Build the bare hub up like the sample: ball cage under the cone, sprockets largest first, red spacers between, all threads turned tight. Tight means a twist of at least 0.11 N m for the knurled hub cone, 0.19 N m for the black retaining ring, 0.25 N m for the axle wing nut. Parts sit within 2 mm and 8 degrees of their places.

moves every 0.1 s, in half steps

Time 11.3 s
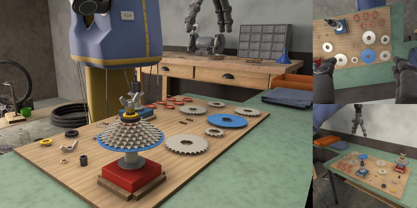C516 R546492465500600500580500561152t500408677i515590678m485590678e440377451

R499498503
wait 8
Rt500501500i500499500m500499500
R495496498t500509500i500491500m500491500
R488496493t500512500i500488500m500488500
R476506483500498500500t500511499i500489499m500489499
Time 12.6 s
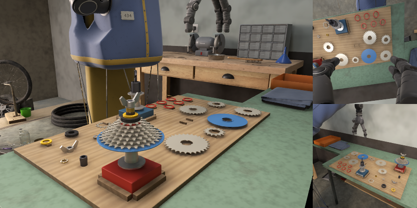C516 R545492463500600500579500561138t500419677i515579679m485579679e438377450

R462520472t500508499i500490499m500490499
R447536459500496500500t500506500i500489500m500489500e460524477
R438546450500494500500t500506500i500488500m500488500e453528476
R434548448500494500500t500506500i500488500m500488500
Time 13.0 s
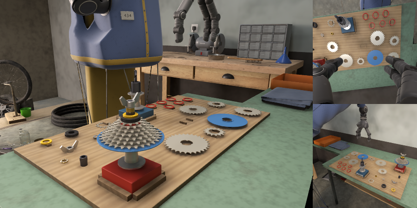C516 R533501453501600501577499564115t500428677i515565678m485565678e428381446

R429550446498494501500t500507500i500488500m500488500
R429550446498494501500t500508500i500488500m500488500e448536476
R431552445498494501500t500509500i500488500m500488500e449536478
R432550447500494500500t500509500i500488496m500488496e450538480
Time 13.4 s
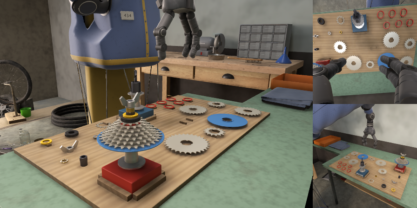C516 R517513441500600501574499567090t500438677i515550678m485550678e414389441

R432550447500494500500t500509500i500488491m500488491e449538483
R431550445498494501500t500510500i500487484m500487484e446558475
R431550445498494501500t500510500i500488487m500488487e441574471
R431550445498494501500t500511494i500489492m500489492e446562480
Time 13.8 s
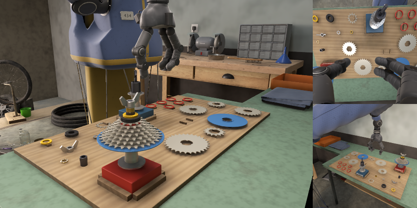C516 R502524428501600501571499571061t500450676i515533662m485533662e400401436

R431552445498496501500t500512488i500490497m500490497e452546488
R432550447498496501500t500512484i500494499m500494499e456538493
R433548446498494501500t500512488i500494500m500494500e453554490
R431550445498494501500t500509494i500495500m500495500e447570488
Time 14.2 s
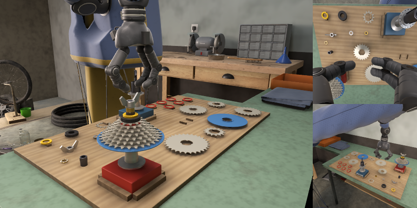C516 R487536415500600501568499573035t500466660i515524660m485524660e387411435

R431552445498494501500t500507498e452558493
R431552445498494501500t500505500e461542497
R431550445498494501500t500505500
R432550444497494499500e459560498
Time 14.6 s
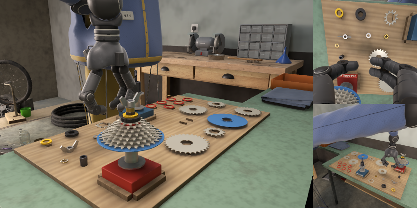C516 R471548402500600501564500577026t500473659i515522660m485522660e375422434

R431550445497494499500t500504499i500497499m500497499e462560499
R429552446498494501500t500501500i500499500m500499500
R433548446498494501500t500503499i500498499m500498499e473548500
R441544453498496501500t500501500i500501500m500501500e478550500
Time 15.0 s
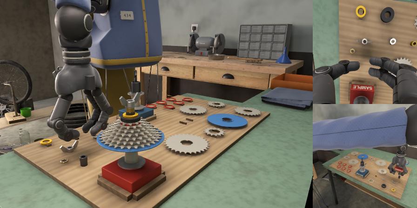C516 R456560389500600501561499579021t500476658i515520660m485520660e366433435

R449538460498496501500t500501500e488536499
R466530472
R482518486
R492510497
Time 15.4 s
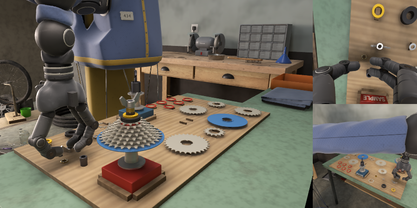C516 R449566383500600500560500580022t500477658i515521660m485521660e362439436

hold
hold
hold
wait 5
R500494504
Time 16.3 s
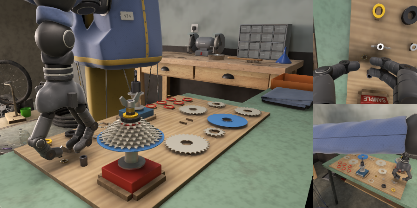C516 R449566383500600500560500580022t500477658i515521660m485521660e362439436

R501494506
hold
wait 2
R499498503
R496502502
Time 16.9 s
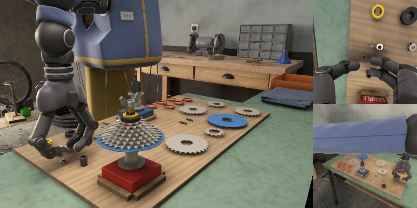C516 R449566384500600500560500580022t500477658i515521660m485521660e362439436

R496506502500498500500
R496508502
R496506502
R498506501499500498500
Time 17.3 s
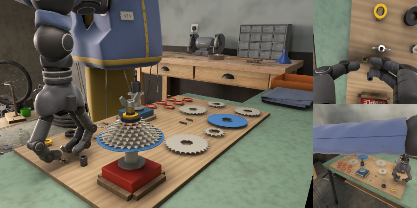C516 R448568384500600500559500581022t500477658i515521660m485521660e362440436

R499508503
R499508503
R501508502e512520492
R502506504e510522493
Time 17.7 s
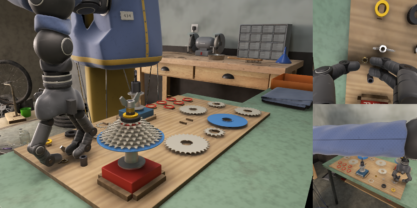C516 R449571384500600500559500581022t500477658i515521660m485521660e361442436

R500506504e508520494
R499504503
R499502503
R501502502
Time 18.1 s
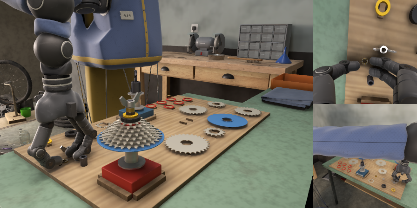C516 R448572384500600500559500581022t500477658i515521660m485521660e361444436

R501502502
R499502503
R499502503
R499502503
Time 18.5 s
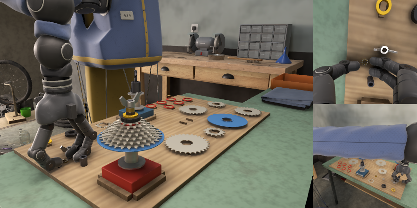C516 R448573384500600500559500581022t500477658i515521660m485521660e361445435

R501496502
Rm500501500
hold
R500498504
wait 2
R501498502
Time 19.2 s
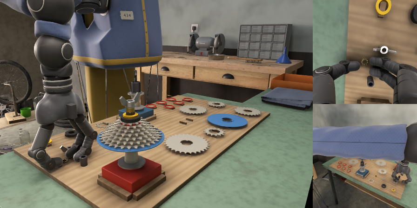C516 R448573384500600500559500581022t500477658i515521660m485522660e361445435

R501500502501502502500
hold
R501500502500500500500
Rm500500501
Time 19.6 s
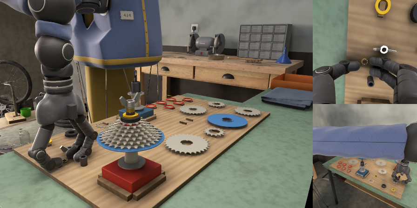C516 R449573384500600500559500580022t500477658i515521660m485522660e362445435

hold
Rt500504501i500496501m500496501
Rt500505500m500495500
Ri500495500
Rt500504500i500495500m500495500
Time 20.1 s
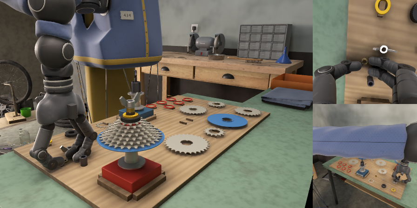C516 R449573384500600500559500581014t500481658i515518660m485518660e362445435

R499500503i500495500m500495500
Rt500503500i500495500m500495500
Rt500499500i500499500m500495500
Rm500495500
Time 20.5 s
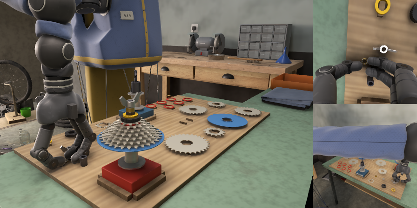C516 R449573384500600500559500581009t500482659i515515661m485512660e362445435

Rm500495500
Rt500501500m500500499
Rt500503499i500497499m500500499
hold
Rt500504499m500499500
Ri500496499
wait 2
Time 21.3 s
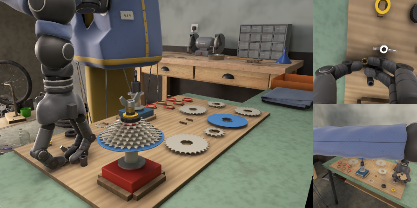C516 R449573384500600500559500581007t500483659i515516661m485509659e362445435

R500486504
R502472508
R507460519i500494497
R513456531
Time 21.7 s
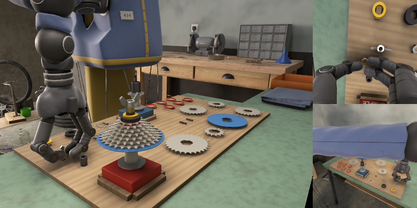C516 R449568385500600500559500581006t500483659i515516661m485508659e360443436

R525452550
R533452566e508484498
R539452579e516478497
R542450586e518476496
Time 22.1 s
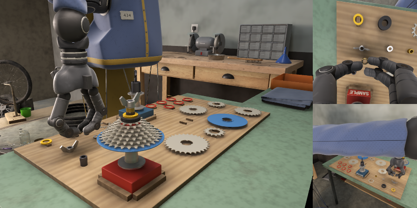C516 R456558398500600500559500581006t500483659i515516661m485508659e359439437

R543448588
R543446588
R543446588
R543446588e533474490
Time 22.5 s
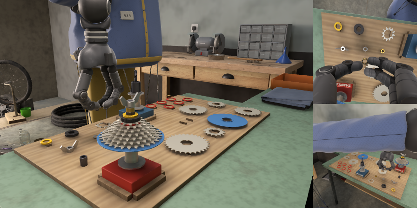C516 R465547417500600499559501581006t500483659i515516661m485508659e361435437

R545446592e539468490
R545446592e544468490
R543448588e547464490
R544450585e554438496
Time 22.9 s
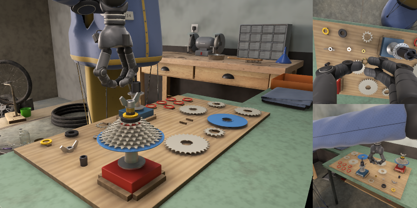C516 R475535436500600499559501581006t500483659i515516661m485508659e369427435

R545450587e562412503
R544452590e564420504
R541464583e560450500
R535480572e555472495
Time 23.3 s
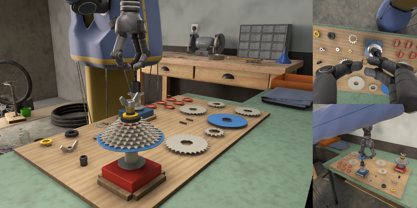C516 R484526454500600499559501581006t500483659i515516661m485508659e381411436

R526494554e546488493
R517502534
R509502518
hold
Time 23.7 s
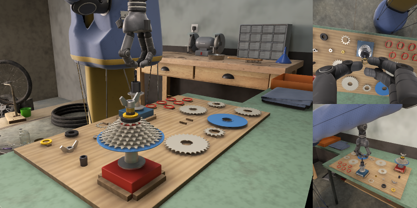C516 R488526462500600500559500581006t500483659i515516661m485508659e387408435

hold
hold
hold
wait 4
R499502503
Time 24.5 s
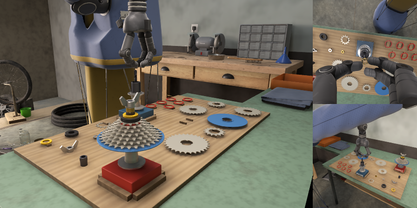C516 R488526462500600501559499581006t500483659i515516661m485508659e387409435

R499506503
R499508503
R499506503497500499500
R499504503
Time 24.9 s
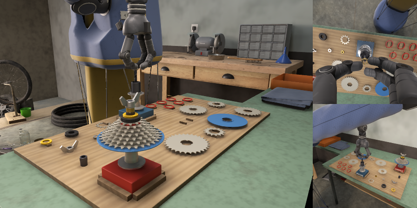C516 R488528462501600500559500581006t500483659i515516661m485508659e387410435

hold
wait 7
R500500504
R500502504
R502502504
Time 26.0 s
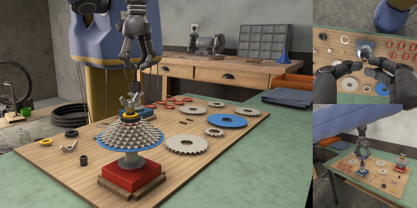C516 R487528462501600499559500581006t500483659i515516661m485508659e387410435

R501502502
hold
hold
R500498504
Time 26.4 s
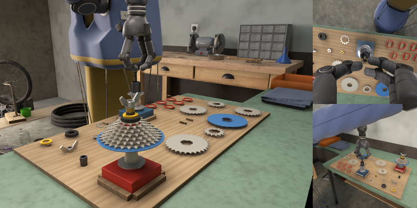C516 R488529462501600500559500581006t500483659i515516661m485508659e387410435

hold
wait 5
R501500502
R501502502
R502502504
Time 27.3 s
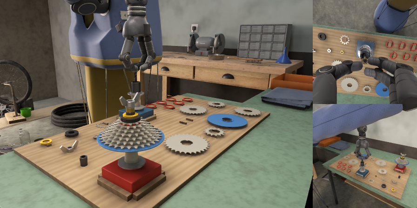C516 R488529462501600500559500581006t500483659i515516661m485508659e388411434

R502502504
R500504504
R499506503
R501508502
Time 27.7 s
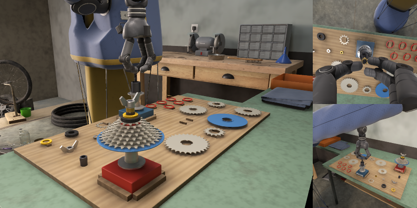C516 R487531462501600500559500581006t500483659i515516661m485508659e388412434

R501508502
R502508504
R502510504
R499510503
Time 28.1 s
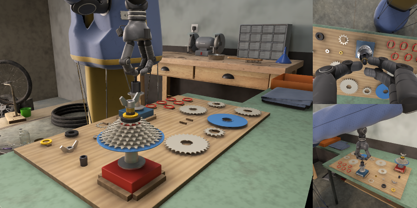C516 R488533462500600499559500581006t500483659i515515661m485508659e389413433

R499510503
R502510504
R502510504
R501508502
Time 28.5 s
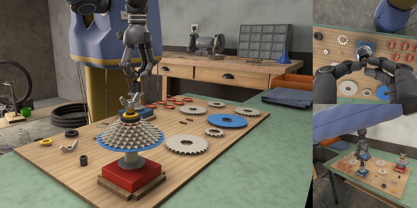C516 R488536462500600500559500581006t500483659i515515661m485508659e389415433

R501508502
R499508503
R500508504e508502498
R502506504
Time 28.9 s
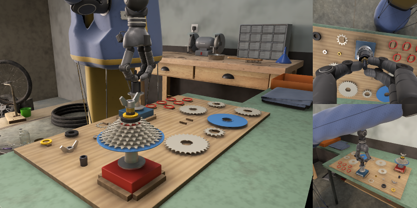C516 R488538462501600500559500581006t500483659i515515661m485508659e390415432

R501502502
hold
hold
hold
Rt500502499i500498499
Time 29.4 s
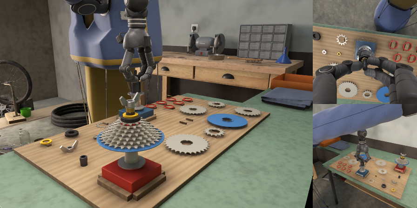C516 R488538462501600500559500581006t500483659i515515661m485508659e390415432

Rt500499500i500499500
R500496504t500498500i500502500m500502500
R500494504t500497500i500503500m500503500
R501494502t500497500i500504500m500508500
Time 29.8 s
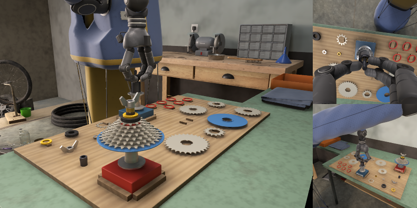C516 R488538462501600499559500581011t500481659i515517661m485511659e390415432

R501492502t500499500i500502500m500508501
R499482503
R500472504t500501499i500500499
R502468504
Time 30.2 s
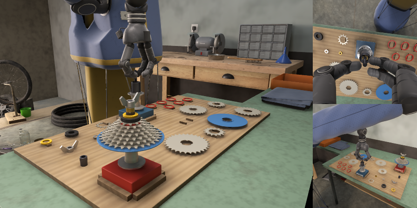C516 R488534462501600499559500581015t500480659i515518660m485517660e389414433

R502472504
hold
R501494502
hold
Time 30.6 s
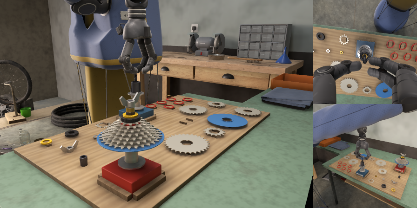C516 R488531462501600500559500581015t500481658i515518660m485518660e388412434

hold
hold
R499484503t500496500i500503500m500504500
R498472501500498500500
R496470493500494500500t500497500e492486506
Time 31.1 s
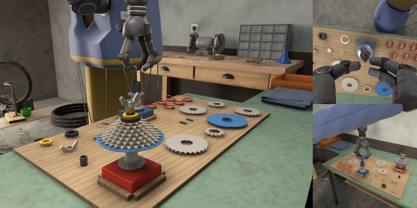C516 R487528462501600500559500581020t500478658i515520660m485520660e387411435

R494476483500492500500
R489488468500488500500
R482502451501484502500
R475516432501478502500
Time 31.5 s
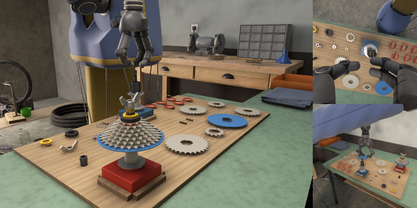C516 R485526455501600500551500586022t500477658i515521660m485521660e381411436

R473526418498472501500e469526500
R470532412497472499500e470526502
R470534412498470501500e477528498
R468538413498470501500e485530496
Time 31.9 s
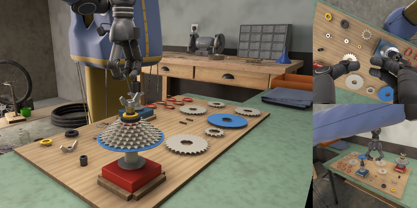C516 R479533435500600501531499595022t500477658i515521660m485521660e374417436

R469540410498470501500e487526495
R469540410497470499500e489524496
R469538410497470499500
R470538412497470499500
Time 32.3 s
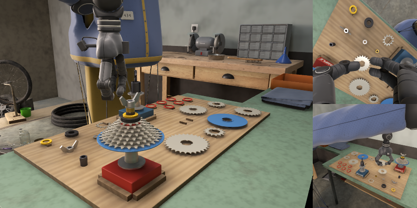C516 R472542415500600501509499600022t500477658i515521660m485521660e370422436

R470538412496470500500
R469540410496470500500e515514490
R470538412498470501500e519514489
R473534418498472501500e515534486
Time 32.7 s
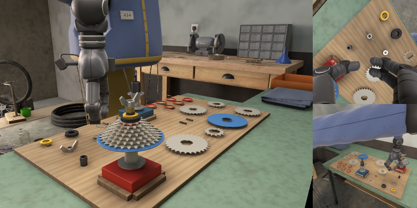C516 R465551395500600501486499599022t500477658i515521660m485521660e371426435

R476534429497476499500e515540486
R480540445497478499500e516532488
R489542463497482499500e518536487
R495536480496486500500e510542488
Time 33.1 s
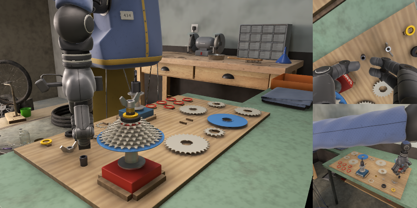C516 R460560382500600501470499595022t500477658i515521660m485521660e372434433

R496530491498490501500e511534490
R498514496
R501502502
R502496504497500499500
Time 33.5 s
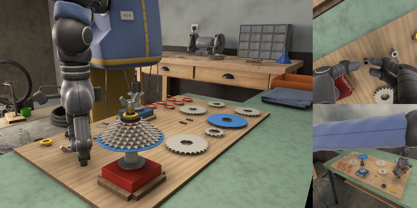C516 R460564380500600501466499594022t500477658i515521660m485521660e372438432

hold
hold
hold
hold
R502506504
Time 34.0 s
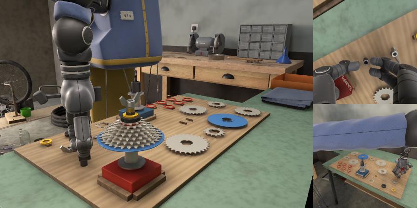C516 R460564380500600500465500594022t500477658i515521660m485521660e372438432

R502516504
R502522504
R501524502
R499520503
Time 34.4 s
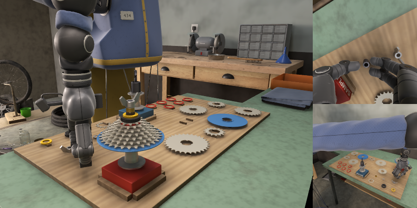C516 R460569380500600500465500594022t500477658i515521660m485521660e373440431

R499510503
R501502502
hold
R500498504
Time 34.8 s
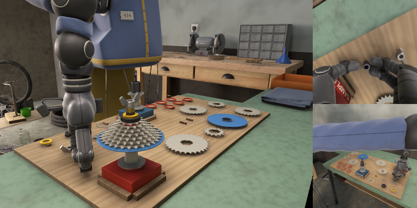C516 R460571380500600500465500594022t500477658i515521660m485521660e373441431

hold
hold
hold
Rt500506500i500495500m500495500
hold
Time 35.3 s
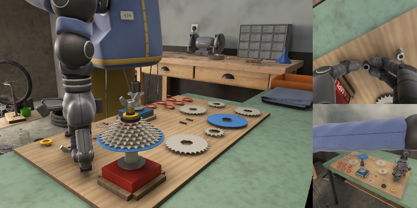C516 R460571380500600500466500594017t500480659i515519660m485519660e373441431

Rt500505500i500495500m500495500
Rt500503500i500495500m500495500
Rt500503500i500495500m500495500
Rt500503500i500495500m500495500
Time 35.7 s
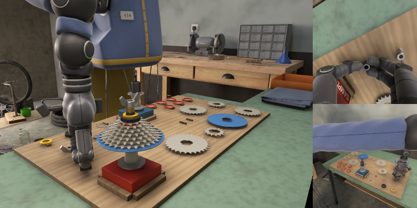C516 R460571380500600500466500594006t500484659i515513660m485513660e373441431

Rt500504500i500495500m500495500
Rt500500499i500499499m500499499
Rt500502498i500498498m500499498
Rt500504496i500497497m500497497
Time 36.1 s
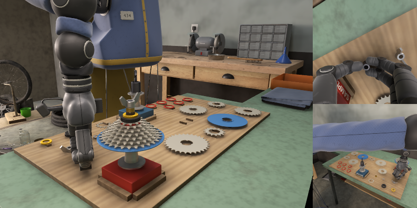C516 R460571380500600500466500594004t500485658i515512660m485512659e373441431

Rt500505497i500496498
R501496502t500505498m500496499
Ri500496498
Ri500495498
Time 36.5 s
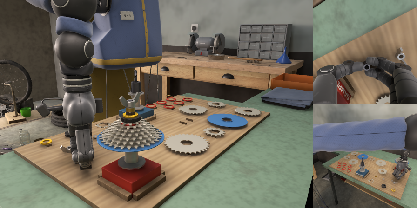C516 R460571380500600500465500594002t500486657i515512659m485510659e373441431

hold
R499490503i500494498m500497499
R499476503
R500456504
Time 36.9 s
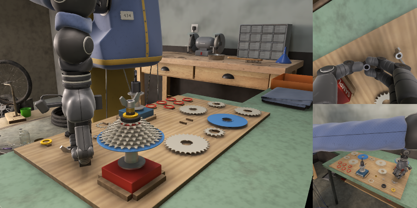C516 R460568380500600500466500594001t500486658i515511660m485510659e373440431

R502434504e505474502
R501416502e504464505
R501400502e501462506
R499400503501490502500e503466505
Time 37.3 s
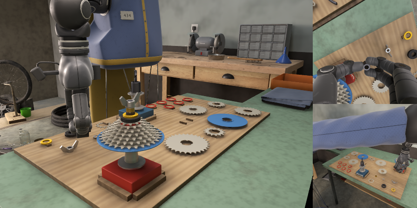C516 R460549380501600500465501594001t500486658i515511660m485510659e370433434

R501412502501474502500e511464504
R501422502501466502500e511468504
R501424502501464502500e511468504
R501430506501466502500e513470503
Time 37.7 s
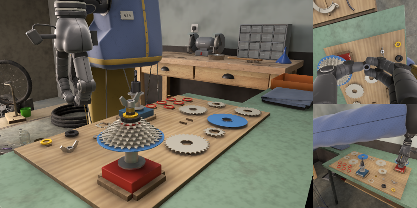C516 R460532380500600500442500582001t500486658i515511660m485510659e368425436

R503440510500470500500e513472503
R505454520500472500500
R508470534501474502500
R513484549501474502500
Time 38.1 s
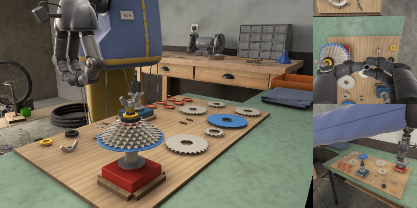C516 R461524385500600500427500568001t500486658i515511660m485510659e367420438

R517492563500468500500
R517496572500464500500
R517498576502464499500
R519498575502464499500e504494500
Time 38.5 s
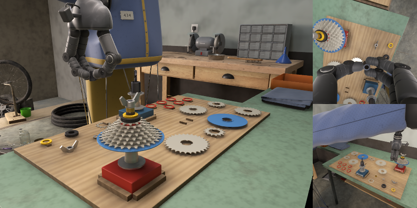C516 R465524400500600499411500546001t500486658i515511660m485510659e365420439

R520498573502464499500e509488500
R518498573501464502500t500505498i500494496m500497499
R516498574501462502500
R518496573502462499500
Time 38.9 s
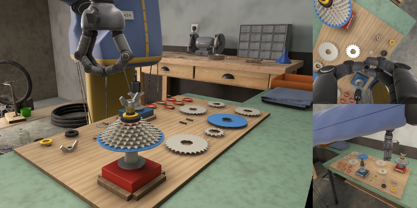C516 R469524416499600499402500519001t500486658i515511660m485509659e365418439

R518496573502464499500
R518498573502464499500
R520500573502464499500e521486497
R520498573503462501500e524486495
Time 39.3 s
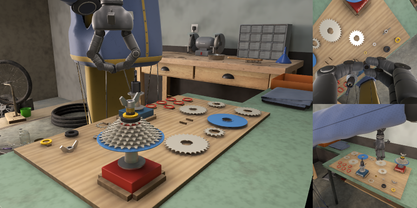C516 R473524432500600499400500491001t500486658i515511660m485509659e367416439

R519496575503462501500e525492492
R516498574502464499500e522492494
R518498573502464499500e528488493
R518498573502462499500e532490493
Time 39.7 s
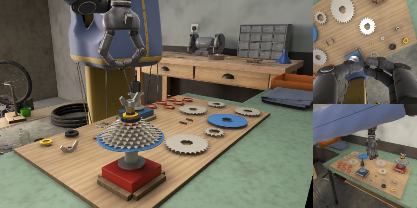C516 R477524447500600500407500463001t500486658i515511660m485509659e372413439

R518498573500464500500e534488492
R517500572500464500500e539486492
R518500569502466499500
R515502557503472501500
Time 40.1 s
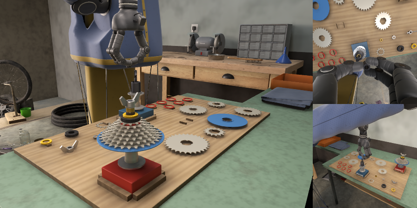C516 R481524462500600499420499440001t500486658i515511660m485509659e379409437

R508508539503482501500
R505510520502492499500
R502504508
hold
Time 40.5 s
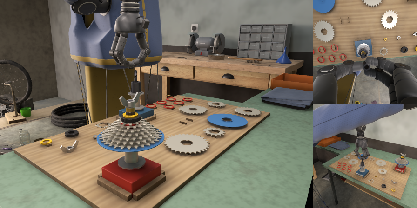C516 R482526466500600500424500436001t500486658i515511660m485509659e382409436

hold
hold
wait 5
R504498503
R507498501498498501500
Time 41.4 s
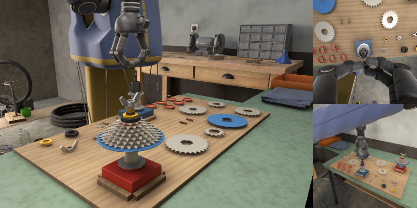C516 R482526465500600500423500436001t500486658i515511660m485509659e382409436

R509500500497498504500
R512500501
R512498501499500503500
R509498500
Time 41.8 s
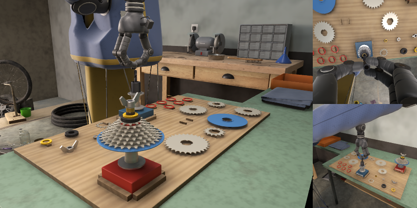C516 R485526465498600499424498435001t500486658i515511660m485509659e387408436

R509500500496500502500
R509500500
R507500501499500503500
R504502503
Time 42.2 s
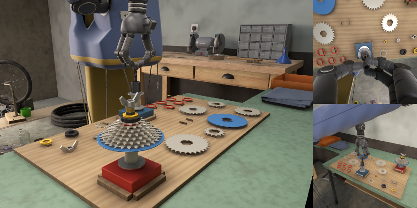C516 R486527464496600498424496435001t500486658i515511660m485509659e391407435

R502502504
hold
R499498503
hold
R501500502
hold
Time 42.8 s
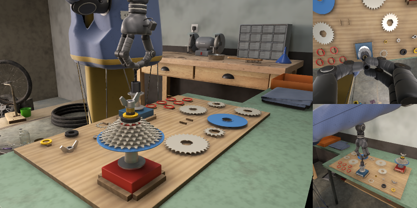C516 R486527464496600498424496435001t500486658i515511660m485509659e391407435

hold
R503498505
R501498506
R498500505
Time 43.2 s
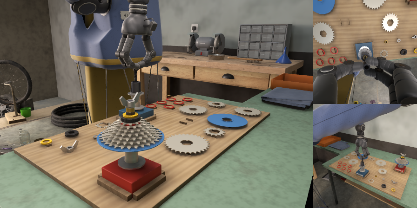C516 R486528465496600498424496435001t500486658i515511659m485509659e392407435

R497500504
R498500501
R500498500t500503500i500495498m500499500
R503498501
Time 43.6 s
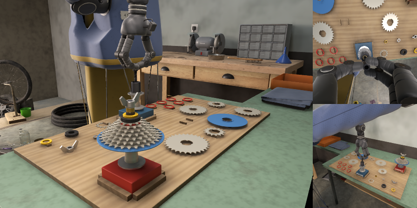C516 R486528464496600498424496435001t500486658i515511659m485509660e391408435

R504498503t500503499e509496500
R503500505
hold
R498500505
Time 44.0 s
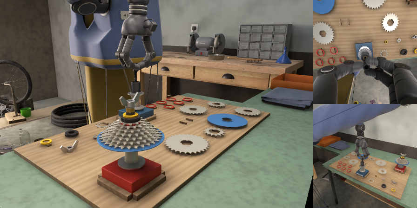C516 R486528465496600498424496435002t500486659i515511660m485509660e392407435

R497500504
R498498501
R500500500
hold
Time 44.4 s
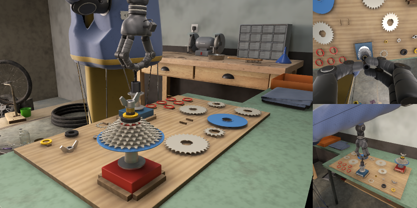C516 R486528464496600498424496435002t500486659i515511660m485509660e392407435

R502502504
R502506504
R500508504
R500508504
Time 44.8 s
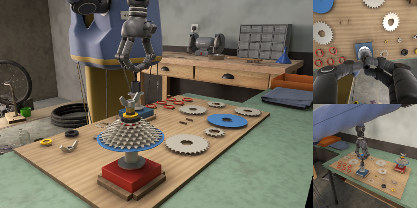C516 R486530464496600498424496435002t500486659i515511660m485509660e392408434

R499510503
R501510502
R502510504
R500508504
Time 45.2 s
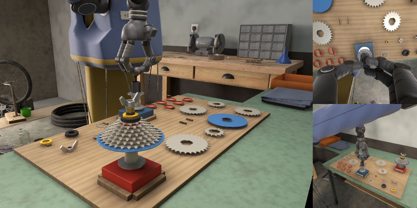C516 R486532464496600498424496435002t500486659i515511660m485509660e393410434

R499508503
R501508502
R502510504
R500510504
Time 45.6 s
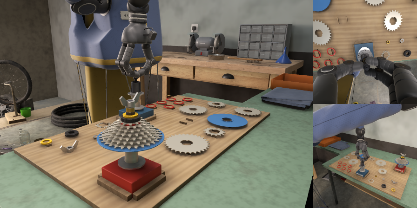C516 R486535464496600498424496435002t500486659i515511660m485510660e394411433

R499510503
R499508503
R501506502
R502504504
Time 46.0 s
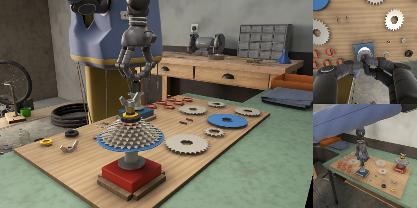C516 R486537464496600498424496435002t500486659i515511660m485510660e394413432

hold
Rt500504498i500494497m500498499
Rt500505497m500497498
hold
Ri500493496
R501500502499522498500t500505498e504500500
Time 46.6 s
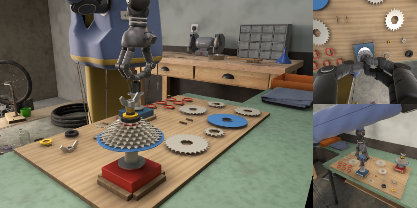C516 R486537464496600498423496437001t500487658i515511660m485509660e394413432

R501500502497560499500
R503498501496586497500
R502498499496592497500e504510498
R500498500495592498500
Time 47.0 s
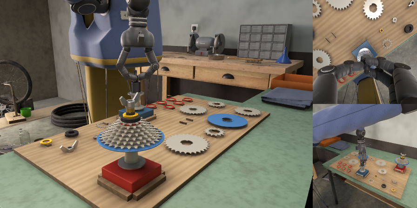C516 R486537464497600498400497495001t500487658i515511659m485509659e394413432

R500498500496594500500e505506496
R500498500497592499500
R498498501496594497500e502506499
R498498501495594498500
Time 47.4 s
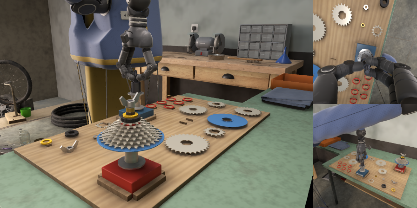C516 R486537463496600498421499561001t500487659i515511660m485509659e393414432

R498498501495592498500
R498500501496592497500e496508497
R496498502496592497500
R496498502496594497500
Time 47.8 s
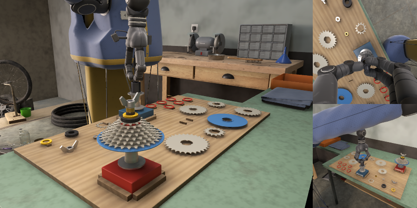C516 R486538463497600498478501598001t500486659i515511659m485509659e392415432

R497498504496594497500e499508498
R497498504495594498500
R497498504496594500500
R497498504497592499500e501508497
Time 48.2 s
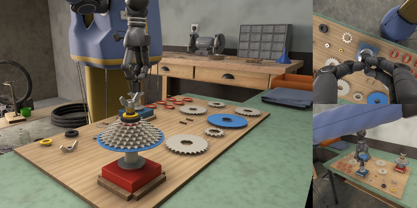C516 R485538463496600498548504588001t500486659i515510659m485509659e392417431

R498498505496594497500
R498498505495592498500e503508496
R498500505496594497500e502504499
R499498507496592497500
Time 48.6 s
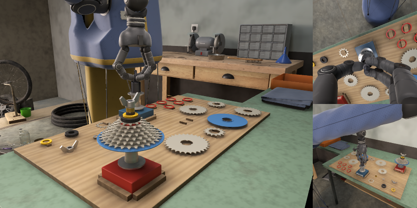C516 R484538463497600498593504535001t500486659i515510659m485509659e391417431

R499498507496594497500
R501500506496592497500e505506497
R501498506495594498500t500506497i500494498m500498500
R501498506496594500500
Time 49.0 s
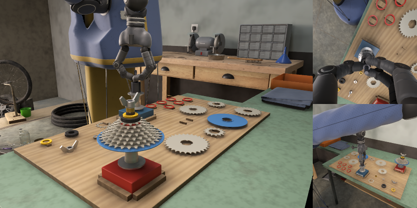C516 R484537464496600497594503466001t500486659i515510659m485509660e391418431

R503500505496592497500e505508497
R503500505496584497500
R500498504497550499500
hold
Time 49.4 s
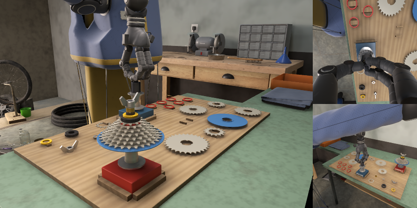C516 R485537464497600498567501426001t500487659i515510660m485509660e391419431

Rt500505497i500495498
R501500502500500500500t500504497i500496498m500499499
Rt500503498i500497499
R501500502500496500500t500501500i500499500m500499500e510492502
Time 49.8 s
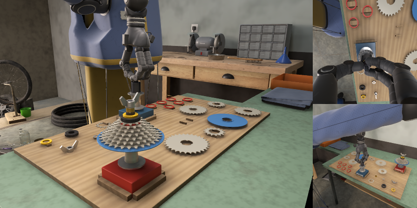C516 R485538464497600498568501426001t500486659i515510659m485509660e391419431

R499500503500492500500t500499500i500501500m500501500e512482505
R499498503500488500500t500498500i500503500m500503500e510478506
R499498503501478502500t500497500i500504500m500504500
R501498502501450502500t500496500i500505500m500506500e510490502
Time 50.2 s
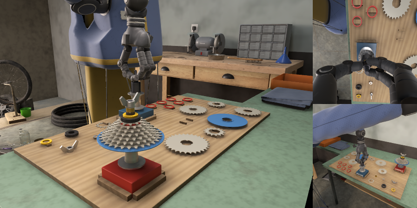C516 R484538464496600498578502437006t500483659i515513659m485511660e392415432

R500500500503420501500t500496500i500507501m500509501
R500498500504408503500i500507501m500509501e504496500
R500498500504406503500i500503500m500505500
R503496501504406503500m500501500e506496499
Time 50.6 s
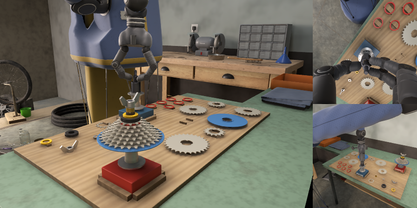C516 R484538464496600498600504501017t500480659i515519660m485520660e392413433

R500498500504406503500i500499500m500499500
R500498500504406503500m500498500e506496499
R501498502504406503500
R503498501503406501500e504496500
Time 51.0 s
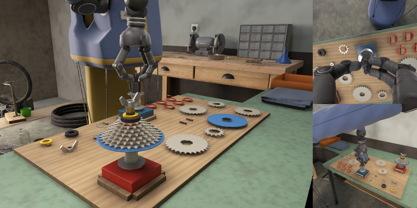C516 R485538463496600498574504567016t500480659i515519660m485518660e392412433

R503500501503406501500
R504498503504406503500
R504498503504406503500e511496499
R504498503504408503500
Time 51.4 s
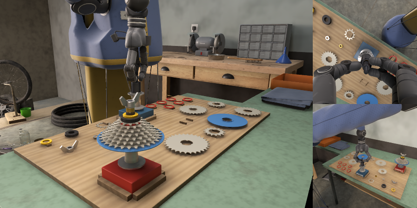C516 R485538463496600498512502599016t500480659i515519660m485518660e393411433

R504498503503408501500e509496500
R502498504503406501500
R502498504504406503500
R503498505504406503500e508500498
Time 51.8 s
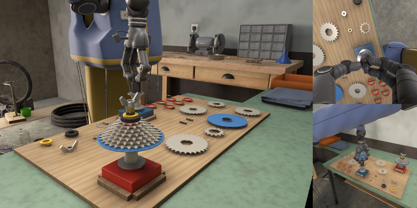C516 R486538463496600498444500583016t500480659i515519660m485518660e394410433

R503498505504406503500e509494500
R501498506504406503500
R503498505503406501500
R502498504503406501500
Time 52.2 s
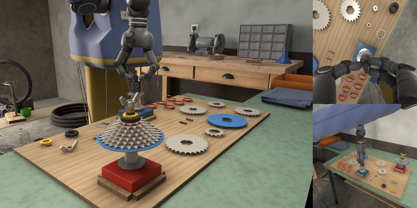C516 R486538464497600498403497526016t500480659i515519660m485518660e395410433

R500498504504406503500
R499498507504406503500
R499498507504406503500e504500498
R498498505504406503500
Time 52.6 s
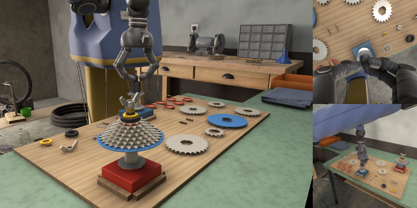C516 R486538464496600498410495456016t500480659i515519660m485518660e395410433

R500498504504406503500e506498499
R498498505504406503500
R497498504504406503500e500494500
R497498504505408502500
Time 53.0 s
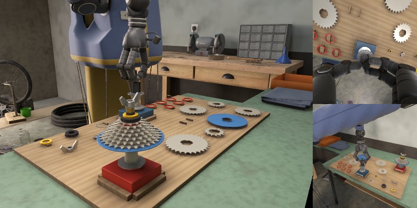C516 R485538464496600498461496408016t500480659i515519660m485518660e395409434

R499498503505406502500e500498500
R499498503503406501500
R499498503503408501500
R497498504503442501500e503500501
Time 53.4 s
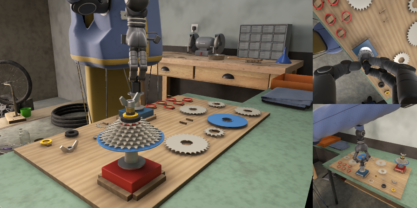C516 R485538465497600498527499404016t500480659i515519660m485518660e394408434

R499498503501478502500
hold
hold
hold
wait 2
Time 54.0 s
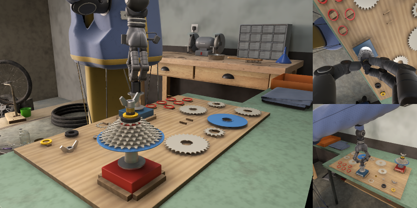C516 R485538465496600498531499405016t500480659i515519660m485518660e395407434

R501496502502500495500t500505500i500495500m500495500
R501494502503500492500
Rt500505500i500495500m500495500
R501498502t500504500i500495500m500495500
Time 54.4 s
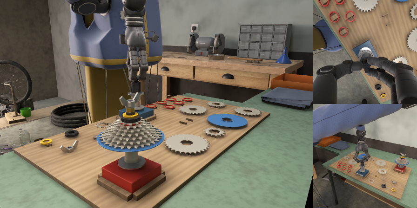C516 R485537464500600499531499405007t500484659i515514660m485514660e390409435

Rt500499500i500500499m500495500
Ri500501500m500495500
Rt500502498i500498499m500499499
Rt500505498i500496499m500498498
Rt500504498i500497499m500499498
Ri500497499
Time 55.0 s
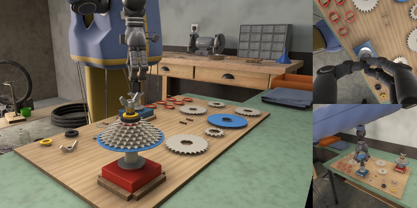C516 R485537464500600499531499405004t500485659i515513660m485510660e390409435

R502498504500522500500t500504498i500496499m500498499
R502498504500560500500i500496498
R504498503500584500500t500505497i500495498m500497498e505508496
R504498503500594500500m500496498
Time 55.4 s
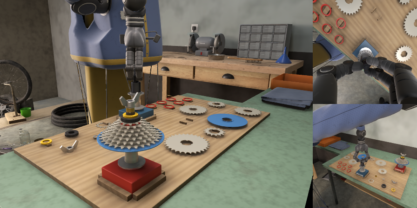C516 R485537464500600500493500400003t500485658i515512660m485510660e390410434

R504498503499594498500t500506497e505506497
R503498501499594498500i500494498
R503498501500594500500i500494497
R503498501500592500500e510508497
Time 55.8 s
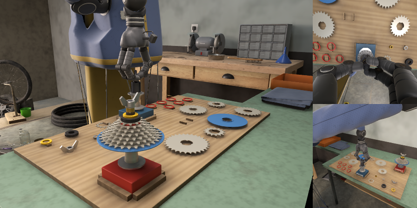C516 R486537464500600500429500429002t500486658i515512660m485508659e390412434

R502498499498594501500
R502498499500594500500e505506497
R502498499500594500500
R501498497500592500500e501508497
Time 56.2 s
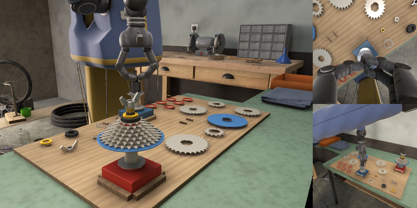C516 R486537464499600500400499493001t500486658i515511660m485508659e391412433

R499498498499592498500
R499498498497594499500e498508496
R499498498500594500500
R497498499500594500500m500498500e501506497
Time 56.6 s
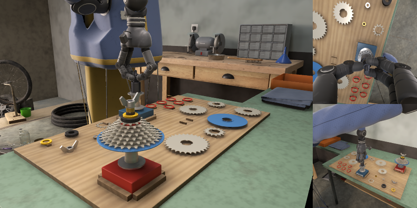C516 R486537463500600500420500560001t500486658i515511660m485508659e390413433

R496498500500594500500
R496498502500592500500e499508498
R496498502500592500500
R496498502498594501500t500506497i500494497e498506496
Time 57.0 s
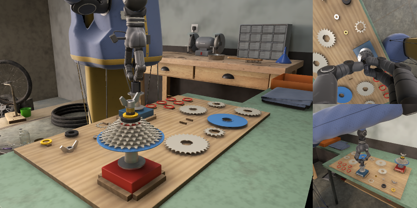C516 R486537463500600500478500598001t500486658i515511660m485508660e389415433

R496498502498594501500
R497498504497594499500e498508496
R497498504499594498500
R497498504500594500500e501506497
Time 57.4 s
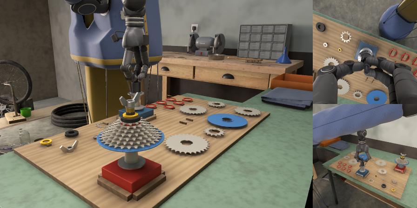C516 R485537463500600499548501588001t500487658i515512660m485508660e388416433

R498498505500592500500
R498498505498594501500e500506496
R498498505499594498500
R499498507499592498500e504504500
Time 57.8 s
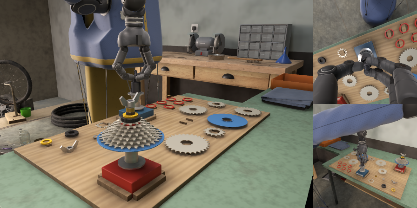C516 R485538463500600500593500536001t500487659i515511660m485508660e387417432

R501498506500594500500
R501498506500594500500
R501498506498594501500e509506496
R503498505498594501500
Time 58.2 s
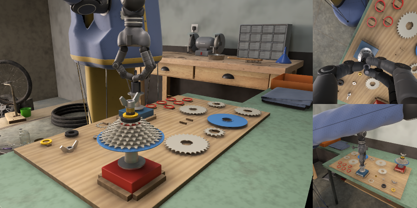C516 R484538464500600500594500467001t500487659i515511660m485508660e387418432

R503498505500594500500e505504497
R502498504499572498500
R502498504500536500500
hold
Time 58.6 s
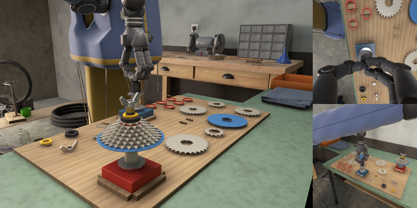C516 R485538464500600500566500425001t500487659i515511660m485508660e388418432

Rt500505497m500499500
R501498502t500506497
R501498502498496501500t500503498i500497498
R501498502498494501500t500501500i500499500m500500499
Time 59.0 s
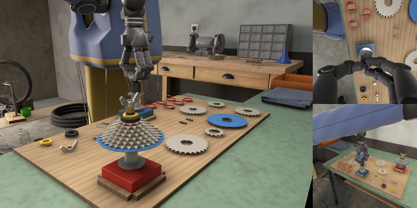C516 R485538464500600500566500425001t500486659i515511660m485508660e388418432

R501498502500490500500t500498500i500501500m500502500
R501498502500488500500t500497500i500503500m500503500
R501498502500468500500t500496499i500504499m500505500
R500498500500436500500t500494500i500507500m500510500e503498501
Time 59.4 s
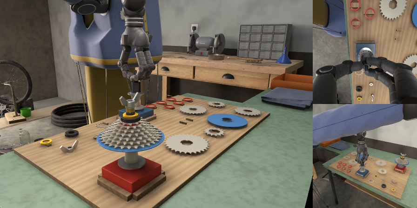C516 R485538464500600500576500435006t500483659i515514659m485510659e388418432

R498498501500414500500t500497500m500510501
R499498503500406500500i500503501m500506501e503496501
R501498502501404502500m500501500
R502498499501406502500
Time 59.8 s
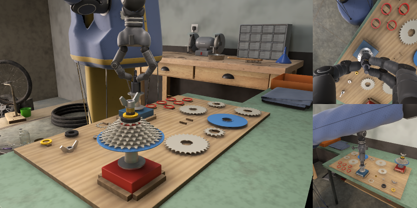C516 R485537464500600500600500498016t500480659i515519660m485519660e388417432

R500498500500408500500i500499500e504500500
R500498500500408500500
R501498502500406500500e509498500
R503500501500404500500
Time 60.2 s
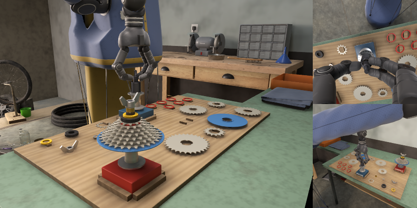C516 R485538463500600500577500564016t500480659i515518660m485518660e388416433

R503498501500406500500e509496500
R503498501500406500500
R504496503500406500500e509496500
R504498503500404500500
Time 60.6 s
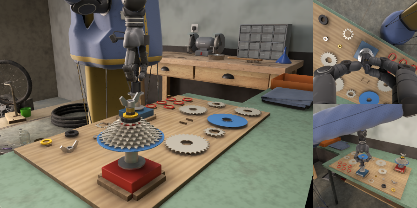C516 R485538463500600500516500599016t500480659i515518660m485518660e388415433

R504498505500406500500e511496499
R503498505500406500500
R502496504500406500500
R502498504500406500500e512496501
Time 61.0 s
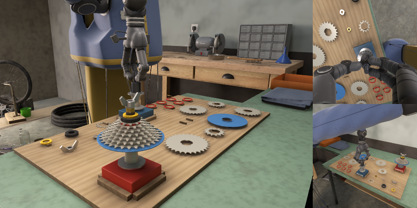C516 R486537463500600500447500585016t500480659i515518660m485518660e389415433

R502498504500406500500
R503498505498406501500
R501498506500406500500e509496500
R501498506501406502500
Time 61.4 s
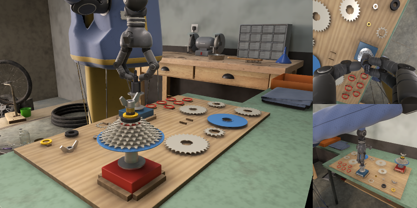C516 R486538463500600500404500529016t500480659i515518660m485518660e390413433

R501498506500406500500
R501498506500406500500e506498499
R498498505500404500500
R498498505500404500500e503496501
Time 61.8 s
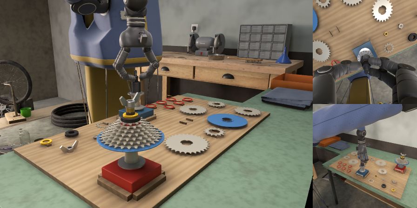C516 R486537464500600499409500459016t500480659i515518660m485518660e391412433

R498498505501406502500
R498498505501408502500e504498498
R499498503500408500500
R496498502500406500500e500498500
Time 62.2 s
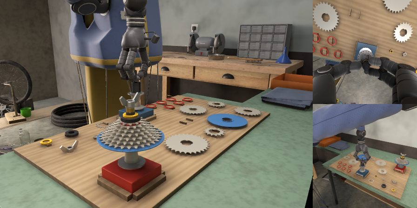C516 R486537464500600499457499410016t500480659i515518660m485518660e391411434

R497498504500404500500
R497498504501404502500e504498500
R499498503501422502500
R501498502500458500500
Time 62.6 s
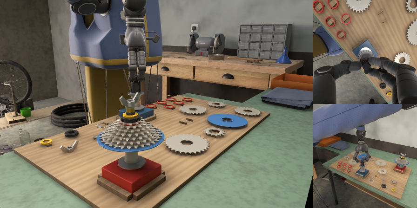C516 R485538464499600499524500403016t500480659i515518660m485518660e390410434

hold
hold
R500498504500500500500
hold
hold
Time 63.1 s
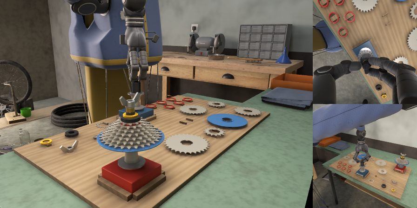C516 R485538464500600499529500404016t500480659i515518660m485518660e390410434

hold
Rt500505500i500495500m500495500
hold
Rt500504500i500495500m500495500
Rt500501500i500495500m500495500
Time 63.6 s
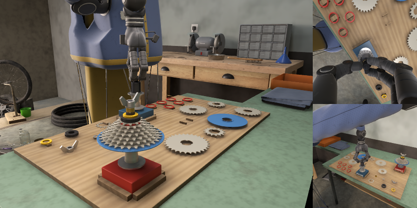C516 R485538464500600500529500404007t500484659i515514660m485513660e390410434

Rt500498500i500500499m500495500
Ri500501499m500495500
R500498504t500501499i500498499m500500499
Rt500504498i500496499m500499499
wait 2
Ri500496499m500498499
Rt500503499
Ri500496498m500497498
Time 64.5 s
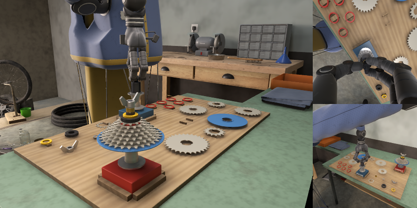C516 R485538464500600500529500404003t500485658i515512660m485511660e390410434

Rt500504498i500496498
Rm500496498
R502498504500506500500
R502498504500540500500e505500497
R502498504500574500500t500503499
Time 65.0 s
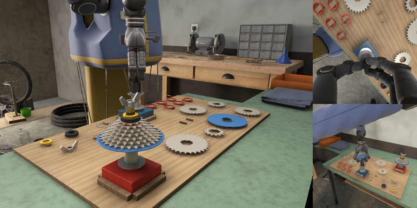C516 R485538465500600500509500400003t500485658i515512660m485510660e390410434

R504498503500590500500t500504498i500495498e507508496
R504498503500592500500m500496498
R504498503497594499500t500505498m500495498e507506496
R503498501497592499500
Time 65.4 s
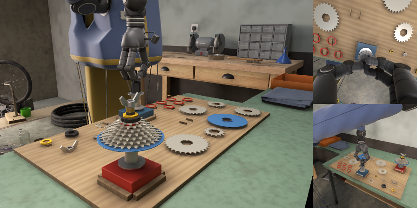C516 R486538464500600500442500418002t500486658i515511660m485510660e391411434

R503498501500594500500i500495498e505506497
R501498502500594500500
R501498502498592501500
R501498502498594501500e505506496
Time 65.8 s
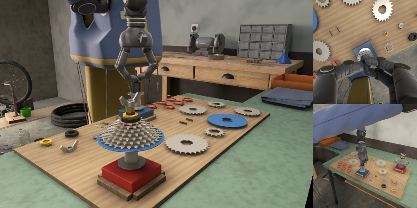C516 R486538464499600500403499476002t500486658i515510660m485510660e390412433

R501498502500592500500
R500498500499592498500e502508499
R500498500497594499500
R500498500498592501500e502508495
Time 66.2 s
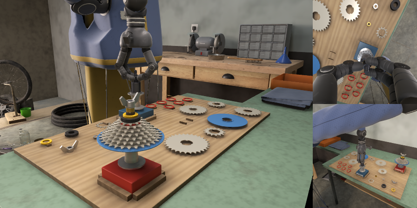C516 R486538463500600499411500545002t500486658i515510660m485510660e390413433

R500498500500594500500
R498498501500594500500e501508497
R498498501500592500500
R499498503498592501500e500506496
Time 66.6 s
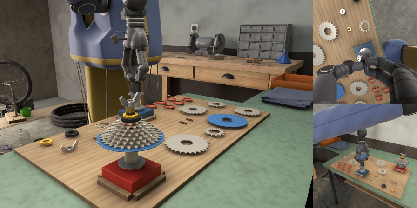C516 R486538463500600500462500593002t500486658i515510660m485510660e389414433

R499498503498594501500
R499498503500592500500e499506498
R497498504499594498500
R497498504498592501500e503506496
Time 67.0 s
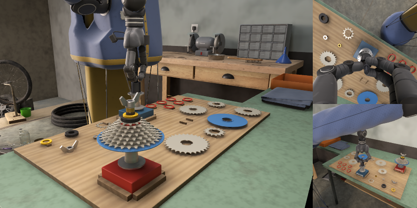C516 R485538463500600500531500595002t500486658i515510660m485510660e388416433

R497498504500594500500
R498498505500592500500e501506497
R498498505500594500500
R498498505498594501500e505506497
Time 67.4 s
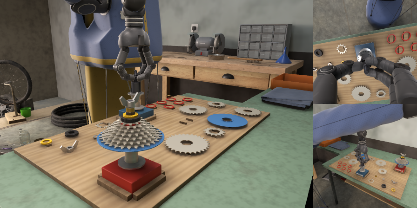C516 R485538463500600500586500551002t500486658i515510660m485510660e387417432

R498498505498594501500t500506497
R500498504500592500500e504506498
R501498506500594500500
R501498506500594500500e503506496
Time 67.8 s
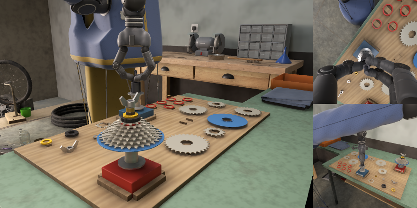C516 R485538464499600500599501484002t500486658i515510660m485510660e388417432

R501498506500594500500
R501498506497594499500e505506497
R503498505497586499500
R502498504500554500500
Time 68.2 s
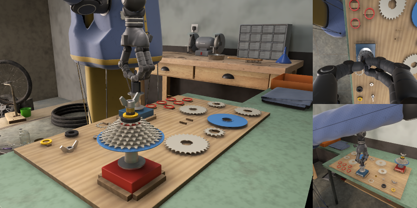C516 R485538464500600500568500427001t500486658i515510660m485510660e388418432

R502498504500518500500
R500498504500504500500t500505498
Rt500504498i500496498m500496498
hold
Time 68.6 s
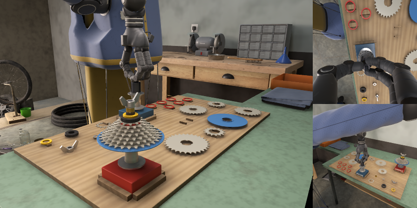C516 R485538464500600500565500424001t500486658i515510660m485510660e387419432

R501498502500498500500t500503499i500497499m500497499
R501498502500496500500t500501500i500499500m500499500
R499498503500492500500t500499500i500501500m500501500
R499498503500488500500t500498500i500502500m500502500
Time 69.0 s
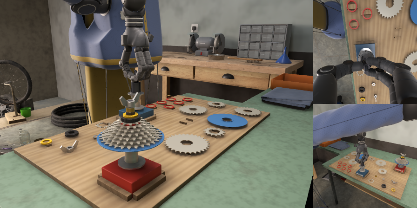C516 R485538464500600500569500427004t500485659i515512661m485511660e387419432

R499500503500482500500t500497499i500503499m500503499e504496500
R501500502500454500500t500496499i500504499m500505499
R500498500500422500500t500496500i500507500m500507500
R498498501500408500500t500498500m500507500e504498500
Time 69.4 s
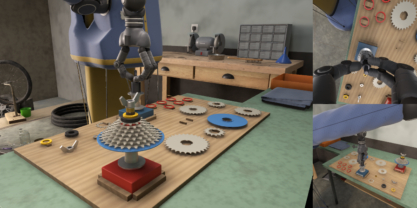C516 R485538464500600500593500462014t500480658i515517660m485517660e387418432

R498498501500404500500i500503500m500504500
R500496500500406500500m500501500
R502498499500406500500m500499500e506498499
R502498499500406500500
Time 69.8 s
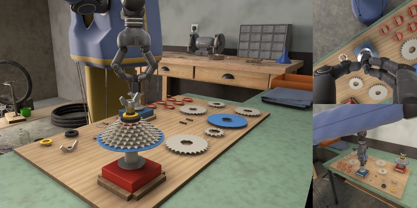C516 R485538463500600500595500533016t500480658i515519660m485519660e387417432

R503498501500406500500e509496500
R501498502500404500500
R501498502500406500500e506498499
R504498503500408500500
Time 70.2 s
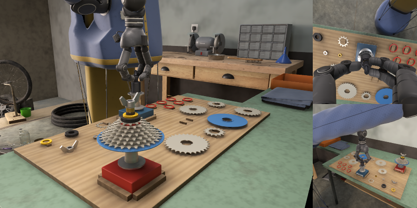C516 R485538463500600500549500587016t500480658i515519660m485519660e388416433

R504498503500408500500e511496499
R504498503500406500500
R504498503500406500500e511498499
R504498503500404500500
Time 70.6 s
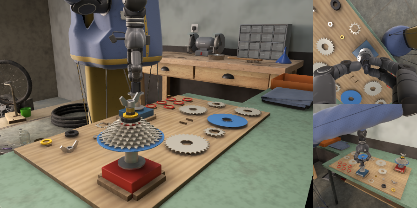C516 R486538463500600500480500598016t500480658i515519660m485519660e389415433

R504498503500406500500e509496500
R502498504500406500500
R503498505500404500500e508496498
R501498506500406500500
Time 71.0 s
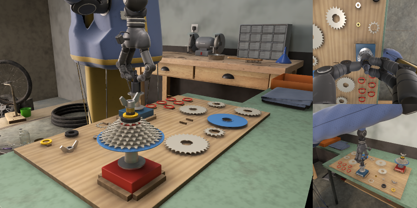C516 R486538463500600500420500560016t500480658i515519660m485519660e390414433

R501498506500408500500e506496499
R501498506500408500500
R503498505500404500500e508500498
R501498506500406500500e506496499
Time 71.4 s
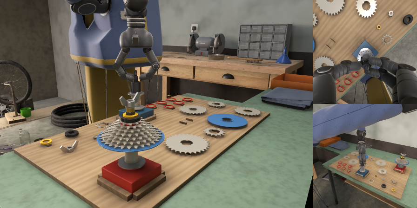C516 R486538464500600500400500493016t500480658i515519660m485519660e391413433

R498498505500406500500
R498498505500406500500e504500500
R500498504500406500500
R500498504500406500500e504496500
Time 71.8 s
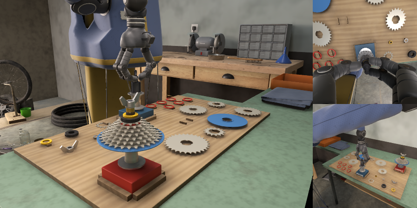C516 R486538464500600500429500430016t500480658i515519660m485519660e391412433

R498498505501406502500
R497498504501406502500e502496499
R497498504500404500500
R497498504500406500500e497498499
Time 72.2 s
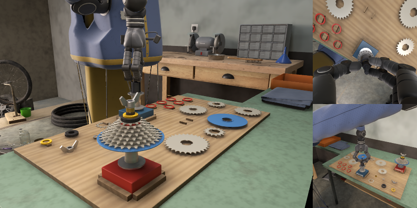C516 R485538465500600499493499400016t500480658i515519660m485519660e391410434

R497498504500408500500
R499498503500438500500
R499498503500476500500
hold
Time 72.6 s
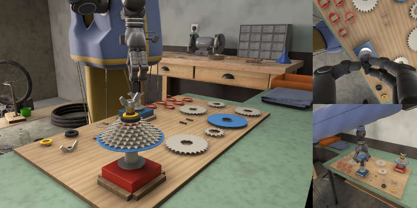C516 R485538465500600499529499404016t500480658i515519660m485519660e390410434

hold
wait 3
Rt500505500i500495500m500496500
R501498502
Ri500495500m500496500
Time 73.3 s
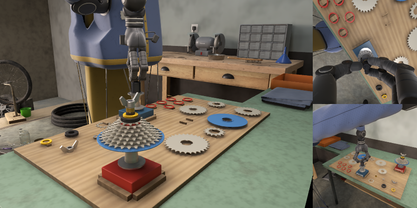C516 R485538464500600499529499404009t500484658i515515660m485516660e390410434

Rt500503500i500495500m500496500
Rt500498500i500495500m500496500
Ri500495500m500496500
Ri500495500m500495500
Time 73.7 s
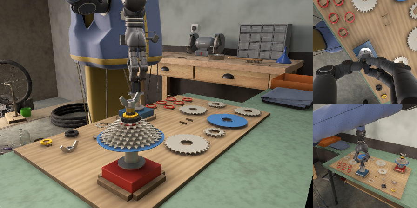C516 R485538464500600499529499404006t500483659i515511661m485512660e390410434

Rm500495500
R500498504t500502500i500498499m500499500
Rt500505499i500497498m500498499
Rt500507497i500495497m500496497
Rt500507497i500494497
Rt500504498i500495497m500497498
Rt500504498
hold
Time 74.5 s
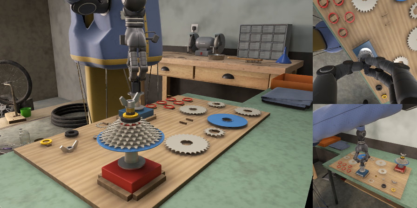C516 R485538464500600499529500404002t500485658i515510660m485509660e390410434

R502498504500506500500i500495498
R502498504500538500500e506498499
R502498504500574500500
R504498503500590500500m500496499
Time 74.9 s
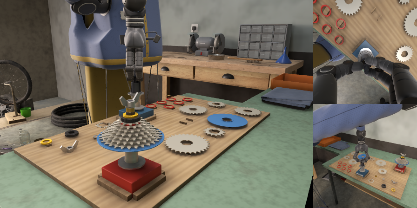C516 R486538464500600500491500400002t500485658i515509661m485509660e390410434

R504498503500594500500t500505497i500494497m500496498e507506496
R504498503498594501500t500506497
R504498503498594501500m500496498
R503498501500592500500e505506497
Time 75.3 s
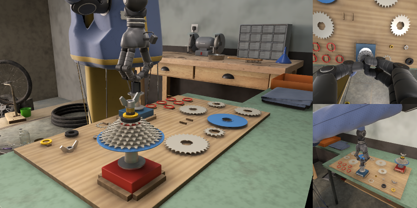C516 R486538464500600500429500430001t500486658i515509660m485509660e391411433

R502498499500594500500i500494497m500495498
R502498499498594501500
R502498499497592499500e503508496
R502498499497594499500
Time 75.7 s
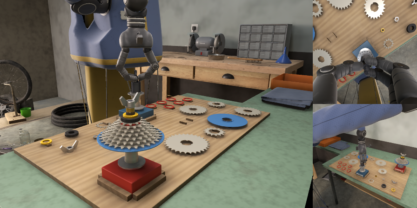C516 R486538464500600499400500494001t500486658i515509661m485509660e391412433

R500498500500592500500e501506497
R500498500500592500500
R500498500500592500500e501508497
R500498500499594498500
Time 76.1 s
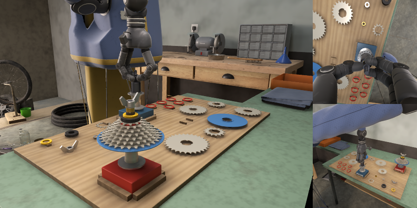C516 R486538463500600500420500560001t500486658i515509661m485509660e390413433

R498498501497594499500e501508497
R498498501500594500500
R498498501500592500500e501508497
R498498501500592500500
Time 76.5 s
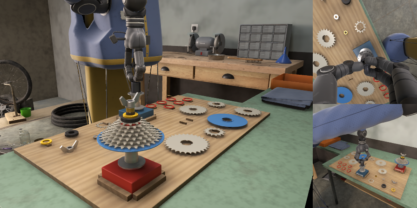C516 R486538463500600500478500598001t500486658i515509661m485509660e389415433

R499498503498594501500e503504496
R497498504498594501500
R497498504500592500500e499508498
R497498504500592500500
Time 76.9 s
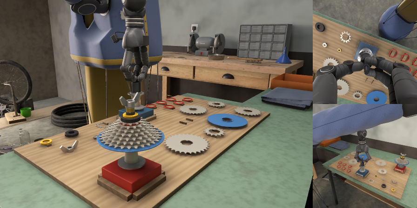C516 R485538463500600500547500588001t500486658i515509661m485509660e388416433

R498498505500594500500e501506497
R500498504498594501500
R500498504498594501500
R500498504499592498500e499508498
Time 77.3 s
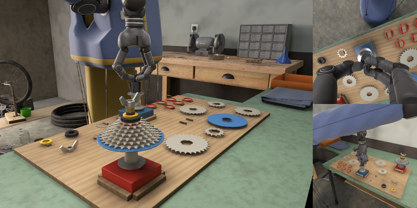C516 R485538463499600500593501536001t500485658i515509660m485508660e388417432

R500498504499594498500
R500498504500594500500e504506498
R501498506500594500500
R501498506498592501500e507506496
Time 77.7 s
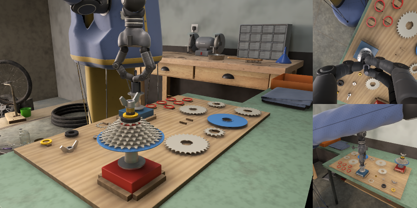C516 R485538464500600500594500466001t500485658i515509660m485508660e387418432

R503498505500592500500
R503498505500588500500e505504497
R502498504500554500500
hold
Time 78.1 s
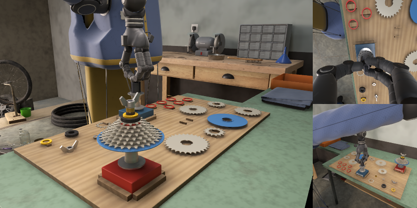C516 R485538464500600500566500425001t500485658i515508660m485508660e388418432

hold
hold
R501498502498496501500t500505497i500495497m500497498
R501498502498492501500t500501498i500501498m500502499
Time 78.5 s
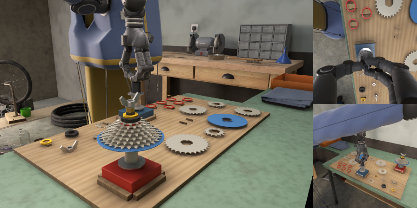C516 R485538464500600499567500426001t500485658i515509660m485508660e388418432

R499498503500490500500t500497500i500507500m500508500
R499498503500482500500t500495500i500509500m500510500
R501496502500452500500i500509500m500509501
R501498502500422500500e504498500
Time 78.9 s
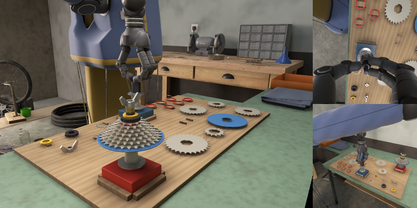C516 R485538464500600500585500447015t500480658i515518660m485518660e388418432

R498498501500410500500i500502500m500501500
R498498501501406502500e506498499
R500498500501404502500i500499500
R502498499500406500500e504498500
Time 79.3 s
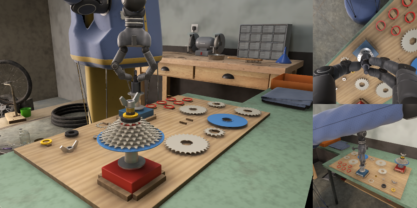C516 R485538463500600500599500516016t500480658i515519660m485519660e388417432

R500498500500406500500
R501498502500406500500e506498499
R503498501500406500500
R503498501500406500500e509498500
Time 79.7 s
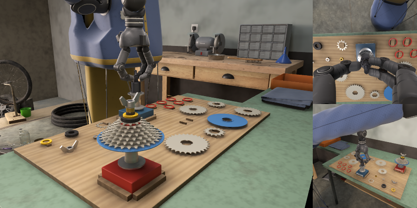C516 R485538463500600500565500576016t500480658i515518660m485519660e388416432

R503500501501406502500
R504498503501404502500e513496498
R504498503500404500500
R504496503500408500500e506496499
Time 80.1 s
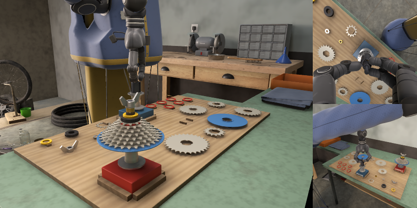C516 R486538463500600500498500600016t500480658i515518660m485519660e389415433

R502498504500406500500
R504498505500406500500e508496498
R503498505500406500500
R502496504500406500500e509496500
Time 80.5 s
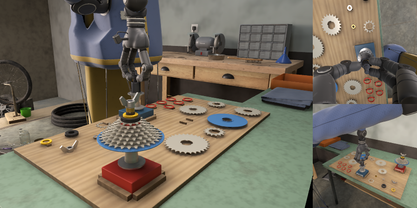C516 R486538463500600500433500574016t500480658i515518660m485519660e390414433

R502498504500406500500
R503498505500408500500e509496500
R501500506500406500500
R501498506500406500500e506498499
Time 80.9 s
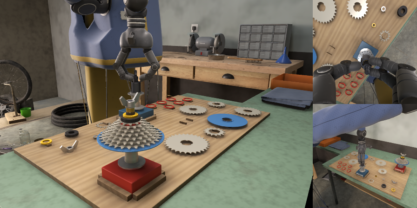C516 R486538463500600500401500512016t500480658i515518660m485519660e390413433

R499498507500406500500
R499498507500408500500e507496501
R498498505501406502500
R500496504501404502500e506496499
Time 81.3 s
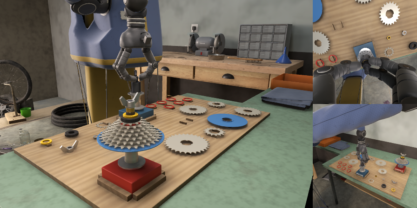C516 R486538464499600500417499444016t500480658i515518660m485519660e391412433

R500498504500406500500
R497498504500408500500e500498500
R497498504500408500500
R497498504500406500500e503498501
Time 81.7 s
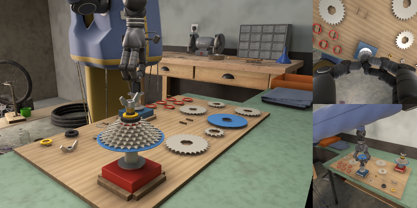C516 R486538464500600499474499403016t500480658i515518660m485519660e391411434

R497498504501406502500
R499498503501408502500e504498498
R499498503500438500500
R499498503500476500500
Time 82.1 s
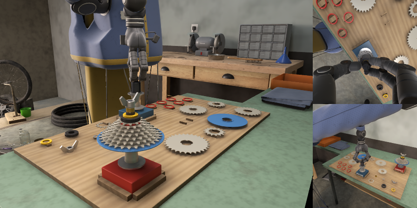C516 R485538464500600499528499404016t500480658i515518660m485519660e390410434

hold
hold
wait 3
Rt500505500i500495500m500495500
hold
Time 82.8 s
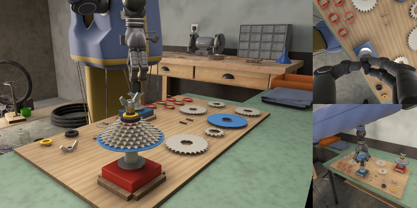C516 R485538464500600500529500404014t500481658i515517660m485517660e390410434

R501498502t500504500i500495500m500495500
Rt500503500i500495500m500495500
Rt500498500i500495500m500495500
Ri500500501m500495500
Rt500505497i500497498m500497498
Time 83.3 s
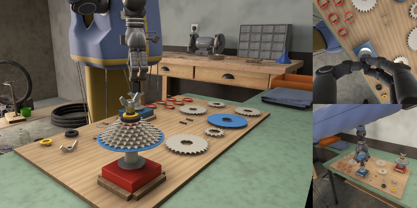C516 R485538464500600500529500404006t500483658i515512661m485510661e390410434

Rt500511494i500493495m500493495
Rt500511494i500492495m500493495
Rt500508495i500493496m500494496
Rt500509496i500492497m500493497
hold
Rt500510495i500492496m500492496
hold
Rt500511494i500491495
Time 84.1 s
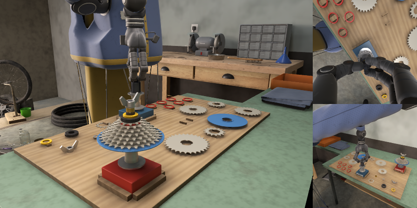C516 R485538464500600500529500404001t500486658i515510659m485509659e390410434

R501498502500506500500
R502498504500540500500t500512493m500492495
R504498503500576500500t500513492i500489494m500490494e505504497
R504498500500592500500m500492495
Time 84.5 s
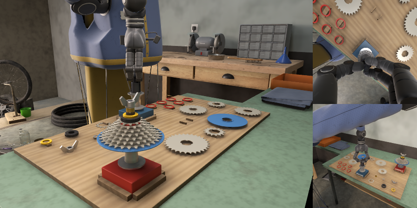C516 R485538465500600500491500400000t500487657i515510659m485507658e390410434

R504498500500596500500t500514492i500488494m500491495e505506497
R504498500499594498500m500492496
R504498498498596501500e506506495
R504498498500596500500
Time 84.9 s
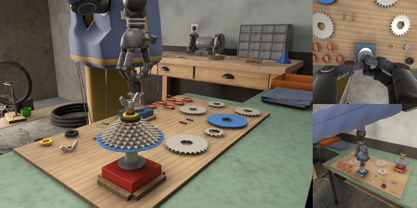C516 R486538464500600500428500431000t500487657i515510659m485506658e391411434

R504498498500594500500e503506496
R501498497500596500500
R501498497498596501500
R501498497498596501500e505506496
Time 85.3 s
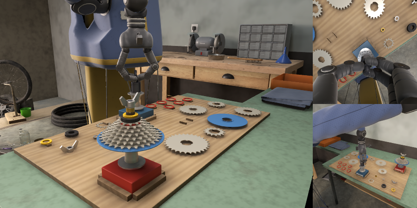C516 R487538464500600499400500495000t500488657i515510660m485505658e391413433

R499498498500594500500
R499498498500594500500e499506498
R499498498500596500500
R497498499500596500500e496508497
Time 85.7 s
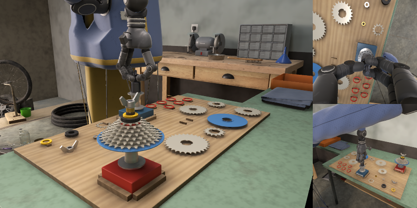C516 R486538463500600500421500561000t500488657i515510660m485506658e390414433

R497498499500596500500
R498498501500594500500e498508496
R496498502499594498500
R496498502497594499500e499508498
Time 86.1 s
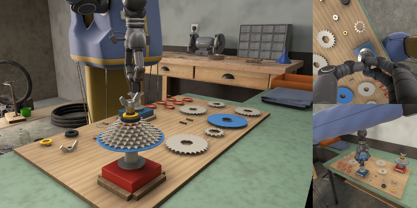C516 R486538463500600500481500598000t500488657i515510660m485505658e389415433

R497498504498594501500
R497498504500588500500e499506498
R499498503500572500500
R500498504500560500500
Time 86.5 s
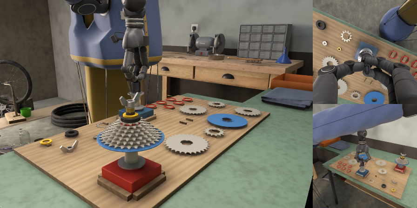C516 R485538463499600500540500592000t500488657i515510660m485505658e388416433

R500498504500556500500t500512493i500489494
R500498504499554498500e502504499
R500498504497554499500t500513492i500488493
R502498504498546501500
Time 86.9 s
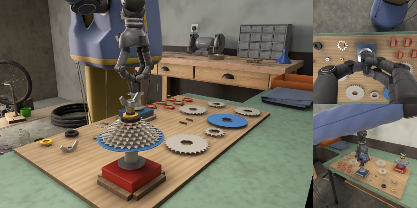C516 R485538463500600499573500568000t500488658i515510660m485505658e387416432

R502498504500526500500
hold
hold
R502498504500508500500
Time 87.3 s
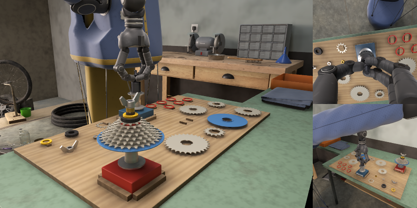C516 R485538463500600500579500562000t500488658i515510660m485505658e387417432

R502498504500516500500
R500498504500520500500
R500498504498520501500
R502498504498512501500
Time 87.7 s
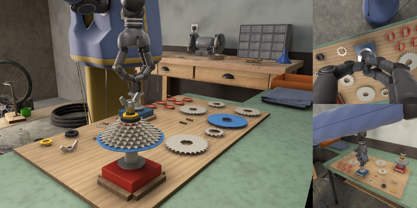C516 R485538463500600500586500550000t500488658i515510660m485506658e387418432

R502498504500504500500
Re504496500
hold
hold
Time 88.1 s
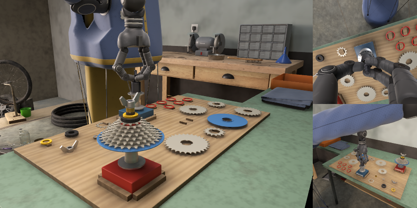C516 R485538463500600500587500550000t500488658i515510660m485506658e387417432

R499498503498512501500
R499498503498522501500
R499498503500516500500
hold
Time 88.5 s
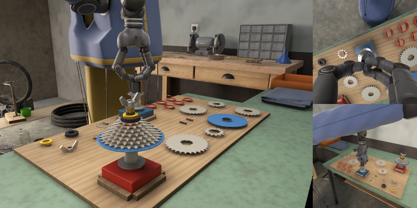C516 R484538463500600500591500541000t500488658i515510660m485506658e387417432

hold
hold
R500498504
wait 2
R499498503498514501500
R499498503498524501500
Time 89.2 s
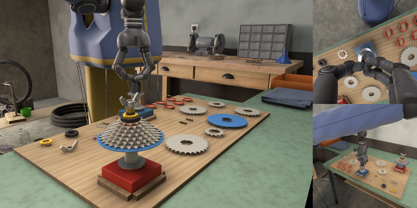C516 R484538463500600500593500537000t500488658i515509660m485507658e387417432

R499498503500516500500
hold
hold
R499498503497516499500
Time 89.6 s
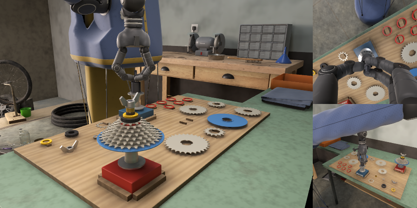C516 R484538463500600500595500531000t500488657i515509659m485507658e387418432

R500498504498528501500
R499498503500520500500
R501498502
hold
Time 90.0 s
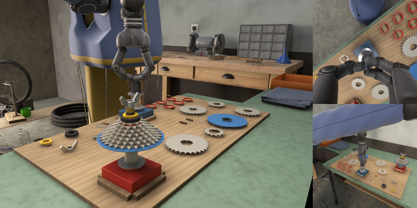C516 R484538463500600500598500518000t500489657i515508659m485508658e386418432

Rt500513492i500489494m500489495
Rm500490495
Rt500508495i500494496m500494497
R501496502t500499499i500503499m500503500
Rt500492501i500509500m500510501
R501494502t500491501i500510500m500510501
Ri500510501m500509502e505492502
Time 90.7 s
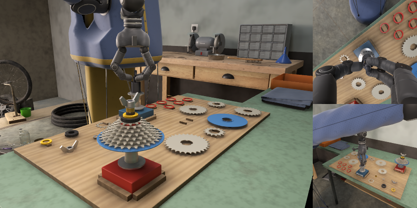C516 R484538463500600500598500518010t500482658i515514659m485516659e386418432

R503490501t500498500i500508501m500506501
R501482502i500505501m500501500
R500472504i500500501m500499500
R500468504i500497500m500498500
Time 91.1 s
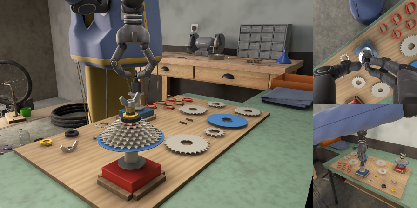C516 R484534463500600500598500518018t500480658i515521660m485520660e385415433

R502472504
R501482502
hold
hold
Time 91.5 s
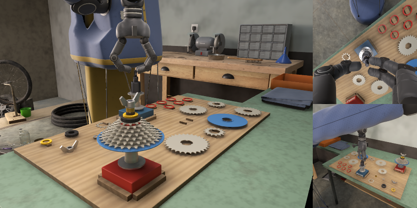C516 R484531463500600500598500518016t500480658i515519660m485519660e384414434

hold
hold
R502486504t500491501i500509500m500509500
R508472503t500483502i500517502m500517502
R523466502500496500500t500482508i500524514m500524514
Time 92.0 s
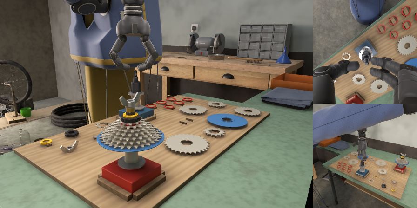C516 R485528463500600500598500518032t500472659i515526661m485527661e385412435

R538468499500494500500t500475517i500520515m500520515
R555474498500492500500t500476514i500522511m500522511e559462502
R569480495500490500500t500473508i500521505m500521505e577456502
R572494496500488500500i500519503m500519503e581476496
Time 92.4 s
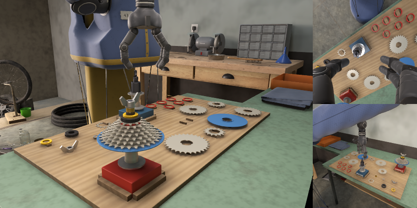C516 R496522462500600500597500524092t500441677i515555677m485556677e396404435

R571512494500488500500i500512501
R576534492499488498500
R583546493499488498500
R589552494499486498500
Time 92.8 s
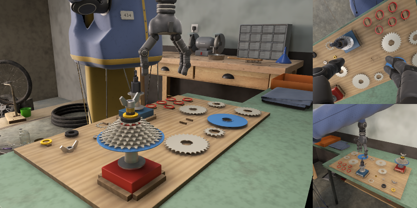C516 R513529460499600500594501533113t500431676i515567678m485567678e414406433

R593554494499484498500e607528492
R592556493499484498500e606528497
R592556493499486498500
R592556493499486498500
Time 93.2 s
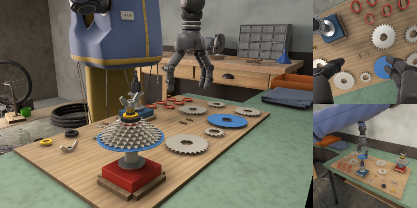C516 R533542458499600501590501544113t500431676i515567678m485567678e437412432

R592554493498484496500
R592554493498484496500e598540510
R590554493499486498500e598538514
R582548495499488498500
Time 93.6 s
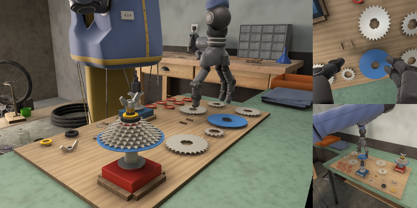C516 R553554456499600501584500554113t500431676i515567678m485567678e458419434

R571542494496488497500
R549530496496492497500
R532518498499494498500
R514506497
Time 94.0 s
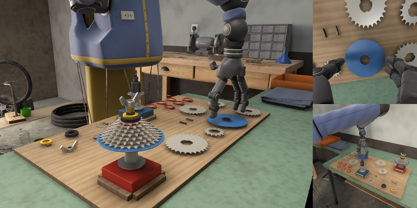C516 R565561454499600500580501559113t500431676i515567678m485567678e470425437

R503500501
hold
hold
hold
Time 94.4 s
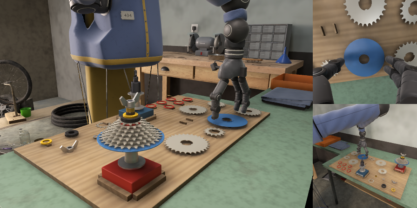C516 R566562454500600500580500560113t500431676i515567678m485567678e470425437

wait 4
R498498501
hold
hold
hold
R499510503
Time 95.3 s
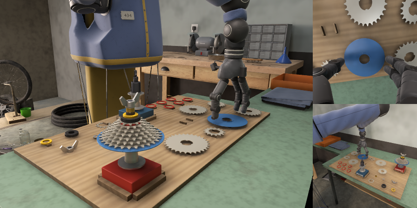C516 R566562454500600500580500560113t500431676i515567678m485567678e470425437

R499520503
R498522501
R498514501
R499506503
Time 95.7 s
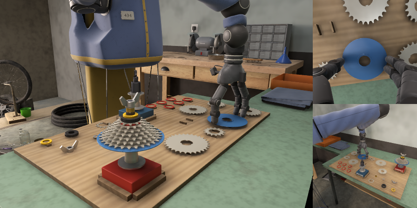C516 R566566454500600500580500560113t500431676i515567678m485567678e471428436

hold
hold
Rt500509500i500491500m500492500
Ri500488500m500489500
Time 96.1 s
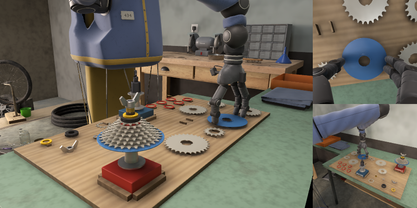C516 R566566454500600500580500560106t500435676i515564678m485564678e470428436

Rt500506500i500494500
Rt500498500i500494500m500495500
Rt500499500i500498500m500499500
Rt500504501i500495501m500496501
Rt500509501i500493501m500493501
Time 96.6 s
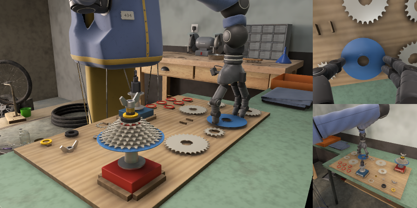C516 R566566454500600500580500560102t500435677i515560678m485560678e470428436

Rt500510501i500492501
Rt500512500i500489500m500490500
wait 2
R495490503e506494504
R487476504e496486502
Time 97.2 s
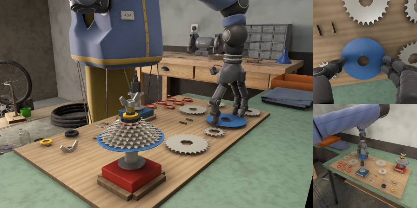C516 R565565454500600500580500560102t500435677i515560678m485559678e470428436

R472460507e479478497
R453452508e461472493
R431444509e441466489
R421440512e427466487
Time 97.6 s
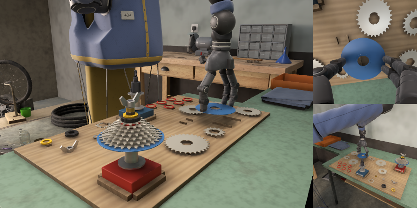C516 R554554456500600500580500560102t500435677i515560678m485559678e460420434

R415440513e421464490
R410438513e419462493
R412436512e418464496
R411436515e417468499
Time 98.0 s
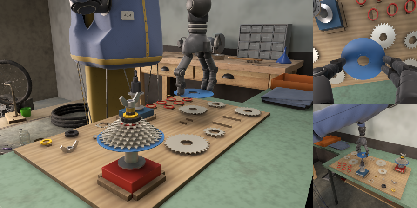C516 R534541458501600500580500560102t500435677i515560678m485559678e440411433

R413438514e416468501
R412438512e413470505
R415436513e413470509
R413438514e412474512
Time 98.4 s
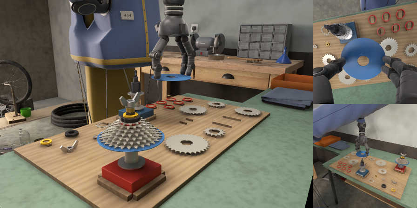C516 R515527460501600500580500560102t500435677i515560678m485559678e418403434

R419448513
R422460514
R421476512
R419490513e424508508
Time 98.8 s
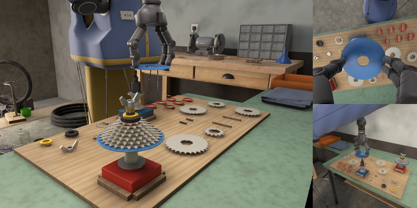C516 R497520463501600500580500560102t500435677i515560678m485559678e399401436

R427498511e435510508
R444500509
R468506507
R487516504
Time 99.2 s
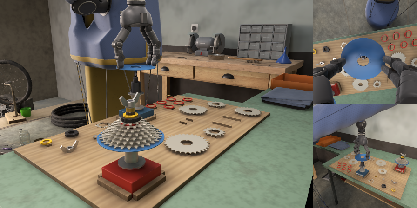C516 R487522464500600500580500560102t500435677i515560678m485559678e386403438

R495534504
R499546503
R501544502e515522486
R502532504
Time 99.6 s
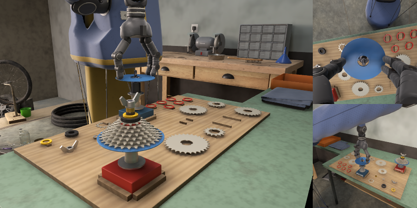C516 R486531463500600500580500560102t500435677i515560678m485559678e388408435

R500516504
hold
hold
hold
hold
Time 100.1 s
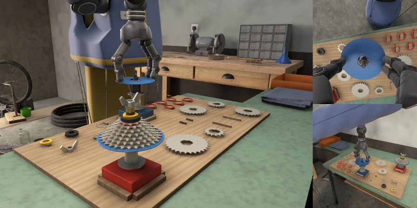C516 R486532464500600500580500560102t500435677i515560678m485559678e389409435

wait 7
R502498504
hold
hold
hold
R500500504
R501502506499500498500
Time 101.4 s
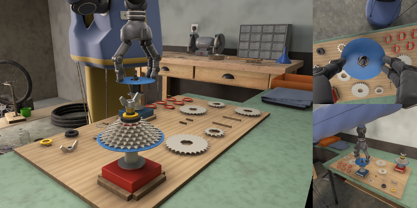C516 R487533464500600500580500560102t500435677i515560678m485559678e389409435

R503504505
R502504504
R502504504
R500504504
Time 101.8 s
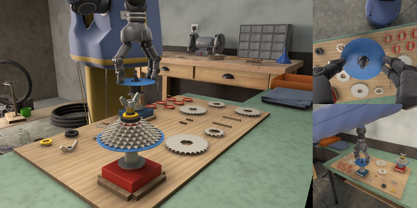C516 R487534464500600500580500560102t500435677i515560678m485559678e390410434

R500504504
R499506503
R499510503
R502510504
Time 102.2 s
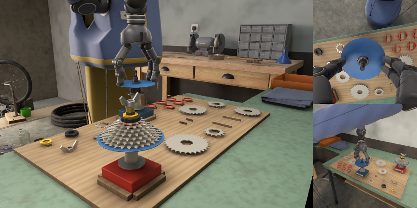C516 R487536464500600500580500560102t500435677i515559678m485559678e390411434

R502508504
R501508502
R499510503
R500510504
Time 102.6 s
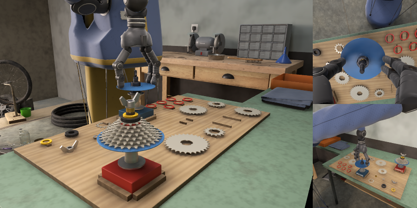C516 R487538464500600500580500560102t500435677i515559678m485559678e391413433

R500510504
R501510502
R501508502
R500508504
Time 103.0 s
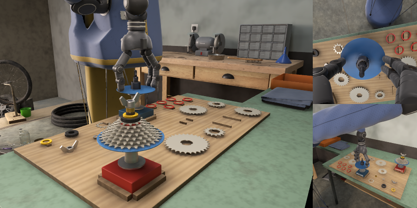C516 R487541464500600500580500560102t500434677i515559678m485559678e391414432

R500508504
R501506502e505502497
R501504502
R500502504
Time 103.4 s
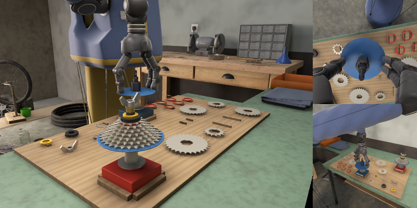C516 R487543464500600500580500560102t500434677i515559678m485559678e392414432

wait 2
Rt500510501i500493500m500493500
R501498502t500503500i500498500m500498500
R501496502t500499500i500501500m500501500
Rt500497500i500502500m500502500
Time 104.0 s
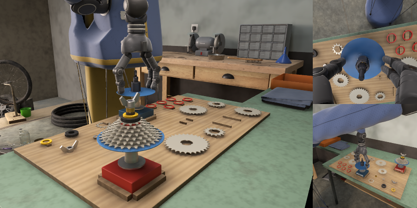C516 R487542464501600500580500560102t500434677i515559678m485559678e392415432

R500494504t500496500i500505500m500505500
R500492504t500498500i500505500m500505500
R501482502t500501500m500504500
R501472502
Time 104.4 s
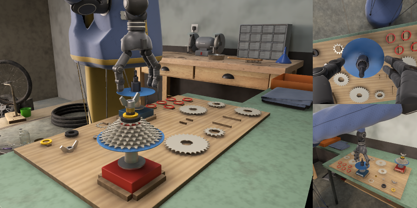C516 R487540464501600500580500560109t500432677i515564678m485564678e391414433

R499468503
R500472504t500501500
R502484504
R501494502
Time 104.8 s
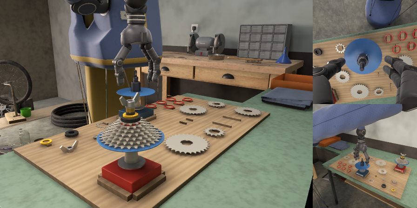C516 R487535464501600500580500560108t500433677i515564678m485564678e390411434

hold
hold
hold
R503490501t500503500i500499500m500499500
R505484497t500506500i500496500m500497500
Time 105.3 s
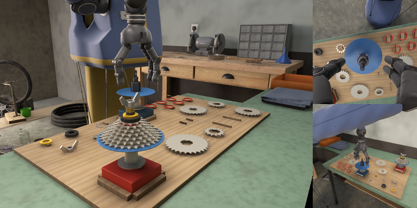C516 R487535464501600500580500560107t500434677i515564678m485564678e390411434

R513490485t500502500i500499500m500499500e508496498
R520504472t500499500i500501500e520500495
R532516456500498500500e531508491
R542524441e539516488
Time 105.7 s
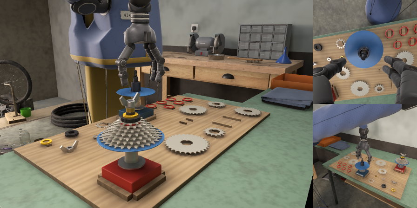C516 R491535458500600500580500560105t500436677i515563678m485563678e393410433

R550532429500498500500t500499500e546522484
R553538423500496500500e554524482
R555542422497496499500e558526483
R555542422e559528484
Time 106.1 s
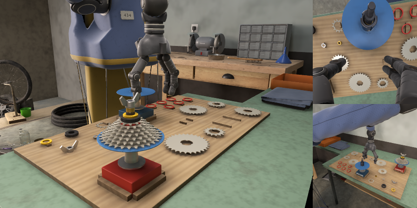C516 R503544441500600501578500562105t500435677i515564678m485563678e403415430

R555542422497498499500e560526486
R554542420497496499500
R554542420497496499500
R553540423497496499500
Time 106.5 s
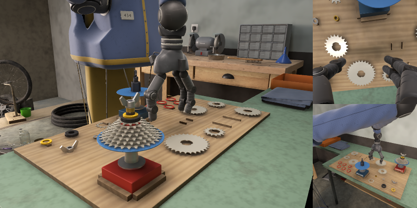C516 R515554423499600501577500564105t500435677i515564678m485563678e416421428

R549536431e554552487
R542530441497498499500e543554488
R531522458
R521514474
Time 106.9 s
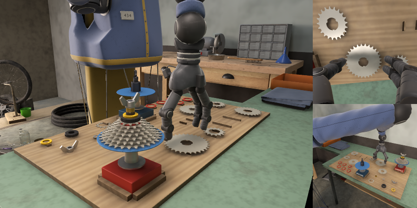C516 R524561409499600501576500565105t500435677i515564678m485563678e426429426

R510504488
hold
hold
hold
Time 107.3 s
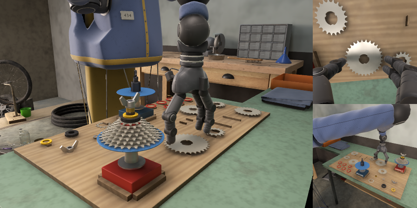C516 R525562408500600500576500565105t500435677i515564678m485563678e427430426

hold
hold
hold
R499508503
R499518503
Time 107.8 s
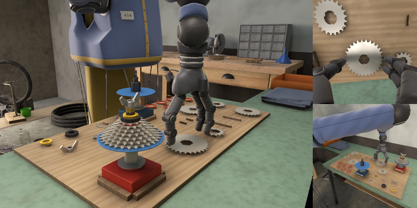C516 R525563408500600500576500565105t500435677i515564678m485563678e427430426

R499520503
R502512504
R502504504
hold
hold
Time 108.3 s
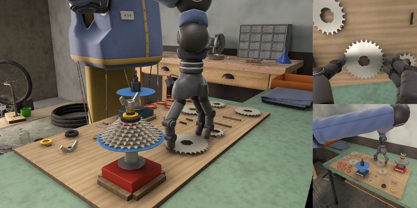C516 R525566408500600500576500565106t500435677i515564678m485563678e427432425

Rt500509500i500492500m500493500
Rt500512500i500488500m500489500
Rt500501500i500500499m500501500
R499500503t500504500i500498500m500497500
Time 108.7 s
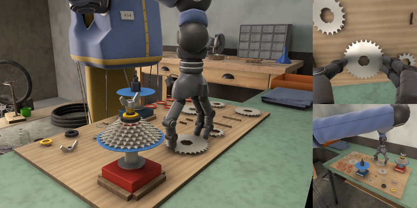C516 R525566408500600500576500565096t500440677i515558678m485559678e427432425

Rt500512500i500493500m500492500
Rt500517499i500488500m500487499
Rm500488500
Rt500518499i500486500m500487500
Rt500519499
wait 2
R498488505
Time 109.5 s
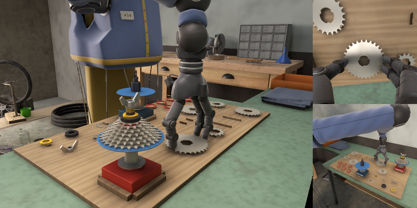C516 R525566408500600500576500565092t500442677i515557678m485557678e427433425

R496474511
R487458524e491476504
R476446538
R464438553
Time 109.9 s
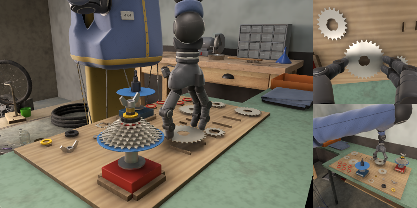C516 R522558412500600500576500565092t500443677i515558678m485557678e422427426

R458432563
R455430567e453466510
R456430569e456466510
R457430570e457468512
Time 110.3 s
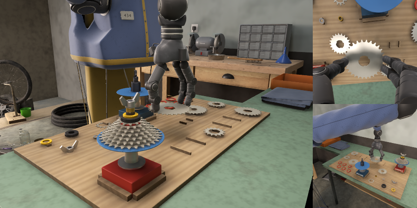C516 R512544426500600499576500565092t500443677i515558678m485557678e410419428

R456430569e458468514
R455428571e458468514
R454430569e461470515
R457436566e465474515
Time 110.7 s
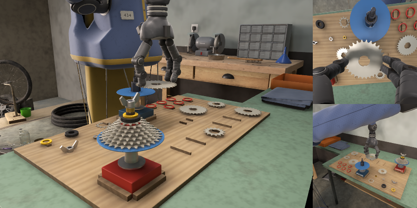C516 R502529440500600499576500565092t500443677i515558678m485557678e398412432

R460444564e465474515
R460460564e474462519
R458478565e477460520
R460488564e480478514
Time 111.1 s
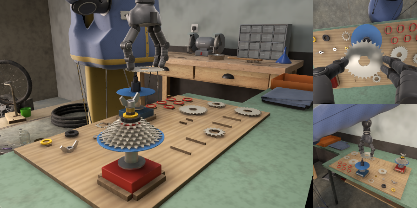C516 R493521454500600499576500565092t500443677i515558678m485557678e390404437

R464496558e482498504
R472508543e490508498
R480518528e497512495
R490534516e508522489
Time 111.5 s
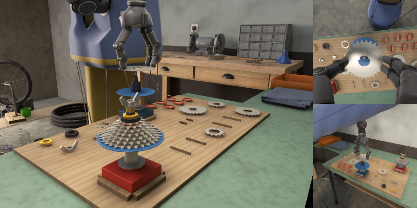C516 R487523463500600500576500565092t500443677i515558678m485557678e386404437

R496544511e514528484
R501542506e517526485
R500530504e513520489
R500516504e505514493
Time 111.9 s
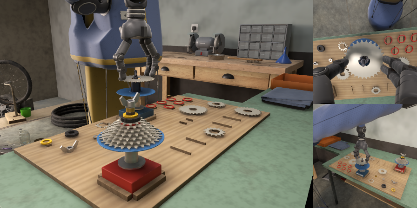C516 R486532464500600500576500565092t500443677i515558678m485557678e389409435

Re503506496
hold
hold
hold
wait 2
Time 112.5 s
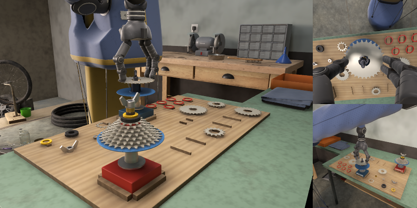C516 R486532464500600500576500565092t500443677i515558678m485557678e389409435

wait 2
R499500503500502500500
R498502501499502498500
R498504501
R498504501
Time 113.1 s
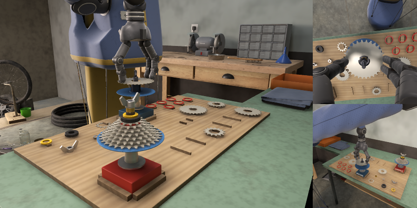C516 R486533464501600500576500564092t500443677i515558678m485557678e388410435

R499504503
R502502504
R502504504
R499508503
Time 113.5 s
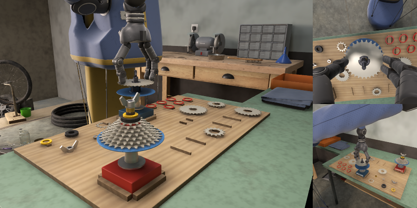C516 R486534464500600500576500564092t500443677i515558678m485557678e388411434

R499508503
R502508504
R502508504
R502508504
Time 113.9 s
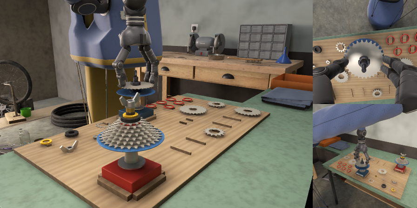C516 R486537464500600500576500564092t500443677i515558678m485557678e389413433

R499508503
R499508503
R499510503
R502508504
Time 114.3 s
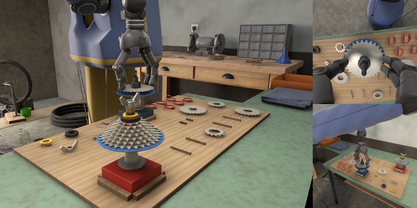C516 R486540464501600500577500564092t500443677i515558678m485557678e389414433

R502508504
R501506502
R499506503
Re506500499
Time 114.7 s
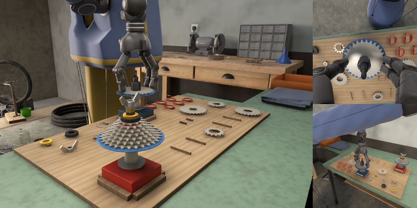C516 R486542464501600500577500564092t500443677i515558678m485557678e390416432

hold
hold
hold
hold
hold
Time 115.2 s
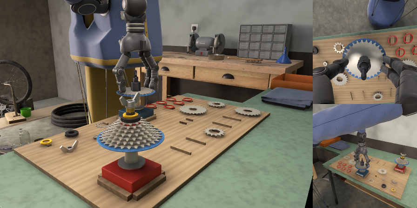C516 R486542464501600500576500564092t500443677i515558678m485557678e390415432

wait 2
Rt500512500i500489500m500490500
Rt500504500i500497500m500497500
R501496502t500499500i500501500m500501500
R501494502t500498500i500503500m500503500
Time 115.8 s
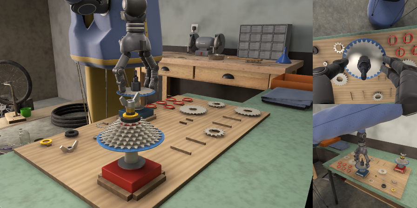C516 R486542464501600500576500564093t500442677i515558678m485557678e390415432

Rt500496500i500504500m500504500
R500492504t500495500
R500482504
R501472502
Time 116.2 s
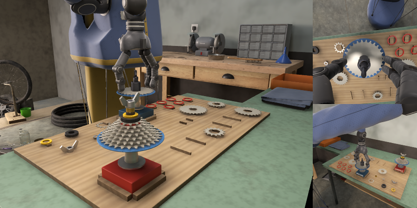C516 R486540464501600500576500564101t500438677i515561678m485561678e390414433

R501468502i500501500m500501500
R500472504
R502482504
hold
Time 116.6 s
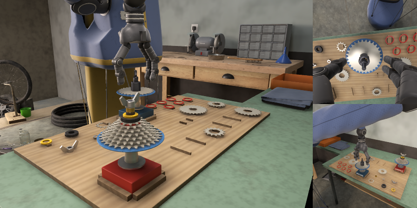C516 R486534464501600500576499564102t500437677i515562678m485561679e388411434

hold
hold
R499498503
hold
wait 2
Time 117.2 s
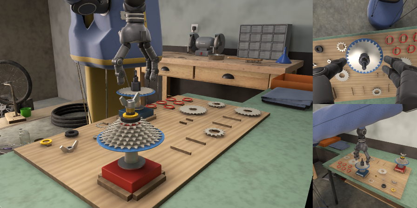C516 R486534464501600500576500564102t500437677i515562678m485561679e388411434

R500484504t500509500i500492500m500493500
R502470508500496500500t500512500i500488500m500489500
R506458517500488500500i500489500m500489500
R511452526500478500500t500506499i500488495m500489496
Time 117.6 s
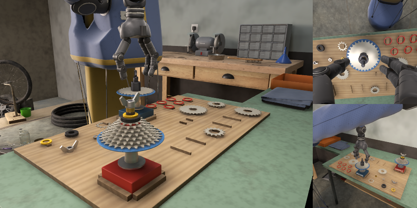C516 R486529465501600500574499568082t500448677i515552678m485552678e387409435

R515454539500472500500i500488489m500488490
R518462551501468502500t500507494i500487484m500488485e538464506
R524474562501466502500t500510488i500489487m500489486e553466503
R526488567500466500500t500513484i500496493m500496493e560478500
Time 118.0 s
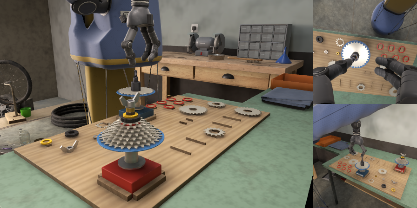C516 R490521475500600500556500583056t500456671i515534662m485535663e395401437

R524510562500468500500t500510488i500498498m500497497e564492493
R521524556500470500500t500505500i500499499m500499499
R519540553502468499500t500495505m500498499
R517552548502466499500t500498499i500499500
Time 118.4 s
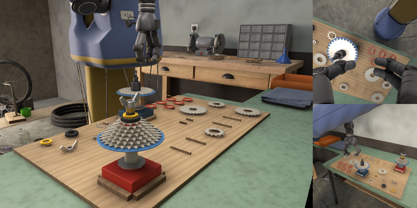C516 R495526488500600500534500594046t500464664i515532660m485533660e409400435

R516560546500464500500t500501497i500499500
R514564542500464500500t500505496i500496499m500496499e573538484
R511568530500464500500t500503498i500501500m500499500e561546483
R504572518502466499500t500501498i500499500m500498500e542556482
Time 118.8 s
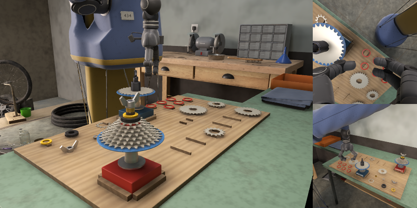C516 R498541496499600500507500600041t500466660i515530660m485530660e425408432

R502574508502466499500i500502500m500502500
R500574504500466500500i500501500
R500574504499476498500
R500568504499488498500e519560484
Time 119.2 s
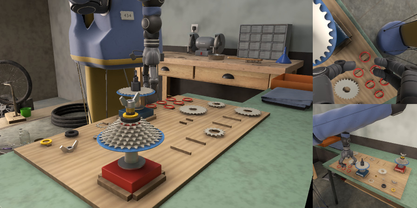C516 R498558497499600500484500599043t500466659i515532660m485532660e433421428

R499554503e515544490
R501534502
R499516503
hold
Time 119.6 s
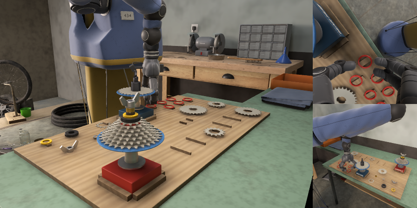C516 R498566497500600500482500598043t500466659i515532660m485532660e435428427

hold
hold
hold
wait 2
R502510504
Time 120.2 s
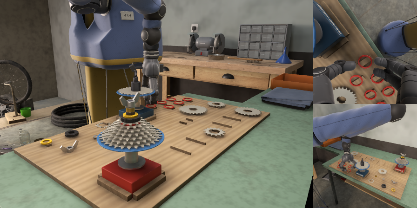C516 R498567497500600500482500598043t500466659i515532660m485532660e435428427

R502520504
R502520504
R502516504
hold
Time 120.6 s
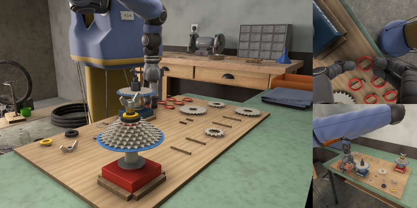C516 R499571497500600500482500598043t500466659i515532660m485532660e437432426

hold
R499498503
hold
Rt500505500i500496500m500496500
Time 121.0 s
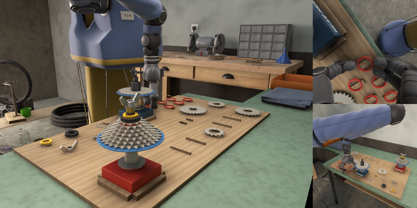C516 R499571497500600500482500598043t500466659i515532660m485532660e437432426

Rt500511500i500489500m500489500
Rt500503500i500499500m500499500
Rt500498500i500500501m500498500
Rt500499498i500498499
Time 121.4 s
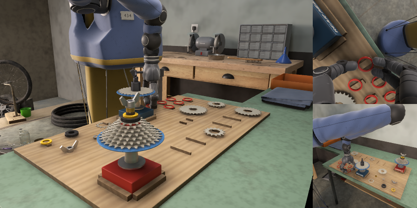C516 R499571497500600500482500598035t500470659i515528660m485527660e437432426

R501500502t500502499i500496499m500497499
Rt500503499i500496499m500497499
Rt500504499m500497499
hold
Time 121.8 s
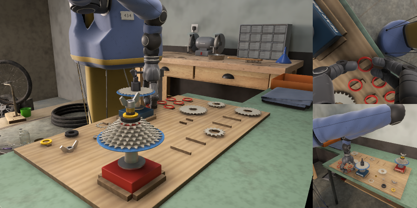C516 R499571497500600500482500598033t500471658i515527660m485526660e437432426

R500500504i500496499
hold
Rm500497499
hold
R499496503i500498500
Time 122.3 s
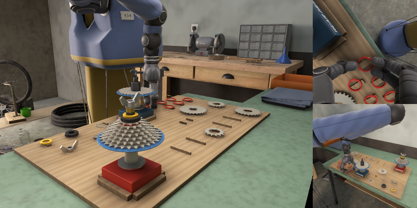C516 R499571497500600500482500598032t500471658i515526660m485526660e437432426

R499486503
R501470502
R501446502e483456506
R500426500e474440511
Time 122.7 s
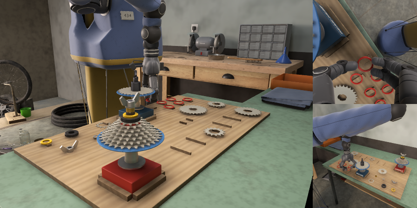C516 R499562497500600500482500598032t500471658i515526660m485526660e435427427

R496412491e458434514
R492408479e438434515
R488414466e422442514
R482426453e412460512
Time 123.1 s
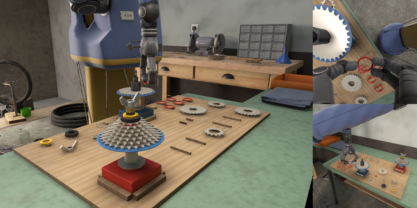C516 R496544491500600500482500598032t500471658i515526660m485526660e422412430

R476428438e402468515
R473430431e399474516
R473436431e409480518
R475442435e424486517
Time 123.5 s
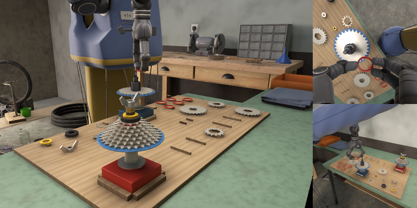C516 R490529475501600501482499598032t500471658i515526660m485525660e399406434

R478458442e442494513
R481478452
R484500463
R489516474
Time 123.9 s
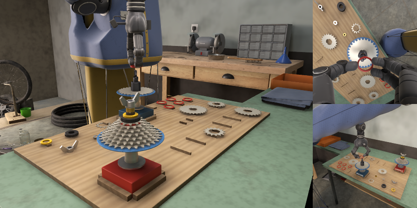C516 R486526465500600501482499598032t500471658i515526660m485525660e387406436

R496534487
R498546496
R498544501e516524488
R499534503e513516491
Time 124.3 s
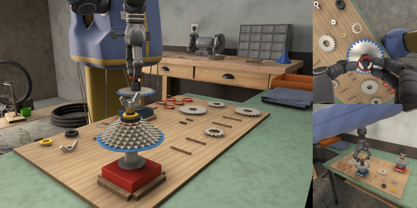C516 R486536463500600500482500598032t500471658i515526660m485525660e388411434

R500516504
hold
hold
R501498502
hold
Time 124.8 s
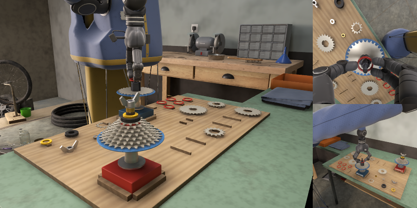C516 R486537463500600500482500598032t500471658i515526660m485525660e389412434

hold
Rt500504498i500497499m500498500
R500498504
hold
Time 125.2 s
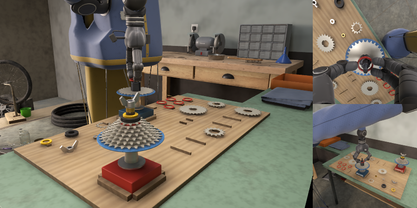C516 R486537463500600500482500598032t500471658i515526660m485526660e389412434

hold
hold
R501500502498500501500
R500504504496500502500
R501506506496500502500
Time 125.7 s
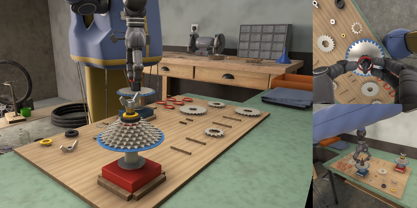C516 R486538464499600499482501598032t500471658i515526660m485526660e390412433

R500506504
R499504503
R499502503
R502504504
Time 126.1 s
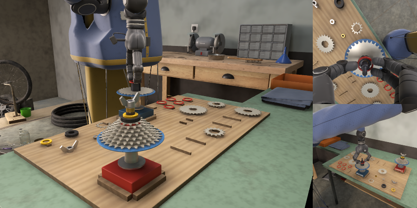C516 R485539464499600498482502598032t500471658i515526660m485526660e391413433

R502508504
R501510502
R499510503
R500510504
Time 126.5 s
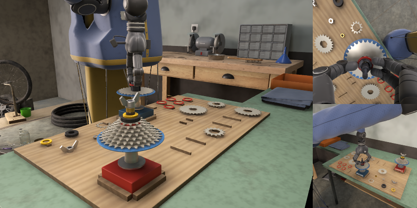C516 R486542463499600498482502598032t500471658i515526660m485526660e392414432

R500508504
R502508504
R502510504
R499510503
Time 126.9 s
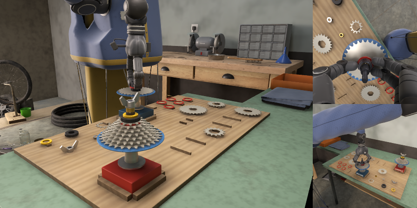C516 R486544463499600498482502598032t500471658i515526660m485525660e393416432

R499510503
R500508504
R502506504
hold
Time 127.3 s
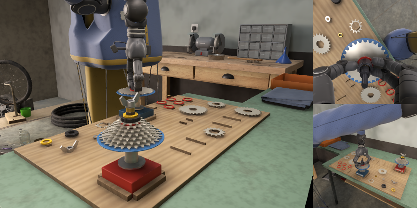C516 R486546464499600498482502598032t500471658i515526660m485525660e393417431

R499502503
hold
hold
hold
Rt500502499i500499499m500499500
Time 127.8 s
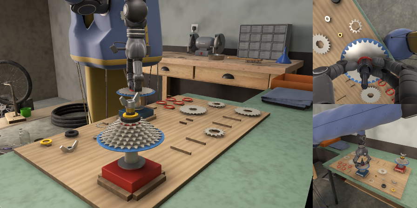C516 R486546464499600498482501598032t500471658i515526660m485525660e393417431

R499498503t500499500i500499500m500499500
Rt500498500i500502500m500502500
R502496504t500497500i500503500m500503500
R502494504t500496500i500505500m500505500
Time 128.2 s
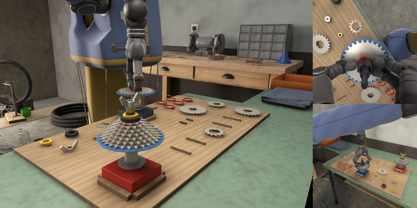C516 R486546464499600498482502598036t500469658i515528660m485527660e393417431

R501492502m500504500
R499482503t500499500m500503500e502488504
R499472503
R500468504
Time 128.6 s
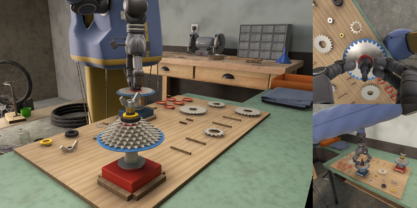C516 R485542464499600498482502598041t500467658i515531660m485531660e392414432

R502472504
R501482502
hold
hold
hold
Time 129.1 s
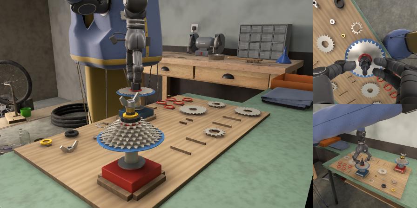C516 R486539463499600498482502598041t500467658i515531660m485531660e391413433

hold
R502484504t500495503i500508506m500508506
R503470505t500491512i500512516m500512516
R508462507500498500500t500480517i500522516m500522516
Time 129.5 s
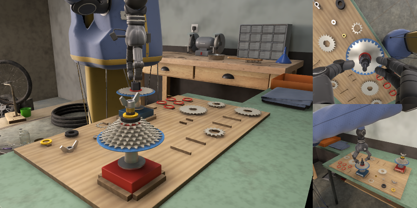C516 R486535464499600498482502598060t500460667i515542672m485542672e391411434

R516464510500496500500t500480513i500516509m500516509e519476506
R531480514500496500500i500513504m500513504
R545496520500494500500i500507501
R559520525500492500500
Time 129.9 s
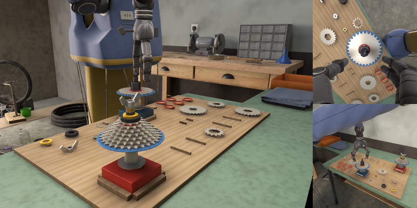C516 R494532467499600498478502597093t500442677i515557678m485558678e398407434

R570536530500492500500t500498500m500501500e601510484
R579548535500490500500e617520485
R584552539502488499500e619528488
R588554539501488497500e616532492
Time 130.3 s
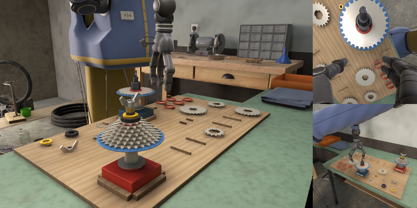C516 R511543474498600499470501595095t500440677i515558678m485558678e422410431

R586554538501490497500e615536497
R587554537501490497500e611542499
R587552535501490497500e607542505
R579548535501490497500
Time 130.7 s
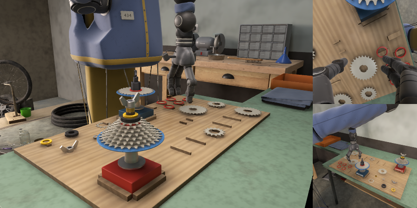C516 R530555482499600500463500593096t500440677i515558678m485558678e447417432

R568542529501490497500
R548528521
R529518515499496498500
R513508509
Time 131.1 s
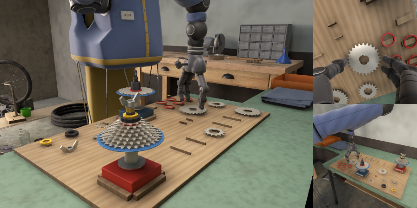C516 R540561486499600500459500591096t500440677i515558678m485558678e460423434

hold
hold
hold
hold
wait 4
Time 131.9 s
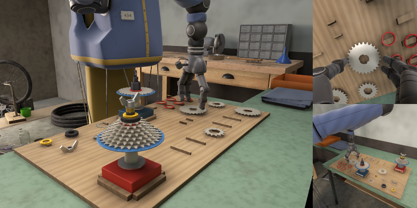C516 R540562486500600500459500591096t500440677i515558678m485558678e461423434

R498498501
hold
hold
hold
R501510502
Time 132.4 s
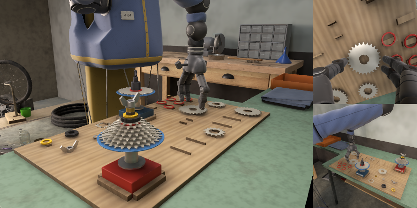C516 R540561486500600500459500591096t500440677i515558678m485558678e461423434

R501520502
R498522501
R498516501
R499508503e507506501
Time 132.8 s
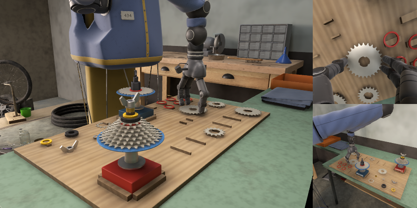C516 R540566485500600500459500591096t500440677i515558678m485558678e461426433

hold
hold
hold
Rt500505500i500496500m500496500
Rt500512499i500488499m500488500
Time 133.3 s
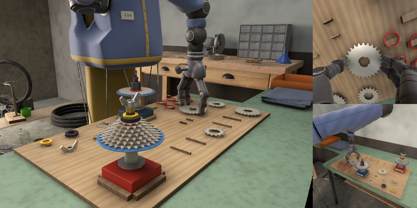C516 R540566485500600499459501591095t500440677i515558678m485558678e462426434

Rm500501500
Rt500501500i500498500m500498500
Rt500507500i500494501m500492500
Rt500513499i500489500m500486499
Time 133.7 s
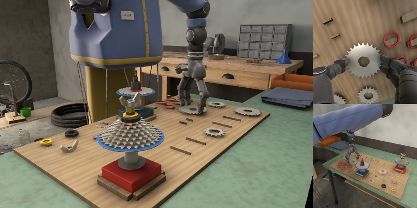C516 R540566485500600500459500591084t500446676i515551678m485554678e462426434

Rt500516498i500487499m500486499
Rt500518498i500485499m500488499
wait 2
R496488502
R491474500
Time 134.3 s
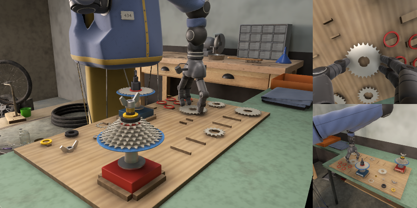C516 R539565485500600500459500591082t500447677i515551678m485551678e461425433

R479456494
R463444489
R446434482
R436430478e414454493
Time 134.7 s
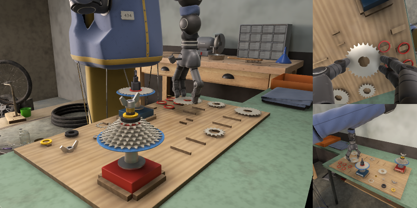C516 R532554483500600500459500591082t500447677i515551678m485551678e450418432

R432426475e407452497
R432424475e407456501
R432424475e404458505
R433424477e406462508
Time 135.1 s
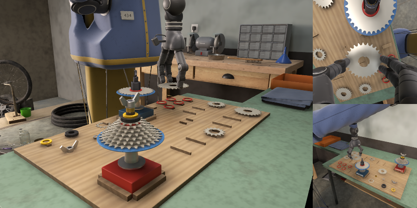C516 R517538477501600500459501591082t500447677i515551678m485551678e428407433

R433424477501502502500e403466512
R435428476e407472515
R438442479e419482513
R444458481e429492510
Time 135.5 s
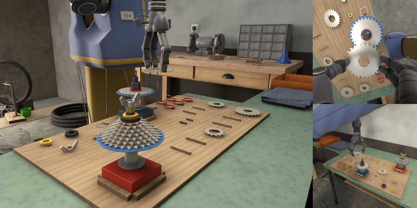C516 R503524471501600500459500591082t500447677i515551678m485551678e406401436

R440474478e428502508
R438488477e428514507
R441496480e438518506
R453500485e453516503
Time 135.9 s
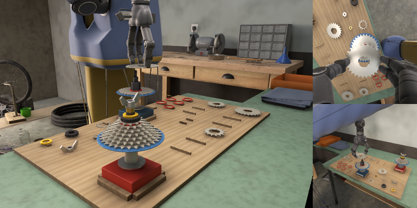C516 R489520466500600500459500591082t500447677i515551678m485551678e389403438

R471506492e475514499
R486518498e495516494
R496534500e510522488
R499546503e517526485
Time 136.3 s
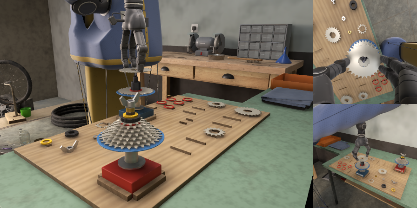C516 R485525464500600500459500591082t500447677i515551678m485551678e385406437

R500542504e517526485
R500530504e512520488
R499514503e508512494
hold
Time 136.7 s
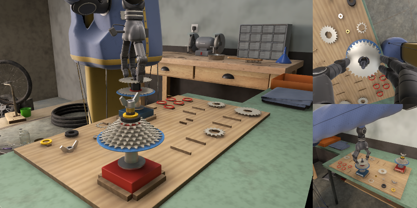C516 R485532464500600500459500591082t500447677i515551678m485551678e387410435

hold
hold
R501498502
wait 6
R502498504
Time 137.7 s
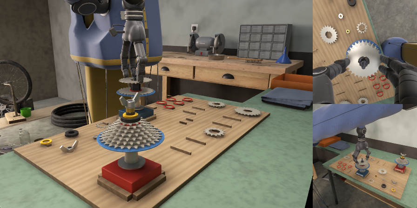C516 R485532464500600500459500591082t500447677i515551678m485551678e387410435

hold
hold
hold
R502498504
R502502504499500503500
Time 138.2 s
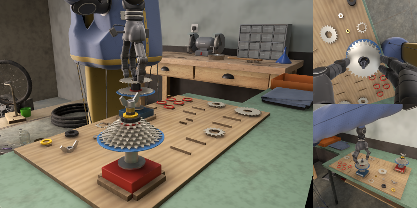C516 R485533464500600500459500591082t500447677i515551678m485551678e387410435

R502504504
R502504504
R501502502
R501502502
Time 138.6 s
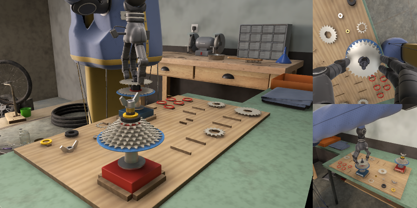C516 R485534464499600500459500591082t500447677i515551678m485551678e389410434

R500504504
R500508504
R501498502
hold
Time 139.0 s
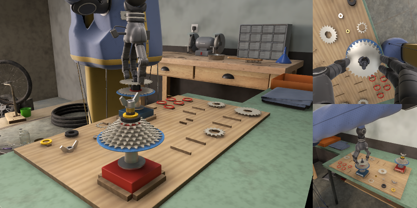C516 R485534464499600500459500591082t500447677i515551678m485551678e390410434

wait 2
R500498504
hold
R500498504
R497498504
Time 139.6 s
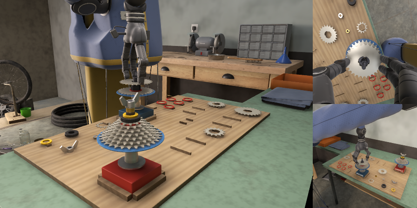C516 R485534464499600500459500591082t500447677i515551678m485551678e389410434

R495496504499500498500
hold
R499498503
R501500502
R502502504
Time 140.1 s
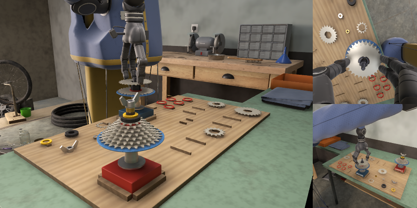C516 R485534464499600499459500591082t500447677i515551678m485551678e388411434

R500506504
R499510503
R499512503
R500510504
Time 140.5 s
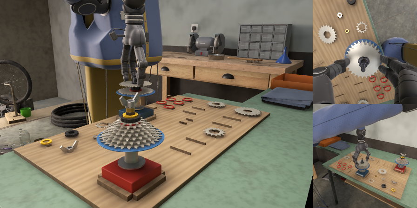C516 R485536464499600500459500591082t500447677i515551678m485551678e389412434

R500508504
R500508504
R499510503
R499510503
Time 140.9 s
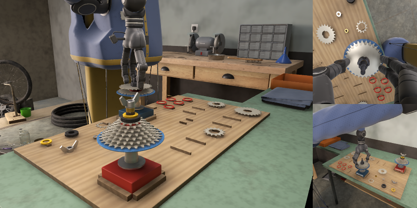C516 R485538464499600499459500591082t500447677i515551678m485551678e389413433

R500508504
R502508504
R501506502
hold
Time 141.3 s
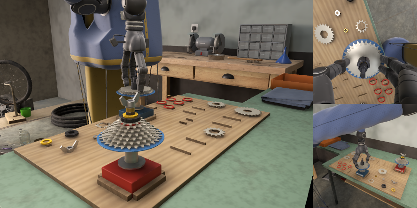C516 R485541464499600500459500591082t500447677i515551678m485551678e390415433

R500498504i500485497
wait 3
Rt500515499i500487499m500490500
Rt500506500i500495500m500496500
R501496502t500499500i500501500m500501500
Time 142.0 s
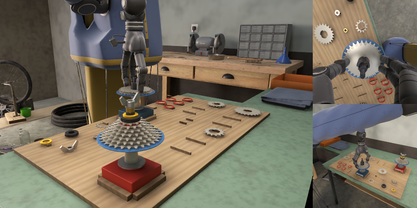C516 R485541464499600500459500591082t500446677i515551678m485551678e390415433

R501494502t500498500i500502500m500502500
Rt500496500i500504500m500504500
R500492504i500505500m500505500
R500482504
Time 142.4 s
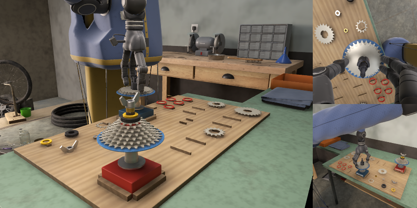C516 R485540464499600500459500591088t500443677i515554678m485554678e390414433

R501472502e498486505
R499470503e496482506
R499472503e496486506
R501482502
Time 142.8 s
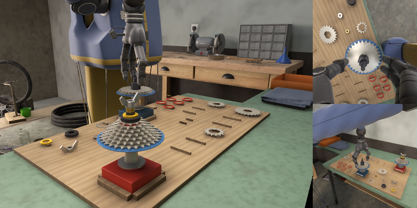C516 R485534464500600499459500591091t500443677i515556678m485556678e388411435

hold
hold
hold
R500498504
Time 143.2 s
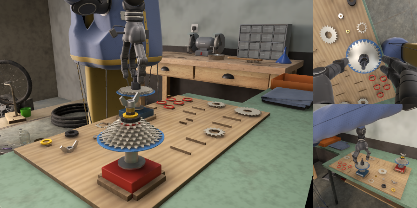C516 R485533464499600500459500591091t500443677i515556678m485556678e388410435

hold
hold
hold
R502486504t500508500i500491500m500492500
R503472505t500512496i500488496m500488496
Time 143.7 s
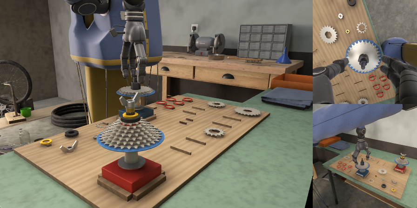C516 R485532464499600500459500591088t500444677i515554678m485555678e388410435

R507466514500496500500t500512494i500488494m500488494
R511468523500490500500t500510489i500487485m500487486
R516480532500488500500t500512486i500488486m500488486
R519500539503490501500t500510495i500499501m500499501e539490494
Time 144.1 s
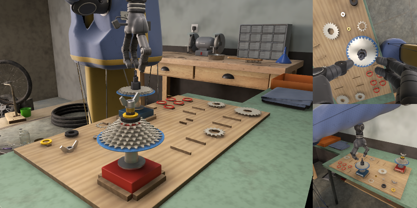C516 R487526469500600499454500589052t500461665i515535664m485536665e390406436

R526520549503488501500t500498502i500500497m500500497e559496489
R531534558500482500500t500498500i500497496m500497496e577506484
R535550567499478498500t500499495i500497493m500497493e594518483
R537556571499476498500t500503494i500498498m500498497e602526481
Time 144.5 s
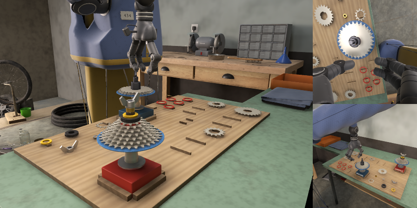C516 R494534480499600500443500582047t500463663i515533661m485533661e407406433

R538562573502476499500t500503496m500499499e607534481
R537564571502476499500t500502500i500496499m500498499e608540485
R537566571502476499500t500500499i500499500m500499500e611546490
R536564569501476497500t500501500i500498499m500497499e610552497
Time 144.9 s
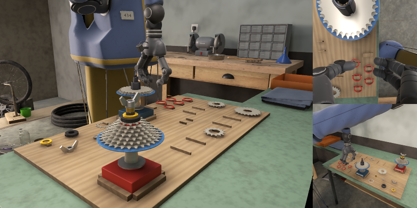C516 R502548496499600500429499571043t500466659i515531660m485532660e432413431

R534562566501478497500t500505499i500496499m500495499e602552499
R532556560502480499500t500501500i500501500m500499500
R523544547500484500500m500502501
R516534532499488498500i500503501
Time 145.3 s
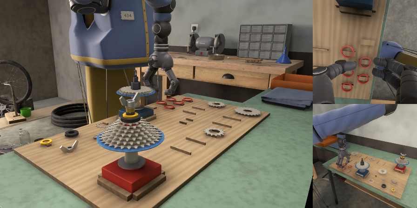C516 R509561508499600500419499559040t500467659i515530659m485530660e454422432

R510528520501492497500
R502524508m500501500
R499514503
hold
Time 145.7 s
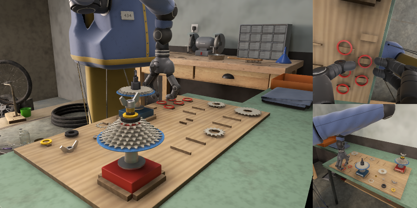C516 R510566510500600500417500556042t500467659i515532660m485532660e458428432

hold
hold
hold
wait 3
R499510503
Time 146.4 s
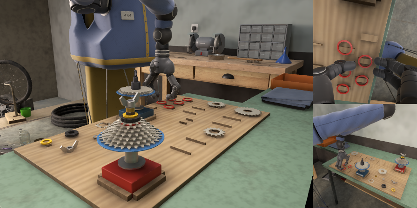C516 R510566510500600500417500556043t500466659i515532660m485532660e458428432

R499522503498498501500
R499524503
R500516504500500500500
R499508503e500506500
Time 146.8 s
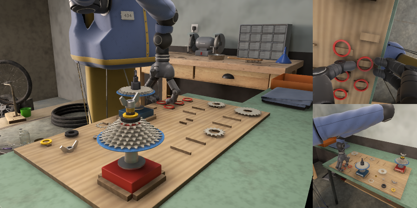C516 R510571510500600500417500556043t500466659i515532660m485532660e460432431

Re497500499
hold
hold
R501498502t500505500i500496500m500496500
Rt500506500i500489500m500489500
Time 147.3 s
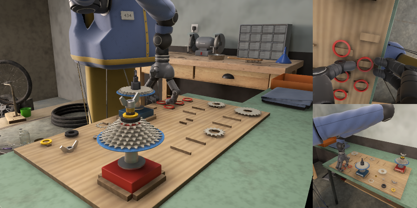C516 R510571510500600500417500556041t500468659i515531660m485531660e460431432

Rt500502500i500494500m500494500
Rt500502499i500502500m500499499
Rt500504497i500503499m500498497
Rt500504498
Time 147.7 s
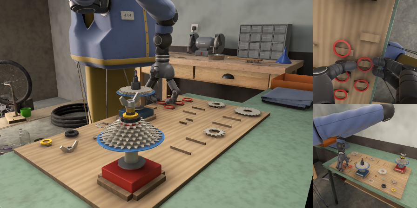C516 R510571510500600500417500556037t500469659i515527660m485530661e460431432

Rt500505498i500498499m500496498
hold
hold
R498486501
R494472496
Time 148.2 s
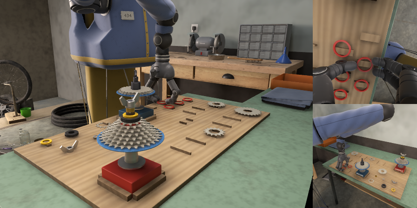C516 R510570510500600500417500556034t500471658i515526659m485529660e460431432

R488458484t500504499m500497499
R481452469m500498500
R480454463t500502501i500496501m500496501
R488474479t500502501
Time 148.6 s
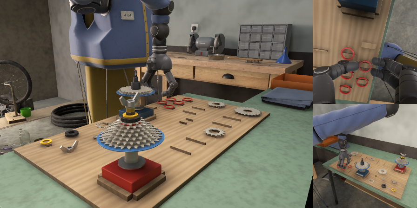C516 R506561504500600500417500556028t500475657i515525659m485525659e447423430

Rt500503501i500496501m500496501
Rt500501500i500499500m500499500
R502498504
R502496508t500497500i500504500m500503500
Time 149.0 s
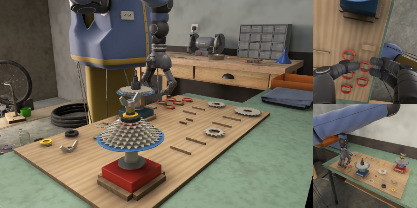C516 R506560503500600500417500556023t500477658i515522660m485522660e446422430

R505500515t500492500i500508500m500507500
R512516525t500491500i500509500m500509500
R517528530500502500500i500507500
R516530528
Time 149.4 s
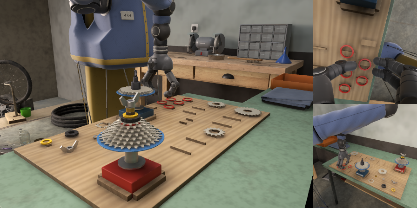C516 R508563508500600500417500556040t500468658i515531660m485530660e453426431

R512522521t500499501
R504510513
hold
R499498503
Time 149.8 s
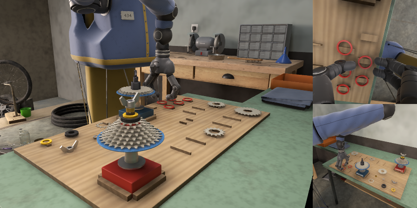C516 R510566510500600500418500557043t500467659i515532660m485532660e458429432

hold
hold
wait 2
R502510504498502501500
R503520505
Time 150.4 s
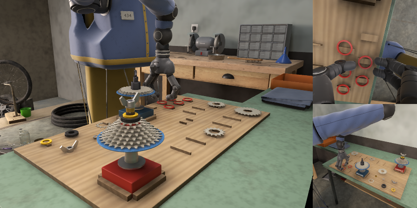C516 R510567510500600500418500557043t500467659i515532660m485532660e459429432

R503522505
R500516504e503514496
R499508503e498506496
Re496504497
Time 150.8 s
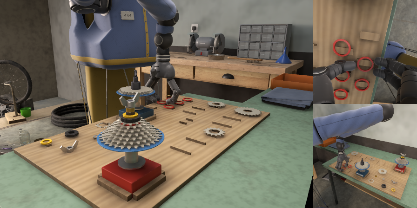C516 R510571511500600500418500557043t500467659i515532660m485532660e461432432

hold
hold
Rt500506500i500491500m500492500
Ri500489500m500489500
Rt500505500i500500499m500495500
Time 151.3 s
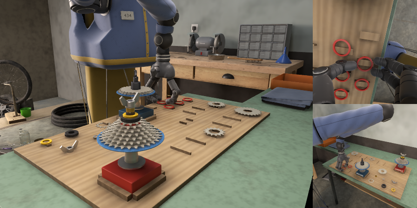C516 R510571511500600500418500557036t500469660i515531662m485525660e461432432

Rt500500499i500500498m500495500
Rt500502498i500496497m500500499
Rt500503498i500493498m500498499
Ri500494499m500499499
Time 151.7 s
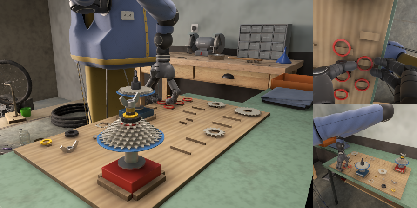C516 R510571511500600500418500557036t500469659i515531661m485524660e461432432

hold
hold
R498498501t500504498i500494498
hold
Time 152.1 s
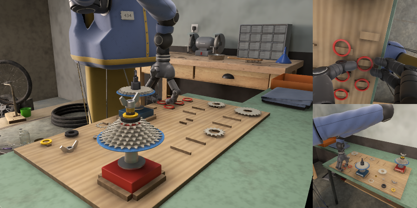C516 R510571511500600500418500557036t500469659i515531661m485524660e461432432

R497498499
hold
R497498499
Ri500497499m500498499
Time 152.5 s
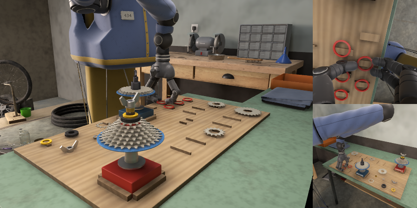C516 R510571510500600500418500557032t500471658i515527659m485524660e460432432

Rt500503499m500497499
Ri500497500
Rm500496499
Rt500504499
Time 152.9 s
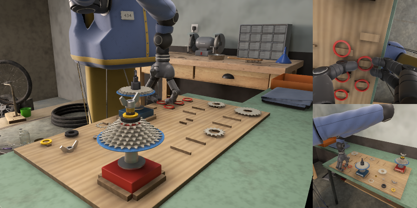C516 R510571510500600500418500557032t500471659i515526660m485524660e460432432

Ri500497499
hold
hold
R499488498
R496474495
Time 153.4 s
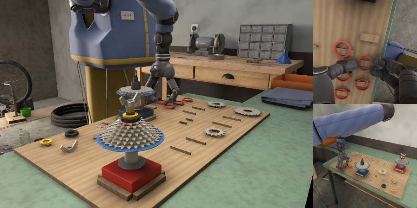C516 R510569510500600500418500557031t500471659i515526660m485524660e460431432

R489460483
R481452469
R473440453e408452490
R468434444e394446492
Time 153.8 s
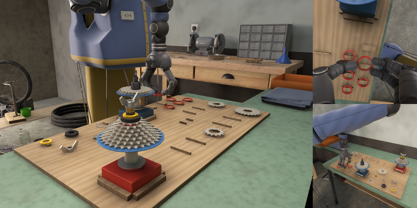C516 R505558501500600500418500557031t500471659i515526660m485524660e446422430

R466430439500500500500e386450498
R465428437e383456502
R466428439e387460506
R467430438e397464513
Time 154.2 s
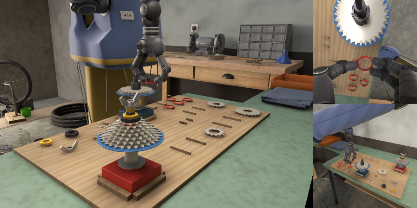C516 R498542487501600500418500557031t500471659i515526660m485524660e420411431

R467428438e398470514
R468430440e406476517
R470438443e417480516
R474450451e438488515
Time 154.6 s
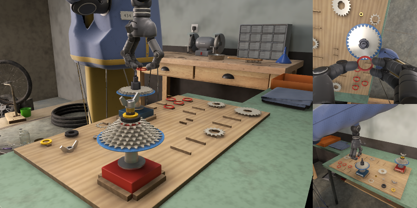C516 R490528474501600500418500557031t500471659i515526660m485524660e397406435

R476468456e453498510
R481486462e464506504
R483504470e479514499
R488520479e493518495
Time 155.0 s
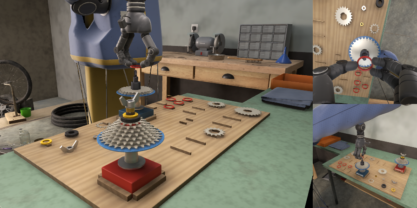C516 R486527465500600500418500557031t500471659i515526660m485524660e387406436

R495536489e505524488
R499546498e514530484
R499542503i500496498m500497499e515526486
R499530503e513522489
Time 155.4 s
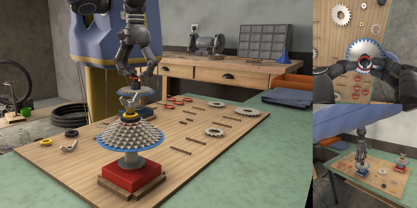C516 R486536464500600500418500557031t500471659i515526659m485524660e389411434

R500514504e505512493
hold
hold
hold
R501498502
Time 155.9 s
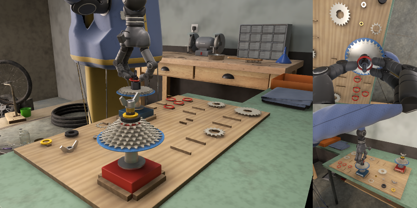C516 R486537464500600500418500557031t500470659i515526659m485523660e389412434

hold
hold
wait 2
R499500503500500496500
R499504503497500490500
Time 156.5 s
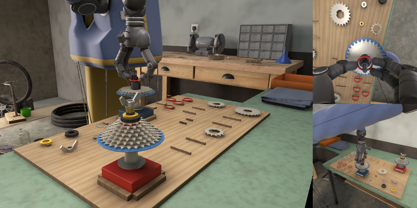C516 R486537464501600500418501557031t500470659i515526659m485523660e388413434

R499506503497500488500
R499504503
R500504504
R502504504
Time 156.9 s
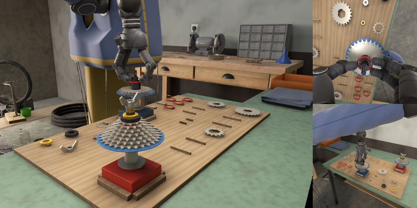C516 R486539464506600498418506557031t500470659i515526659m485523660e384416434

R502504504
R500506504
R500510504
R501510502
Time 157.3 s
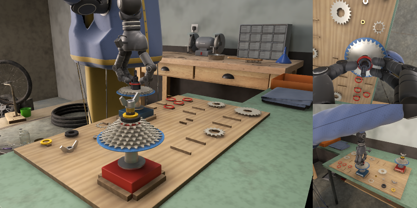C516 R486541464506600498418506557031t500470659i515525659m485523660e384417433

R501510502
R499508503
R500508504
R502510504
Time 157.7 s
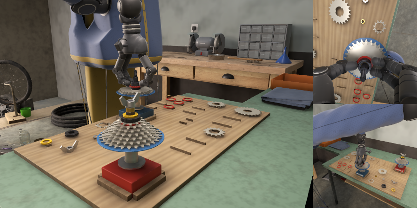C516 R486543464506600498418506557031t500470659i515525659m485523660e385418433

R501510502
R499504503
R499502503
hold
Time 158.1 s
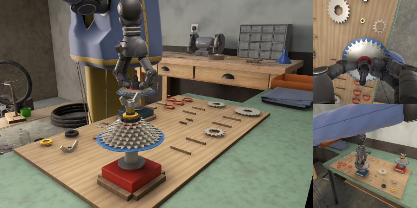C516 R486545464506600498418506557031t500470659i515525659m485523660e385419432

R501500502
hold
hold
Rt500503499i500498499m500498500
R500498504t500501500i500499500m500499500
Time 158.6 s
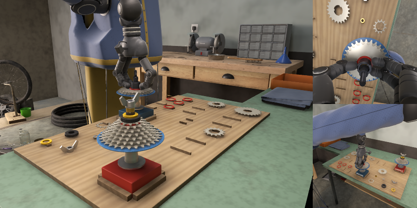C516 R486545464506600498418506557031t500470659i515525659m485523660e385419432

Rt500499500i500501500m500501500
R501496502t500498500i500502500m500503500
R501494502t500496500i500504500m500504500
R499492503i500504500m500504500e503496501
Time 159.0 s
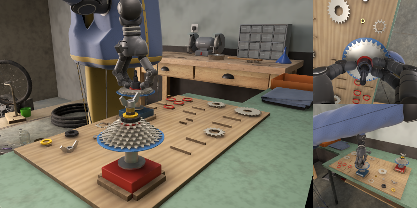C516 R486544464506600498418506557037t500467660i515528659m485526660e385419432

R500482504e499488503
R502472504t500500499m500504500e495484504
R500470504i500501501
R499472503t500501499
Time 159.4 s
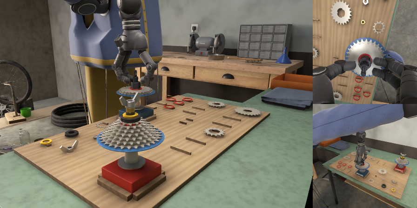C516 R486539464506600498418506557041t500467659i515530659m485530660e384416434

R501482502t500501500
hold
hold
hold
R500498504
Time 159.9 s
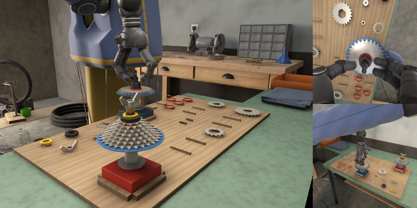C516 R486538464506600498418506557040t500468659i515531660m485531660e383415434

hold
hold
hold
Rt500498503i500502503m500502503
Rt500487511i500515512m500515512
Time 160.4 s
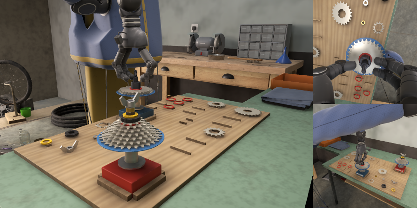C516 R486538464506600498418506557044t500466661i515532662m485533662e383415434

Rt500464519i500536519m500536519
Rt500453515i500545515m500545515
Rt500458505i500537506m500537506
hold
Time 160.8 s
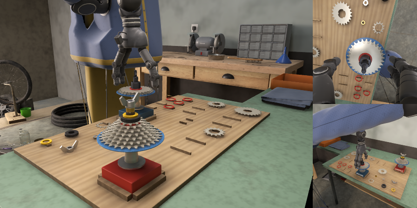C516 R486538464506600498418506557145t500414678i515582680m485582680e383415434

Rt500490498i500512498m500512498
hold
hold
R502484504t500508500i500492500m500492500
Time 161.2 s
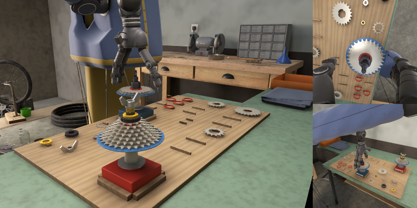C516 R486537464506600498418506557152t500409677i515590678m485590678e383415434

R506468504500502500500t500512500i500488500m500488500
R518456505500504500500t500511499i500490499m500489499
R532452506500508500500t500508499i500490499m500490499e531466505
R547454510501510502500t500506500i500489500m500489500
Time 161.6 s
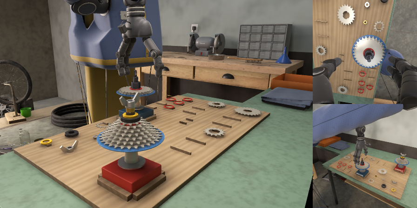C516 R491528465507600498421506561128t500423677i515574678m485573678e386410435

R559464511501510502500t500506500i500488500m500488500
R564486513501510502500t500506500i500488500m500488500
R566506512501510502500t500507500i500489500m500488500
R580522512500512500500t500508500i500488500m500488500e598500487
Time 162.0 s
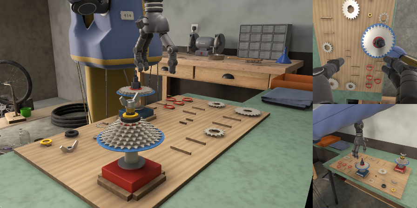C516 R505527467504600499426504567105t500431677i515559678m485558678e402405434

R590532516500514500500t500508500i500495500m500495500e615508488
R598536519500516500500t500509500i500495500m500496500e622516489
R598538519502516499500t500509500e618522495
R598538519502516499500t500499500i500499500
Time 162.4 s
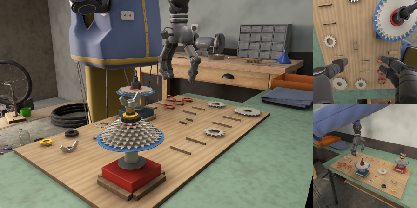C516 R527535470503600499434502575089t500442677i515553678m485553678e428406433

R600538518500516500500t500501500i500496500m500495500
R600538518500516500500t500503500i500499500m500499500
R600538518500516500500t500505500e607536510
R599538516499516498500t500500499e606534517
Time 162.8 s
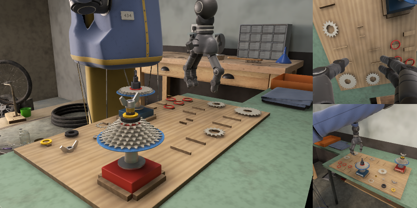C516 R549544474502600500444501583085t500444677i515552678m485551678e453413435

R600536518499516498500t500502500i500498500m500498500e604536520
R600538518500516500500t500502500i500501500m500501500e603542523
R599538516500514500500t500503500i500499500m500499500e600546527
R601538515499516498500i500501500m500501500e598546532
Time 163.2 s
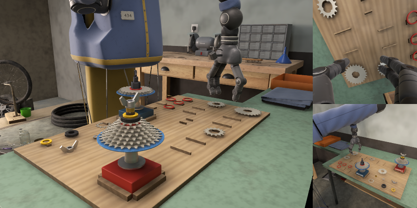C516 R571553477500600500454500589083t500446677i515551678m485551678e475420440

R597536517499516498500m500501500
R588534515499514498500
R575528512497512499500
R553520508497508499500
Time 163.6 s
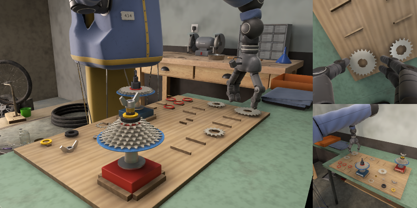C516 R589560480500600500464500593083t500446676i515552678m485552678e493428448

R534512506499506498500
R514504502
hold
hold
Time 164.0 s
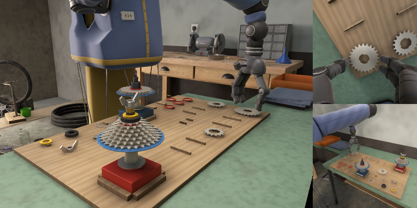C516 R593561480500600500465500594083t500446676i515552678m485552678e497431450

R497498499500500500500
hold
R498498501
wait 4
R496498500
hold
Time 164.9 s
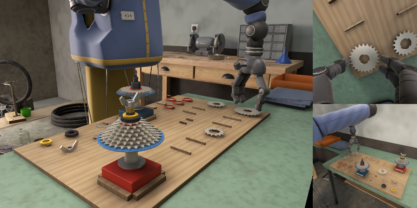C516 R592561480500600500465500594083t500446676i515552678m485552678e497431450

hold
hold
R497510504
R497520504
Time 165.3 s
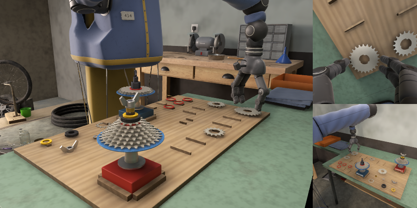C516 R592562480500600500465500594083t500446676i515552678m485552678e497431450

R496520502
R498514501
R498506501
hold
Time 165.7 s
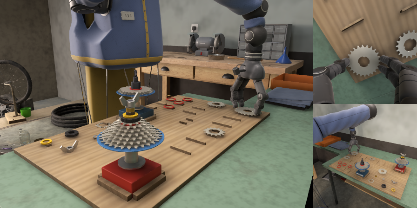C516 R592566480500600500465500594083t500446676i515552678m485552678e498434450

hold
Rt500509500i500492500m500492500
Rt500512500i500488500m500488500
Rt500503500i500498500m500497500
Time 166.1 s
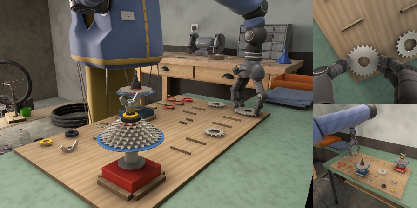C516 R592566480500600500465500594072t500452677i515547678m485547678e498434450

R498500501t500505499i500496499m500496499
Rt500506499m500496499
Rt500507499i500496499
Rt500508499i500495500m500495500
Rt500509499i500494500m500494500
Rm500493500
R496494500t500510499i500493499e504496503
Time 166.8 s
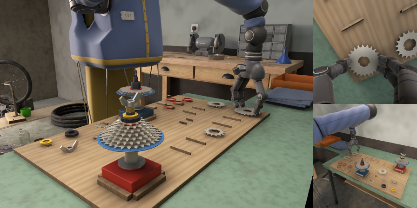C516 R592566480500600500465500594071t500452676i515546678m485546678e497434450

R491482500t500511499i500492499m500492499
R479470499
R459464498t500513498i500491499m500491499
R436460491
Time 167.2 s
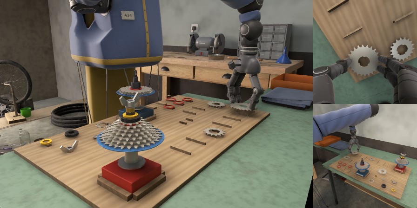C516 R586560480500600500465500594071t500452676i515546678m485546678e493429448

R416458488t500515498i500490499m500489499
R407456488e423470466
R403454488t500516497i500488498m500488498e418468469
R403454488e414468471
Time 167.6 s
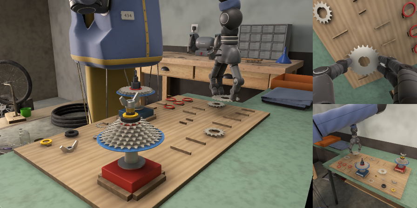C516 R566551476501600499465501594071t500453676i515546678m485547678e475421440

R403454488e413472473
R403454488e410476475
R404454487e410476480
R404454487e407474483
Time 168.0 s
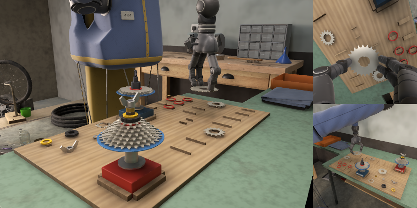C516 R545541473501600499465501594071t500453676i515546678m485546678e454415434

R404454487e407474488
R403456489e404478491
R405454489e402480495
R404454487e399482498
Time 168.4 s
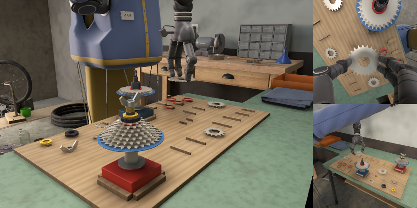C516 R524531470501600500465501594071t500453676i515546678m485546678e431409432

R404454487e398484501
R403454489501502502500e398488506
R405456489e397494508
R407464488e399498512
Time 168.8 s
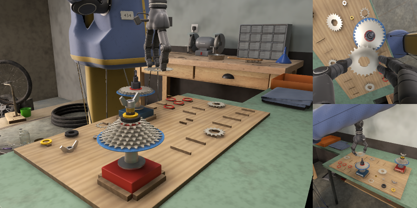C516 R502522467501600500466501594071t500453676i515546678m485546678e406405434

R410478489e405510511
R420490490e422504514
R437496493e443486519
R461500497e469484515
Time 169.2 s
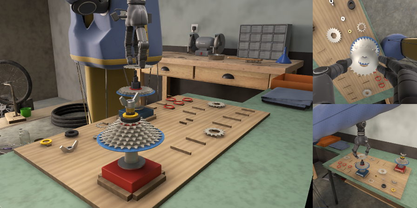C516 R486521464501600500466500594071t500453676i515546678m485546678e386405437

R479508499e491498504
R493524499
R498544501
R499546503
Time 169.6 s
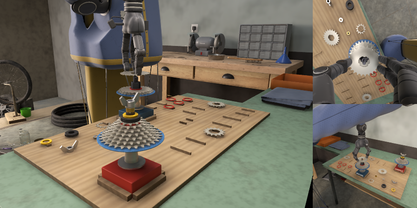C516 R485528464500600500466500594071t500453676i515546678m485546678e385407437

R500538504
R502522504
R500508504
hold
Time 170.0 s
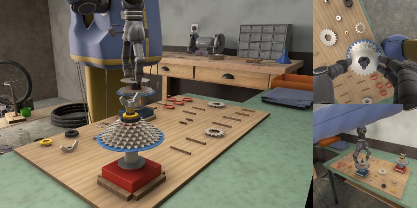C516 R485532464500600500466500594071t500453676i515546678m485546678e386410435

hold
hold
R501498502
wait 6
R503498505
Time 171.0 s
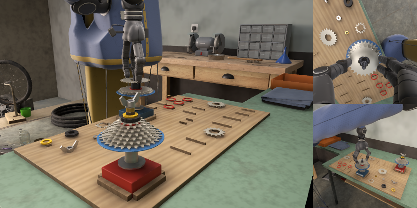C516 R485532464500600500466500594071t500453676i515546678m485546678e386410435

hold
hold
hold
R501500502
R504502503
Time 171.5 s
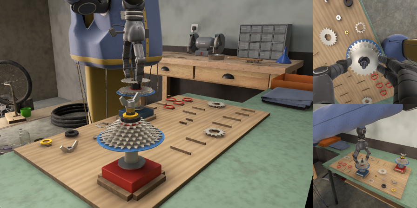C516 R485533464500600500466500594071t500453676i515546678m485546678e387410435

R504504505
R502504504e508500498
R500502504
R500502504
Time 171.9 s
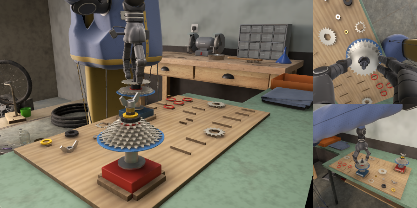C516 R485534464500600500466500594071t500453676i515546678m485546678e388410435

R502504504
R501508502
R501498502
hold
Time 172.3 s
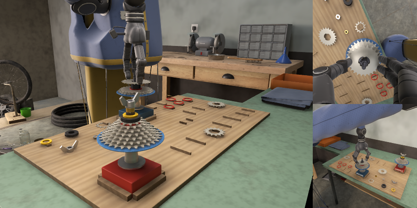C516 R486534464500600500466500594071t500453676i515546678m485547678e388410435

hold
hold
hold
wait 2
R499496503502500499500
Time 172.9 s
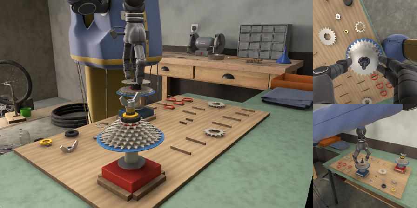C516 R485534464500600500466500594071t500453676i515546678m485547678e388410435

R499496503504500498500
R498498501504500498500
hold
R499500503
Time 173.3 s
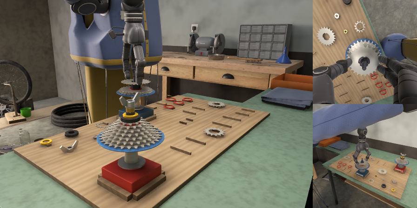C516 R485534464501600502466498594071t500453676i515547678m485547678e385412435

R500500504
R500504504
R500508504
R501498502
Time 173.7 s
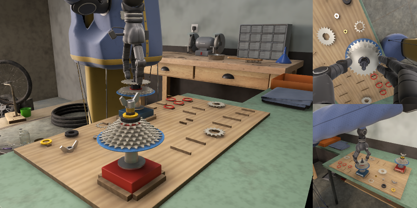C516 R485534464501600502466498594071t500453676i515546678m485546678e386412435

hold
hold
hold
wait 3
R499498503
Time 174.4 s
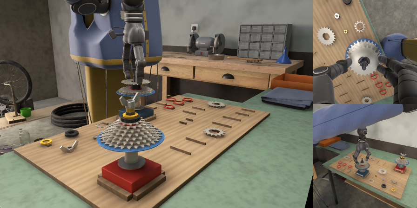C516 R485534464501600502466498594071t500453676i515546678m485546678e386412435

R497500504
hold
R498498505
R497498504
R498498501
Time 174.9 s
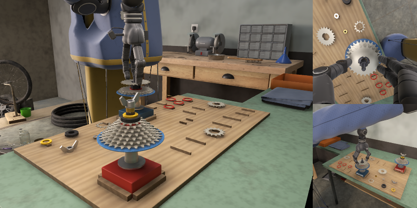C516 R485534464501600502466498594071t500453676i515546678m485546678e385412435

hold
R502498504
hold
R503498505
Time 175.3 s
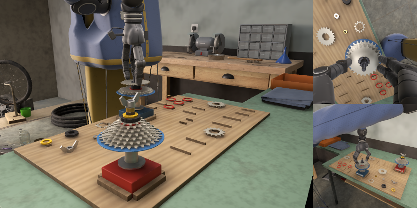C516 R485534464501600502466498594071t500453676i515546678m485546678e385412435

hold
R497498504
hold
R498498501
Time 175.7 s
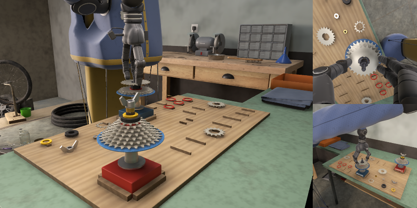C516 R485535464501600502466498594071t500453676i515546678m485546678e385412435

hold
R502498504
hold
R502500504
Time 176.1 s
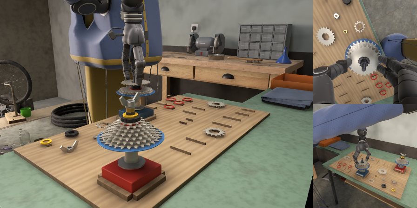C516 R485535464501600502466498594071t500453676i515546678m485546678e385412434

R499504503
R499506503
R499508503
R500508504
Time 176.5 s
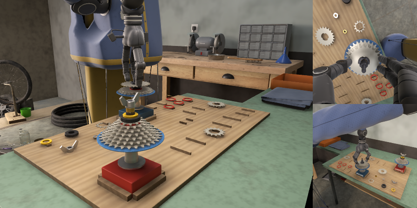C516 R485536464501600502466498594071t500453676i515546678m485546678e385414434

R500508504
R501510502
R501508502
R500506504
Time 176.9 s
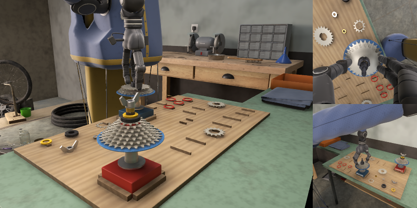C516 R485539464501600502466498594071t500453676i515546678m485546678e386415433

R500504504
hold
R501500502
hold
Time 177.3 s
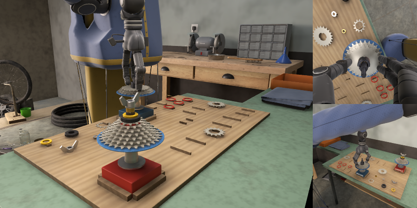C516 R485539464501600502466498594071t500453676i515546678m485546678e386415433

hold
Rt500514498i500489499m500489499
R499498503t500507500i500495500m500495500
R500496504t500498500i500502500m500502500
Rt500495500i500505500m500505500
R499494503t500494500
R501492502t500495501
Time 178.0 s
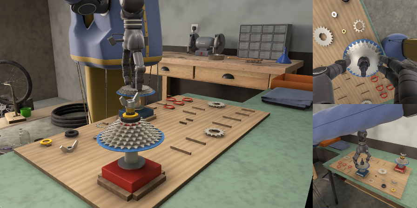C516 R485539464501600502466498594080t500448676i515550678m485550678e386415433

R502482504
R502472504t500499500e498484505
R499468503t500501500e495482507
R499472503e498486505
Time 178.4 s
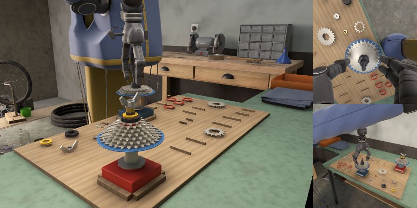C516 R485533464502600502466498594081t500447677i515551678m485551678e385412435

R501484502
hold
hold
R500498504
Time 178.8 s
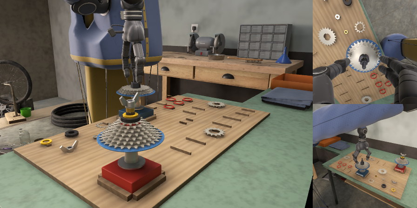C516 R485532464501600502466498594081t500447677i515551678m485551678e385411435

hold
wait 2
Rt500498501i500502501m500502501
Rt500488503i500512503m500512503
Rt500475503i500520503m500522503
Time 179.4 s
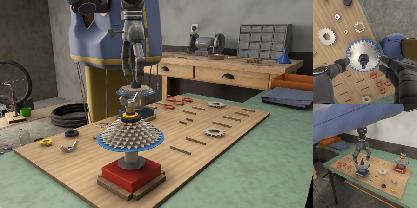C516 R485532464501600502466498594090t500443678i515555679m485556680e385411435

Rt500470500i500531500m500532499
Rt500477498i500528497m500522498
Rt500487498m500516497
Rt500491497i500507498
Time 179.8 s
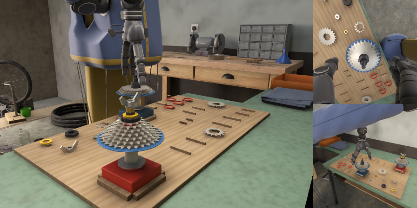C516 R485532464501600502466498594152t500411678i515589679m485586679e385411435

Rt500495498
Rt500499499
R503490505t500509500i500492500m500492500
R504478509500502500500t500513500i500488500m500488500
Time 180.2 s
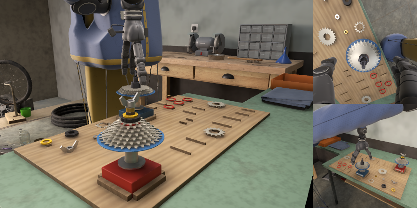C516 R485532464501600502466498594152t500411677i515588678m485588679e385411435

R509470518500506500500t500511499i500489499m500490499
R516466528498512501500t500509499i500490499m500490499
R524474540498514501500t500507500i500489500m500489500
R528490548500516500500t500506500i500488500m500488500e552482497
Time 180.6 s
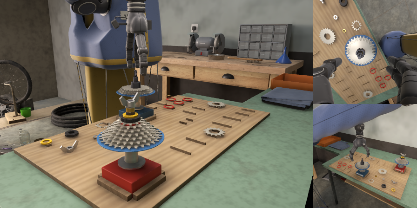C516 R488525470501600501473499596125t500425677i515572678m485572678e389406436

R535508558500518500500t500506500i500487500m500488500e572488492
R545518574500524500500t500507500i500488500m500489500e597492488
R550528584501526502500t500508500i500488500m500488500e616498487
R553534590501528502500t500508500i500488500m500488500e626504489
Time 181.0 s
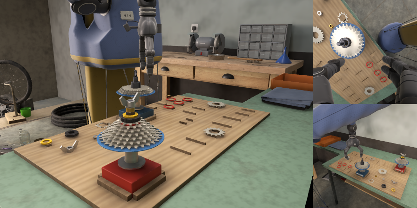C516 R497529485501600501490499600101t500433677i515557678m485558678e409403434

R553542590500530500500t500509500i500488497m500488499e632516491
R550552584500530500500t500509500i500488491m500488493e631528494
R548562579502530499500t500510500i500487485m500488487e631540500
R545568574500530500500t500509500i500488486m500488484
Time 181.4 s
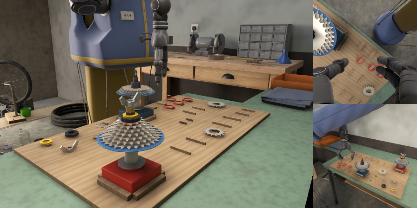C516 R508541503500600500513500599073t500444677i515539669m485540671e440406434

R542572573499530498500t500511496i500496493m500495492
R542574573499528498500t500512489i500497497m500497495
R540568567499528498500t500512485m500498498e613564518
R535562558499526498500t500511488i500501499m500501499e593558517
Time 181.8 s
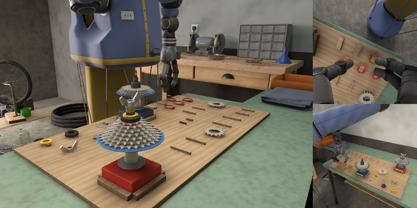C516 R518557518499600500535501594050t500460666i515533661m485533661e469419438

R523550542501518497500t500505500i500497499m500497499e559552511
R512540525502510499500t500496503i500499500m500499500
R504524509t500500497i500499500
R499510503499502498500t500503494
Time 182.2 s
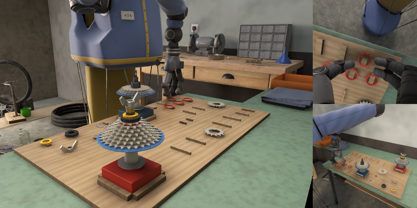C516 R522566524500600500544500590046t500463663i515532660m485532660e479427440

Rt500503497i500497499m500497499
R499498503500500500500t500501499i500501500m500500499
Rt500503498i500499499m500498499
Rt500501499i500501500m500501500
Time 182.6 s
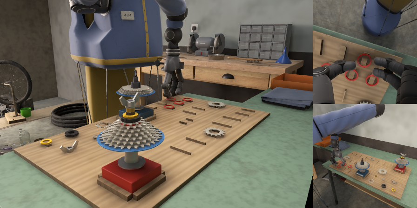C516 R522566524500600500544500590041t500467658i515531660m485531660e480428440

hold
hold
Rt500499500
hold
R496500500
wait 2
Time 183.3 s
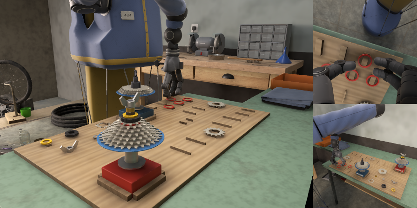C516 R521566524500600500544500590042t500466658i515531660m485532660e479428440

hold
R496510502
R494520501
R494522501
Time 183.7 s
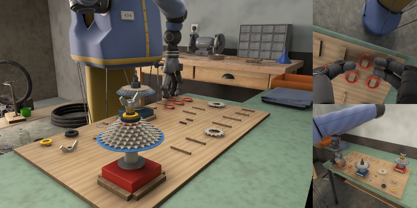C516 R521569524500600500544500590042t500466658i515531660m485532660e480430440

R498516501
hold
hold
hold
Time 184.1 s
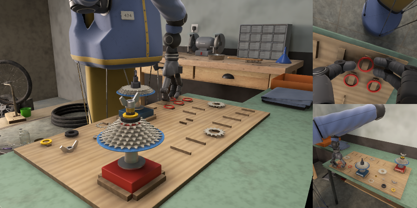C516 R520571524500600500544500590042t500466658i515531660m485532660e480432439

Rt500509500i500492500m500492500
Rt500502500i500499500m500499500
Rt500503499i500498499m500498499
Rt500498500i500495500m500500501
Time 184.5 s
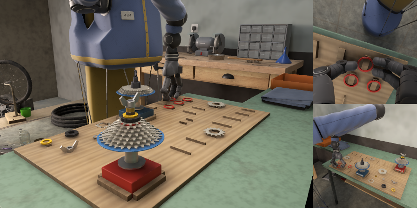C516 R520571524500600500544500590035t500471658i515528659m485529659e480432439

Ri500496500m500500501
Ri500496501
Rt500502499i500501500m500499499
Ri500500499m500498499
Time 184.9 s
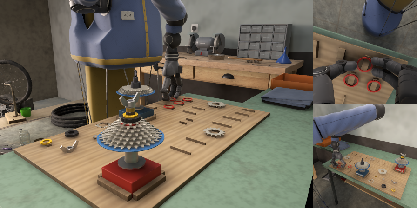C516 R520571524500600500544500590034t500470658i515525660m485528660e480432439

Rt500503499i500500499
Rt500502500m500498500
Rt500502500i500499500
hold
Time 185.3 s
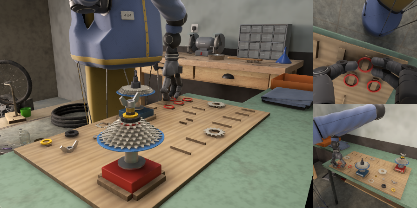C516 R520571524500600500544500590032t500471658i515525660m485527660e480432439

Rt500503500i500498500m500498500
R498494501t500503499
R496482497m500497499
R490468489t500503499i500497499
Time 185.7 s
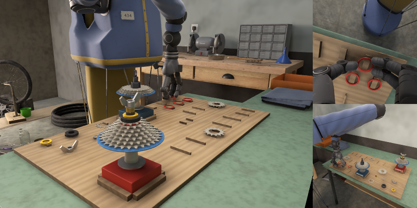C516 R520569523500600500544500590032t500472659i515525660m485527660e479431439

R483458475e447464484
R473450458e419456475
R463444442m500497499e395450472
R459440435e382450473
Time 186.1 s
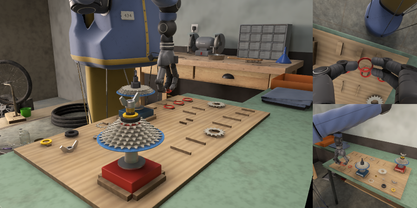C516 R514557512500600500544500590032t500471659i515525660m485527660e463421435

R458436432500500500500t500504498e374452479
R458436432e375458486
R458434432i500497499m500496499e376460492
R459436435e381466498
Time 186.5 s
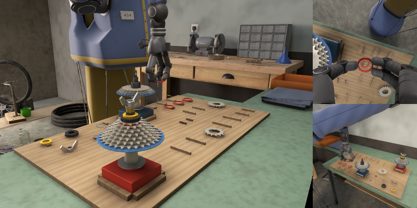C516 R504543497501600500544499590032t500471659i515525660m485527660e435411432

R458436434e385470505
R458436434e386474509
R458438434e393478513
R460446433e399488512
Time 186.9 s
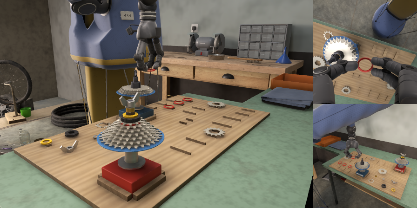C516 R495530482501600501544499590032t500471659i515525660m485527660e408404434

R458458429e410500511
R461474434e427508509
R464486444e441512507
R472498456e462516503
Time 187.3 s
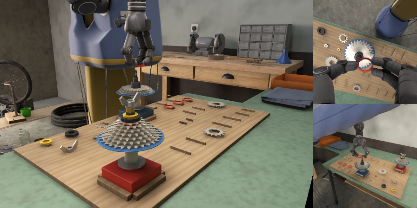C516 R487525467501600501544499590032t500471659i515525660m485527660e389405436

R481512471e483518497
R490528485e498522492
R497544495e514526487
R500546500
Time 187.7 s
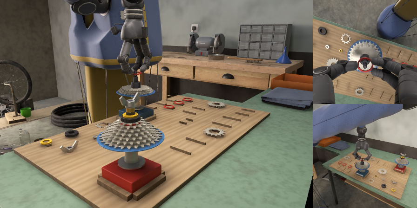C516 R485533464500600501544499590032t500471659i515525660m485527660e386410435

R499538503
R500522504
R500508504
hold
hold
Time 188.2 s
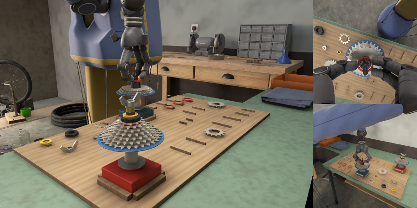C516 R484537464500600500544500590032t500471659i515525660m485527660e388413434

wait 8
R502498504
hold
R502498504
hold
hold
hold
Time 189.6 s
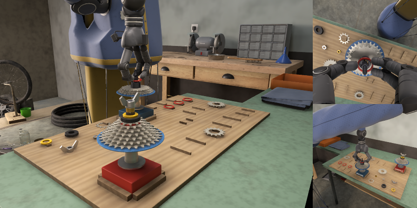C516 R485537464500600500544500590032t500471659i515525660m485527660e388413434

R501502502497500499500
R501506502492500497500
R502506504
R500504504t500505497m500497499
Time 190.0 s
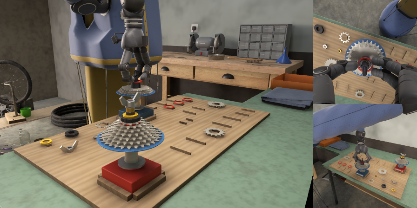C516 R485539464502600497544502590032t500471659i515525660m485527660e389413433

R499504503
R499504503
R501506502
R502508504
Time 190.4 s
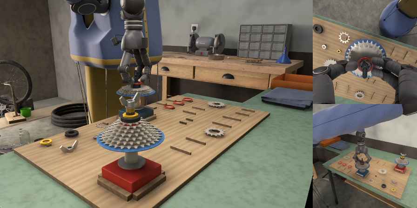C516 R485540464502600497544502590032t500472658i515525660m485527660e389414433

R502508504
R499508503
R499508503
R502510504
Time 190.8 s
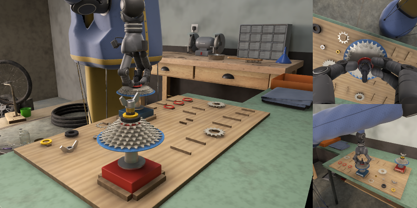C516 R485542464502600497544502590032t500472658i515525660m485527660e389416432

R502506504
R499504503
R499502503
Re504496500
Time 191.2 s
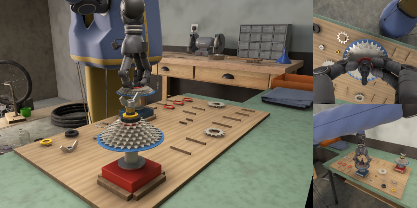C516 R485544464502600497544502590032t500471658i515525660m485527660e390417432

R501502502
hold
hold
R501498502t500504498i500498500
Rt500501499i500499500m500499500
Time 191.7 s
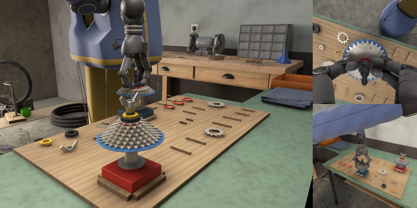C516 R485544464502600497544502590032t500471658i515524660m485527660e390416432

R500498504t500499500i500501500m500501500
R500496504t500498500i500502500m500502500
R501494502t500496500i500504500m500504500
R501492502t500496500i500505500
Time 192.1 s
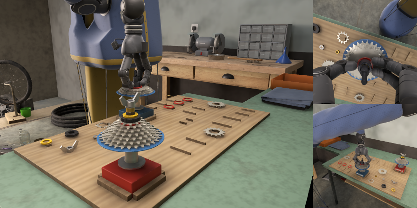C516 R485543464502600497544502590036t500469658i515526660m485529660e390415432

R499482503
R499472503t500499500i500503500
R500468504
R500472504
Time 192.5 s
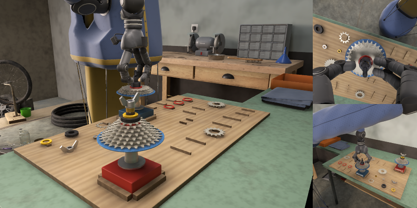C516 R485538464502600497544502590041t500467658i515530660m485531660e388413433

R502482504
Rt500501500
hold
hold
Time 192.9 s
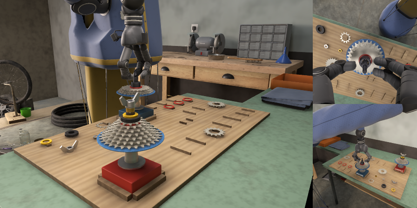C516 R485536464502600497544502590041t500467658i515531660m485531660e388412434

hold
Rt500498503i500503503m500503503
Rt500487512i500515512m500515512
Rt500467519i500536519m500536519
Rt500453515i500544515m500544515
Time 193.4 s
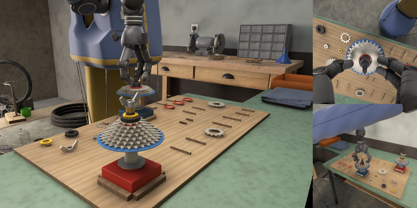C516 R485536464502600497544502590074t500452672i515549673m485549674e388412434

Rt500460506i500537506m500536505
Ri500519500
Rt500488498i500512498m500512498
hold
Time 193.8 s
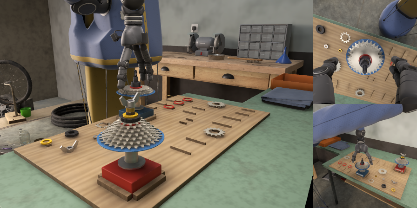C516 R485536464502600497544502590152t500411678i515586679m485586679e388412434

Rt500497499
R501492502t500509500i500491500m500490500
R500480500t500512500i500488500m500488500
R499462494500494500500t500511499i500489499m500489499
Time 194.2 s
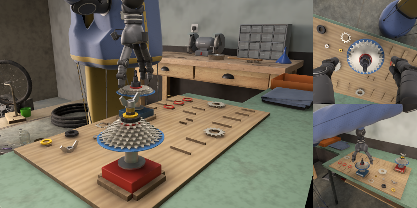C516 R485535463502600497544502590141t500417677i515581679m485580679e387411434

R500446482501484502500t500508499i500490499m500490499e485474514
R501444470501476502500t500507500i500489500m500489500e485474514
R502450463501476502500t500506500i500488500m500488500e486482512
R501464453501476502500t500506500i500488500m500488500
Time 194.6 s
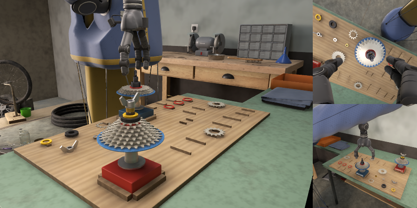C516 R485523457502600498530502596118t500427677i515567678m485567678e382406438

R502478441498476501500t500507500i500488500m500488500
R502490432498474501500t500508500i500488500m500488500
R501500430499474503500t500509500i500488500m500488500
R501510435499474503500t500509500i500495500m500495500e508508494
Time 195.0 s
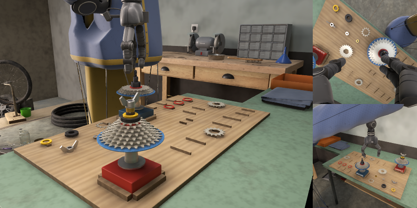C516 R485521442501600498510501599094t500436677i515553678m485552678e379407438

R502522441500476500500t500509500i500495500m500495500e510510493
R501538444500474500500t500510500i500496500m500496500
R503554443498470501500t500510500
R502566441498466501500t500499500
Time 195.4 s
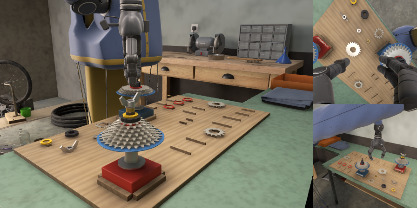C516 R486529429500600500489500599077t500448677i515547678m485547678e381411436

R501570444497466499500t500502500i500495500m500496500e522532482
R502574454499466498500i500499500m500499500e527532482
R501580466500466500500t500506500i500498500m500498500e531536481
R501582475498468501500t500503500i500502500m500501500e523552478
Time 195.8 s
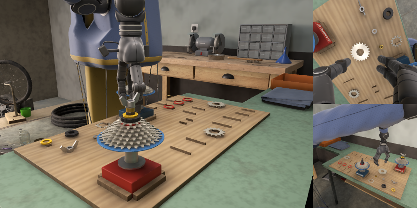C516 R486546418500600501464499593072t500450677i515545678m485545678e386418432

R500578482497470499500e514568478
R501562488499476498500e511564481
R501542493499484498500m500501500e505556487
R501522497499492498500e500542491
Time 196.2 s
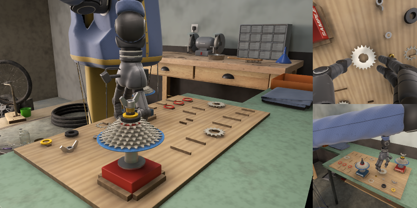C516 R486560414500600501447499585072t500452677i515546678m485546678e387430429

Re502524495
R502500504
hold
R499498503
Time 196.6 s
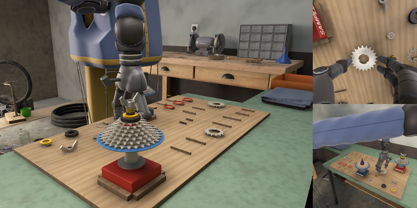C516 R486562414500600500447500584072t500452677i515546678m485546678e387433429

hold
hold
hold
R501508502498498501500
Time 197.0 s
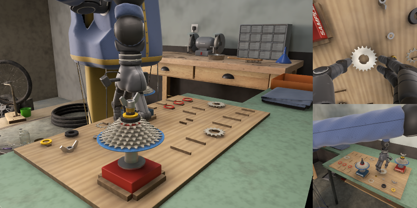C516 R486562414500600500446500584072t500452677i515546678m485546678e386433429

R501518502
R501518502500500500500
R501512502
R499506503
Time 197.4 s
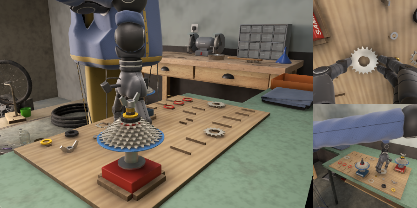C516 R486566413500600500446500584072t500452677i515546678m485546678e387435428

hold
hold
Rt500509500i500492500m500492500
Rt500512500i500488500m500489500
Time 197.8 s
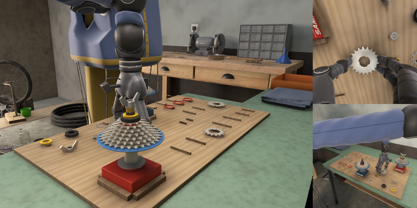C516 R486566413500600500446500584065t500455677i515543678m485543678e387435428

Rt500503499i500498500m500498500
Rt500507498i500494499m500493499
Rt500514497i500490498m500489498
Rt500516497i500488498m500487498
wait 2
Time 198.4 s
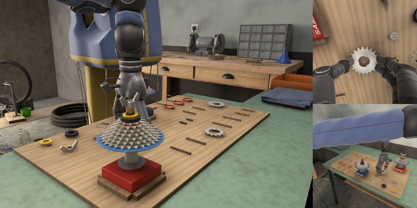C516 R486566414500600500446500584060t500458676i515540678m485541678e387435428

R501484506
R501468511
R499446525
R499430543e493468508
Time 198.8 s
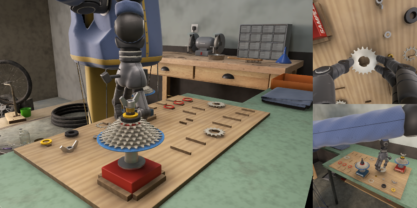C516 R486558417501600500446500584060t500458676i515540678m485541678e385432429

R500418558e492460511
R500412564e495460512
R500410569e495462512
R500408573e495460512
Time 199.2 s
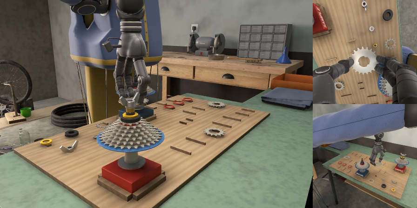C516 R486539431501600499446501584060t500458676i515540678m485541678e381423432

R499414576e501460511
R499420576e506456513
R499434572e511442517
R500446567e515444517
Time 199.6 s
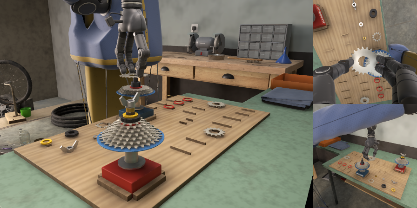C516 R485524446501600499446501584060t500458676i515540678m485541678e380412436

R500464567e516464510
R500482569e517482503
R500494567
R500500560
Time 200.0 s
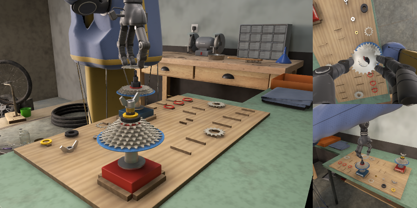C516 R485520460500600500446501584060t500458676i515540678m485541678e382406438

R500504540
R500512522
R500532509
R500548504
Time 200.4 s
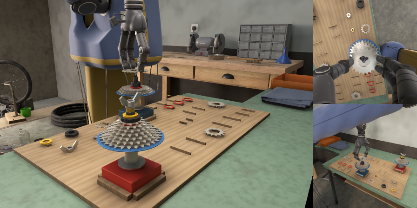C516 R485526464500600500446500584060t500458676i515540678m485541678e384408436

R502546504e521522488
R502534504500502500500
R499516503
R500504504
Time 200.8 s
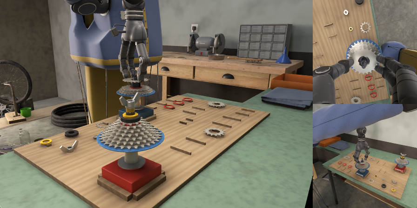C516 R485532464500600500447500585060t500458676i515540678m485541678e387411434

hold
hold
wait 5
R499500503
R501502502503498501500
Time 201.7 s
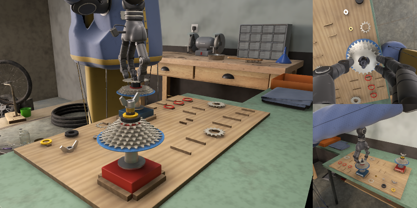C516 R485533464500600501447500585060t500458676i515540678m485541678e387412434

R501504502
R501504502
R499504503
R499502503
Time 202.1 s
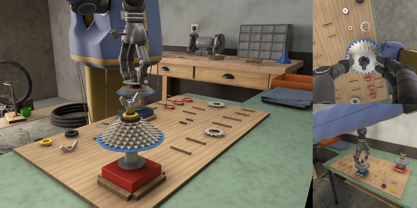C516 R485534464500600502446498584060t500458676i515540678m485541678e387413434

R500504504
R502506504
R501508502
R499510503
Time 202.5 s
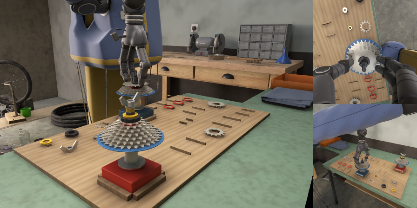C516 R485536464500600502446499584060t500458676i515540678m485541678e387414433

R500508504
R500506504
R501504502
R501502502
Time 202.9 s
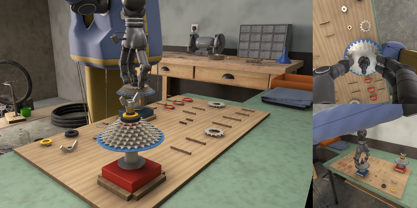C516 R485538464500600502446498584060t500458676i515540678m485541678e388415433

hold
R500500504
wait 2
R501498502
Rt500514497i500490498m500489498
Rt500506499i500496499m500495499
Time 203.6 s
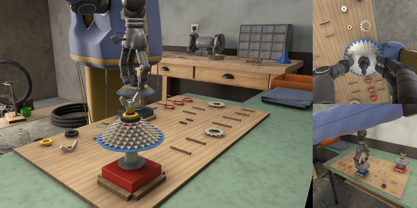C516 R485538464500600502446499584060t500458676i515540678m485541678e388415433

R499496503t500498500i500503500m500502500
R499494503t500495500i500505500m500505500
Rt500494500i500505500m500505500
R502494504t500496500
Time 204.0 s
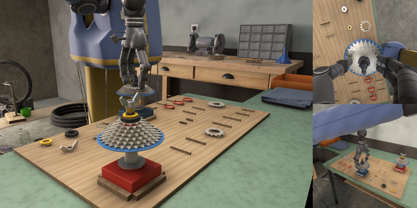C516 R485537464500600502446499584069t500453676i515545678m485545678e388415433

R502488504t500499500
R500476504
R500470504
R499470503e499482507
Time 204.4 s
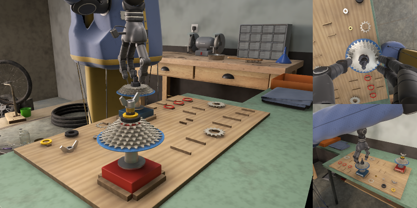C516 R485533464500600501446499584070t500453676i515545678m485546678e386413434

R501478502
R502488504
hold
hold
hold
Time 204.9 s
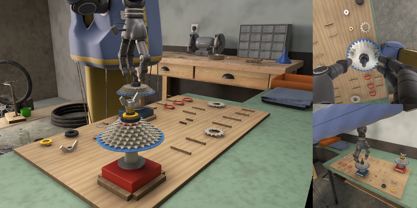C516 R485531464500600502446499584070t500453676i515545678m485546678e386411435

hold
Rt500498501i500502501m500502501
Rt500487504i500513503m500513503
Rt500476504i500526503m500529503
Rt500465500i500537499m500532500
Rt500472498i500527498m500530497
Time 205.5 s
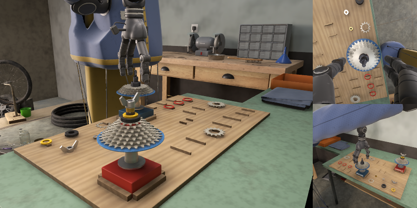C516 R485531464500600502446499584122t500428681i515572681m485572682e386411435

Ri500519496
Rt500490497i500508498m500509498
Rt500494498
Rt500497499
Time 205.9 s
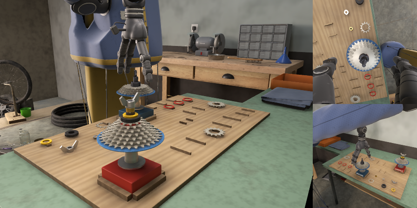C516 R485531464500600502446499584152t500408677i515590678m485590679e386411435

R503494505t500508500i500491500m500492500
R507488510500498500500t500513500i500488500m500489499
R518488518500488500500t500511499i500489499m500490499
R528494529500474500500t500508499i500489499m500490499
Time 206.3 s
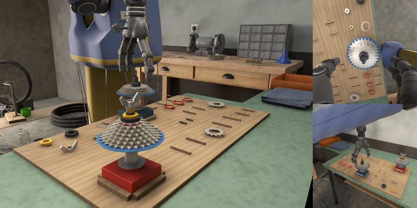C516 R487529466500600502443499582136t500420677i515578678m485579678e388409435

R535498534500466500500t500507500i500488500m500489500
R535500534499464498500t500506500i500487500m500488500
R535502534499464498500t500507500i500487500m500488500e554488496
R536502536500464500500t500507500i500487500m500488500
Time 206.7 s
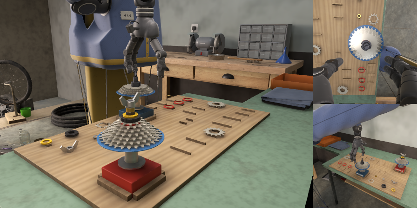C516 R494530473500600501423499564113t500428677i515562678m485565678e400406434

R536500536500464500500t500508500i500487500m500488500
R535502534500464500500t500508500i500487499m500488500
R535502534499464498500t500509500i500488494m500488498
R536502536499464498500t500510500i500488488m500488492
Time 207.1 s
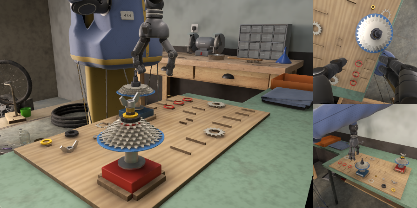C516 R502530480500600500409499540087t500438677i515546676m485549678e413404433

R536502536502464499500t500510500i500487485m500488487e556494501
R535502534502464499500t500510500i500494492m500488485
R535508534499462498500t500511494i500497494m500496492
R532516533499464498500t500512489i500498497m500497495
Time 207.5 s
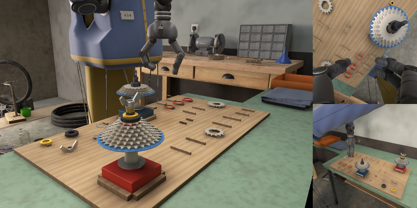C516 R510532487500600500401500513060t500452675i515534662m485534662e426403434

R530522530500464500500t500512485m500498498
R527528527500464500500t500510490i500501500m500500499
R522534523500464500500t500503500i500498499m500497499e547520497
R513540518500464500500t500497502i500499500m500499500e538524495
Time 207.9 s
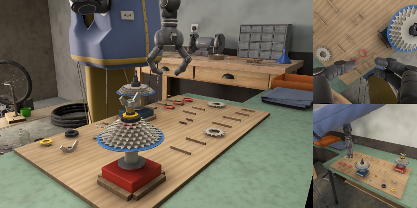C516 R516538492499600500401499485046t500465662i515533660m485533660e437406434

R508544512499464498500t500501496e530530492
R503544505501464497500t500502497i500499500m500499500e518532491
R500548504500464500500t500505497i500496499m500496499e518538487
R499552503500468500500t500500499i500499500m500499500e521544488
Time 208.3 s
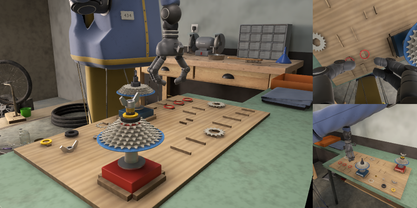C516 R517548494500600500409500459043t500466660i515531660m485531660e443412433

R501560502499476498500t500503497i500498499m500498499e521550488
R501570502t500500499i500502501m500502501e520556486
R500564504
R499546503
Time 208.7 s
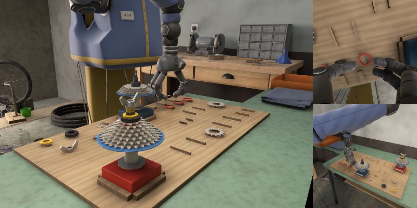C516 R517563494500600500414500449041t500467659i515531660m485531660e448422431

R499524503i500501500m500501500
R499508503500500500500
hold
hold
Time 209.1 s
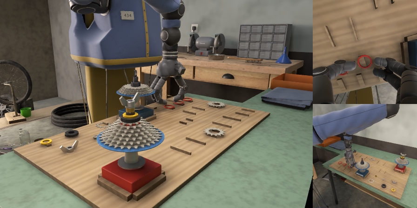C516 R517566494500600500414500449043t500467659i515532660m485532660e449425430

R499498503
hold
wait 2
R500510504
R500522504
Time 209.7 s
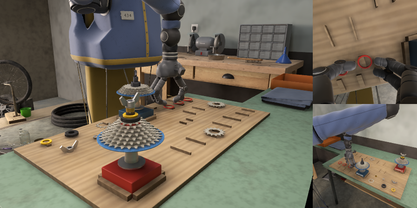C516 R517568494500600500414500449043t500467659i515532660m485532660e449426430

R499522503
R499516503
R499508503
hold
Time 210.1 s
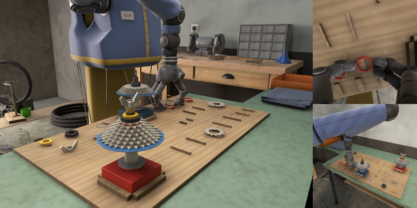C516 R517571494500600500414500449043t500467659i515532660m485532660e450429429

hold
Rt500505500i500496500m500495500
Rt500506500i500489500m500489500
Ri500494500m500495500
Rt500503500i500495500m500495500
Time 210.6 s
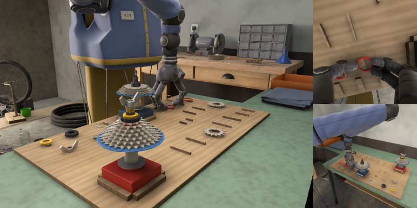C516 R517571494500600500414500449032t500471659i515526661m485526661e450429429

Rt500500499i500500499m500499499
Rt500502498i500498498m500498498
hold
Rt500504499i500497499m500497499
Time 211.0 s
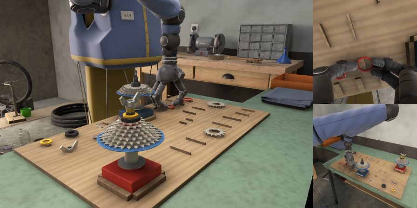C516 R517571494500600500414500449032t500471658i515525660m485525660e450429429

hold
hold
R499484503
R498468501
R493444495e479456508
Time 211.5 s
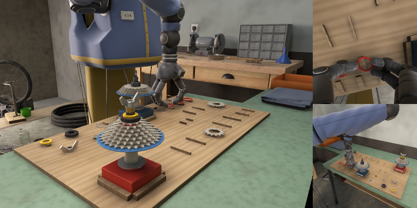C516 R517568494500600500414500449032t500471659i515525660m485525660e449427430

R486426489
R477410480
R469404473
R460406464e407440510
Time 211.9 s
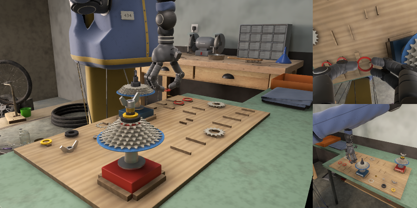C516 R512549489501600500414501449032t500471659i515525660m485525660e435413431

R452412457e400446514
R450418453e398460514
R450426453e401468515
R448440452
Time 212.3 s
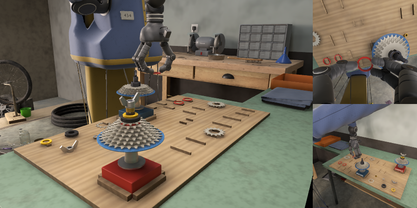C516 R501532479501600500414501449032t500471659i515525660m485525660e411403434

R447454450
R446472449
R450488453e433512508
R463502465
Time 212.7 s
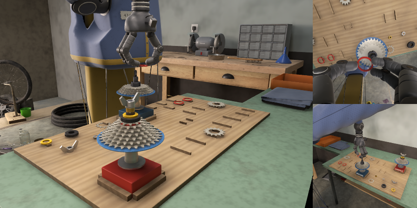C516 R489525468501600501414501449032t500471659i515525660m485525660e391403437

R476512478
R488532488
R494548496
R498546501
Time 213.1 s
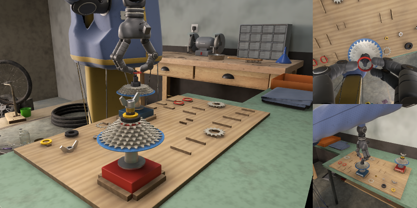C516 R486532464500600501414500449032t500471659i515525660m485525660e387409435

R500536504e517516489
R500516504e511506495
hold
hold
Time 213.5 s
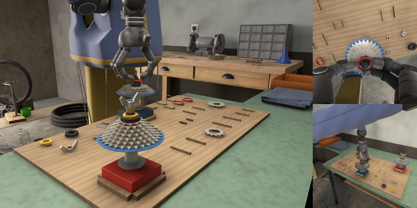C516 R485537464500600500414500449032t500471659i515525660m485525660e389411434

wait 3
Rt500505498
hold
hold
R501502502501500497500
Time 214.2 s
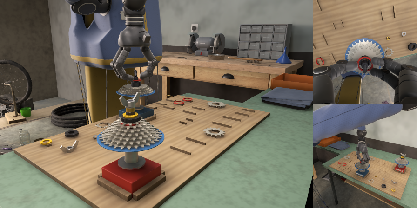C516 R485537464500600500414500449031t500471659i515525660m485525660e389411434

R499506503504500489500
R499508503505500487500
hold
R502502504
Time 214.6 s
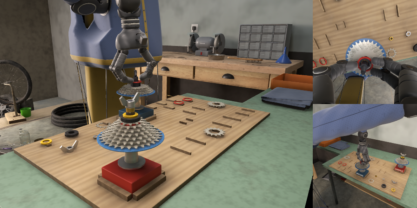C516 R485539464507600503414507449031t500471659i515525660m485525660e382415434

R503504505
R500506504
R499506503
R501510502
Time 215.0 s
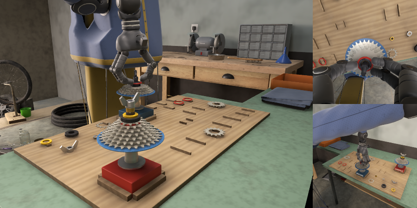C516 R485540464507600503414507449031t500471659i515525660m485525660e382416434

R502510504
R500508504
R499504503
R499502503
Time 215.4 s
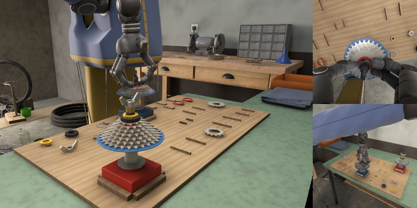C516 R485542464507600503414507449031t500471659i515525660m485525660e382417434

hold
hold
R501502502
hold
R501498502
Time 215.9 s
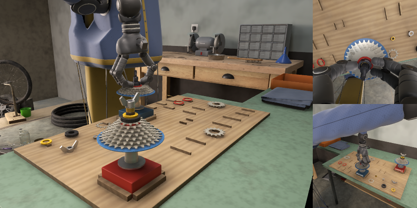C516 R485542464506600503414507449031t500471659i515525660m485525660e383417433

hold
hold
R500498504
hold
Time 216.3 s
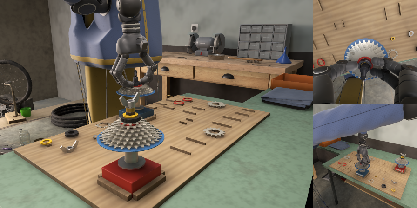C516 R485542464507600503414507449031t500471659i515525660m485525660e383417434

hold
Rt500504497i500498500m500498500
Rt500502499i500499500m500499500
R500496504t500499500i500501500m500501500
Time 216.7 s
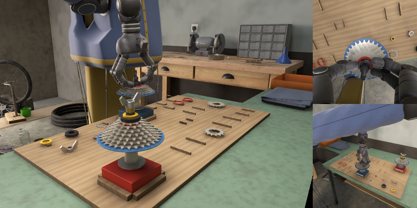C516 R485542464507600503414507449032t500471659i515525660m485525660e383417434

Rt500498500i500502500m500502500
R501494502t500496500i500503500m500503500
R501492502t500496500i500504500m500504500
R501482502
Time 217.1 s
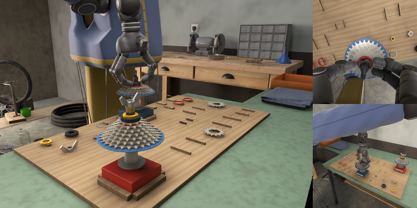C516 R485541464507600503414507449039t500467659i515529660m485529660e382417434

R500472504t500499500m500502500
R500468504i500501500
R499472503t500501500m500501500
R501482502
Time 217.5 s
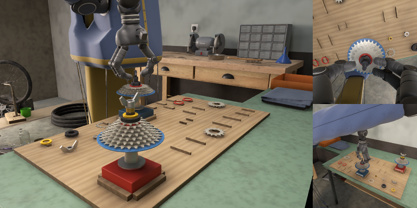C516 R485535464507600503414507449040t500467659i515530660m485530660e380414435

R501494502
hold
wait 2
Rt500498502i500503502m500503502
Rt500487511i500515512m500515512
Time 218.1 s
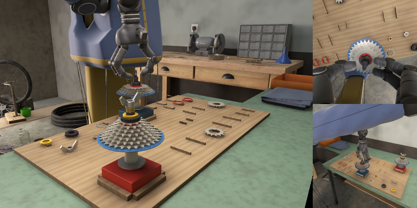C516 R485535464507600503414507449041t500467659i515531661m485531661e380414435

Rt500464520i500537519m500537519
Rt500453516i500545515m500545515
Rt500458505i500537506m500537506
Ri500519500m500519500
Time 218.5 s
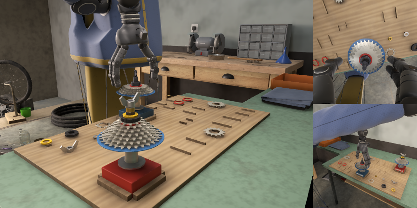C516 R485535464507600503414507449138t500419679i515579680m485579680e380414435

Rt500489497i500512498m500511498
hold
Rm500504499
R502490504t500509500i500492500m500492500
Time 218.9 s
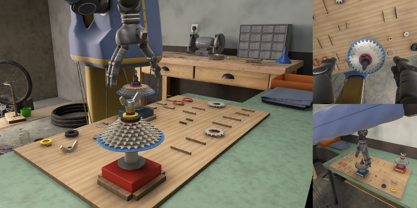C516 R485535464507600503414507449152t500408676i515590678m485590678e380414435

R504476505500502500500t500513500i500488500m500488500
R511460508501506502500t500512500i500489500m500489500e513476505
R522446514501514502500t500509499i500490499m500490499e526462507
R534444519501518502500t500507500i500490500m500490500
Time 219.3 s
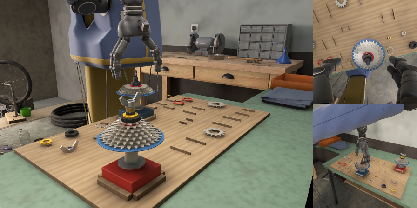C516 R488527465506600503411507454129t500423677i515575679m485575679e382409437

R543456524501518502500t500506500i500490500m500490500
R553474527501518502500t500506500i500489500m500489500
R566488534501520502500t500507500i500489500m500489500e592474493
R573500540501522502500t500507500i500489500m500489500e606480493
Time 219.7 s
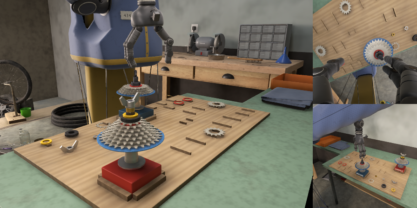C516 R500521471505600502406506468107t500431677i515562678m485561678e397401436

R576510541501524502500t500508500i500489500m500489500e607490492
R576524541501524502500t500508500i500489500m500489500
R578540540500526500500t500509500i500489500m500489500
R580550541500528500500t500509500i500489500m500490500
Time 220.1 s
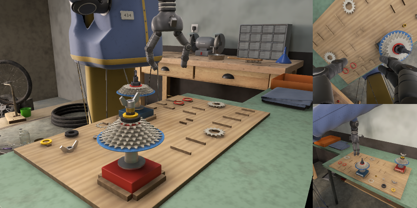C516 R516526479503600502401504486084t500441677i515548678m485548678e421401435

R584556544500530500500t500509500i500495500m500495500e629530499
R585558545498530501500t500509500i500496500m500496500
R585556545498530501500t500500499m500499500
R583556546500530500500t500502499i500495499m500495499
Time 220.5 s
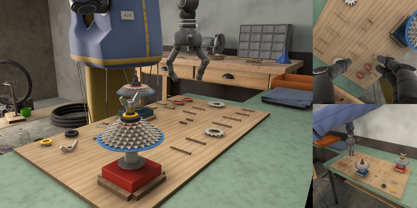C516 R535539488502600501400502509069t500451677i515542678m485542678e449407436

R584558544500530500500t500504500i500499500m500499500e612550514
R583558542500530500500e611548521
R583556542498530501500t500505500m500501500
R578552542498530501500t500501500i500499500m500499500
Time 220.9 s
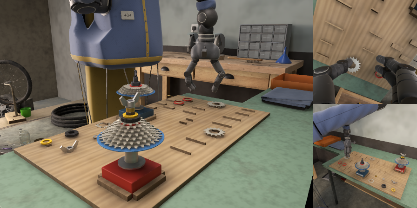C516 R554552497500600501405500532063t500455676i515541678m485541678e474417441

R570548539500526500500t500504499i500497499m500497499
R554538529499520498500t500502500i500501500m500501500
R537526520499514498500m500501500
R521512510499508498500i500502500
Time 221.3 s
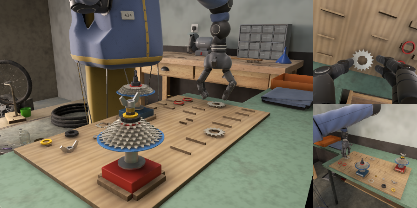C516 R566561504499600500412499547061t500457676i515541678m485540678e489426446

R507504505m500501500
hold
hold
hold
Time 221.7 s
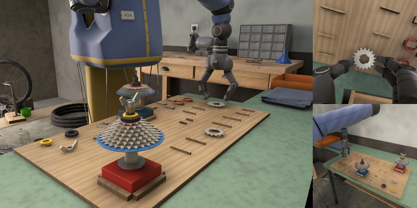C516 R567562505500600500412500548061t500457676i515541678m485541678e490427446

hold
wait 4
R496498500
hold
R497498499
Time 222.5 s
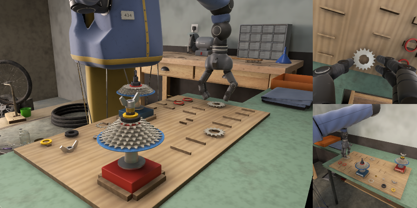C516 R567561504500600500412500548061t500457676i515541678m485541678e489427446

hold
hold
R499510503
R500520504e511514504
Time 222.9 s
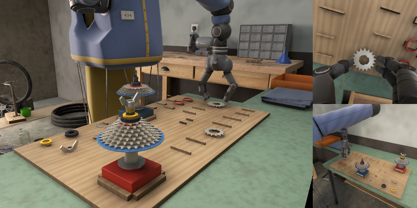C516 R567563504500600500412500548061t500457676i515541678m485541678e489428446

R500520504
R501512502
R498506501
hold
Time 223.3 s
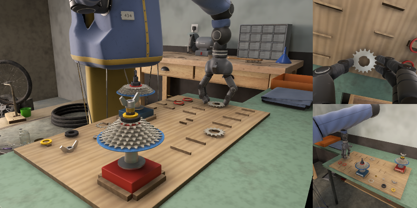C516 R567566505500600500412500548061t500457676i515541678m485541678e491430446

hold
Rt500504500i500496500m500496500
Rt500512500i500488500m500488500
Rt500501500i500499500m500499500
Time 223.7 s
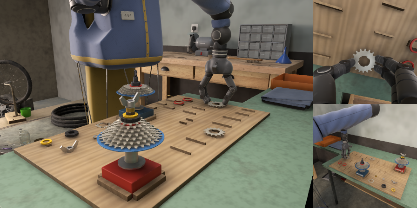C516 R567566505500600500412500548050t500463676i515535678m485535678e491429446

Rt500506499i500496499m500496499
Rt500506499i500496499m500495499
R498500501t500508499i500494499m500494499
Ri500493499m500493499
Rt500509498
Ri500492499m500492499
R498498501t500510498
R496488500
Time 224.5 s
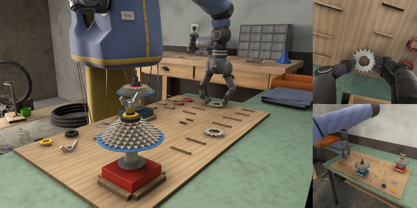C516 R567566504500600500412500548049t500464676i515535678m485535678e491429446

R489476496t500512497i500491498m500490498
R472466489
R455462482t500514497i500489498m500489498
R437456471
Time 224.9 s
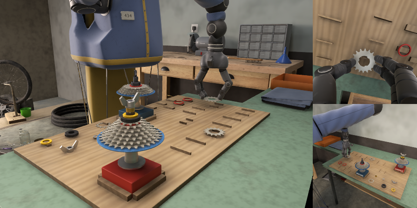C516 R560559501500600500412500548049t500464677i515535678m485535678e484425443

R425452465t500515496i500488497m500488497e421464472
R417450463
R416450461
R416450461
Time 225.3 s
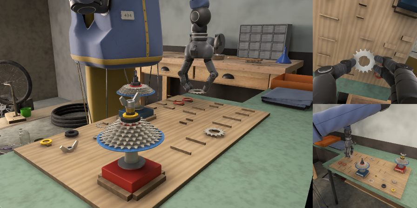C516 R542548492501600500412501548049t500464677i515535678m485535678e464417437

R419450462e404468482
R417452463e402468486
R416450461e396472489
R416450461e396478493
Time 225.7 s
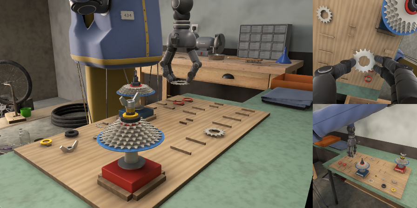C516 R524537483501600500412501548049t500464677i515535678m485535678e440409433

R416450461e394480497
R419450462e394482501
R419450462e394484506
R419450462e393488508
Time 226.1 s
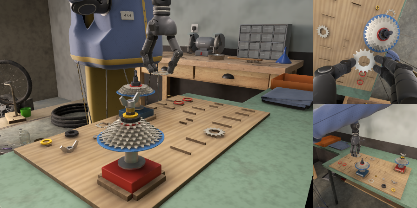C516 R506527474501600500412501548049t500464677i515535678m485535678e414405433

R422454463e396494511
R425466465e405504511
R430480467e416510510
R442490473
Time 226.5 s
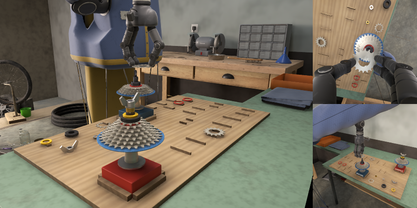C516 R490521466501600501412500548049t500464677i515535678m485535678e391405436

R455498482
R476506492
R489516496
R497534499
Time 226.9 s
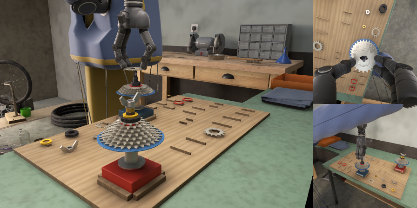C516 R485523464500600500412500548049t500464677i515535678m485535678e383408437

R501548502498502501500
R500546504e518522487
R500530504
R500514504
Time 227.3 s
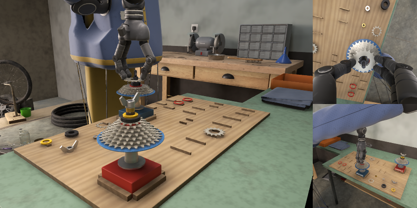C516 R485532464500600500413500549049t500464677i515535678m485535678e386412434

hold
hold
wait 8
R502498504
R503498505
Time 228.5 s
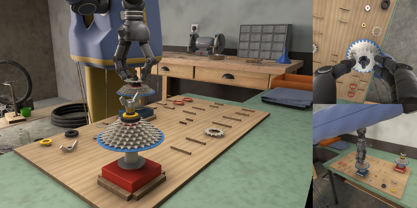C516 R485532464500600500413500549049t500464677i515535678m485535678e386413434

hold
hold
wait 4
R501498502
R501502502501500502500
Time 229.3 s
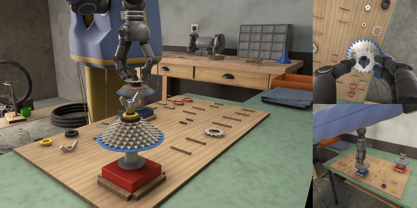C516 R485533464500600500413500549049t500464677i515535678m485535678e387413434

R501506502
hold
R499502503
R500502504
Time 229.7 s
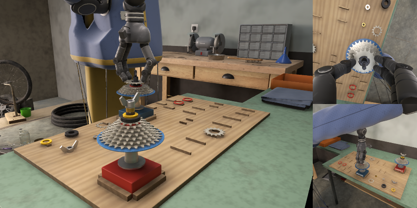C516 R485534464499600500413499549049t500464677i515535678m485535678e388413434

R500506504
R502508504
R501508502
R499506503
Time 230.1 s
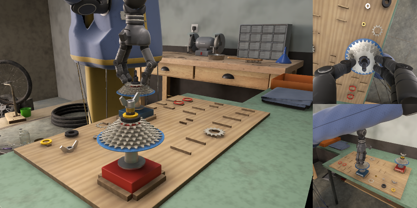C516 R485536464499600500413499549049t500464677i515535678m485535678e388414433

R500504504
R500502504
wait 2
Rt500516496i500488497m500488497
Rt500511497i500492498m500492498
R501496502t500502499i500499499m500499499
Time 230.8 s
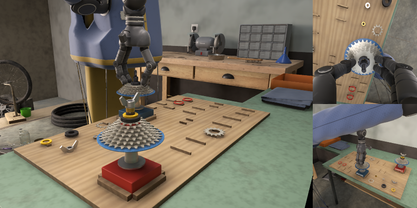C516 R485537464499600500413499549049t500464677i515535678m485535678e388415433

R501494502t500496500i500504500m500504500
Rt500495500i500505500m500505500
R500492504t500495500i500505500m500505500
R500482504i500502500m500502500
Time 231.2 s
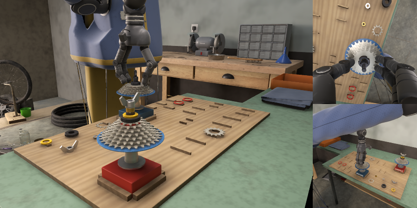C516 R485536464499600500413499549057t500459676i515539678m485539678e388415433

R502472504t500499500
R501470502e501482506
R499472503
R499482503
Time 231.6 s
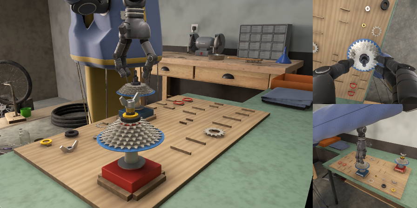C516 R485530464499600500413499549059t500458676i515540678m485540678e387411435

hold
R501498502
hold
hold
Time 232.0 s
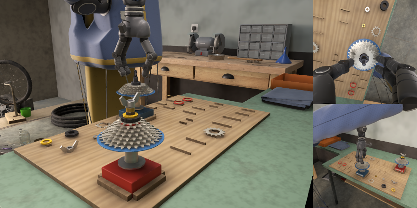C516 R485529464499600500413499549059t500458676i515540678m485540678e386411435

Rt500498501i500502501m500502501
Rt500486504i500515503m500514503
Rt500472505i500529504m500529504
Rt500460501i500542500m500542500
Rt500467497
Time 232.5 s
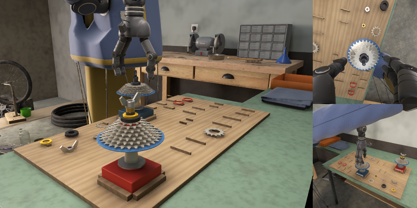C516 R485529464499600500413499549117t500430682i515570682m485569682e386411435

Ri500521495m500521495
Rt500489496i500509497m500509497
hold
Rt500497499
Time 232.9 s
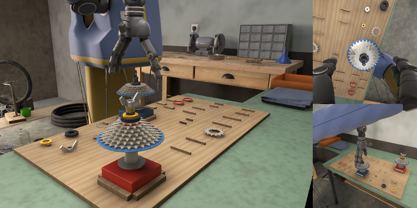C516 R485529464499600500413499549152t500408677i515590678m485590678e386411435

R503496505t500509500i500491500m500491500
R508492512t500513500i500488500m500488500
R520494522t500511500i500489500m500489500
R531504536t500509499i500490499m500489499
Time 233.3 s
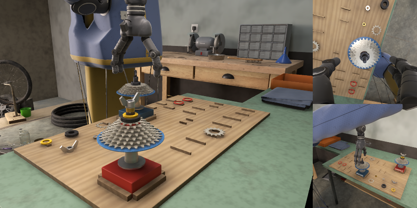C516 R487529466499600500413499549136t500420677i515578678m485578678e389410434

R544518550t500507500i500489500m500489500
R557530561t500506500i500489500m500489500e601500484
R564536571t500506500i500488500m500488500e618504487
R566540575499502498500t500507500i500489500m500488500e624512490
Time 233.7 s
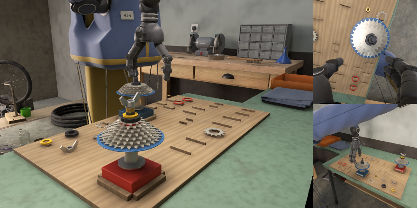C516 R498535478499600500413499549113t500429677i515564678m485564678e411409432

R567544576t500508500i500489500m500488500e625522492
R565544573t500509500i500488500m500488500e623526497
R566544575t500509500i500488499m500488497e623530502
R566544575t500509500i500488493m500488491e622534507
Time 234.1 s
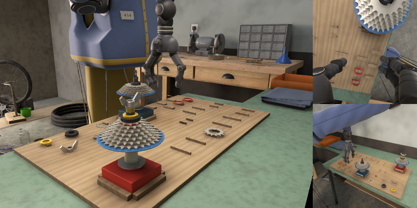C516 R513545494499600500413499550087t500439677i515550678m485548677e439413432

R567544572501502497500t500509500i500488487m500487485e618538513
R567544572t500509500i500488484m500489486e616540519
R565542573t500510495i500495492m500497493e612540523
R565544573t500512489i500497494m500497496e610544529
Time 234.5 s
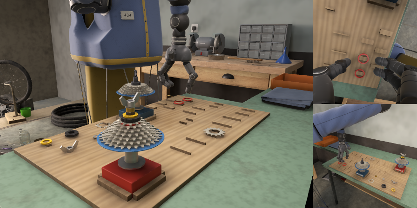C516 R528555510499600500414499551060t500451676i515534662m485534662e467420437

R559540567t500512485i500498498e597544530
R550536556t500511489i500500499m500500499e578540526
R533532540t500504500i500497499m500497499
R517528521499502498500t500496503i500499500m500499500
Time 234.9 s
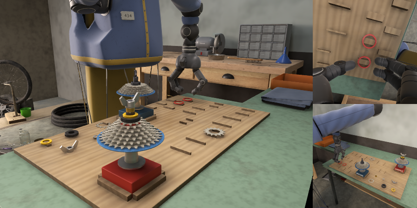C516 R539563522499600500414499551045t500465662i515533660m485532660e485427443

R506520508t500500497
Rt500503494
Rt500504497i500497499m500498499
Rt500502498i500500499m500501500
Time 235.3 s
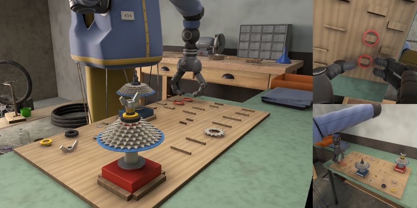C516 R540566523500600499414500551043t500466660i515531660m485531660e487430444

Rt500501499i500498499m500499499
Ri500501501m500501501
Ri500501501
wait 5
R496500502
hold
R498498501
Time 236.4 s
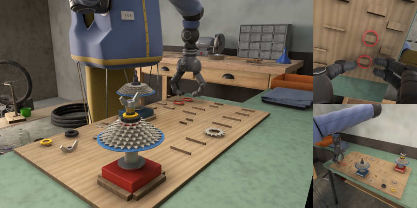C516 R539566523500600500414500551042t500467659i515531660m485532660e487430444

hold
hold
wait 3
R499510503
R499522503
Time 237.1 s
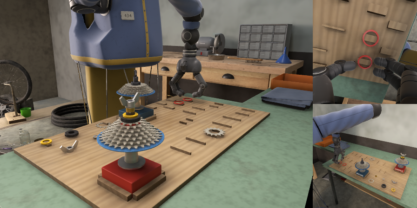C516 R540568523500600499414500551042t500467659i515531660m485532660e487431444

R499522503
R499516503
hold
hold
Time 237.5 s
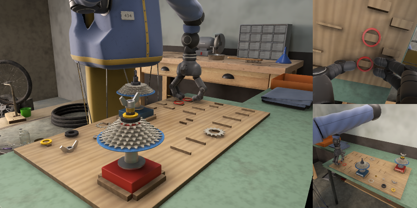C516 R540571523500600500414500551042t500467659i515531660m485532660e489434444

R498498501
hold
Rt500505500i500496500m500496500
Rt500508500i500493500m500493500
R498500501t500502499i500499499m500499499
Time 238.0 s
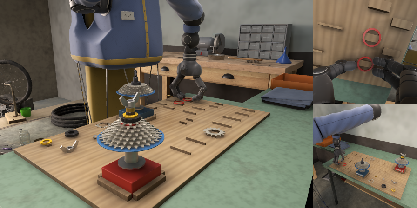C516 R540571523500600499414500551037t500469660i515527660m485530661e488434444

Rt500503498i500500499m500499498
Rm500498498
Rt500505498i500498499m500497499
Rt500505499
Ri500499500
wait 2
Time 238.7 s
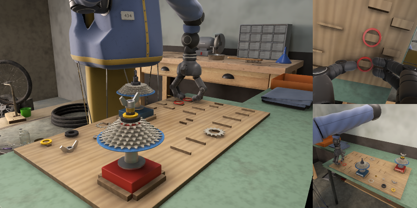C516 R540571523500600499414500551037t500469659i515527659m485530660e488434444

R497500504500504500500
R497500504500508500500
R497500504500508500500
R497498504500508500500
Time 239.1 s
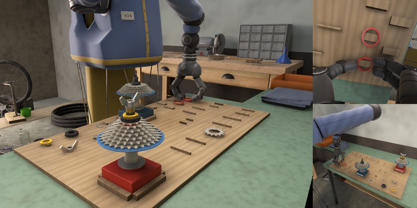C516 R540571523500600499416501555037t500469659i515527659m485530660e489434444

hold
Ri500499500m500496499
hold
Ri500497499
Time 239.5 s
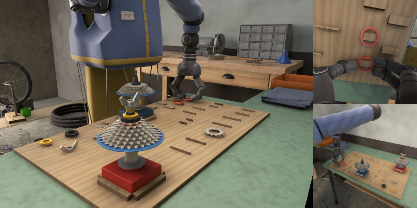C516 R540571523500600499418500557034t500471658i515528660m485527659e489434444

hold
hold
R497488499t500503499m500498500
R490474494i500497499e480480492
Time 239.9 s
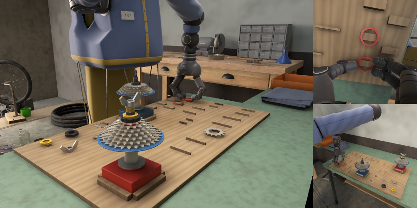C516 R540570523500600500418500557033t500471658i515528659m485527659e488434444

R477462480e457470481
R464458464i500496499e435466472
R449452447e413462467
R440446436501502502500e393460463
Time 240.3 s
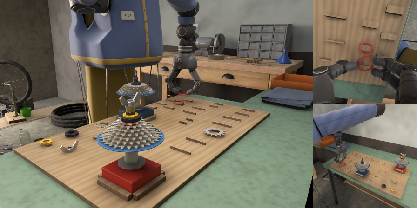C516 R533561515501600499418501557033t500471659i515528660m485527660e475426439

R435444432e380460463
R435444432e379462471
R435444432e375462477
R435444432e373466482
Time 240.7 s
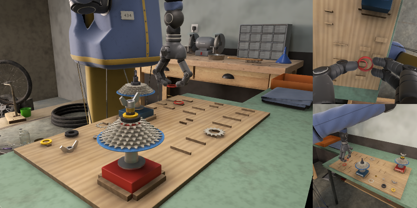C516 R519549500501600500418500557033t500471659i515527660m485527660e448416432

R435444432e374470488
R439444434e379474495
R439444434e380478501
R436444433e378480506
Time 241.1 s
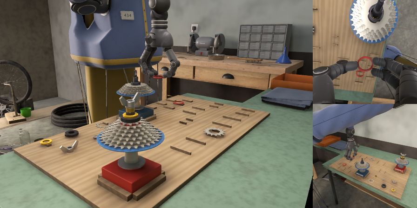C516 R505537484500600500418500557033t500471659i515527660m485527660e419410431

R439444434e385484512
R441448435e393490514
R447460441e410498513
R455474453e431504509
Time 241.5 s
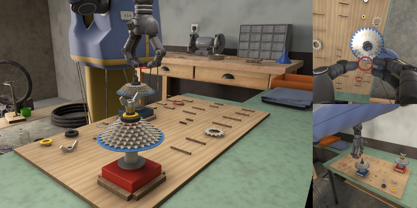C516 R491527470501600500418500557033t500471659i515527660m485527660e394408434

R467494465e457512503
R480514477e479516497
R489534487
R494548496
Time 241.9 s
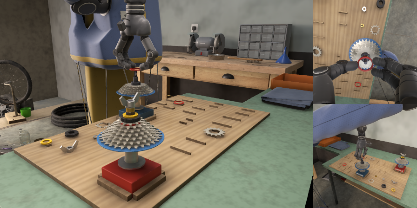C516 R486529464500600500418500557033t500471659i515527660m485527660e387411435

R498546501
R499534503
R500516504
hold
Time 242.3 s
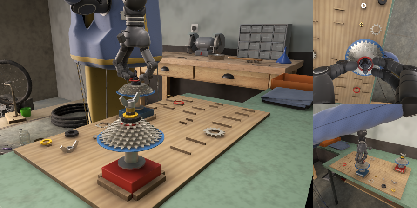C516 R485537463500600500418500557033t500471659i515527660m485527660e388416433

hold
hold
hold
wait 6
R502498504
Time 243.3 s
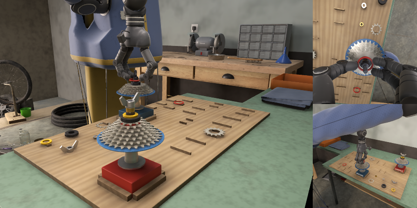C516 R486537463500600500418500557033t500471659i515527660m485527660e388416433

hold
R502498504
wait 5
R500500504
R500504504501500497500
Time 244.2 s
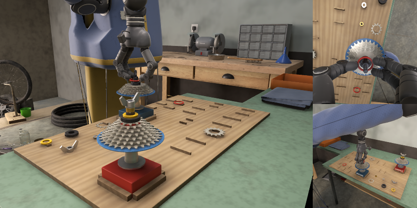C516 R486537464500600500418500557033t500471659i515527660m485527660e389416433

R499506503
R499506503
R502504504
R502504504
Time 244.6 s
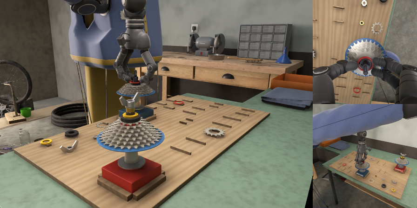C516 R486539464501600500418500557033t500471659i515527660m485527660e388417432

R499504503
R499506503
R499506503e508502498
R501504502
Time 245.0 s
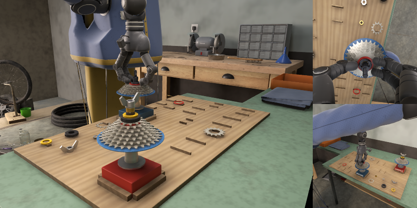C516 R486541464501600501418500557033t500471659i515528660m485527660e388418432

hold
R500500504
R500500504
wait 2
Rt500502499i500498499
R501498502t500499500i500499500m500499500
R501496502t500498500i500502500m500502500
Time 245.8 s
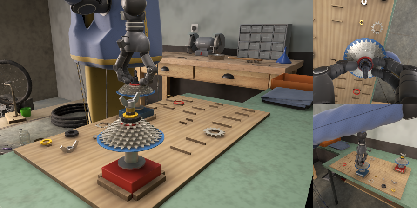C516 R486541464501600500418500557033t500471659i515527660m485527660e388418432

Rt500497500i500503500m500503500
R500494504t500496500i500505500m500505500
R500492504
R501482502t500498500
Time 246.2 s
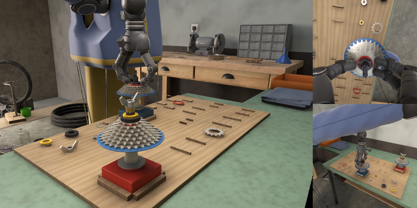C516 R486540464501600500418501557041t500467659i515532660m485531660e388417432

R501472502
R499468503
R500472504
R502482504
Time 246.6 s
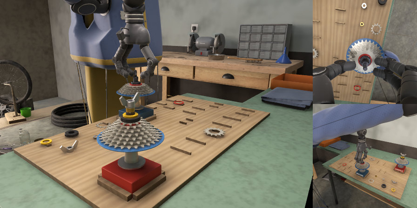C516 R486534464501600500418501557043t500466659i515532660m485532660e386415433

hold
hold
R499500503
hold
hold
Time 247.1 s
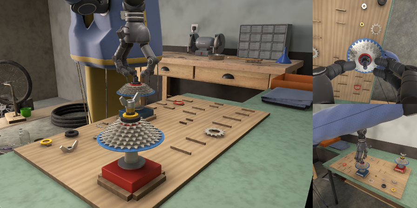C516 R486534464501600500418500557043t500466659i515532660m485532660e386414433

hold
Rt500498503i500502503m500503503
Rt500486512i500515512m500515512
Rt500467519i500535519m500536519
Rt500454515i500543515m500543515
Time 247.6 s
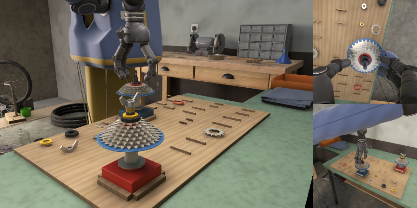C516 R486534464501600500418500557095t500442676i515559677m485559677e386414433

Rt500460505i500535506m500535506
hold
Rt500489497i500512498m500512498
Rt500496499
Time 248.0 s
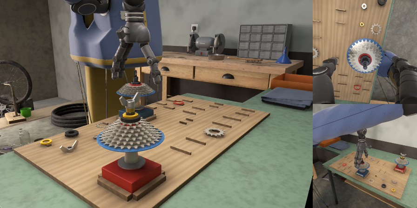C516 R486534464501600500418500557152t500409677i515588679m485588679e386414433

Ri500504499m500504499
hold
R501490502t500509500i500492500m500492500
R503476501t500512500i500488500m500488500e502486504
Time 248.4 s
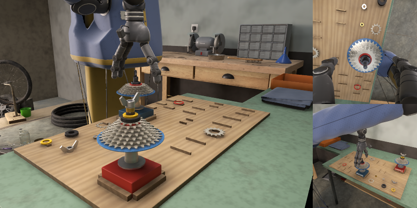C516 R486532464501600501418500557148t500414677i515585679m485585679e386414434

R508460498t500511499i500489499m500489499e506476508
R517448494t500508499i500490499m500490499e509472509
R528448489t500507500i500489500m500489500
R536460482t500506500i500488500m500488500
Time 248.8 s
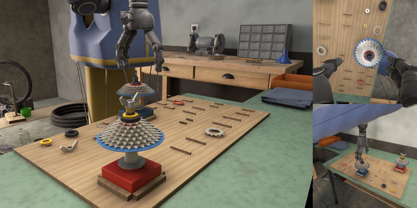C516 R490522461501600500418501557122t500426677i515570678m485570678e387408436

R549478474t500506500i500488500m500487500
R566490466t500507500i500488500m500488500
R573500462500498500500t500507500i500488500m500488500e575494490
R569508464t500508500i500488500m500488500e573496491
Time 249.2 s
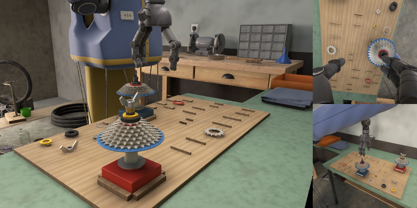C516 R504521453500600501418499557098t500434677i515555678m485555678e399405434

R566524466t500509500i500488500m500488500
R564544466497500499500t500510500i500488500m500488500
R563558465t500510500i500488500m500488500
R566566463t500509500i500490500m500495500e580538485
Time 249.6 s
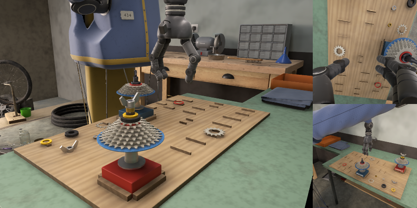C516 R519532445500600501418499557072t500446677i515541678m485540678e414409431

R568570462t500510500i500495500m500495500e583538488
R571572463t500512500i500497500m500496500
R571572463t500512500
R570574461t500501500i500497500
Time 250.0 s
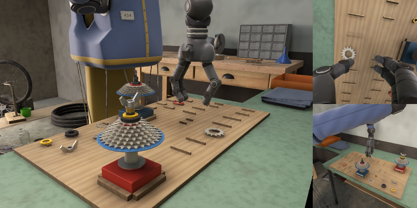C516 R534548436500600501418499557054t500459677i515537678m485537678e432418429

R565568464497500499500t500503499i500495499m500495499
R558560469i500499500m500499500
R547546477t500506499i500499500m500498500e559534502
R531532485t500502500i500502500m500502500
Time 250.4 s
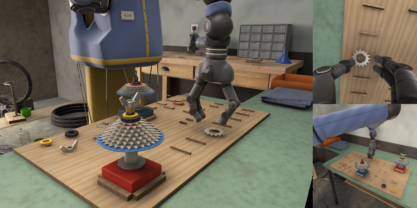C516 R546560429499600501418499557049t500462676i515534678m485534678e446426429

R518516491i500502500
R505506497
R501500502
hold
hold
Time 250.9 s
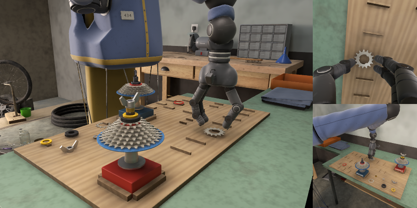C516 R548562428500600500418500557051t500462676i515536678m485536678e448428429

hold
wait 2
R500508504
R500520504
R502520504
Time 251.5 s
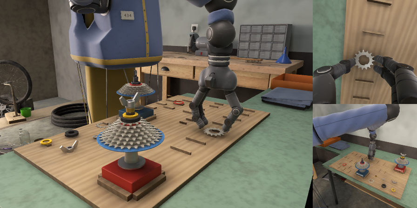C516 R548565428500600500418500557051t500462676i515536678m485536678e449429429

R501514502
hold
hold
Rt500501500
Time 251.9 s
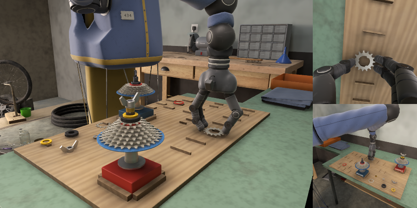C516 R548566428500600500418500557051t500462676i515536678m485536678e449431429

hold
Rt500503500i500496500m500497500
Rt500511500i500488500m500489500
Rt500511500i500489500m500489500
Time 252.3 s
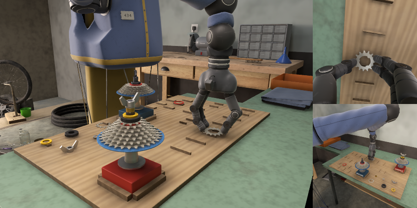C516 R548566428500600500418500557039t500469676i515530678m485530678e449431429

Rt500503500i500497500m500498500
Rt500507497i500495498m500495498
Rt500513495i500490496m500491496
Rm500490497
Rt500514496
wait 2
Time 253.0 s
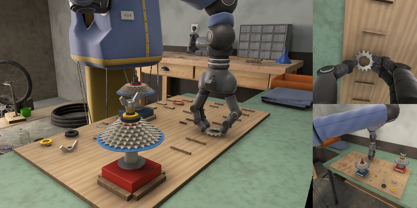C516 R548566428500600500418500557038t500469676i515529678m485529678e449431429

R498486505
R491472509
R475458517
R455450527
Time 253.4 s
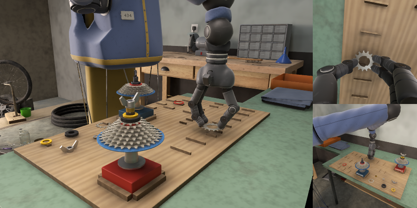C516 R545561430500600500418500557038t500469676i515529678m485529678e446428429

R438442537e446466500
R430440543e438462501
R425436546e432464502
R423436547e430468503
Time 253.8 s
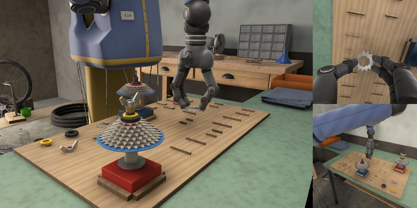C516 R530549438501600499418501557038t500469676i515529678m485529678e430419429

R421436548e429470506
R421436548e428470508
R423436547e430472512
R423434547e429472515
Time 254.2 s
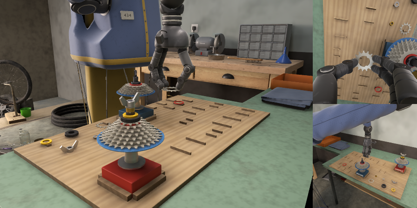C516 R513535448501600499418501557038t500469676i515529678m485529678e411411431

R423436547e427474516
R425438548e430478517
R426452545e435486517
R432466542e440494514
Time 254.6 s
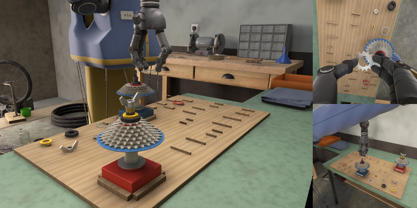C516 R496523457501600499418501557038t500469676i515529678m485529678e394406435

R439482539e452500510
R451494531
R468506520
R486516512
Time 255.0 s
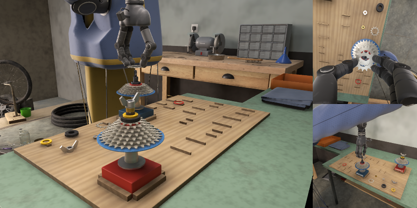C516 R486521464501600500418501557038t500469676i515529678m485529678e384407437

R496532506
R500546504
R501546502
R501534502e515518490
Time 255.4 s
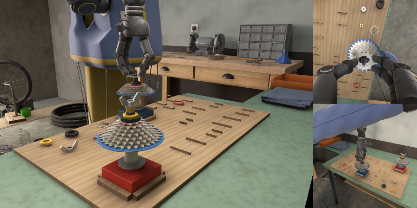C516 R485530464500600500418500557038t500469676i515529678m485529678e386412434

R500516504
R500502504
hold
hold
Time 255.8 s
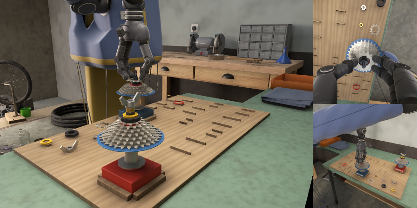C516 R485532464500600500418500557038t500469676i515529678m485529678e387413434

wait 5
R501500502
R501504502
R500506504
R500504504
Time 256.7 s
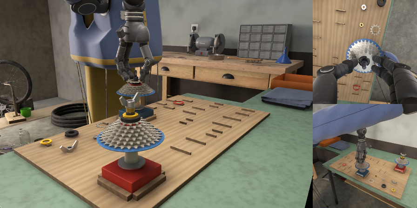C516 R485533464500600500418500557038t500469676i515529678m485529678e387413434

R500504504
hold
R501504502
R501504502
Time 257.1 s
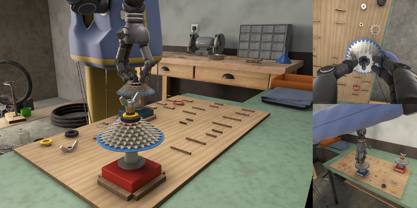C516 R485535464500600500418500557038t500469676i515529678m485529678e387414433

R500504504
R500502504
hold
hold
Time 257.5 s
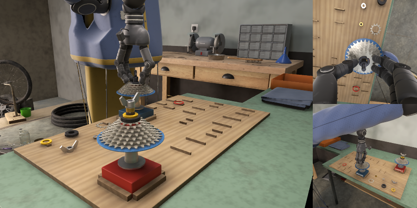C516 R485535464500600500418500557038t500469676i515529678m485529678e387414433

Rt500513496m500491497
Rt500509497i500494498m500494498
R501496502t500500499i500501500m500501500
R501494502t500495500i500505500m500505500
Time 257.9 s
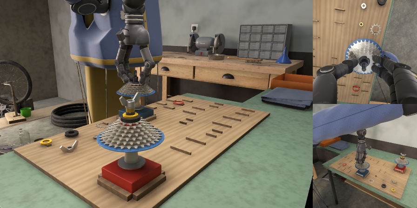C516 R485535464500600500418500557039t500469675i515530678m485530678e387414433

Rt500493501i500506501m500506501
R500492504
R500482504
R499472503i500501500m500501500
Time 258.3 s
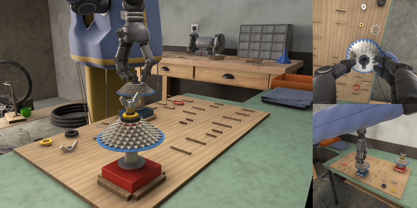C516 R485533464500600500418500557050t500463677i515535678m485535678e387414434

R499468503
R501470502e499482507
R502482504e502490504
Re504500498
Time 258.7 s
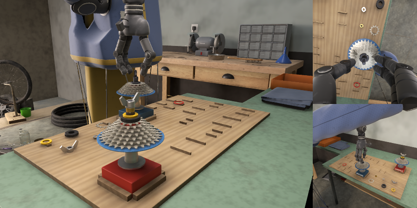C516 R485528464500600500418500557050t500463677i515536678m485536678e385410435

hold
hold
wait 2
Rt500498501i500503501m500503501
Rt500484505i500516504m500516504
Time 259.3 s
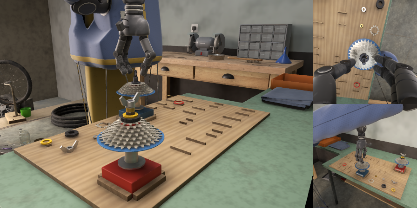C516 R485528464500600500418500557051t500462677i515536679m485536679e385410435

Rt500470505i500532504m500532504
Rt500457500i500545499m500545499
Rt500464496
Rt500479496i500523495m500523495
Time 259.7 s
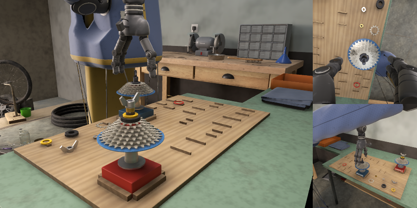C516 R485528464500600500418500557139t500419680i515580681m485580681e385410435

Rt500488496
Rt500493498
Rt500497499
R503496505t500509500i500492500m500491500
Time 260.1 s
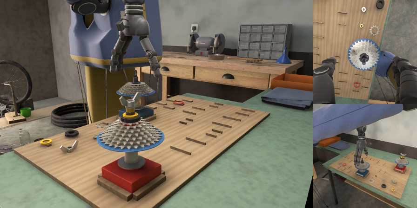C516 R485528464500600500418500557152t500407677i515590678m485590678e385410435

R507494510t500513500i500488500m500488500
R517498521500508500500t500511500i500489500m500489500
R529508532500522500500t500509499i500489499m500489499
R537518540500532500500t500507500i500489500m500489500
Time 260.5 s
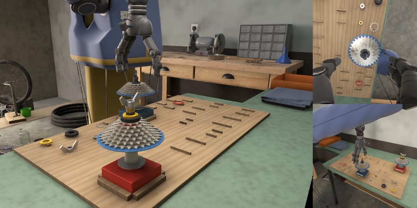C516 R489528468500600500422500563131t500422677i515575678m485575678e391410434

R539524543500536500500t500506500i500489500m500489500e572502487
R540524545500536500500t500506500i500488500m500488500e574502488
R541524547500536500500t500507500i500488500m500488500e574508488
R541524547500536500500t500508500i500488500m500488500e574512488
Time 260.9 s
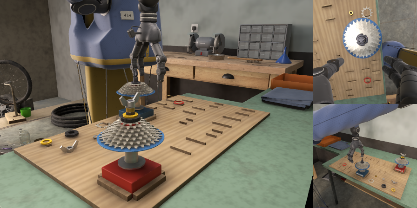C516 R497534477500600500442500582107t500431677i515560678m485560678e407409432

R541526547500536500500t500508500i500488500m500488500e574516488
R539528543499536498500t500509499i500488497m500488497e574518492
R538532541499538498500t500509500i500488492m500488492e572522493
R538534541502538499500t500510500i500487486m500487486e571526494
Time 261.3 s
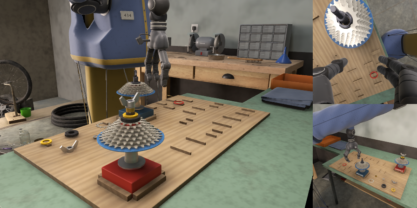C516 R506541486500600499468500595080t500441677i515544675m485544675e425412431

R539536543502536499500t500510500i500488486m500488486e572528496
R538534541499536498500t500510496i500496492m500497492
R535534541499536498500t500512490i500497496m500497496
R536534542500538500500t500512484
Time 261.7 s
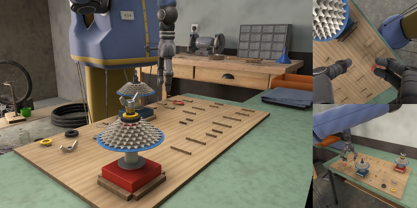C516 R514549495500600500495500600056t500455672i515534661m485534661e441417431

R538534541500536500500t500511488i500501500m500501500
R536536542500536500500t500505499i500497498m500497498
R535536541499536498500t500496503i500499499m500499499e566534508
R535536539499536498500t500500497e563532509
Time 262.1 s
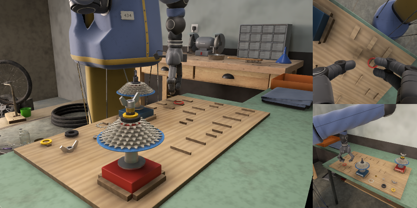C516 R523557503499600500523500597045t500464664i515532660m485532660e457424432

R534534537499536498500t500503494
R526534530500528500500t500503498i500497500m500497500
R516530519502518499500t500502499i500500501m500500501
R507522510501508497500t500501499i500498500m500498500
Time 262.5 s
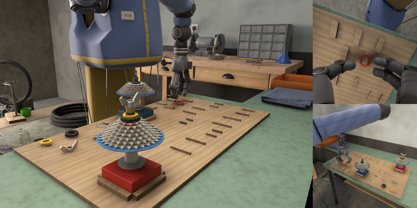C516 R528565509499600500543500590042t500466660i515531660m485531660e468431434

Ri500501500m500501500
R498500501500500500500i500501500m500501500
hold
hold
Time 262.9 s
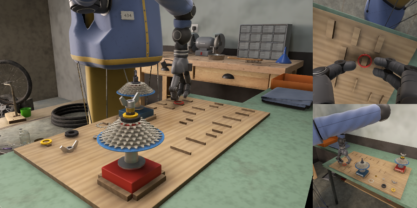C516 R529566509500600500544500590042t500467658i515532660m485531660e468433434

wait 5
R496500502
hold
hold
R501498502
hold
hold
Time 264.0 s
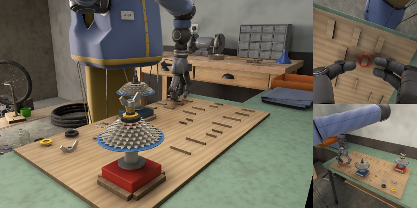C516 R528566509500600500544500590042t500467658i515532660m485531660e468433434

hold
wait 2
R499510503
R499520503
R499522503
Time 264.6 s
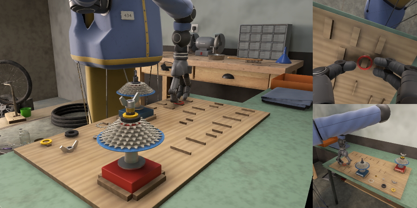C516 R528569509500600500544500590042t500467658i515532660m485531660e469435434

R500516500
hold
R499500503
hold
hold
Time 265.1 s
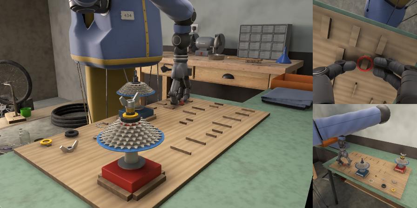C516 R529571509500600500544500590042t500467658i515532660m485531660e469437434

Rt500505500i500496500m500496500
Rt500506500i500489500m500490500
Ri500494500m500494500
Rt500499500i500499500m500495500
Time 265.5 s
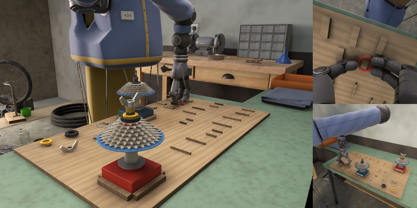C516 R529571509500600500544500590032t500471659i515526661m485526660e469437434

Rt500500499i500499499m500500499
Rt500502499i500498499m500498499
Rm500499499
Rt500503499i500497499m500498499
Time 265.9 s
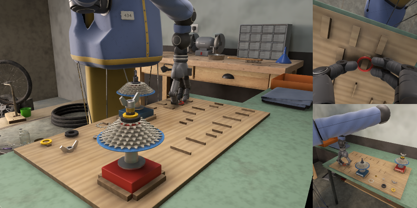C516 R529571509500600500544500590032t500470659i515525660m485525660e469437434

hold
hold
R496486500e493488499
R493472495t500504499m500497500e483476497
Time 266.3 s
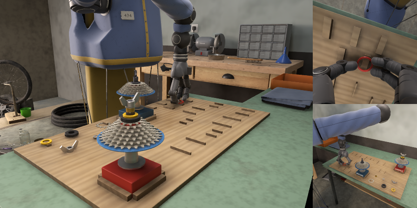C516 R528569509500600500544500590032t500470659i515525660m485525660e469435434

R480458483e460470491
R469448468e435464485
R456440455t500504498i500497499e411458481
R447434446e396454484
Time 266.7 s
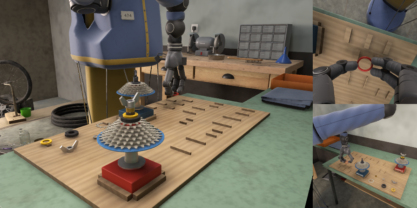C516 R520557501500600500544500590032t500471659i515525660m485525660e455427431

R443430443e386452487
R443428443e385456492
R446430444m500497499e390460498
R446432444e390464503
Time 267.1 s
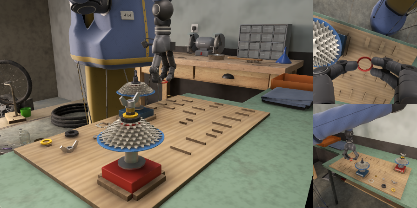C516 R508542488501600500544499590032t500471659i515525660m485525660e429416430

R446432444e393468508
R445430442e390472512
R443438443e395482514
R442448441e401486517
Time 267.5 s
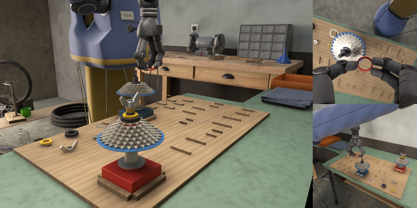C516 R495528475501600501544499590032t500471659i515525660m485525660e403410432

R447466446e422474523
R455484453e441476520
R468502467e464498509
R480518478e483516497
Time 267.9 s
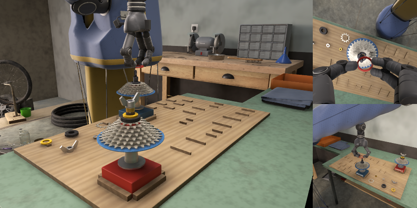C516 R487526465500600501544499590032t500471659i515525660m485525660e388406436

R489534487e499524489
R495546498e513528485
R499546503e517528485
R500532504e514524488
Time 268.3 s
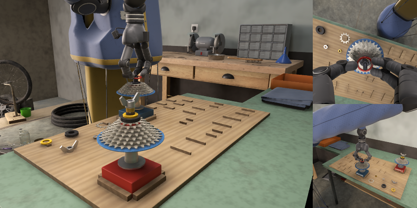C516 R486536463500600500544500590032t500471659i515525660m485525660e388412434

R500516504e510514493
Re503504496
hold
hold
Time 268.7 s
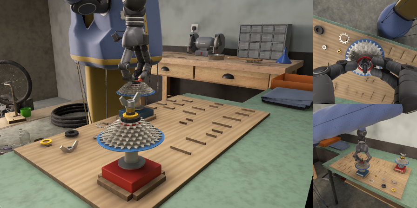C516 R485537464500600500544500590032t500471659i515525660m485525660e389413433

hold
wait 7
R502498504i500498500
hold
hold
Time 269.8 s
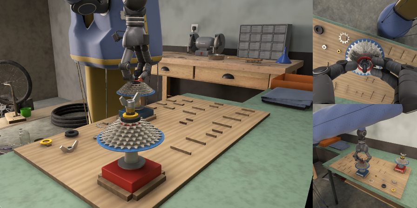C516 R486537464500600500544500590032t500471659i515525660m485525661e389413433

hold
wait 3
R499500503
R499504503498500501500
R499506503
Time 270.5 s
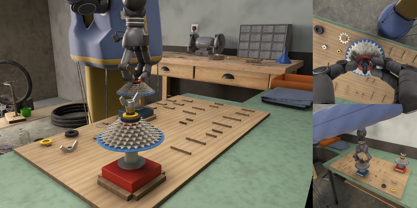C516 R485538464499600500544501590032t500471659i515525661m485525661e389413433

R502504504
R500504504
R499506503
R499506503
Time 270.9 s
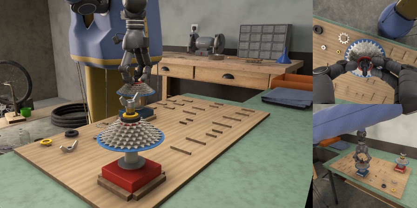C516 R485539464499600500544501590032t500471659i515525661m485525661e390414433

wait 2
Rt500503498m500498499
R501498502t500501500i500499500m500499500
R501496502t500499500i500501500m500501500
Rt500498500i500503500m500502500
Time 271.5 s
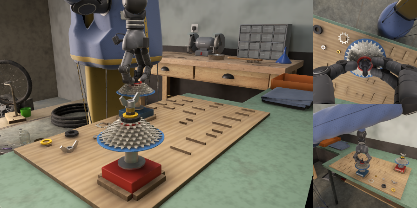C516 R485539463499600500544501590033t500470659i515526661m485525660e390414433

R500494504t500496500i500504500m500504500
R500492504i500504500m500504500
R502482504t500498500i500503500m500504500
R501472502t500500499
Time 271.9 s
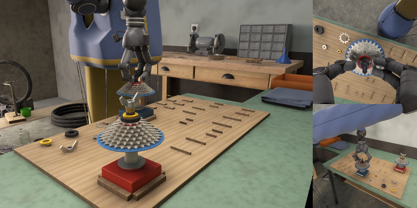C516 R486537464500600500544501590040t500467659i515530661m485530661e390413433

R499468503t500501500
R499472503
R500482504
R502494504
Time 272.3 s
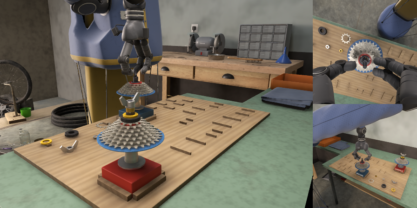C516 R485532464500600500544501590040t500468659i515530661m485531661e388411434

hold
hold
hold
R498484501t500497500i500504500m500504500e500490504
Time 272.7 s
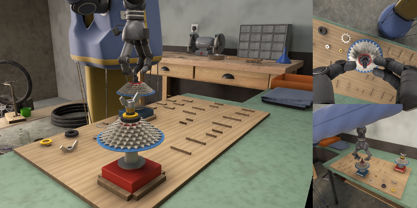C516 R485532464499600500544501590040t500468659i515531661m485531661e388411434

R493472499497496499500t500496500
R483466493497490499500
R473470486500486500500
R463482478501482502500
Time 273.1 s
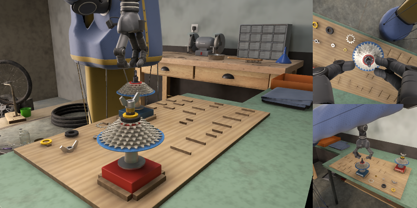C516 R481526461500600499537501593048t500464659i515534661m485534661e381408437

R458498474501480502500
R456516475500480500500e453524508
R457532476500478500500
R454552474500474500500
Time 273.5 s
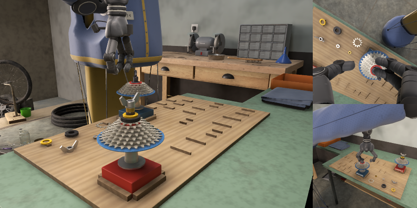C516 R471531454500600500520500598048t500464659i515534661m485535661e369414439

R450566471498470501500
R451568473498470501500e465548502
R460566477500470500500e470540502
R473568486500472500500
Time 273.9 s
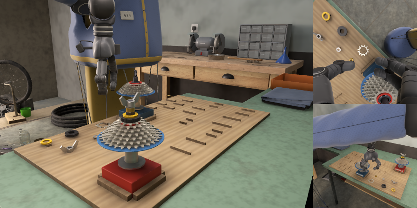C516 R462547448500600500497500600048t500464659i515534661m485535661e360424440

R483574493498472501500
R491574495498474501500
R495570498499474498500
R494556501499480498500
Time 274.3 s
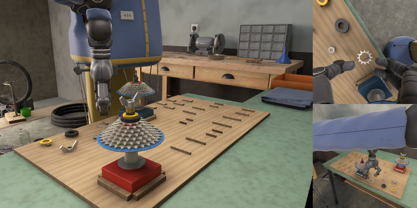C516 R459563447500600500478499597048t500464659i515534661m485535661e360433437

R496536502499488498500e499538494
R499516503500494500500e497530495
hold
hold
hold
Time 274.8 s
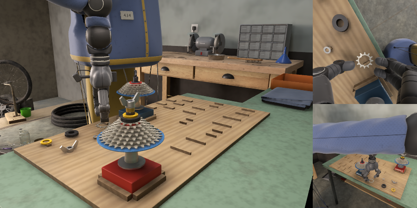C516 R459566447500600501474499596048t500464659i515534661m485535661e360438437

R501498502
hold
hold
hold
R501506502
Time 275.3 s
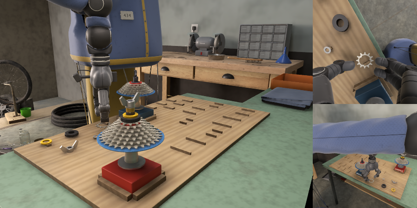C516 R459566447500600500474500597048t500464659i515534661m485535661e360438437

R500516500
R500522500
R501522502e504524494
R502518504e502526495
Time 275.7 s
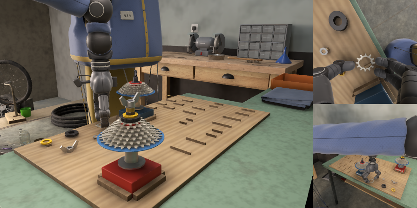C516 R459571446500600501474499597048t500464659i515534661m485535661e361441436

R499512503e496524497
hold
hold
R501500502
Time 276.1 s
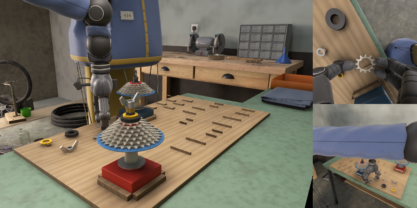C516 R459573446500600501474499597048t500464659i515534660m485535660e360444436

hold
Rt500504500i500496500m500496500
R501500502497500499500m500495500
Rt500504500i500495500m500495500
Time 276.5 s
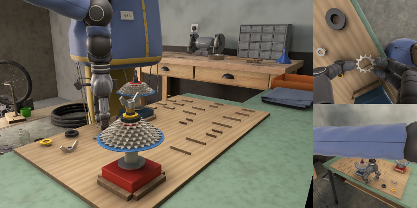C516 R459573446500600500474500597043t500467659i515533660m485532660e360444436

Rt500506500i500495500m500495500
Rt500502499i500499499m500499499
Rt500504498i500498499m500498499
Rt500505497i500496498m500496498
Rt500505498
hold
Rm500495499
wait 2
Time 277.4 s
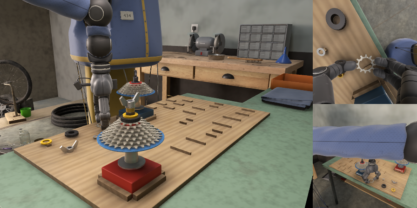C516 R459573446500600500474500597042t500468659i515533660m485532660e360444436

R498488501
R497472499500502500500
R501454502500508500500
R505438506500516500500
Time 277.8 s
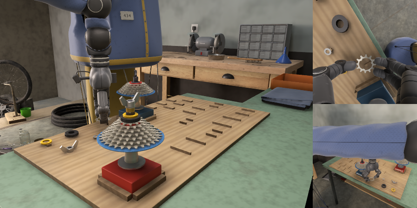C516 R459566446500600500478500598042t500467659i515533660m485532660e358443437

R506420508500524500500e501468506
R509408509500528500500e499458507
R515408513501528502500
R521416516501528502500
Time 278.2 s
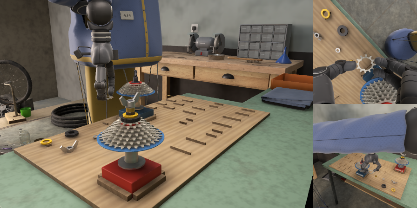C516 R462547448501600500498500600042t500467659i515533660m485532660e357435439

R536422523501528502500
R547424533501530502500
R552430537501530502500e562448485
R553434536500528500500e564442491
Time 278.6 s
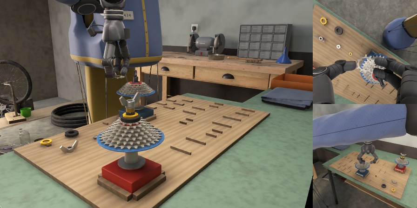C516 R472531454500600500521500598042t500467659i515533660m485532660e366425437

R553450536500524500500e566434494
R551468535500520500500e569426500
R547484533500518500500e568430502
R541496529502516499500e557460499
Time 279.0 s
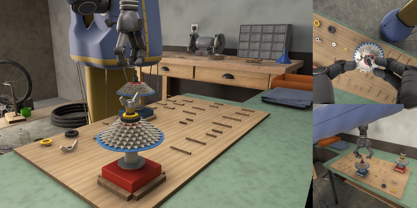C516 R482525461500600499536501593042t500467659i515533660m485532660e380409437

R528506520502512499500
R514516511502510499500
R504534505500510500500
R502546504500510500500
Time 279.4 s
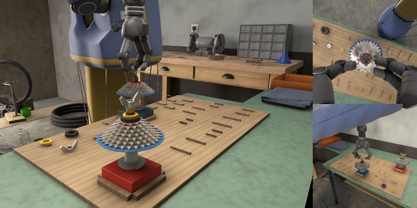C516 R485531463500600500544500590042t500467659i515533660m485532660e386409436

R502544504
R500532504
R500516504
hold
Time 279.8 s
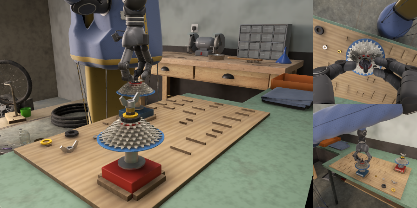C516 R485537463500600500545500589042t500467659i515533660m485532660e389413433

hold
R499498503
hold
hold
hold
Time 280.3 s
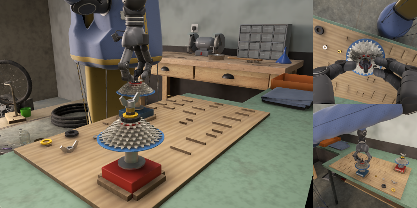C516 R485537463500600500545500589042t500467659i515533660m485532660e388413433

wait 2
R502500504499500498500
R502504504
R499506503501500497500
R499506503e497506499
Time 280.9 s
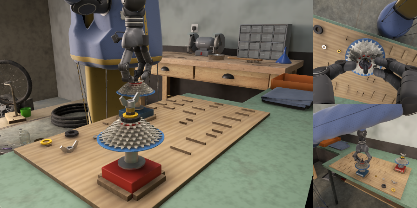C516 R485538463501600500545499589042t500467659i515533660m485532660e387415433

R499504503499500498500
R502500504
hold
hold
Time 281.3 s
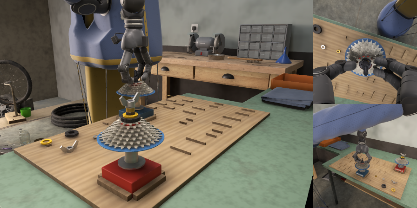C516 R485539463502600500545499589042t500467659i515533660m485532660e387414433

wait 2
Rt500503499i500498500m500497499
Rt500499500i500499500m500499500
Rt500498500i500502500m500502500
Rt500497500i500503502m500503501
Rt500497500i500502500m500503500
Rm500501500
Rm500500499
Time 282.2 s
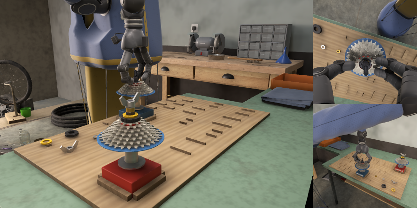C516 R485539463502600500545499589048t500464659i515535660m485534660e387415433

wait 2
R499494503
R499486503
R502474504
R502468504
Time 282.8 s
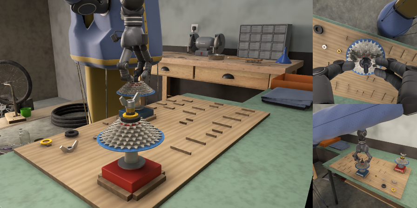C516 R485536463502600500545499589048t500464659i515535660m485534660e386413434

R502468504
R499476503
R499488503
hold
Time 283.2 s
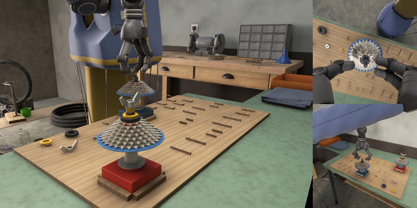C516 R485531463502600500545499589048t500464659i515535660m485534660e385411435

hold
hold
hold
R498486501
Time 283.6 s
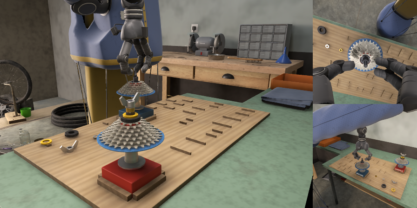C516 R485531463502600500545499589048t500464659i515535660m485534660e385411435

R494474496t500502500i500498500m500498500e490488507
R484470490500498500500t500503500i500497500m500497500
R476474483500496500500t500501500i500499500m500499500
R463484469500496500500t500502498i500498499m500498499
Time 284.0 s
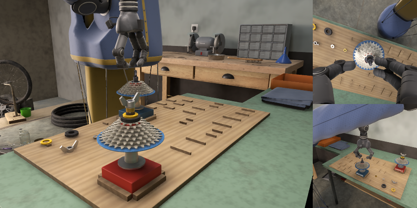C516 R481526459502600500543499590044t500466659i515533660m485532660e378410437

R452494461499496503500t500502500i500499500m500499500
R448510461499494503500t500504500i500498500m500498500e452522510
R449524460498494501500t500501500e453528510
R451540459498494501500e456540506
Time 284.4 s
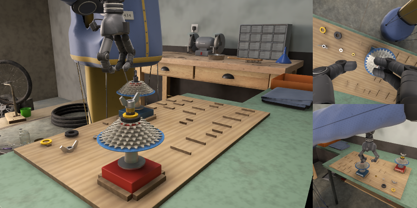C516 R470529450502600500539499592040t500469658i515531660m485531660e365415440

R448556458499492503500t500499500e459548502
R448564457498492501500e460550504
R445566456498492501500e456550506
R443568457498492501500e461550508
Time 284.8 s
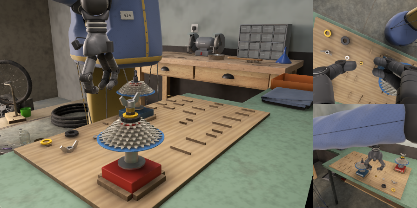C516 R458544439501600501533499594040t500468658i515531660m485530660e354426442

R442568455498492501500e461548510
R442568455498492501500e463544511
R447564455498494501500e467542510
R454558460498494501500e470552508
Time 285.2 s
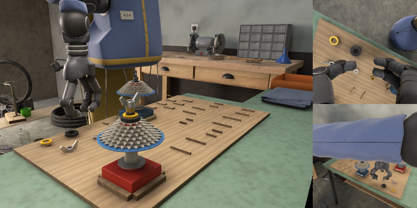C516 R446559429500600501528499596040t500468658i515531660m485530660e345436445

R457550467498494501500e475548508
R469536477498496501500
R482520486
R493508495
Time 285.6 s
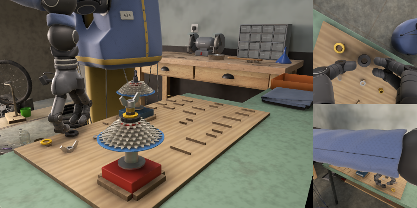C516 R439567424500600501526499597040t500468658i515531660m485530660e340443447

R498500501
hold
hold
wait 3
R499506503
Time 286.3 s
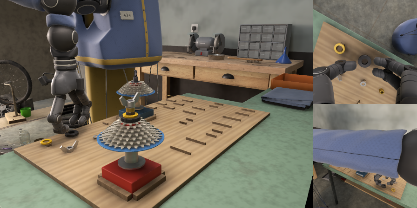C516 R439567424500600500526500597040t500468658i515531660m485530660e340444447

R498514501e506512495
R498516501500498500500e506520495
R499512503e506518495
hold
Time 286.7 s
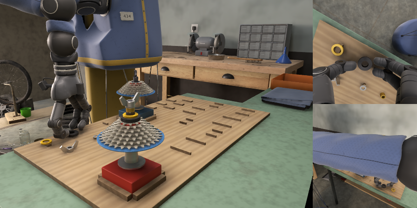C516 R439570424500600501525500597040t500468658i515531660m485530660e340447447

R501500502
hold
hold
Rt500504500i500496500m500496500
Rt500512500i500488500m500488500
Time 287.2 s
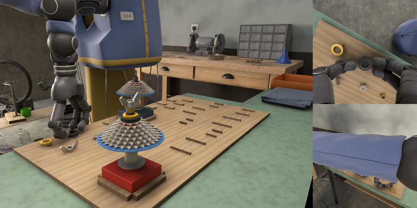C516 R439570424500600500525500597035t500470659i515528660m485528660e340447447

Rt500501500i500499500m500500501
Rt500501499i500499499m500500499
Rt500502498i500499498m500499498
Rt500506497i500495498m500495498
Rt500499501i500498501m500498501
Rt500500501i500500501m500500501
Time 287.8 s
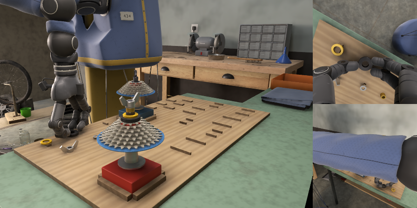C516 R439570424500600500525500597029t500473658i515525660m485525660e340447447

Rt500503499i500498499m500499499
Rt500507497i500496498m500496498
Ri500495498
Rt500506498
hold
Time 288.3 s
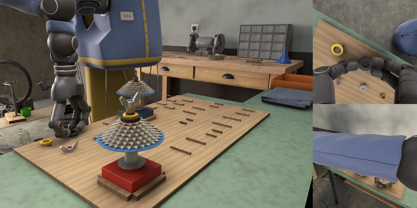C516 R439570424500600500525500597028t500474658i515525660m485525659e340447447

hold
R503484505
R507470510500496500500
R518460518498482501500
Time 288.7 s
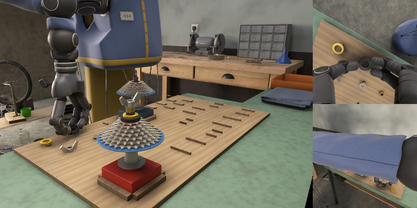C516 R440567424500600500524500597028t500474659i515525660m485525659e340446447

R529456528498470501500
R536454533500466500500
R540454536502462499500
R540456536500462500500
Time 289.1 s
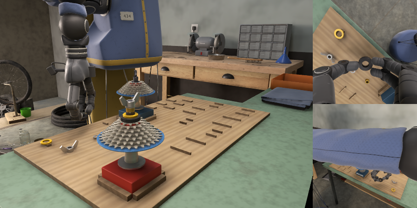C516 R447558431500600500499500600028t500474659i515525660m485525659e344443445

R540456536500462500500e539466481
R538458537501464502500
R539456534501464502500
R537456535502464499500
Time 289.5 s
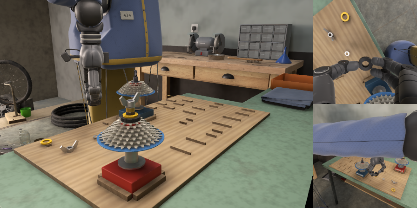C516 R456549438500600499470501596028t500474659i515525660m485525659e352435441

R539456534502464499500
R540456536500462500500
R541456538500462500500
R540456536500462500500e543462488
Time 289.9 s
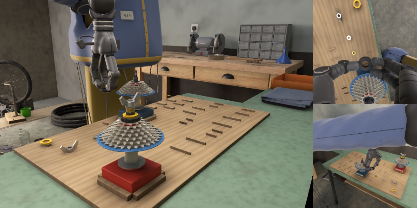C516 R465540445500600499445501583028t500474659i515525660m485525659e359429439

R538456537501464502500e551444491
R540454536501464502500e553434494
R540456536502462499500e546448498
R538458537502462499500e543460497
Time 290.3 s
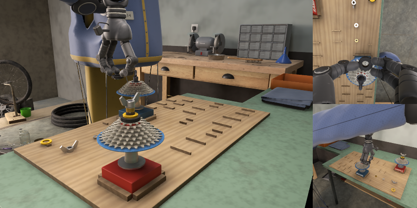C516 R473530453500600499423500564028t500474659i515525660m485525659e370417438

R537460535500464500500e547466495
R543466537500464500500e555468493
R545474538502466499500e555472493
R537486535502472499500
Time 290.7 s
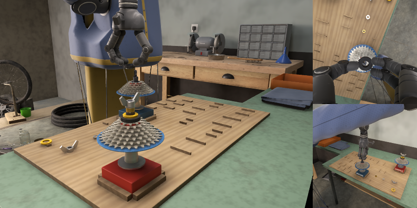C516 R482523460500600499409500541028t500474659i515525660m485525659e380409437

R527498527500478500500
R514514515500480500500
R505526506502482499500
R501530502
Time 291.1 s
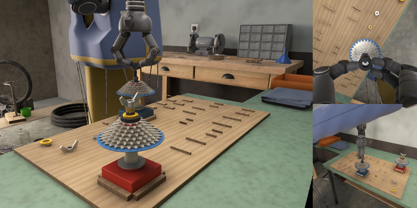C516 R486526464500600500403500526028t500474659i515525660m485525659e386409436

R499528503500498500500
R500516504
hold
hold
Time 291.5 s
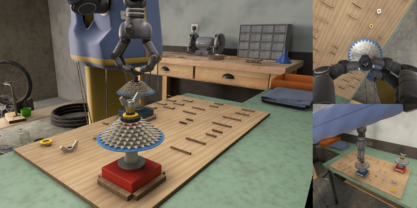C516 R486531464500600500403500525028t500474659i515525660m485525659e387411434

hold
hold
R501498502
hold
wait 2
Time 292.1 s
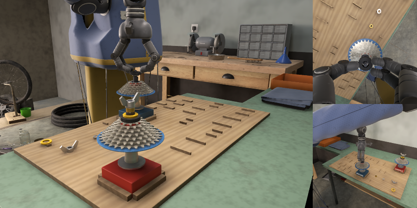C516 R486530464500600500403500525028t500474659i515525660m485525659e387411434

R500500504497500499500
R502502504495500498500
R501504502t500507496m500496499
R501504502497500499500
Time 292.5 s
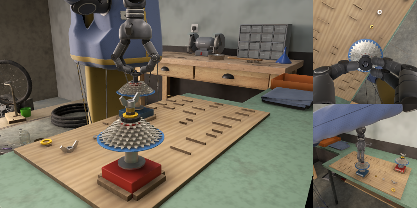C516 R486531464501600498403501525028t500474659i515525660m485525660e388412434

R499502503
R500502504
R502504504
R501506502
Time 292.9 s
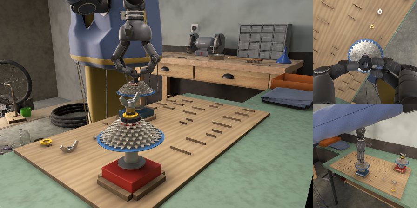C516 R486533464501600497403502525028t500474658i515525660m485525660e388412434

R499508503e505504497
R499510503e507504496
R502508504
R502508504
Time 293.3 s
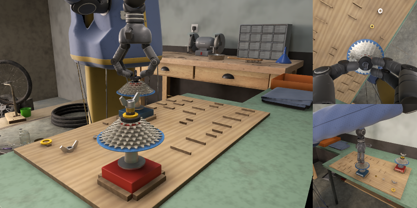C516 R486535464501600497403502525028t500474658i515525660m485525660e389413433

R500506504
R499504503
R499498503
hold
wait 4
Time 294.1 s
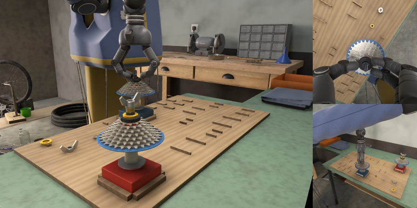C516 R486536464501600497403502525028t500474658i515525660m485525660e389413433

R501498502499540498500
R501498502501580497500e501508497
R501498502501594497500
R501498502501594497500e501506497
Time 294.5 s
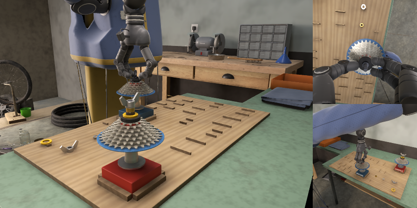C516 R486536463501600497425502567028t500474659i515525660m485525660e389414433

R501498502501594497500
R501498502499594498500
R501498502498596496500e501506497
R501498502498596496500
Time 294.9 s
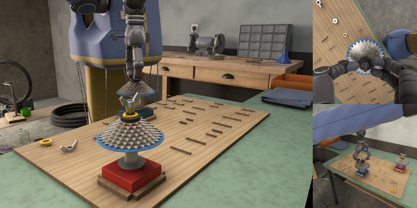C516 R486536463501600497488503599028t500474659i515525660m485525660e388415433

R501498502501594497500e501506497
R501498502501594497500
R501498502499594498500e500506496
R501498502499596498500
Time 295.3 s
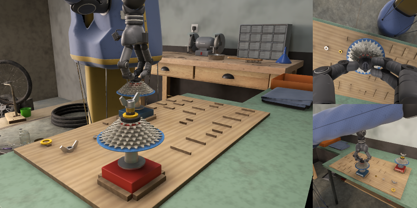C516 R485536463501600498557502582028t500474658i515525660m485525660e388416432

R501498502501594497500e499506498
R501498502500594496500
R501498502498594496500e504506498
R502498504501596497500
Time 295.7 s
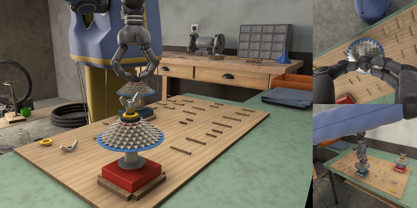C516 R485536463501600497597500525028t500474658i515525660m485525660e387417432

R502498504501594497500e503506496
R502498504501594497500
R502498504501594497500e504504498
R502498504501596497500
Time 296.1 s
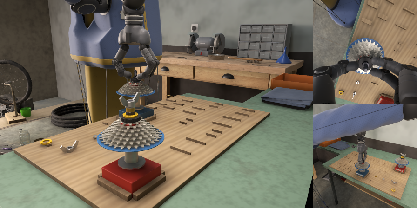C516 R485536464501600498589498455028t500474658i515525660m485525660e387418432

R502498504499582498500
R501498502499544498500
hold
hold
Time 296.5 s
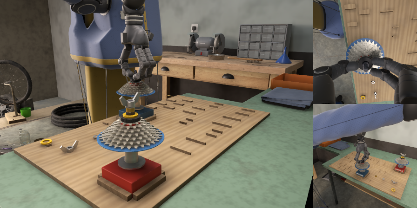C516 R485536464501600498566498425028t500474658i515525660m485525660e387419432

R501498502500494500500t500505498i500495498
R501498502500492500500t500502499i500498499m500499499
R501498502500488500500t500499500i500501500m500501500
R501498502498480501500t500498500i500502500m500502500e506496499
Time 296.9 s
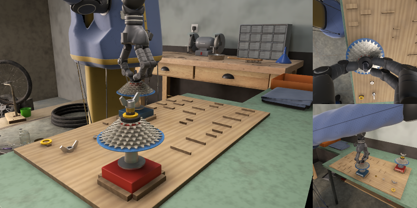C516 R485536464501600498570498429029t500474658i515525660m485525660e387419432

R501498502498452501500t500498500i500503500m500503500
R501498502498422501500i500502500e503498501
R499498503499408503500t500499500
R500498504499406503500e504498500
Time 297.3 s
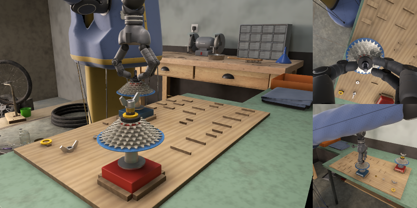C516 R485536464501600497596498472033t500472658i515528660m485527660e387418432

R502498504499406503500
R501496502499406503500e504500498
R501498502499406503500
R501498502499408503500e506500499
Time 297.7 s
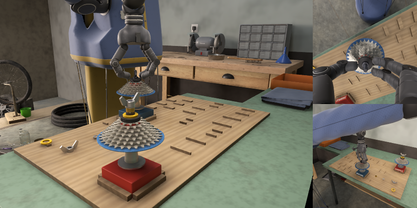C516 R485536463501600497591500542033t500472658i515528660m485527660e387417432

R500498504499406503500
R502498504499406503500e504496500
R499500503499406503500
R499498503499408503500e504496500
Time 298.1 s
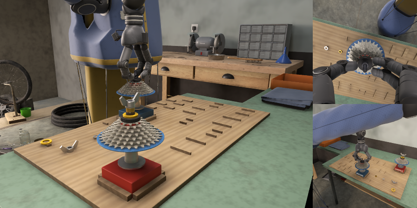C516 R485536463501600497540502591033t500472658i515528660m485527660e387416433

R502498504499406503500
R502498504499404503500
R501498502499406503500e506500499
R499498503499406503500
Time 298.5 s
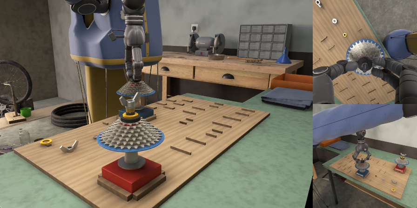C516 R485536463501600498470503596033t500472658i515528660m485527660e388416433

R500498504499406503500e504496500
R500498504499406503500
R501496502499408503500e506498499
R501498502499406503500
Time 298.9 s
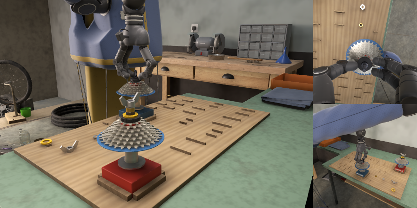C516 R485536464501600498415502553034t500471658i515528660m485527660e388414433

R500498504498406501500e503496501
R500498504499406503500
R502498504499406503500
R502498504499406503500e504502498
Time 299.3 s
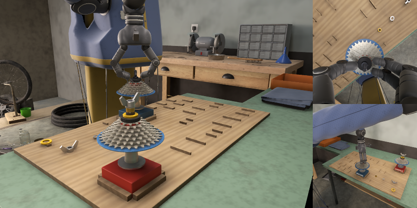C516 R485536464501600497401500484034t500471658i515528660m485527660e388414433

R499498503499406503500
R499498503499406503500e502498499
R499498503499406503500
R500498504499406503500e506500499
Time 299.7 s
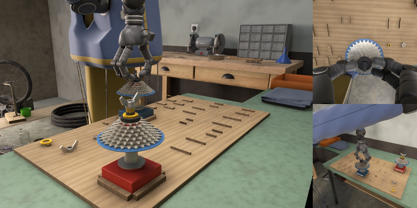C516 R485536464501600497436498423034t500471658i515528660m485527660e388413433

R500498504499406503500
R501498502499406503500e504496500
R501498502499406503500
R499498503499410503500e504498500
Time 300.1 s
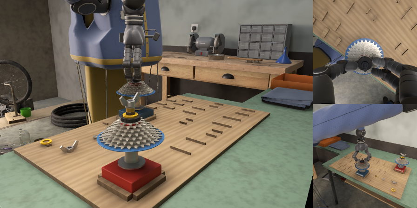C516 R485536464501600497503497400034t500471658i515528660m485527660e389412434

R499498503501438502500
R501498502500476500500
hold
hold
hold
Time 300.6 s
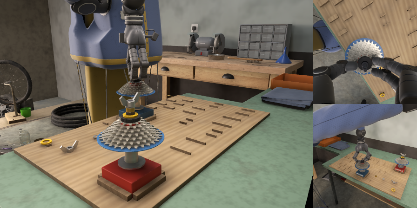C516 R485536464501600497530497405034t500471658i515528660m485527660e388412434

hold
hold
R502498504503500501500t500505500i500495499m500495500
R504500503505500502500
Rt500501500i500495500m500495500
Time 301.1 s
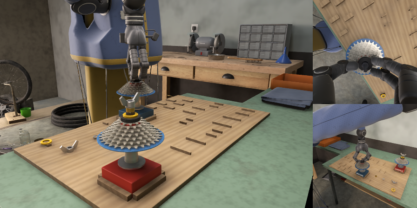C516 R485536464500600500530500405029t500473659i515524660m485524660e388412434

Rt500499500i500499500m500499500
Rt500502498m500499499
Rt500505498i500498499m500497499
Rt500507497i500496498m500496498
hold
R501498502500506500500i500495498m500495498
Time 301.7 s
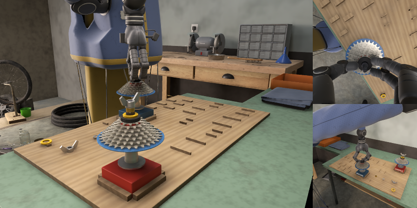C516 R485536464500600500530500404029t500472658i515524660m485524660e388412434

R501498502500538500500
R501498502500574500500e504504498
R501498502500592500500t500507497
R502498504500596500500
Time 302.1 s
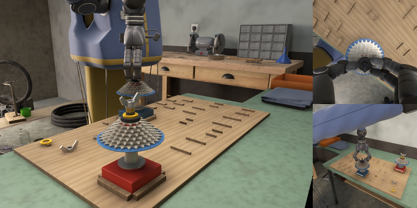C516 R485536464500600500485500401028t500472659i515523660m485524660e388413434

R502498504499596498500e505508497
R501498502498594501500
R502498504500596500500e505504497
R501498502500596500500
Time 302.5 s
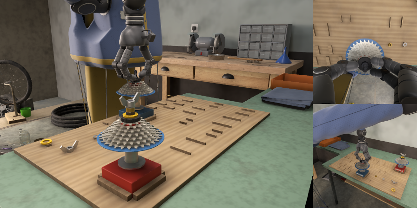C516 R485536464501600500424500435028t500473659i515524660m485524660e388414433

R501498502500596500500
R501498502500596500500e505506497
R501498502500594500500
R501498502500594500500e505506497
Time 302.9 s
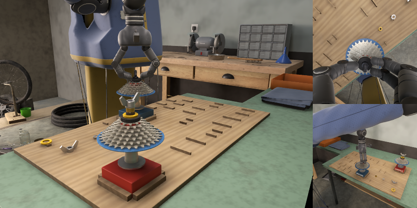C516 R486536464501600500400501501028t500473659i515524660m485524660e388415433

R501498502500596500500
R501498502500596500500e504506498
R501498502500594500500
R501498502498594501500e505506496
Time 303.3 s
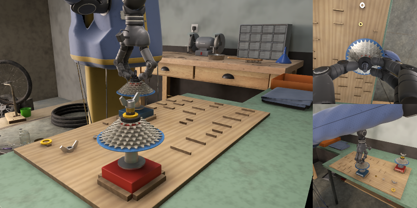C516 R486536464501600500426500567028t500473659i515524660m485524660e387416433

R501498502500594500500
R501498502500596500500e503506496
R501498502500596500500
R501498502500594500500e504506498
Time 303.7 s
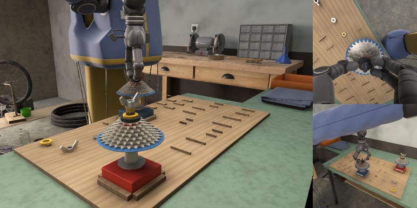C516 R486536464500600500487500599028t500473659i515524660m485524660e387417432

R501498502500594500500
R501498502498594501500e505506496
R501498502498594501500
R501498502500594500500e504506498
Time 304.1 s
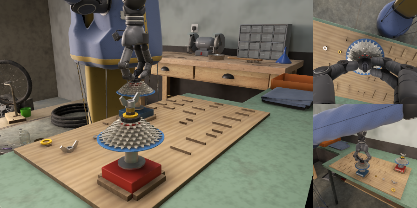C516 R485536464500600500555500583028t500473659i515524660m485524660e387418432

R501498502499594498500
R501498502499596498500e499506498
R501498502500594500500
R501498502500594500500e505506497
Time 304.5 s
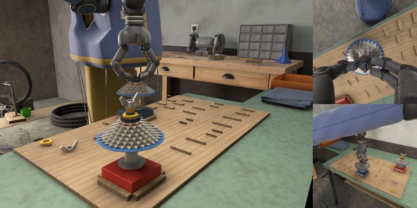C516 R485536464500600499596500527028t500473659i515524660m485524660e387419432

R501498502500594500500
R501498502500596500500e503506496
R501498502500594500500
R502498504500594500500e500506496
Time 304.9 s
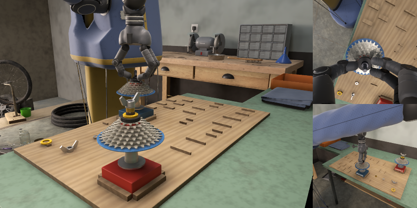C516 R485536463500600500591500458028t500473659i515524660m485523660e387419432

R502498504499590498500
R502498504499556498500
hold
hold
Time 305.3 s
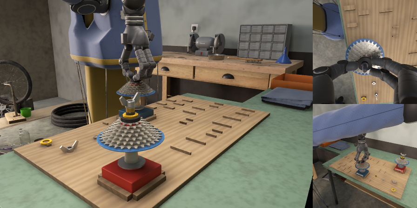C516 R485536464501600500565499424028t500473659i515524660m485523660e386420431

hold
R501498502500500500500
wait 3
R502498504500496500500t500504498i500497498m500497499e507494501
R502498504500492500500t500501500i500499500m500499500e508484503
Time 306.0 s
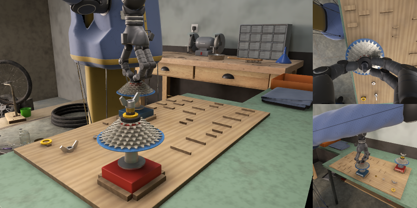C516 R485536463501600500566500425028t500472659i515523660m485523660e386420432

R502498504500488500500t500499500i500501500m500501500e511482504
R502498504498480501500t500497500i500503500m500503500e510482502
R499500503498452501500m500503500
R499498503500422500500i500503500m500503500e503496501
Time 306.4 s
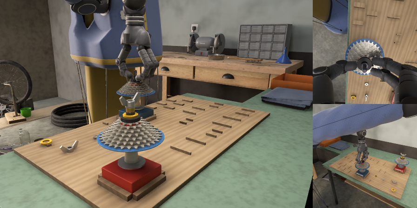C516 R486537464500600499584499447033t500470659i515526660m485526660e388416433

R499498503500408500500t500501500m500502500
R501498502500406500500t500501500e504496500
R502498504500406500500
R502498504498406501500
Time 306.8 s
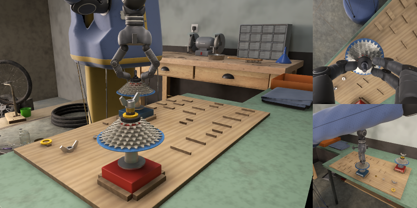C516 R486536463501600500599499515034t500471659i515527660m485527660e387415433

R499498503498406501500e506496499
R499498503500406500500
R502498504500406500500e504496500
R502498504498406501500
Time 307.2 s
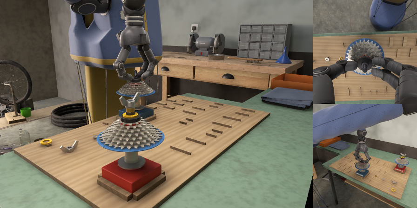C516 R486537463501600500565500576034t500471659i515527660m485527660e388414433

R501498502498406501500
R499498503501406502500e506498499
R499498503500406500500
R502498504498406501500e505496497
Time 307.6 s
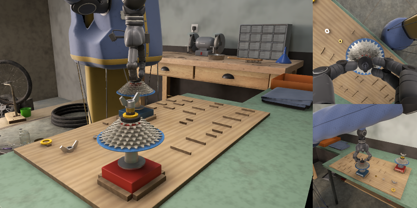C516 R486536463501600500499500600034t500471659i515527660m485527660e388413434

R500498504498406501500
R502498504500406500500e506496499
R501498502500406500500
R501498502500408500500e502514495
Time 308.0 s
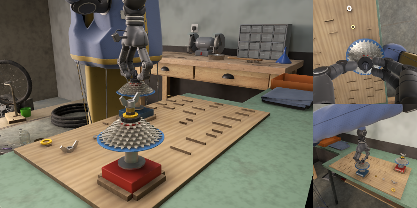C516 R486536463500600500433500575034t500471659i515527660m485527660e388412434

R500498504500406500500
R500498504498406501500
R500498504498406501500e506498499
R500498504500404500500
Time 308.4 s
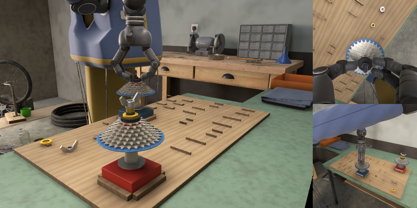C516 R486537464500600500401500512034t500471659i515527660m485527660e389413433

R499498503500406500500e503496501
R499498503500408500500
R501498502500406500500
R501498502500406500500e506498499
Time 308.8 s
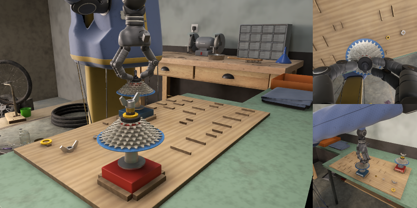C516 R486537464500600500417500445034t500471659i515527660m485527660e388413434

R501498502498404501500
R502498504498404501500e508496498
R500498504500406500500
R499498503500408500500e500498500
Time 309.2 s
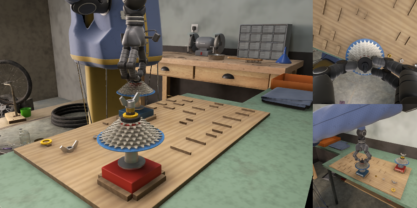C516 R486537464500600500474500403034t500471659i515527660m485527660e389411434

R499498503500406500500
R499498503500408500500e503496501
R499498503500440500500
R501498502500478500500
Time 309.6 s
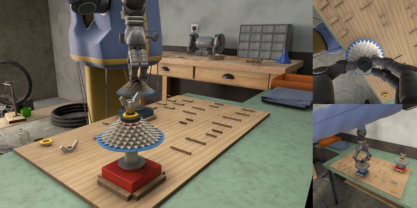C516 R485536464501600500528500404034t500471659i515527660m485527660e389410434

R502498504500496500500
hold
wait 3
Rt500506500i500495500m500495500
hold
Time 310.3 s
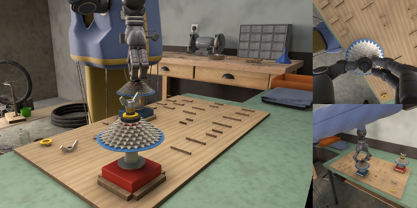C516 R486537464501600500528500404032t500472659i515526660m485526660e389410434

Rt500501500i500495500m500495500
Ri500499499m500499499
Rt500502498i500498498m500497498
Rt500505497i500496498m500496498
Rt500506497m500495498
hold
Rt500507497i500495498
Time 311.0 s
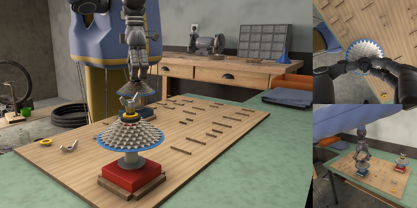C516 R486537464501600500528500404029t500473659i515524660m485524660e389410434

hold
Rm500494498
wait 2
R499498503500538500500
R499498503500578500500e505508497
R500498504500592500500
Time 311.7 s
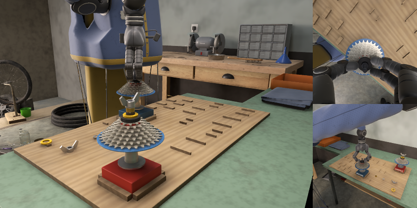C516 R486536464500600500491500400029t500473659i515524660m485524660e389411434

R502498504500594500500e505506496
R502498504500594500500
R502498504500594500500e505506497
R502498504500594500500
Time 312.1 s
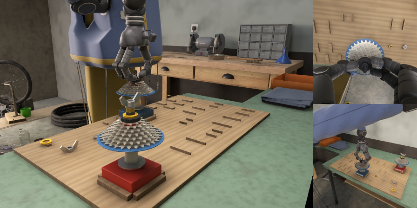C516 R486537464500600500428500431029t500473659i515524660m485524660e389411434

R502498504499594498500e501508497
R502498504499594498500
R502498504500594500500
R502498504500592500500e507506496
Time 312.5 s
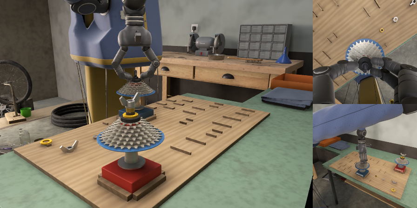C516 R486537464501600500400501495028t500473659i515524660m485524660e388413433

R502498504500594500500
R502498504500592500500e503506496
R502498504500594500500
R502498504500594500500e503506496
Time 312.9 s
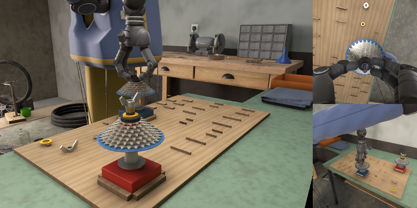C516 R485537464500600500421500561028t500473659i515524660m485524660e388414433

R502498504500594500500
R502498504499592498500e504506498
R502498504499594498500
R502498504500594500500
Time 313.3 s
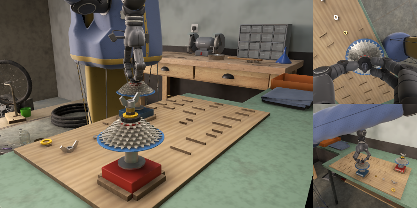C516 R485537464501600500480501598028t500473659i515524660m485524660e387415433

R501498502500594500500e505506497
R501498502500592500500
R502498504500594500500e505506497
R501498502500594500500
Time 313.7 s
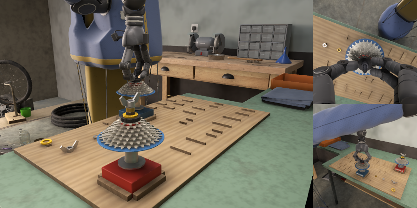C516 R485537464501600500549500587028t500473659i515524660m485524661e387416433

R501498502500594500500e505506497
R501498502500592500500
R501498502500594500500e503506496
R501498502500594500500
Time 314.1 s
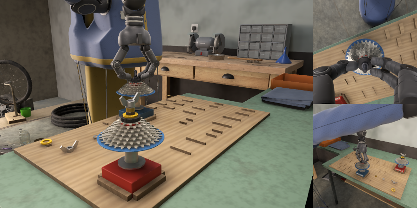C516 R485537464500600500594500534028t500473659i515524660m485524661e387417432

R501498502500594500500e503506496
R501498502500592500500
R501498502500592500500e501506497
R501498502499594498500
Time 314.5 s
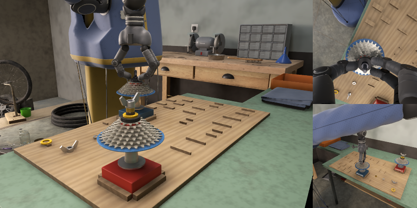C516 R485537464500600500594500466028t500473659i515524660m485524661e387417432

R501498502499594498500e502506499
R501498502500588500500
R501498502500554500500
R501498502500518500500
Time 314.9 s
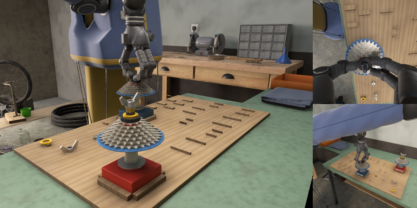C516 R485537464500600500565499424028t500473659i515524660m485524661e387418432

hold
hold
R501498502500496500500t500505498i500496499m500495498
R501498502500490500500t500502499i500499499m500498499
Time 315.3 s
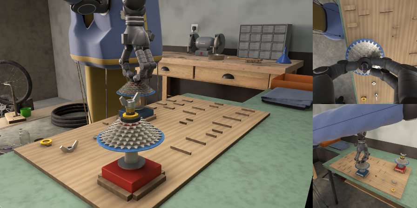C516 R486537464500600500566500425028t500472659i515523660m485524661e387418432

R499498503500488500500t500499500i500501500m500501500
R499498503499480498500t500498500i500503500m500503500
R501498502500452500500t500497500i500503500m500504500e502498499
R502498504500422500500t500498500i500503500
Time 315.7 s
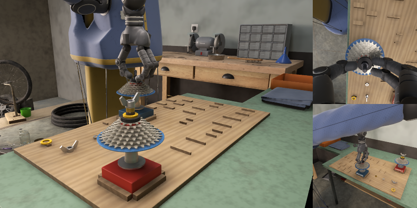C516 R486537463501600500584500446034t500470659i515526660m485527661e387418432

R502498504498406501500t500499500e508498498
R499498503498406501500t500501500e506496499
R499498503500406500500
R499498503500406500500e503498501
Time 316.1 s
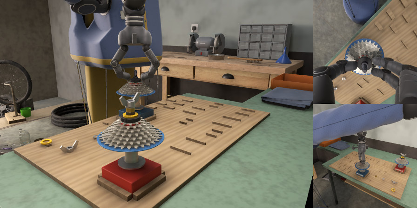C516 R485537464501600500599499515034t500471659i515527660m485528661e387418432

R499498503498406501500
R502498504498406501500e508496498
R502498504500406500500
R501498502500406500500e507498501
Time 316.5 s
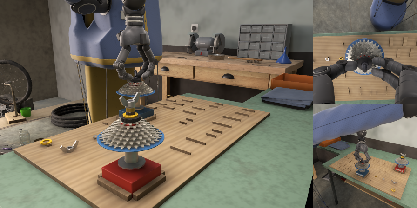C516 R486537463501600500565500576034t500471659i515527660m485528661e387416433

R499500503498408501500
R502498504498406501500
R502498504500404500500e509500500
R502498504500406500500
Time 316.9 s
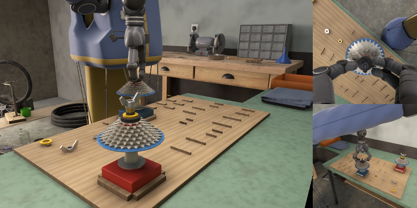C516 R486537463501600500499500600034t500471659i515527660m485528661e388415433

R500498504500406500500e507496501
R499498503498406501500
R501496502498404501500e506496499
R500498504500406500500
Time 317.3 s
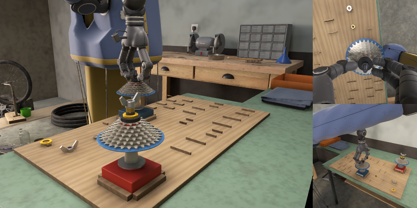C516 R486537464501600500433501575034t500471659i515527660m485528661e388414433

R500498504500406500500e504498500
R499498503498406501500
R501498502498408501500e508496498
R500498504500406500500
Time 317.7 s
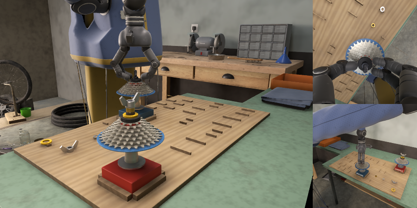C516 R486537464501600500401501513034t500471659i515527660m485528661e388413433

R500498504500406500500e504498500
R499498503500406500500
R501498502498406501500e506498499
R501498502498404501500
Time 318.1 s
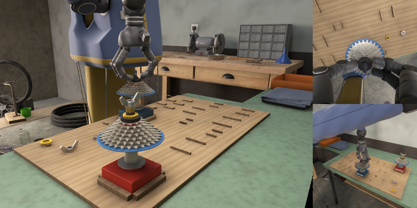C516 R485537464500600499417500444034t500471659i515527660m485528661e388412434

R502498504500406500500e504498500
R500498504500408500500
R499498503500406500500e504496500
R499498503500406500500
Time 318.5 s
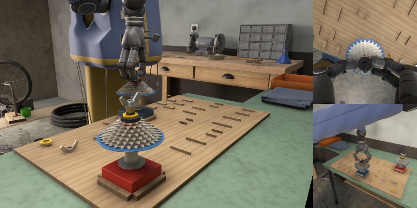C516 R486537464501600500474500403034t500471659i515527660m485528661e389411434

R501498502500406500500
R499498503498408501500e506498499
R499498503498438501500
R500498504500476500500
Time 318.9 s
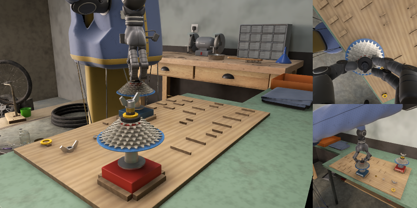C516 R485537464501600499528499404034t500471659i515527660m485528661e389410434

hold
R501498502500500500500
hold
hold
hold
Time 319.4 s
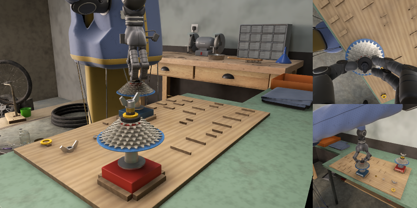C516 R486537464501600500529500404034t500471659i515527660m485528661e389410434

R501498502t500505500i500495500m500494500
hold
R501498502t500500499i500495500m500494500
Rt500499499i500495499m500499499
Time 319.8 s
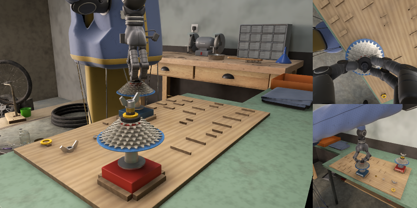C516 R486537463501600500529499404029t500472659i515523661m485523661e389410434

Rt500502498i500498499m500498498
Rt500505498i500498498m500497498
hold
Ri500498499
R501498502500506500500t500506498i500497499m500495498
R501498502500540500500
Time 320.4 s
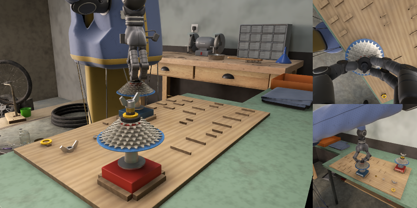C516 R486537463501600500527500404028t500472659i515523660m485523660e389411434

R502498504500576500500i500496499e505504497
R502498504500592500500t500507497i500496498m500494498
R502498504500592500500i500495498e505506497
R502498504500594500500t500507497
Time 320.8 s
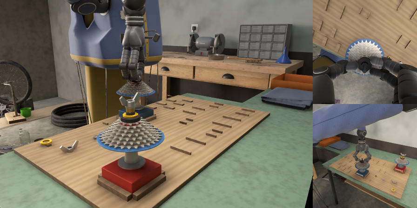C516 R486537463501600500465500406028t500472659i515523660m485523660e389411434

R502498504500594500500e505506497
R502498504500594500500
R502498504500594500500
R502498504500594500500e505506497
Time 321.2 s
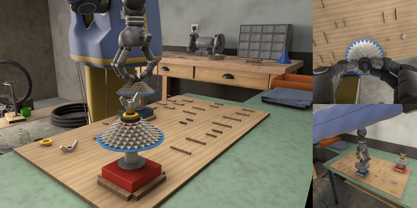C516 R485537463500600500412500452028t500472659i515523660m485523660e388413433

R504498503499594498500
R504498503497594499500e505506496
R504498503500592500500
R504500503500594500500e505506496
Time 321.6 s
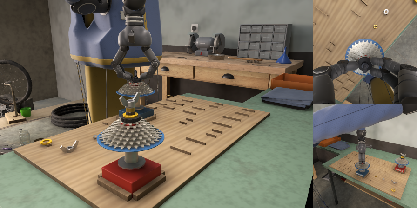C516 R485537463500600500402500521028t500473659i515524661m485524661e388414433

R504500503500594500500
R504498503500594500500e503506496
R504498503499594498500
R504500503499594498500e503508496
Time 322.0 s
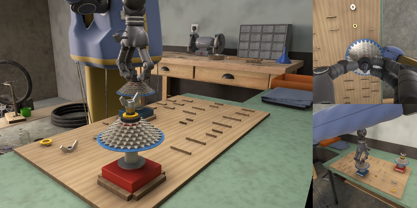C516 R485537464500600500440500580028t500473659i515524660m485524661e388414433

R504500503500592500500
R504498503500594500500e505506497
R504498503499594498500
R503500501497594499500e505506497
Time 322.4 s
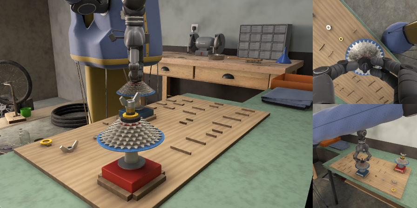C516 R485537464501600500507500600028t500473659i515524660m485524661e387416433

R503500501500592500500
R504498500500594500500e507506496
R504500500500594500500
R503500501500592500500e505506497
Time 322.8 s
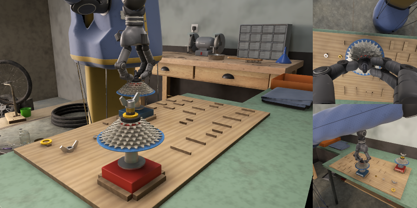C516 R485537464500600500570500572028t500473659i515523660m485524660e388416432

R503498501500594500500
R503498501500594500500e503506496
R503498501500594500500
R502498499500592500500e505508497
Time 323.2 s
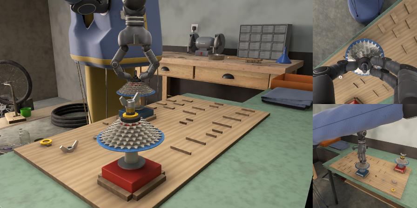C516 R486537464500600500600500508028t500472659i515523660m485523660e388417432

R502500499499592498500
R500500500497594499500e501504497
R500498500500594500500
R501498502500586500500
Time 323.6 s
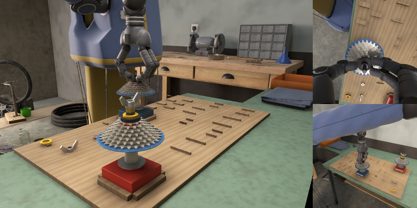C516 R486537464500600500581500442028t500472659i515523660m485523661e388418432

R501498502500556500500
hold
hold
hold
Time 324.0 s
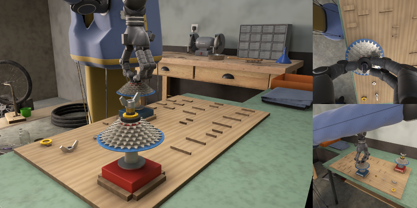C516 R486537464500600500564500424028t500472659i515523660m485523661e388419432

R501498502499496498500t500504499i500498499m500497499
R501498502499492498500t500499500i500499500m500499500
R501498502500488500500t500498500i500502500m500502500e504496500
R501500502500480500500t500497500i500503500m500503500
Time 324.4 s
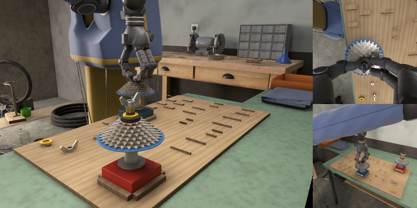C516 R486537463501600500569500428030t500470659i515523660m485523661e387418432

R500498504500452500500t500497500i500504500m500504500
R499498503498422501500e508502498
R499498503498410501500t500501500i500503500m500503500e506496499
R502498504500406500500
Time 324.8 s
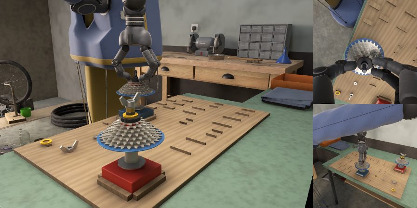C516 R486537463501600499597499477036t500469659i515527660m485527661e387418432

R500498504500404500500t500502500i500501500e504498500
R499498503500402500500
R501498502498402501500e506496499
R501498502498406501500
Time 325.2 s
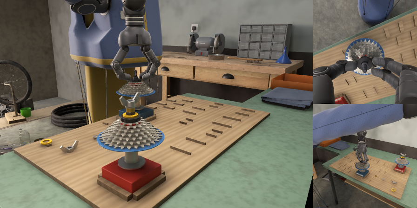C516 R486537463501600499587500549035t500470659i515528661m485528661e387417432

R502498504500404500500e507496501
R500498504501402502500
R499498503498404501500
R501498502498406501500e508500498
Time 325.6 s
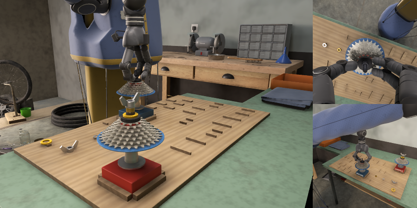C516 R486537463501600499533500594035t500470659i515528661m485528661e388416432

R501498502500404500500
R502498504500402500500e504496500
R500498504500404500500
R500498504498404501500e506496499
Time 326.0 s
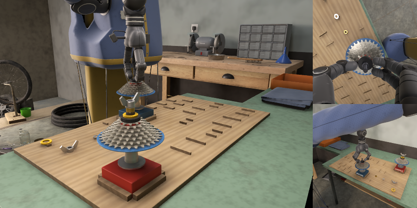C516 R486537463501600500460500592035t500470659i515528661m485528661e388415433

R499498503498404501500
R501498502500404500500e507496501
R502498504500404500500
R500498504500404500500
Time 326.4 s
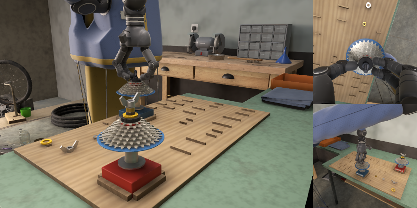C516 R486537464501600500409501542035t500470659i515528661m485528661e388414433

R499498503498402501500e506498499
R501498502498404501500
R500498504500404500500e507498501
R500498504500404500500
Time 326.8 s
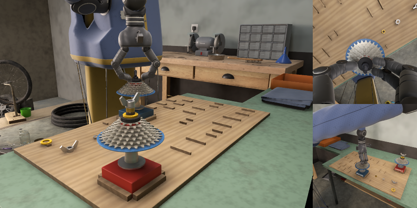C516 R486537464500600500404500471035t500470659i515528661m485528661e389413433

R499498503500404500500e504498500
R501498502500402500500
R501498502500404500500e507498501
R499498503498404501500
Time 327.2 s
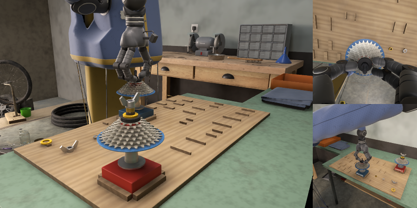C516 R486537463500600500448500414035t500470659i515528661m485528661e389412434

R499496503498404501500e506496499
R500498504500404500500
R502498504500412500500e504498500
R499498503500448500500
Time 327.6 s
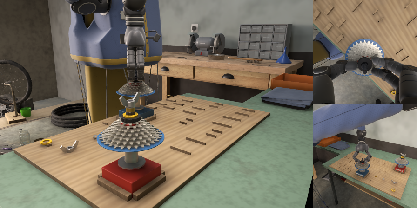C516 R486537463501600499513499401035t500470659i515528661m485528661e389411434

hold
hold
R501500502
hold
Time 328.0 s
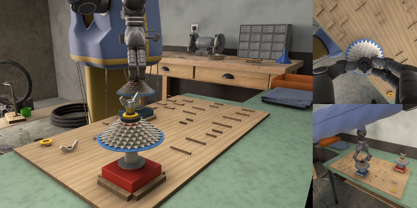C516 R486537463501600500515500401035t500470659i515528661m485528661e389411434

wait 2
Rt500505500i500494500m500494500
R500498504501500502500
Rt500500499i500494499m500494499
R501498502t500499499i500499499m500498499
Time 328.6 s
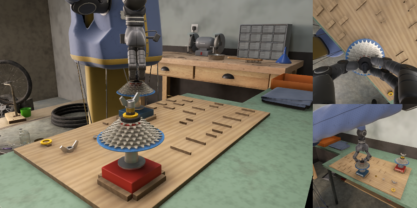C516 R486537464500600500515500401029t500472659i515524661m485524661e389410434

R501498502t500504498i500496498m500496498
Rt500509496i500492496m500492496
Rt500513494i500489495m500489495
hold
R501498502498506501500t500514494i500488495m500488495
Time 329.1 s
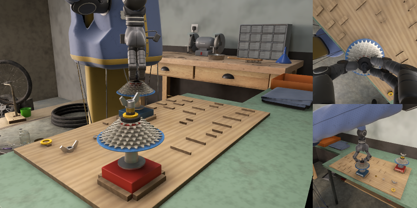C516 R486537464500600500514500401028t500472659i515523660m485523661e389410434

R501498502498540501500
R501498502499576498500e502506499
R501498502499592498500
R502498504498598501500
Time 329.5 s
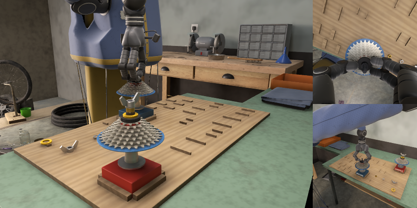C516 R486537463500600500460500409028t500472659i515523661m485523661e389411434

R502498504498594501500e509506496
R502498504500596500500
R502498504499596498500e504506498
R502498504498594501500
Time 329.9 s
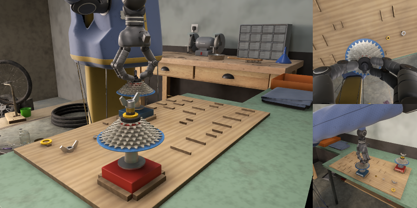C516 R485537463500600500409500459028t500472659i515523661m485523661e389412434

R502498504498596501500
R502498504500596500500e503508496
R501500502500594500500
R502500504500594500500e505506497
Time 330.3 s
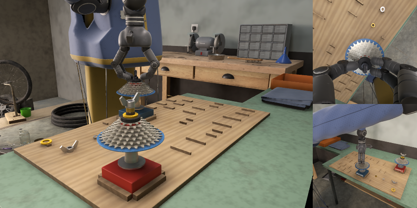C516 R485537464500600500404500529028t500473659i515523661m485524661e389413433

R504500503500596500500
R504500503498596501500
R504500503498594501500e506506495
R503500501500596500500
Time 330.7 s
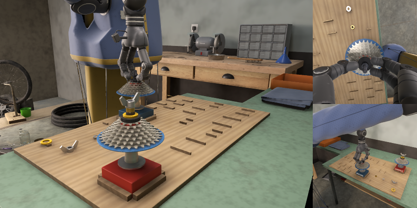C516 R485537464500600500448500585028t500473659i515523661m485524661e389414433

R503500501499596498500e499506498
R503500501497596499500
R503498501500594500500
R503500501500596500500e505508496
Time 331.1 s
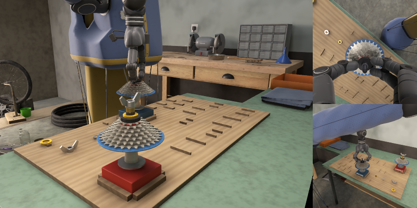C516 R485537464500600500518500598028t500473659i515524661m485524661e388416433

R503500501500592500500
R503500501500578500500e504502498
R503498501500564500500
R503500501498556501500
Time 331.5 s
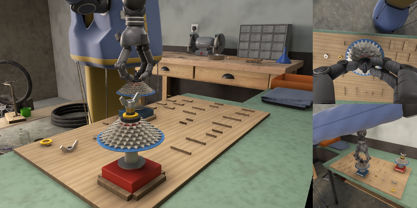C516 R485537464500600500568500573028t500473659i515523661m485523661e388416432

R503500501498554501500
R503500501500554500500
R503498501500552500500e501502497
R501498502500532500500
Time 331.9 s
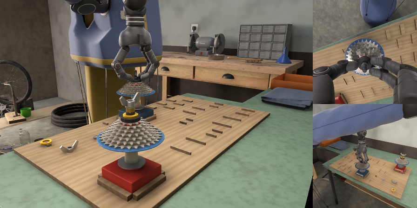C516 R486537463500600500590500543027t500473659i515523661m485522661e388417432

hold
hold
R499500503500512500500
R499500503500524500500
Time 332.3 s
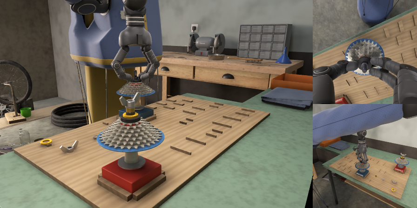C516 R486537464500600500593500537027t500473659i515523661m485522661e388417432

R501498502500518500500
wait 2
Rt500510495i500491496m500492496
Rt500504499i500497499m500497499
R501496502t500499500i500501500m500501500
R501494502t500498500i500502500m500502500
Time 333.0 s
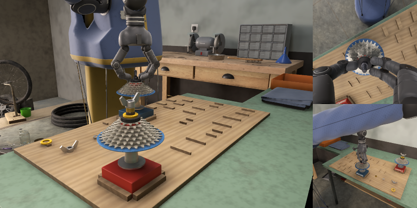C516 R486537463500600500595500532028t500472660i515523661m485522661e388417432

Rt500496500i500504500m500504500
R499492503t500497500i500505500m500506500
R499482503t500499499i500503499m500504499
R500472504t500501499
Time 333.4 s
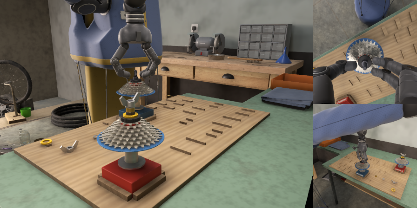C516 R486534463500600500595500532035t500469659i515527661m485528660e387416433

R500468504
R500472504t500501500
R501482502t500501500e502488504
hold
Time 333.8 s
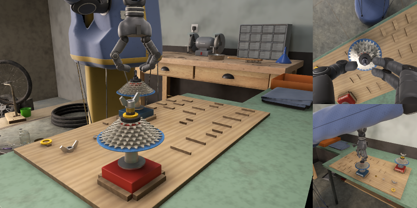C516 R486529463500600500595500532034t500471659i515527660m485528660e386413434

hold
hold
hold
R498488501t500501500i500499500m500499500
R492476497t500504499i500497499m500497499
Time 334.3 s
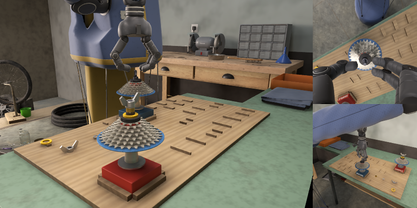C516 R485529463500600500595500532034t500471659i515527660m485528660e386412434

R482474486500496500500t500501500i500499500m500499500
R473482477500492500500t500504499i500497499m500497499e465486515
R462496468500490500500t500499500i500499500m500499500e459482520
R449506456498488501500t500502499i500497499m500497499e448504517
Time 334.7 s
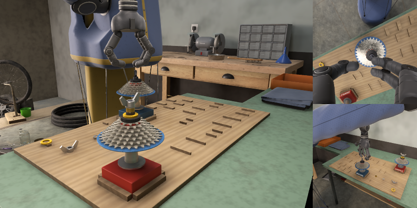C516 R480526458500600500593500536028t500474658i515525660m485525659e377410438

R441522449498486501500t500499501i500501501m500500501e436534509
R436536442500484500500t500499501e434546510
R435546441500484500500e438550510
R437548444498484501500e444550509
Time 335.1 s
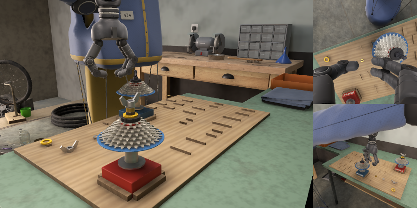C516 R466533445500600501588499547029t500473659i515525660m485525660e361419441

R438552446496482502500
R438552446498482501500
R437550444498484501500
R437552444497484499500
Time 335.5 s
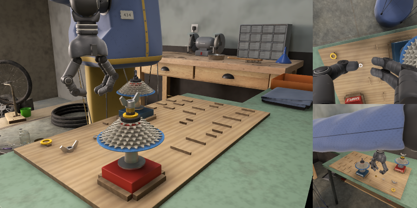C516 R452545432500600501581499558030t500473659i515525660m485525660e348430444

R437552444497482499500
R436552442498482501500
R437550444498484501500
R440550445496484502500
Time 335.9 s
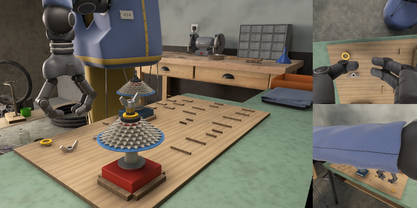C516 R438557419500600501573499568030t500473659i515525660m485525660e338440449

R448544452496486502500
R456536459497488499500e482536509
R468524471497490499500e486532507
R476516483498494501500
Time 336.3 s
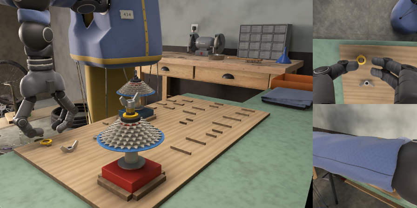C516 R428565410500600501566499575030t500473659i515525660m485525660e333447452

R491506491
hold
hold
hold
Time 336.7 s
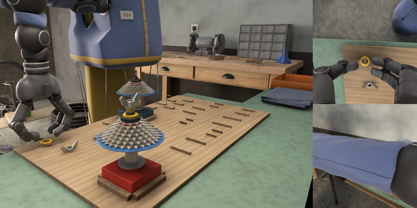C516 R426567408500600500565500576030t500473659i515525660m485525660e333448452

hold
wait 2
R499508503
R497518504
R499518503
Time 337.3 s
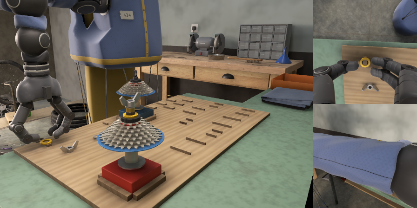C516 R426569408500600500565500576030t500473659i515525660m485525660e333448452

R501514502
hold
R500500504
hold
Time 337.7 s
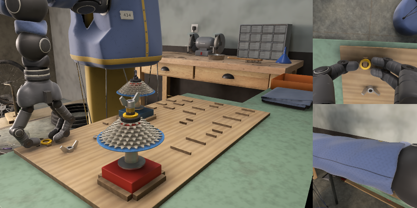C516 R426571408500600500565500576030t500473659i515525660m485525660e333449451

hold
Rt500505500i500495500m500496500
Rm500495500
Rt500505500i500495500m500495500
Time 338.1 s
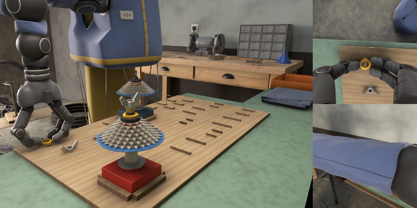C516 R426571408500600500565500576022t500477659i515521660m485522660e333449452

Rt500503500i500495500m500495500
Rt500502500i500495500m500495500
Rt500498499i500499499m500499499
Rt500500499i500499499m500499499
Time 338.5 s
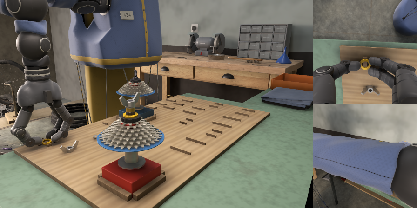C516 R426571408500600500565500576018t500478658i515518660m485518660e333449452

Rt500502499i500499499
Rt500503499i500497499m500497499
Rt500502499i500498499m500498499
Rt500502499
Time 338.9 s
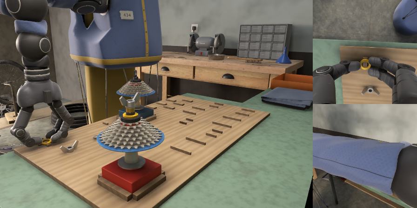C516 R426571408500600500565500576017t500478658i515518660m485518660e333449452

hold
hold
R503486505
R507472510
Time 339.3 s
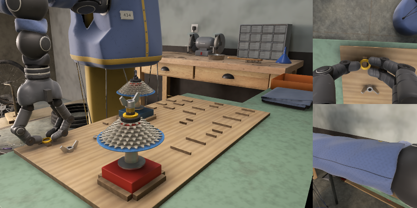C516 R427569409500600500565500576017t500478659i515518660m485518660e333449452

R519464520
R532460533
R547454546e531474481
R560450555t500503499
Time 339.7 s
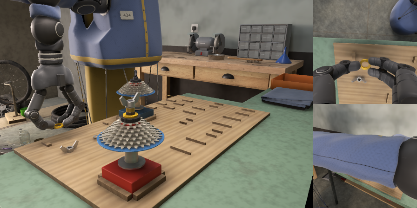C516 R435560416500600499565501576017t500478659i515518660m485518660e335446450

R563446560
R564446562i500498499m500498499
R567444563t500504498i500497499m500497499e548462472
R567444563e555458471
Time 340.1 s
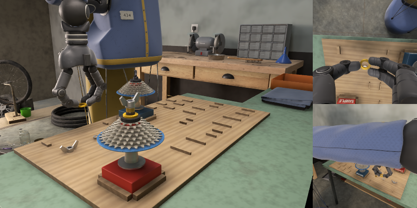C516 R449548429500600499565501576017t500478659i515518660m485518660e344439446

R565444564e562456472
R567446563e560458473
R567444563e565456475
R567444563e574438479
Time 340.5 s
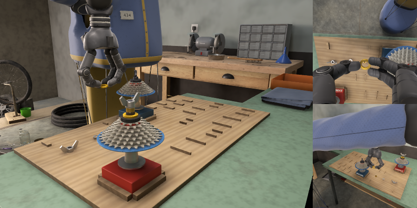C516 R463537443500600499565501576017t500478659i515518660m485518660e356429440

R567444563e577424484
R568446565e578432486
R567456563e578450486
R561470557e575464485
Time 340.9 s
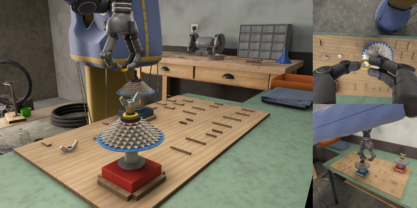C516 R478527456500600499565501576017t500478659i515518660m485518660e373414438

R552482548e564476486
R538496537e550488489
R524514526
R514526515
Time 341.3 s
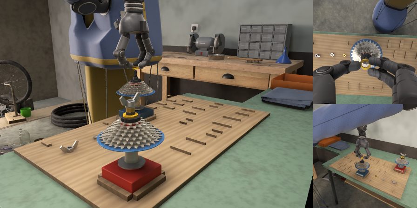C516 R485528463499600500565501576017t500478659i515518660m485518660e385410435

R506530508
R503528505
R500516504
hold
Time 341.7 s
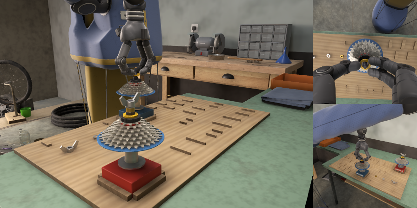C516 R486533463500600500565500576017t500478659i515518660m485518660e387413434

hold
hold
R501498502
hold
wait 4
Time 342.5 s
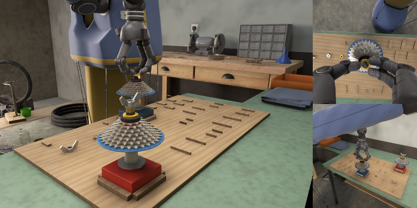C516 R486533463500600500565500576017t500478659i515518660m485518660e387413434

R499502503
R499506503t500505497i500498500m500497500
hold
R502504504
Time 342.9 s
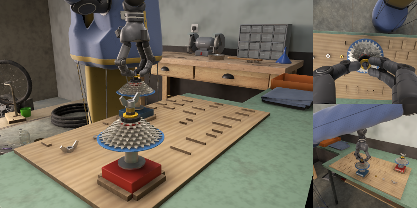C516 R485534463500600500565500576017t500478658i515518660m485518661e387414433

R502504504t500503498m500498499
R500504504
R499506503
R499508503
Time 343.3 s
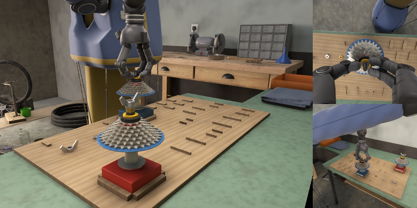C516 R485536463500600500565500576017t500478658i515518661m485518661e387415433

R501506502
hold
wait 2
Rt500501500i500499500m500499500
R500496504t500499500i500501500m500501500
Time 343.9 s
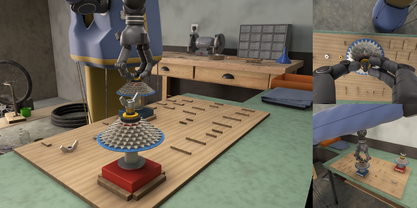C516 R485536463500600500565500576017t500478658i515518661m485518661e388416433

Rt500498500i500502500m500502500
R501494502t500497500i500504500m500504500
R501492502t500497500i500505500m500505500
R502482504e502488504
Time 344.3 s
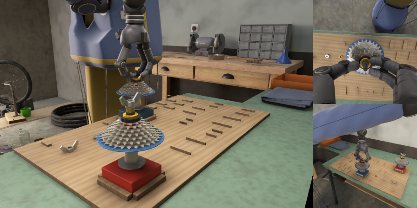C516 R485535463500600500565500576024t500475658i515522661m485522661e387415433

R500472504
R500468504
R499472503
R501482502
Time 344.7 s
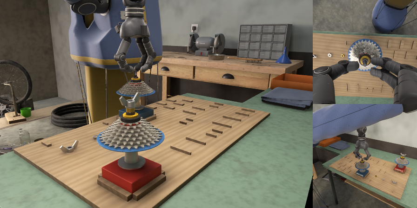C516 R485529463500600500565500576027t500475658i515524661m485524661e386412435

Ri500500499
hold
hold
Rt500501500
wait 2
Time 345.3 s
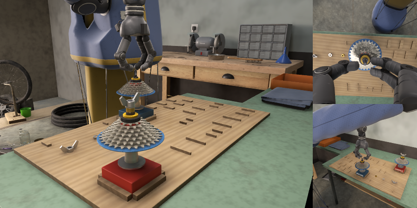C516 R485529463500600500565500576026t500475658i515524660m485524661e386411435

R500488500m500498499
R497478495t500502499i500498499m500497498
R492476484500504500500t500501500i500499500m500499499
R486484471500510500500t500502500i500498500m500498500
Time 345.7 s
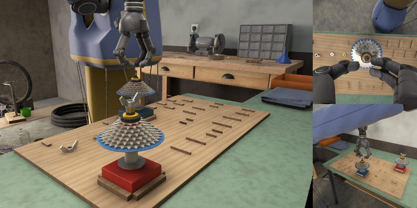C516 R485526461500600500566500575023t500476658i515523659m485522659e383411436

R481498456498514501500t500503499i500498499m500498499e472510502
R476512443498516501500t500501501i500498501m500499501e470516502
R474526439500518500500t500501500i500499500m500499500e470528499
R475540441500520500500t500500501i500499501m500500501e476536496
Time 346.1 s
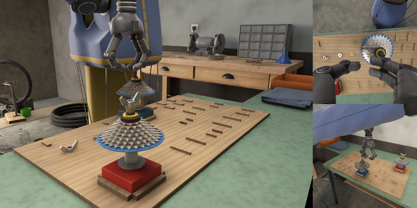C516 R480528449500600501575500567020t500478658i515521660m485521660e375414436

R475554441498522501500e483542493
R476566443498522501500e487544491
R477570449497522499500e489540492
R479568457497522499500e496540491
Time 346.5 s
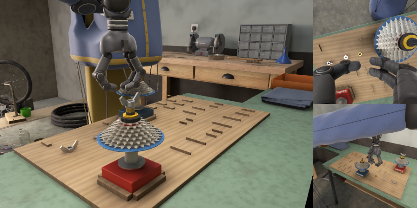C516 R474542436500600501585500553020t500478659i515520660m485521660e371423435

R489566472497520499500
R493572486498518501500
R497570495498514501500
R498564501497512499500e514530488
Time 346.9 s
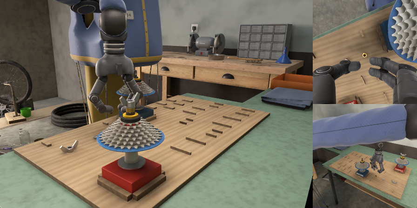C516 R472558431499600501591500541020t500478659i515520660m485521660e372431433

R499550503e513522491
R502532504
R502516504
hold
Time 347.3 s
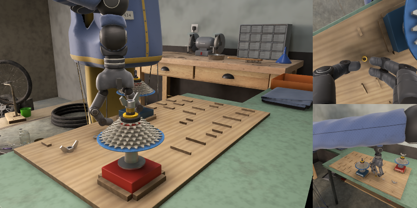C516 R472567431500600500592500538020t500478659i515520660m485521660e374435432

R499496503
hold
hold
hold
hold
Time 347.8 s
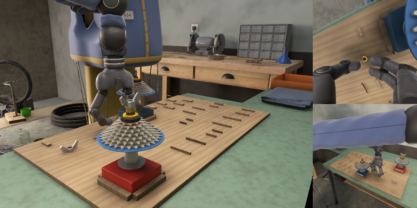C516 R472566431500600500592500539020t500478659i515520660m485521660e374435432

R499510503
R499520503e504528494
R501520502e504532494
R501516502e502530495
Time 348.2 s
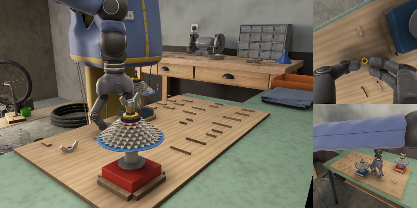C516 R472570431500600500592500539020t500478659i515520660m485521660e373439431

R499508503
hold
hold
Rt500504500i500496500m500496500
Rt500505500i500495500m500495500
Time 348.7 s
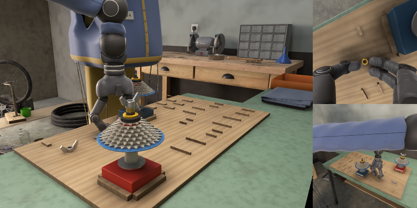C516 R472571431500600500592500539018t500479659i515519660m485520660e373441431

Ri500495500m500495500
Rt500504500i500495500m500495500
Rt500503500i500495500m500495500
Rt500500499i500498500m500495500
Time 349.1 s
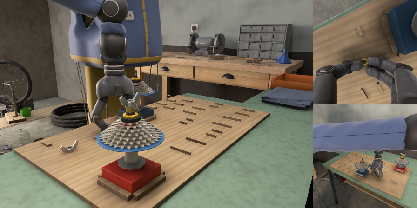C516 R472571431500600500592500539008t500484659i515514661m485514660e373441431

Rt500498499i500500499m500495500
Rm500495500
Rt500502499i500498499m500500499
Rt500504499i500496499m500500499
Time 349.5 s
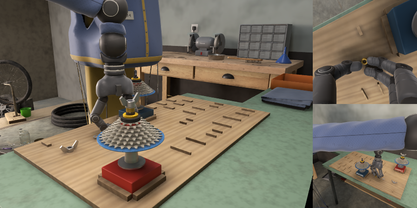C516 R472571431500600500592500539006t500483658i515514660m485509660e373441431

Rt500504500i500497500m500498500
Rt500501500i500499499m500498500
Rt500503498i500497498m500498499
hold
Rt500504498i500496498m500498499
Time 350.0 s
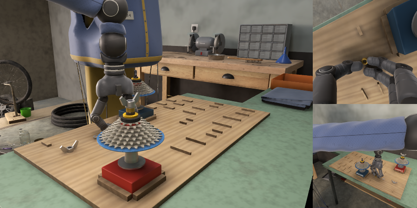C516 R472571431500600500592500539004t500484658i515514660m485507659e373441431

hold
hold
R501484502
R501466502
R500442504
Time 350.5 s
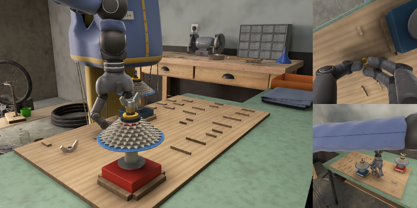C516 R472568431500600500592500539003t500484658i515515661m485506658e372440432

R501424506
R506408517e499462507
R510400529e504452507
R516402546e512452505
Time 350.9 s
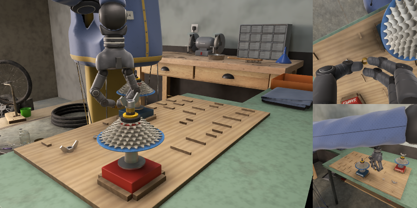C516 R473549434501600499592500539003t500484658i515515661m485506658e369432434

R521412561e523456502
R523420569e527458500
R525422574e534450501
R527436578e545432505
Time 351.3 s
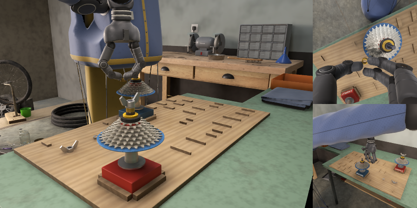C516 R478531448501600499592500538003t500484658i515515661m485506658e373421435

R528450580e549434505
R525468573e545458500
R518484560e540480496
R512502543
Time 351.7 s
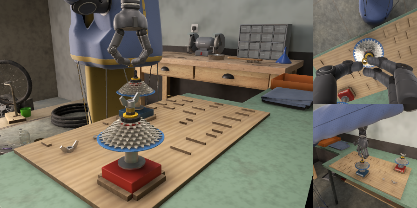C516 R483524463500600499592500539003t500484658i515515661m485506658e382410436

R509512527
hold
hold
R500498504
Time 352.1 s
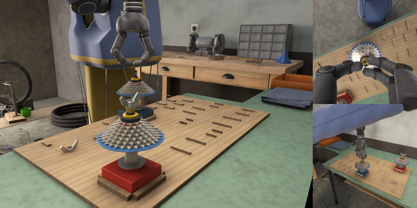C516 R484526466500600500592500539003t500484658i515515661m485506658e384410435

hold
hold
hold
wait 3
R503498501
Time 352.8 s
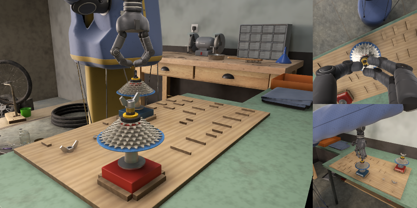C516 R484526466500600500592500539003t500484658i515515661m485506658e384411435

R504498498
R505500496
R505500496
R506498495
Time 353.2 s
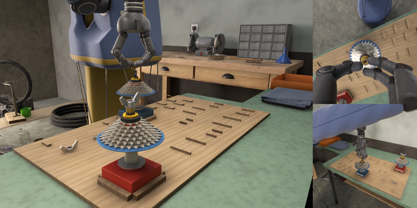C516 R485526464500600500592500539003t500484658i515515661m485506658e385411435

R506498495
R505500496
R504500494
R504500494
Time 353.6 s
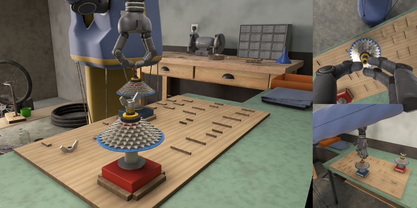C516 R486526462500600500592500539003t500484658i515515661m485506658e385411435

R505500496
R504502498t500502499i500494497
R503502501
R502502504
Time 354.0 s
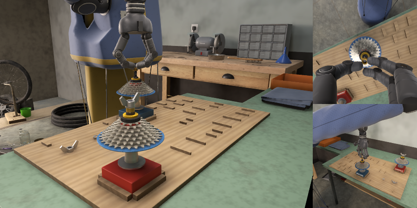C516 R486527462500600500592500539004t500484659i515514661m485506658e386412434

hold
R499498503
R498498501
hold
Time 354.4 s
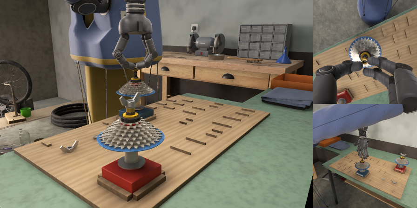C516 R486527462500600500592500539004t500484659i515514661m485506658e385412434

R501500502
R504500503
hold
R500498504
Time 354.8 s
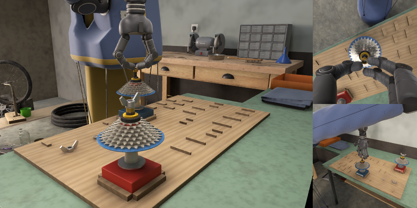C516 R487528461500600500592500539004t500483659i515514661m485506658e386412434

R498498505
hold
R499500503
R500500500
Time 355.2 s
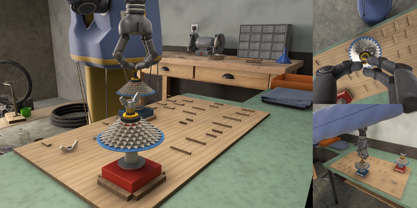C516 R486528462500600500592500539004t500483659i515514661m485506658e386412434

hold
R501500502
R502500504
hold
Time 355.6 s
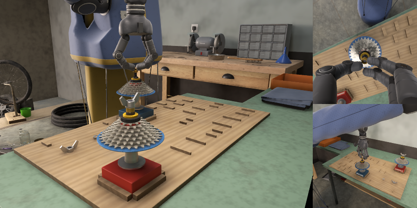C516 R487528461500600500592500539004t500483659i515514660m485506658e386413434

R500498504
R498498505
R499498503
R501500502e502498499
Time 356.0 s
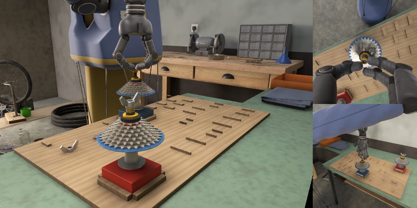C516 R486528462500600500592500539004t500483659i515514660m485506658e386413434

hold
R501502502
R499506503
R499510503
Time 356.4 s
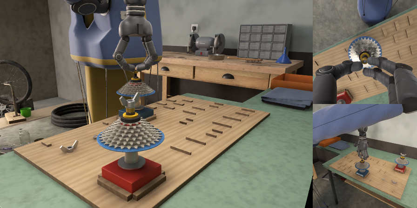C516 R486529462500600500592500539004t500484659i515514661m485506658e386412434

R499510503
R502510504
R502510504
R499508503
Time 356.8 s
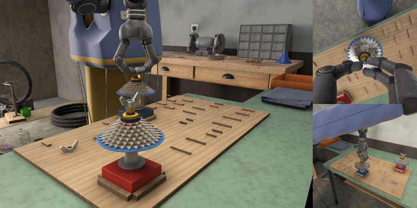C516 R486532462500600500592500539004t500483659i515514661m485506658e387414433

R499504503
Rt500503498i500496498
R502502504
hold
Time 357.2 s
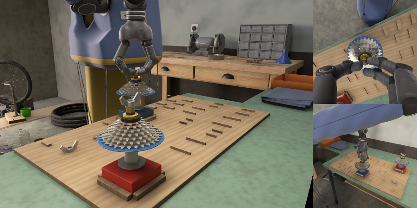C516 R487533462500600500592500539004t500484659i515514660m485506658e387414433

R499500503
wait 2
Rt500502499i500497498
R501498502t500501500i500499500
R501496502t500499500i500501500m500501500
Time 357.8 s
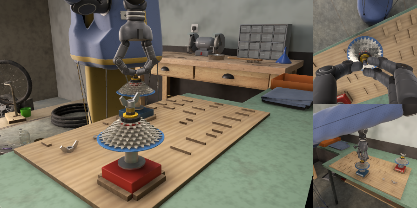C516 R486533462500600500592500539004t500484659i515514660m485506658e387415433

R502494504t500497500i500502500m500503500
R500494504t500496500i500504500m500504500
R500492504t500498500i500502500m500509501
R501482502m500509501
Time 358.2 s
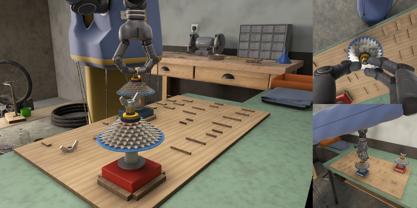C516 R486532462500600500592500539011t500480659i515517660m485510659e387414433

R501472502m500507501
R500470504t500501500e495484504
R500472504
R501482502
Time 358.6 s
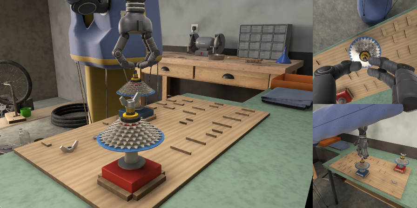C516 R486526462500600500592500539013t500481659i515517660m485517660e385411435

hold
hold
R500498504
hold
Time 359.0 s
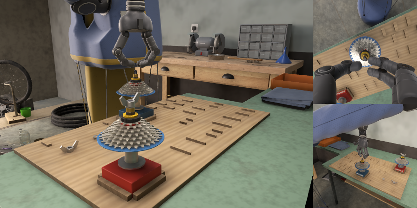C516 R486525462500600500592500539013t500481659i515517660m485517660e385411435

hold
hold
R496494495t500495500i500505500m500505501
R491490487
R481498471500502500500m500504500
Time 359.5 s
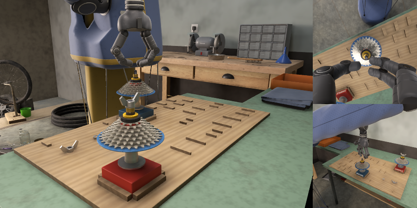C516 R485525460500600500592500539020t500478659i515521660m485520660e383411435

R474512457
R466532445e460534500
R463550438e462538499
R462562436500502500500e463544498
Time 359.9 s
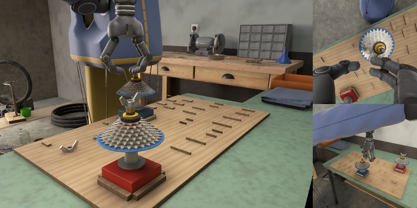C516 R478531448500600501593500538023t500477659i515522661m485522660e374417436

R459568435e468548498
R458572434e468548498
R461572434e479544497
R462574436497502499500
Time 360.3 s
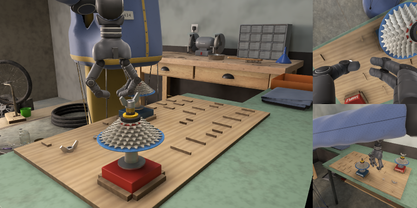C516 R470547433500600502593499537023t500477659i515522661m485522660e367427436

R463574438
R465568446
R471556454496502500500
R479540466e503514496
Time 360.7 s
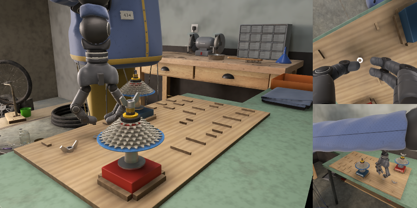C516 R462563420500600501593500536023t500477659i515522661m485522660e362436436

R488526479e509508496
R496510491
R500502500500500500500
hold
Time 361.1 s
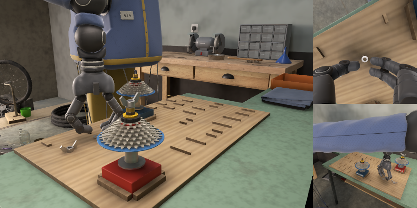C516 R460567417500600500594500535023t500477659i515522661m485522660e362437436

hold
hold
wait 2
R499508503
R499520503e504522494
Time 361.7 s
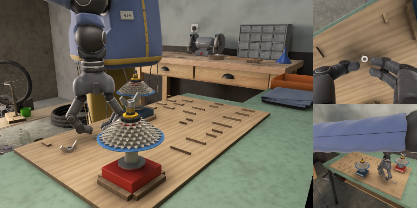C516 R460567417500600500594500535023t500477659i515522661m485522660e362437436

R499520503e505534493
R499514503e502528495
R499506503
hold
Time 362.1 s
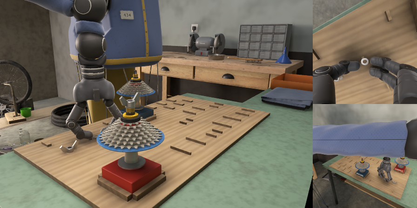C516 R460571417500600500594500535023t500477659i515522661m485522660e362442435

hold
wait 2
Rt500507500i500494499m500495500
hold
R502498504i500495500m500495500
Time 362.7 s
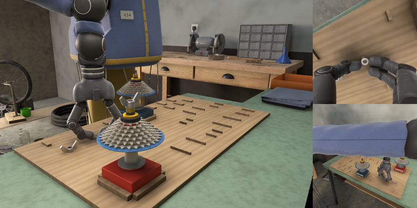C516 R460571417500600500594500535014t500482659i515518660m485519660e362442435

Rt500503500i500495500m500495500
Rt500498500i500500501m500495500
R499498503i500501500m500495500
Rm500495500
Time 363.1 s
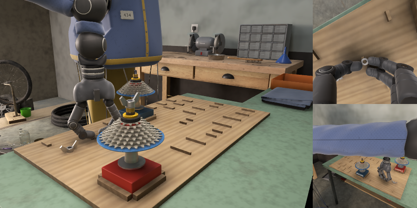C516 R460571417500600500594500535010t500482659i515516660m485513660e362442435

Rm500495500
Rm500495500
Rt500503499i500498499m500500499
Rt500504500i500496500m500498500
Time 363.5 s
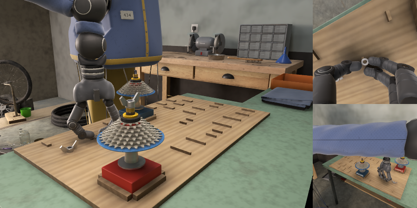C516 R460571417500600500594500535008t500482659i515517660m485508660e362442435

Rt500506500i500495500
Rt500501500i500500499m500499500
Rt500502499i500498499m500497499
Rt500502498
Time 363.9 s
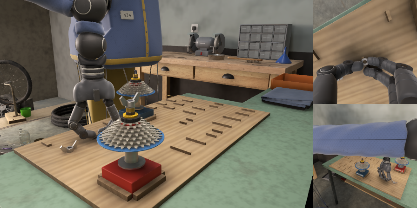C516 R460571417500600500594500535003t500485658i515514660m485507660e362442435

hold
Rt500503499i500497499
Rm500499500
hold
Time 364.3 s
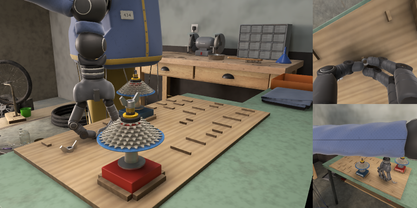C516 R460571417500600500594500535001t500486658i515514660m485505659e362442435

R502490504
R503478505
R506462517
R515448535
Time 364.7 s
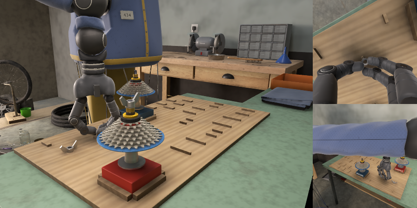C516 R461567418500600500594500535000t500486658i515514660m485504659e361441436

R525436550e514472497
R531428563e522466496
R534424568e524466495
R534420570e530462494
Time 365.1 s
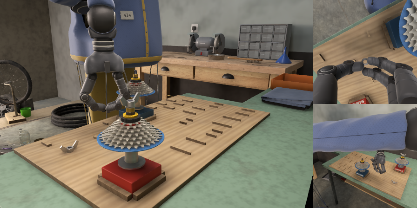C516 R467552430501600499594500535000t500486658i515514660m485504659e363434436

R534422570e535458494
R534422570
R532424569
R532428565
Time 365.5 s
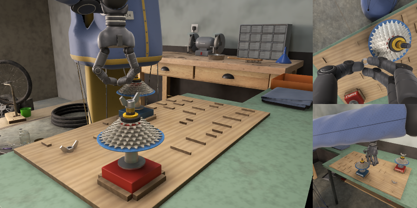C516 R474535445501600499594500535000t500486658i515514660m485504659e368425436

R532438565e545444500
R532456565e551432504
R531474563e551448499
R530490561
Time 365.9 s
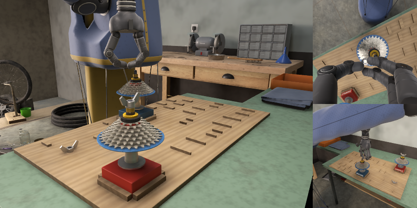C516 R481526459500600499594500535000t500486658i515514660m485504659e378413436

R525504550
R514512533
R507510519
R503504510500500500500
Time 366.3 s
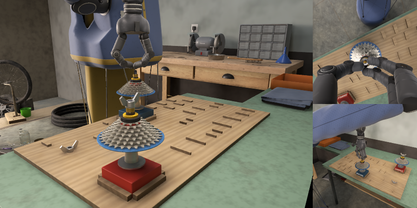C516 R484527466500600500594500535000t500486658i515514660m485504659e385412435

hold
hold
hold
hold
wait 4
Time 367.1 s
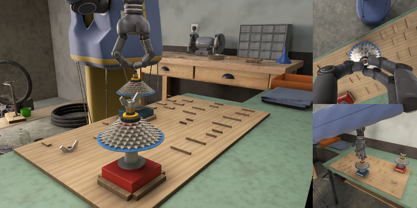C516 R484528466500600500594500535000t500486658i515514660m485504659e385412435

R502498499
R504498494
R505500493
R505500493
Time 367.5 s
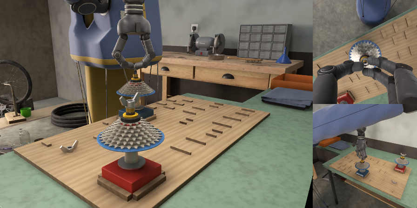C516 R485528464500600500594500535000t500486658i515514660m485504659e385412434

R505500493
R505498491
R505498493
R504500494
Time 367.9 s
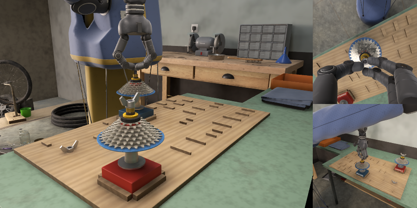C516 R486528462500600500594500535000t500486658i515514660m485504659e386412434

hold
hold
R502498504499500498500
hold
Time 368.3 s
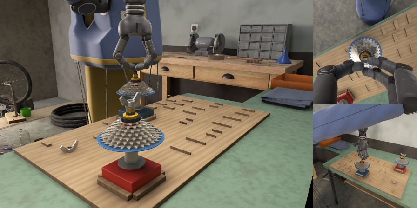C516 R486528462501600500594500535000t500486658i515514660m485504659e385413434

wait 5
R499500503
R499502503
R500502504
R502502504
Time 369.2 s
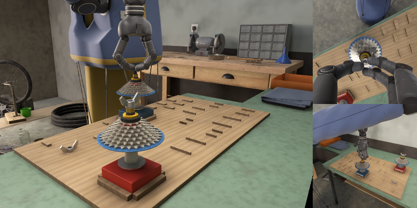C516 R486529462501600500594499535000t500486658i515514660m485504659e385413434

Re509496500
hold
hold
hold
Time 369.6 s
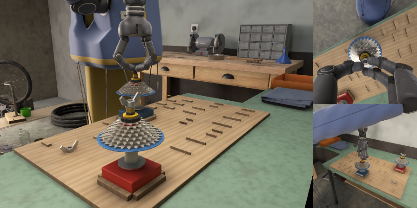C516 R486529462501600500594500535000t500486658i515514660m485504659e386412434

R499498503
hold
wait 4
R499500503
R499502503t500501500i500496498
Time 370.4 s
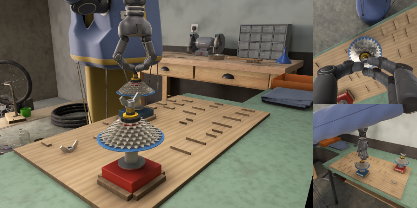C516 R486529462501600500594499535000t500486658i515514660m485504659e385413434

R499502503
R499502503
R501504502
R501508502
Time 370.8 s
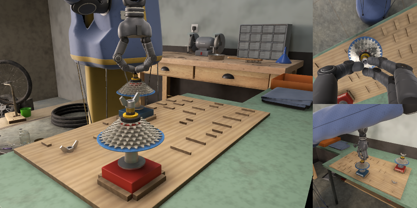C516 R486530462501600500594499535000t500486659i515514660m485504659e385413434

R499508503
R499504503
R499502503
R499502503
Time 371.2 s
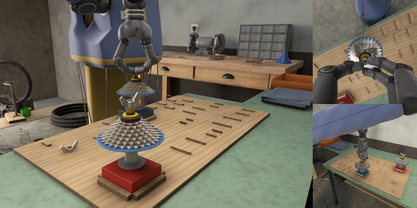C516 R486532462501600500594499535000t500486659i515514660m485504659e386414434

R501502502
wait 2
R499500503i500498499
R499498503t500501500i500499500
Rt500498500i500501500m500502500
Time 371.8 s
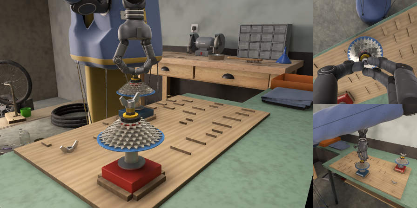C516 R486532462501600500594499535000t500487658i515514660m485504659e386414434

R502496504t500496500i500503500m500503500
R502494504t500495500i500504500m500505500
R501492502t500498500m500506500
R499482503i500499500m500508501
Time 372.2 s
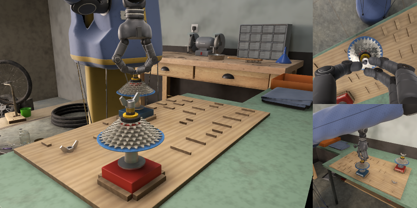C516 R486531462501600500594499535008t500482659i515518660m485509659e386414434

R500472504m500507501
R500468504
R502470504
R501482502
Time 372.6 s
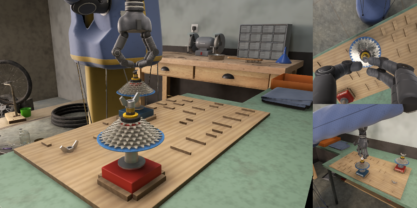C516 R486525462501600500594499535011t500483658i515516660m485515660e384411435

R499494503501500502500
hold
hold
R502498504
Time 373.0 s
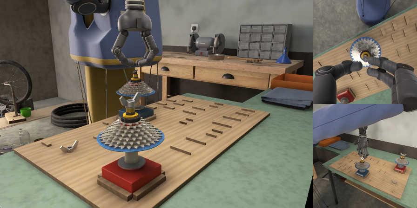C516 R486525462500600500594500535011t500483658i515516660m485516660e384411435

hold
hold
hold
R500500500
R501502497
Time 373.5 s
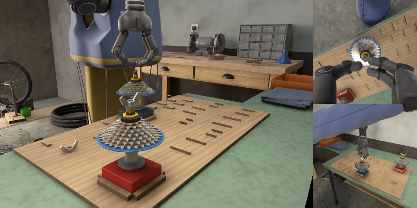C516 R486525461500600500594500535011t500483658i515516660m485516660e384411435

R500504496
R500506496
R501508497
R500506500e508500498
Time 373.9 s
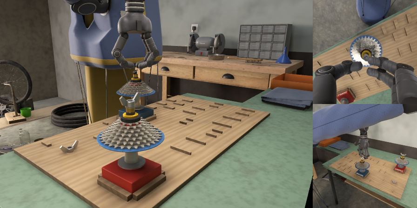C516 R486527460500600500594500535011t500483658i515516660m485516660e384412435

R501504502
hold
R500502504
R500502504
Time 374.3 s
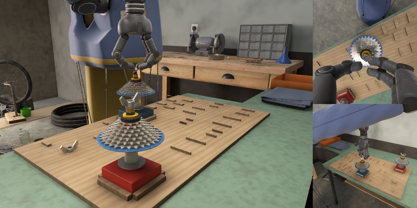C516 R486528460500600500594500535011t500483658i515516660m485516660e385412435

R502502504
hold
R501500502
hold
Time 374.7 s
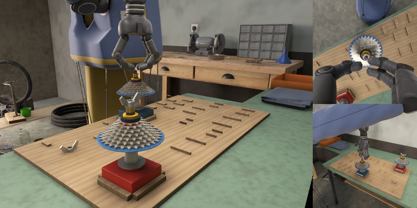C516 R486528460500600500594500535011t500483658i515516660m485516660e385412434

hold
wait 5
R497488499t500495500i500505500m500505500
R492482493500496500500t500494500i500506500m500506500
R484484481500484500500
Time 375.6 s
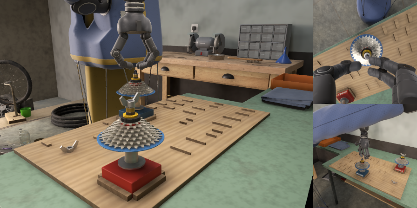C516 R485526459500600500593500537018t500479658i515520660m485519660e383412435

R478492469500472500500t500498500i500502500
R474502461500466500500
R474510461498462501500e472514502
R475516463498462501500e479514502
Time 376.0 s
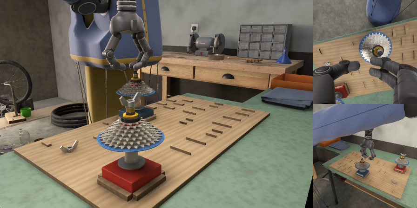C516 R480527450500600501581499558022t500477658i515521660m485521660e375415437

R476520465498462501500e480518501
R476524465498462501500e482520500
R477524467498464501500e484520499
R477524467500464500500e482520500
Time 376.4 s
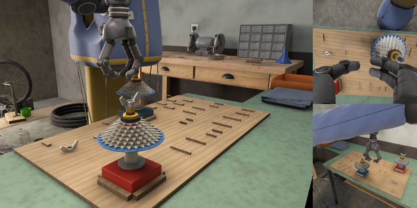C516 R475532442500600500562500579022t500477658i515521660m485521660e370419437

R477524467500462500500e482520500
R476524465497462499500e485520501
R477524467497462499500e485520501
R477524467498462501500e488520499
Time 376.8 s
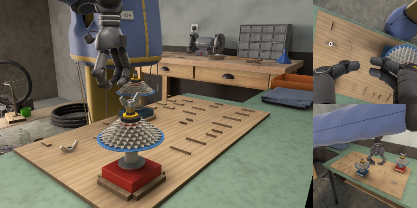C516 R469538434500600500536500593022t500477658i515522660m485521660e365423438

R477524467498464501500e491516500
R477524467500464500500e489514501
R476522465500464500500e489514501
R475524468498462501500e493514499
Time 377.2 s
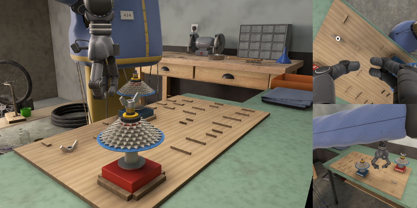C516 R464544426500600501509499600022t500477658i515521660m485521660e361426439

R475524468498462501500e495516498
R477524467497464499500e491516500
R476524465499464498500e496512500
R476524465500462500500
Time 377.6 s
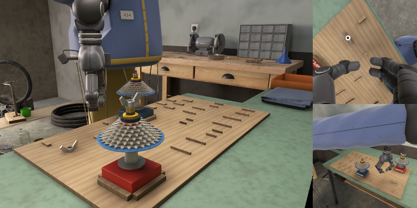C516 R459550418500600501481499598022t500477658i515522660m485521660e358429440

R477524467498462501500
R477524467498464501500
R477524467497464499500
R477524467499462498500e496528497
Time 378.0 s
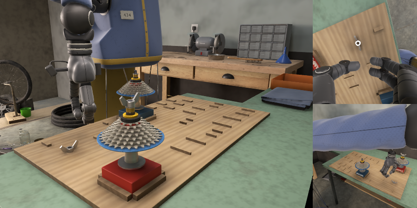C516 R454556409500600500454500589022t500477658i515521660m485521660e356432440

R475524468500462500500e494534496
R474524466498464501500e500524496
R477522467497466499500e503512496
R482520473497470499500
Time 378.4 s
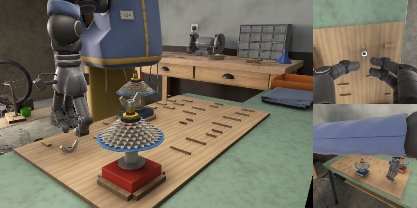C516 R448562401500600500431500572022t500477658i515521660m485521660e354437440

R486516480498476501500e508514494
R493508490e510514493
R499500498500496500500
hold
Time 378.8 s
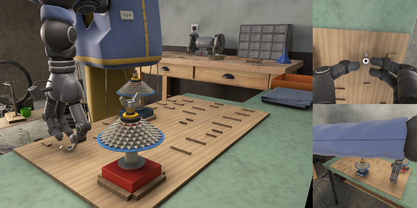C516 R446564398500600500423500564022t500477658i515522660m485521660e353439440

R500498504
hold
hold
hold
R499510503
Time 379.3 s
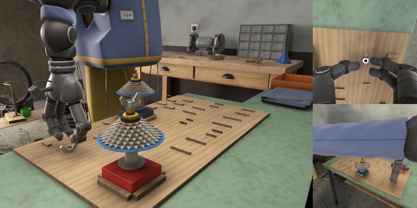C516 R446565398500600500423500564022t500477658i515521660m485521660e353439440

R499522503
R502530504e509524491
R502530504e509532491
R499524503e505528493
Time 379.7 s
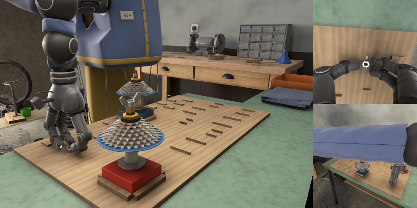C516 R446572398500600500423499564022t500477658i515522660m485521660e354443439

R499514503e508514494
R499506503
R501500502
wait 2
Rt500506500i500495500m500495500
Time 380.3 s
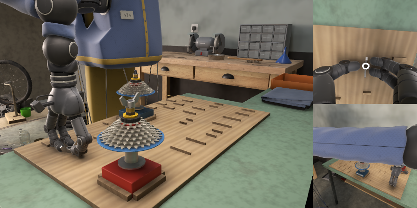C516 R446573398500600500423500564022t500477658i515522660m485522660e354445439

hold
Ri500495500m500495500
Rt500503500i500495500m500495500
Ri500495500m500495500
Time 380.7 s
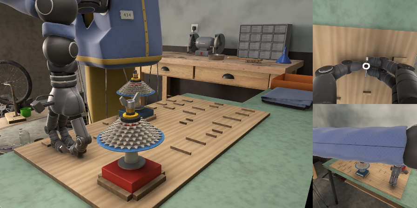C516 R446573398500600500423500564012t500482658i515517660m485516660e354445439

Rt500503500i500495500m500495500
Rt500499500i500499500m500499500
Rt500501499i500499499m500499499
Rt500504497i500497498m500498498
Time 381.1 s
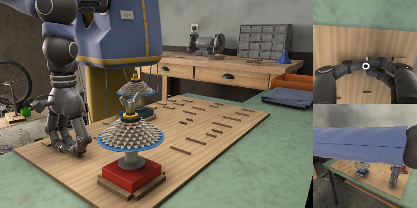C516 R446573398500600500423500564009t500483658i515515660m485514660e354445439

Rt500505497i500496498m500497498
hold
Rm500496499
Rt500504499i500496499
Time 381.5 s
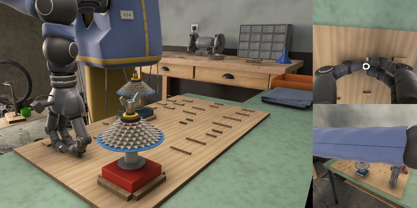C516 R446573398500600500423500564008t500484657i515514659m485514659e354445439

hold
Ri500495499
R502492504
R503482505
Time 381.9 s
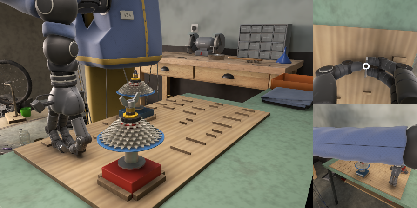C516 R446572398500600500423500564007t500484658i515514660m485513660e354445439

R507470514500496500500t500505498i500495498m500495498
R514460529500490500500
R524452548500482500500
R533448562500476500500
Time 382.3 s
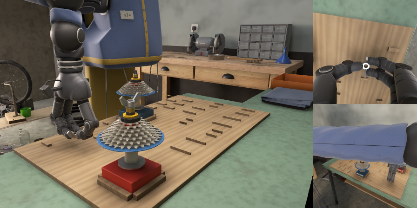C516 R450563406500600500417500556007t500484658i515514660m485513660e353443440

R538446573500474500500e515476495
R540444576500474500500e523470493
R540444576500472500500e525472492
R541444578503472501500e530472489
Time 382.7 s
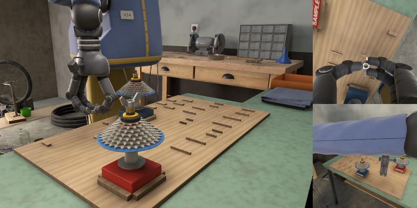C516 R459552422500600499407501538007t500484658i515514660m485513660e355437439

R541444578503472501500e537468489
R542442575501472502500
R541442578503472501500
R542444577502472499500
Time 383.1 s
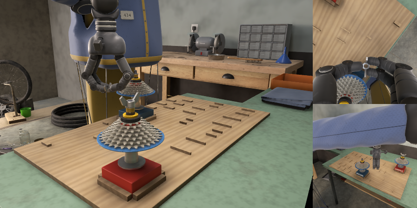C516 R468540439500600499402500517007t500484658i515514660m485513660e362430438

R541444578502472499500e547462490
R541444578503472501500e551456491
R542448577503474501500e557440494
R541454574503474501500e560430500
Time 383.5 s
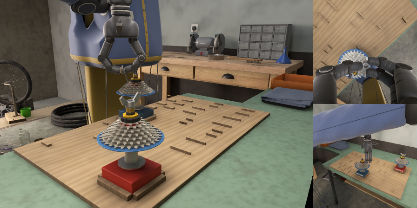C516 R476528455500600499400500497007t500484658i515514660m485513660e372419436

R535468567502478499500e558448500
R534484564502480499500e553470494
R526498549502484499500
R516508532
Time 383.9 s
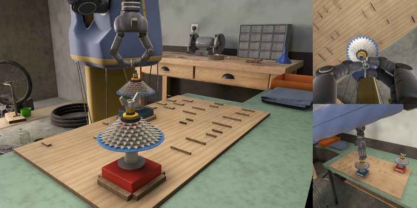C516 R483526467500600499401500483007t500484658i515514660m485513660e383410436

R509510518502496499500
hold
hold
hold
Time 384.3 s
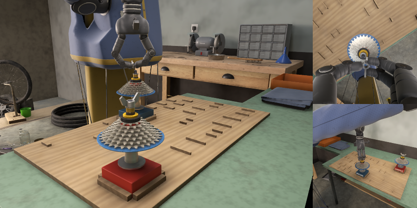C516 R483527468500600500402500482007t500484658i515514660m485513660e384410435

hold
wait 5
R501498502
R504498498
R506498495
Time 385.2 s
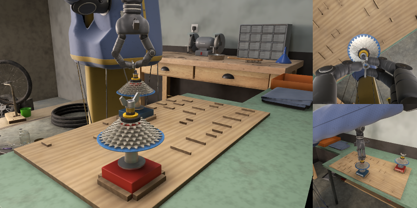C516 R484527467501600500402501482007t500484658i515514660m485513660e384410435

R508500494
R508500494
R506500495498500501500
R506500495
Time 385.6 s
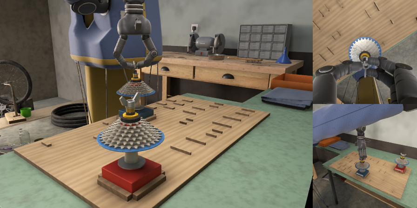C516 R485527465500600500402500482007t500484658i515514660m485513660e386411435

R505502496
R504504498
R503504501i500494497
hold
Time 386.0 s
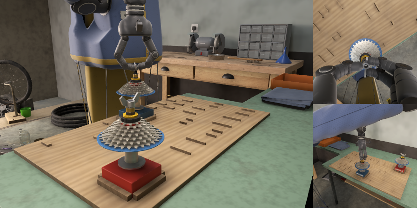C516 R486529464500600500402500482007t500484658i515513660m485513660e387411434

R500500504
hold
R499500503
hold
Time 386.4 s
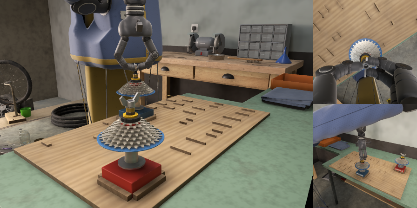C516 R486529464500600500402500482007t500484658i515513660m485513660e387411434

R501500502
hold
R503498505
R501498506
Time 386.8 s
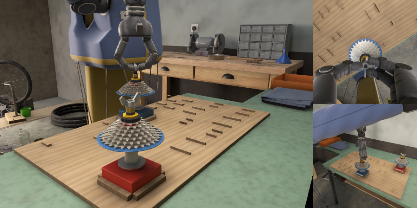C516 R486529464500600500402500482007t500484658i515513660m485513660e387412434

R498500505
hold
R499498503
R501500502
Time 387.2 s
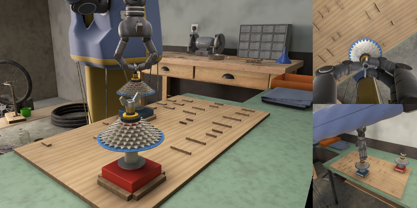C516 R486529464500600500402500482007t500484658i515513660m485513660e387412434

hold
hold
R503498505
R501498506
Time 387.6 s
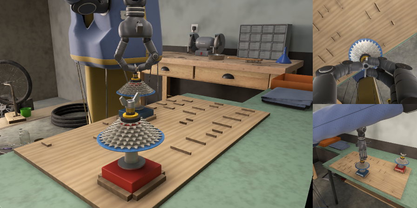C516 R486530464500600500402500482007t500484658i515513660m485513660e387412434

R498498505
hold
R500500504
hold
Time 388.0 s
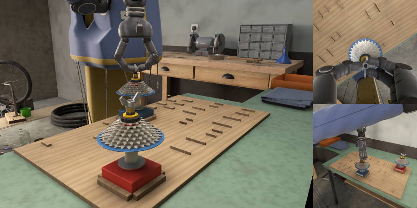C516 R486530464500600500402500482007t500484658i515513660m485513660e387412434

R500500504
R500500504
R500502504
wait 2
R500502504500538500500e505502497
R502502504500578500500
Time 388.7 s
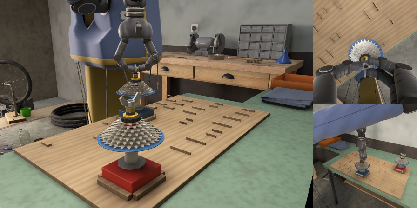C516 R486530464500600500400500493007t500484658i515513659m485513659e387412434

R501502502500592500500e505506497
R501502502500594500500
R501500502500594500500
R501502502500588500500e507510496
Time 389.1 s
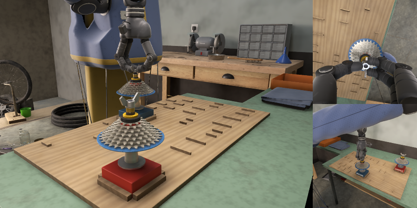C516 R486530463500600500419500559007t500484658i515513659m485513659e386414434

R502502504498554501500
hold
R502500504500504500500
hold
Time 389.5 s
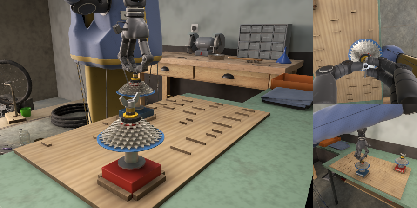C516 R486530463500600500435500576007t500484658i515513659m485513659e387413434

Rt500504498i500497498m500497499
Rt500501500i500499500m500499500
R502498504t500499500i500501500m500501500
Rt500498500i500502500m500502500
R500496504t500497500i500503500m500503500
R500494504t500496500i500504500m500504500
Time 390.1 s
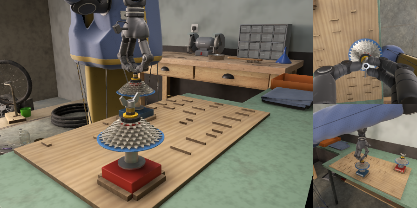C516 R486530463500600500436500576013t500481658i515516660m485516660e386413434

R500490504t500488501i500514500m500513500
R500488504t500483502i500520503m500520503
R499488503t500483510i500525516m500525516
R499488503t500481517i500521517m500521517
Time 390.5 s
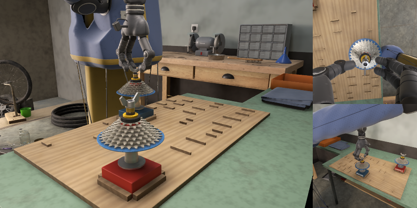C516 R486528464500600500436500576056t500462666i515541671m485540671e386412434

R501488502
R501488502i500504504m500505504
R500488504
R498488505e504484505
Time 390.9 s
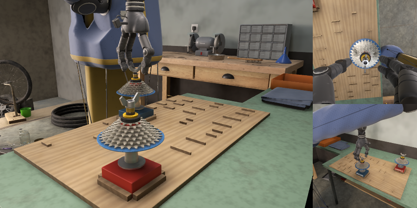C516 R486526464500600500436500576075t500451677i515549678m485549678e385411435

R500488504t500499499e504476507
R499488503e504476509
R499488503t500499500e506480508
R501490502e504486505
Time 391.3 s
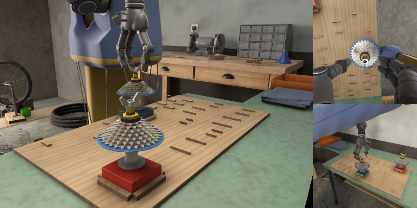C516 R486523464500600500436500576076t500450676i515548678m485549678e385406437

R499492503
hold
hold
R502498504
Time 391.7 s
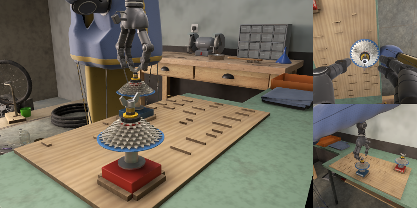C516 R485523464500600500436500577076t500450676i515548678m485549678e385405437

hold
R500498504
R488498508500498500500
R476498514500494500500
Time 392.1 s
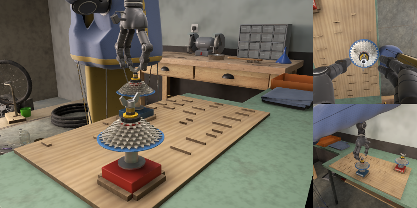C516 R484523464500600500435500576076t500450676i515548678m485549678e384405438

R467498519500494500500
R462498519500494500500
R460498513500494500500
R456500510500494500500
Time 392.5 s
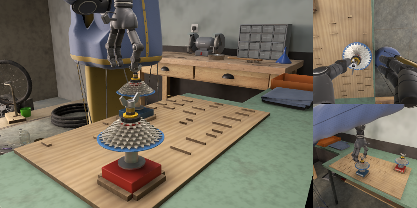C516 R475523467501600500431500572076t500450676i515548678m485549678e375407439

R463500520501494502500
R471500532499494503500e488500503
R485498528e501494502
R496498520500498500500t500503500e506496499
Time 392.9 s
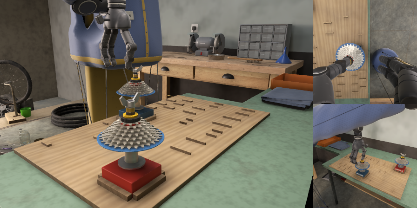C516 R470523472500600499429500570078t500448677i515548678m485549678e371408441

R503498514e510498497
R502498513500498500500t500504500e510500497
R505500515501496502500e518482500
R513502522503494501500e537434515
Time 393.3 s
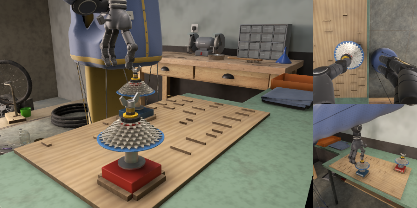C516 R471523474500600500428500569076t500450677i515548678m485549678e373406441

R514502524503494501500e550394533
R506496517e550378551
R495492504500500500500e538380564
R501492502e540404554
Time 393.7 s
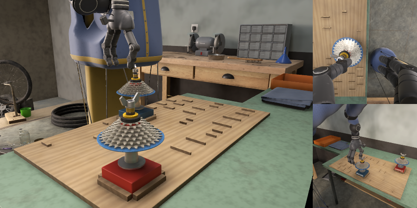C516 R472523476499600500427499568074t500452677i515548678m485549678e383379452

R520496513499498498500t500499500e554442529
R534500515499496498500t500498500e554480500
R543500506499494498500e540518476
R539498488500492500500t500497500e520542463
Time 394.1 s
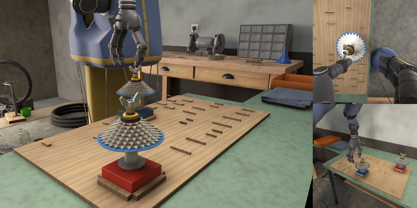C516 R479523478500600500424500565074t500452676i515548678m485549678e392373454

R531498472500494500500e503552461
R518498460499494498500t500496500e487556464
R501500457499494498500e472558469
R483500461500494500500t500496500e455562473
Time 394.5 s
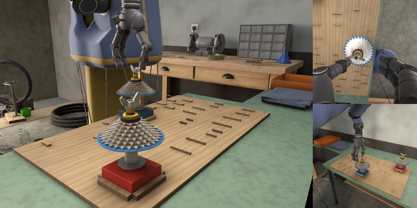C516 R482523468500600500421500561076t500450676i515548678m485549678e388384447

R469498468500494500500e445564478
R460498482498494501500e445552487
R454500498498496501500e451532500
R458500518498496501500e462516505
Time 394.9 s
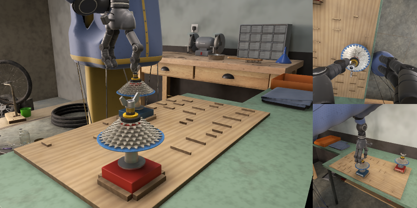C516 R473523465500600500419500558080t500446676i515548678m485549678e375395445

R467498532498494501500t500502500e478506504
R480498541498494501500t500504500e496498502
R495498545501494502500t500505500e516492497
R510500542503494501500t500506500e546452511
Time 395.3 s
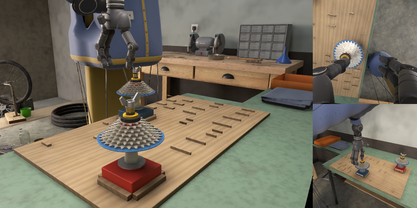C516 R469523473500600500416500554078t500448676i515548678m485549678e372394447

R519500529501494502500t500505500e571396536
R517496516t500503500e574384551
R515494513500498500500e550432533
R518496509t500500501e529480506
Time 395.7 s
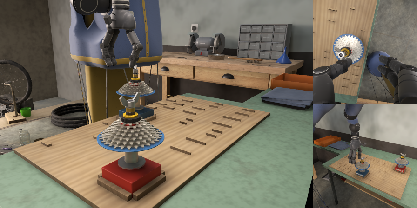C516 R473523477499600500415500553073t500453676i515548678m485549678e386374455

R530500501501496497500t500498501e527512482
R539502492501494497500e527534469
R537500480500492500500t500496500e517546463
R529498468500492500500t500495500e504554462
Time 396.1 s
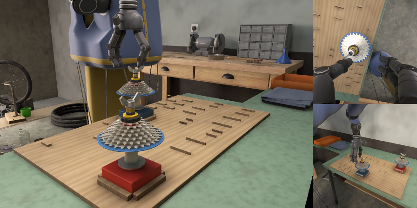C516 R480523473500600500413500548073t500453677i515548678m485549678e390379451

R514498460500494500500e481558465
R494500456500494500500t500495500e466560472
R477500462499494498500e452564479
R464498473497494499500e443562483
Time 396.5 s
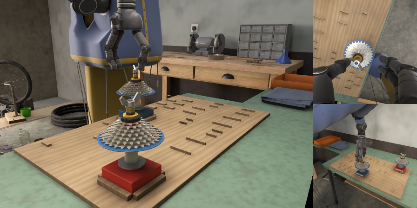C516 R478523464500600500410500544079t500447677i515548678m485549678e381391445

R456498488498496501500e442562486
R455498504498496501500e449556492
R461500521498494501500t500502499
R468500536499494503500t500504499
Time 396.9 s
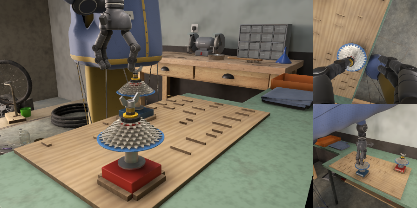C516 R469524465501600500408501540081t500445676i515548678m485549678e368402444

R486498545501494502500t500505499
R505498547500494500500t500506500
R520500541500494500500t500505500
R533500531501494502500t500503500
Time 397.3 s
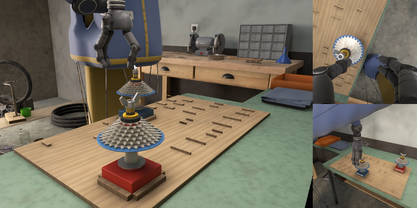C516 R470524474500600500407500537074t500452676i515548678m485549678e372401443

R542498513501492502500e558480487
R545498496500492500500t500499501e551484491
R536500478500494500500t500497501e530498489
R523500469502494499500t500496501e510506493
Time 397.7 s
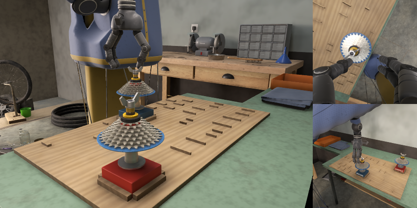C516 R479524471499600500405499532072t500454676i515548678m485549678e382397442

R510498479t500495500e500506496
R502498495499500498500t500495500
Rt500495500
hold
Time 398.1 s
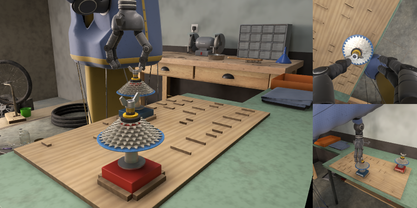C516 R479524469500600500405500531076t500450677i515548678m485549678e382398441

R502496499
R498496483498498501500
R495498467498496501500
R484498463500494500500
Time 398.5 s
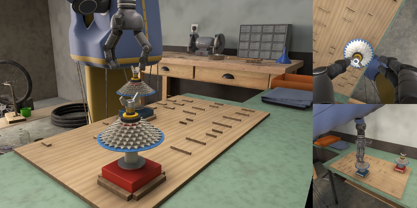C516 R479524464500600500404500528078t500448677i515548678m485549678e380399442

R473498469500494500500
R461498484500494500500t500501500
R456500501498494501500e455514509
R460500522498496501500t500503500e467508510
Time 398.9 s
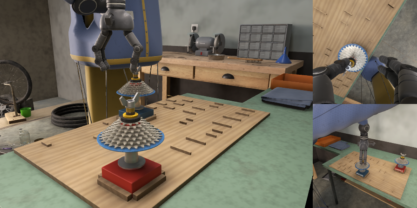C516 R470524461500600500403500524080t500446677i515548678m485549678e369403443

R470498535498496501500t500504500e480504505
R485498543500494500500t500505500e501498502
R501498547501492502500t500506500e522490494
R518498542501494502500e544486490
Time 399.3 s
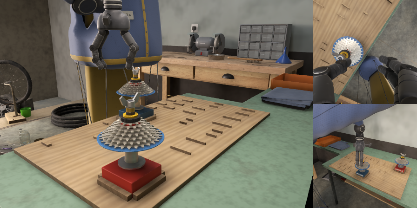C516 R468524470500600500402500520074t500452677i515548678m485549678e368402444

R534500532500494500500e556482488
R543500515500492500500
R546498498500492500500t500498500
R541498480502494499500t500497500
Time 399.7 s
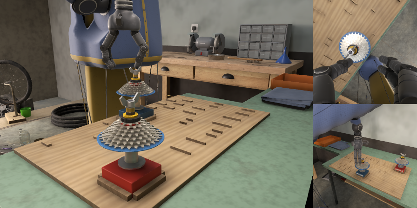C516 R477524471500600500401500515072t500454676i515548678m485549678e380398442

R531498467502494499500t500496500
R515498459500494500500t500495500
R499498458499494498500t500495500e489508501
R481498465499494498500t500496500
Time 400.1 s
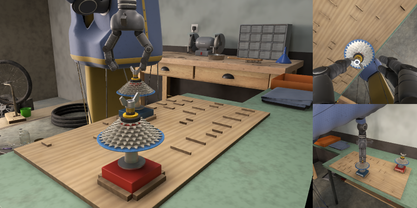C516 R479524462500600501400500510077t500449676i515548678m485549678e380399442

R468498476
R478500491498498501500
R498498501
R523498511t500503500
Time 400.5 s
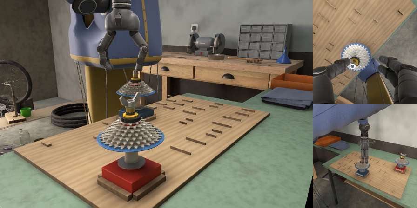C516 R476524460500600500400500508079t500447676i515548678m485549678e375401442

R541498520
R547498524t500502500
R544498521e556484491
R525498514t500501500
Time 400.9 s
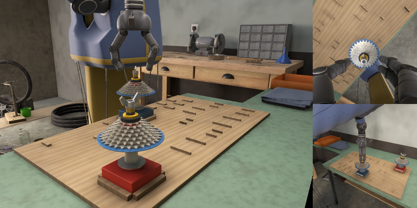C516 R486524464499600500400499508077t500449676i515548678m485549678e387397440

R508498507
hold
hold
hold
hold
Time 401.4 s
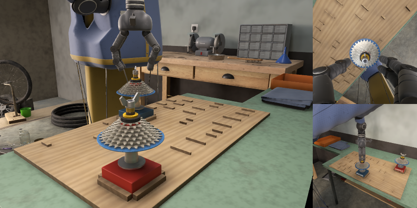C516 R486524464500600500400500508076t500450676i515548678m485549678e388397440

hold
Rt500501500i500499500m500499500
R499504503500498500500t500505496i500495495m500495496
R501512502500494500500
R504516503500492500500t500506493i500494493m500494493
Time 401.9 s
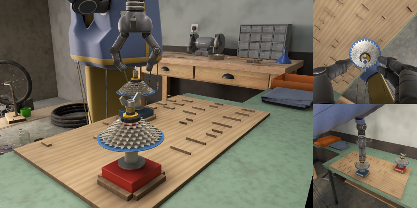C516 R486526464500600500400500505066t500455673i515543673m485544674e388397440

R504514503500492500500t500505492i500495492m500495492e505528484
R502514504499494498500t500505492i500496492m500496492e500540482
R499516503500494500500i500496492m500496492e503536483
R502516504500492500500t500502497i500496494m500496493
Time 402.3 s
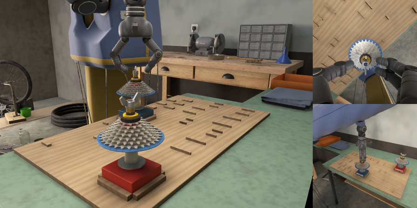C516 R486530464500600500400500500053t500461664i515536663m485537664e389403437

R504514503500492500500t500501498i500495496m500495495
Rt500502497i500495498m500495498
Rt500503496m500496499
Rt500503497i500495500m500495500
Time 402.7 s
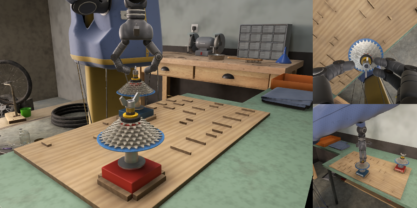C516 R486531464500600500400500497045t500464659i515531660m485531660e389405436

Rt500504499i500495500m500495500
Rt500504500i500495500m500495500
Ri500495500m500495500
Rt500506500i500495500m500495500
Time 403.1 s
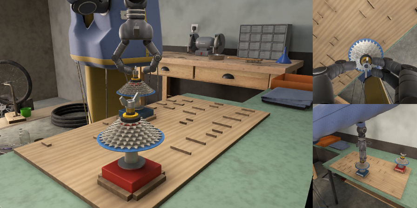C516 R486531464500600500400500497034t500468659i515525660m485525660e389405436

Ri500495500m500495500
Rt500505500i500495500m500495500
Rt500504500i500495500m500495500
Rt500504500i500495500m500495500
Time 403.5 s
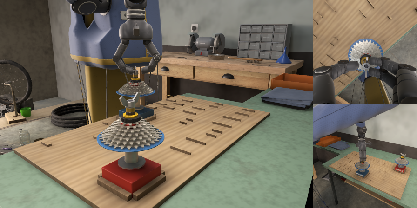C516 R486531464500600500400500497022t500474659i515519660m485519660e389405436

Rt500505500i500495500m500495500
Rt500505499i500495500m500495500
Rt500505499i500495500m500495500
Rt500505500i500500499m500499500
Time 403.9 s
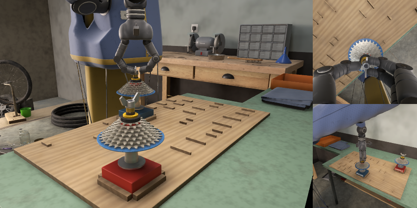C516 R486531464500600500400500498012t500480659i515514661m485514661e389405436

Rt500504500i500501499m500501499
Rt500505500
Rt500505500
Rt500504497i500495498m500495498
Rt500508494i500490495m500490495
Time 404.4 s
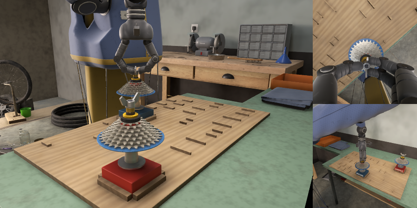C516 R487531464500600500400500497008t500485659i515516660m485516660e389405436

Rt500512491i500487493m500486493
Rm500488494
Rt500512492i500488494m500488494
Rt500512493
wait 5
R501496502498536501500
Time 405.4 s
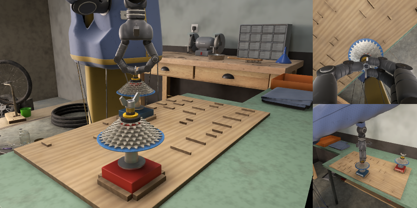C516 R486532464500600500400500501005t500485658i515513659m485514659e389405436

R501496502498572501500
R500496500499586498500e502508499
R500496500499588498500
R499496503498588501500
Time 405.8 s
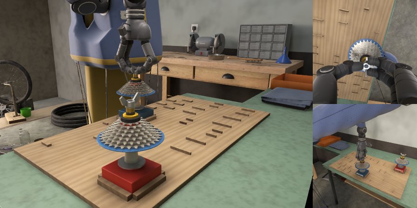C516 R486532463500600500420500560005t500485658i515513659m485514660e388406436

R499496503500588500500e505506497
R499496503500588500500
R499496503500586500500
R499498503498574501500e505504497
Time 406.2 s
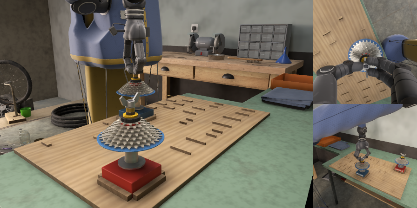C516 R486531463500600500472500596005t500485658i515511659m485516660e387408435

R501498502498562501500i500492495m500485493
R502498504500558500500
R502498504500556500500e505504497
R501498502500556500500
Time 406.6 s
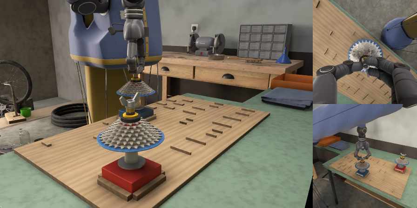C516 R485531463501600500514500599005t500485658i515508658m485518661e387408436

R503498501501552502500i500496498m500482491
R503500501501534502500
hold
R501498502500498500500i500498499m500482491
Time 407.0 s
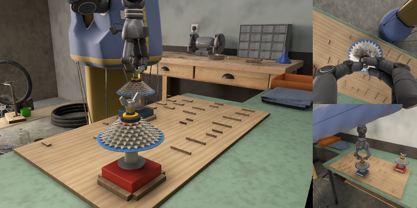C516 R485531463500600500532500595005t500485658i515508657m485518662e386409435

hold
Rm500480489
hold
hold
R501500502500514500500
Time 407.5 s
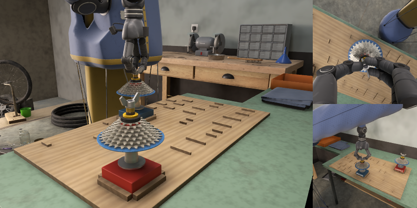C516 R485531463500600500530500595005t500485658i515508657m485518662e386409435

R499500503500524500500
R499500503500518500500i500499500m500481489
hold
Rm500479488
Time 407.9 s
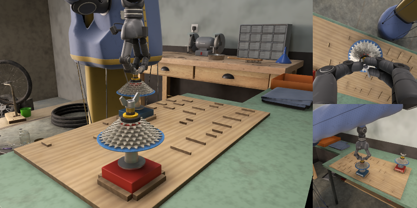C516 R485531463500600500540500592005t500485658i515507657m485519662e386409435

hold
Rt500510494m500483491
R501498502t500503498m500494497
Rt500499500i500501500m500501500
R501496502t500498500i500502500m500502500
Rt500497500i500504500m500502500
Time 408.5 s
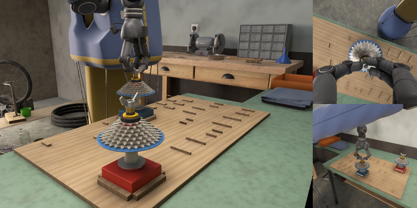C516 R485531463501600500541500591010t500483658i515508657m485522662e385409435

R501496502t500496500i500505500m500503499
R499492503t500488500i500516501m500510498
R499484503t500484502i500521502m500516498
R500474504m500511499
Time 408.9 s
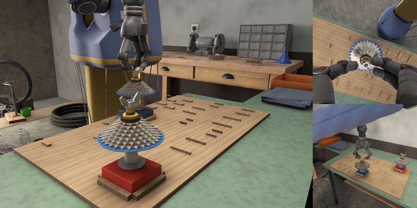C516 R485528463500600500541499591038t500469659i515526659m485534661e385409436

R502456504i500510501m500502499e498476510
R502438504t500498500i500504501e495466516
R502420504t500500499m500497500e490462521
R499414503m500498500e486464522
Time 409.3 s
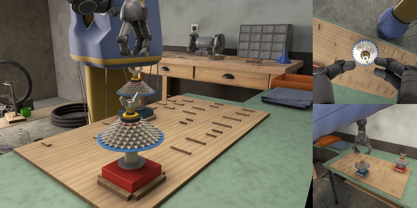C516 R485514463501600500541500591044t500466659i515532660m485533660e382402440

R501422502e492456524
R501440502e502444530
R501466502e505460520
R502488504
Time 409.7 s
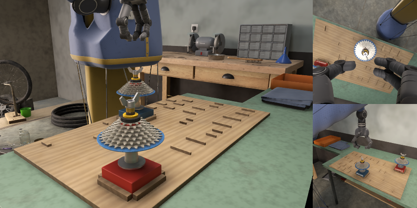C516 R485503463501600500541500591044t500466659i515532660m485533660e379392446

hold
R499500503
hold
hold
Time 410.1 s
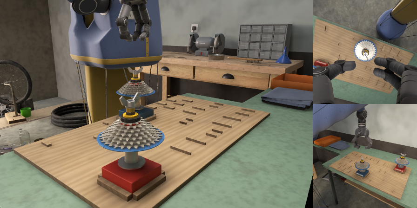C516 R485504463501600500541499591044t500466659i515532660m485533660e379391446

hold
R500500504
R500500504
hold
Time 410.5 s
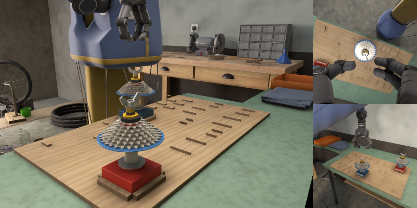C516 R485504463500600500541499591044t500466659i515532660m485533660e379392445

hold
hold
hold
hold
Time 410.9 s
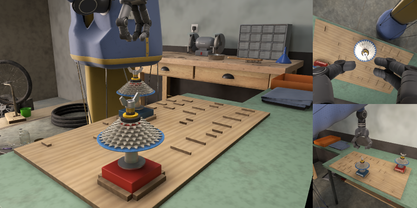C516 R485504463500600500541499591044t500466659i515532660m485533660e379391445

hold
hold
hold
hold
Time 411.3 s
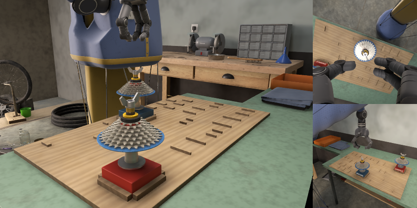C516 R485504463500600500541499591044t500466659i515532660m485533660e379391445

done
